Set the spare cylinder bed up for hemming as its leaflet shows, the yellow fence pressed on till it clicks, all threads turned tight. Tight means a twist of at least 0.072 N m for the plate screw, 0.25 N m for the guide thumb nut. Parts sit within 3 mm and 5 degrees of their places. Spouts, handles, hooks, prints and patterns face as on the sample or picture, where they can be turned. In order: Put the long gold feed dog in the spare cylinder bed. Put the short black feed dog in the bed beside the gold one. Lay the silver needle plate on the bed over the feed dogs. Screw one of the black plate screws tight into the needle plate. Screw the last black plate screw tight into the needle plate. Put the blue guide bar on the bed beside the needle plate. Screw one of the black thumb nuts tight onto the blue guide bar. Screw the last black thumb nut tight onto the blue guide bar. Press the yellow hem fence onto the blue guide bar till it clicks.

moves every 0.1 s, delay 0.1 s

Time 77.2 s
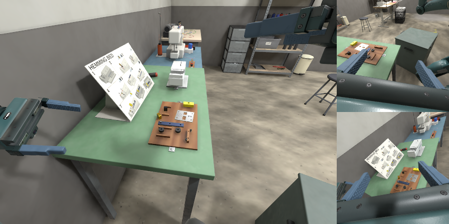C537 R544513325453524585588518544109e611563277 L442563315595527516509525404110e396602256 E509537

hold
R500497500 L500497500
R500490500e500490500 L500490500e500491500
R500483500e500482500 L500482500e500482500
R500477500e500477501 L500477500e499478501
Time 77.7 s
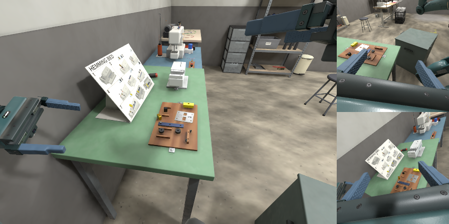C537 R545511325454524585588518543109e612561277 L443561316595527515509525404110e397600257 E509537

R500476500e500477502 L500476500e498478502
R500479500e500479501 L500478500e499479501
R500482500e500482499 L500482500e501481499
R500488500e501488497 L500489500e504485496
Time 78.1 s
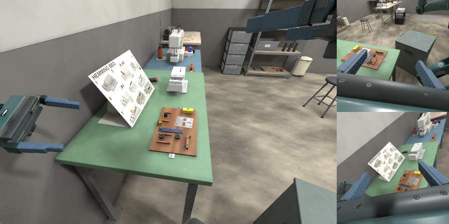C537 R544509326453524585588518544109e611559278 L442558316595527516509525404110e396598257 E509537

R500496500
hold
hold
hold
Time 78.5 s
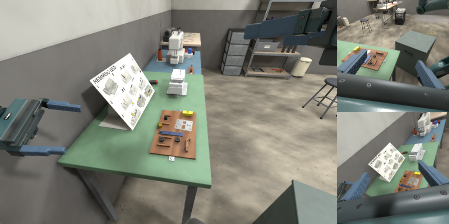C537 R545513326454524585589518543109e612562277 L443562317595527515508525404110e397601258 E509537

hold
E507502
E527509
E553517
E570523
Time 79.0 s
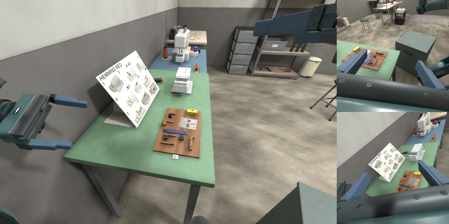C538 R548513324457524587590518540109e613562273 L446562319596527512505525403110e398601261 E514539

E565521
hold
hold
hold
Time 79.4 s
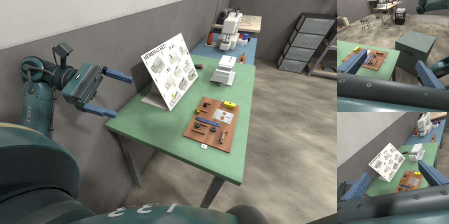C543 R570511308481524595597518515109e620560242 L470561330595527486479525405110e409599287 E527543

hold
hold
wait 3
B500500496
B500500490
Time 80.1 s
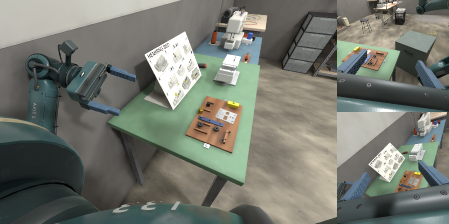C544 R572511306484524596598518512109e620560238 L473560331595527484477525406110e410599290 E527543

B500500483
B500500477
B500500471
B500500465
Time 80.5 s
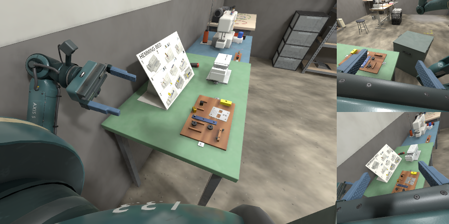C543 R574512305485524596598518510109e621561236 L475561331595527482475525406110e412600291 E527543

B500500460
B500500454
B500500448
B500500444
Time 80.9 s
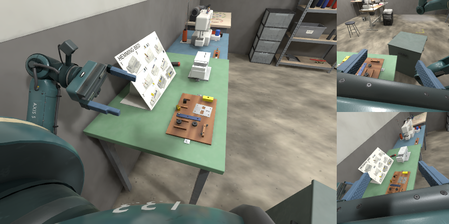C543 R576509302487524596598518509109e621558232 L477558330594527480473525407110e413597291 E527543

B500500439
B500500435
B500500431
B500500428
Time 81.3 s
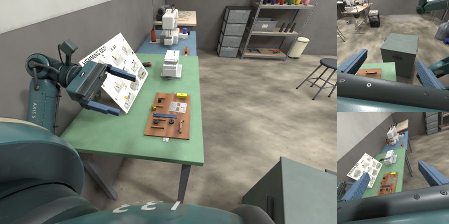C543 R581511306488524596598518508109e625560236 L482560335594527479472525407110e418599297 E527543

B500500425
B500500422
B500500419
B500500419
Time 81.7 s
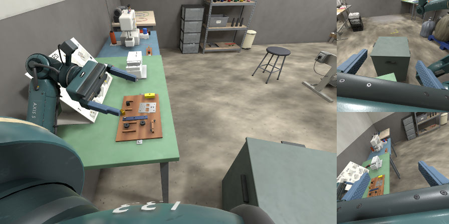C543 R582508302489524596598518506109e625557232 L484557332594527478471525408110e419596295 E527543

B500500417
B500500416
B500500415
B500500417
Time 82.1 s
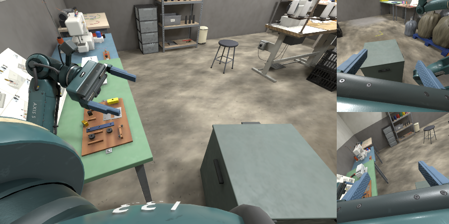C543 R576508300489524596598518507109e620557230 L478557330594527478471525407110e413596292 E527543

B500500418
B500500418
B500500419
B500500421
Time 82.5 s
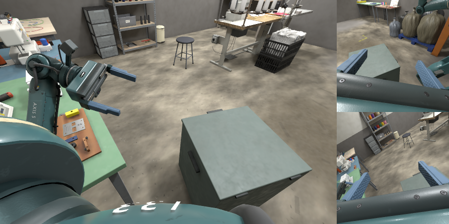C543 R579511301489524596598518507109e623560231 L481560331594527479472525407110e416599293 E527543

B500500424
B500500428
B500500431
B500500434
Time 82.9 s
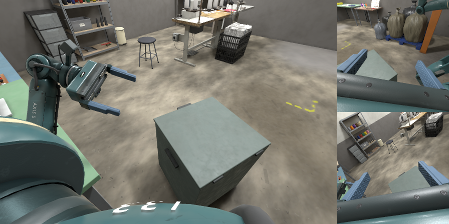C543 R578512303488524596598518508109e622561233 L480561332594527480473525407110e415600294 E527543

B500500438
B500500444
B500500449
B500500454
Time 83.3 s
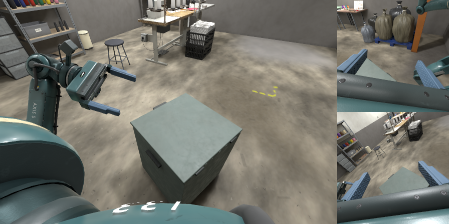C543 R577512304487524596598518509109e622561234 L478561332594527481474525407110e414600293 E527543

B500500459
B500500465
B500500471
B500500477
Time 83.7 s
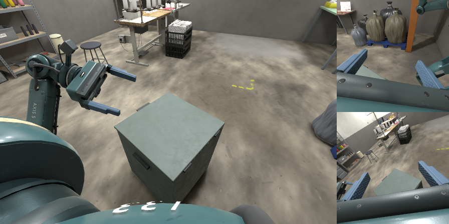C543 R573511310485524596598518511109e620560241 L474560336595527482475525406110e411599296 E527543

B500500483
B500500489
hold
hold
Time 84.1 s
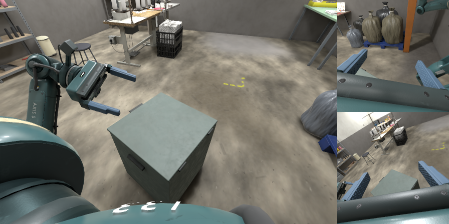C542 R574510308482524595597518514109e622559241 L474559332595527485478525406110e412598289 E527543

hold
B501499496
B504494485
B508487470
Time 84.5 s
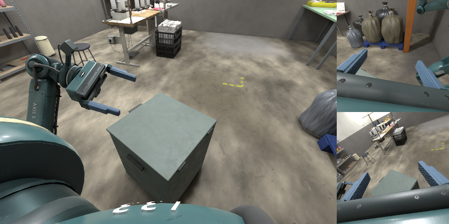C542 R575510308484524596598518512109e624559240 L476559332595527484477525406110e414598291 E527543

B513480454
B516474442
B517471435
B517470433
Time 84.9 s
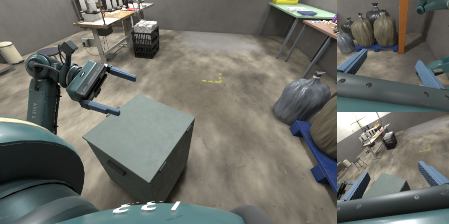C543 R581511302488524596598518507109e625560232 L483560331594527479473525407110e418599292 E527543

B517471435
B516474441
B513479451
B509486466
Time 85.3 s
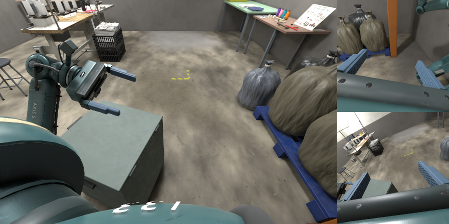C543 R578509305486524596598518509109e623558236 L480558332594527481474525407110e415597293 E527543

B504493483
B502498497
B504499503
B509498505
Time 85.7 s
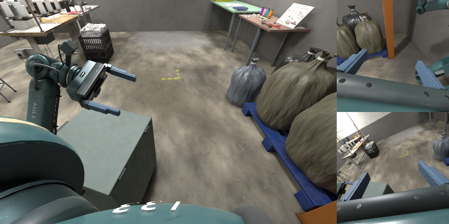C543 R573511308483524595598518513109e622561240 L474561331595527485478525406110e412600289 E527543

B515497506
B520496508
B525495511
B529493513
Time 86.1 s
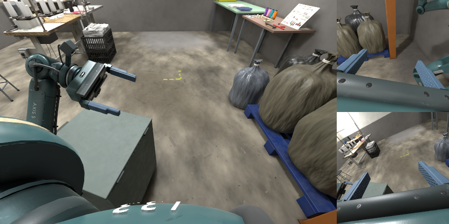C543 R571511307483524595598518513109e620560239 L472560330595527485478525406110e409599288 E527543

B533492515
B537492516
B541491518
B545490520
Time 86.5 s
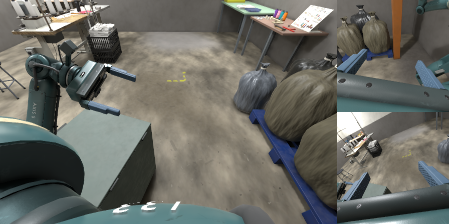C542 R576510311482524595597518514109e626559244 L476559333595527486479525405110e415598291 E527543

B549490522
B552489523
B555489525
B558488526
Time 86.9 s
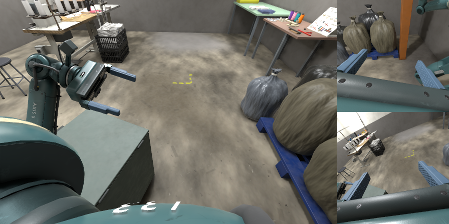C543 R577510314481524595597518515109e627559248 L477559336595527487480525405110e416599293 E527543

B561487527
B564487528
B567487530
B568486530
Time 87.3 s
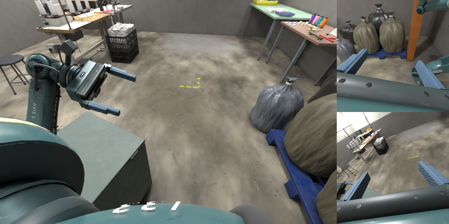C543 R576509315480524595597518515109e626558249 L475559336595527487480525405110e414598293 E527543

B569486531
B570486532
B572485532
B572485532
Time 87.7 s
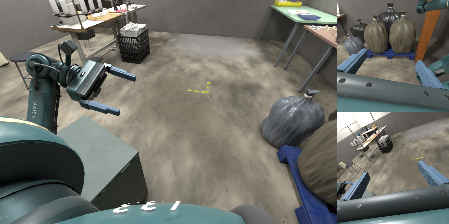C543 R576511314481524595597518515109e626561247 L476561336595527486479525405110e415600293 E527543

B573485533
B573486533
B572486532
B572485532
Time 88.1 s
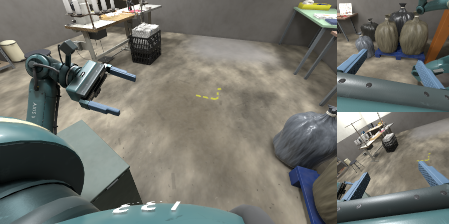C543 R577508317480524595597518516109e627557251 L477557338595527488481525405110e416596294 E527543

B571485531
B570486531
B568487530
B565487529
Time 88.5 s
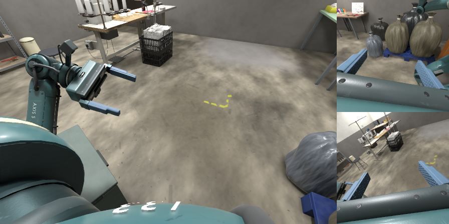C543 R576510314482524595597518514109e625559247 L476560337595527486479525406110e414599294 E527543

B563487528
B561487527
B558488526
B555488525
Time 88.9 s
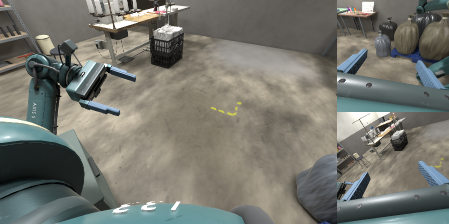C544 R576515314481524595597518514109e625564247 L476564336595527486479525405110e415603293 E527543

B552489524
B549490522
B545491520
B541491518
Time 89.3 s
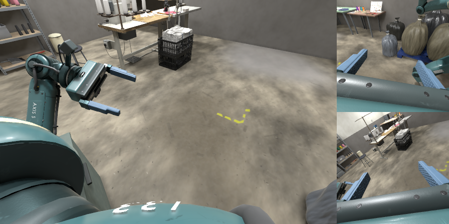C543 R576513312482524595597518514109e625562244 L477562335595527485478525406110e414601292 E527543

B537492516
B533493515
B528494513
B523494511
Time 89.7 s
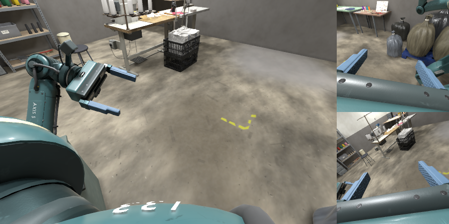C543 R575512312482524595597518514109e623561245 L475561335595527486479525406110e413600292 E527543

B519495508
B515497506
B510498504
hold
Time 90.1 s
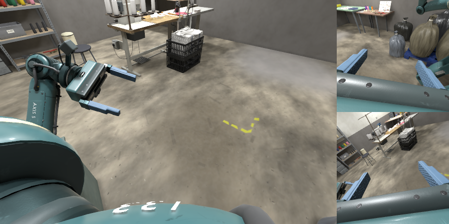C543 R573511309483524595598518513109e622560241 L474560332595527485478525406110e411599290 E527543

B502500502
B503500503
B507500506
B511501508
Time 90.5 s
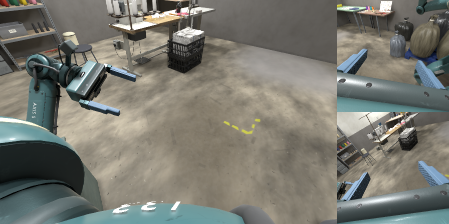C543 R573511309482524595597518513109e622560242 L474560332595527485478525406110e412599290 E527543

B515502511
B518502514
B522502517
B525502519
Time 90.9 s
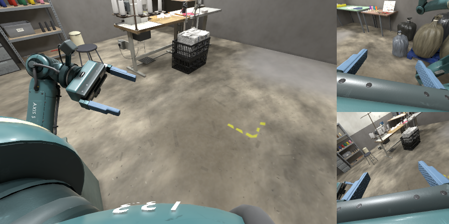C543 R574514305482524595597518514109e623563238 L474563328595527486479525406110e412602286 E527543

B528502522
B531503525
B535503527
B538504529
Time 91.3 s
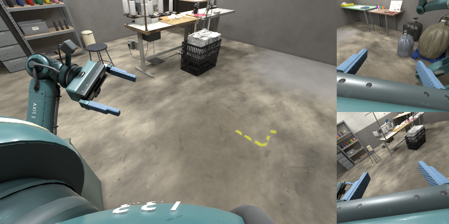C543 R571512313481524595597518515109e621561246 L471561334595527487480525405110e410600291 E527543

B541504532
B543505534
B546505536
B550505539
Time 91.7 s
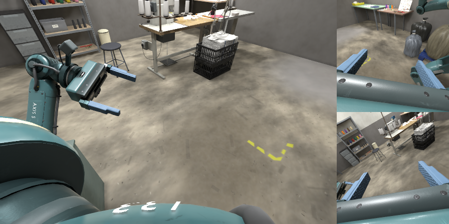C543 R573506313480524595597518516109e623555247 L473556333595527488481525405110e412595290 E527543

B552506541
B554506543
B557507545
B559507546
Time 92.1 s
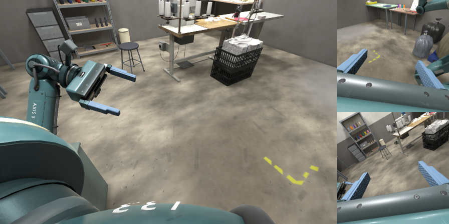C543 R572512314480524595597518516109e622561248 L472561335595527487480525405110e411600291 E527543

B562507548
B563507550
B565508551
B567508552
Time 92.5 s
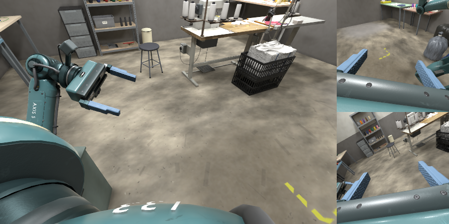C542 R572510315479524595597518517109e623559249 L472559334596527489482525405110e411598290 E527543

B568508553
B569509555
B571509556
B572509557
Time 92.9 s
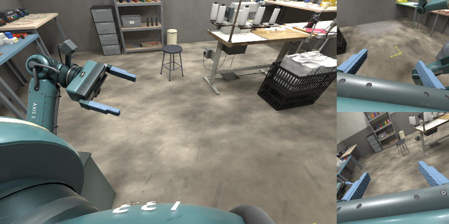C544 R573510317480524595597518516109e623559251 L472559337596527488481525405110e411598293 E527543

B573509557
B574509558
B574509558
B574510558
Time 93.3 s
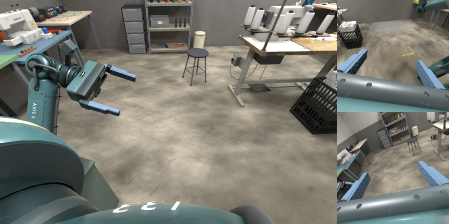C543 R571513321479524595597518517109e622562255 L471562341596527489481525405110e410601296 E527543

B575510558
B575510559
B575509559
B575509559
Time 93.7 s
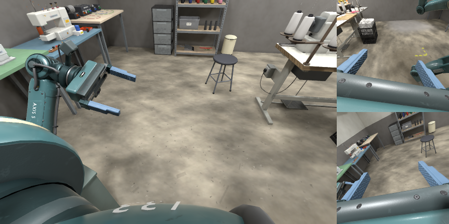C543 R574510317478524595597518517109e625559252 L473559336596527489482525405110e413598291 E527543

B574509558
B573510557
B572510557
B571509557
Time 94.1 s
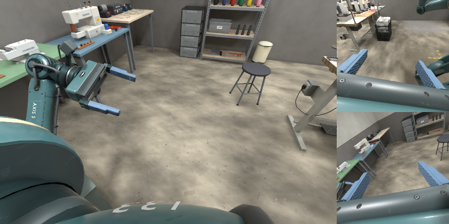C544 R572512316479524595597518517109e623561250 L472561336596527488481525405110e411600291 E527543

B570508555
B570508554
B568508553
B566508552
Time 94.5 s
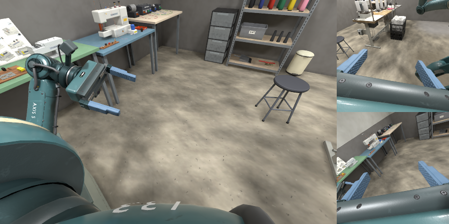C543 R571510317479524595597518517109e622559252 L471559337596527489482525405110e410598292 E527543

B565508551
B563508549
B561507548
B558507546
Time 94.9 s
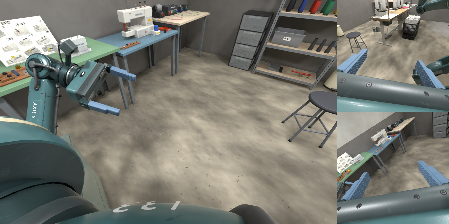C544 R574510315481524595597518515109e623559248 L474559337595527487480525405110e412598293 E527543

B556506544
B555506543
B552506541
B549506538
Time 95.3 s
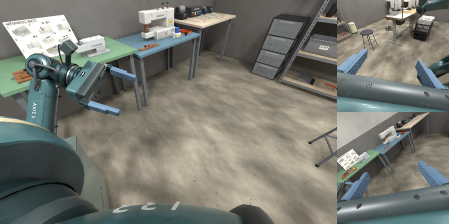C543 R572512314479524595597518516109e622561248 L472561334596527488481525405110e411600290 E527543

B546505536
B543504534
B540504532
B537504529
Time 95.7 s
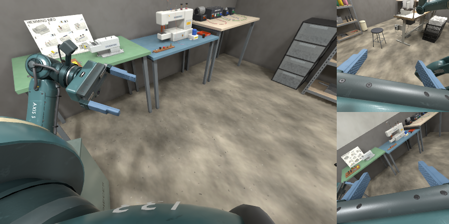C543 R576512311480524595597518515109e626561244 L476561332595527487480525405110e415600288 E527543

B534503526
B531503524
B528502522
B524502519
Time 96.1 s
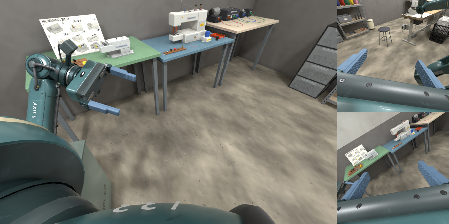C543 R574513312482524595597518514109e623562245 L474562335595527486479525406110e412601292 E527543

B521502516
B517502514
B514501511
B510501508
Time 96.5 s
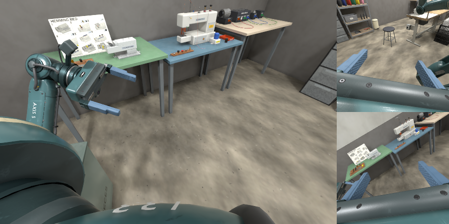C543 R576513307482524595597518514109e624562240 L476562330595527485478525406110e414601288 E527543

B507500505
hold
B502500501
B505501503
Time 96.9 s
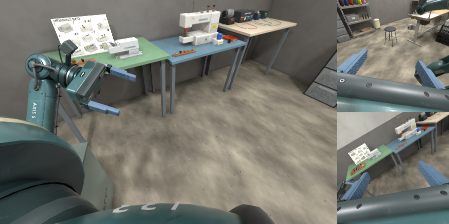C543 R573509305483524596598518512109e620558237 L473558329595527484477525406110e411597288 E527543

B510502506
B515502509
B520503511
B524504513
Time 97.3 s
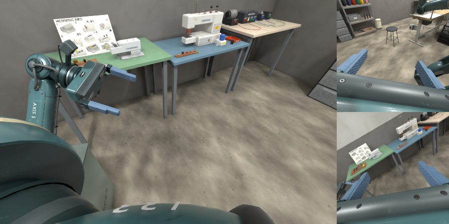C543 R574511311481524595597518514109e624560245 L474560333595527486479525405110e413599291 E527543

B529505516
B533505519
B537506521
B541507523
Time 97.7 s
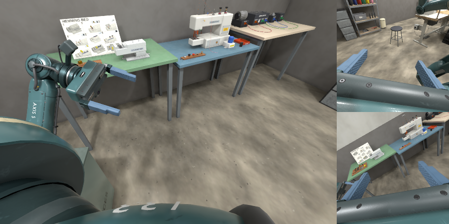C543 R575516311481524595597518514109e625565245 L475565334595527486479525405110e414604291 E527543

B545507525
B548508528
B552509530
B555510531
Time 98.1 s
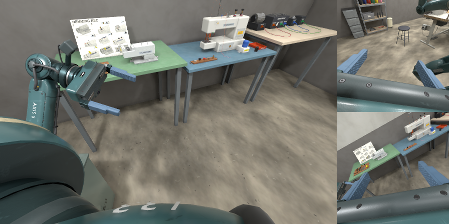C543 R572511314481524595597518515109e621560248 L472560337595527486479525405110e410599294 E527543

B558510533
B561511535
B563511536
B566512537
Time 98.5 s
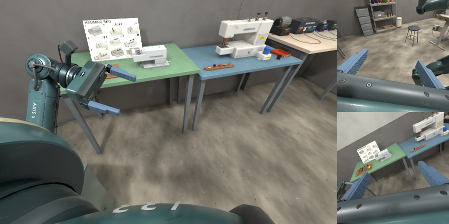C543 R575513317481524595597518515109e624562251 L475562339595527487480525405110e413601295 E527543

B568512538
B569512540
B570513540
B571513541
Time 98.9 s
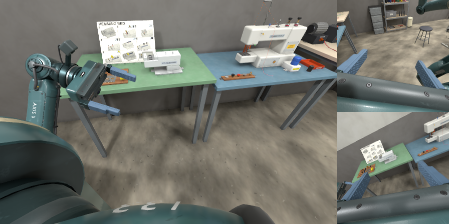C542 R573511319480524595597518516109e624560253 L473560339595527488481525405110e412599295 E527543

B573513542
B573513542
B573513541
B573513541
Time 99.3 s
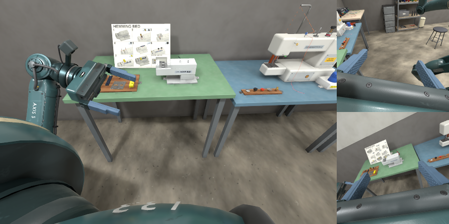C543 R570512319479524595597518517109e622561253 L470561338596527489482525405110e409600293 E527543

B573514541
B571513541
B570513540
B569512539
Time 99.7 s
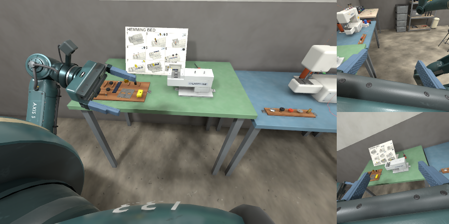C543 R575512315482524595597518514109e624561248 L475561338595527486479525406110e413600295 E527543

B567512538
B565512538
B563511536
B561511535
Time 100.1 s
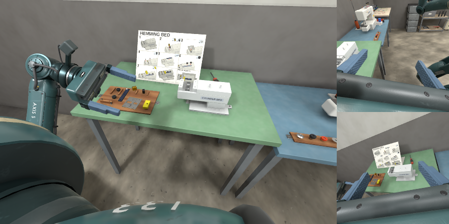C542 R570510318481524595597518515109e620560251 L470560339595527487480525405110e409599296 E527543

B559510533
B555509531
B552509530
B548509528
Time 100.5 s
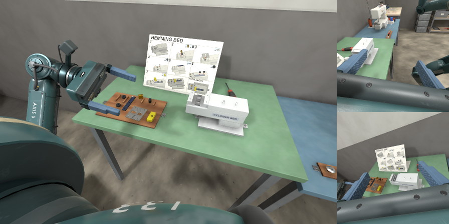C543 R573507310481524595597518514109e622556243 L473556332595527486479525405110e411595289 E527543

B545508525
B541506523
B537505521
B533505519
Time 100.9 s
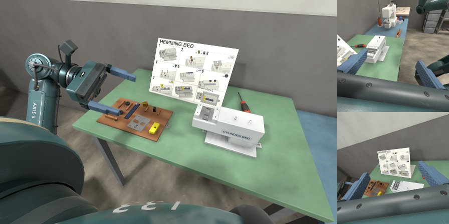C543 R574511313481524595597518515109e624560247 L474560335595527487480525405110e413599292 E527543

B529505516
B524504514
B519503511
B515502509
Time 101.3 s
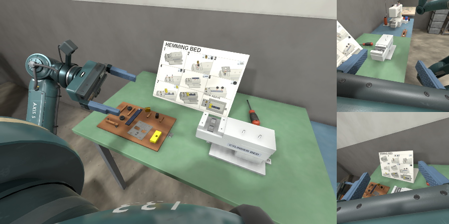C543 R574512308482524595597518514109e623561241 L474561331595527486479525406110e412600288 E527543

B511502506
B506501503
hold
hold
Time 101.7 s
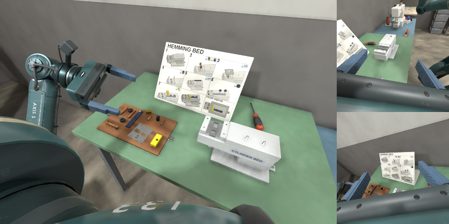C544 R572513306484524596598518512109e619562238 L473563331595527484477525406110e410601289 E527543

hold
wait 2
L501500500
L503499501500501500500
L506499503499502499500
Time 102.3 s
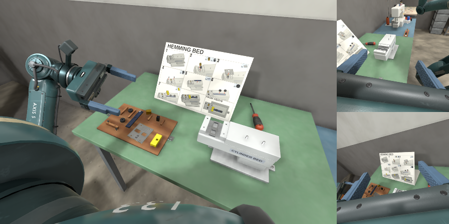C544 R572513306484524596598518512109e619562238 L473563331595527484476525406110e410601290 E527543

L509499504499502499500
L512498505499503499500e500495508
L515498507498504499500e499493511
L518499508497504499500e500493513
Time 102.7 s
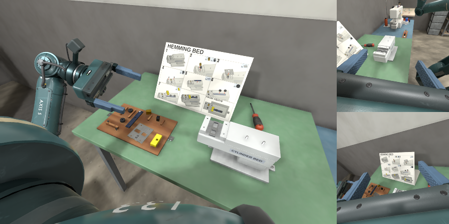C544 R572513306484524596598518512109e619562238 L477562333594526479473524407110e410599294 E527543

L521500509497504500500e501492515
L524501509497504500500e501490516
L525503510496504501500e501489517
L526505511496503502500e501488517
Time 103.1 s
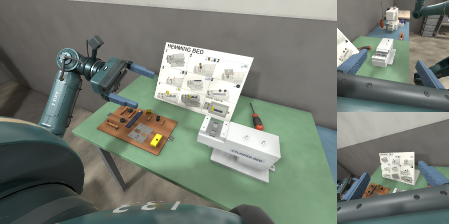C544 R572513306484524596598518512109e619563238 L487562337593524471466519408110e411595301 E527543

L527508512496502502500e500486517
L527511513496501503500e500485517
L526515514496500505500e500483517
L524519515496499506500e499481517
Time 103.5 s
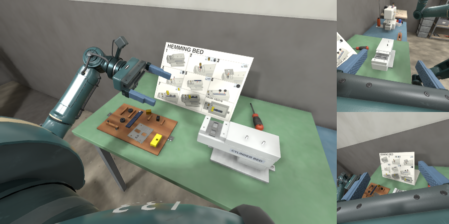C544 R572513306484524596598518512109e619562238 L499566342590526466462512408110e411588309 E527543

L521523517496498507500e498481515
L517527519496496508500e497480514
L512530521497495509500e496479513
L507533522498494510500e495479511
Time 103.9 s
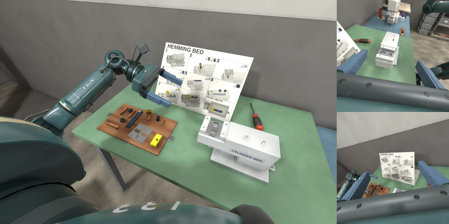C544 R572513306484524596598518512109e619563238 L508578349588535467464502407110e411580316 E527543

L501535524498492511500e495480509
L494536526499491511500e494480507
L488537527500491511500e494481506
L483536527501490511500e493481505
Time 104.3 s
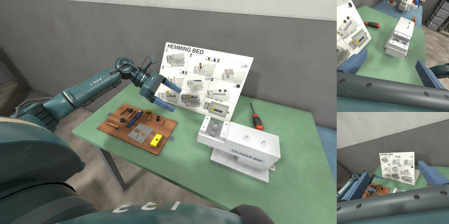C544 R572513306484524596598518512109e619562238 L508593360584548476475495403110e409571319 E527543

L479534527501490511500e493482503
L474532527502490510500e494483503
L471530526502490510500e493486500
L470527523502490509500e494487501
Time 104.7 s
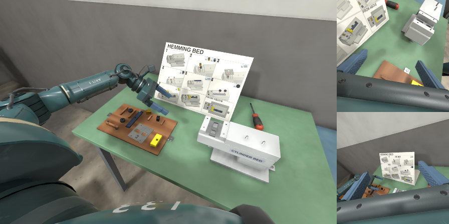C544 R572513306484524596598518512109e619563238 L498608371578562489491494401110e406564320 E527543

L470523521502491509500e494487500
L470519519502492508500e495489500
L473516516502493507500e495493498
L476514513502495506500e496494498
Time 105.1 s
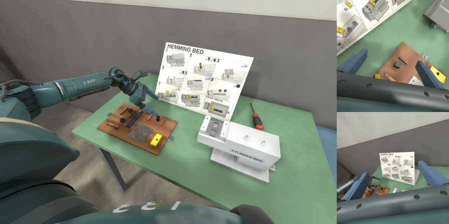C544 R572513306484524596598518512109e619562238 L485618381570571501504497400110e403560320 E527543

L480511510502496505500e497494499
L486507507501497503500e497496498
L491504504501498502500e498498499
Le499498500
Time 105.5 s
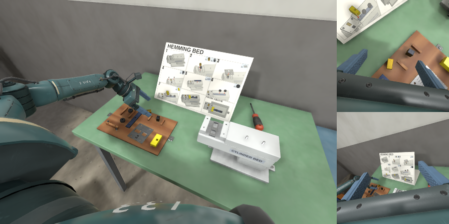C544 R572513306484524596598518512109e619563238 L477622384565576506510500400110e402558320 E527543

hold
L500500500
hold
L500500500500500500493
hold
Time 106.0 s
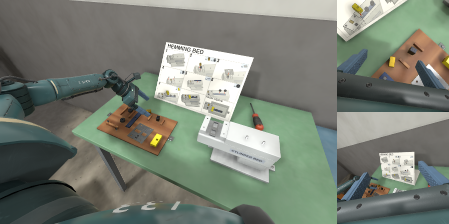C544 R572513306484524596598518512109e619562238 L476622385565576507510500401108e402558320 E527543

hold
L500501500500499500493
L500502500
L500502500500500500493
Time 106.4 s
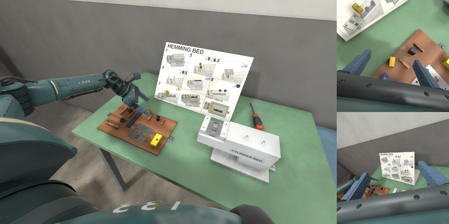C544 R572513306484524596598518512109e619562238 L476623385565576507511500401096e402558320 E527543

L501502500
L501502499499500500493
hold
L500502500500499500493
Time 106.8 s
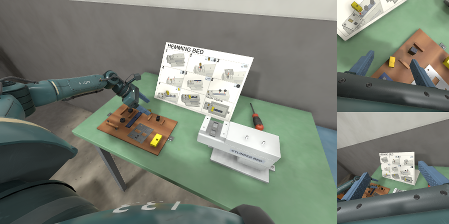C544 R572513306484524596598518512109e619562238 L477623385565576507511500401082e403558320 E527543

L500502500
L500502500500500500493
L500502500500500500500
L501505500500499500493
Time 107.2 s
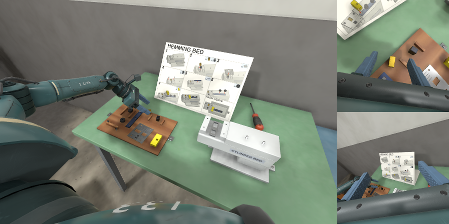C544 R572513306484524596598518512109e619562238 L477624385565576507512500401068e403558320 E527543

L500508500
L500509500500500500493
L500508500
L501506500500500500493
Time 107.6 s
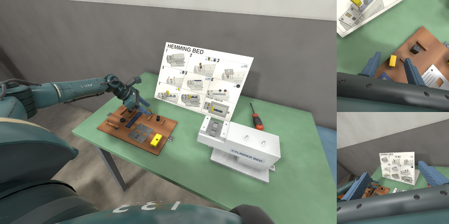C544 R572513306484524596598518512109e619562238 L477628385565576508512500401054e403560320 E527543

hold
L500501500500500500493
L499500500
L500500500500500500493
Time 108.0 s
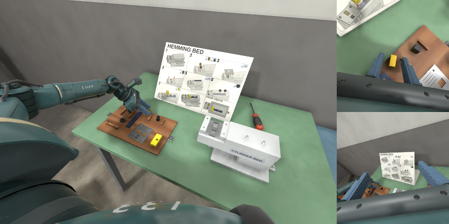C544 R572513306484524596598518512109e619562238 L477629384565576508512500401040e404560320 E527543

hold
L500500500500500500493
hold
L500499500500500500493
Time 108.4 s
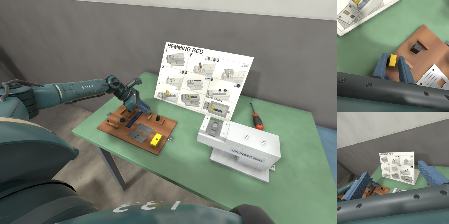C544 R572513306484524596598518512109e619562238 L477629384565576508512500401026e404560320 E527543

hold
L500500500500500500493
hold
L500500500500500500495
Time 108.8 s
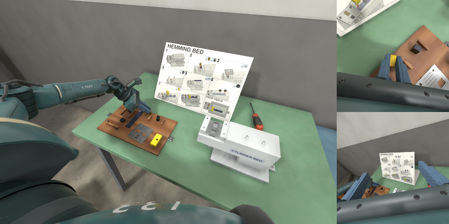C544 R572513306484524596598518512109e619562238 L477629384565576508512500401013e404560320 E527543

hold
L500500500500500500495
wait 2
L500498500
L500494500
L500487500500499500500
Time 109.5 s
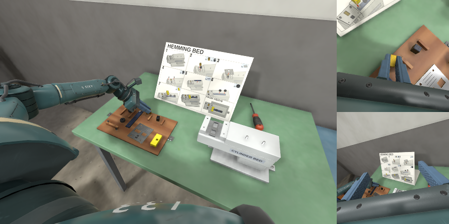C544 R572513306484524596598518512109e619562238 L477628384565576508512500401013e403560320 E527543

L502481499500498500500
L506475497500495500500
L511470495500492500500
L520468489500489500500
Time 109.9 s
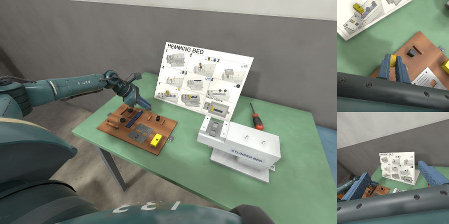C544 R572513306484524596598518512109e619562238 L479619384564576512518500402013e400555318 E527543

L528469484500487500500
L535472480500485499500
L539476478499484499500
L540481477499484500500
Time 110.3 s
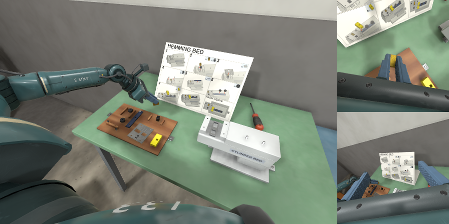C544 R572513306484524596598518512109e619562238 L491606376560576525537500407013e399551319 E527543

L542483476499484500500
L543486475500484499500
L543487475500484499500e531504521
L542489476500483500500e541504524
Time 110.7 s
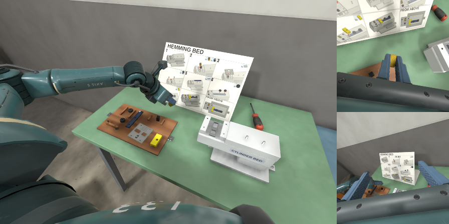C544 R572513306484524596598518512109e619562238 L510599365553576537558500418013e409552326 E527543

L543491475500483500500
L544493474500483499500
L543495474500484499500
L541499475500484500500
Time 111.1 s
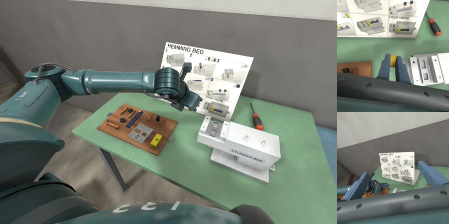C544 R572513306484524596598518512109e619562238 L529595353543576550576500435013e433556335 E527543

L538503477500485500500e561505507
L530507481500488500500e551505501
L521510486500492500500
L511510492499496500500
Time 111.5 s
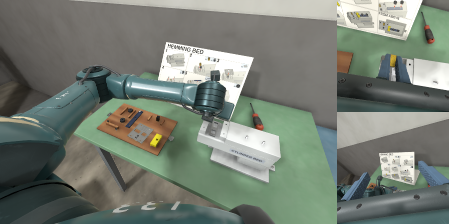C544 R572513306484524596598518512109e619562238 L543596344531576558587501451013e455559336 E527543

L505507497
L501504500500499500500
hold
hold
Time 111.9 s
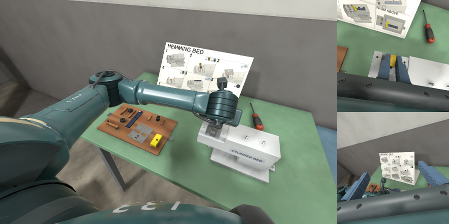C544 R572513306484524596598518512109e619563238 L545599343530576558589500454013e458560336 E527543

hold
L500501500
L500502500
L499505500
L499507499
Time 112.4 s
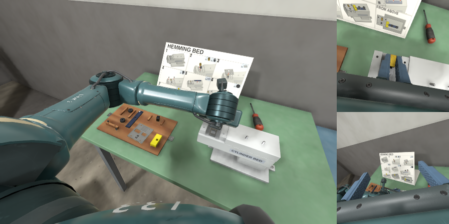C544 R572513306484524596598518512109e619563238 L545600343530576558589500454013e457561336 E527543

L499507499
L500507499
L500506500
L500505500
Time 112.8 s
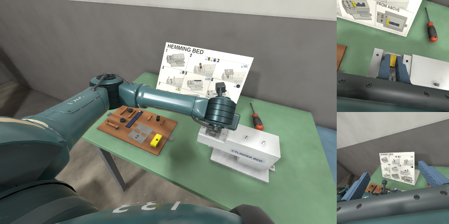C544 R572513306484524596598518512109e619563238 L545603343530576558589501454013e457563335 E527543

L500504500
hold
L500501500
hold
hold
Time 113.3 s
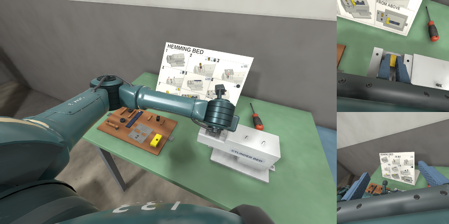C544 R572513306484524596598518512109e619563238 L545605343530576558589500454013e457563335 E527543

L500500500500501500510
L500500500500501500507
hold
hold
hold
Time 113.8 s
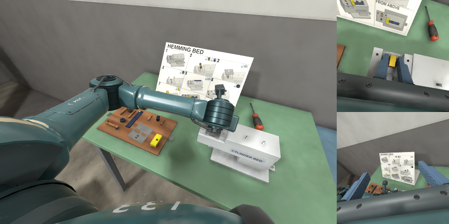C544 R572513306484524596598518512109e619563238 L545605343530576558588500453020e457563335 E527543

hold
L500498500
L499494500
L497490502
L493487504500499500500
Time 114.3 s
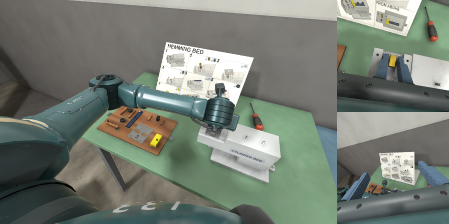C544 R572513306484524596598518512109e619563238 L545602343530576558588500453020e456562335 E527543

L483487509499498500500
L473491514499497500512
L464496519499497500500
L459501522499496501500e460494498
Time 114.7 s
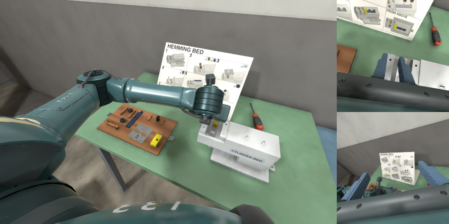C544 R572513306484524596598518512109e619563238 L534598349528576558590500457032e445560336 E527543

L457504523499496501500e457492496
L458507523499496501500
L457511523499496501500
L457513522499496500500
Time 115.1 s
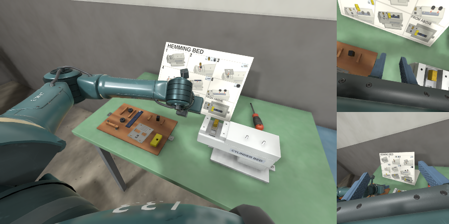C544 R572513306484524596598518512109e619562238 L515601359523578558593501462032e427557333 E527543

L459516522499496500500
L460519521499496501500
L463523520499496501500
L466527518499496500500
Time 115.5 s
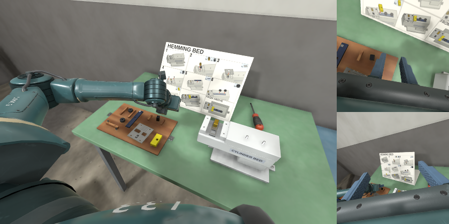C544 R572513306484524596598518512109e619562238 L498610369519579558595500468032e413557327 E527543

L473529514500496500500e486501491
L480528510500497501500
L489521506499498501500
L495513502
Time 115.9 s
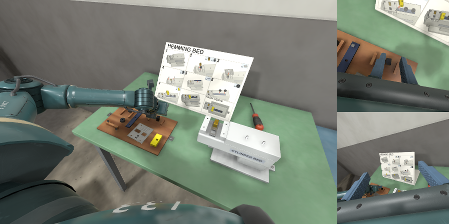C544 R572513306484524596598518512109e619562238 L489621373516580558596501472032e408559324 E527543

L499505500
L500501500
hold
L500500500
hold
L500503500500499500500
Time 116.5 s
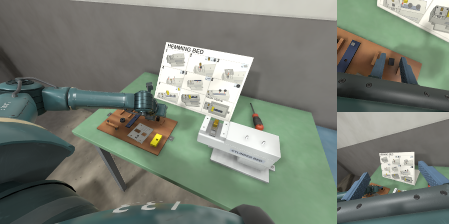C544 R572513306484524596598518512109e619562238 L489623373516580558596501472032e408559324 E527543

L500506500
L500509500501499500500
L500511500
L501510500
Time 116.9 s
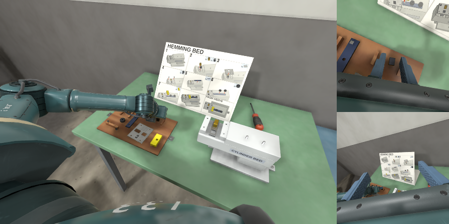C544 R572513306484524596598518512109e619562238 L488626373515579559597501474032e409561324 E527543

L501507500
L500504500
hold
hold
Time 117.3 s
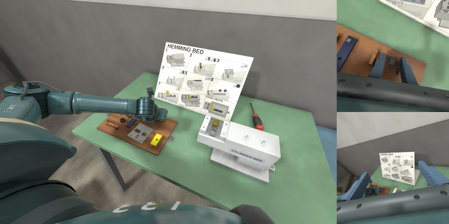C544 R572513306484524596598518512109e619562238 L489628373515579559596501474032e410562324 E527543

L500500500500500500493
hold
L500500500500500500493
L500500500500500500493
L500500500500500500493
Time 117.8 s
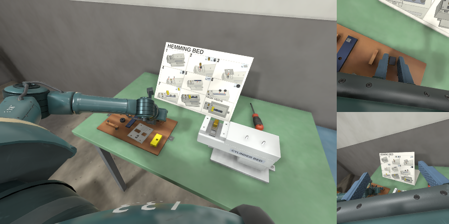C544 R572513306484524596598518512109e619562238 L489628373515579559596501474018e410562324 E527543

L500500500500500500493
L500500500500500500494
hold
L500500500500500500495
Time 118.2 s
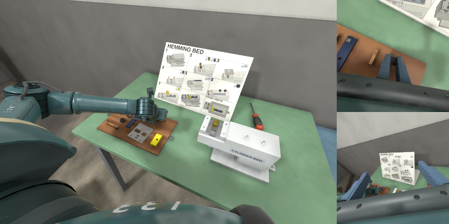C544 R572513306484524596598518512109e619562238 L489628373515579559596501474013e410562324 E527543

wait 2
L500497500
L500494500
L500488500
L501482499
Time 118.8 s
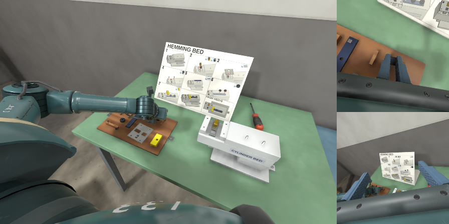C544 R572513306484524596598518512109e619562238 L489626373515579559596501474013e409561324 E527543

L504476497500501500500
L508471495500502500500
L515466490500503500500
L522464485500504500500e508489508
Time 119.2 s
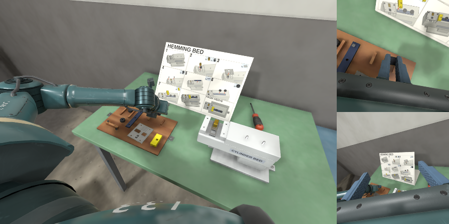C544 R572513306484524596598518512109e619562238 L492613371517579559596501471013e409558325 E527543

L528468479500504500500e517490512
L534472476500504500500e524496514
L537477473500504500500e530500515
L539480472500504500500e534501515
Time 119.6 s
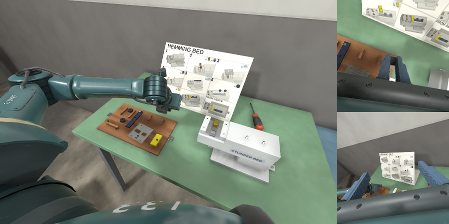C544 R572513306484524596598518512109e619563238 L506600361521579558594501465013e419555331 E527543

L540484471500504500500e540502514
L541488471500504500500e542501513
L541492470500504500500e544500511
L541495471500504499500
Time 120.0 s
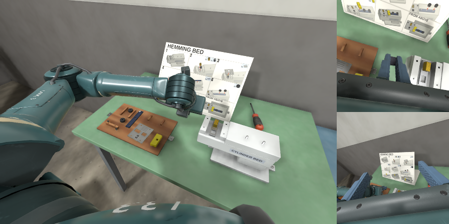C544 R572513306484524596598518512109e619562238 L524595348524579557591501460013e437556336 E527543

L540501472500504499500
L536507474500504500500
L527512480500503500500
L518515487
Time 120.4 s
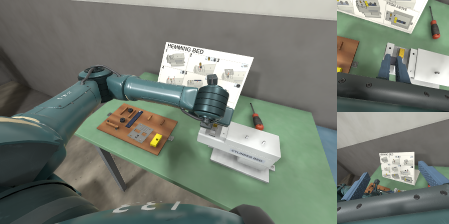C544 R572513306484524596598518512109e619562238 L539597336527579555589501455013e454558336 E527543

L509513493500501500500
L504508497
hold
L500501500
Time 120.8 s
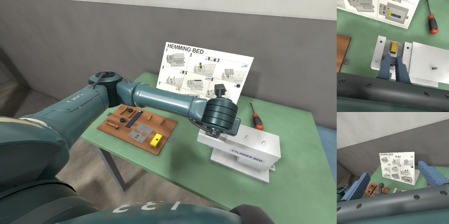C544 R572513306484524596598518512109e619562238 L541601334528579555589501454013e457561336 E527543

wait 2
L500501500
hold
L499503500
L499504500
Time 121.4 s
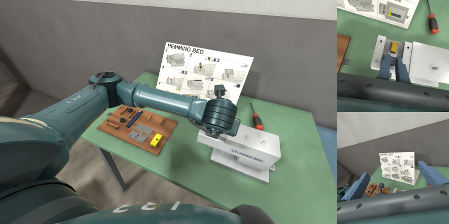C544 R572513306484524596598518512109e619562238 L541601334528579555589501454013e457561336 E527543

L500505500
L500505500
L500504500
L500504500
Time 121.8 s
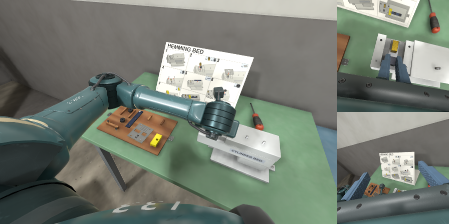C544 R572513306484524596598518512109e619562238 L541603334528579555589501454013e457562335 E527543

L500504500
hold
hold
L500501500499500500510
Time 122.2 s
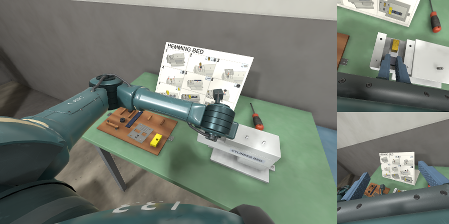C544 R572513306484524596598518512109e619562238 L541604334528579555589501454013e457563335 E527543

L500501500499500500507
hold
hold
hold
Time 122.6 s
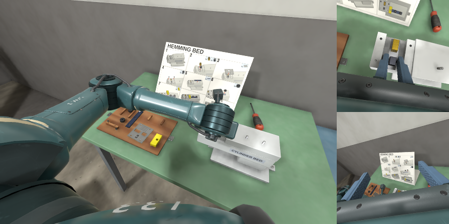C544 R572513306484524596598518512109e619562238 L541605334528579554589501454020e456563335 E527543

hold
L500497500
L499494500
L496489501499500500500
L492486503498500501500
L482485505496501502500
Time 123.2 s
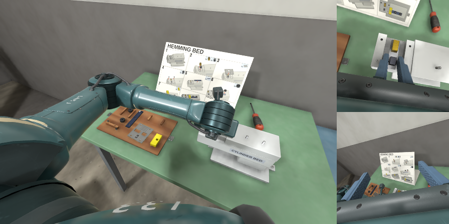C544 R572513306484524596598518512109e619562238 L540601335528580554589500454020e455561336 E527543

L472487507493501503540
L463491510491501504540
L457497511491502505540e456489497
L453502512491502505540e450488494
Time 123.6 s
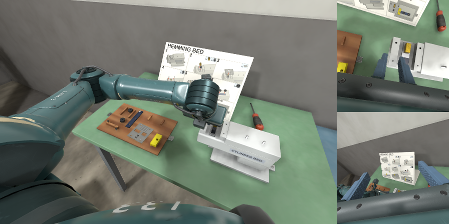C544 R572513306484524596598518512109e619562238 L526597339524586544588500452034e439556336 E527543

L452505512490501505540e451492490
L452508512490501506540
L453510512490502506538
L453513512490502505500
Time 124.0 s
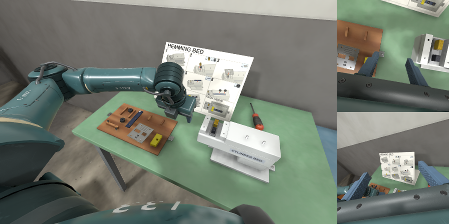C544 R572513306484524596598518512109e619562238 L506599344517594531587500450070e418553331 E527543

L453515512490501505500
L455518511490501506500
L457521511491502506500
L460526509491502506500
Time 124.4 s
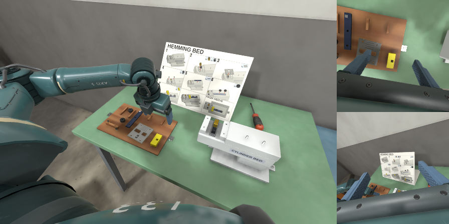C544 R572513306484524596598518512109e619562238 L486606349510598516585500448095e405552323 E527543

L464529508491501506500
L472530506492501505500
L481529504493501504500
L489522502495501503500
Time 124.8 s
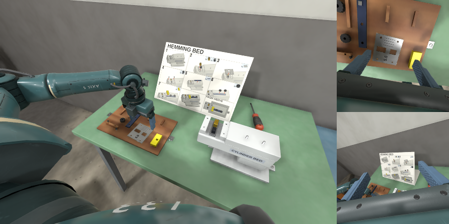C544 R572513306484524596598518512109e619562238 L471619353502600503584499446095e402554320 E527543

L495513501
L499506500499500501500
hold
L500500500
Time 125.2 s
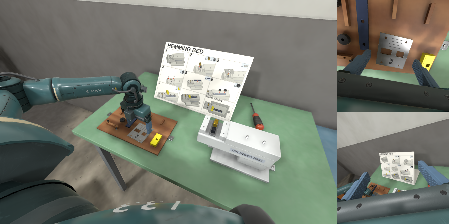C544 R572513306484524596598518512109e619562238 L469624353500600499584499446095e403555321 E527543

hold
L500500500
L500503500
L500508500
L500513500e502502501
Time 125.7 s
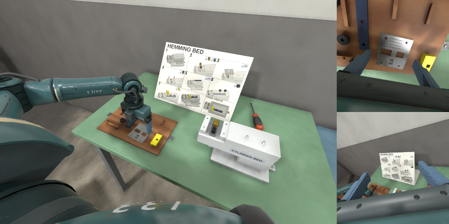C544 R572513306484524596598518512109e619562238 L469625353500600499584500446095e403556321 E527543

L501516500e503501502
L500514500
L500510500
L500506500
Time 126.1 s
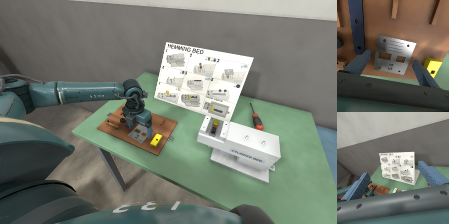C544 R572513306484524596598518512109e619563238 L469631353500600499584500446095e404557321 E527543

hold
hold
L500500500500500500460
L500500500500500500460
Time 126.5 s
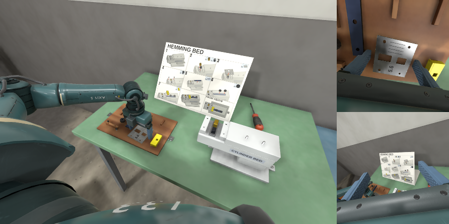C544 R572513306484524596598518512109e619563238 L469632353500600499584500446095e404557321 E527543

L500500500500500500460
L500500500500500500460
L500500500500500500490
L500500500500500500490
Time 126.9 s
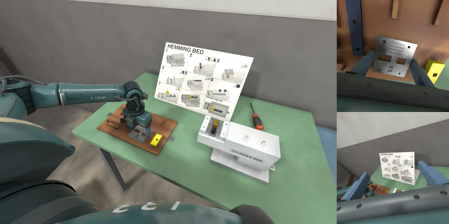C544 R572513306484524596598518512109e619562238 L469632353500600499584500446080e404557321 E527543

L500500500500500500490
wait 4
L500497500
L500493500
L501487500500501500500
L502482500500503500500
L504476500500507500500
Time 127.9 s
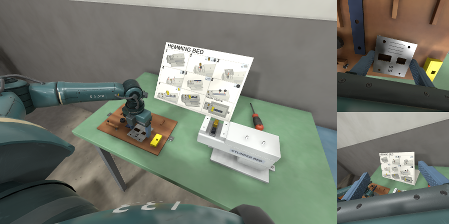C544 R572513306484524596598518512109e619562238 L469629353500600499583500445080e403555321 E527543

L508472499500511500500
L515470497500515500500
L521471496500517500500
L525474495500518500500
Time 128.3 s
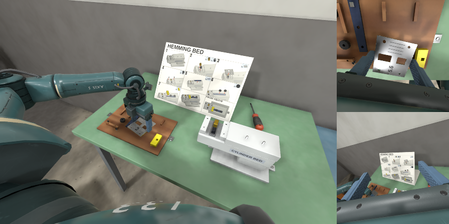C544 R572513306484524596598518512109e619562238 L474616352500600499572500430080e406553324 E527543

L529477494500518500500
L532481494500518500500
L533483494500519500500
L534485493500519500500
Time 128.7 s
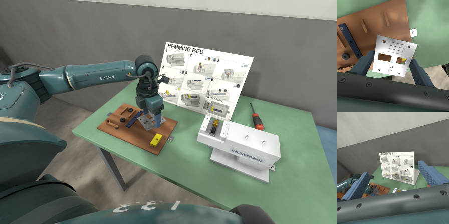C544 R572513306484524596598518512109e619562238 L487607350500600499550500413080e416553330 E527543

L535487493500518500500
L535488493500518500500
L535489493500518500500e531494511
L536490493500518500500
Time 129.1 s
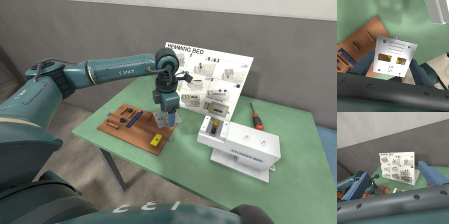C544 R572513306484524596598518512109e619562238 L502601346499600499523500403080e430551335 E527543

L536491493500518499500
L536493493500518499500
L537494493500518500500
L537495493500518500500
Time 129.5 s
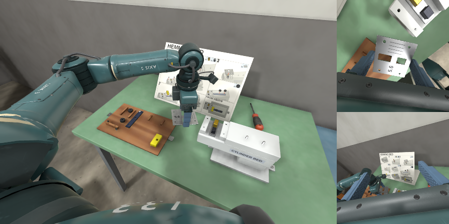C544 R572513306484524596598518512109e619562238 L518598343500600499495499400080e446550338 E527543

L536496493501518500500
L536499493501518500500
L535502493500518499500
L529507494500515499500
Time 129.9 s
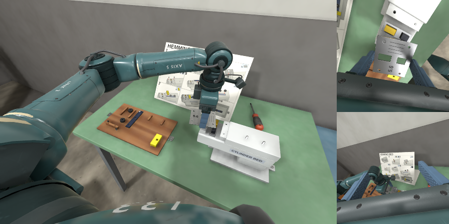C544 R572513306484524596598518512109e619562238 L534597340499600500468500405080e461549337 E527543

L521510496500512500500
L512510498500507500500
L505507499
hold
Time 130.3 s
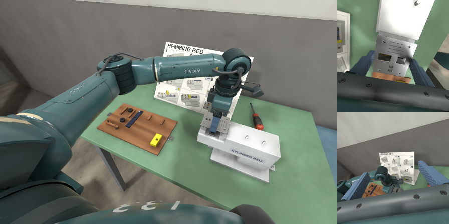C544 R572513306484524596598518512109e619562238 L542601338499600500454500411080e467551336 E527543

L500500500500500500500
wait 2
L500500500
L501501500
L501502500
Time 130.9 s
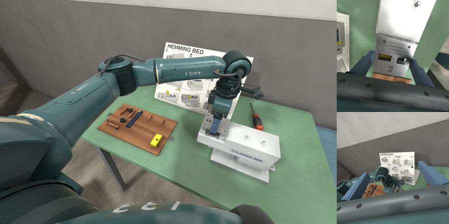C544 R572513306484524596598518512109e619563238 L542601338499600500454500411080e467551336 E527543

L500503500500501500500
L500504500
L500504500
L500504500
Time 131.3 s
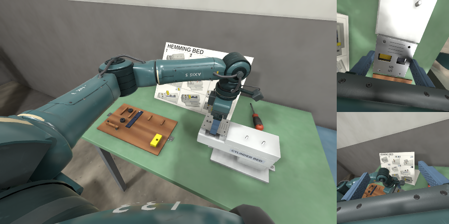C544 R572513306484524596598518512109e619563238 L543603338499600500453500412080e467552336 E527543

L500504500
L500503500
hold
hold
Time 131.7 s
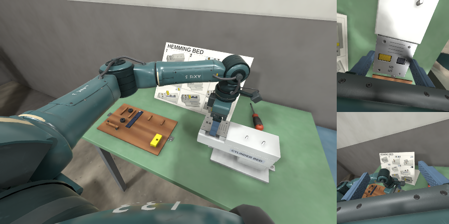C544 R572513306484524596598518512109e619563238 L543604338499600500453499411080e467552336 E527543

hold
L500500500500500500510
hold
hold
hold
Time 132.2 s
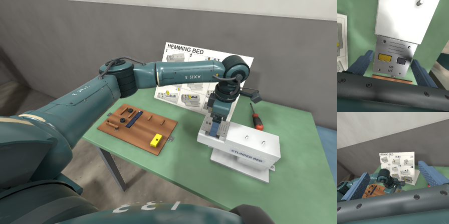C544 R572513306484524596598518512109e619563238 L543604338499600500454499411090e467552336 E527543

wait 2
L500498500
L500496500
L500495500
L501496500500497500500
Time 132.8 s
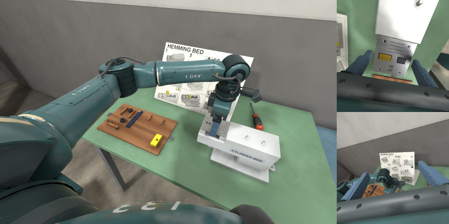C544 R572513306484524596598518512109e619563238 L543603338499600500453499411090e467552336 E527543

L501497500500480500500
L500499500500461500500
L500500500500453500500
L500500500500452500500
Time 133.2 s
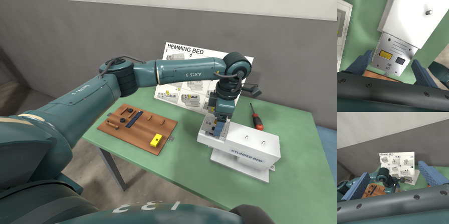C544 R572513306484524596598518512109e619563238 L543602338499600500491500400090e467552336 E527543

L500500500500451500500
L500501500500451500500
L500500500500451500500
L499500500500454500500
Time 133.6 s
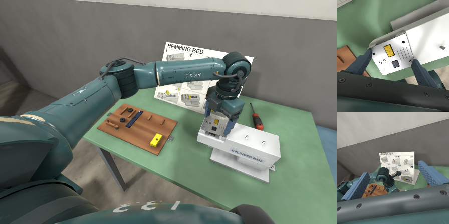C544 R572513306484524596598518512109e619563238 L543603338500600500560500420090e468554335 E527543

L495498501500470500500
L490495503500486501500
L481492505500490500500
L472490507500488500500
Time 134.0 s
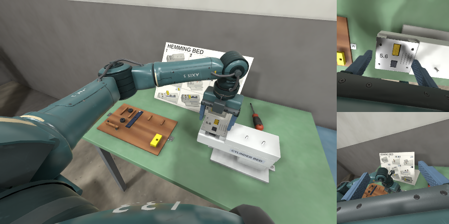C544 R572513306484524596598518512109e619563238 L540601339499600500586501450090e463553336 E527543

L463491509500485500500
L458494511500483500460
L454497512500482500460
L453499512500482501460
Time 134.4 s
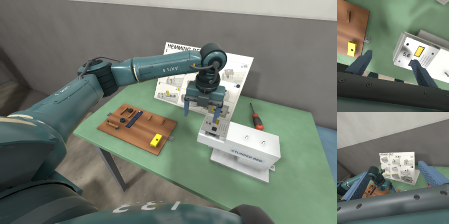C544 R572513306484524596598518512109e619563238 L523598343500600500596500472082e446553337 E527543

L453501512500482501460
L454502512500482500460
L454503512499482500461
L454503512499482500500
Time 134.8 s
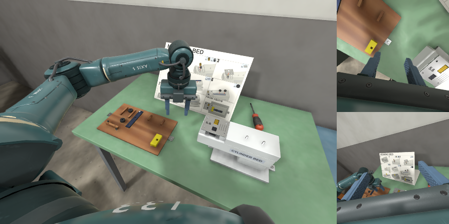C544 R572513306484524596598518512109e619563238 L503598349500600500600500499050e427553334 E527543

L453505512500482500500
L454506511500482501500
L454506511500482501500
L454507512500482500500
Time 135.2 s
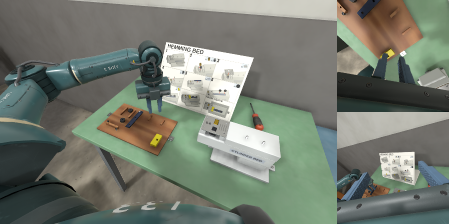C544 R572513306484524596598518512109e619563238 L482600354499600499596501527020e410552327 E527543

L454508512500482500500
L455510512500482500500
L456511512500482500500
L455512512500482500500
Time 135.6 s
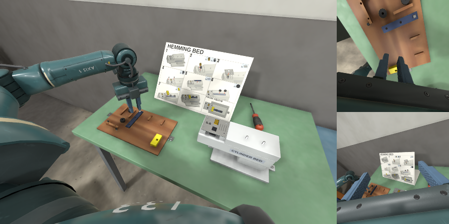C544 R572513306484524596598518512109e619563238 L462604360500600499585501552020e398550318 E527543

L455515511500482500500
L457517511500482501500
L459520511500482501500
L463523510500483500500
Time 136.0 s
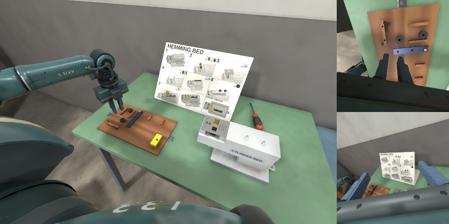C544 R572513306484524596598518512109e619563238 L443611365500600499568501574020e391548311 E527543

L470525507500485500500
L478525505501487500500
L487519504501490500500
L493513502500494501500
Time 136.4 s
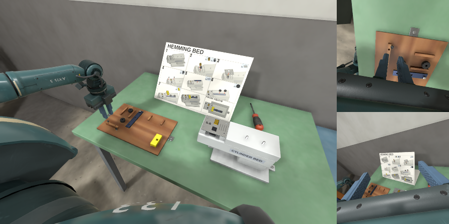C544 R572513306484524596598518512109e619563238 L431622368500600499550501587020e389548308 E527543

L497506501
L499502500500499500500
hold
hold
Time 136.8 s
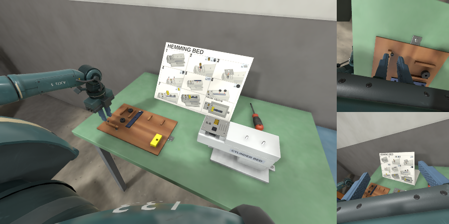C544 R572513306484524596598518512109e619562238 L430624368500600499546501589020e389549308 E527543

L500501500499500501500
L500503500497500502500
L500507500496500502500
L500510499496500502500
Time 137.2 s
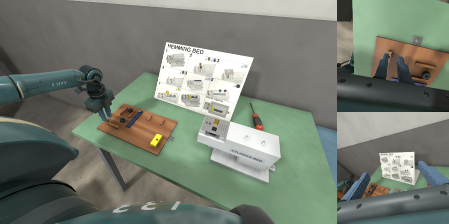C544 R572513306484524596598518512109e619563238 L430625368498600496546504589020e391550310 E527543

L499510499497500501500
L500507500
L500504500
hold
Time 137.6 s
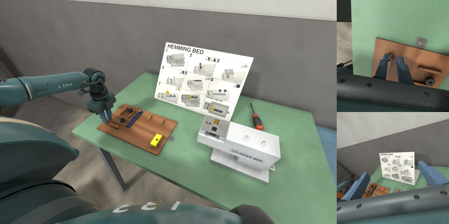C544 R572513306484524596598518512109e619562238 L430629368497600493546508588020e392552311 E527543

hold
L500500500500500500480
hold
hold
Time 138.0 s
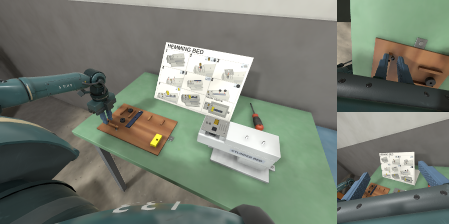C544 R572513306484524596598518512109e619563238 L430629368496600493546508588014e392552311 E527543

hold
hold
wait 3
L500497500
L500493500
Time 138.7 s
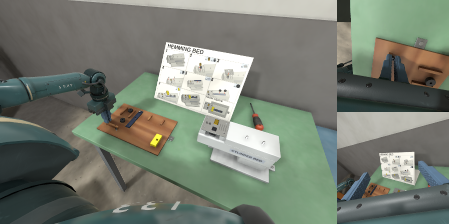C544 R572513306484524596598518512109e619563238 L430629368496600493546508588007e392552311 E527543

L501488500
L503483500
L509478499500499500500
L516475497
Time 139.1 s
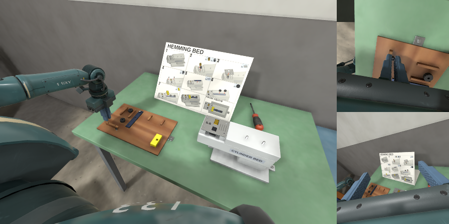C544 R572513306484524596598518512109e619562238 L431623368496600493546508588007e391550311 E527543

L527474495501498500500
L537476493501498500500e508499509
L544478492501498500500e513500514
L548481491500497499500e517503517
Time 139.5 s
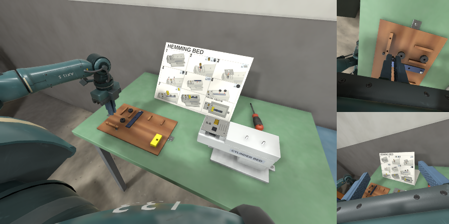C544 R572513306484524596598518512109e619563238 L444612366497600494543507590007e395550315 E527543

L550485491500497499500e521506519
L551487491501497499500e525505521
L552488491501497500500
L551489491501497500500
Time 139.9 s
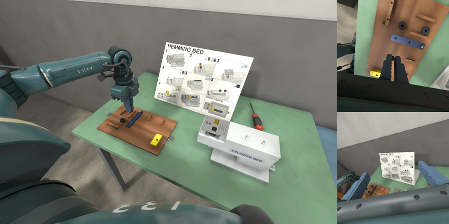C544 R572513306484524596598518512109e619563238 L466605361498600496539505592007e406552324 E527543

L552490491501498499500
L552491490501498499500
L551492491500497499500
L552493491501497499500
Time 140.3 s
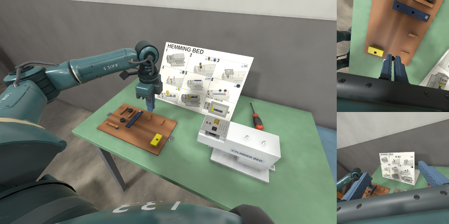C544 R572513306484524596598518512109e619562238 L489600357498600497536503593007e422554332 E527543

L552494490501497500500
L553494490501497500500
L553494491501497499500
L551495491501498499500
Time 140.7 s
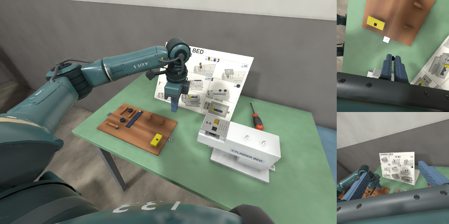C544 R572513306484524596598518512109e619562238 L512598352498600498531502595007e442554337 E527543

L549497491501498499500
L545499492501498499500
L535502494501498500500
L525505495
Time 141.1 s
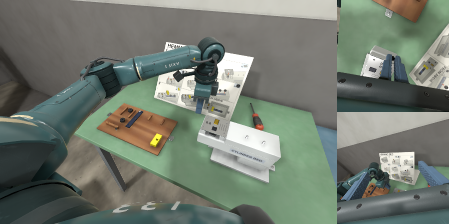C544 R572513306484524596598518512109e619562238 L532597348499600499528501596007e460554337 E527543

L514506498
L505505499
L501503500
hold
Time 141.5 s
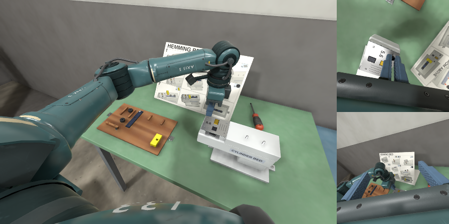C544 R572513306484524596598518512109e619562238 L537599347499600500528500596007e464554336 E527543

hold
hold
L499501500
L499502500
L500503500
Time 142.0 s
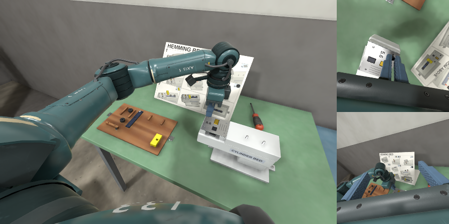C544 R572513306484524596598518512109e619562238 L537599347499600500528500596007e464554336 E527543

L500504500
L500505500
L500505500
L500504500
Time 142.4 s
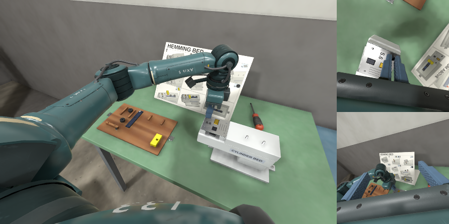C544 R572513306484524596598518512109e619562238 L537601347499600500528500596007e464555336 E527543

L499504500
L499504500
L499503500500499500500
L499502500
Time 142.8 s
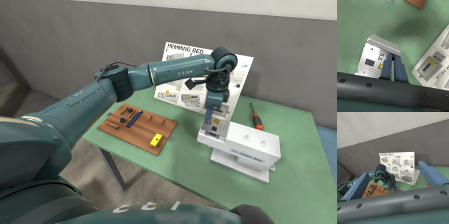C544 R572513306484524596598518512109e619562238 L537602347499600500527500596007e463556336 E527543

L499502500500500500500
hold
hold
L499502500500522500500
L499502500500544501500
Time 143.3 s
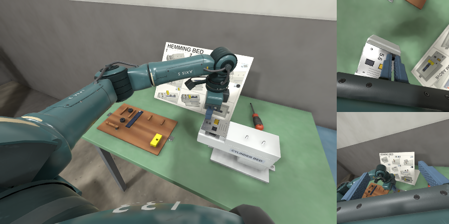C544 R572513306484524596598518512109e619562238 L537602347500600500539500592007e463556336 E527543

L499502500500552501500
L499502500500553501500
L499502500500554500500
L499502500500554500500
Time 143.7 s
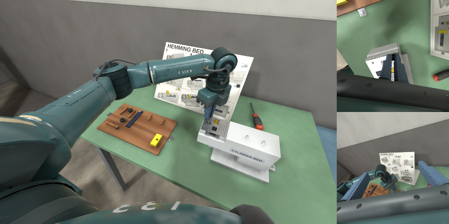C544 R572513306484524596598518512109e619562238 L537602347500600500593500537007e463554336 E527543

L500502500500554501500
L500502500500554501500
L500502500500553500500
L500502500500553500500
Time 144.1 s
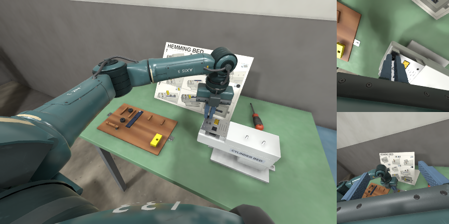C544 R572513306484524596598518512109e619562238 L537602348500600500591500460007e463552337 E527543

L500502500500554500500
L500502500500554500500
L500502500500554500500
L500502500500553500500
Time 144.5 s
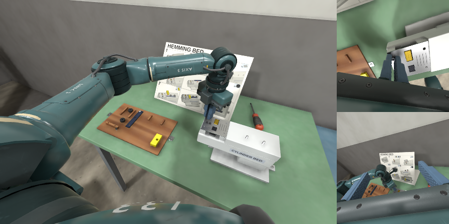C544 R572513306484524596598518512109e619562238 L537602348500600500534500406007e463551337 E527543

L500502500500553500500
L500502500500554500500
L500502500500554500500
L500502500500554500500
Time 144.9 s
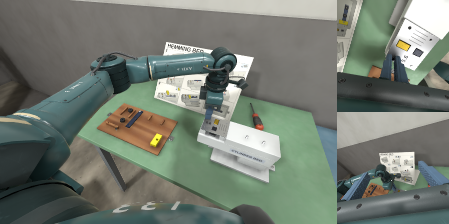C544 R572513306484524596598518512109e619562238 L537602348500600500457500410007e462550337 E527543

L500502499500553500500
L500502499500553500500
L500502499500554500500
L500502499500554500500
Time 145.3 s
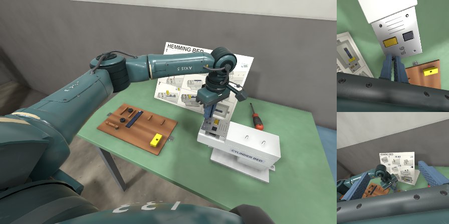C544 R572513306484524596598518512109e619562238 L537602348500600500405500468007e462549337 E527543

L500502499500554501500
L500502499500554501500
L500502499500554500500
L500502499500554500500
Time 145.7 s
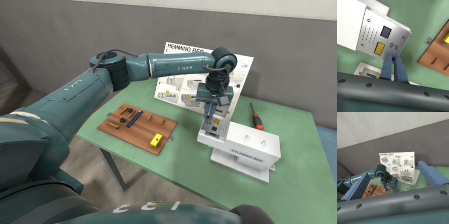C544 R572513306484524596598518512109e619562238 L537603348500600500411500545007e462548337 E527543

L500502499500554501500
L500502499500550501500
L500502499500534500500
L500502499500517500500
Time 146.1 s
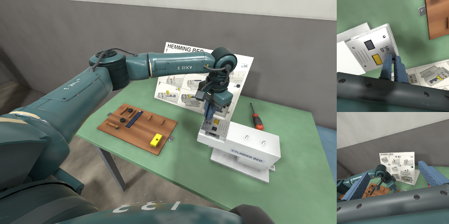C544 R572513306484524596598518512109e619562238 L537603348500600500459500591007e462547337 E527543

L500502499500509501500
L500502499500507501500
hold
hold
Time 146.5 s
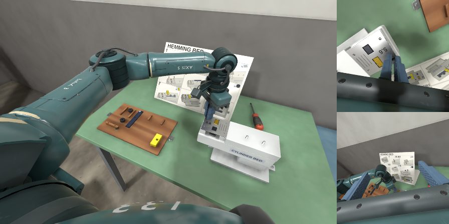C544 R572513306484524596598518512109e619562238 L537603348499600500468499595007e463547337 E527543

L500502499500495500510
L500502499499487500507
L500501500500470500500
L500499500500454500500
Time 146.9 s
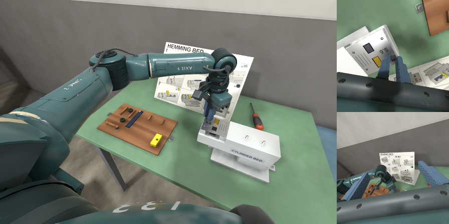C544 R572513306484524596598518512109e619562238 L537603347499600500447499585014e462547337 E527543

L500499500500448500500
L500500500500446500500
L500500500500446500500
L500500500500446499500
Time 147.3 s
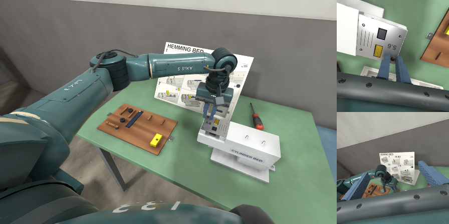C544 R572513306484524596598518512109e619562238 L537603347499600500402499521014e463548337 E527543

L500500500500446499500
L500500500500446500500
L500500500500446500500
L500500500500446500500
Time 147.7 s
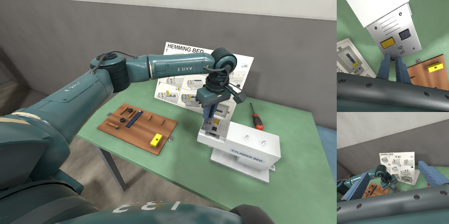C544 R572513306484524596598518512109e619562238 L537603347499600500418499443014e463549337 E527543

L500500500500446500500
L500500500500446500500
L500500500500446500500
L500500500500446500500
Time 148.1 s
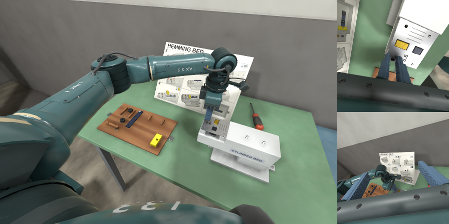C544 R572513306484524596598518512109e619562238 L537603347499600500485500401014e463550337 E527543

L500500500500446500500
L500500500500446500500
L500500500501446500500
L500500500501446500500
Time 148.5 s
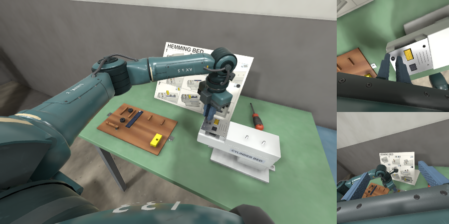C544 R572513306484524596598518512109e619562238 L537603347499600500562501422014e463551337 E527543

L500500500500447499500
L499500500500446499500
L499500500500446500500
L500500500500446500500
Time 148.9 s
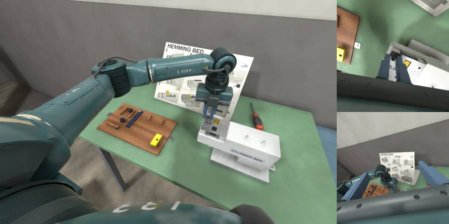C544 R572513306484524596598518512109e619562238 L537603347500600500600500491014e462553337 E527543

L500500500500446500500
L500500500500446500500
L500501500500446500500
L500501500500446500500
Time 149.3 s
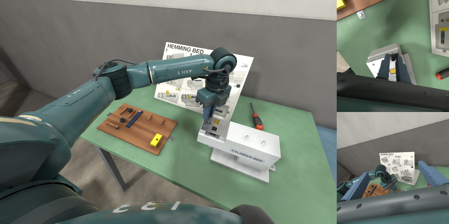C544 R572513306484524596598518512109e619562238 L537603347499600500574500567014e463555336 E527543

L500500500500447500500
L500499500500450500500
L500500500500468500500
hold
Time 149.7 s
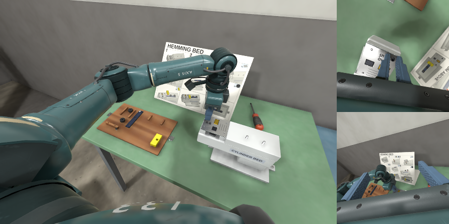C544 R572513306484524596598518512109e619562238 L537603347499600500517500599014e463556336 E527543

L499500500500498500500
L499500500500500500494
hold
L500500500500500500496
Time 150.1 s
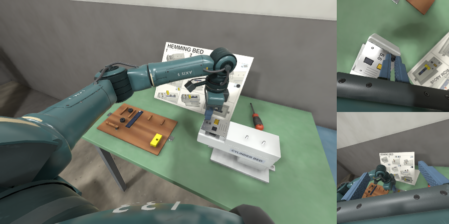C544 R572513306484524596598518512109e619562238 L537603348499600500515500599009e463556336 E527543

hold
L500500500500504500500
L500500500500523500497
L500500500500543500500
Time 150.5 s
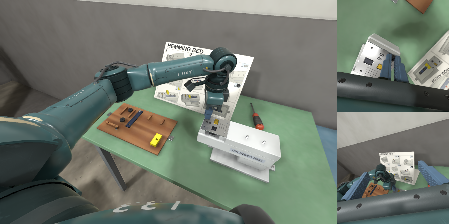C544 R572513306484524596598518512109e619562238 L537603348499600500530500596008e463556336 E527543

L500500500500552500500
L500500499500554500500
L500500499500554500500
L500500499500555501500
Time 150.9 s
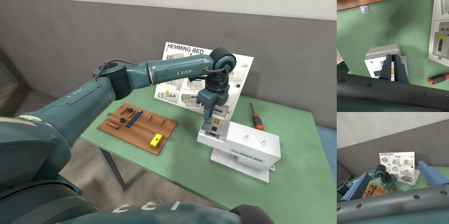C544 R572513306484524596598518512109e619562238 L537603348500600500589500546008e462554336 E527543

L500500498500555501500
L499500498499555501500
L499500498499554501500
L499500498500554501500
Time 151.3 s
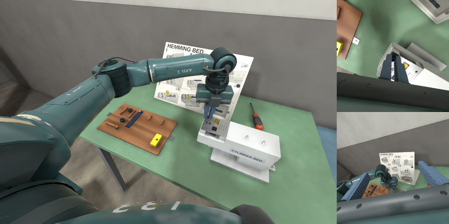C544 R572513306484524596598518512109e619562238 L537603348500600500594500465008e463552336 E527543

L498500498500554501500
L498500498499555501500
L498500499499555501500
L497500499500554501500
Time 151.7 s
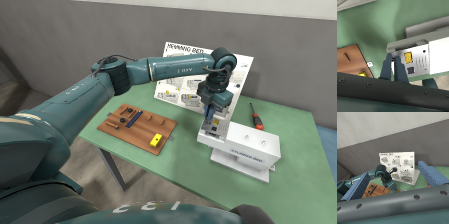C544 R572513306484524596598518512109e619562238 L538603348500600500539500408008e462551337 E527543

L497500499500554501500
L497500500500554501500
L497500500500554501500
L497500500500554501500
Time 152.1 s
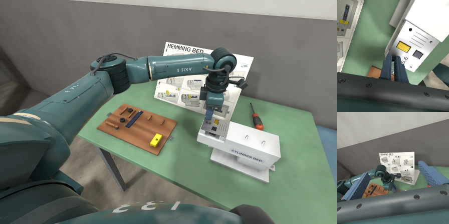C544 R572513306484524596598518512109e619562238 L538603347500600500458500409008e462550337 E527543

L497500501500554501500
L497500501501554501500
L498500501501554501500
L498500502501554501500
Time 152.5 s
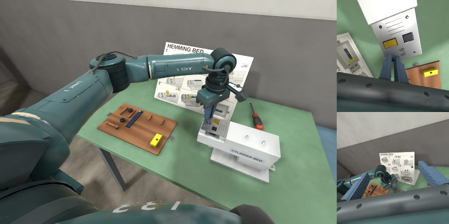C544 R572513306484524596598518512109e619562238 L537603347500600500405500468008e462549337 E527543

L498500502501554501500
L499500502501554501500
L499500502500554501500
L499500502500554501500
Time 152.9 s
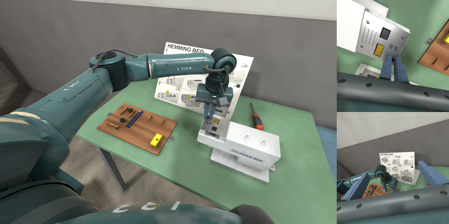C544 R572513306484524596598518512109e619562238 L537603347500600499412500547008e462548337 E527543

L500500502501554500500
L500500501501550500500
L500500501501534500500
L501500501500517500500
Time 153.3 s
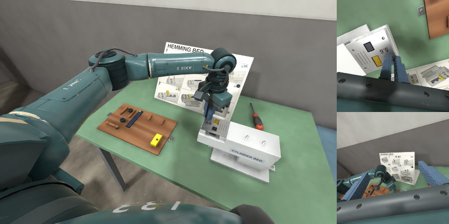C544 R572513306484524596598518512109e619562238 L537603347499600500462500593008e462547337 E527543

L501500501500508500500
L501500501501506500500
hold
hold
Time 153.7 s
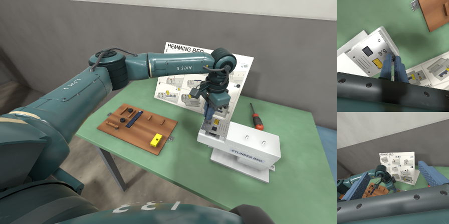C544 R572513306484524596598518512109e619562238 L537603347499600500472500596008e462547337 E527543

L501500501500494500507
L501500501500486500500
L500500500500469500500
L500500500500454499500
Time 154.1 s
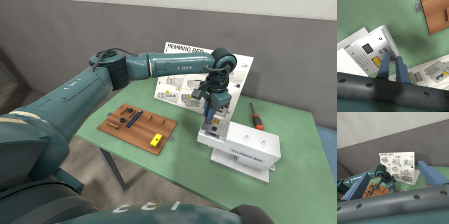C544 R572513306484524596598518512109e619562238 L537603348499600500450500587015e462547337 E527543

L500500500500447499500
L500500500500446500500
L500500500500445500500
L500500499500446500500
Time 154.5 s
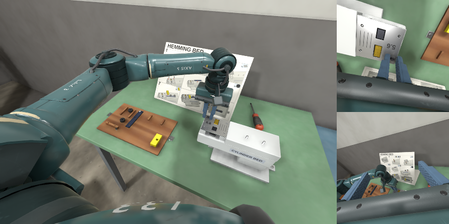C544 R572513306484524596598518512109e619562238 L537603348500600500403500523015e462548337 E527543

L500500499500446500500
L500500500500445500500
L500500501500445500500
L500500500500446500500
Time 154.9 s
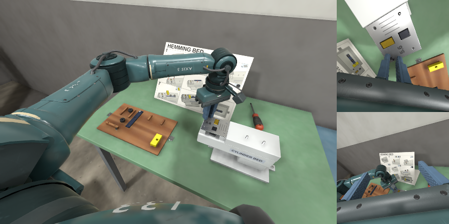C544 R572513306484524596598518512109e619562238 L537603348499600500417499445015e462549337 E527543

L500500500500446499500
L500500500500446499500
L500500500500446500500
L500500500500445500500
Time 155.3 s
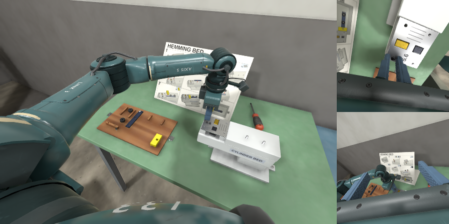C544 R572513306484524596598518512109e619562238 L537603348500600500484500401015e462550337 E527543

L500500500500446500500
L499500500500446500500
L500500500500446500500
L500500500500445500500
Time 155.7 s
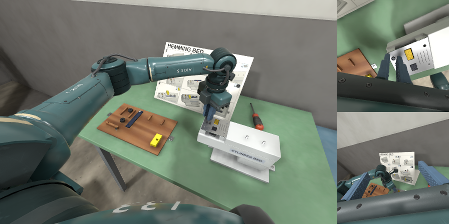C544 R572513306484524596598518512109e619562238 L537603348499600500561500421015e462551337 E527543

L500500500500445500500
L500500500500446500500
L500500500500446500500
L500500500500446500500
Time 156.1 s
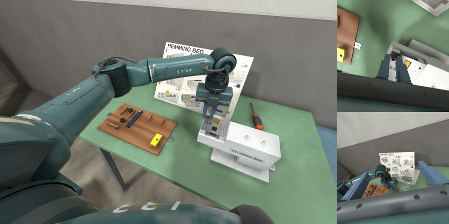C544 R572513306484524596598518512109e619562238 L537603348499600500600501491015e463553337 E527543

L500500500500446500500
L500500500500446500500
L500501500500445500500
L500501500500445500500
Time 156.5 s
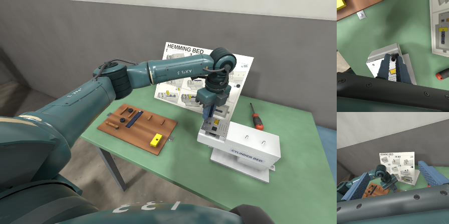C544 R572513306484524596598518512109e619562238 L537603348499600500575501566015e463555336 E527543

L500500500500445500500
L500500500500450500500
L500500500500469500500
L500500500500489500500
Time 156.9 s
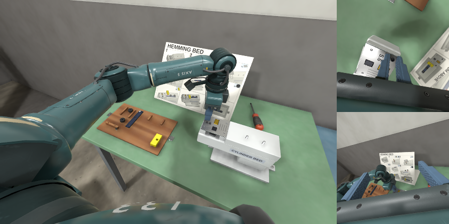C544 R572513306484524596598518512109e619562238 L537603348499600500516500599015e463556336 E527543

hold
L500500500500500500494
hold
L500500500500500500496
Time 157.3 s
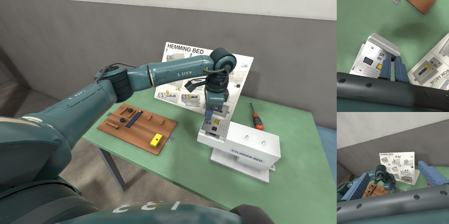C544 R572513306484524596598518512109e619562238 L537603347499600500515500599009e463557336 E527543

hold
L500500500500504500497
L500500500500523500497
L500500500500543500500
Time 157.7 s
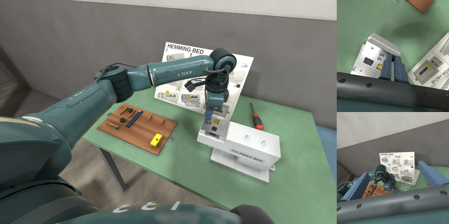C544 R572513306484524596598518512109e619562238 L537603348499600500529500596008e463556336 E527543

L500500500500552500500
L500500500500554500500
L500500499500554500500
L500500499500554500500
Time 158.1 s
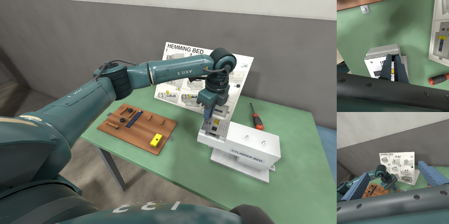C544 R572513306484524596598518512109e619562238 L537603348500600500589500546008e463554336 E527543

L499500499500554500500
L499500499500555500500
L499500499500554501500
L499500499500555501500
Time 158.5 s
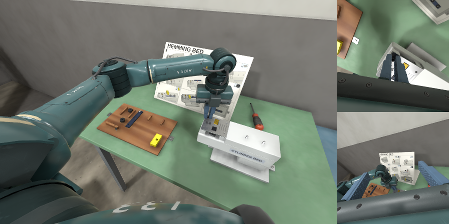C544 R572513306484524596598518512109e619562238 L537603348500600500594500467008e463552336 E527543

L499500499500555501500
L498500499500554501500
L498500499500554501500
L498500499500554501500
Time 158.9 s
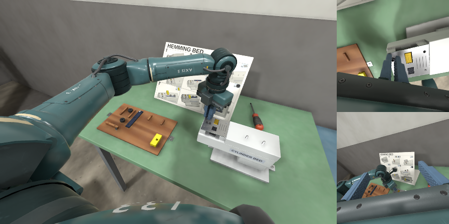C544 R572513306484524596598518512109e619562238 L538603348500600500539500408008e463551337 E527543

L498500499500554501500
L498500500500555501500
L498500500500555501500
L498500500500554501500
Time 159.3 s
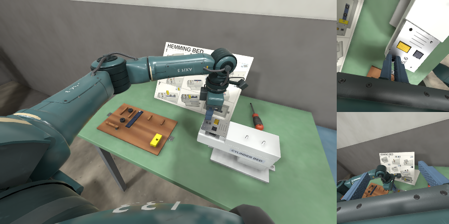C544 R572513306484524596598518512109e619562238 L538603347500600500459500409008e462550337 E527543

L498500500500554501500
L498500501500554501500
L498500501500554501500
L498500501500554501500
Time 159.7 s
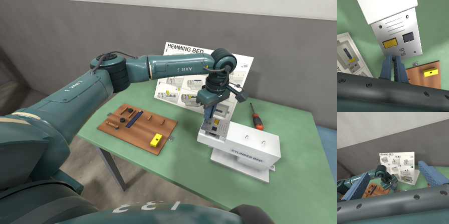C544 R572513306484524596598518512109e619562238 L537603347500600500406500467008e462549337 E527543

L498500501500554500500
L499500501501554500500
L499500501501554501500
L499499501500554501500
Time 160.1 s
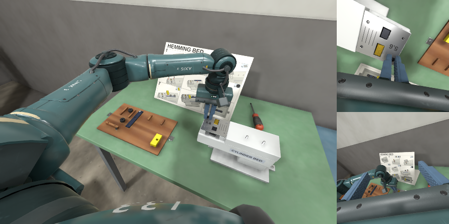C544 R572513306484524596598518512109e619562238 L537603347500600500411500546008e462548337 E527543

L500499501500554500500
L500499501500551500500
L500499501501534500500
L500499501501517500500
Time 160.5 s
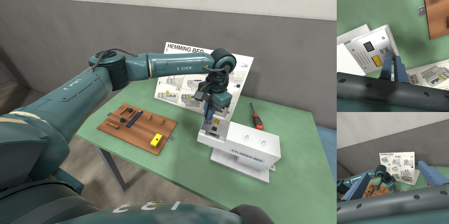C544 R572513306484524596598518512109e619562238 L537603347499600500462500592008e462547337 E527543

L500499501500508500500
L500499500500506500500
hold
hold
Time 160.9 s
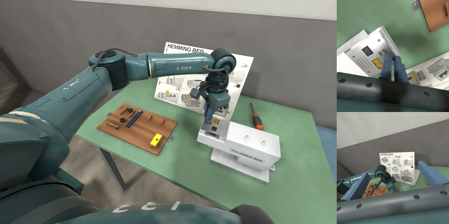C544 R572513306484524596598518512109e619562238 L537603347499600500471500596008e462547337 E527543

hold
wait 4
L501498500500495500507
L500498500500486500500
L500500500500470500500
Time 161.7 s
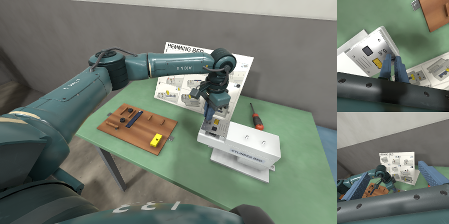C544 R572513306484524596598518512109e619562238 L537603347500600500465500594015e462547337 E527543

L500501500500455500500
L500501500500447500500
L500500499500446500500
L500500499500445500500
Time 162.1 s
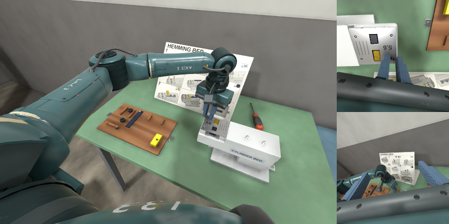C544 R572513306484524596598518512109e619562238 L537603348499600500414499551015e462548337 E527543

L500500500500446500500
L500501500500446500500
L500500500500446500500
L500500500500445499500
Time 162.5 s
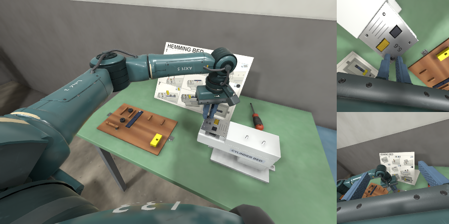C544 R572513306484524596598518512109e619562238 L537603347499600500404499472015e463549337 E527543

L500500500500445499500
L500500500500446500500
L500500500500446500500
L500500500500446500500
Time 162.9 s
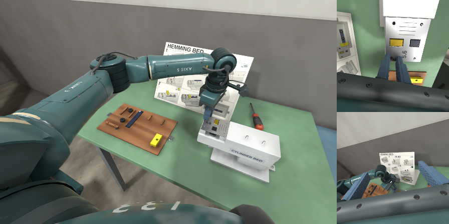C544 R572513306484524596598518512109e619562238 L537603347499600500455500411015e462550337 E527543

L499500500500446500500
L500500500500446500500
L500500500500446500500
L500500500500445500500
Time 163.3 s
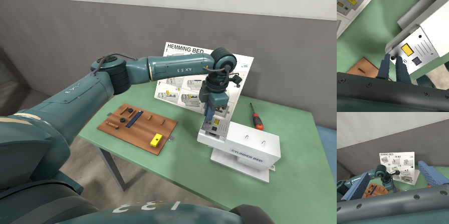C544 R572513306484524596598518512109e619562238 L537603347499600500534500406015e463551337 E527543

L500500500500445500500
L500500500500446500500
L500500500500446500500
L500500500500446500500
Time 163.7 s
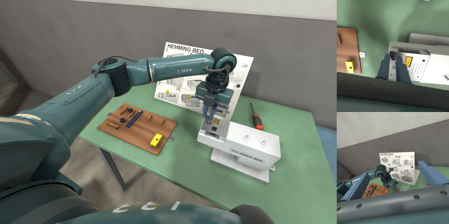C544 R572513306484524596598518512109e619562238 L537603347499600500592500461015e463552337 E527543

L500500500500446500500
L500500500501446500500
L500500500500446500500
L500500500500445500500
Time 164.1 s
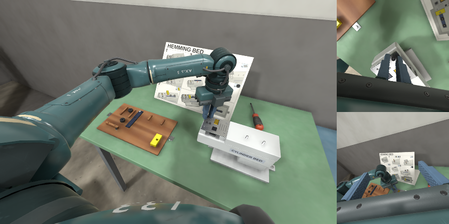C544 R572513306484524596598518512109e619562238 L537603347499600500592500540015e463554336 E527543

L500501500500446500500e500500500
L500500500500446500500
L500500500500449500500
L500500500500469500500
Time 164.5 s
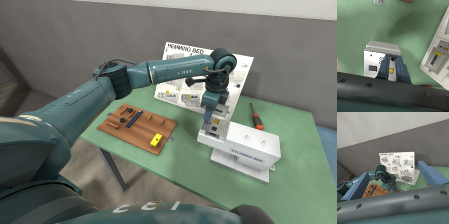C544 R572513306484524596598518512109e619562238 L537603347499600500533500594015e463555336 E527543

L500500500500489500500
hold
L500500500500500500494
hold
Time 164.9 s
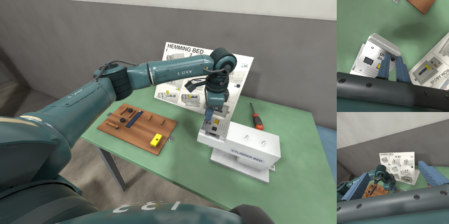C544 R572513306484524596598518512109e619562238 L537603347499600500515500599015e463555336 E527543

L500500500500500500494
L500500500500500500497
hold
L500500500500500500497
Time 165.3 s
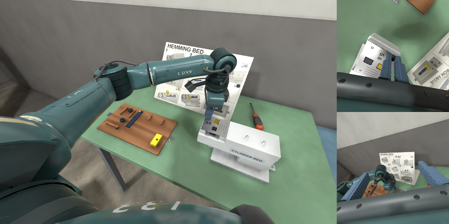C544 R572513306484524596598518512109e619562238 L537603347499600500515500599008e463555336 E527543

L500500500500504500497
L500500500500523500500
L500500500500543500500
L500500499500552500500
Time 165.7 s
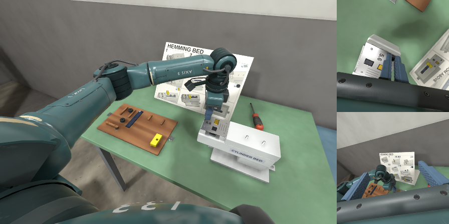C544 R572513306484524596598518512109e619562238 L537603348499600500538500593007e463554336 E527543

L500500499500554500500
L500500499500555500500
L500500499500555501500
L499500499500554501500
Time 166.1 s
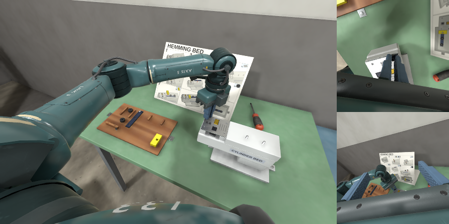C544 R572513306484524596598518512109e619562238 L537603348500600500593500536008e463552336 E527543

L499500499500554500500
L499500498500554500500
L499500498500554501500
L499500498500554501500
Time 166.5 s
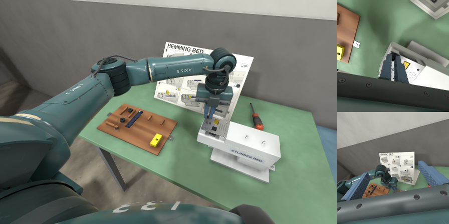C544 R572513306484524596598518512109e619562238 L537603348500600501590500456008e462551337 E527543

L498500499499554501500
L498500499499554501500
L498500499500554501500
L498500499500555501500
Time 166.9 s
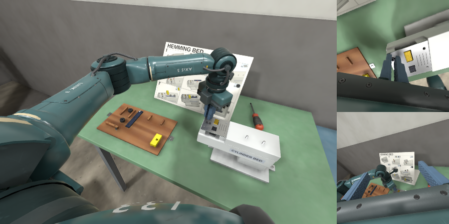C544 R572513306484524596598518512109e619562238 L537603348500600500530500404008e462550337 E527543

L498500499500554501500
L498500500500554501500
L498500500500555501500
L498500500500554501500
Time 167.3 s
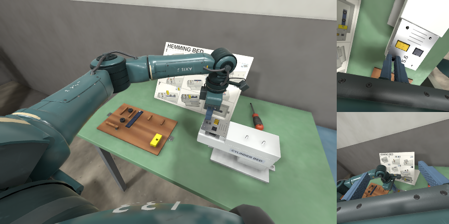C544 R572513306484524596598518512109e619562238 L537603347500600500450500413008e462549337 E527543

L498500500500554501500
L498500500500554501500
L498500501500554501500
L499500501500554500500
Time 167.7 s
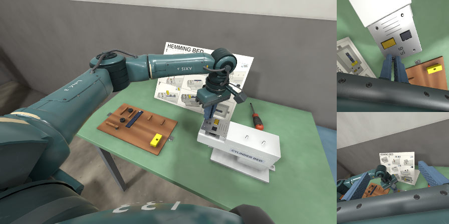C544 R572513306484524596598518512109e619562238 L537603347500600500403500477008e462548337 E527543

L499500501500554500500
L499500501501554500500
L499500501501554501500
L500500501500554501500
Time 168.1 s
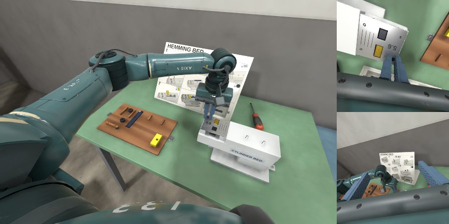C544 R572513306484524596598518512109e619562238 L537603347500600500417500556008e462547337 E527543

L500500501500551501500
L500500500500535500500
L500500500500517500500
L500500500500508500500
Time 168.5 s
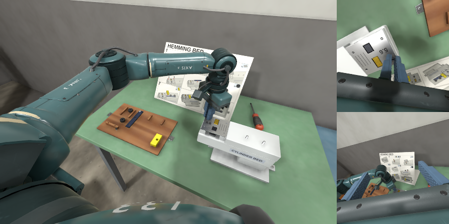C544 R572513306484524596598518512109e619562238 L537603347499600500465500594008e462547337 E527543

L500500500500506500500
hold
hold
hold
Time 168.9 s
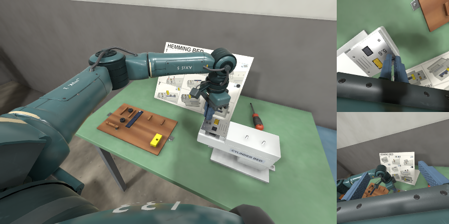C544 R572513306484524596598518512109e619562238 L537603347499600500471500596008e462547337 E527543

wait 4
L500501500500495500507
L500501500500486500500
L500501500500470500500
L500500500500454500500
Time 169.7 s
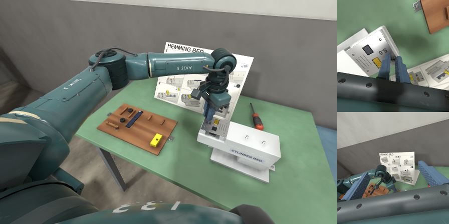C544 R572513306484524596598518512109e619562238 L537603347499600500457500590015e462547337 E527543

L500500500500447500500
L500500500500446500500
L500500500500446500500
L500500500500445500500
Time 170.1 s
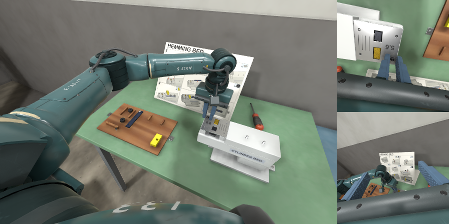C544 R572513306484524596598518512109e619562238 L537603348499600500406499533015e462548337 E527543

L500500500500446500500
L500500500500446500500
L500500500500446500500
L500500500500446500500
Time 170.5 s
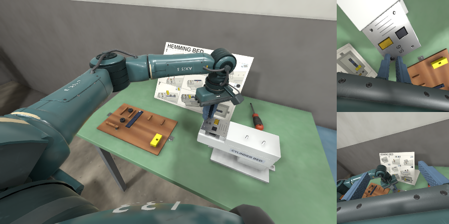C544 R572513306484524596598518512109e619562238 L537603347499600500412499453015e462549337 E527543

L500500500500446500500
L500500500501446500500
L500500500501445500500
L500500499500446499500
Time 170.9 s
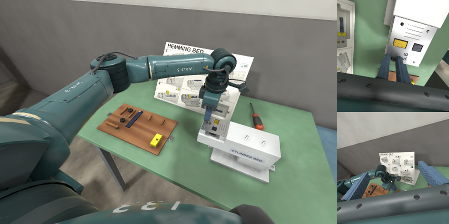C544 R572513306484524596598518512109e619562238 L537603348499600500474500403015e462550337 E527543

L500500500500446499500
L500500500500446500500
L500500500500445500500
L500500500500445500500
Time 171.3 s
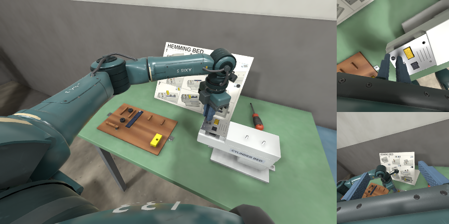C544 R572513306484524596598518512109e619562238 L537603347499600500552500415015e462551337 E527543

L500500500500445500500
L500500500500446500500
L500500500500446500500
L500500500500446500500
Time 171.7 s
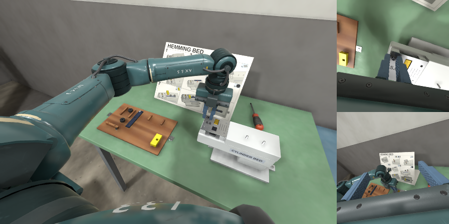C544 R572513306484524596598518512109e619562238 L537603347499600500598501481015e463552337 E527543

L500500500500446500500
L500500500500446500500
L500500500500446500500
L500500500500445500500
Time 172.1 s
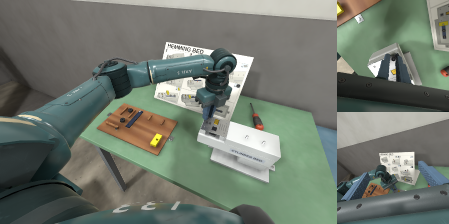C544 R572513306484524596598518512109e619562238 L537603347499600500581501558015e463554336 E527543

L500501500500446500500
L500500500500450500500
L500500500500469500500
L500500500500489500500
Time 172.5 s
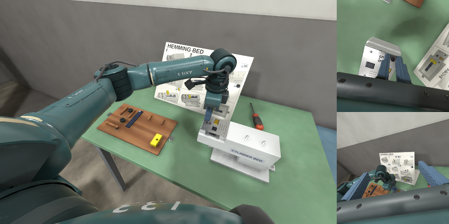C544 R572513306484524596598518512109e619562238 L537603347499600500519500598015e463556336 E527543

hold
L500500500500500500494
hold
L500500500500500500494
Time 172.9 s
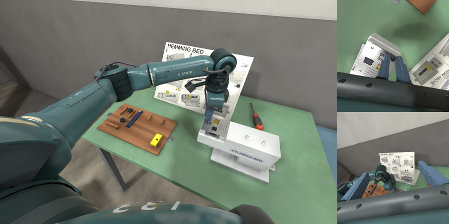C544 R572513306484524596598518512109e619562238 L537603347499600500515500599010e463556336 E527543

L500500500500500500497
hold
L500500500500500500497
L500500500500504500500
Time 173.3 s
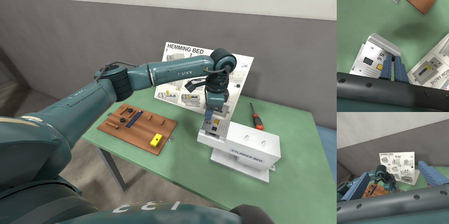C544 R572513306484524596598518512109e619562238 L537603347499600500515500599008e463556336 E527543

L500500500500523500497
L500500500500543500500
L500500499500552500500
L500500499500555500500
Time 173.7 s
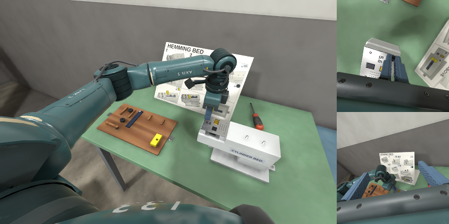C544 R572513306484524596598518512109e619562238 L537603348499600500555500583008e463554336 E527543

L500500499500555500500
L499500499500555500500
L499500499500555500500
L499500498500555501500
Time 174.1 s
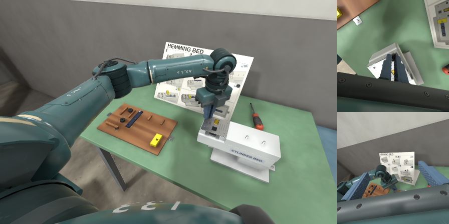C544 R572513306484524596598518512109e619562238 L537603348500600500599500516008e462553336 E527543

L499500498500555501500
L499500498500555501500
L498500498500554501500
L498500499499554501500
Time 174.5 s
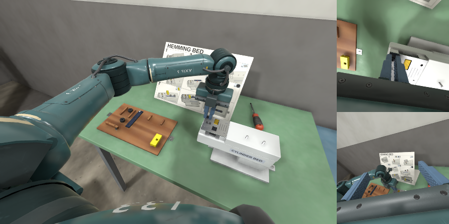C544 R572513306484524596598518512109e619562238 L537603348500600501579500438008e462551337 E527543

L498500499499555501500
L498500499500555501500
L498500499500555501500
L498500499500554501500
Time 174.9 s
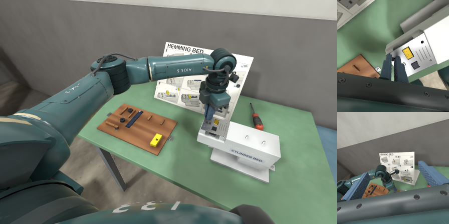C544 R572513306484524596598518512109e619562238 L537603348500600500508500400007e462550337 E527543

L498500500500554501497
L498500500500554501500
L498500500500555501500
L498500500500555501500
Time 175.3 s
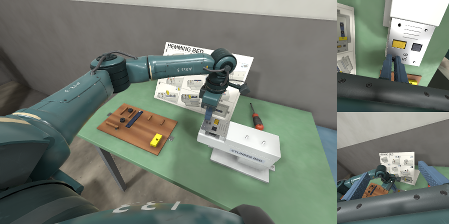C544 R572513306484524596598518512109e619562238 L537603347500600500433500426007e462549337 E527543

L498500500500555501500
L498500501500555501500
L499500501500554501500
L499500501500554500500
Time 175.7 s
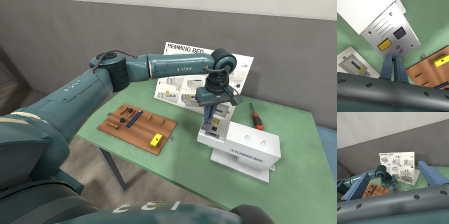C544 R572513306484524596598518512109e619562238 L537603347500600500400500500007e462548337 E527543

L499500501500554500500
L499500501501551500500
L500500501501535500500
L500500500500517501500
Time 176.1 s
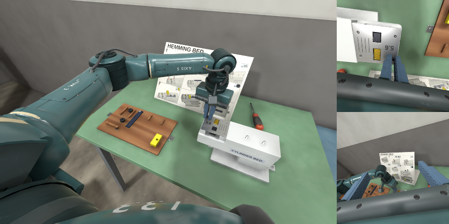C544 R572513306484524596598518512109e619562238 L537603347500600500428500569007e462547337 E527543

L500500500500508501500
L500500500500506500500
hold
hold
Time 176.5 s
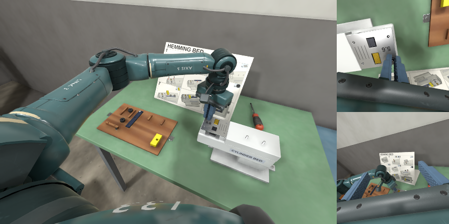C544 R572513306484524596598518512109e619562238 L537603347499600500437500578007e462547337 E527543

L500500500500506500500
L500500500500511500500
L500500500500510500500
L500500500500507500500
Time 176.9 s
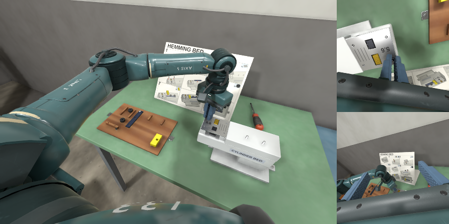C544 R572513306484524596598518512109e619562238 L537603347499600500446500584007e462547337 E527543

L500500500500504500500
hold
hold
L500500500500494500507
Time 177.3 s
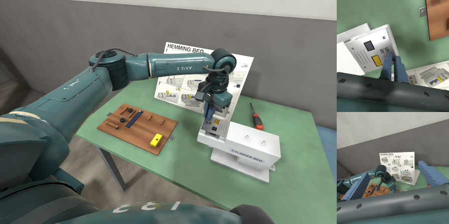C544 R572513306484524596598518512109e619562238 L537603347499600500450500587007e462547337 E527543

L500500500500486500500
L500500500500471500500
L500500500500458500500
L500501500500452500500
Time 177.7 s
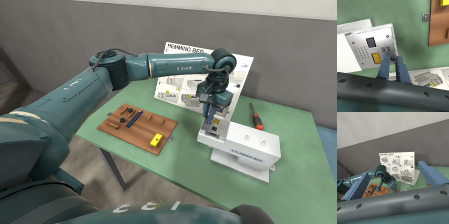C544 R572513306484524596598518512109e619562238 L537603347499600500425500566014e462548337 E527543

L500501500500451500500
L500500500500450500500
L500500500500449500500
L500500500500450500500
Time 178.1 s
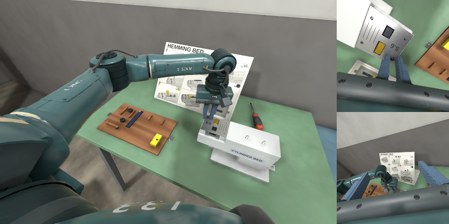C544 R572513306484524596598518512109e619562238 L537603347499600500400499498014e462548337 E527543

L500500500500451500500
L500500500500450500500
L500500500500450500500
L500500500501450500500
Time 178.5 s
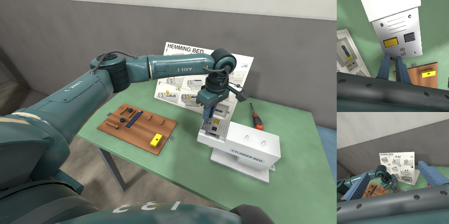C544 R572513306484524596598518512109e619562238 L537603347499600500429499430014e462549337 E527543

L500500500501450500500
L500500500500451499500
L500500500500450499500
L500500500500450500500
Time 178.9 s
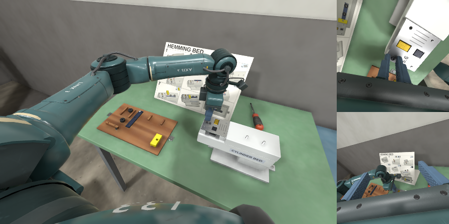C544 R572513306484524596598518512109e619562238 L537603347500600500496500400014e462550337 E527543

L500500500500454500500
L500500500500471500500
hold
hold
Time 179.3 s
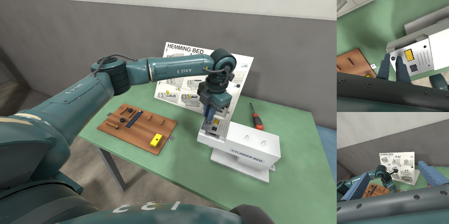C544 R572513306484524596598518512109e619562238 L537603347499600500548500412014e462551337 E527543

L500500500500500500494
hold
L500500500500500500497
hold
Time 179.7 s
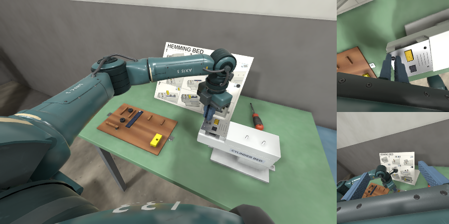C544 R572513306484524596598518512109e619562238 L537603347499600500549500413008e462551337 E527543

L500500500500504500497
L500500500500522500497
L500500500500540500500
L500500500500549500500
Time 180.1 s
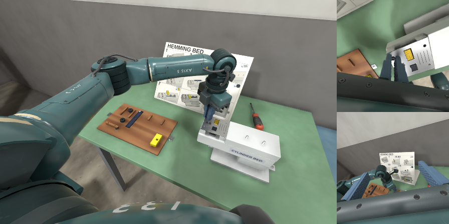C544 R572513306484524596598518512109e619562238 L537603347499600500528500404008e462551337 E527543

L500500500500550500500
L500500500500551500500
L500500499500548500500
L500500499500532500500
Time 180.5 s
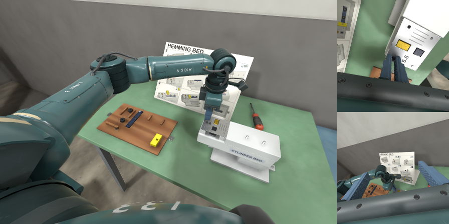C544 R572513306484524596598518512109e619562238 L537603348500600500454500411008e462550337 E527543

L500499499500516500500
L500499499500508500500
L500499499500506500500
hold
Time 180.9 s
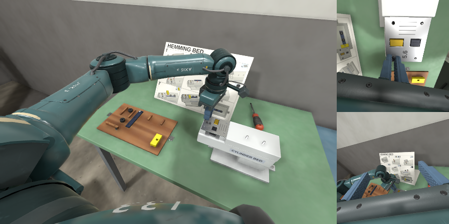C544 R572513306484524596598518512109e619562238 L537603348500600500434500425008e462549337 E527543

hold
L500499499500506500500
L500499499499511500500
L500499499499510500500
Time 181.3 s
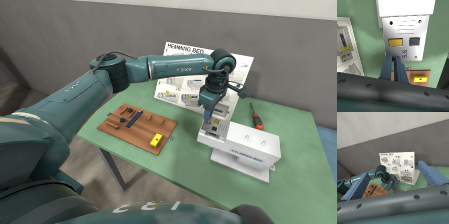C544 R572513306484524596598518512109e619562238 L537603348500600500428500431008e462549337 E527543

L500499499500507501500
hold
hold
L500499499500521500500
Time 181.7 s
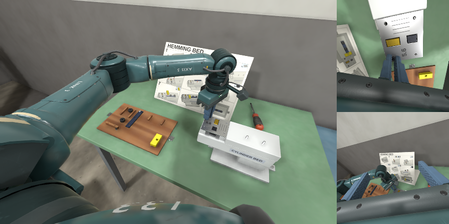C544 R572513306484524596598518512109e619562238 L537603348499600500422500438008e462549337 E527543

L500499499500542500500
L500499499500550500500
L499499498500551500500
L499499499500551501500
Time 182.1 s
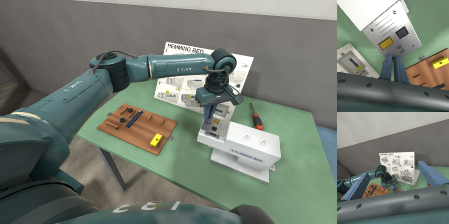C544 R572513306484524596598518512109e619562238 L537603347500600501400500492008e462548337 E527543

L499499500500548501500
L499499500499533501500
L499499500500516500500
L499499500500508500500
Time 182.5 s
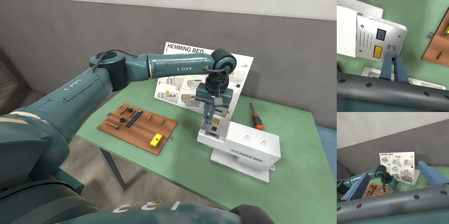C544 R572513306484524596598518512109e619562238 L537603347499600500412500548008e462548337 E527543

L499500500500507500500
hold
hold
L499500500500506501500
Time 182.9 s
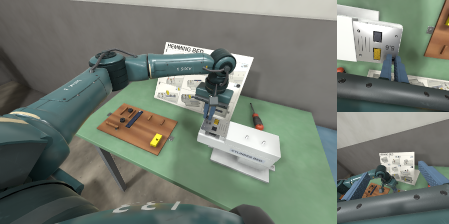C544 R572513306484524596598518512109e619562238 L537603347500600500416500554008e462548337 E527543

L500500500500511501500
L500500500500510500497
L500500500500508500500
hold
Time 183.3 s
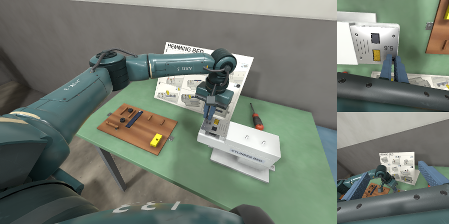C544 R572513306484524596598518512109e619562238 L537603347500600500423500564008e462548337 E527543

hold
hold
hold
L500500500500506500500
L500500500500511500500
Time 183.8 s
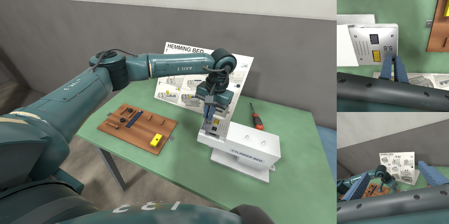C544 R572513306484524596598518512109e619562238 L537603347499600500426500567008e462547337 E527543

L500500500500510500500
L500500500500508500500
hold
hold
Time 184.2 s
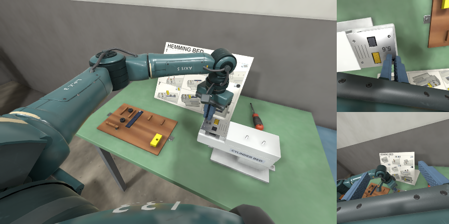C544 R572513306484524596598518512109e619562238 L537603347499600500435500576007e462547337 E527543

L500500500500506500500
L500500500500511500500
L500500500500511500500
L500500500500508500500
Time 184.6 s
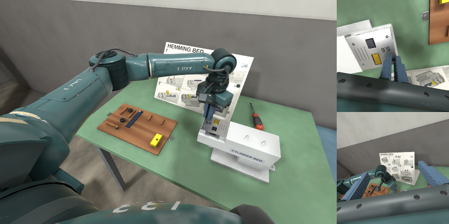C544 R572513306484524596598518512109e619562238 L537603347499600500444500583007e462547337 E527543

hold
hold
L500500500500506500500
L500500500500511500500
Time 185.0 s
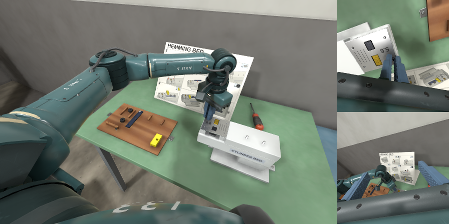C544 R572513306484524596598518512109e619562238 L537603347499600500449500586007e462547337 E527543

L500500500500510500500
L500500500500507500500
L500500500500504500500
hold
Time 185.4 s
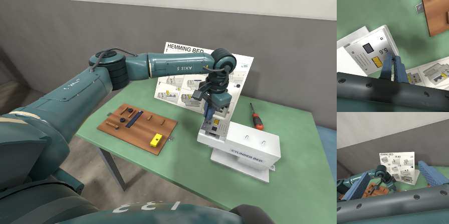C544 R572513306484524596598518512109e619562238 L537603347499600500460500592007e462547337 E527543

hold
L500500500500503500500
L500500500500506500500
L500500500500507500500
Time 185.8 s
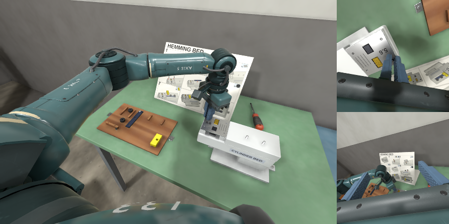C544 R572513306484524596598518512109e619562238 L537603347499600500464500593007e462547337 E527543

L500500500500507500500
hold
hold
L500500500500501500510
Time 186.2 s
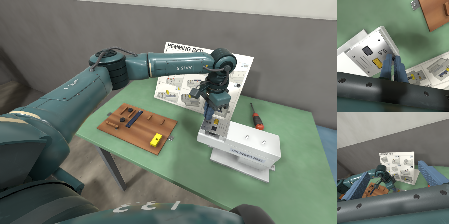C544 R572513306484524596598518512109e619562238 L537603347499600500471500596007e462547337 E527543

hold
hold
hold
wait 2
L499498500500499500500
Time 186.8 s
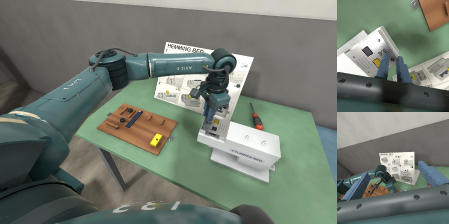C544 R572513306484524596598518512109e619562238 L537603347499600500471500596017e462547337 E527543

L496496500
L488494500500497500500
L479493501500494500500
L468494502500490500500
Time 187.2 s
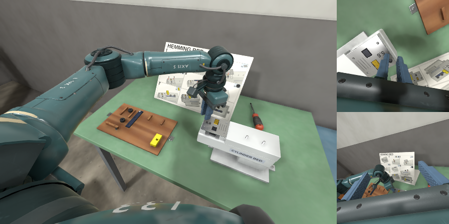C544 R572513306484524596598518512109e619562238 L532601348499600500467500594017e457546338 E527543

L459497503500488500503
L453501504500486500500
L451503503500485500500
L451504503499485500500e454497492
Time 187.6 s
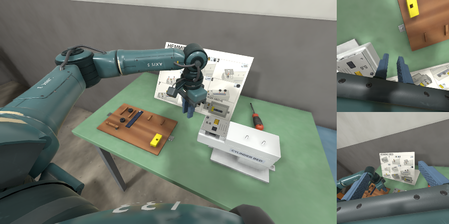C544 R572513306484524596598518512109e619562238 L512601349500600500448500585020e438546337 E527543

L450505504499485501500
L450506504500485501500
L450507504500485500500
L450508503500486500500
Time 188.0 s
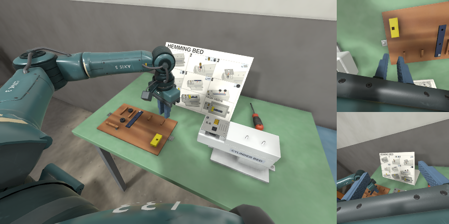C544 R572513306484524596598518512109e619562238 L490603351500600500430500571020e417546331 E527543

L450509503499486500500
L451510504499485500500
L451512504500485501500
L452513504500485501500
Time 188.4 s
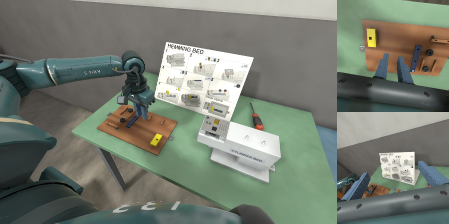C544 R572513306484524596598518512109e619562238 L469608353500600499416500554020e401546321 E527543

L453515503500485500500
L455519503500486500500
L458522503500486500500
L466523503500487500500
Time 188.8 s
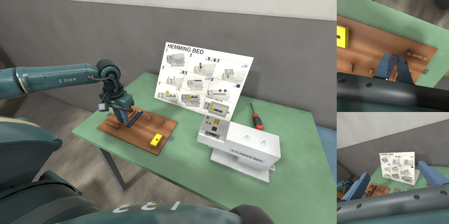C544 R572513306484524596598518512109e619562238 L449616355500600499406500534020e390545310 E527543

L475523502500489500500
L485518501500493500500
L492511501500496501500
L497505501
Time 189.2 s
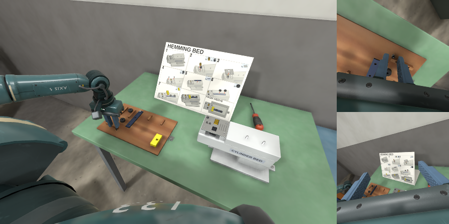C544 R572513306484524596598518512109e619562238 L441623355500600499403500522020e388546307 E527543

hold
hold
hold
L501503500
L501506500
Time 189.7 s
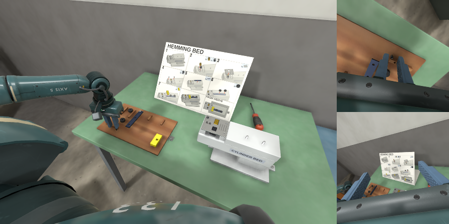C544 R572513306484524596598518512109e619562238 L441624355499600499402500522020e388546308 E527543

L500510500
L500512501
L500510501
L501507500500500499500
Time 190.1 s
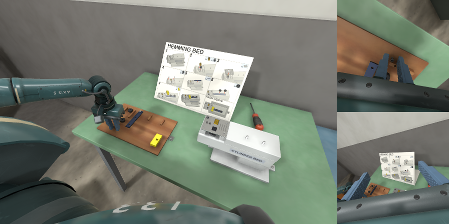C544 R572513306484524596598518512109e619562238 L441629355499600499402500522020e389547309 E527543

L501504500
L500502500
hold
hold
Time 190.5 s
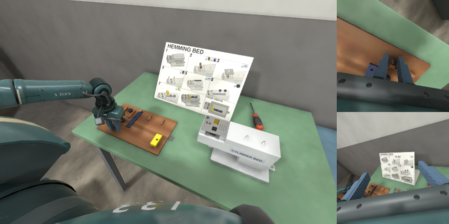C544 R572513306484524596598518512109e619562238 L441630355500600499402500522020e389547309 E527543

L500500500501500500480
hold
hold
hold
hold
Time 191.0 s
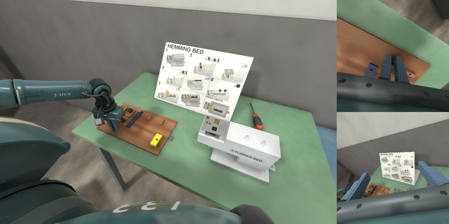C544 R572513306484524596598518512109e619562238 L441630355500600500402500522008e389547308 E527543

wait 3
L500497500
L500493500
L501488500500499500500
L503483499500498500500
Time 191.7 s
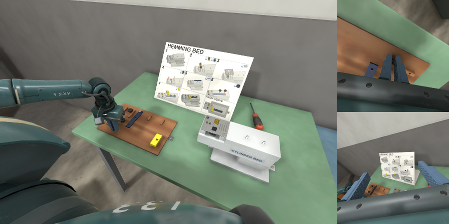C544 R572513306484524596598518512109e619562238 L441628355500600500402500522008e388546308 E527543

L507479499500494500500
L512476498500490500500
L520475497500487500500
L527476497500485500500
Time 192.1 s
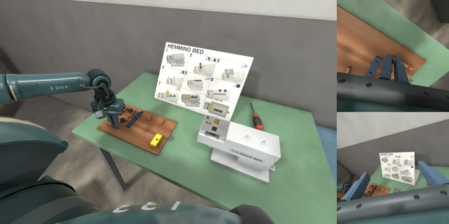C544 R572513306484524596598518512109e619562238 L446618355500600500401500511008e389545309 E527543

L533478496500483500500e514497518
L537482495500482500500e518498520
L539484495500482500500
L540487495499482500500
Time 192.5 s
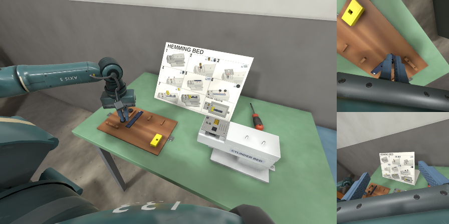C544 R572513306484524596598518512109e619562238 L460609353499600500401500485008e396545317 E527543

L541487495500482500500
L541489495500482500500
L541490495500482499500
L541491495500482499500
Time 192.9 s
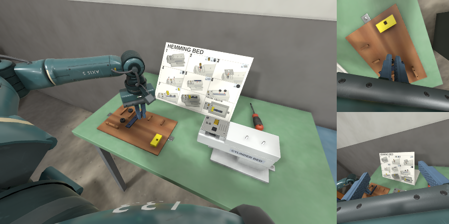C544 R572513306484524596598518512109e619563238 L478604350499600500409499459008e409547326 E527543

L541492495500482500500
L541492495500482500500e535498517
L542492495500482499500e536497515
L542493495500482499500e537498513
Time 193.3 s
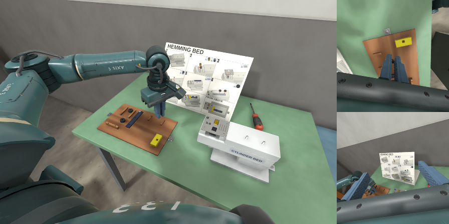C544 R572513306484524596598518512109e619563238 L496601348499600500423499436008e425546334 E527543

L542494494500482500500e538499511
L542495494500482500500e539498509
L542495495500482500500
L541495495501483500500
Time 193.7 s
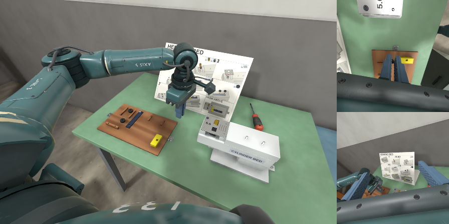C543 R572511307483524596598518513109e620560239 L514595345499600500445499417008e442542337 E527543

L542496495501483499500
L542497495500482499500
L542497495500482500500
L542498494500482500500
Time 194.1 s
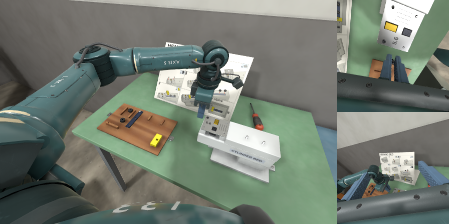C544 R572513306484524596598518512109e619562238 L533596343499600500468499405008e461544338 E527543

L540500495500483499500
L537502496501485499500
L530504496501488499500
L521507497500491500500
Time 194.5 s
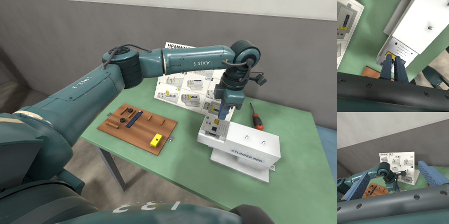C544 R572513306484524596598518512109e619562238 L550597340499600500492500400008e477544334 E527543

L511507499500494500500
L505506500
hold
L500501500500500500500
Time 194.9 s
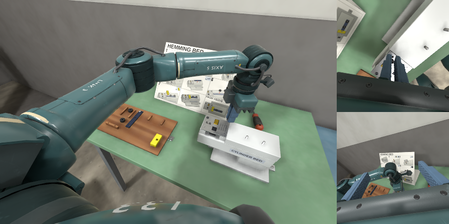C544 R572513306484524596598518512109e619562238 L555599340499600500499500400008e480546332 E527543

L500500500
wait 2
L500501500
L500502500
L500503500
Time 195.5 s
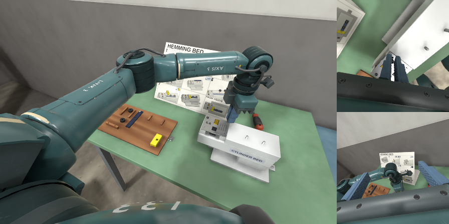C544 R572513306484524596598518512109e619562238 L555600340499600500499500400008e480546332 E527543

L500504500
L500505500
L500506500
L500505500
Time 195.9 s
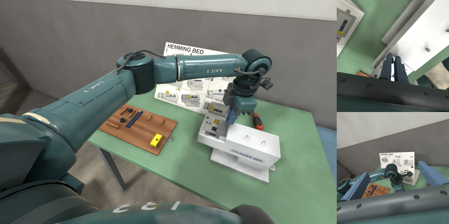C544 R572513306484524596598518512109e619562238 L555602340499600500499500400008e480547332 E527543

L500504500
L500503500
L500502500
hold
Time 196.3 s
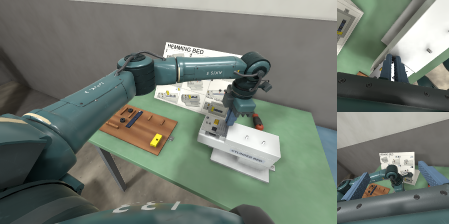C544 R572513306484524596598518512109e619562238 L555603340499600500499500400008e480547332 E527543

hold
L501502500500495500510
L500502500500486500507
L500502500500469500500
L499500500500454500500
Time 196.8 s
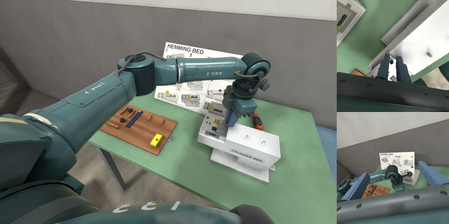C544 R572513306484524596598518512109e619562238 L555603340499600500523501403015e480548332 E527543

L499499500500447500500
L498499500500446500500
L499499499500446500500
L499499499501447500500
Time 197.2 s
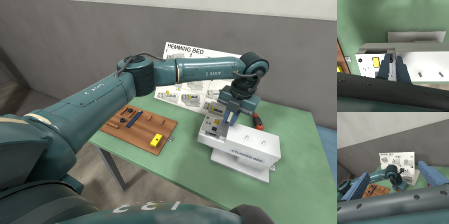C544 R572513306484524596598518512109e619562238 L554603340498600500586501450015e480548332 E527543

L500499499501446500500
L500500499500445500500
L500500499500446499500
L500499499501446500500
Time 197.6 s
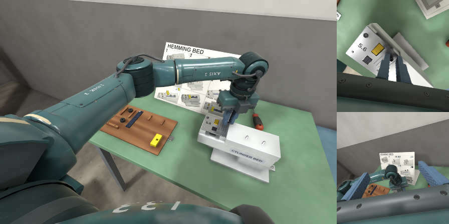C544 R572513306484524596598518512109e619562238 L554603340499600500596501529015e479549332 E527543

L499499499501446500500
L498500500500446500500
L498500501500446500500
L499500501500450500500
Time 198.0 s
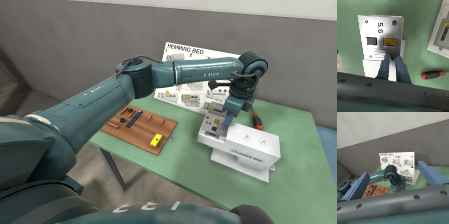C544 R572513306484524596598518512109e619562238 L553603340499600500545501589015e479550332 E527543

L500500500500468500500
hold
hold
L500500500500500500494
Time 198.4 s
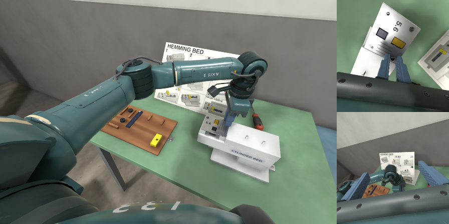C544 R572513306484524596598518512109e619562238 L553603340499600500518500598015e479551332 E527543

hold
L500500500500500500496
hold
L500500500500504500500
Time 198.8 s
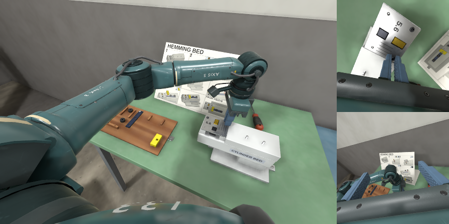C544 R572513306484524596598518512109e619562238 L553603340499600500518501598008e479551332 E527543

L500500500500523500497
L500500500500543500500
L500500500500553500500
L500499500500554500497
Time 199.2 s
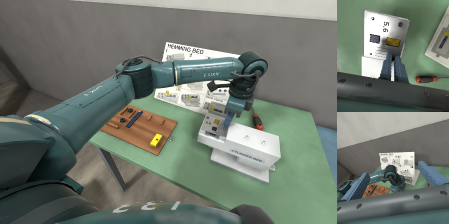C544 R572513306484524596598518512109e619562238 L553603340498600500566501575008e479550332 E527543

L500499500500554500500
L500499500499555500500
L500499500499555500500
L500499500500554500500
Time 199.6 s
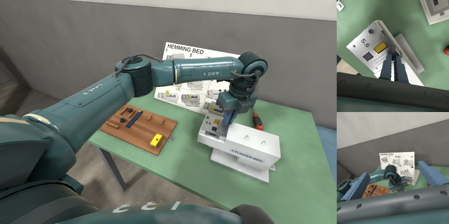C544 R572513306484524596598518512109e619562238 L553603340498600500600502503008e478549333 E527543

L500499500500554500500
L500499500499554500500
L500499500499554500500
L500499500500554500500
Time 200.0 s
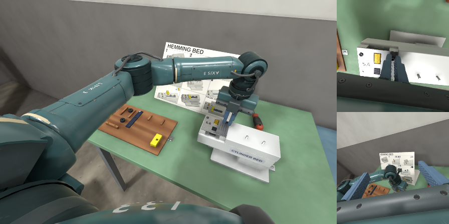C544 R572513306484524596598518512109e619562238 L553603340498600500570501429008e478548333 E527543

L501499500500554500500
L501499500499554500500
L501499500499555500500
L501499500500554499500
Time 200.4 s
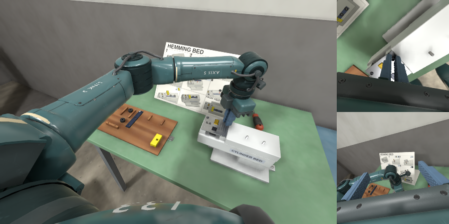C544 R572513306484524596598518512109e619562238 L553603340498600500496500400008e479547333 E527543

L501499500500555499500
L501499500499555500500
L501499500499554500500
L501499500499554500500
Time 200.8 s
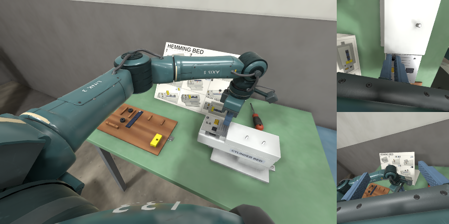C544 R572513306484524596598518512109e619562238 L553603340498600500424499435008e478546333 E527543

L501499500500554500500
L501499500500555500500
L501499500499554500500
L500499500499554500500
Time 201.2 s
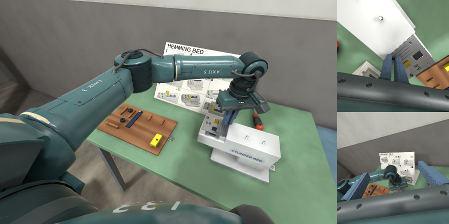C544 R572513306484524596598518512109e619562238 L553603340498600500401498511008e479546333 E527543

L500499500499554499500
L500499500499554500500
L500499500500555500500
L500499500500551500500
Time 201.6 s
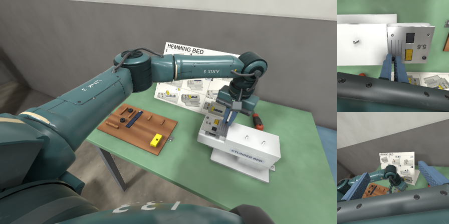C544 R572513306484524596598518512109e619562238 L553603340499600500440499580008e478545333 E527543

L500499500500534500500
L500499500500516500500
L500499500500508500500
L500499500500506500500
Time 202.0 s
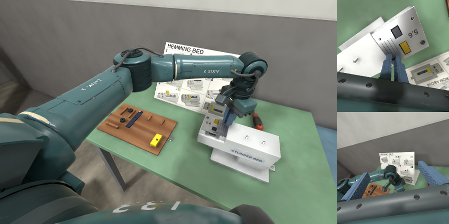C544 R572513306484524596598518512109e619562238 L553603340499600500471500596008e478545333 E527543

L500499500500504500500
hold
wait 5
L500498500
hold
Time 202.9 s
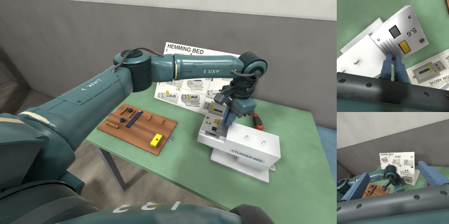C544 R572513306484524596598518512109e619562238 L553603340499600500475500597008e478545333 E527543

hold
L500498500500494500507
L500498500500486500500
L500500500500470500500
L500501500500455500500
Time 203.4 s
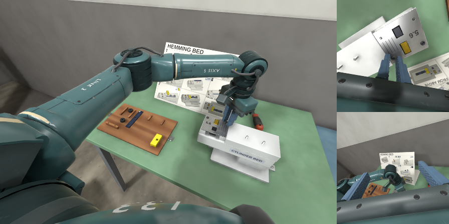C544 R572513306484524596598518512109e619562238 L553602340499600500452499588015e478545333 E527543

L500501500500448500500
L500500500501446500500
L500500500501445500500
L500500500500445500500
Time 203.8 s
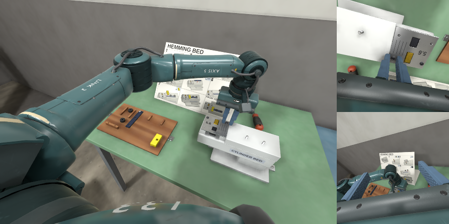C544 R572513306484524596598518512109e619562238 L553602340499600500403499526015e478545333 E527543

L500501500500446500500
L500501499500446500500
L500500499500446500500
L499500500500446500500
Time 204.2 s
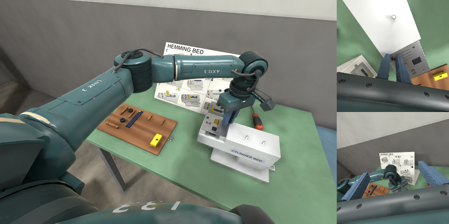C544 R572513306484524596598518512109e619562238 L553602340498600500415499448015e479546333 E527543

L499500501501445500500
L500500500501445500500
L501500500500446500500
L500500500500446500500
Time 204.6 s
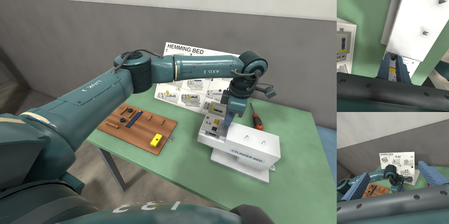C544 R572513306484524596598518512109e619562238 L553603340498600500480499402015e478546333 E527543

L500500500501446500500
L500500500501446500500
L500500500501446500500
L500500500500446500500
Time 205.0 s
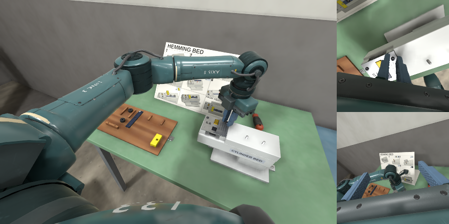C544 R572513306484524596598518512109e619562238 L553603340499600500558501419015e478547333 E527543

L500500500500446500500
L499500500501445500500
L500500500501446500500e500507499
L500500500500446500500
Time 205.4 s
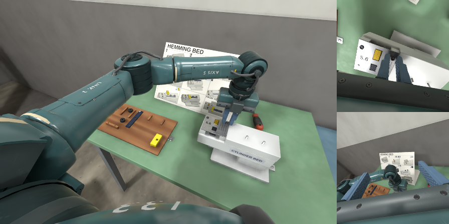C544 R572513306484524596598518512109e619562238 L553602340499600500599501487015e478549333 E527543

L500501500500446500500
L500500500501446500500
L500500500500446500500
L500500500500446500500
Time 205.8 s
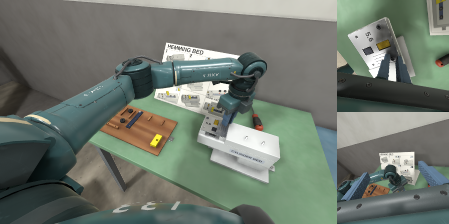C543 R572511307483524596598518513109e620560239 L553600340499600500577501564015e478548332 E527543

L500500500500445500500
L500500500501449500500
L500500500501469500500
L500500500500489500500
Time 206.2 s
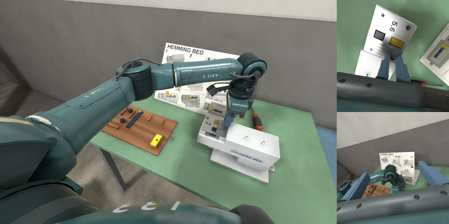C543 R572511307483524596598518513109e620560239 L553600340499600500519500598015e478549332 E527543

hold
L500500500500500500494
hold
hold
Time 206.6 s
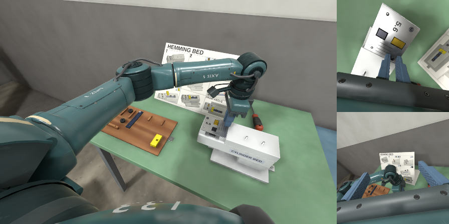C543 R572511307483524596598518513109e620560239 L553600340499600500518500598008e478549332 E527543

L500500501500500500497
hold
L500500500500500500497
L500500500500504500500
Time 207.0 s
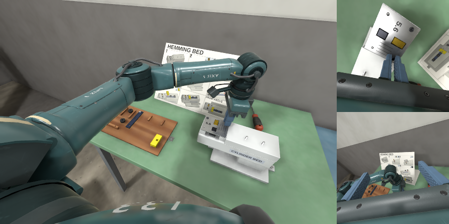C543 R572511307483524596598518513109e620560239 L553600340499600500518500598007e478549332 E527543

L500500500500523500500
L500500500499543500500
L500500500499553500500
L500500500500555500500
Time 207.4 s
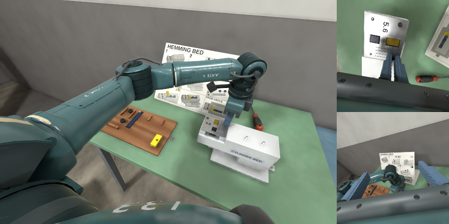C543 R572511307483524596598518513109e620560239 L553600340499600500566501575007e478548332 E527543

L500500500500554500500
L500500500500554500500
L500500500500554500500
L500500500500554500500
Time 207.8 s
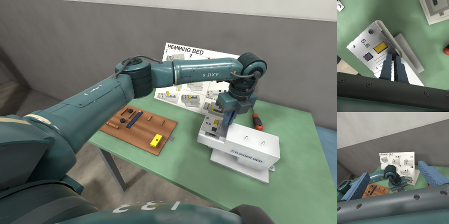C543 R572511307483524596598518513109e620560239 L553600340499600500600501503007e478546332 E527543

L500500500499554500500
L500500500499555500500
L500500500500554500500
L500500500500554500500
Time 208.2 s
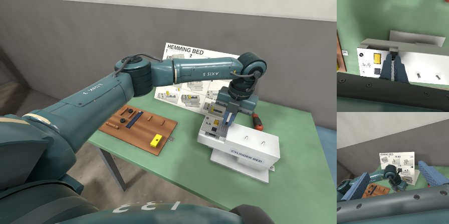C543 R572511307483524596598518513109e620560239 L553600340499600500570501429007e478545332 E527543

L500500500500554500500
L500500500500554500500
L500500500499554500500
L500500500499554500500
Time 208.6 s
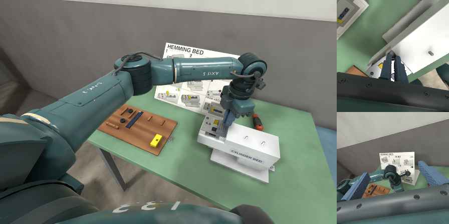C543 R572511307483524596598518513109e620560239 L553600340499600500496500400007e478544332 E527543

L500500500500554500500
L500500500500554500500
L500500500500555500500
L500500500499555500500
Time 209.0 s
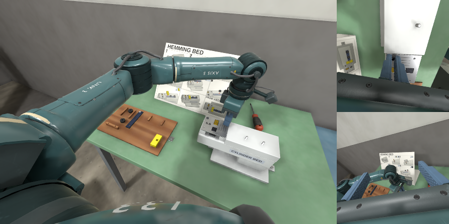C543 R572511307483524596598518513109e620560239 L553600340499600500424499434007e478544332 E527543

L500500500499555500500
L500500500500554500500
L500500500500554500500
L500500500500554500500
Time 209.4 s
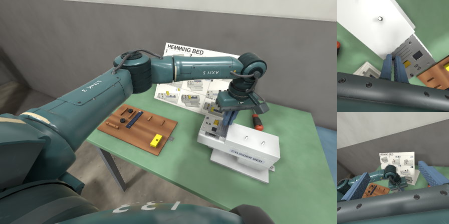C543 R572511307483524596598518513109e620560239 L553600340499600500401499511007e478543333 E527543

L500500500500554500500
L500500500500554501500
L500500500499554501500
L500500500499551500500
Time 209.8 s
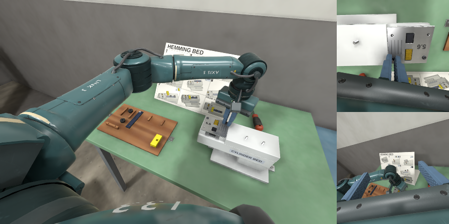C543 R572511307483524596598518513109e620560239 L553600340498600500440499580007e478542332 E527543

L500500500500535500500
L500499500500516500500
L500499500500508500500
L500499500500506500500
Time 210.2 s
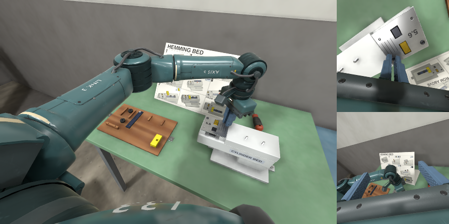C543 R572511307483524596598518513109e620560239 L552600340499600500471500596007e478542333 E527543

hold
L500499500500501500500
hold
hold
L500499500500494500507
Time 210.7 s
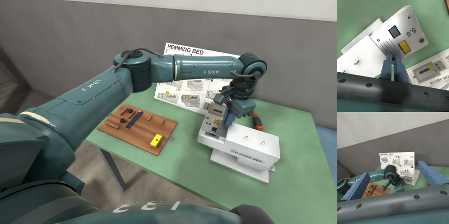C543 R572511307483524596598518513109e620560239 L552600340499600500475500597007e478542332 E527543

L500499500500486500500
L500500500500470500500
L500501500500454500500
L500501500500447500500
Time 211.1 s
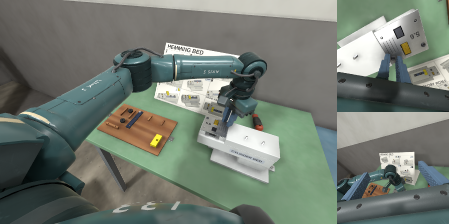C543 R572511307483524596598518513109e620560239 L553600340499600500444499583014e478542333 E527543

L500500500501446500500
L500500500501446500500
L500500500500446500500
L500500500500445500500
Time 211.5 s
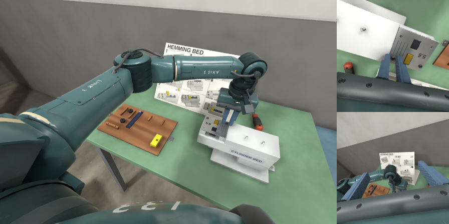C543 R572511307483524596598518513109e620560239 L553600340499600500401499516014e478543332 E527543

L500500500500446500500
L500500500500446500500
L500501500501446500500
L500500500501446500500
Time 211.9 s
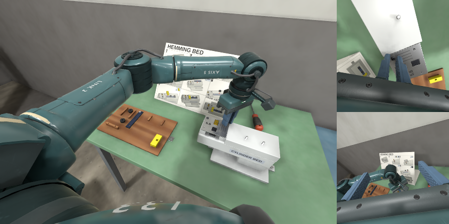C543 R572511307483524596598518513109e620560239 L553600340498600500421498439014e478543332 E527543

L500500500501446500500
L500500500501446500500
L500500500500445499500
L500500500500446499500
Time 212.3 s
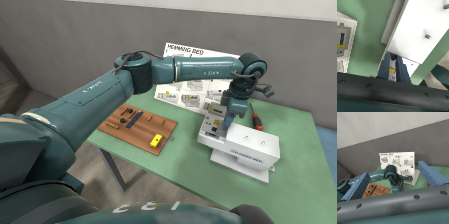C543 R572511307483524596598518513109e620560239 L553600340498600500491500400014e478544332 E527543

L500500500500446500500
L500500500501446500500
L500500500501446500500
L500500500500446500500
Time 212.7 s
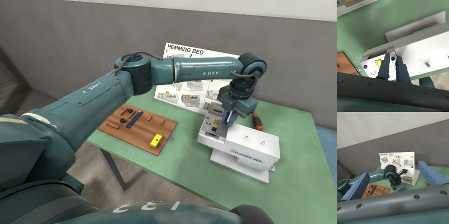C543 R572511307483524596598518513109e620560239 L553600340499600500566501425014e478545332 E527543

L500500500500446500500
L500500500500445500500
L500500500500446500500
L500500500500446500500
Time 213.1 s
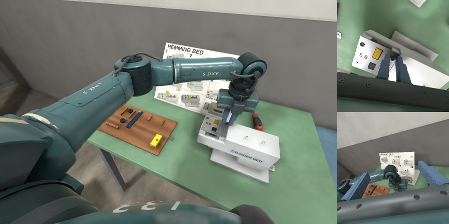C543 R572511307483524596598518513109e620560239 L553600340499600500600501498014e478546332 E527543

L500500500500446500500
L500500500501446500500e501507499
L500500500501445501500
L500501500500446500500
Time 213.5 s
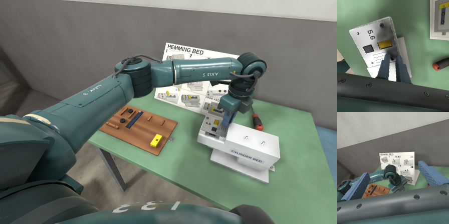C543 R572511307483524596598518513109e620560239 L553600340499600500570500572014e478548332 E527543

L500500500500450500500
L499500500500469500500
L500500500500489500500
hold
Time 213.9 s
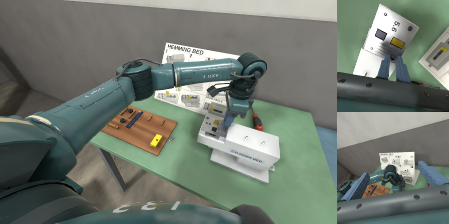C543 R572511307483524596598518513109e620560239 L553600340499600500519500598014e478549332 E527543

L500500500500500500494
hold
L500500500500500500494
L500500501500500500497
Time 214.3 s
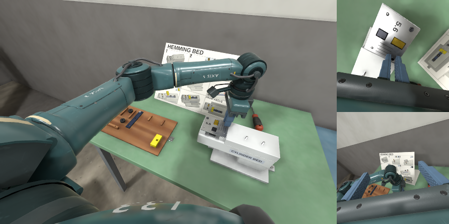C543 R572511307483524596598518513109e620560239 L553600340499600500518500598008e478549332 E527543

hold
L500500501500500500497
L500500501500504500500
L500500501500523500500
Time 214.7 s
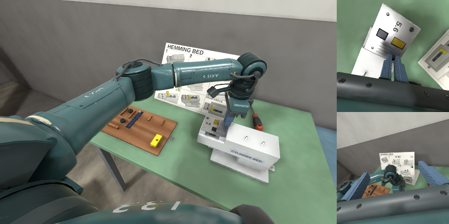C543 R572511307483524596598518513109e620560239 L553600340499600500519500598007e478549332 E527543

L500500501500543500500
L500500501500552500500
L500500501500554500500
L500500500499555500500
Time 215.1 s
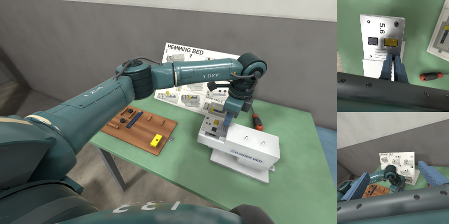C543 R572511307483524596598518513109e620560239 L553600340499600500573501568007e478547332 E527543

L500500500499555500500
L500500500500554500500
L500500500500554500500
L500500500500554500500
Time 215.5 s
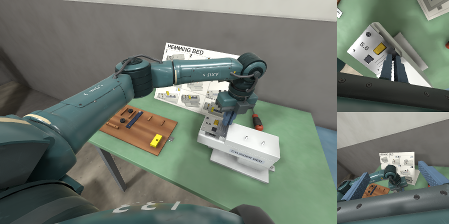C543 R572511307483524596598518513109e620560239 L553600340499600500600501493007e478546332 E527543

L500500500500554500500
L500500500499554500500
L500500500499555500500
L500500500500555500500
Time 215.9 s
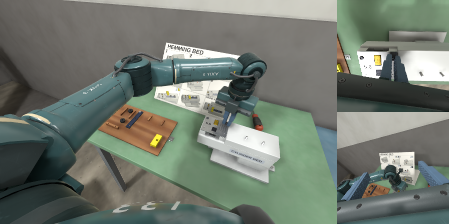C543 R572511307483524596598518513109e620560239 L553600340499600500563500422007e478545332 E527543

L500500500500554500500
L500500500500554500500
L500500500500554500500
L500500500500554500500
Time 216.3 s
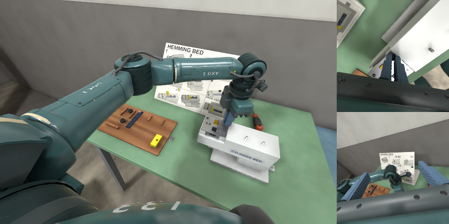C543 R572511307483524596598518513109e620560239 L553600340499600500486500401007e478544332 E527543

L500500500500554500500
L500500500499554500500
L500500500499554500500
L500500501500555500500
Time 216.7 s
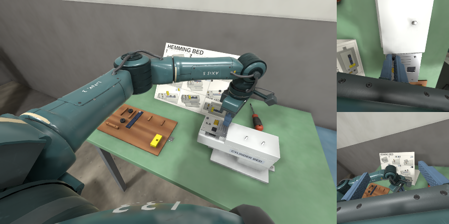C543 R572511307483524596598518513109e620560239 L553600340499600500418499442007e478544333 E527543

L500500501500555500500
L500500501500554500500
L500500501500554500500
L500500500500555500500
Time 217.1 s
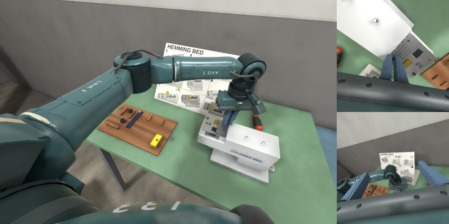C543 R572511307483524596598518513109e620560239 L552600340499600500402499521007e478543333 E527543

L501500500500554500500
L501500500500554501500
L501500500500551500500
L501500500500535500500
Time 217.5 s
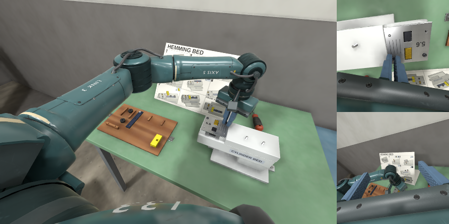C543 R572511307483524596598518513109e620560239 L553600340498600500448499585007e478542333 E527543

L500500500500517500500
L500500500500508500500
L500500500500506500500
hold
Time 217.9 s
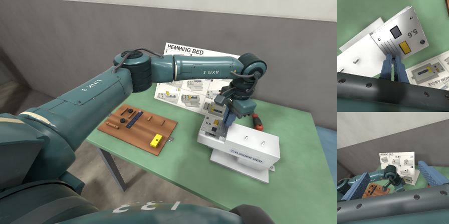C543 R572511307483524596598518513109e620560239 L552600340499600500472500596007e478542333 E527543

L501500500500501500500
hold
hold
L500500500500494500510
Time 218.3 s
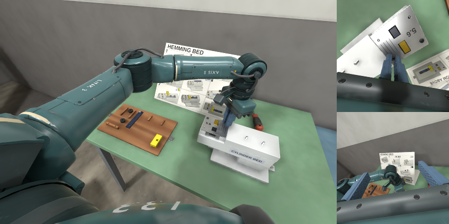C543 R572511307483524596598518513109e620560239 L553600340498600500474500597007e478542332 E527543

L500500500500486500507
L500500501500470500500
L500500500501454500500
L500500500501447500500
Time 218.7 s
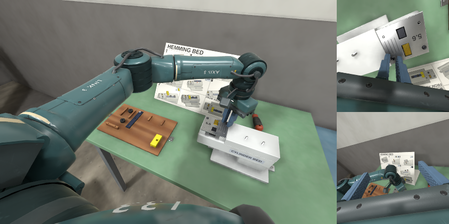C543 R572511307483524596598518513109e620560239 L553600340498600500436499577014e478542332 E527543

L500500500500446500500
L500500500500446500500
L500500500501446500500
L500500500501446500500
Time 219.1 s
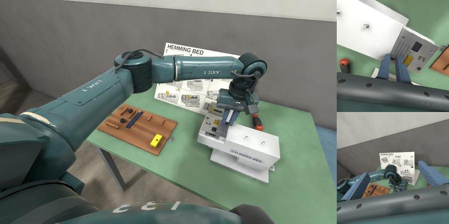C543 R572511307483524596598518513109e620560239 L553600340498600500400498506014e478543332 E527543

L500500500500446499500
L500500500500446499500
L500500500500446500500
L500500500501446500500
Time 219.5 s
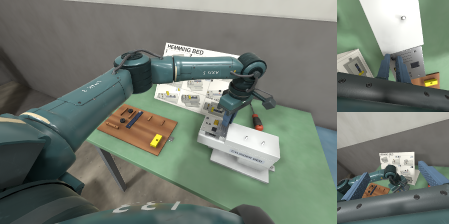C543 R572511307483524596598518513109e620560239 L553600340499600500427499431014e478543332 E527543

L500500500501445500500
L500500500500445500500
L500500500500445500500
L500500500500446500500
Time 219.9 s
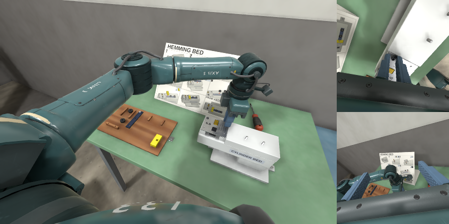C543 R572511307483524596598518513109e620560239 L553600340499600500501500400014e478544332 E527543

L500500500501446500500
L500500500501446500500
L500500500500446500500
L500501500500446500500
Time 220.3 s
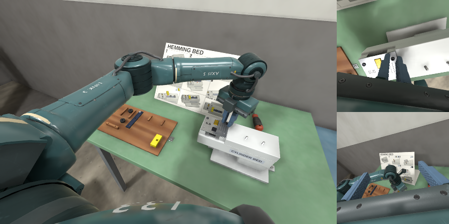C543 R572511307483524596598518513109e620560239 L553600340499600500573501432014e478545332 E527543

L500501500500445500500
L500500500501445500500
L499500500501446500500
L500500500500446500500
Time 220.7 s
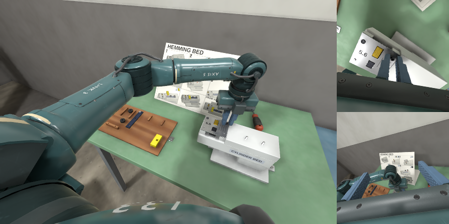C543 R572511307483524596598518513109e620560239 L553600340499600500600501508014e478546332 E527543

L500500500500446500500
L500500500500446500500
L500500500500446500500e500507499
L500500500500445500500
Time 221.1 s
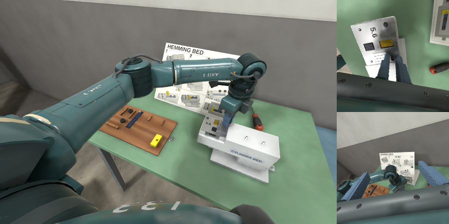C543 R572511307483524596598518513109e620560239 L553600340499600500562501578014e478547332 E527543

L500500500501449500500
L500499500501469500500
L500500500500489500500
hold
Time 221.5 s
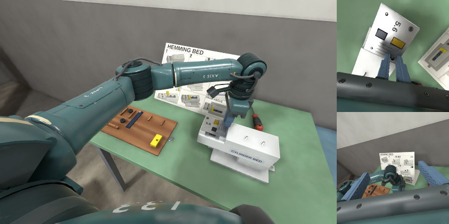C543 R572511307483524596598518513109e620560239 L553600340499600500518500598014e478549332 E527543

L500500500500500500494
hold
L500500500500501500496
hold
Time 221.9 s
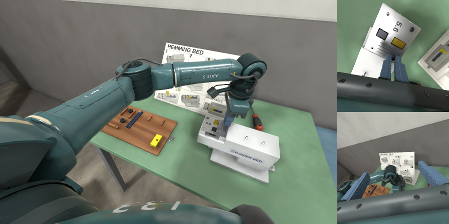C543 R572511307483524596598518513109e620560239 L553600340499600500518500598008e478549332 E527543

L500500501500504500500
L500500500500522500497
L500500500500543500500
L500500500499552500500
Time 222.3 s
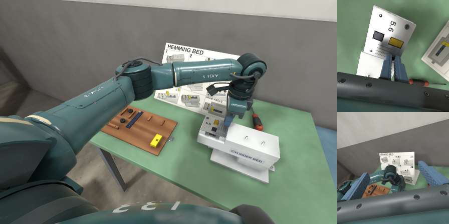C543 R572511307483524596598518513109e620560239 L553600340499600500549500587007e478548332 E527543

L500500500499554500500
L500500500500554500500
L500500500500555500500
L500500500500554500500
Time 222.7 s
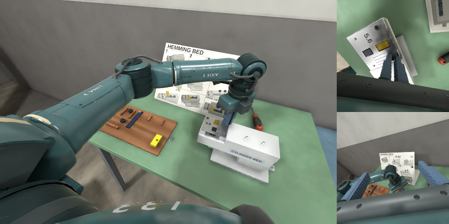C543 R572511307483524596598518513109e620560239 L553600340499600500597501523007e478547332 E527543

L500500500500554500500
L500500500500554500500
L500500500500554500500
L500500500499555500500
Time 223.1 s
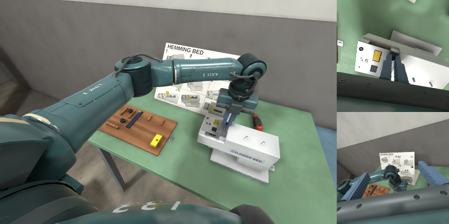C543 R572511307483524596598518513109e620560239 L553600340499600500583501445007e478545332 E527543

L500500500499554500500
L500500500500554500500
L500500500500554500500
L500500500500554500500
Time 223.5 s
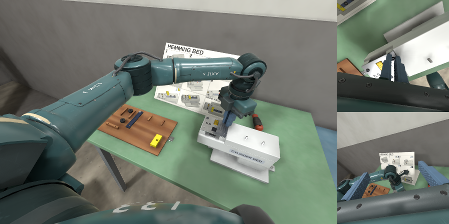C543 R572511307483524596598518513109e620560239 L553601340499600500517500401007e478545332 E527543

L500500500500555500500
L500500500500555500500
L500500500499554500500
L500500500499554500500
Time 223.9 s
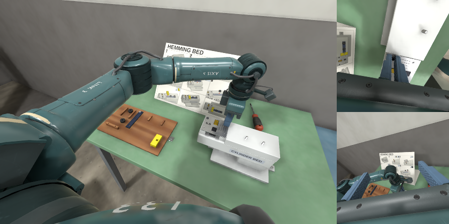C543 R572511307483524596598518513109e620560239 L553601340499600500439499421007e478544332 E527543

L500500500500554500500
L500500500500554500500
L500500500500554500500
L500500500500554500500
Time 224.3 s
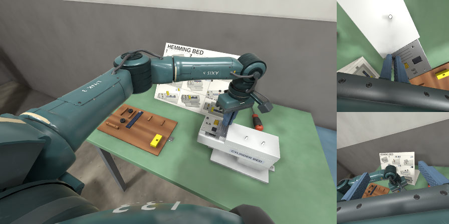C543 R572511307483524596598518513109e620560239 L553601340499600500400499490007e478543333 E527543

L500500500500554500500
L500500500500554501500
L500500500499555501500
L500500500499555500500
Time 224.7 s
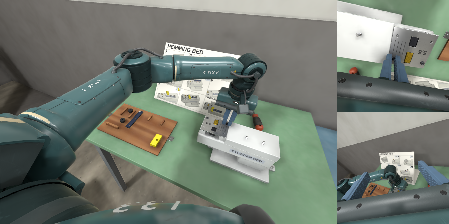C543 R572511307483524596598518513109e620560239 L553601340498600500425499566007e478543332 E527543

L500500500500551500500
L500500500500534500500
L500500500500516500500
L500500500500508500500
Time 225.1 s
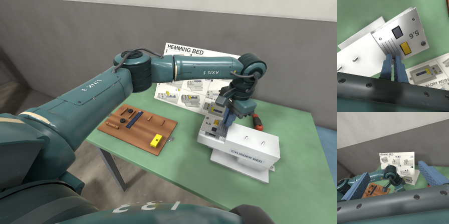C543 R572511307483524596598518513109e620560239 L552601340499600500469500595007e478542333 E527543

L500500500500506500500
L500500500500504500500
hold
hold
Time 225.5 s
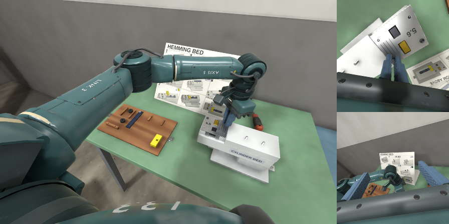C543 R572511307483524596598518513109e620560239 L552601340499600500475500597007e478542333 E527543

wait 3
L500501500
hold
hold
L500501500500494500507
L500501500500486500500
L500501500500470500500
L501500500500454500500
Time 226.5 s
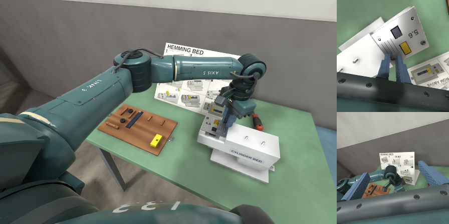C543 R572511307483524596598518513109e620560239 L552601340499600500460499592014e478543333 E527543

L501499500500447500500
L500500500501446500500
L499500500501446500500
L499500500500446500500
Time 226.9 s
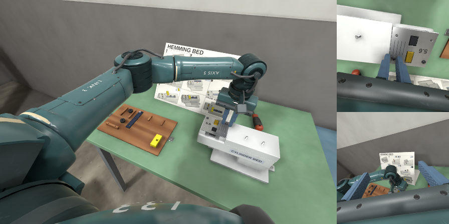C543 R572511307483524596598518513109e620560239 L553601340499600500407498536014e478543332 E527543

L500500500500446500500
L500500500500446500500
L500500500501446500500
L500500501501445500500
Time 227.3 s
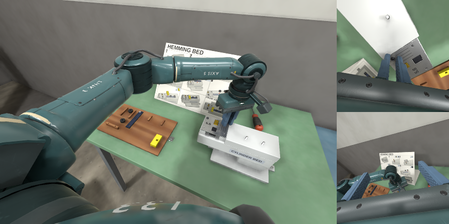C543 R572511307483524596598518513109e620560239 L553601340498600500410499456014e478543332 E527543

L500500500500445500500
L500500500500446500500
L500500500501446500500
L500500500501446500500
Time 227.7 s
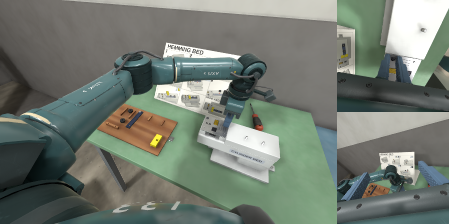C543 R572511307483524596598518513109e620560239 L552601340498600500471499404014e478544332 E527543

L500500500501446500500
L500500500501446500500
L500500500500446499500
L500500500500446499500
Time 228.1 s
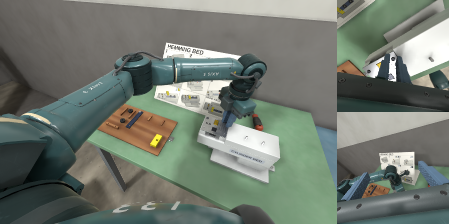C543 R572511307483524596598518513109e620560239 L553601340498600500550501413014e478545332 E527543

L500500500500445500500
L500500500500446501500
L500500500501446500500
L500500500501446500500
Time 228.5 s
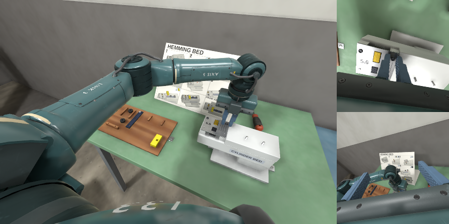C543 R572511307483524596598518513109e620560239 L553601340499600500597501477014e478546332 E527543

L500500500500445500500
L500500500500445500500e501507499
L500500500500446500500
L500500500501446500500
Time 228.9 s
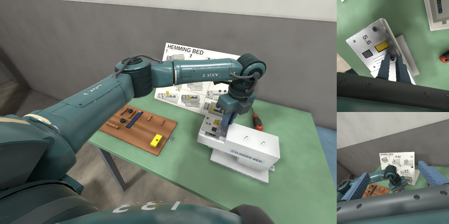C543 R572511307483524596598518513109e620560239 L553601340499600500583501556014e478548332 E527543

L500500500501446500500
L500500500500449500500
L500500500500468500500
hold
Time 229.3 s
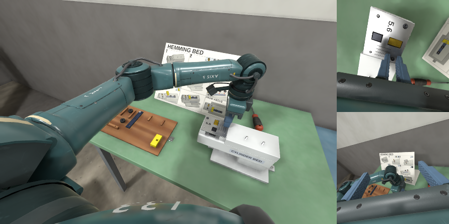C543 R572511307483524596598518513109e620560239 L553601340499600500522500598014e478549332 E527543

hold
L500501500500500500494
hold
L500500500500500500495
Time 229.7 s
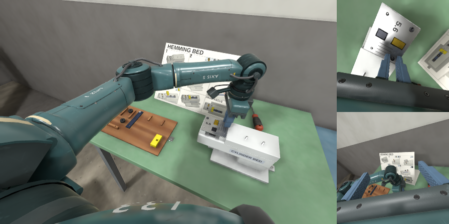C543 R572511307483524596598518513109e620560239 L553601340499600500518500598009e478549332 E527543

hold
L500500501500504500500
L500500501500523500497
L500500501499543500497
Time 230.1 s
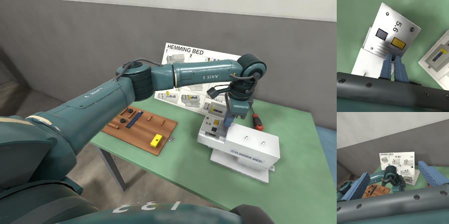C543 R572511307483524596598518513109e620560239 L553601340499600500525500597008e478549332 E527543

L500500501499552500497
L500500501500554500500
L500500501500555500500
L500500501500555500500
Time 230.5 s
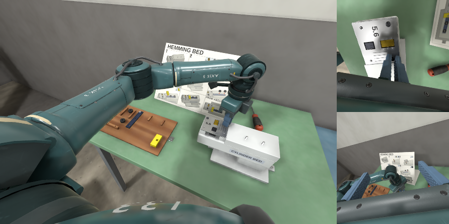C543 R572511307483524596598518513109e620560239 L553601340499600500586501552008e478547332 E527543

L500500501500554500500
L500500501500554500500
L500500501500554500500
L500500500500555500500
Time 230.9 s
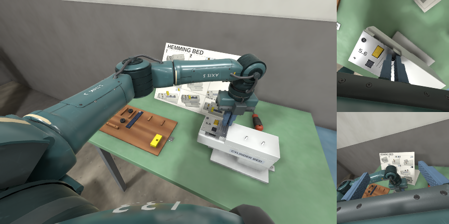C543 R572511307483524596598518513109e620560239 L553601340498600500596501473008e478546332 E527543

L500500500500554500500
L500500500499554500500
L500500501499555500500
L500500501500554500500
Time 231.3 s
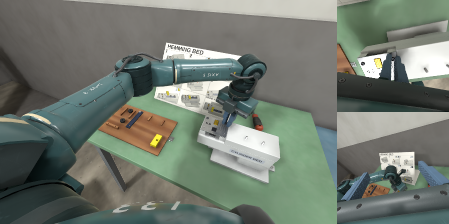C543 R572511307483524596598518513109e620560239 L553601340498600500545500411008e478545332 E527543

L500500500500554500500
L500500500500555500500
L500500500499554500500
L500500500499554500500
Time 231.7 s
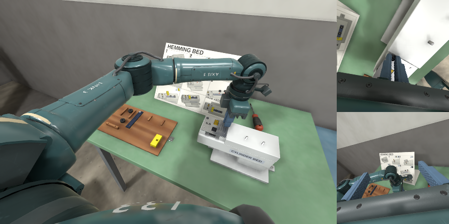C543 R572511307483524596598518513109e620560239 L553601340498600500466500406008e478544332 E527543

L500500500500554500500
L500500500500554500500
L500500500499555500500
L500500500499555500500
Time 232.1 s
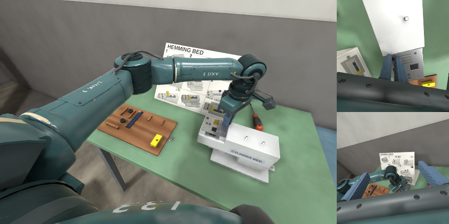C543 R572511307483524596598518513109e620560239 L553601340499600500408499461008e478544332 E527543

L500500500500554500500
L500500500500554500500
L500500500499554500500
L500500500499554500500
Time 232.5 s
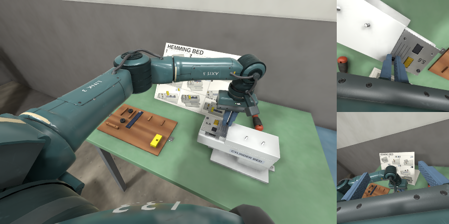C543 R572511307483524596598518513109e620560239 L553601340499600500409499541008e478543333 E527543

L500500500500554500500
L500500500500551500500
L500500500500535500500
L500499500500517500500
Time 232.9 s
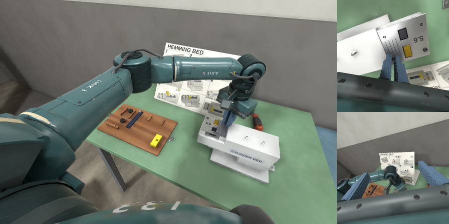C543 R572511307483524596598518513109e620560239 L553601340499600500462500592008e478543333 E527543

L500499500500508500500
L500499500500506500500
hold
hold
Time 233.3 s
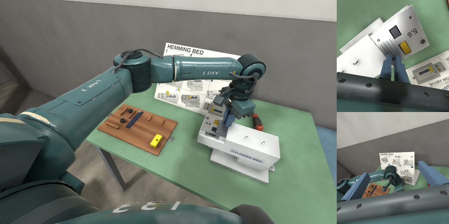C543 R572511307483524596598518513109e620560239 L552601340499600500474500597008e478543333 E527543

hold
hold
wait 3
L500498500500495500507
L500498500500487500500
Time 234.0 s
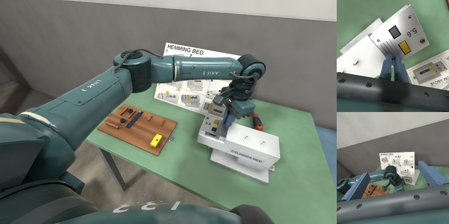C543 R572511307483524596598518513109e620560239 L552601340499600500471500596009e478543333 E527543

L500499500500472500500
L500501500500458500500
L500501500500452500500
L500500500500451501500
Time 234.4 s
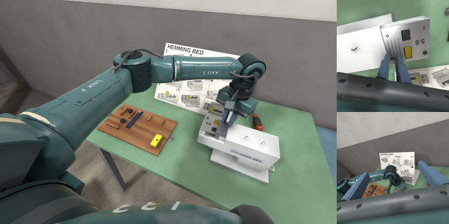C543 R572511307483524596598518513109e620560239 L553601340499600500425499566015e478543333 E527543

L500500500500451501500
L500500500501451500500
L500500500501451500500
L500500500500451500500
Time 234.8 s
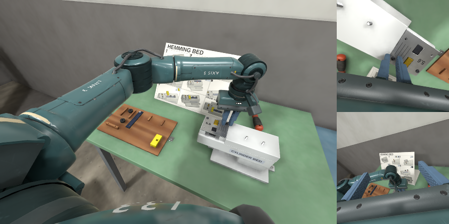C543 R572511307483524596598518513109e620560239 L553601340498600500400498498015e478543332 E527543

L500500500500451500500
L500500500501451500500
L500500500501451500500
L500500500500451499500
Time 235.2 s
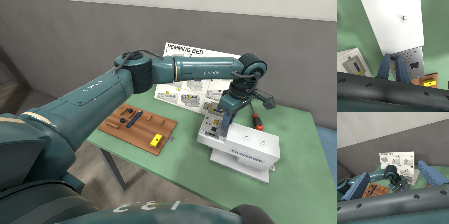C543 R572511307483524596598518513109e620560239 L553601340498600500428499431015e478543332 E527543

L500500500500451499500
L500500500500451500500
L500500500501451501500
L500500500501451500500
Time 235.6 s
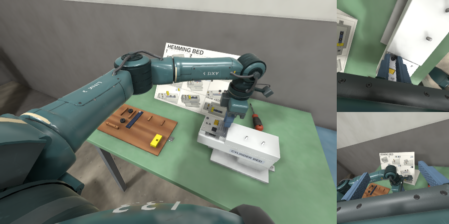C543 R572511307483524596598518513109e620560239 L553601340498600500493500400015e478544332 E527543

L500500500500451500500
L500499500500454500500
L500500500500471500500
L500500500500490500500
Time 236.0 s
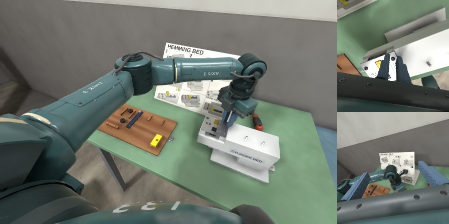C543 R572511307483524596598518513109e620560239 L553601340499600500552501415015e478544332 E527543

hold
L500500500500500500494
hold
hold
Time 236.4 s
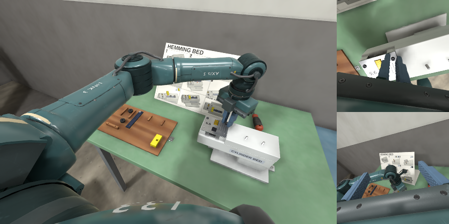C543 R572511307483524596598518513109e620560239 L553601340499600500554500416009e478544332 E527543

L500500500500500500497
hold
L500500500500500500497
L500500500500504500500
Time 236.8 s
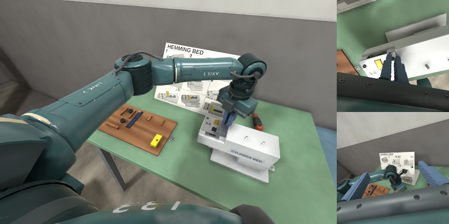C543 R572511307483524596598518513109e620560239 L553601340499600500554500416007e478544332 E527543

L500500500500521500500
L500500500500538500500
L500500500500546500500
L500500500500548500500
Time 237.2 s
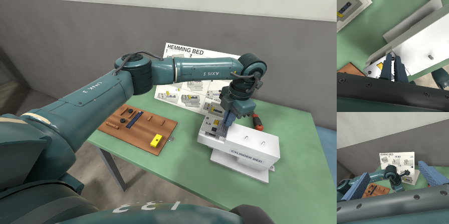C543 R572511307483524596598518513109e620560239 L553601340499600500509500400007e478544332 E527543

L500500500500548500500
L500500500499548500500
L500500501499548500500
L500500501500549500500
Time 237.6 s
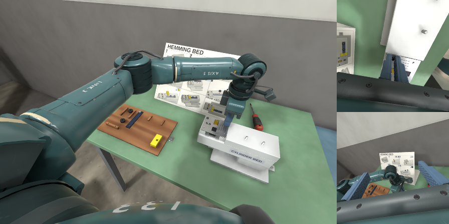C543 R572511307483524596598518513109e620560239 L553601340499600500440499420007e478543332 E527543

L500500501500548500500
L500500501500548500500
L500500501500548500500
L500500500500548500500
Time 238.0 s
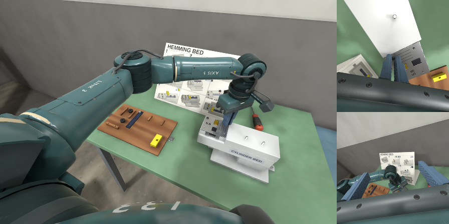C543 R572511307483524596598518513109e620560239 L553601340499600500402499480008e478543333 E527543

L501500500500548500500
L500500500499546500500
L500500500499531500500
L500500500500515500500
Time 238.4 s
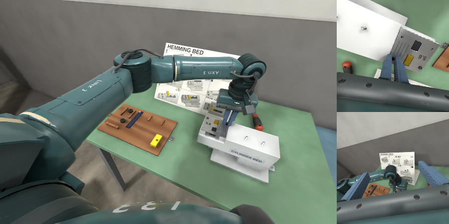C543 R572511307483524596598518513109e620560239 L553601340499600500409499540007e478543333 E527543

L500500500500508500500
L500500500500507500497
hold
hold
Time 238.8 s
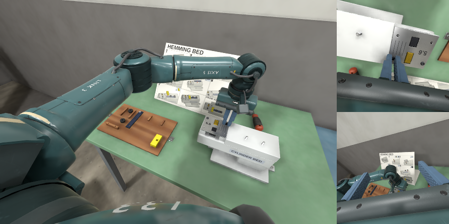C543 R572511307483524596598518513109e620560239 L553601340499600500413499549007e478543333 E527543

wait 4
L500501500
hold
hold
L500501500500506500500
L500501500500511500500
L500501500500511501500
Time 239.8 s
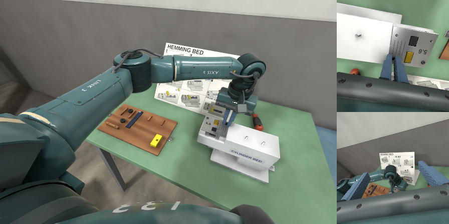C543 R572511307483524596598518513109e620560239 L553601340499600500417499556007e478543333 E527543

L500501500500508501500
L500501500500504500500
hold
hold
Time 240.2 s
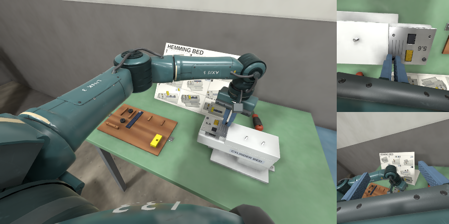C543 R572511307483524596598518513109e620560239 L553601340499600500421499561007e478542333 E527543

L500501500500506500500
L500501500500511500500
L500501500500511500500
L500501500500507500500
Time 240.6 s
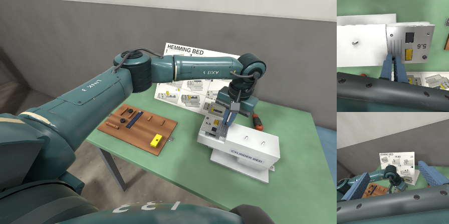C543 R572511307483524596598518513109e620560239 L553601340499600500429499570007e478542333 E527543

L500501500500504500500
hold
hold
L500501500500506500500
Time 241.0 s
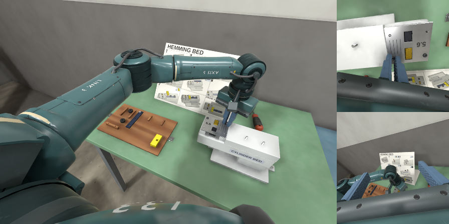C543 R572511307483524596598518513109e620560239 L553601340499600500431499573007e478542333 E527543

L500501500500511500500
L500501500500510500500
L500501500500507500500
L500501500500504500500
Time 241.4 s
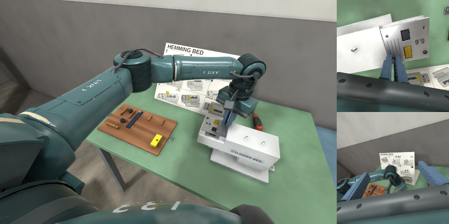C543 R572511307483524596598518513109e620560239 L553601340499600500441500581007e478542333 E527543

hold
hold
L500501500500506500500
L500501500500511500500
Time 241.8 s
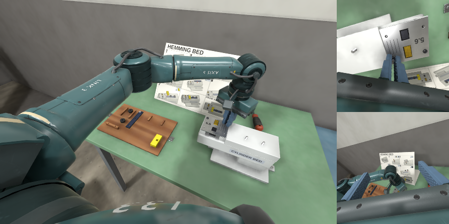C543 R572511307483524596598518513109e620560239 L553601340499600500445500584007e478542333 E527543

L500501500500511501500
L500501500500508501500
L500501500500505500500
hold
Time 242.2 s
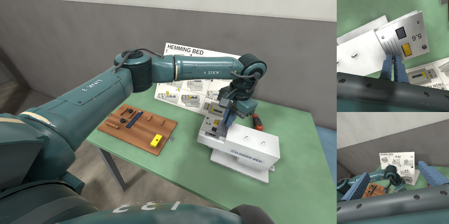C543 R572511307483524596598518513109e620560239 L553601340498600500455499589007e478542333 E527543

hold
L500501500500506500500
L500501500500511500500
L500501500500511500500
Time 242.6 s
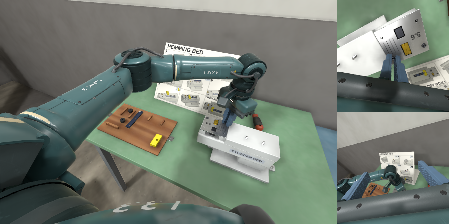C543 R572511307483524596598518513109e620560239 L553601340499600500463499593007e478542333 E527543

L501501500500508500500
hold
L500501500500502500500
hold
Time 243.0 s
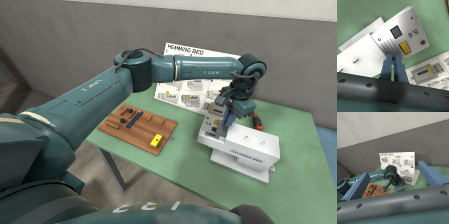C543 R572511307483524596598518513109e620560239 L553601340499600500470500595007e478542333 E527543

hold
L501501500500500500511
hold
L500500500
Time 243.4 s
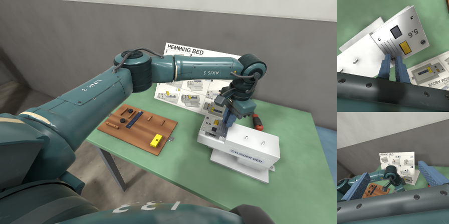C543 R572511307483524596598518513109e620560239 L553601340499600500470500595018e478542332 E527543

hold
hold
hold
L499497501
L496494502500498500500
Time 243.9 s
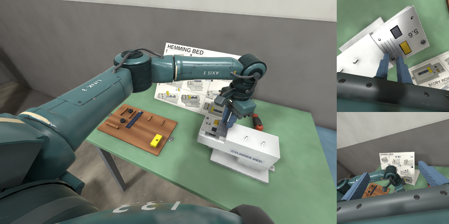C543 R572511307483524596598518513109e620560239 L552601340499600500470500595018e478542333 E527543

L488490504500496500500
L478487506500495500500
L466488509500492500500
L458491512500490500514
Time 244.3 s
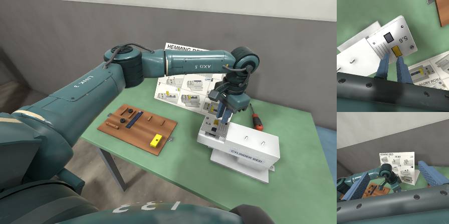C543 R572511307483524596598518513109e620560239 L543596343499600500462499592018e468540336 E527543

L453495514500490500500
L450499515499490500500
L449502515499489500500
L448504515500489500500
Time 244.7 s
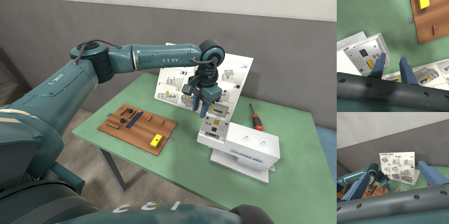C543 R572511307483524595598518513109e620560239 L522595349499600500447500585032e447540338 E527543

L448506515500489501500
L450507514500489501500
L450508514500489500500
L450510515500489500500
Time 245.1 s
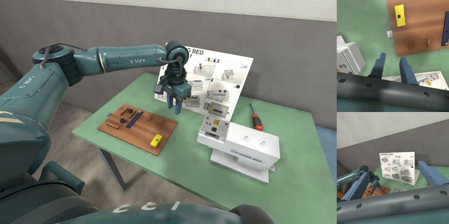C543 R572511307483524595598518513109e620560239 L499598356499600500434500575032e427541334 E527543

L449512515500489500500
L450514515500489500500
L452516515500489500500
L453519514499489501500
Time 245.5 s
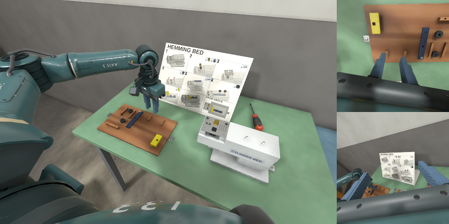C543 R572511307483524596598518513109e620560239 L477604362500600500422500563032e411543327 E527543

L456523513500489500500
L459527512500490500500
L468529509500491500500
L477528507500492500500
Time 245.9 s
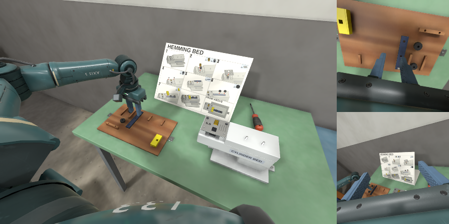C543 R572511307483524596598518513109e620560239 L460615367500600499413500550032e403545321 E527543

L486521504500494501500
L493513502500497501500
L498507500501499500500
L500502500
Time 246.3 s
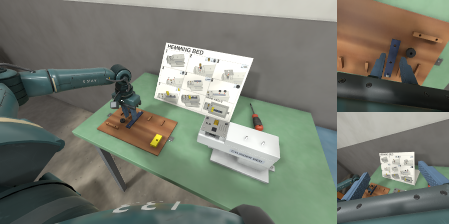C543 R572511307483524596598518513109e620560239 L456622368499600499411500545032e402547320 E527543

L500500500500500500500
hold
hold
L501503501
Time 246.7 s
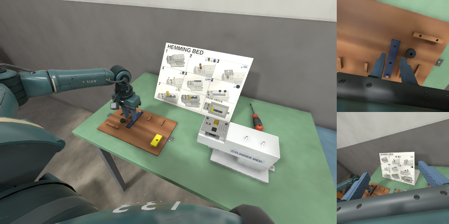C543 R572511307483524596598518513109e620560239 L456622368499600499411500545032e402547320 E527543

L501508501
L500513501
L500516501
L501514501
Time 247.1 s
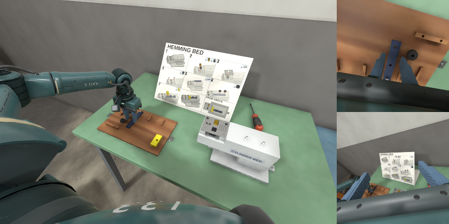C543 R572511307483524596598518513109e620560239 L456627369499600499411500545032e403549321 E527543

L500510500
L500506500
hold
L500500500
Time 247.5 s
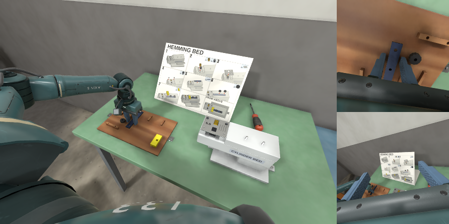C543 R572511307483524596598518513109e620560239 L456630369499600499411500545032e404550321 E527543

L500500500500499500468
hold
hold
hold
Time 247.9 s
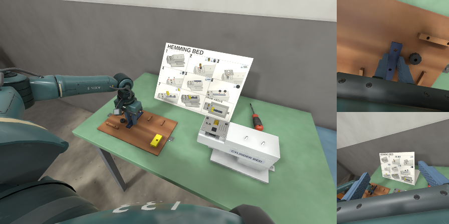C543 R572511307483524596598518513109e620560239 L456630369499600499410500544021e404550321 E527543

hold
hold
L500497500
L500493500
L501487500500499500500
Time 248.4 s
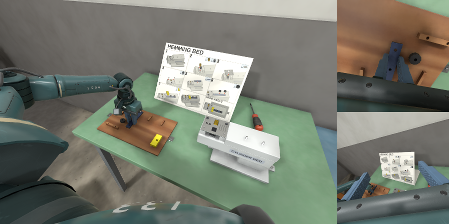C543 R572511307483524596598518513109e620560239 L456629369499600499410500544021e404549321 E527543

L503483499500498500500
L507478497500495500500
L512474496500492500500
L519472492500489500500e503491504
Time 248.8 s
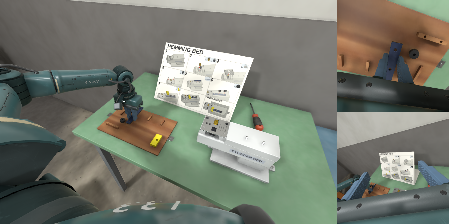C543 R572511307483524596598518513109e620560239 L459619368499600499407500537021e403547321 E527543

L528473489500486500500e509491508
L535475485500484500500
L541477483500483500500
L543481482500483500500
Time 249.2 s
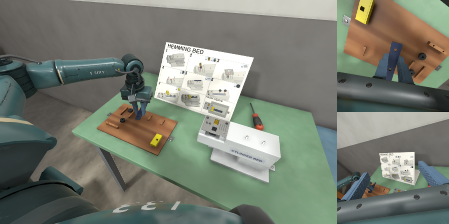C544 R572513306484524596598518512109e619562238 L475611362499600499401499516021e409547326 E527543

L545483481499483500500
L546485481500482500500
L546486481500482499500
L547488480500483499500
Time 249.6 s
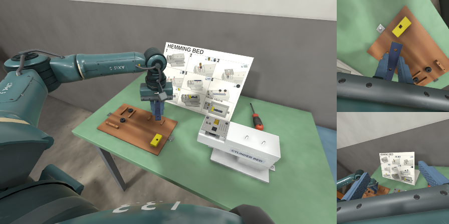C544 R572513306484524596598518512109e619562238 L494604354499600499401499489021e422546333 E527543

L547489480500483500500e539494513
L547490481500482500500
L547490481500482500500
L547491480500482499500
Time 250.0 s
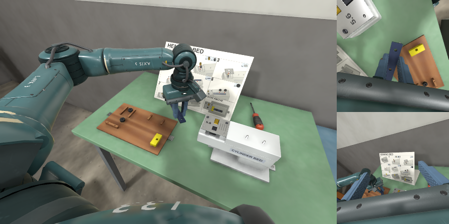C544 R572513306484524596598518512109e619562239 L515599345499600499407498463021e440544338 E527543

L547492480500483499500
L547493480500483500500
L547493481500483500500
L547494481501482500500
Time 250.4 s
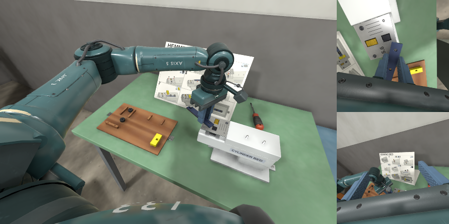C544 R572513306484524596598518512109e619562239 L536596336499600499420498441021e460543338 E527543

L547495480501482499500
L547496480500483499500
L546497481500483500500
L543499482500484500500
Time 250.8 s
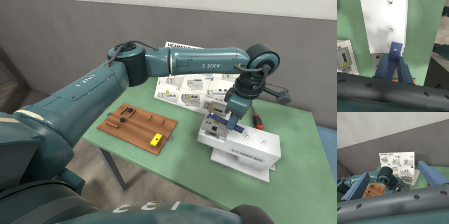C544 R572513306484524596598518512109e619562239 L556594327499600499438499421021e481542332 E527543

L538501484501486499500
L529504488501489499500
L521506491500493500500
L512507495500496500500
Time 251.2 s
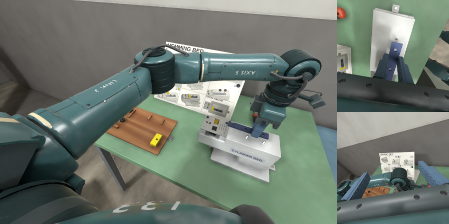C544 R572513306484524596598518512109e619562239 L569596321499600500453499412021e494542325 E527543

L505506498
hold
hold
hold
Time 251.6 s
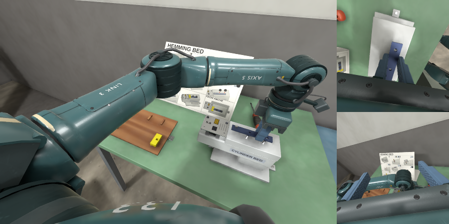C544 R572513306484524596598518512109e619562238 L571597320500600500454500411021e495543324 E527543

L499501500
L499502500
L499503499
L499504499
L499506499
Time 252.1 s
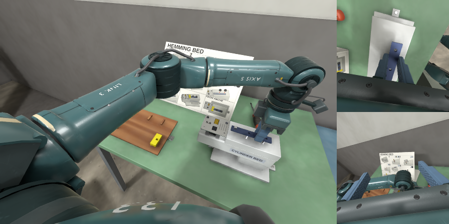C544 R572513306484524596598518512109e619562238 L570599320499600500454500411021e495543324 E527543

L500506499
L500506500
L500505500
L500505500
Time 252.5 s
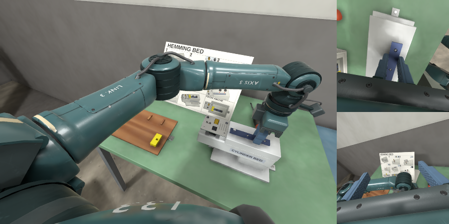C544 R572513306484524596598518512109e619562238 L570601320499600500454500411021e495545324 E527543

L500505500
L500504500
L500502500
hold
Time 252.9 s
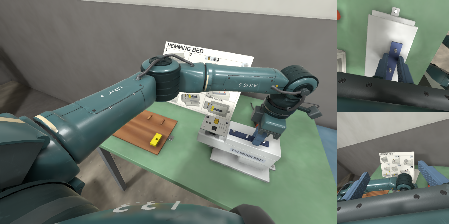C544 R572513306484524596598518512109e619562238 L570603320499600500454500411021e495546324 E527543

hold
L500501500500500500510
hold
hold
hold
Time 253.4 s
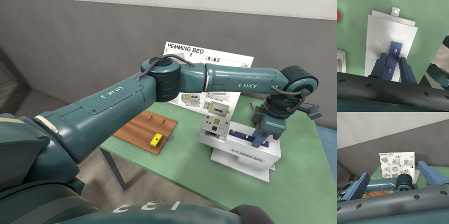C544 R572513306484524596598518512109e619562239 L570603320499600500454500411031e495546324 E527543

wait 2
L500498500
L500495500
L500493500
L500494500500496500500
L500497500500477500500
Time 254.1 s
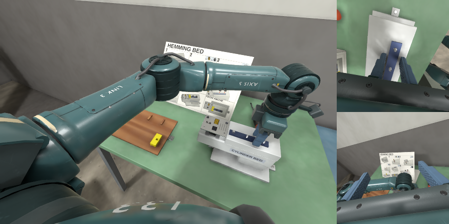C544 R572513306484524596598518512109e619562238 L570601320499600500454500411031e495545324 E527543

L500499500500457500500
L500500500500447500500
L500500500500445500500
L500500500500445500500
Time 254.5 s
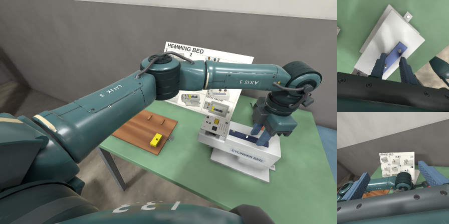C544 R572513306484524596598518512109e619562238 L570601320500600500517500401031e495545324 E527543

L499500501500449500500
L496497502500466500500
L492494506500477500500
L483489512499472500500
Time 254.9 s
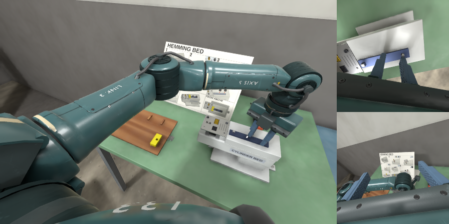C544 R572513306484524596598518512109e620562238 L570600319500600500556500417031e494545325 E527543

L471483518499466500500
L456478527499460500500
L495497499500500499500 B500500500
hold
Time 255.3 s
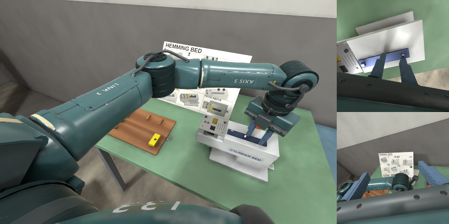C543 R572511307483524595597518513109e619560239 L568599320500600501557501418031e491542325 E527543

hold
hold
hold
L497498499
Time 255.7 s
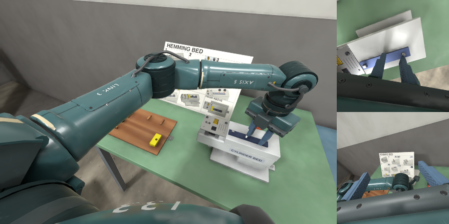C543 R573511307483524595597518513109e621560239 L570599320502600501554500416031e493543325 E527543

hold
L498499499
L499499499
L499500499500499501507
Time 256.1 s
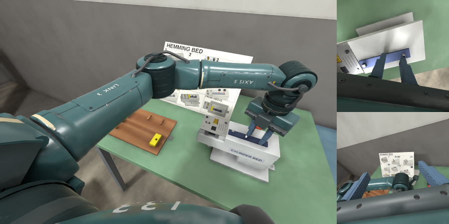C544 R572513306484524596598518512109e619562238 L569600320502600501556500417031e492545325 E527543

L499498499
L499495499
L498490500500499501500
L496484501500498501500
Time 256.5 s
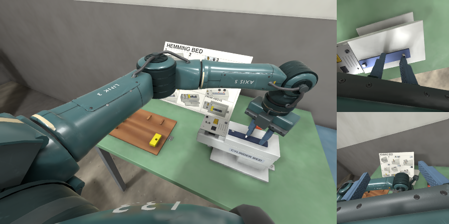C544 R572513306484524596598518512109e619562238 L569600320502600501557500418033e492545325 E527543

L488479505500494501500
L478476511500489501500
L465474518501483501500
L495497498500500499500 B500500500
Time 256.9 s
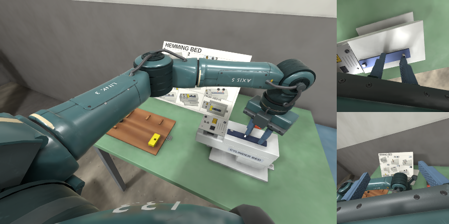C543 R573511307483524595597519513109e619560239 L567598320502600500558499418032e489542326 E527543

hold
hold
hold
hold
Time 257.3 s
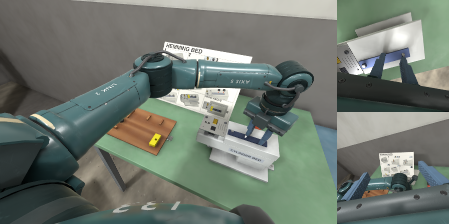C544 R572513306484524596598518512109e619562238 L569600320504600500555498417033e490545327 E527543

L495497499
L496498500
L497498500
L498499500
L499499500
L499499500500500502491
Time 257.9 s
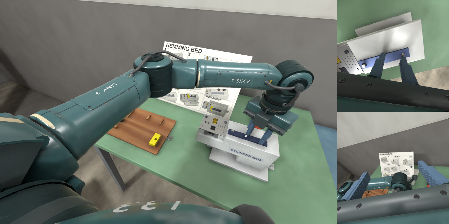C544 R572513306484524596598518512109e619562238 L569600320504600500555498417033e491545326 E527543

L499499500501505502500
L500499499501511501500
L500500500500514501500
L500499500500513500500
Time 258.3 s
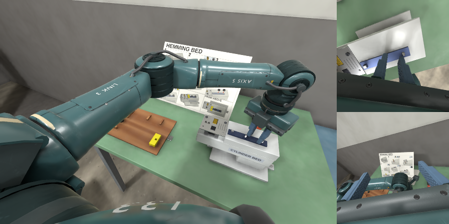C544 R572513306484524596598518512109e619562238 L569600320503600500545499411024e492545326 E527543

L500497500500509500500
L500495500500504500500
L500493500
L500494500
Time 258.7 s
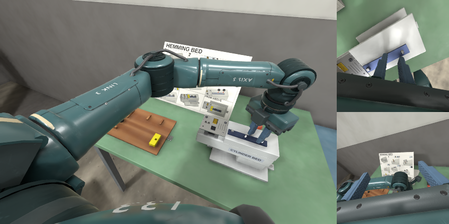C544 R572513306484524596598518512109e619562239 L569598320503600500535499406024e492543326 E527543

hold
hold
hold
L495498502500498500500
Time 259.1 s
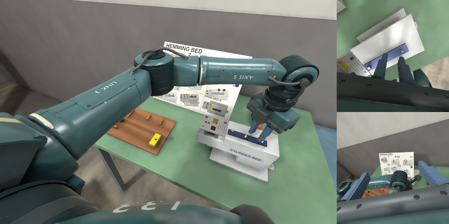C544 R572513306484524596598518512109e619562239 L569597320503600500535499406024e492543326 E527543

L490497506500495500500
L482495511500490500500
L475495514500486500500
L470495517500484500500
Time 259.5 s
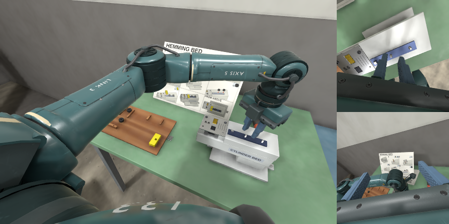C544 R572513306484524596598518512109e619562239 L561596325503600501548499412024e484542330 E527543

L467497519500482501513
L465499520500482501500
L465500520500482500500
L465501519500482500500
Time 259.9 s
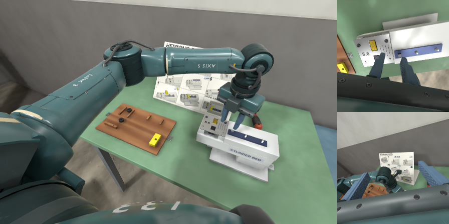C544 R572513306484524596598518512109e619562239 L546595333502600501570499428037e469542336 E527543

L465502520500481501500
L465503520499481501500
L464503520499482501500
L464503520500482500500
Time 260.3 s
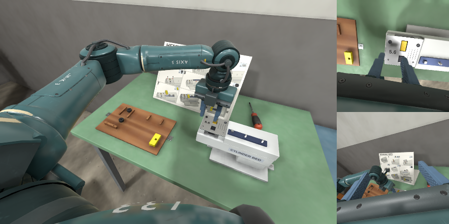C544 R572513306484524596598518512109e619562239 L531596342501600501587500451037e455543338 E527543

L465503519500482500500
L466504519500482501500
L465504520500481501500
L465505520500481500500
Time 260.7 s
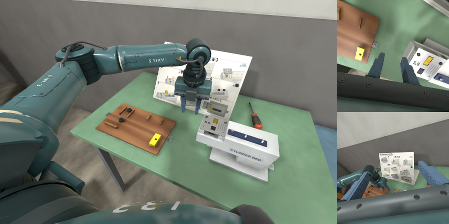C544 R572513306484524596598518512109e619562239 L516598351500600502597500478037e441544338 E527543

L465505519500482500500
L466505519499482500500
L466505520499482500500
L466506520500482500500
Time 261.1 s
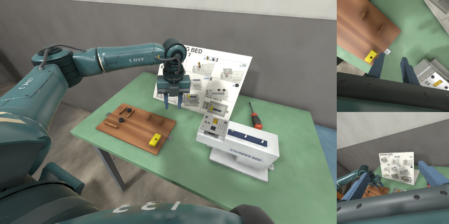C544 R572513306484524596598518512109e619562239 L501600360500600501600500505037e429545335 E527543

L465507520500481500500
L466507519500481500500
L465508519500482501500
L466509519500482501500
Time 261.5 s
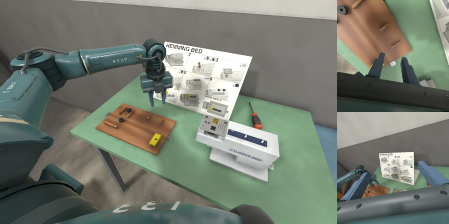C544 R572513306484524596598518512109e619562239 L486603369499600501594500533037e419546332 E527543

L466509520500482500500e485500493
L466510519500482500500e487499494
L466511519500481500500e487500493
L467512518500481500500
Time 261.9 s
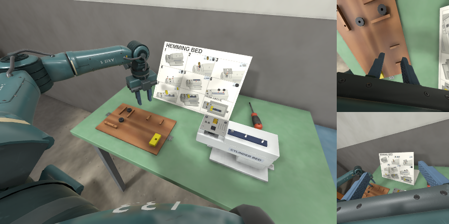C544 R572513306484524596598518512109e619562239 L471607377499600500581501558037e413546329 E527543

L468514518500482500500
L470518517500482500500
L472520516500482500500
L476522513500483500500
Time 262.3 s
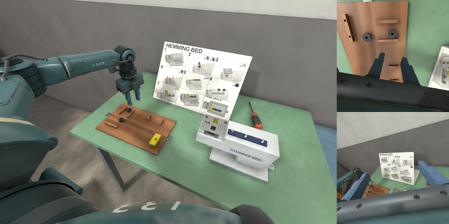C544 R572513306484524596598518512109e619562239 L457615385499600500562501579037e410549327 E527543

L481522511500485500500
L488518508500489500500
L493512504500493500500
L497506502
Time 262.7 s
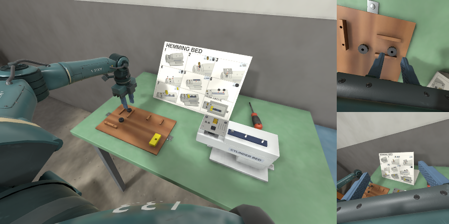C544 R572513306484524596598518512109e619562239 L451623389499600499547501588037e411551327 E527543

hold
L500500500
hold
hold
L500503499
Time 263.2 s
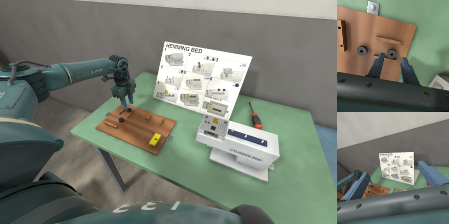C544 R572513306484524596598518512109e619562239 L451623389499600499547501588037e411551327 E527543

L499507499500499500500
L499512498
L499515498
L500513499
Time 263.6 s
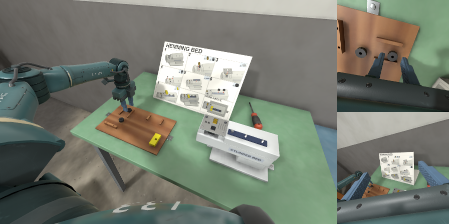C544 R572513306484524596598518512109e619562239 L450628388499600499546501589037e411553327 E527543

L500510500
L500505500
L499502500
hold
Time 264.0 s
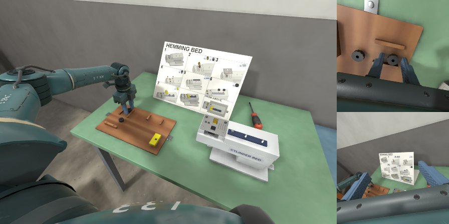C544 R572512306484524596598518512109e619562239 L450631388499600499546501589037e412554327 E527543

L500500500500500500463
hold
hold
hold
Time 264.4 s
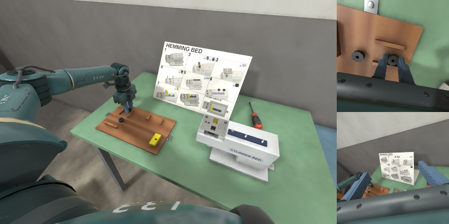C544 R572513306484524596598518512109e619562239 L450631388499600499546501589022e412554327 E527543

hold
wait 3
L500497500
L500493500
L501488499
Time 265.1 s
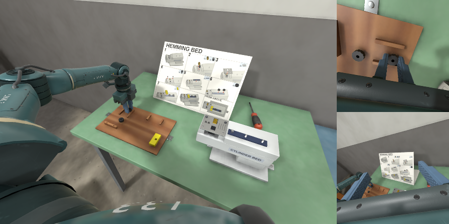C544 R572513306484524596598518512109e619562239 L451629388499600499546501589021e411554327 E527543

L503483498
L507478496
L513475493
L522474488
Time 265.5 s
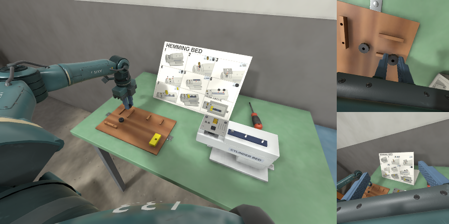C544 R572512306484524596598518512109e619562239 L454620386499600500546501589021e410551327 E527543

L529474484
L536477480
L541480477e509492506
L544483475500501500500
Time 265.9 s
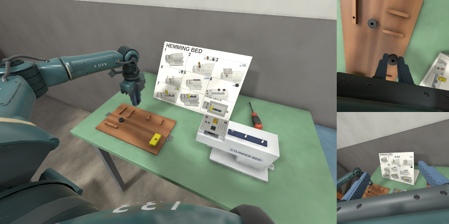C544 R572513306484524596598518512109e619562239 L469610378499600500546501589021e412547328 E527543

L545484475
L545487475
L545488476
L546489475
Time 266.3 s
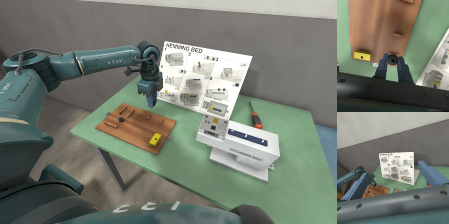C544 R572512306484524596598518512109e619561239 L488603366499600500546500589021e421546333 E527543

L546490474
L546491474
L546491475
L546492475500501500500e536495507
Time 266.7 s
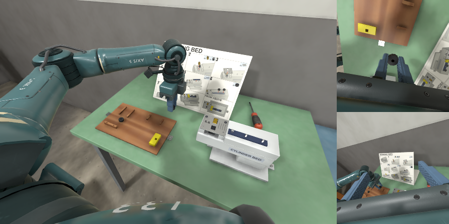C544 R572512306484524596598518512109e619561239 L508599355499600500546500589021e435545337 E527543

L546492475e538495505
L546493475e540497503
L547494474e543497501
L546495474e543498498
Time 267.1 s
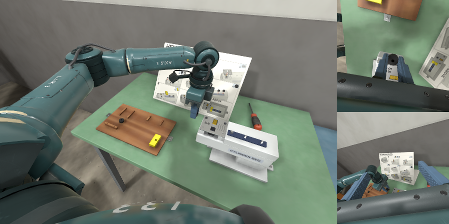C544 R572514306484524596598518512109e619563238 L529598343499600500547500588021e454545338 E527543

L546494475e544495496
L546495474e544497491
L545496474500501499500e544497490
L542497477e541497487
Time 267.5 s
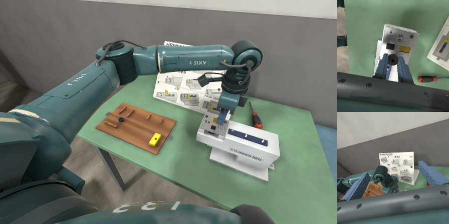C544 R572512306484524596598518512109e619561239 L549594332499600500548500588021e474542335 E527543

L538498480
L530501484500500500500
L521505488
L511506493
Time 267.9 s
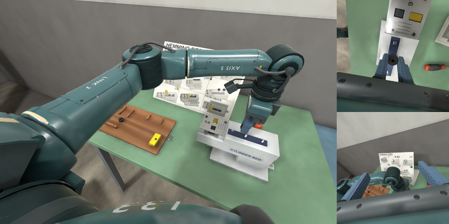C544 R572512306484524596598518512109e619561239 L562594324499600500548500588021e487542329 E527543

L505505498
L501503500
hold
hold
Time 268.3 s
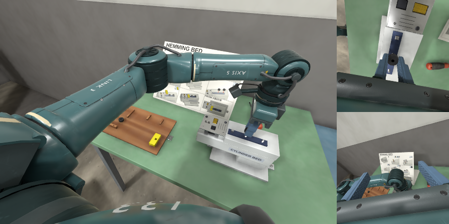C544 R572512306484524596598518512109e619561239 L563596323499600501548500588021e488542328 E527543

L500500500
hold
L500501500
hold
L500503500
L500504500
L500505500
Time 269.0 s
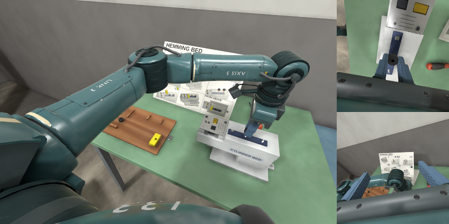C544 R572512306484524596598518512109e619562239 L563597323499600500548500588021e488543328 E527543

L500505500
L500504500
L500504500
L500503500
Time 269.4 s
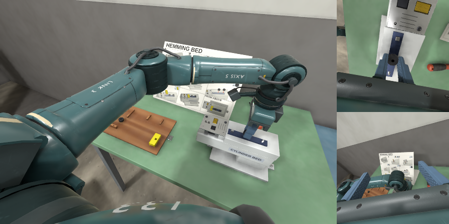C544 R572512306484524596598518512109e619562239 L563599323499600500548500588021e488544328 E527543

L500502500
hold
hold
L500502500500523500500
L500502500500546500500
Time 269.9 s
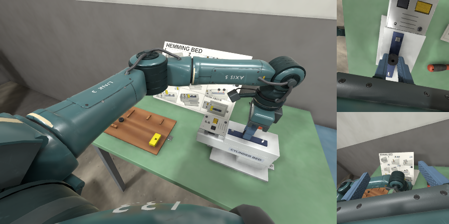C544 R572512306484524596598518512109e619562239 L563599323499600500559500581021e488544328 E527543

L500502500500554500500
L500502500500554500500
L500502500500554501500
L500502500500555501500
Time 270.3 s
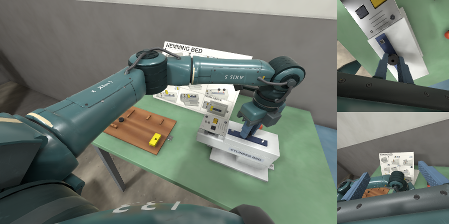C544 R572512306484524596598518512109e619562239 L563599323499600501599501513021e488544328 E527543

L500502500500555500500
L500502500500555501500
L500502500500554501500
L500501500500554501500
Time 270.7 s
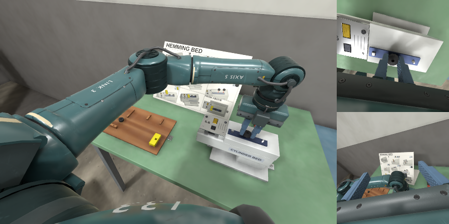C544 R572512306484524596598518512109e619562239 L563599323499600500578501437021e488543329 E527543

L500501500500554501500
L500502500500555501500
L500502500500555500500
L500502500500554500500
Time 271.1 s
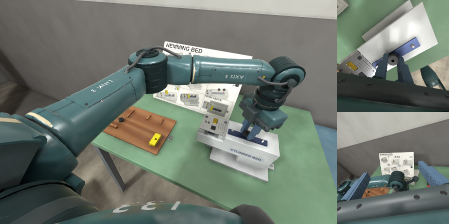C544 R572512306484524596598518512109e619561239 L563599323499600500507501400021e488543329 E527543

L500501500500554501500
L500501500500554501500
L500501500500554500500
L500501500499554500500
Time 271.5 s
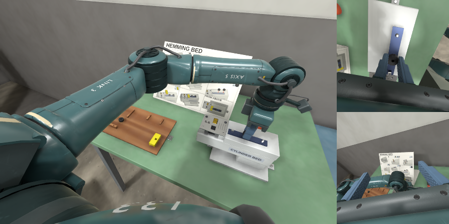C544 R572512306484524596598518512109e619562239 L563599323500600501432500426021e488543329 E527543

L500501500500554501500
L500501500500554501500
L500501500500554501500
L500501500500554501500
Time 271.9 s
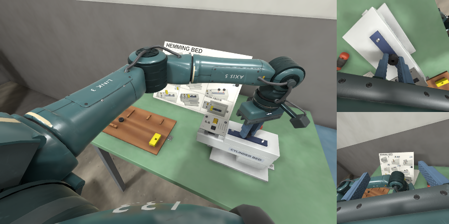C544 R572512306484524596598518512109e619561239 L563599323500600501400500498021e488543329 E527543

L500501500500554501500
L500501500500553501500
L500501500500554501500
L500501500500554501500
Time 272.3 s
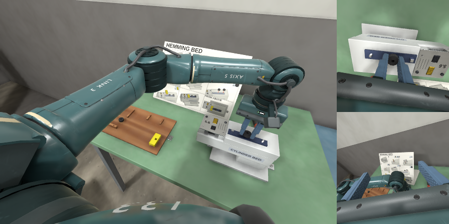C544 R572512306484524596598518512109e619561239 L563599323500600500430500572021e488542329 E527543

L500501500500554501500
L500501500500550501500
L500501500500531501500
L500501500500511500500
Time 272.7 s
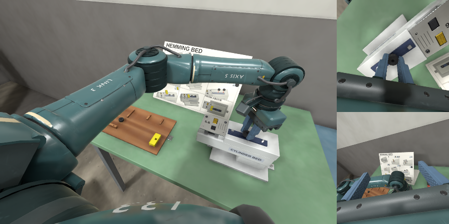C544 R572512306484524596598518512109e619561239 L563599323499600500490500599021e488542328 E527543

hold
hold
L500501500500494500510
L500501500500486500508
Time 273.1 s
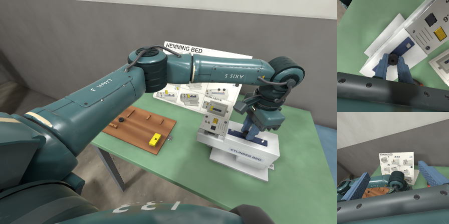C544 R572512306484524596598518512109e619562239 L563599323499600500489500599023e488542329 E527543

L500501500500469500500
L500500500500454500500
L500500500500447500500
L500500500500445500500
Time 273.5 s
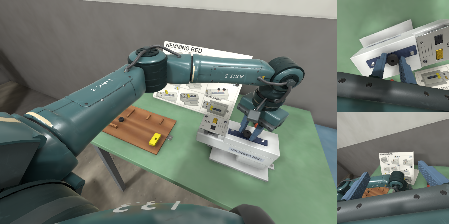C544 R572512306484524596598518512109e619561239 L563600323499600500434500575029e488543329 E527543

L500500501501445500500
L500500500501446500500
L500499500500446500500
L500500500500445500500
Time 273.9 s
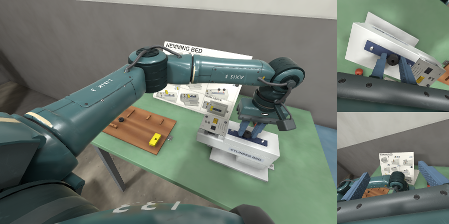C544 R572512306484524596598518512109e619561239 L563600323499600500400499503029e488542328 E527543

L500500500500445500500
L500500500500446500500
L500500500500446499500
L500500500501446499500
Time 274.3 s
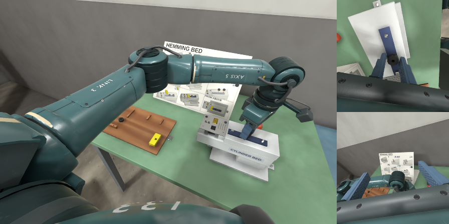C544 R572512306484524596598518512109e619561239 L563600323499600500430499428029e488543328 E527543

L500500500500446500500
L500500500500446500500
L500500500500446500500
L500500500500446500500
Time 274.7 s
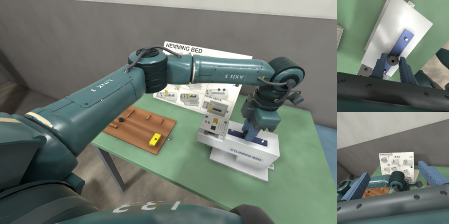C544 R572512306484524596598518512109e619561239 L563600323499600500505500400029e488543328 E527543

L500500500500446500500
L500500500501446500500
L500500500501445500500
L500500500500445500500
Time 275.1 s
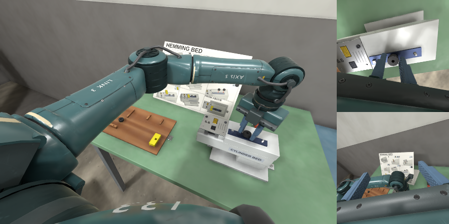C544 R572512306484524596598518512109e619561239 L563600323499600501576501435029e488543328 E527543

L500500500500445500500
L500500500500446500500
L500500500500446500500
L500500500500446500500e499503500
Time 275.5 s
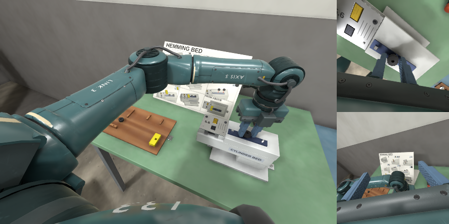C544 R572512306484524596598518512109e619561239 L563600323499600500599501512029e488543328 E527543

L500500500501446500500
L500500500501446500500
L500500500500446500500
L500500500500449499500
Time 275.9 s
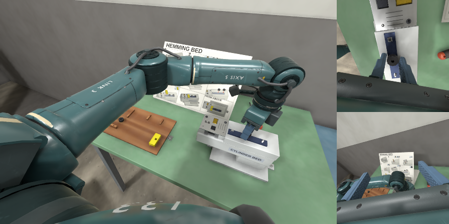C544 R572512306484524596598518512109e619562239 L563600324499600500559500581029e488544328 E527543

L500500500500469500500
L500500500500489500500
hold
L500500500500500500492
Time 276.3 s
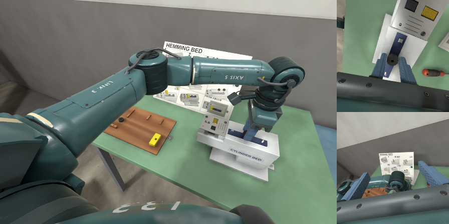C544 R572512306484524596598518512109e619562239 L563600324499600500534500594029e488544328 E527543

hold
L500500500500500500492
L500500500500500500492
hold
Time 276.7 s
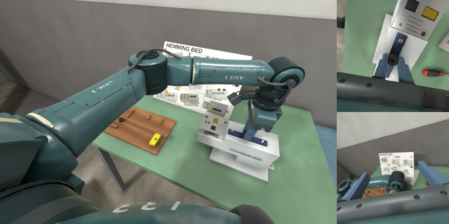C544 R572512306484524596598518512109e619562239 L563600323499600500534500594022e488544328 E527543

L500500500500500500492
L500500500500504500500
L500500500500523500500
L500500500500544500500
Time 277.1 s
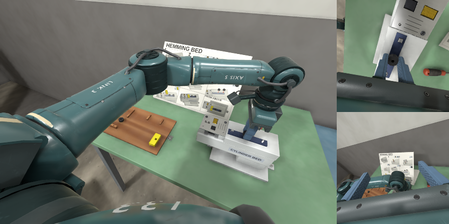C544 R572512306484524596598518512109e619562239 L563600323499600500547500588022e488544328 E527543

L500500500500554500500
L500500500500555500500
L500500500500555500500
L500500500500556500500
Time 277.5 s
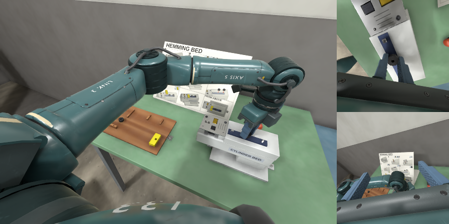C544 R572512306484524596598518512109e619562239 L563600323499600500597501526022e488543328 E527543

L500500500500556500500
L500500500500555501500
L500500500500555501500
L500500500500555500500
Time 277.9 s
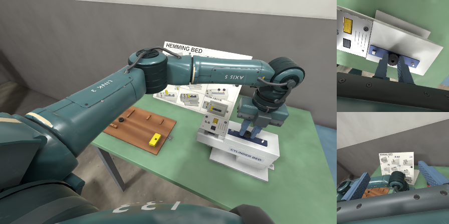C544 R572512306484524596598518512109e619562239 L563600323499600501584501445022e488543328 E527543

L500500500500555501500
L500500500500555501500
L500500500500555500500
L499500500500555500500
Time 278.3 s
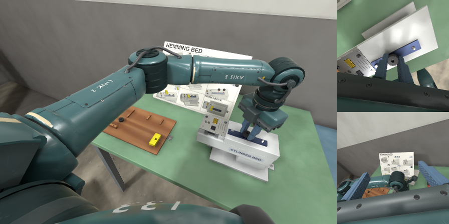C544 R572512306484524596598518512109e619562239 L563600323499600500516501401022e488543328 E527543

L499500500500555501500
L499500500500556501500
L500500500500556501500
L500500501500555500500
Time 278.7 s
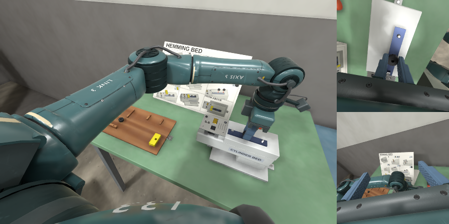C544 R572512306484524596598518512109e619562239 L563600323499600501437500422022e488543328 E527543

L500500501500555500500
L500500501500556501500
L500500501500555501500
L500500501500555501500
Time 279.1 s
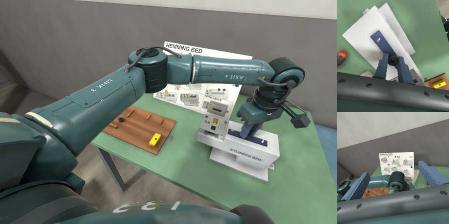C544 R572512306484524596598518512109e619562239 L563600323499600501400499494021e488543329 E527543

L500500501500555500500
L500500501499555501500
L500500501500555501500
L500500501500555500500
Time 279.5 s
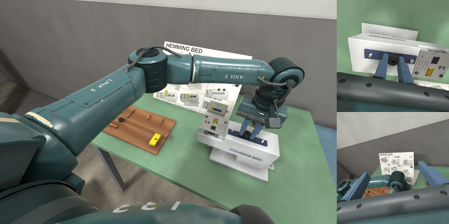C544 R572512306484524596598518512109e619562239 L563600323499600500428499570021e488543328 E527543

L500500501500556500500
L500500501500552500500
L500500501500532500500
L500500500500511500500
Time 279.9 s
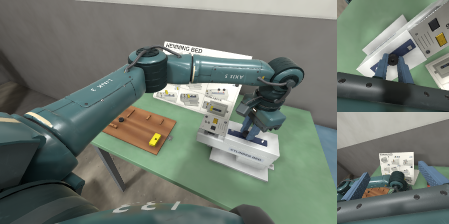C544 R572512306484524596598518512109e619562239 L563600323499600500489500599021e488542329 E527543

L500500500500502500500
hold
L500500500500499500510
L500500500500494500508
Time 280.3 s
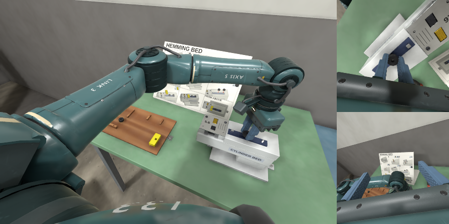C544 R572512306484524596598518512109e619562239 L563600323499600500490500600027e488542329 E527543

L500500500500486500500
L500500500500470500500
L500500500500455500500
L500500500500447500500
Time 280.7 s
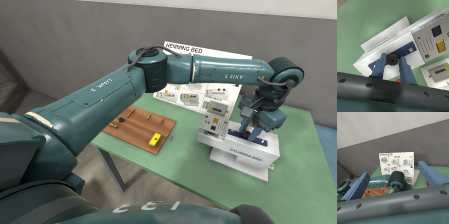C544 R572512306484524596598518512109e619562239 L563600324499600500450499586029e488542329 E527543

L500500500500446500500
L500500500500446500500
L500500500500446500500
L500500500500445500500
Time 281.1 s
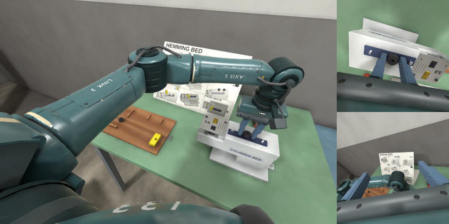C544 R572512306484524596598518512109e619562239 L563600324499600500403499522029e488542328 E527543

L500500500501446500500
L500500499501446500500
L500500499500446500500
L500500500500446499500
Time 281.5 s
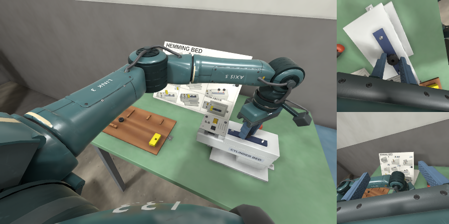C544 R572512306484524596598518512109e619562239 L563600323499600500417499444029e488542328 E527543

L500500501500446500500
L500500500500446500500
L500500500500445500500
L500500500501446500500
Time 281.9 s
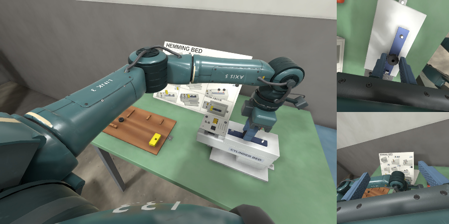C544 R572512306484524596598518512109e619562239 L563600323499600500484500401029e488543328 E527543

L500500500501446500500
L500500500500446500500
L500500500500446499500
L500500500500445500500e499503500
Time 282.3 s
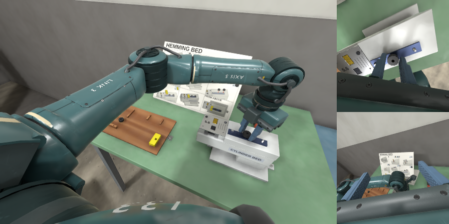C544 R572512306484524596598518512109e619562239 L563600324499600500561501421029e488543329 E527543

L500500500500446500500
L500500500500446500500
L500500500500446500500
L500500500500446500500
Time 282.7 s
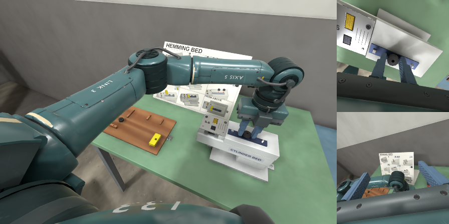C544 R572512306484524596598518512109e619562239 L563600324499600500600501492029e488544328 E527543

L500500500501446500500
L500500500500446500500
L500500500500446500500
L500500500500446500500
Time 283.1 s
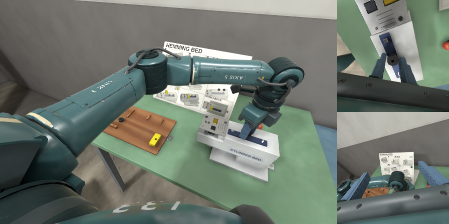C544 R572512306484524596598518512109e619562239 L563600324499600500575501567029e488544329 E527543

L500500500500449500500
L500500500500469500500
L500500500500489500500
hold
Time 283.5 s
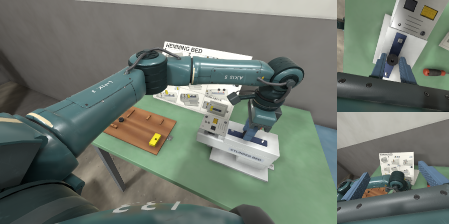C544 R572512306484524596598518512109e619562239 L563600324499600500534500594029e488544328 E527543

L500500500500500500492
hold
L500500500500500500492
hold
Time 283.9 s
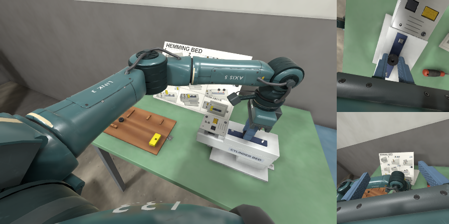C544 R572512306484524596598518512109e619562239 L563600323499600500534500594022e488544328 E527543

L500500500500504500492
L500500500500523500500
L500500500500544500500
L500500500500554500500
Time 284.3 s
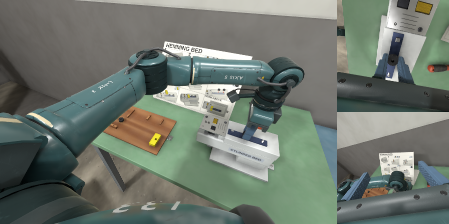C544 R572512306484524596598518512109e619562239 L563600323499600500564501577022e488544328 E527543

L500500500500555500500
L500500500500555500500
L500500500500555500500
L500500500500556500500
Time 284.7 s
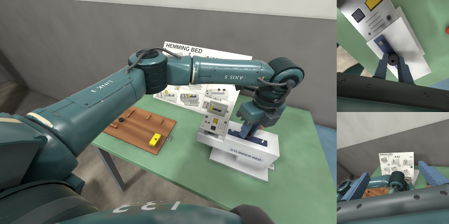C544 R572512306484524596598518512109e619562239 L563600323499600500600501505022e488543328 E527543

L500500500500556500500
L500500500500555501500
L500500500500555501500
L500500500500555500500
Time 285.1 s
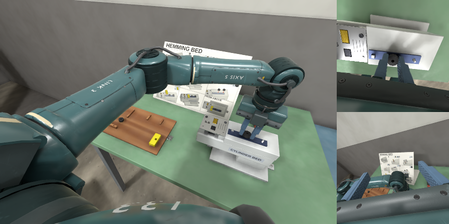C544 R572512306484524596598518512109e619562239 L563600323499600500570501429022e488543328 E527543

L499500500500555500500
L499500500500555501500
L499500500500555501500
L499500500500555501500
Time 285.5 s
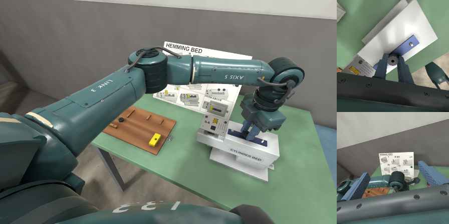C544 R572512306484524596598518512109e619562239 L563600323499600500495500400022e488543328 E527543

L499500500500555501500
L499500501500556501500
L499500501500556500500
L499500501500555500500
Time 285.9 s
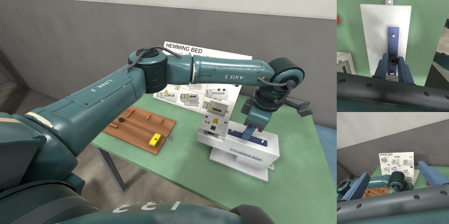C544 R572512306484524596598518512109e619562239 L563600323500600500422500437022e488543329 E527543

L499500501500555501500
L500500501500555501500
L500500501500555501500
L500500501500555501500
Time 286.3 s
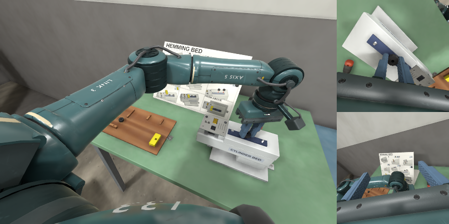C544 R572512306484524596598518512109e619562239 L563600323500600500401500515022e488543329 E527543

L500500501500555501500
L500500501500555501500
L500500501500555501500
L500500501500555500500
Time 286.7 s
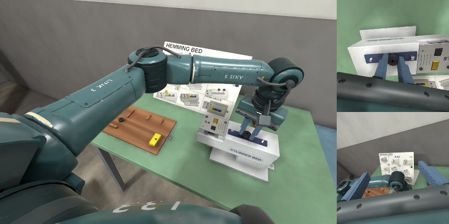C544 R572512306484524596598518512109e619562239 L563600323499600500444500583022e488543329 E527543

L500500501500552500500
L500500501501532500500
L501500501500511500500
hold
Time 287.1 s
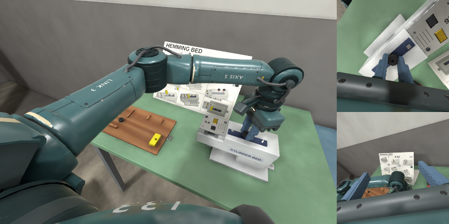C544 R572512306484524596598518512109e619562239 L563600323499600500491500600022e488543329 E527543

hold
L500500500501494500510
L500500501501486500507
L501500500500470500500
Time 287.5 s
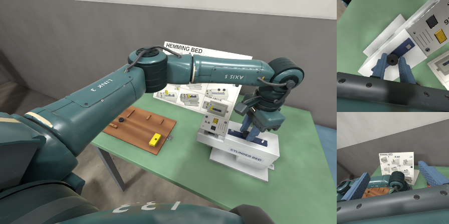C544 R572512306484524596598518512109e619562239 L563600324499600501481499598029e488542329 E527543

L501500499500454500500
L500500499500447500500
L500500500500446500500
L500500500500446499500
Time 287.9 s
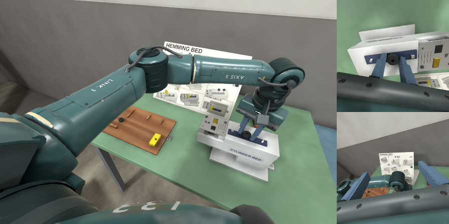C544 R572512306484524596598518512109e619562239 L563600324499600500420499559029e488542328 E527543

L500500499500446499500
L500500500500446500500
L500500500500446500500
L500500500500446500500
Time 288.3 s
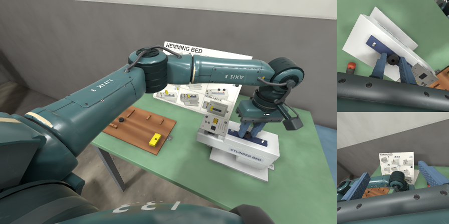C544 R572512306484524596598518512109e619562239 L563600323499600500402499482029e488543328 E527543

L500500500500445500500
L500500500500445500500
L500500500501446500500
L500500500501446500500
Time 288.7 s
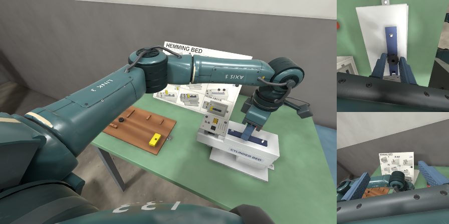C544 R572512306484524596598518512109e619562239 L563600323499600500447500415029e488543328 E527543

L500500500500446500500
L500500500500446500500
L500500500500445500500
L500500500501445500500
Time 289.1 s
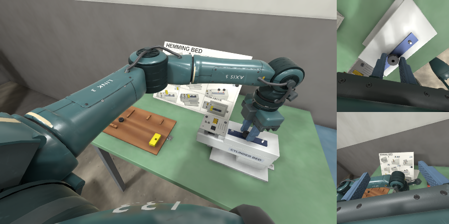C544 R572512306484524596598518512109e619562239 L563600323499600500525500403029e488543328 E527543

L500500500501446500500
L500500500500446500500
L500500500500446499500e498504501
L499500500500446500500
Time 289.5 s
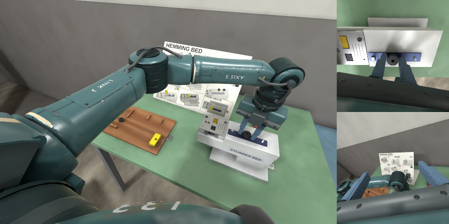C544 R572512306484524596598518512109e619562239 L563600323499600500588501452029e488543328 E527543

L500500500500446500500
L501499500501446500500
L500500500501445500500
L500500500500445500500
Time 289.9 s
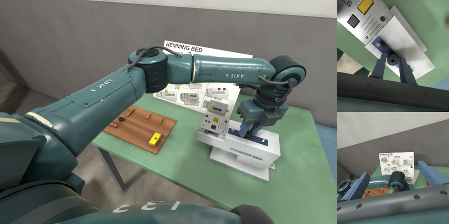C544 R572511306484524596598518512109e619561239 L563599323499600501595501532029e488543328 E527543

L500500500500446499500
L500501500500446500500
L500500500500449500500
L500500500500468500500
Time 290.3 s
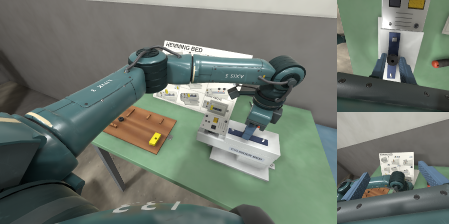C544 R572511306484524596598518512109e619561239 L563599324499600500543500590029e488543328 E527543

hold
hold
L500500500500500500492
hold
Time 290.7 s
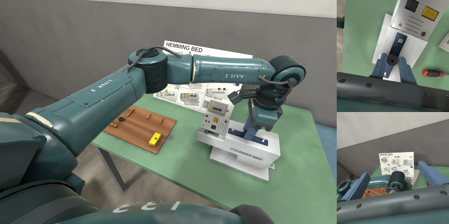C544 R572511306484524596598518512109e619561239 L563599323499600500534500594023e488543328 E527543

L500500500500500500492
hold
L500500500500504500492
L500500500500524500500
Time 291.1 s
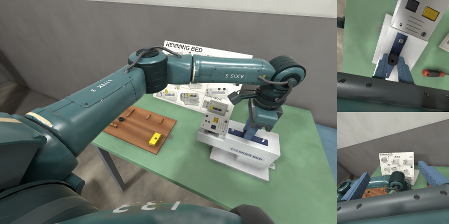C544 R572511306484524596598518512109e619561239 L563599323499600500536500593022e488543328 E527543

L500500500500544500500
L500500500500553500500
L500500500500555500500
L500500500500556500500
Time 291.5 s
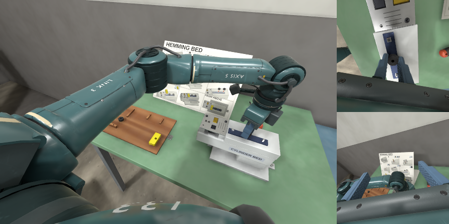C544 R572511306484524596598518512109e619561239 L563599323499600501589500545022e488543328 E527543

L500500500499555500500
L500500500499555501500
L500500500500555501500
L500500500500555500500
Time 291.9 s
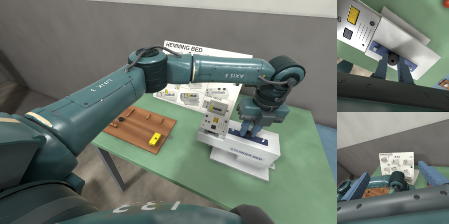C544 R572511306484524596598518512109e619561239 L563599323499600500593501464022e488543328 E527543

L500500500500555500500
L500500500500555500500
L500500500500556500500
L500500500500556500500
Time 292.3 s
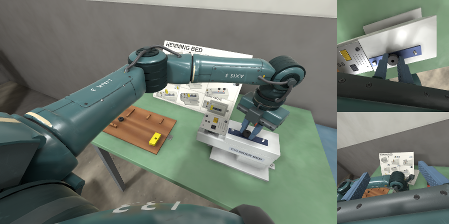C544 R572511306484524596598518512109e619561239 L563599323499600500536500407022e488542328 E527543

L499500500500555500500
L499500500500555500500
L499500500500555501500
L500500501500555501500
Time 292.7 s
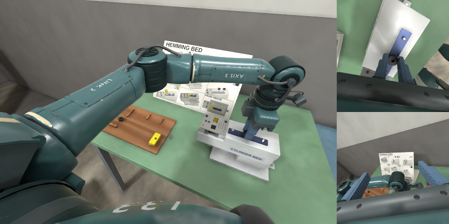C544 R572511306484524596598518512109e619561239 L563599323499600500455500411022e488542328 E527543

L500500501500555500500
L500500501500556500500
L500500501500555500500
L500500501500555501500
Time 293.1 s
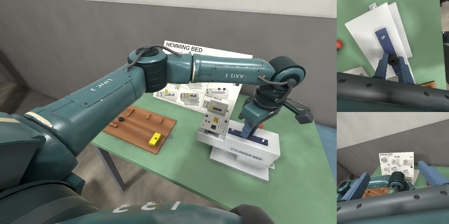C544 R572511306484524596598518512109e619561239 L563599323499600500404500473022e488542329 E527543

L500500501500555501500
L500500501500555501500
L500500501500555501500
L500500501500555501500
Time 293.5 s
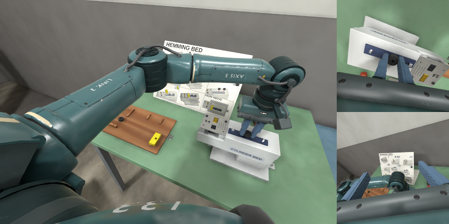C544 R572511306484524596598518512109e619561239 L563599323499600500415499553022e488542329 E527543

L500500501500555500500
L500500501500556500500
L500500501500551500500
L500500501500532500500
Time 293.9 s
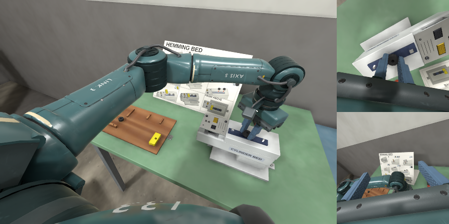C544 R572511306484524596598518512109e619561239 L563599323499600500480500598022e488542329 E527543

L500500501500512500500
hold
hold
L500500500500494500510
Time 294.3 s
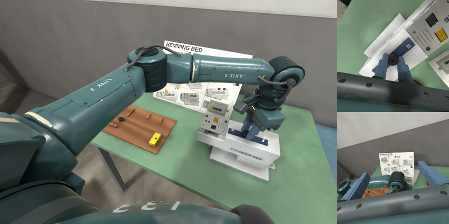C544 R572511306484524596598518512109e619561239 L563599323499600500491500600022e488542329 E527543

L500500500500485500507
L500500500500469500500
L500500500500454500500
L500500500500447500500
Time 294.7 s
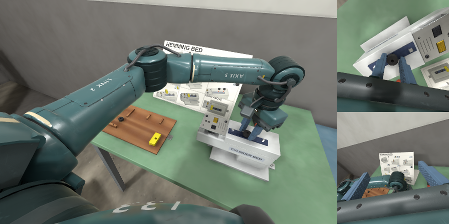C544 R572511306484524596598518512109e619561239 L563599324499600500449499586029e488542329 E527543

L500500500500446500500
L500500500500446500500
L500500500500446500500
L500500499500446500500
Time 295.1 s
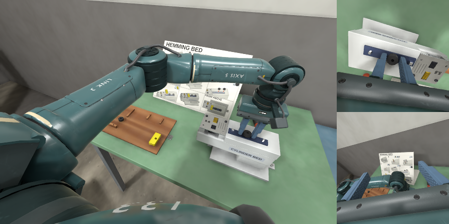C544 R572511306484524596598518512109e619561239 L563599324499600500402499522029e488542328 E527543

L500500499500446500500
L500500500500446500500
L500500500500445500500
L500500500501445500500
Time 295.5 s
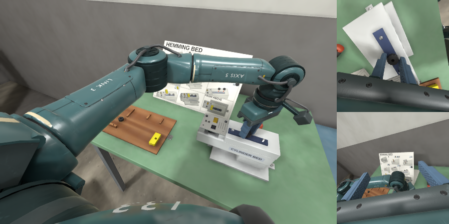C544 R572511306484524596598518512109e619561239 L563599324499600500417499444029e488542328 E527543

L500500500501446500500
L501500500500446499500
L500500500500446499500
L500500500500446500500
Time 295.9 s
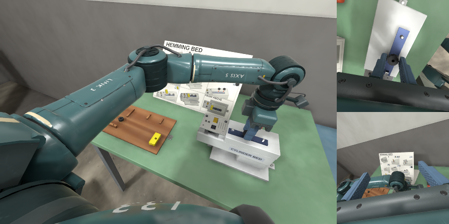C544 R572511306484524596598518512109e619561239 L563599323499600500485500401029e488542329 E527543

L500500500500445500500
L500500500500446500500
L500500500500446500500
L500500500501446500500
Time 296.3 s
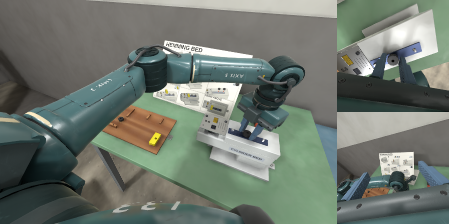C544 R572511306484524596598518512109e619561239 L563599324499600500562500421029e488542329 E527543

L500500500501446500500
L500500500500446500500
L500500500500445500500
L500500500500445500500
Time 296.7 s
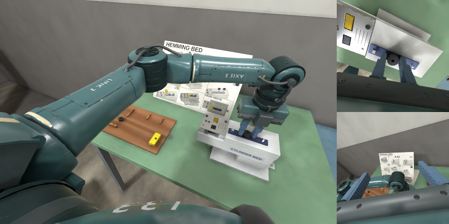C544 R572511306484524596598518512109e619561239 L563599323499600500600501492029e488542328 E527543

L500500500500446500500
L500500500500446500500
L500500500500446500500
L500500500500446500500
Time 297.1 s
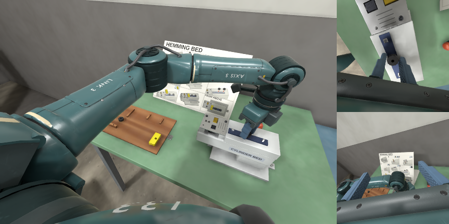C544 R572511306484524596598518512109e619561239 L563599323499600500574501567029e488542328 E527543

L500500500500449500500
L500500500500469500500
L500500500500489500500
hold
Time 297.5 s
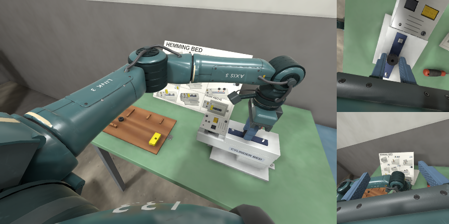C544 R572511306484524596598518512109e619561239 L563599324499600500534500594029e488542328 E527543

L500500500500500500492
hold
L500500500500500500492
L500500500500500500492
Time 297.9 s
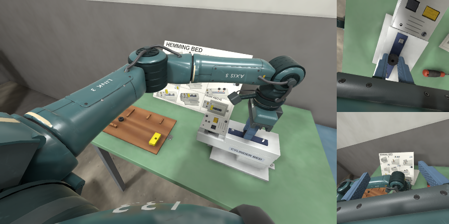C544 R572511306484524596598518512109e619561239 L563599323499600500534500594022e488542328 E527543

hold
L500500500500500500492
L500500500500504500500
L500500500500522500500
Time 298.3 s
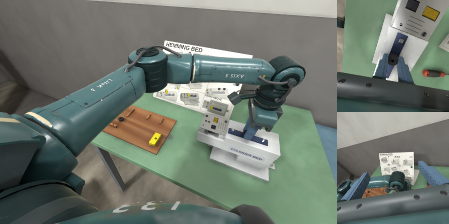C544 R572511306484524596598518512109e619561239 L563599323499600500536500593021e488542328 E527543

L500500500500542500500
L500500500500551500500
L500500500500552500500
L500500500500552500500
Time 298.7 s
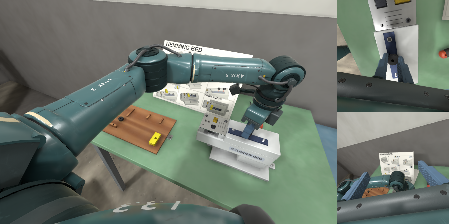C544 R572511306484524596598518512109e619561239 L563599323499600500587501549021e488542328 E527543

L500500500500552500500
L500500500500552500500
L500500500500552500500
L500500500500552500500
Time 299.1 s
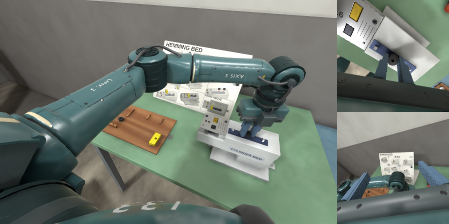C544 R572511306484524596598518512109e619561239 L563599323499600500596501473021e488542328 E527543

L500500500500553500500
L500500500500553501500
L500500500500552501500
L500500500500552501500
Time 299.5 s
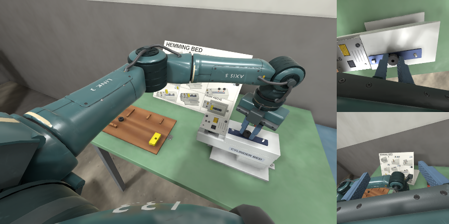C544 R572511306484524596598518512109e619561239 L563599323499600500549501413021e488542328 E527543

L500500500500552501500
L500500500500552501500
L500500500500552500500
L500500500500552500500
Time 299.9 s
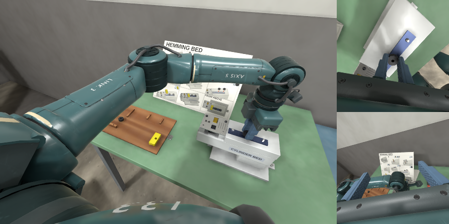C544 R572511306484524596598518512109e619561239 L563599323499600500473500404021e488542328 E527543

L500500500500553500500
L500500501500552501500
L500500501500548501500
L500500501500530500500
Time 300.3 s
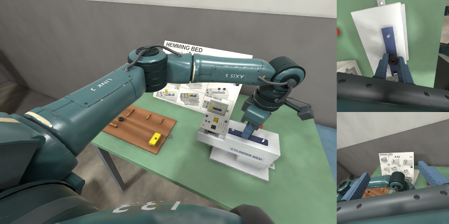C544 R572511306484524596598518512109e619561239 L563599323499600501414500450021e488542328 E527543

L500500501500511500500
hold
hold
L500500501500523500500
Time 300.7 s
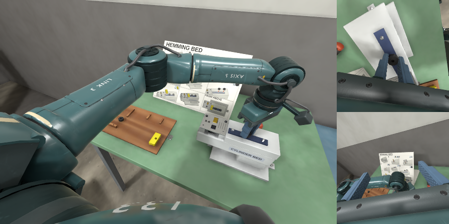C544 R572511306484524596598518512109e619561239 L563599323499600501409500459021e488542329 E527543

L500500501500546501500
L500500501500554501500
L500500501500554501500
L500500501500555501500
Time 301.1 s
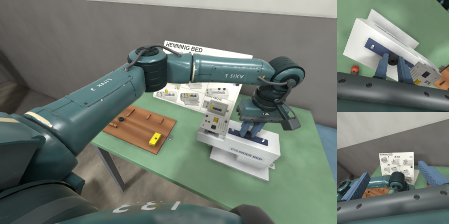C544 R572511306484524596598518512109e619561239 L563599323500600500405499532021e488542329 E527543

L500500501500552501500
L500500501500532501500
L500500501500511501500
hold
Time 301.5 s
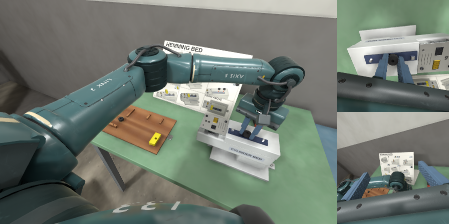C544 R572511306484524596598518512109e619561239 L563599323499600500432499573021e488542329 E527543

hold
L500500501500523500500
L500500501500542500500
L500500501500531500500
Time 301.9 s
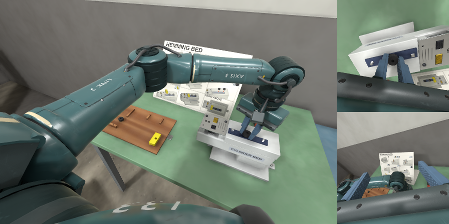C544 R572511306484524596598518512109e619561239 L563599323499600500457500590021e488542329 E527543

L500500500500512500500
hold
hold
L500500500500502500511
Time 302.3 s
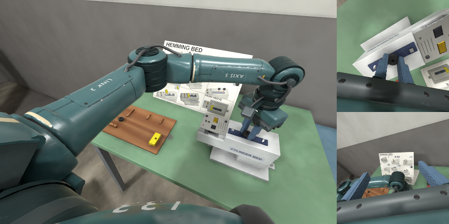C544 R572511306484524596598518512109e619561239 L563599323499600500465500594021e488542329 E527543

hold
hold
hold
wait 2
L500499500500492500500
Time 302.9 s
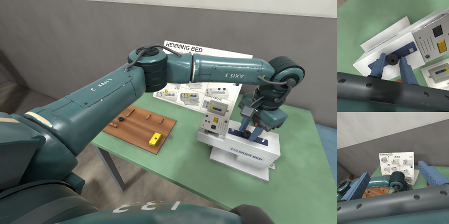C544 R572511306484524596598518512109e619561239 L563599323499600500467500594032e488542328 E527543

L500498500500485500500
L500498500500483500500
L500498500500483500500
L500498500500483500500
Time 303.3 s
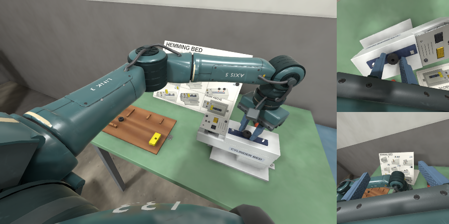C544 R572511306484524596598518512109e619561239 L563599323499600500448500585032e488542328 E527543

L500498500500483500500
L499498500500483500500
L499498500500483500500
L500498500500483500500
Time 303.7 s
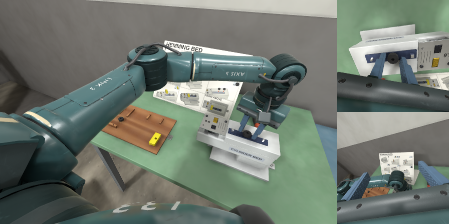C544 R572511306484524596598518512109e619561239 L563598323499600500428500569032e488541329 E527543

L500498500500483500500
L500498500500483500500
L500498500500483500500
L500498500500483500500
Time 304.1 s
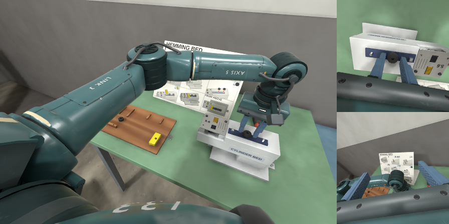C544 R572511306484524596598518512109e619561239 L563597323499600500412499548032e488541329 E527543

L500498500500483500500
L500497500500483500500
L500497500500484500500
L496498502500489500500
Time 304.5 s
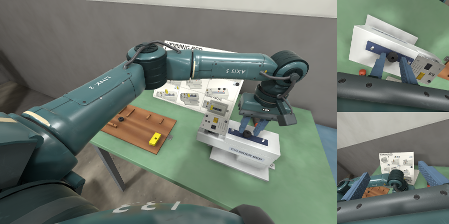C544 R572511306484524596598518512109e619561239 L563596323499600500403499523032e488540329 E527543

L491498504500493500500
L482496508500492500500
L473494511500489500500
L464495514500486500500
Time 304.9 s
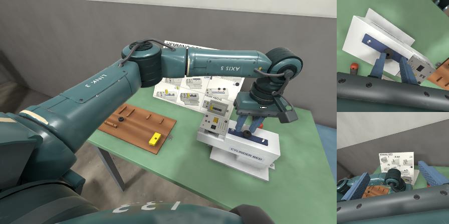C544 R572511306484524596598518512109e619561239 L557594326499600500400499509032e480539332 E527543

L459497516500484500505
L457500517500482500500
L455501517500482500500
L455503517500482501500
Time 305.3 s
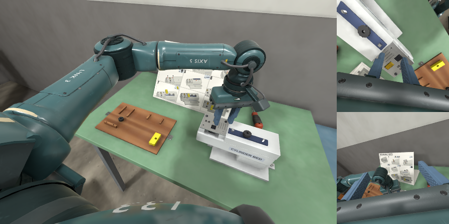C544 R572511306484524596598518512109e619561239 L539593333500600500401500484037e461539337 E527543

L455503517499481501500
L455504517499482500500
L455504517500482500500
L455505517500482501500
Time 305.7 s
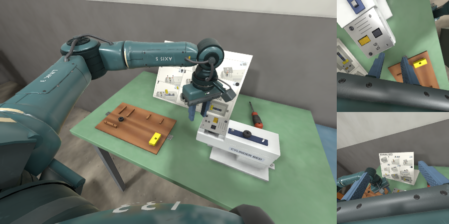C544 R572511306484524596598518512109e619561239 L519595341500600499410500457037e441540338 E527543

L455506517500482501500
L455507518500482500500
L455507517500481500500
L455508517500481500500
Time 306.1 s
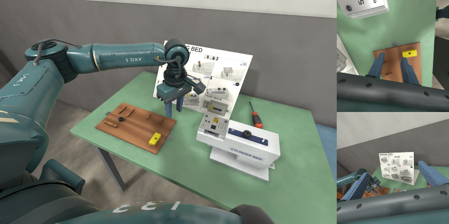C544 R572511306484524596598518512109e619561239 L500597349500600500425499434037e423542334 E527543

L456508517500482500500
L456509517500482501500
L456510517500482501500
L456512517500482500500
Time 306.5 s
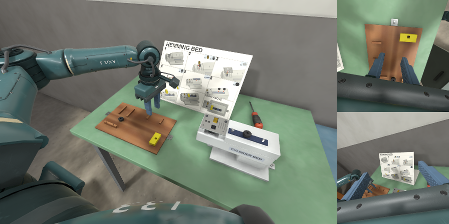C544 R572511306484524596598518512109e619561239 L480601357499600499447499416037e409544327 E527543

L457513517500482500500e475499483
L456515517500481500500
L458516516500482500500
L461520515500482501500
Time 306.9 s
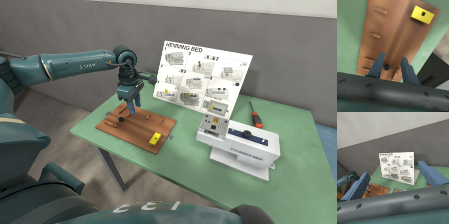C544 R572511306484524596598518512109e619561239 L461607364500600499472499404037e400544320 E527543

L465523514500483501500
L471525511501485500500
L478524508501486500500
L486518506500490500500
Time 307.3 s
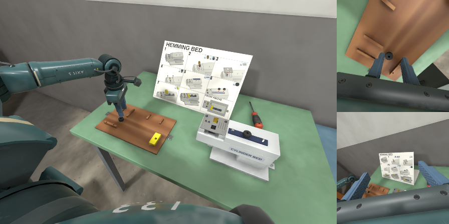C544 R572511306484524596598518512109e619561239 L447618370499600499497499400037e396546317 E527543

L492512504500494500500
L497506501
hold
hold
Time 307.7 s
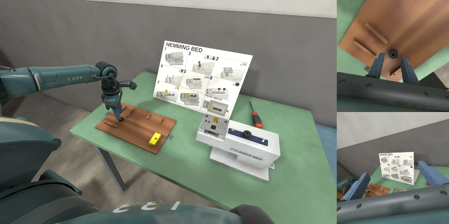C544 R572511306484524596598518512109e619561239 L444622371499600499505499400037e396547316 E527543

L500503500e502494502
L500508500e502497501
L501512499e503500503
L501515499e502504501
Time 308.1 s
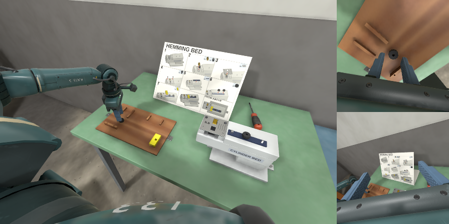C544 R572513306484524596598518512109e619562238 L444626371499600499504499400037e397548317 E527543

L501512501
L500510499
L500505500
L500502500
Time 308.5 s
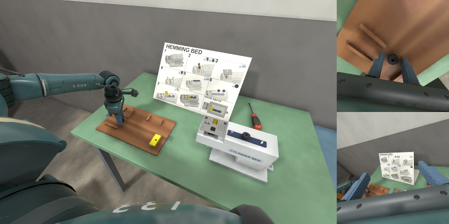C544 R572514306484524596598518512109e619563238 L444632370499600499504499400037e398550318 E527543

hold
hold
L500499500500500500463
hold
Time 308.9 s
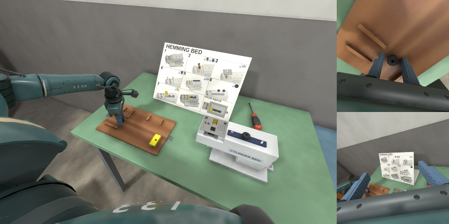C544 R572514306484524596598518512109e619563238 L444632371499600499504499400037e398550318 E527543

hold
hold
hold
hold
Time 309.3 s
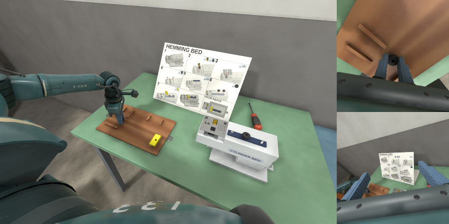C544 R572514306484524596598518512109e619563238 L444632371499600499504499400021e398550318 E527543

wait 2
L500497500
L500494500
L501488500500499500500
L503482499500498500500
L507477497500496500500
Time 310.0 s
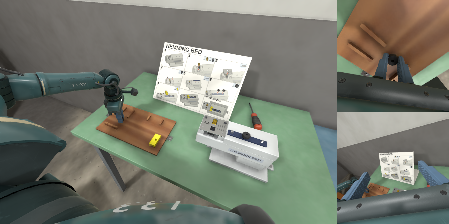C544 R572514306484524596598518512109e619563238 L445628371499600499505499400021e397549317 E527543

L513474495500493500500
L521472492500489500500
L529472489500486500500
L536474485499485500500
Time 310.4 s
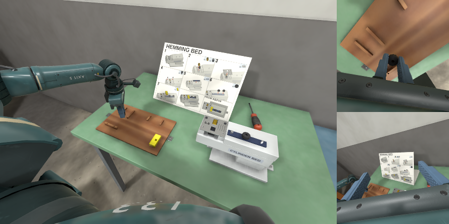C544 R572514306484524596598518512109e619563238 L452616368499600500519500402021e398547318 E527543

L542477484499484500500
L545480483500483500500e520495517
L547483482500483500500
L548485481500483500500
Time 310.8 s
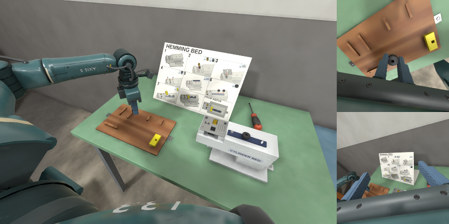C544 R572514306484524596598518512109e619563238 L470606360499600500542500409021e406545325 E527543

L549486481500483500500
L548488481500483500500
L549489481500483500500
L549490481500483499500
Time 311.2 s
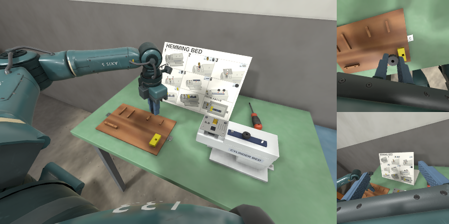C544 R572513306484524596598518512109e619562238 L491600352498600500564501423021e421544333 E527543

L549491481500483499500e542494514
L549492481499483500500
L550492481500483500500
L549493481500483499500
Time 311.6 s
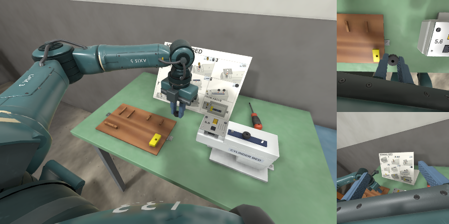C544 R572513306484524596598518512109e619562238 L513596343498600499581501442021e441542338 E527543

L550493480500482499500
L550494480500483499500
L549495481500483500500
L549496481500483500500
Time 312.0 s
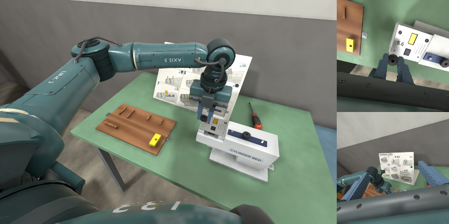C544 R572513306484524596598518512109e619562238 L535593334499600499593501464021e463541337 E527543

L549497481500483499500
L549498481501483499500
L548499481501484500500
L545502482500485500500
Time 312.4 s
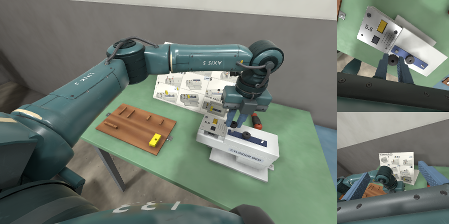C544 R572513306484524596598518512109e619562238 L556592325499600500599501490021e484540330 E527543

L540504485500486499500
L531507489500489499500
L522509492500493499500
L513509495500496500500
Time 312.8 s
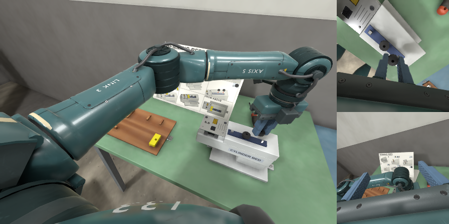C544 R572513306484524596598518512109e619562238 L572594319499600500600501509021e498541322 E527543

L505507498500498500500
L501504499
hold
hold
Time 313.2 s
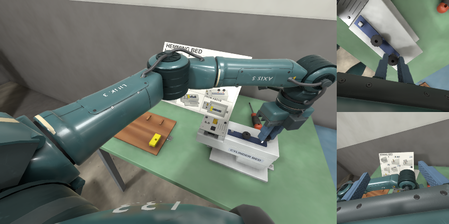C544 R572513306484524596598518512109e619562238 L574597318499600500599501511021e499542321 E527543

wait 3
L500501501
L500502501
L500504501501500500500
L500505500
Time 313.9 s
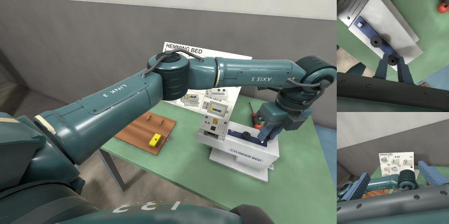C544 R572513306484524596598518512109e619562238 L574597318499600500599501511021e499542321 E527543

L500505500
L500504500
L500504500
L500503500
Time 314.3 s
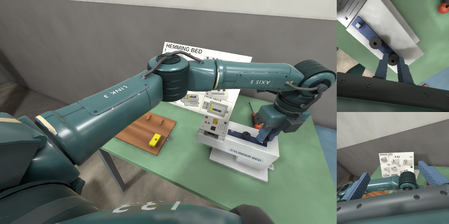C544 R572513306484524596598518512109e619562238 L574599318499600501599500511021e499543321 E527543

L500503500
hold
hold
L500501501500522500500
L500501501500543500500
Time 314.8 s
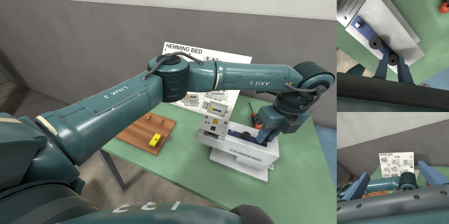C544 R572513306484524596598518512109e619562238 L574600318500600500600500498021e499543321 E527543

L500501501500551500500
L500501501500552500500
L500501501500552500500
L499501501500551500500
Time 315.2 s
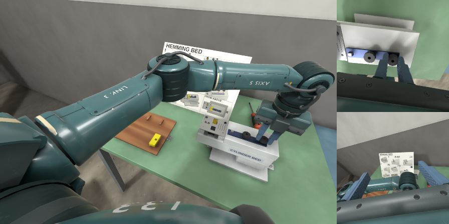C544 R572513306484524596598518512109e619562239 L575600318500600500570500428021e499543321 E527543

L499501501500551500500
L499501501500552500500
L499501501500553500500
L499501501500552500500
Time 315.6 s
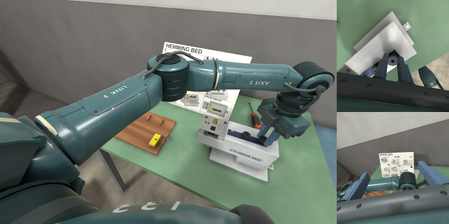C544 R572513306484524596598518512109e619562239 L575600318500600500499500400021e499543321 E527543

L499501501501552500500
L499501502501552500500
L499501502500551500500
L499501502501552500500
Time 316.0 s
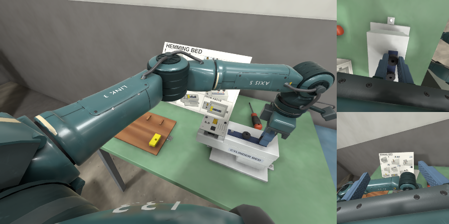C544 R572513306484524596598518512109e619562238 L574600318500600500429500429021e499543321 E527543

L499501502501552500500
L499501502501552500500
L499501502501552500500
L500501502501552500500
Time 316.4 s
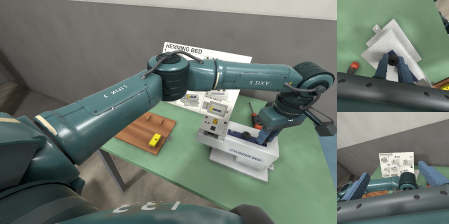C544 R572513306484524596598518512109e619562239 L574600318500600500400500501021e499543321 E527543

L500501502501551500500
L500501502501552500500
L500501502501552500500
L500501502500552500500
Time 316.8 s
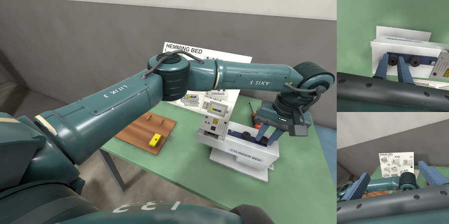C544 R572513306484524596598518512109e619562239 L574600318499600500430500571021e499542321 E527543

L500501502500551500500
L501501502501548500500
L501501502501530500500
L501501502500511499500
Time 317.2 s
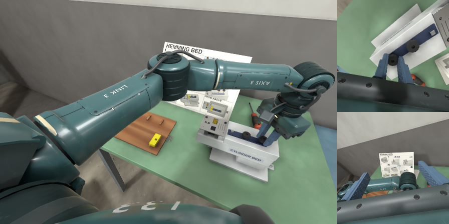C544 R572513306484524596598518512109e619562239 L574600318499600500486500599021e499542321 E527543

hold
hold
L501501502500494500510
L501501502501485500508
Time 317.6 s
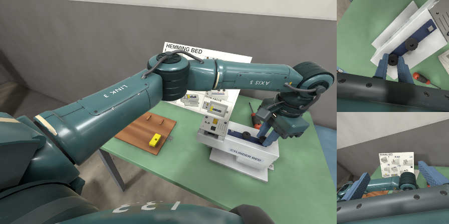C544 R572513306484524596598518512109e619562239 L574600318499600500486500599021e499542321 E527543

L501501502501469499500
L500500500500454499500
L500499499500447500500
L500499499500446500500
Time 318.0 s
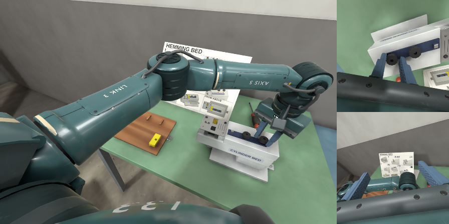C544 R572513306484524596598518512109e619562238 L574600318499600501431499573029e499542321 E527543

L501500499500445499500
L500500500500445499500
L500500500500446500500
L500500500500446500500
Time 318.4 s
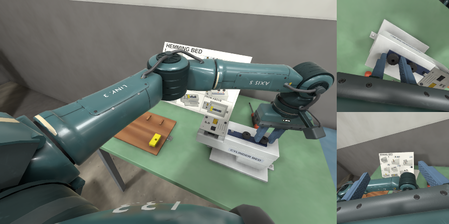C544 R572513306484524596598518512109e619562238 L574600318499600501400499499029e499542321 E527543

L500500500500446500500
L500500500500446500500
L500500500500446499500
L500499500500445499500
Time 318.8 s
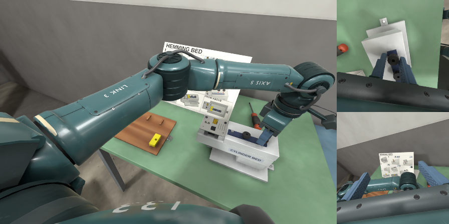C544 R572513306484524596598518512109e619562238 L574600318499600501432500426029e499542321 E527543

L500499500500445500500
L500500500500446500500
L500500500500446500500
Re500500499 L500500500500446500500e499504500
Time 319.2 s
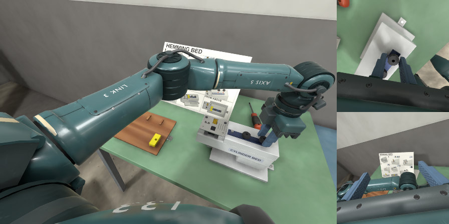C544 R572513306484524596598518512109e619562238 L574600318499600500508501400029e499542321 E527543

L500500500500446500500
L500501500500445500500
L500500500500446500500
L500500500500446500500
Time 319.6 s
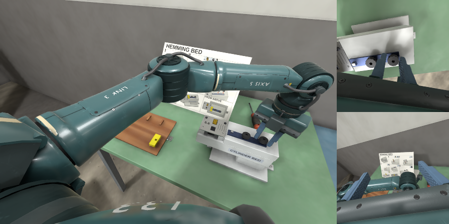C544 R572513306484524596598518512109e619563238 L574600318499600500578501438029e499543321 E527543

L500500500500445500500
L500500500500446500500
L500500500500446500500
L500500500500446500500
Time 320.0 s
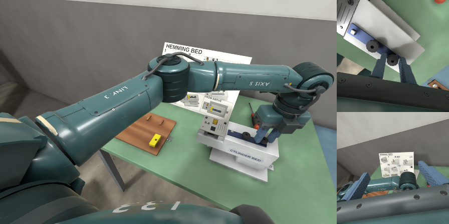C544 R572513306484524596598518512109e619563238 L574600318499600500599501515029e499544321 E527543

L500500500500446500500
L500500500500446500500
L500500500500445500500
L500500500500449500500
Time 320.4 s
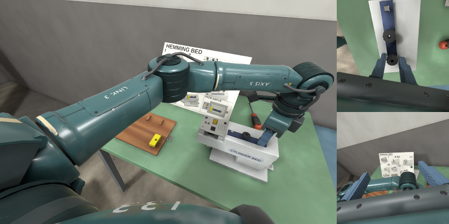C544 R572513306484524596598518512109e619563238 L575600318499600500556500583029e499544321 E527543

L500500499500469500500
L500500499500489500500
hold
L500500500500500500492
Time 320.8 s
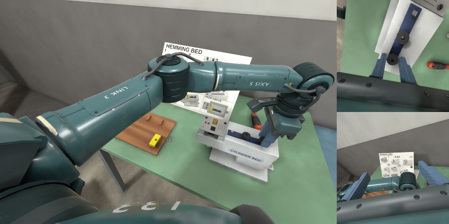C544 R572513306484524596598518512109e619563238 L575600318499600500531500595029e499544321 E527543

hold
L500500500500500500492
L500500501500500500492
hold
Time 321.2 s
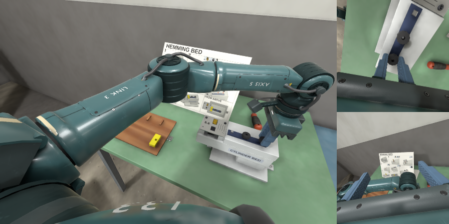C544 R572513306484524596598518512109e619563238 L574600318499600500531500595022e499544321 E527543

L500500501500500500492
L500500501500504500500
L500500501500523500500
L500500501500544500500
L500500501500554500500
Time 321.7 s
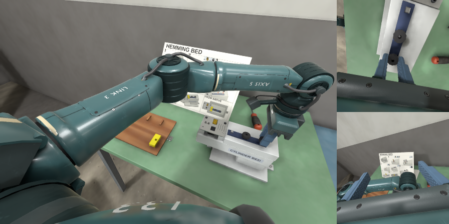C544 R572513306484524596598518512109e619563238 L574600318499600500560500580022e499544321 E527543

L500500501500556500500
L500500501500556500500
L500500501500555500500
L500500501500556500500
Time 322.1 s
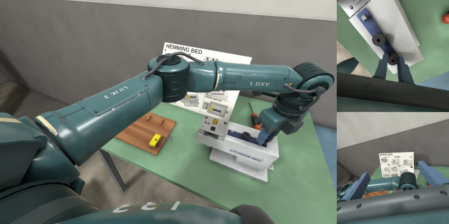C544 R572513306484524596598518512109e619563238 L574600318500600500600500509022e499543321 E527543

L500500501500556500500
L500500501500555500500
L500500501501556500500
L500500501501555500500
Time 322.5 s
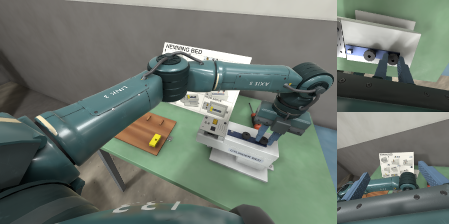C544 R572513306484524596598518512109e619563238 L574600318499600500573500432022e499543321 E527543

L500500501500555500500
L500500501500555500500
L500500501501555500500
L500500501500555500500
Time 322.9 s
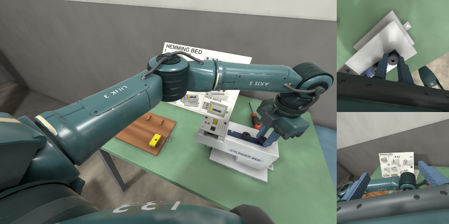C544 R572513306484524596598518512109e619563238 L574600318500600500499500400022e499543321 E527543

L500500501500555500500
L500500501501555500500
L500500501500555500500
L500500501500556500500
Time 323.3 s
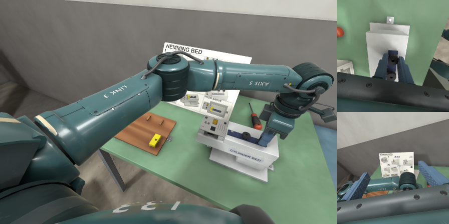C544 R572513306484524596598518512109e619563238 L574600318499600500425499433022e499543321 E527543

L500500501501556500500
L500500501500555500500
L500500501500555500500
L500500501501555500500
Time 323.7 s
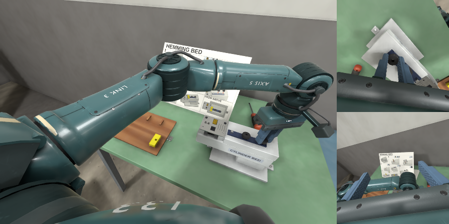C544 R572513306484524596598518512109e619563238 L574600318500600500401500511022e499543321 E527543

L500500501501555500500
L500500501500555500500
L500500501500556500500
L500500501500555500500
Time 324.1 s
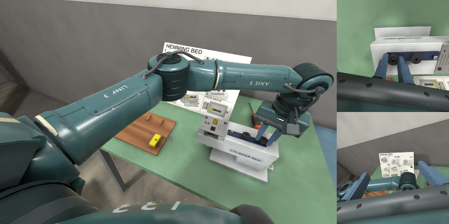C544 R572513306484524596598518512109e619563238 L574601318500600500442500581022e499543321 E527543

L500500501500551500500
L500500501500532500500
L500500501500511500500
L500500501500502500500
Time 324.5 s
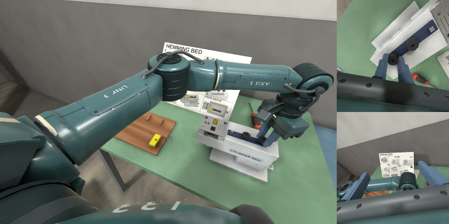C544 R572513306484524596598518512109e619563238 L574601318499600500487500599022e499543321 E527543

hold
hold
L500500501500494500510
L500500501500485500507
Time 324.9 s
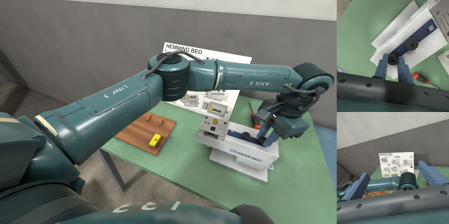C544 R572513306484524596598518512109e619563238 L574601318499600500485500599023e499542321 E527543

L500500500500469500500
L500500499500454500500
L500500499500447500500
L500500500500446499500
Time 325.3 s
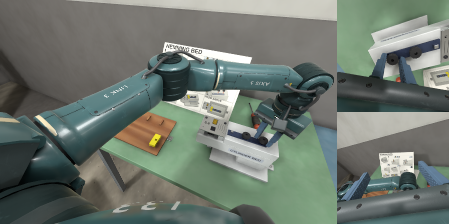C544 R572513306484524596598518512109e619563238 L574601318499600500431499572029e499542321 E527543

L500500500500445499500
L500499500500446500500
L500500499500446500500
L500500500500446500500
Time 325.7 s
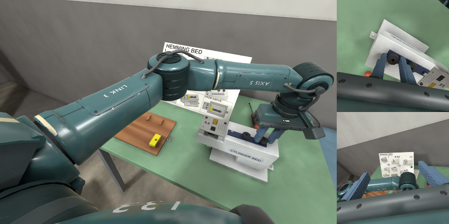C544 R572513306484524596598518512109e619563238 L574600318500600501400500498029e499542321 E527543

L500500500500446500500
L500500500500445500500
L500500500500446500500e498504500
L500500500500446499500
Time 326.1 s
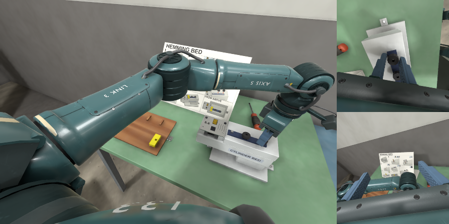C544 R572513306484524596598518512109e619563238 L574600318499600500433500426029e499543321 E527543

L500500500500446499500
L500500500500446500500
L500500500500446500500
L500500500500446500500
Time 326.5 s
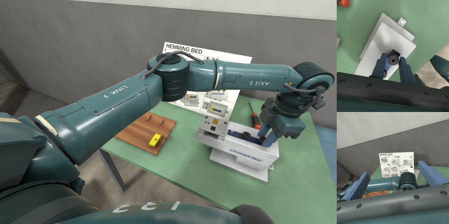C544 R572513306484524596598518512109e619562238 L574600318500600500508500400029e499543321 E527543

L500500500500445500500
L500500500500446500500
L500500500500446500500
L500500500500445500500
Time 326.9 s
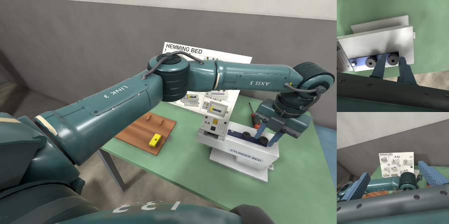C544 R572513306484524596598518512109e619562238 L574600318499600500578501438029e499543321 E527543

L500500500500445500500
L500500500500446500500
L500500500500446500500
L500500500500446500500
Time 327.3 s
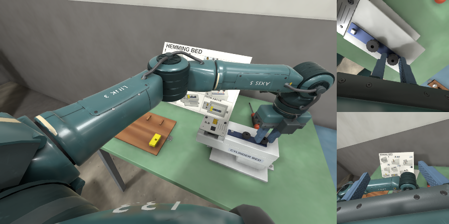C544 R572513306484524596598518512109e619562238 L574600318499600500599501515029e499543321 E527543

L500500500500445500500
L500500500500445500500
L500500500500446500500
L500500500500450500500
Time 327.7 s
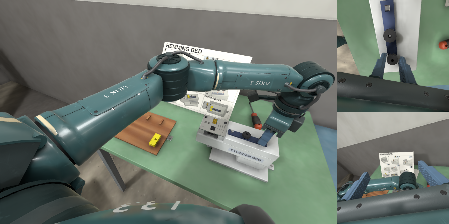C544 R572513306484524596598518512109e619562238 L574600318499600500556500583029e499543321 E527543

L500500500500469500500
hold
hold
L500500500500500500492
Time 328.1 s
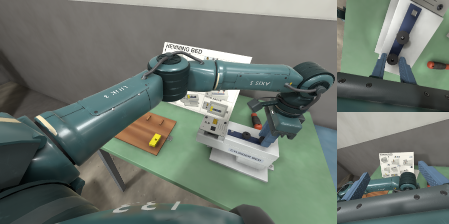C544 R572513306484524596598518512109e619562238 L574600318499600500531500595029e499543321 E527543

hold
L500500501500500500492
L500500501
L500500501500504500500
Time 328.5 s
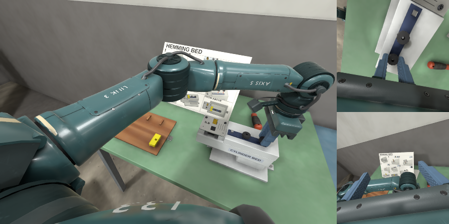C544 R572513306484524596598518512109e619562238 L574600318499600500531500595022e499543321 E527543

L500500501500523500492
L500501501500544500500
L500500501500553500500
L500500501500555500500
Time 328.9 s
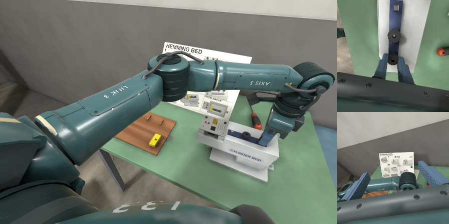C544 R572513306484524596598518512109e619562238 L574600318499600500576501565022e499543321 E527543

L500500501500555500500
L500500501500555500500
L500500501500555500500
L500500501500555500500
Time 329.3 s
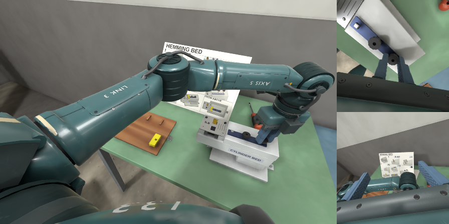C544 R572513306484524596598518512109e619562238 L574600318499600500599501488022e499543321 E527543

L500500501500556500500
L500500501500555500500
L500500501500555500500
L500500501501555500500
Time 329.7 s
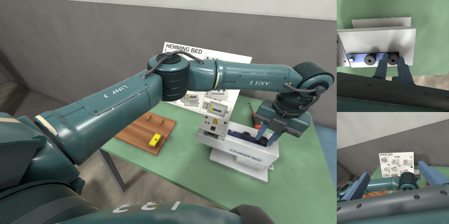C544 R572513306484524596598518512109e619562238 L574600318500600500558500418022e499543321 E527543

L500500501501556500500
L500500501500555500500
L500500501500555500500
L500500501501555500500
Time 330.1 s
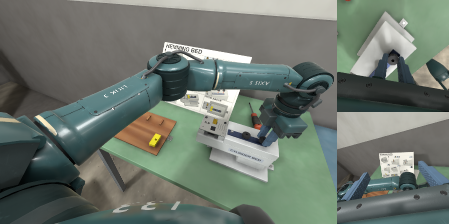C544 R572513306484524596598518512109e619562238 L574600318500600500478500402022e499543321 E527543

L500500501501556500500
L500500501500556500500
L500500501500555500500
L500500501501555500500
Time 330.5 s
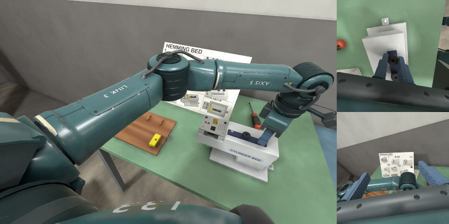C544 R572513306484524596598518512109e619562238 L574600318499600500413499451022e499542321 E527543

L500500501500555500500
L500500501500555500500
L500500501500555500500
L500500501500555500500
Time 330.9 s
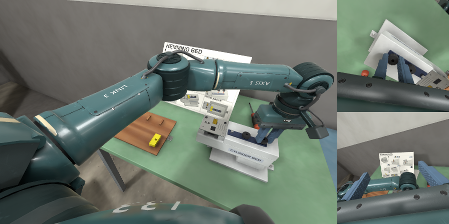C544 R572513306484524596598518512109e619562238 L574600318499600500405499531022e499542321 E527543

L500500501500556500500
L500500501500555500500
L500500501500555500500
L500500501500552500500
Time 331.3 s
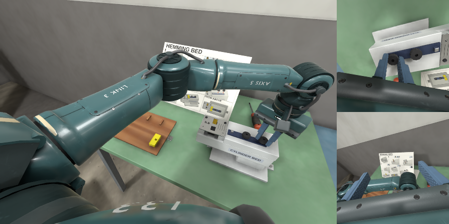C544 R572513306484524596598518512109e619562238 L574600318499600500459500591022e499542321 E527543

L500500501500532500500
L500500501500511500500
hold
hold
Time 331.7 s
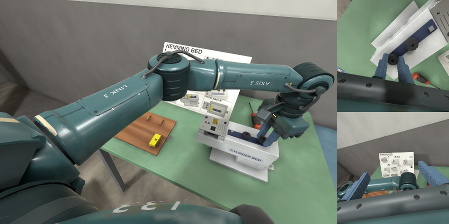C544 R572513306484524596598518512109e619562238 L574600318499600500487500599022e499542321 E527543

L500500501500494500510
L500500501500486500507
L500500501500469500500
L500500499500454500500
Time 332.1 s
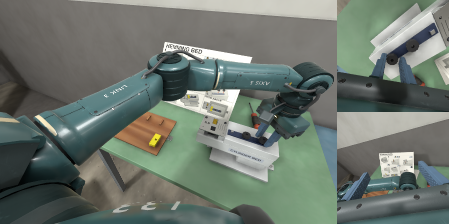C544 R572513306484524596598518512109e619562238 L574600318499600500464500593029e499542321 E527543

L500500499500447500500
L500500499500446499500
L500500500500446499500
L500500500500446500500
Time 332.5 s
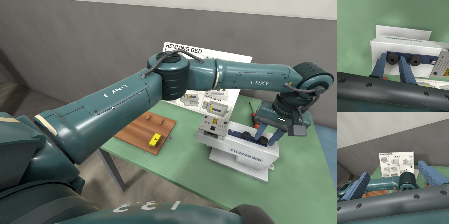C544 R572513306484524596598518512109e619562238 L574600318500600500408500539029e499542321 E527543

L500500500500445500500
L500500500500446500500
L500500500500446500500
L500500499500446500500
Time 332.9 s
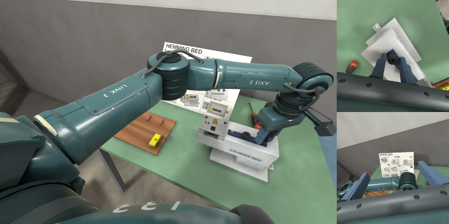C544 R572513306484524596598518512109e619562238 L574600318499600500409500459029e499542321 E527543

L500500500500445500500
Re500501500 L500500500500446500500e500504500
L500501500500446500500
L500501500500446499500
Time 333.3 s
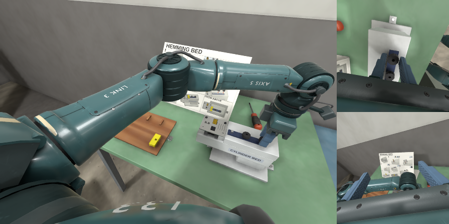C544 R572513306484524596598518512109e619562238 L574600318499600500467500405029e499543321 E527543

L500500500500445499500
L500500500500446500500
L500500500500446500500
L500500500500446500500
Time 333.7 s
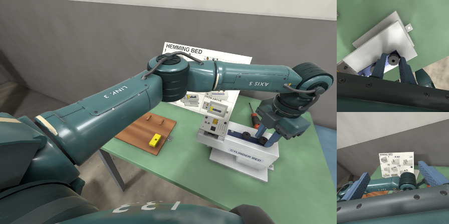C544 R572513306484524596598518512109e619562238 L574601318500600500547501412029e499543321 E527543

L500500500500446500500
L500500500500446500500
L500500500500446500500
L500500500500446500500
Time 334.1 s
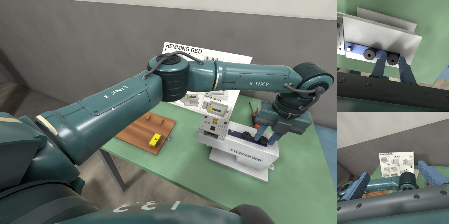C544 R572513306484524596598518512109e619562238 L574600318500600500597501474029e499543321 E527543

L500500500500446500500
L500500500500446500500
L500500500500445500500
L500500500500446500500
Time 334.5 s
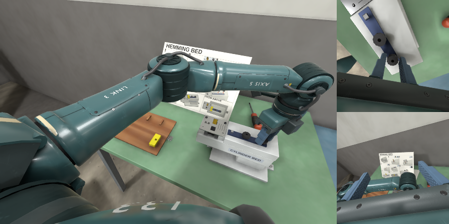C544 R572513306484524596598518512109e619562238 L574600318499600500585500553029e499543321 E527543

L500500500500446500500
L500500500500450500500
L500500500500468500500
hold
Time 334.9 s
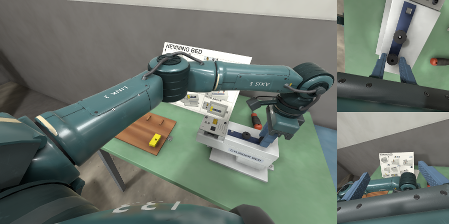C544 R572513306484524596598518512109e619562238 L574600318499600500533500595029e499543321 E527543

hold
L500500500500500500492
hold
hold
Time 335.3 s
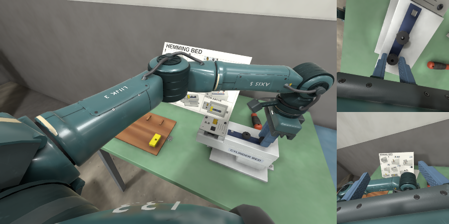C544 R572513306484524596598518512109e619562238 L574600318499600500531500595023e499543321 E527543

L500500501500500500492
hold
L500500501500500500492
L500500501500504500500
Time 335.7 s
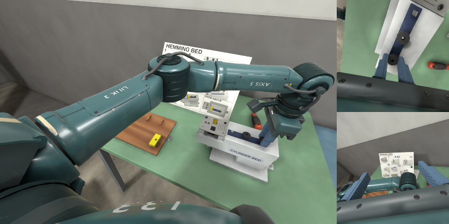C544 R572513306484524596598518512109e619562238 L574600318499600500531500595022e499543321 E527543

L500500501500523500500
L500500501500544500500
L500500501500554500500
L500500501500556500500
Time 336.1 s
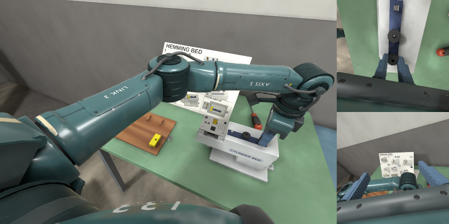C544 R572513306484524596598518512109e619562238 L574600318499600500576500565022e499543321 E527543

L500500501500556500500
L500500501500555500500
L500500501500555500500
L500500501500555500500
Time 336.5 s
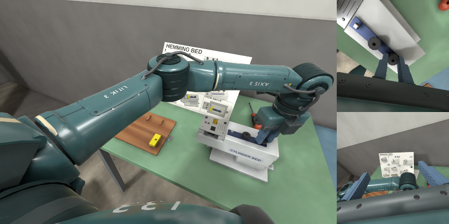C544 R572513306484524596598518512109e619562238 L574601318500600500599500488022e499543321 E527543

L500500501500556500500
L500500501500556500500
L500500501500555500500
L500500501500555500500
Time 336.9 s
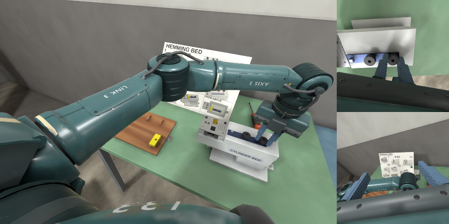C544 R572513306484524596598518512109e619562238 L574601318500600500557500418022e499543321 E527543

L500500501501555500500
L500500501501555500500
L500500501500555500500
L500500501500555500500
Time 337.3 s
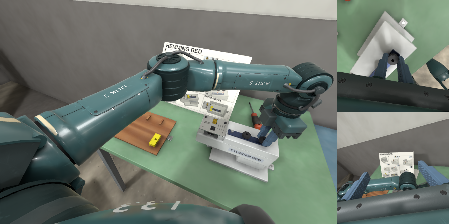C544 R572513306484524596598518512109e619562238 L574601318500600500477500403022e499543321 E527543

L500500501501555500500
L500500501501555500500
L500500501500555500500
L500500501500556500500
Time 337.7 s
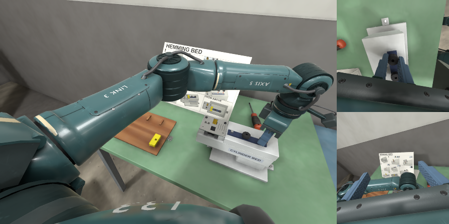C544 R572513306484524596598518512109e619562238 L574601318499600500413499451022e499543321 E527543

L500500501501556500500
L500500501500555500500
L500500501500555500500
L500500501500555500500
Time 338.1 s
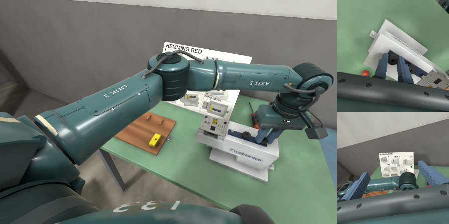C544 R572513306484524596598518512109e619562238 L574601318499600500405499532022e499543321 E527543

L500500501500555500500
L500500501500555500500
L500500501500555500500
L500500501500552500500
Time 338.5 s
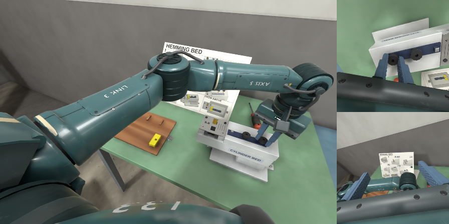C544 R572513306484524596598518512109e619562238 L574601318499600500460500592022e499543321 E527543

L500500501500532500500
L500500501500511500500
hold
hold
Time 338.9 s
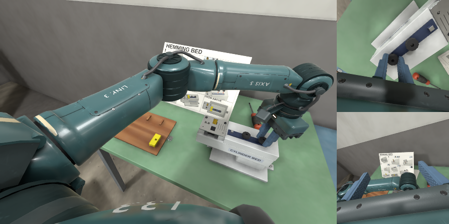C544 R572513306484524596598518512109e619562238 L574601318499600500488500599022e499543321 E527543

L500500501500494500510
L500500501500486500507
L500500500500469500500
L500500499500454500500
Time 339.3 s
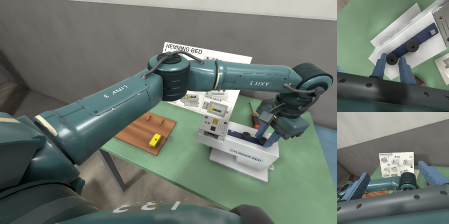C544 R572513306484524596598518512109e619562238 L574601318499600500464499593029e499542321 E527543

L500500499500447500500
L500500500500446499500
L500500500500446499500
L500500500500446500500
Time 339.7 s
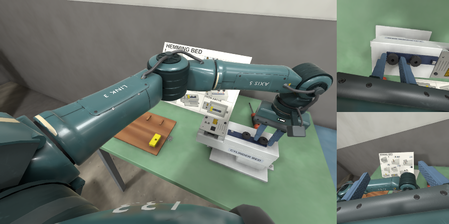C544 R572513306484524596598518512109e619562238 L574601318500600500408500539029e499542321 E527543

L500500499500446500500
L500500499500446500500
L500500500500446500500
L500500500500446500500
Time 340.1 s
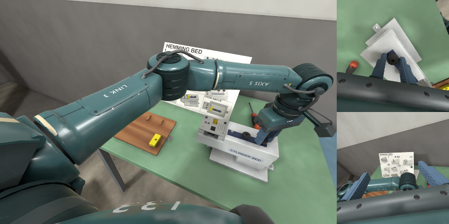C544 R572513306484524596598518512109e619562238 L574601318499600500409500459029e499542321 E527543

L500500500500446500500e499503500
L500500500500446500500
L500500500500445500500
L501500500500445499500
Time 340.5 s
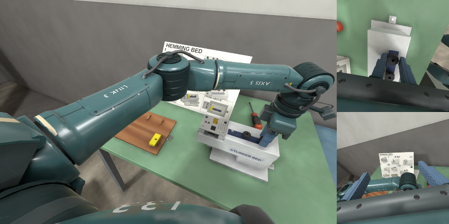C544 R572512306484524596598518512109e619562239 L574600318499600500468500405029e499542321 E527543

L500500500500446499500
L500500501500446500500
L500500500500446500500
L500500499500446500500
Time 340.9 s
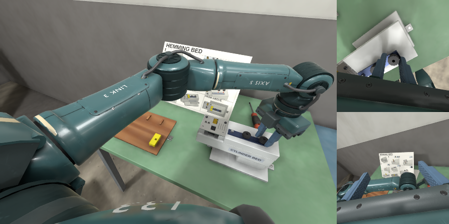C544 R572513306484524596598518512109e619562239 L574600318499600500547501412029e499542321 E527543

L500500500500446500500
L500500501500446500500
L500500500500446500500
L500500500500446500500
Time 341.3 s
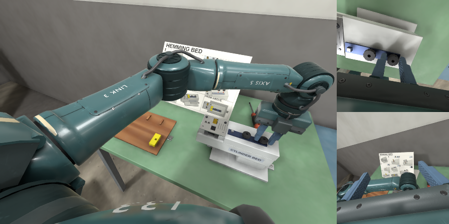C544 R572513306484524596598518512109e619562239 L574600318499600500597501474029e499542321 E527543

Re499500500 L500500500500446500500e500504500
L500500500500446500500
L500501500500446500500
L500501500500446500500
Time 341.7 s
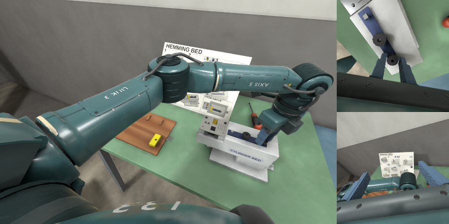C544 R572513306484524596598518512109e619563239 L574601318499600500585500553029e499544321 E527543

L500500500500446500500
L500500500500449500500
L500500500500468500500
hold
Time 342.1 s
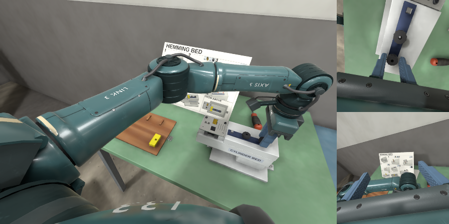C544 R572513306484524596598518512109e619563239 L574601318499600500533500595029e499544321 E527543

hold
L500500500500500500492
hold
L500500500500500500492
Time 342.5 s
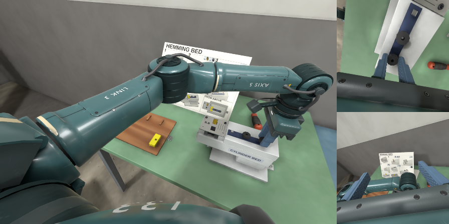C544 R572513306484524596598518512109e619563239 L574601318499600500531500595022e499544321 E527543

hold
L500500501500504500500
L500500501500523500492
L500500501500544500500
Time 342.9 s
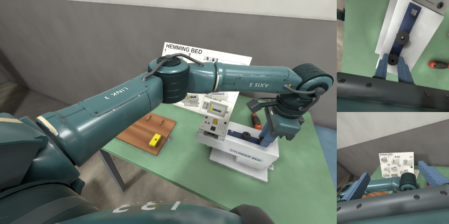C544 R572513306484524596598518512109e619563239 L574601318499600500545500589021e499544321 E527543

L500500501500554500500
L500500501500556500500
L500500501500555500500
L500500501500555500500
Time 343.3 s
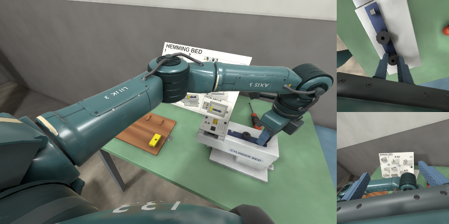C544 R572513306484524596598518512109e619563239 L574601318500600500596500529021e499544321 E527543

L500500501500556500500
L500500501500556500500
L500500501500556500500
L500500501501555500500
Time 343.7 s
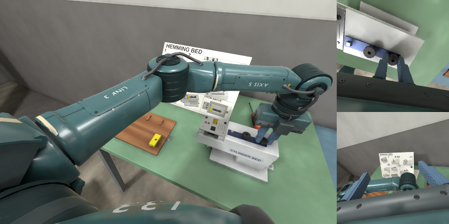C544 R572513306484524596598518512109e619563239 L574601318500600500585500448021e499544321 E527543

L500500501501556500500
L500500501501556500500
L500500501501555500500
L500500501501555500500
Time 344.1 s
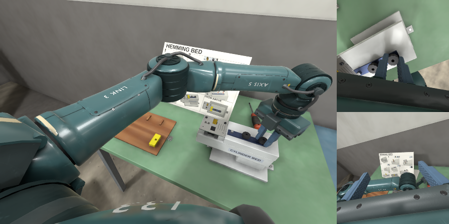C544 R572513306484524596598518512109e619563239 L574601318500600500519500402021e499543321 E527543

L500500501501555500500
L500500501501555500500
L500500501501556500500
L500500501501555500500
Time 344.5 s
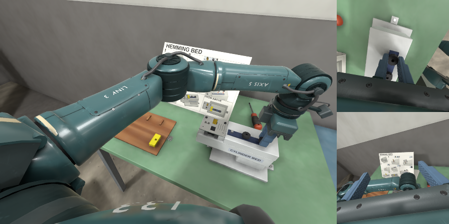C544 R572513306484524596598518512109e619563239 L574601318500600500440500420021e499543321 E527543

L500500501501555500500
L500500501501555500500
L500500501501555500500
L500500501501555500500
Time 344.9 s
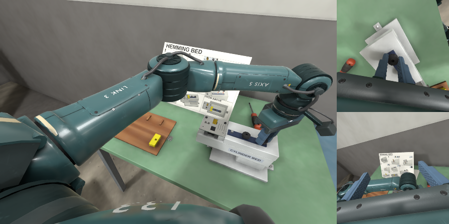C544 R572513306484524596598518512109e619563239 L574601318499600500400499490021e499543321 E527543

L500500501500556500500
L500500501500556500500
L500500501500555500500
L500500501500555500500
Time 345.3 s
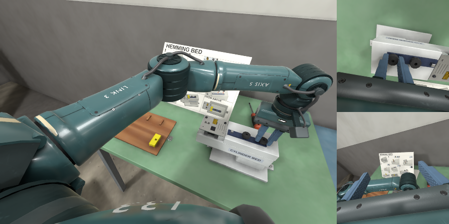C544 R572513306484524596598518512109e619563239 L574601318499600500426500567021e499543321 E527543

L500500501500556500500
L500500501500552500500
L500500501500532500500
L500500501500511500500
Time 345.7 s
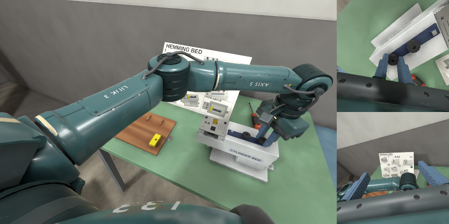C544 R572513306484524596598518512109e619563239 L574601318499600500486500599021e499543321 E527543

hold
hold
L500500501500494500510
L500500501500486500508
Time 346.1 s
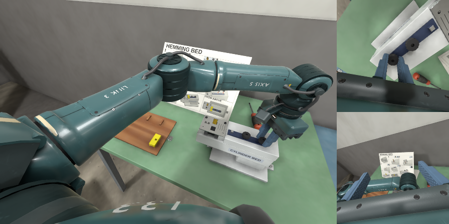C544 R572513306484524596598518512109e619563239 L574601318499600500485500599023e499543321 E527543

L500500501500472500500
L500500499500459500500
L500499499500453500500
L500500499500452500500
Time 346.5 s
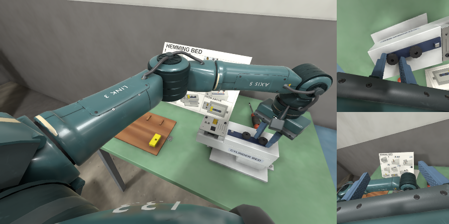C544 R572513306484524596598518512109e619563239 L574601318499600500436499577029e499543321 E527543

L500500500500452500500
L500500500500453500500
L500500500500453499500
L500500500500455499500
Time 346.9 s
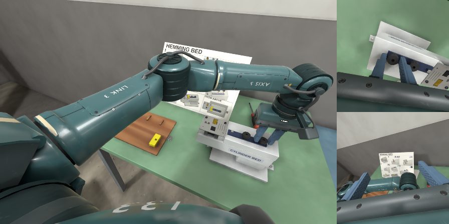C544 R572513306484524596598518512109e619563239 L574601318500600500401500515029e499543321 E527543

L500500500500472500500
hold
L500500500500499500500
L500500500500500500492
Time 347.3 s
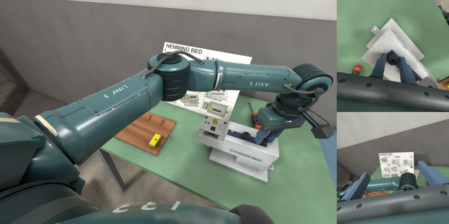C544 R572513306484524596598518512109e619563239 L574601318500600500400500490029e499543321 E527543

hold
L500500500500500500492
hold
L500500500500504500492
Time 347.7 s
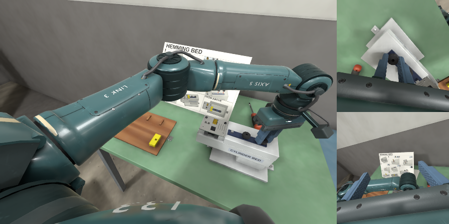C544 R572513306484524596598518512109e619563239 L574601318499600500401500490022e499543321 E527543

L500500500500521500500
L500500500500539500500
L500500500500547500500
L500500500500546500500
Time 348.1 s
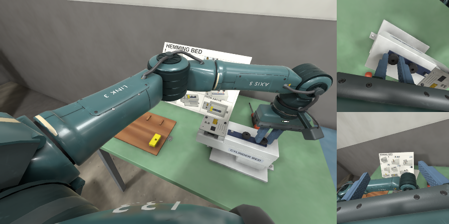C544 R572513306484524596598518512109e619563239 L574601318500600500407500538022e499543321 E527543

L500500500500529500500
hold
L499500500500502500500
hold
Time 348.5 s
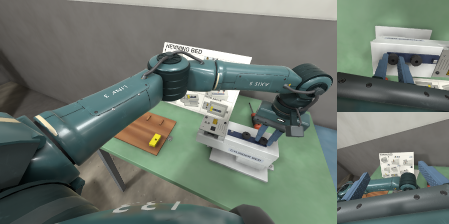C544 R572513306484524596598518512109e619563239 L574601318500600500420500560022e499543321 E527543

L499500500500505500500
L499500500500523500500
L500500500500540500500
L500500500500530501500
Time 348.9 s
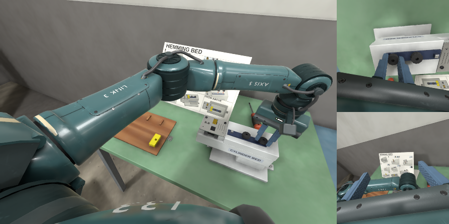C544 R572513306484524596598518512109e619563239 L574601318500600500442500582022e499543321 E527543

L499500500500511501500
L499500500500503500500
hold
L499500501500505500490
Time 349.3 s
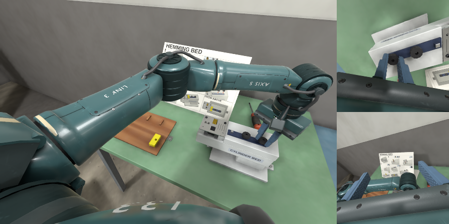C544 R572513306484524596598518512109e619563239 L574601318500600500450500587021e499543321 E527543

L499500501500523500500
L499500501500539500500
L499500501500530500500
L499500501501513500500
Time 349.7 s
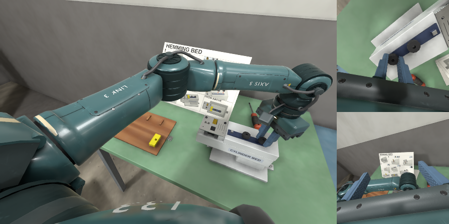C544 R572513306484524596598518512109e619563239 L574601318500600500485500599021e499543321 E527543

hold
hold
L500500501500502500511
hold
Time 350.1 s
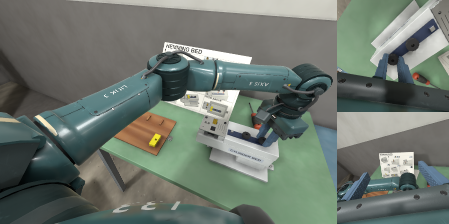C544 R572513306484524596598518512109e619563239 L574601318500600500487500599023e499543321 E527543

hold
hold
hold
hold
L500499500500491500500
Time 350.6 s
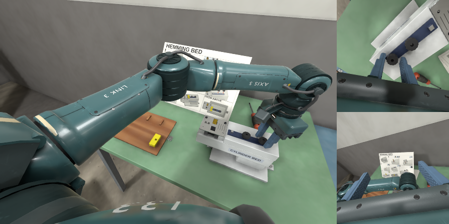C544 R572513306484524596598518512109e619563239 L574601318500600500489500599032e499543321 E527543

L500498500500482500500
L500498500500479500500
L500498500500478500500
L500498500500478500500
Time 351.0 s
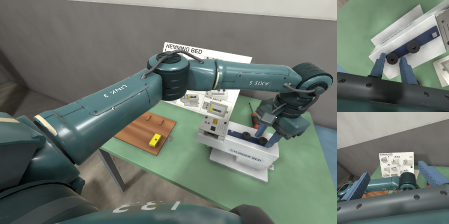C544 R572513306484524596598518512109e619563239 L574600318500600500464500593032e499542321 E527543

L500498499500479500500
L500498499500479500500
L500497500500478500500
L500498500500478500500
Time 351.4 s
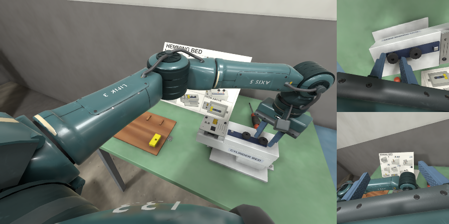C544 R572513306484524596598518512109e619563239 L574599318500600500435499576032e499541321 E527543

L500498500500479500500
L500498500500479500500
L500498500500479500500
L500498500500479500500
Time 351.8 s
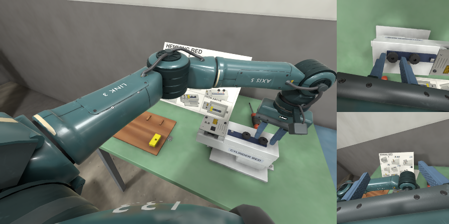C544 R572513306484524596598518512109e619563239 L574598318499600500414499551032e499541321 E527543

L500498500500478500500
L500498500500478500500
L500498500500480500500
L497496501499486500500
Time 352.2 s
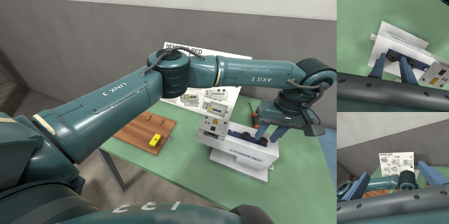C544 R572513306484524596598518512109e619563239 L574598318499600500402499521032e499540321 E527543

L491494503498492500500
L481492505496492500500
L472491506494489500539e472502519
L464492508493487499500e462504523
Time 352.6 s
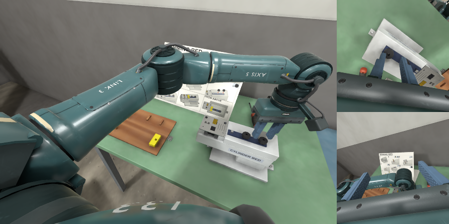C544 R572513306484524596598518512109e619563239 L568595320499600496400500505032e491540327 E527543

L458495508492485499500e455506524
L455499509492484499500
L453502509492484499500
L454504509491484499500
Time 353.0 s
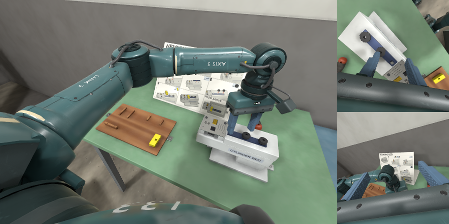C544 R572513306484524596598518512109e619563239 L550593323503599485402501482066e470543336 E527543

L454506510491484498500
L455507510492484497500
L456508510492484497500
L456510510492484497500
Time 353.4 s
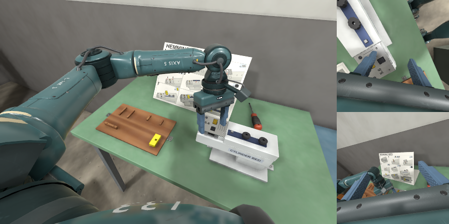C544 R572513306484524596598518512109e619563239 L530596328512596475409501458071e445548338 E527543

L457511510493484496500
L457513510493484495500
L458515510494484495500
L460518510494484495500
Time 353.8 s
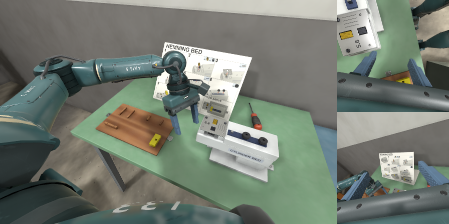C544 R572513306484524596598518512109e619563239 L511601332526591469422500437071e420552332 E527543

L461521510494484494500
L465525510495484494500
L469528509495485494500
L476529507496486494500
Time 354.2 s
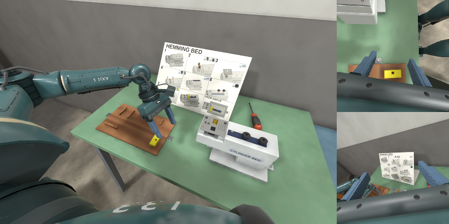C544 R572513306484524596598518512109e619563239 L495611337541586470440500420071e403554321 E527543

L482528506497487495500
L490522503498491496500
L495514502499495498500
L499507501499498499500
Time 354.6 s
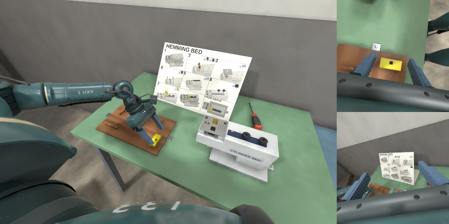C544 R572513306484524596598518512109e619563239 L489622339552581473454500411071e397555316 E527543

hold
L500500500
hold
L500500500
L500503500
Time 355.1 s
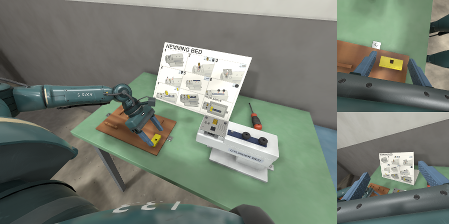C544 R572513306484524596598518512109e619563239 L488623339553581473455500411071e397555316 E527543

L500506499
L500509499500501500500
L500511499
L500510499
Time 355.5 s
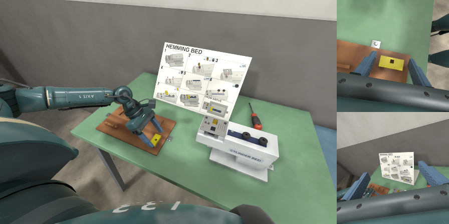C544 R572513306484524596598518512109e619563239 L488626338553581473454500411071e398557317 E527543

L500507500
hold
L500501500
L500500500500500500460
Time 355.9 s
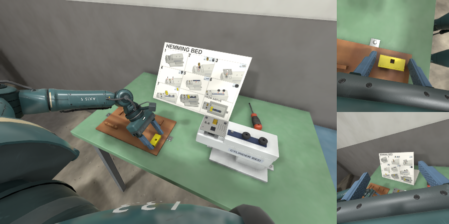C544 R572513306484524596598518512109e619563239 L488628338553581473454500411071e398557317 E527543

L500500500500500500460
L500500500500500500460
L500500500500500500460
L500500500500500500490
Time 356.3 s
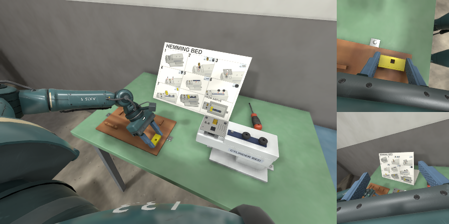C544 R572513306484524596598518512109e619563239 L488628338553581473454500411056e398557317 E527543

L500500500500500500490
L500500500500500500490
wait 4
L500497500
L500494500
L501488500
L502483500e498490501
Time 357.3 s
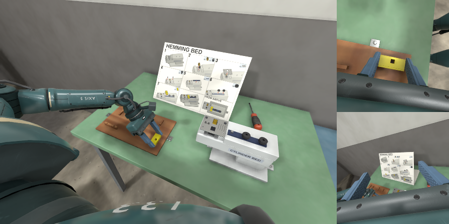C544 R572513306484524596598518512109e619563239 L488626338552581473454500411055e398557316 E527543

L505476499e498489501
L510471498
L519468497
L529467496
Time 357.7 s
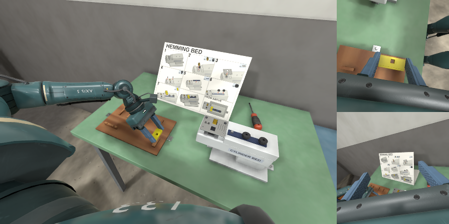C544 R572513306484524596598518512109e619563239 L492615338552581473455500411055e399553318 E527543

L537470495
L542474493
L545477493
L548480493
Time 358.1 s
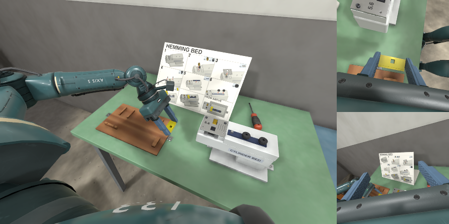C544 R572513306484524596598518512109e619563239 L508603335552581473454500411055e410554326 E527543

L548484492
L549486492e542497519
L549488493
L550490492
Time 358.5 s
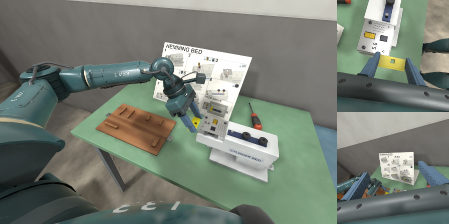C544 R572513306484524596598518512109e619563239 L530596332552581473454500411055e429553335 E527543

L548494492
L544498493
L535502495
L525506496
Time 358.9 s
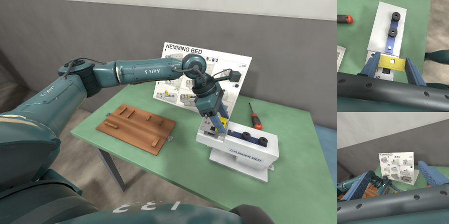C544 R572513306484524596598518512109e619563239 L550594328552581473454500411055e447553337 E527543

L514507498
L505506499
L501503500
L500501500
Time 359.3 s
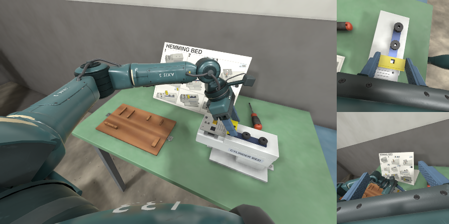C544 R572513306484524596598518512109e619563239 L555596327552581473454500411055e451555337 E527543

hold
hold
L500501500
L500502500
L500503500
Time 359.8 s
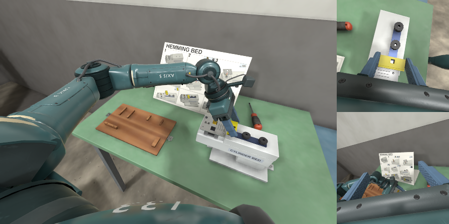C544 R572513306484524596598518512109e619563239 L555597327552581473454500411055e451555337 E527543

L499504500
L499505500
L500505500
L500505500
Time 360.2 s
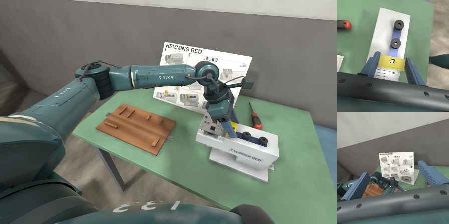C544 R572513306484524596598518512109e619563239 L555599327552581473454500411055e450556337 E527543

L500506500
L500506500
hold
L500501500
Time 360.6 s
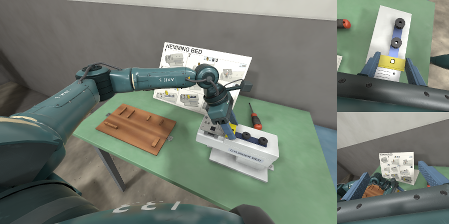C544 R572513306484524596598518512109e619563239 L555600327552581473454500411055e450557337 E527543

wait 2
L500502500
L500504500
L500508500
L500511500
L500513501
L500515501500499502500
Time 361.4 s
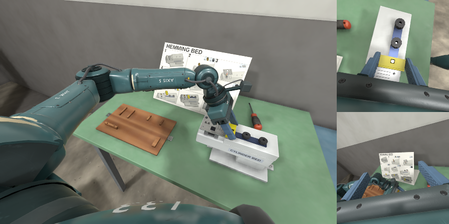C544 R572513306484524596598518512109e619563239 L555600328554580473454501411055e450557337 E527543

hold
hold
L500517501
L500518501
L499519501
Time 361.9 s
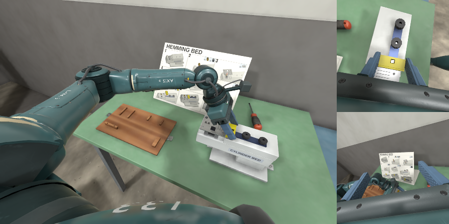C544 R572513306484524596598518512109e620563239 L555600328554580474455501411055e450557337 E527543

L499521501
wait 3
L499522501
L499523501
hold
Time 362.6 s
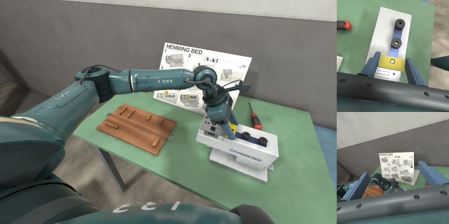C544 R572513306484524596598518512109e620563239 L555601328555579474455501411055e450558337 E527543

hold
L500520501
L500517501
L500511501
L500506501
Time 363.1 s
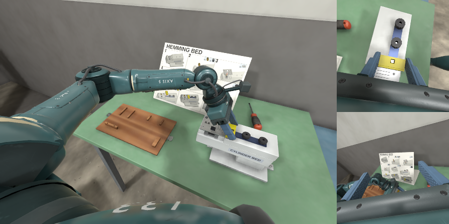C544 R572513306484524596598518512109e620563239 L555601328554580473455500411055e450557337 E527543

L500502501
L500499501
L500498501
hold
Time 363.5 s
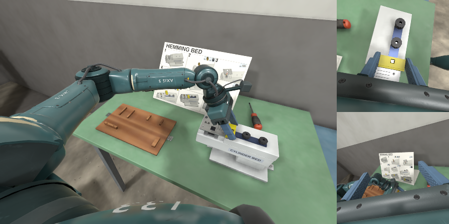C544 R572513306484524596598518512109e619562239 L555600327553581474455500411055e450557337 E527543

hold
L500497501500500501510
hold
hold
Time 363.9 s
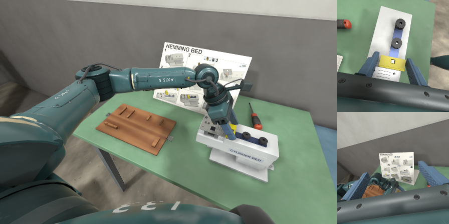C544 R572513306484524596598518512109e619563239 L555600328553581474455500411065e450556337 E527543

hold
hold
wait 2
L500498500
L499494500
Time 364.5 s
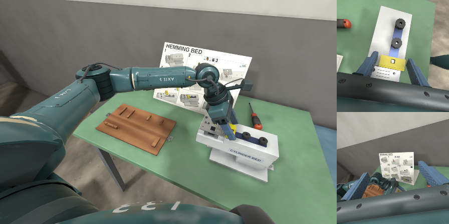C544 R572513306484524596598518512109e619563239 L555599328552581474455500411065e451556337 E527543

L496487502
L492480504
L486473507
L480470509e481484501
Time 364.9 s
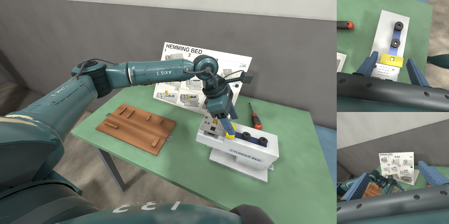C544 R572513306484524596598518512109e619563239 L551591330552581474455500411065e447552338 E527543

L478469510e482482501
L479471510
L484478507
L490486505
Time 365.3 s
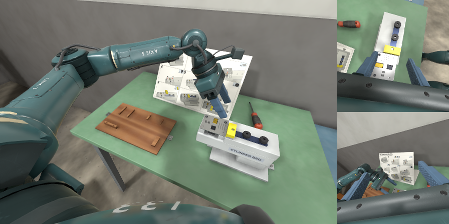C544 R572512306484524596598518512109e619562239 L543578334552581474455500411065e440545338 E527543

L495494502
hold
hold
hold
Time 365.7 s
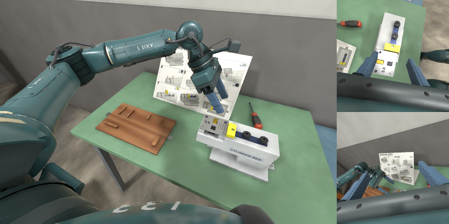C544 R572512306484524596598518512109e619562239 L541576334552581474455500411065e439545338 E527543

hold
hold
hold
hold
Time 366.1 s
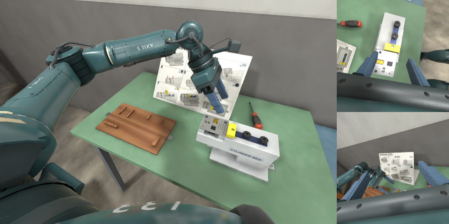C544 R572512306484524596598518512109e619562239 L542576334552581474455500411065e439545338 E527543

hold
hold
hold
hold
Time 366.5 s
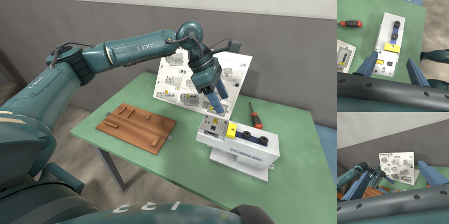C544 R572512306484524596598518512109e619562239 L542576334552581474455500411065e439545338 E527543

done
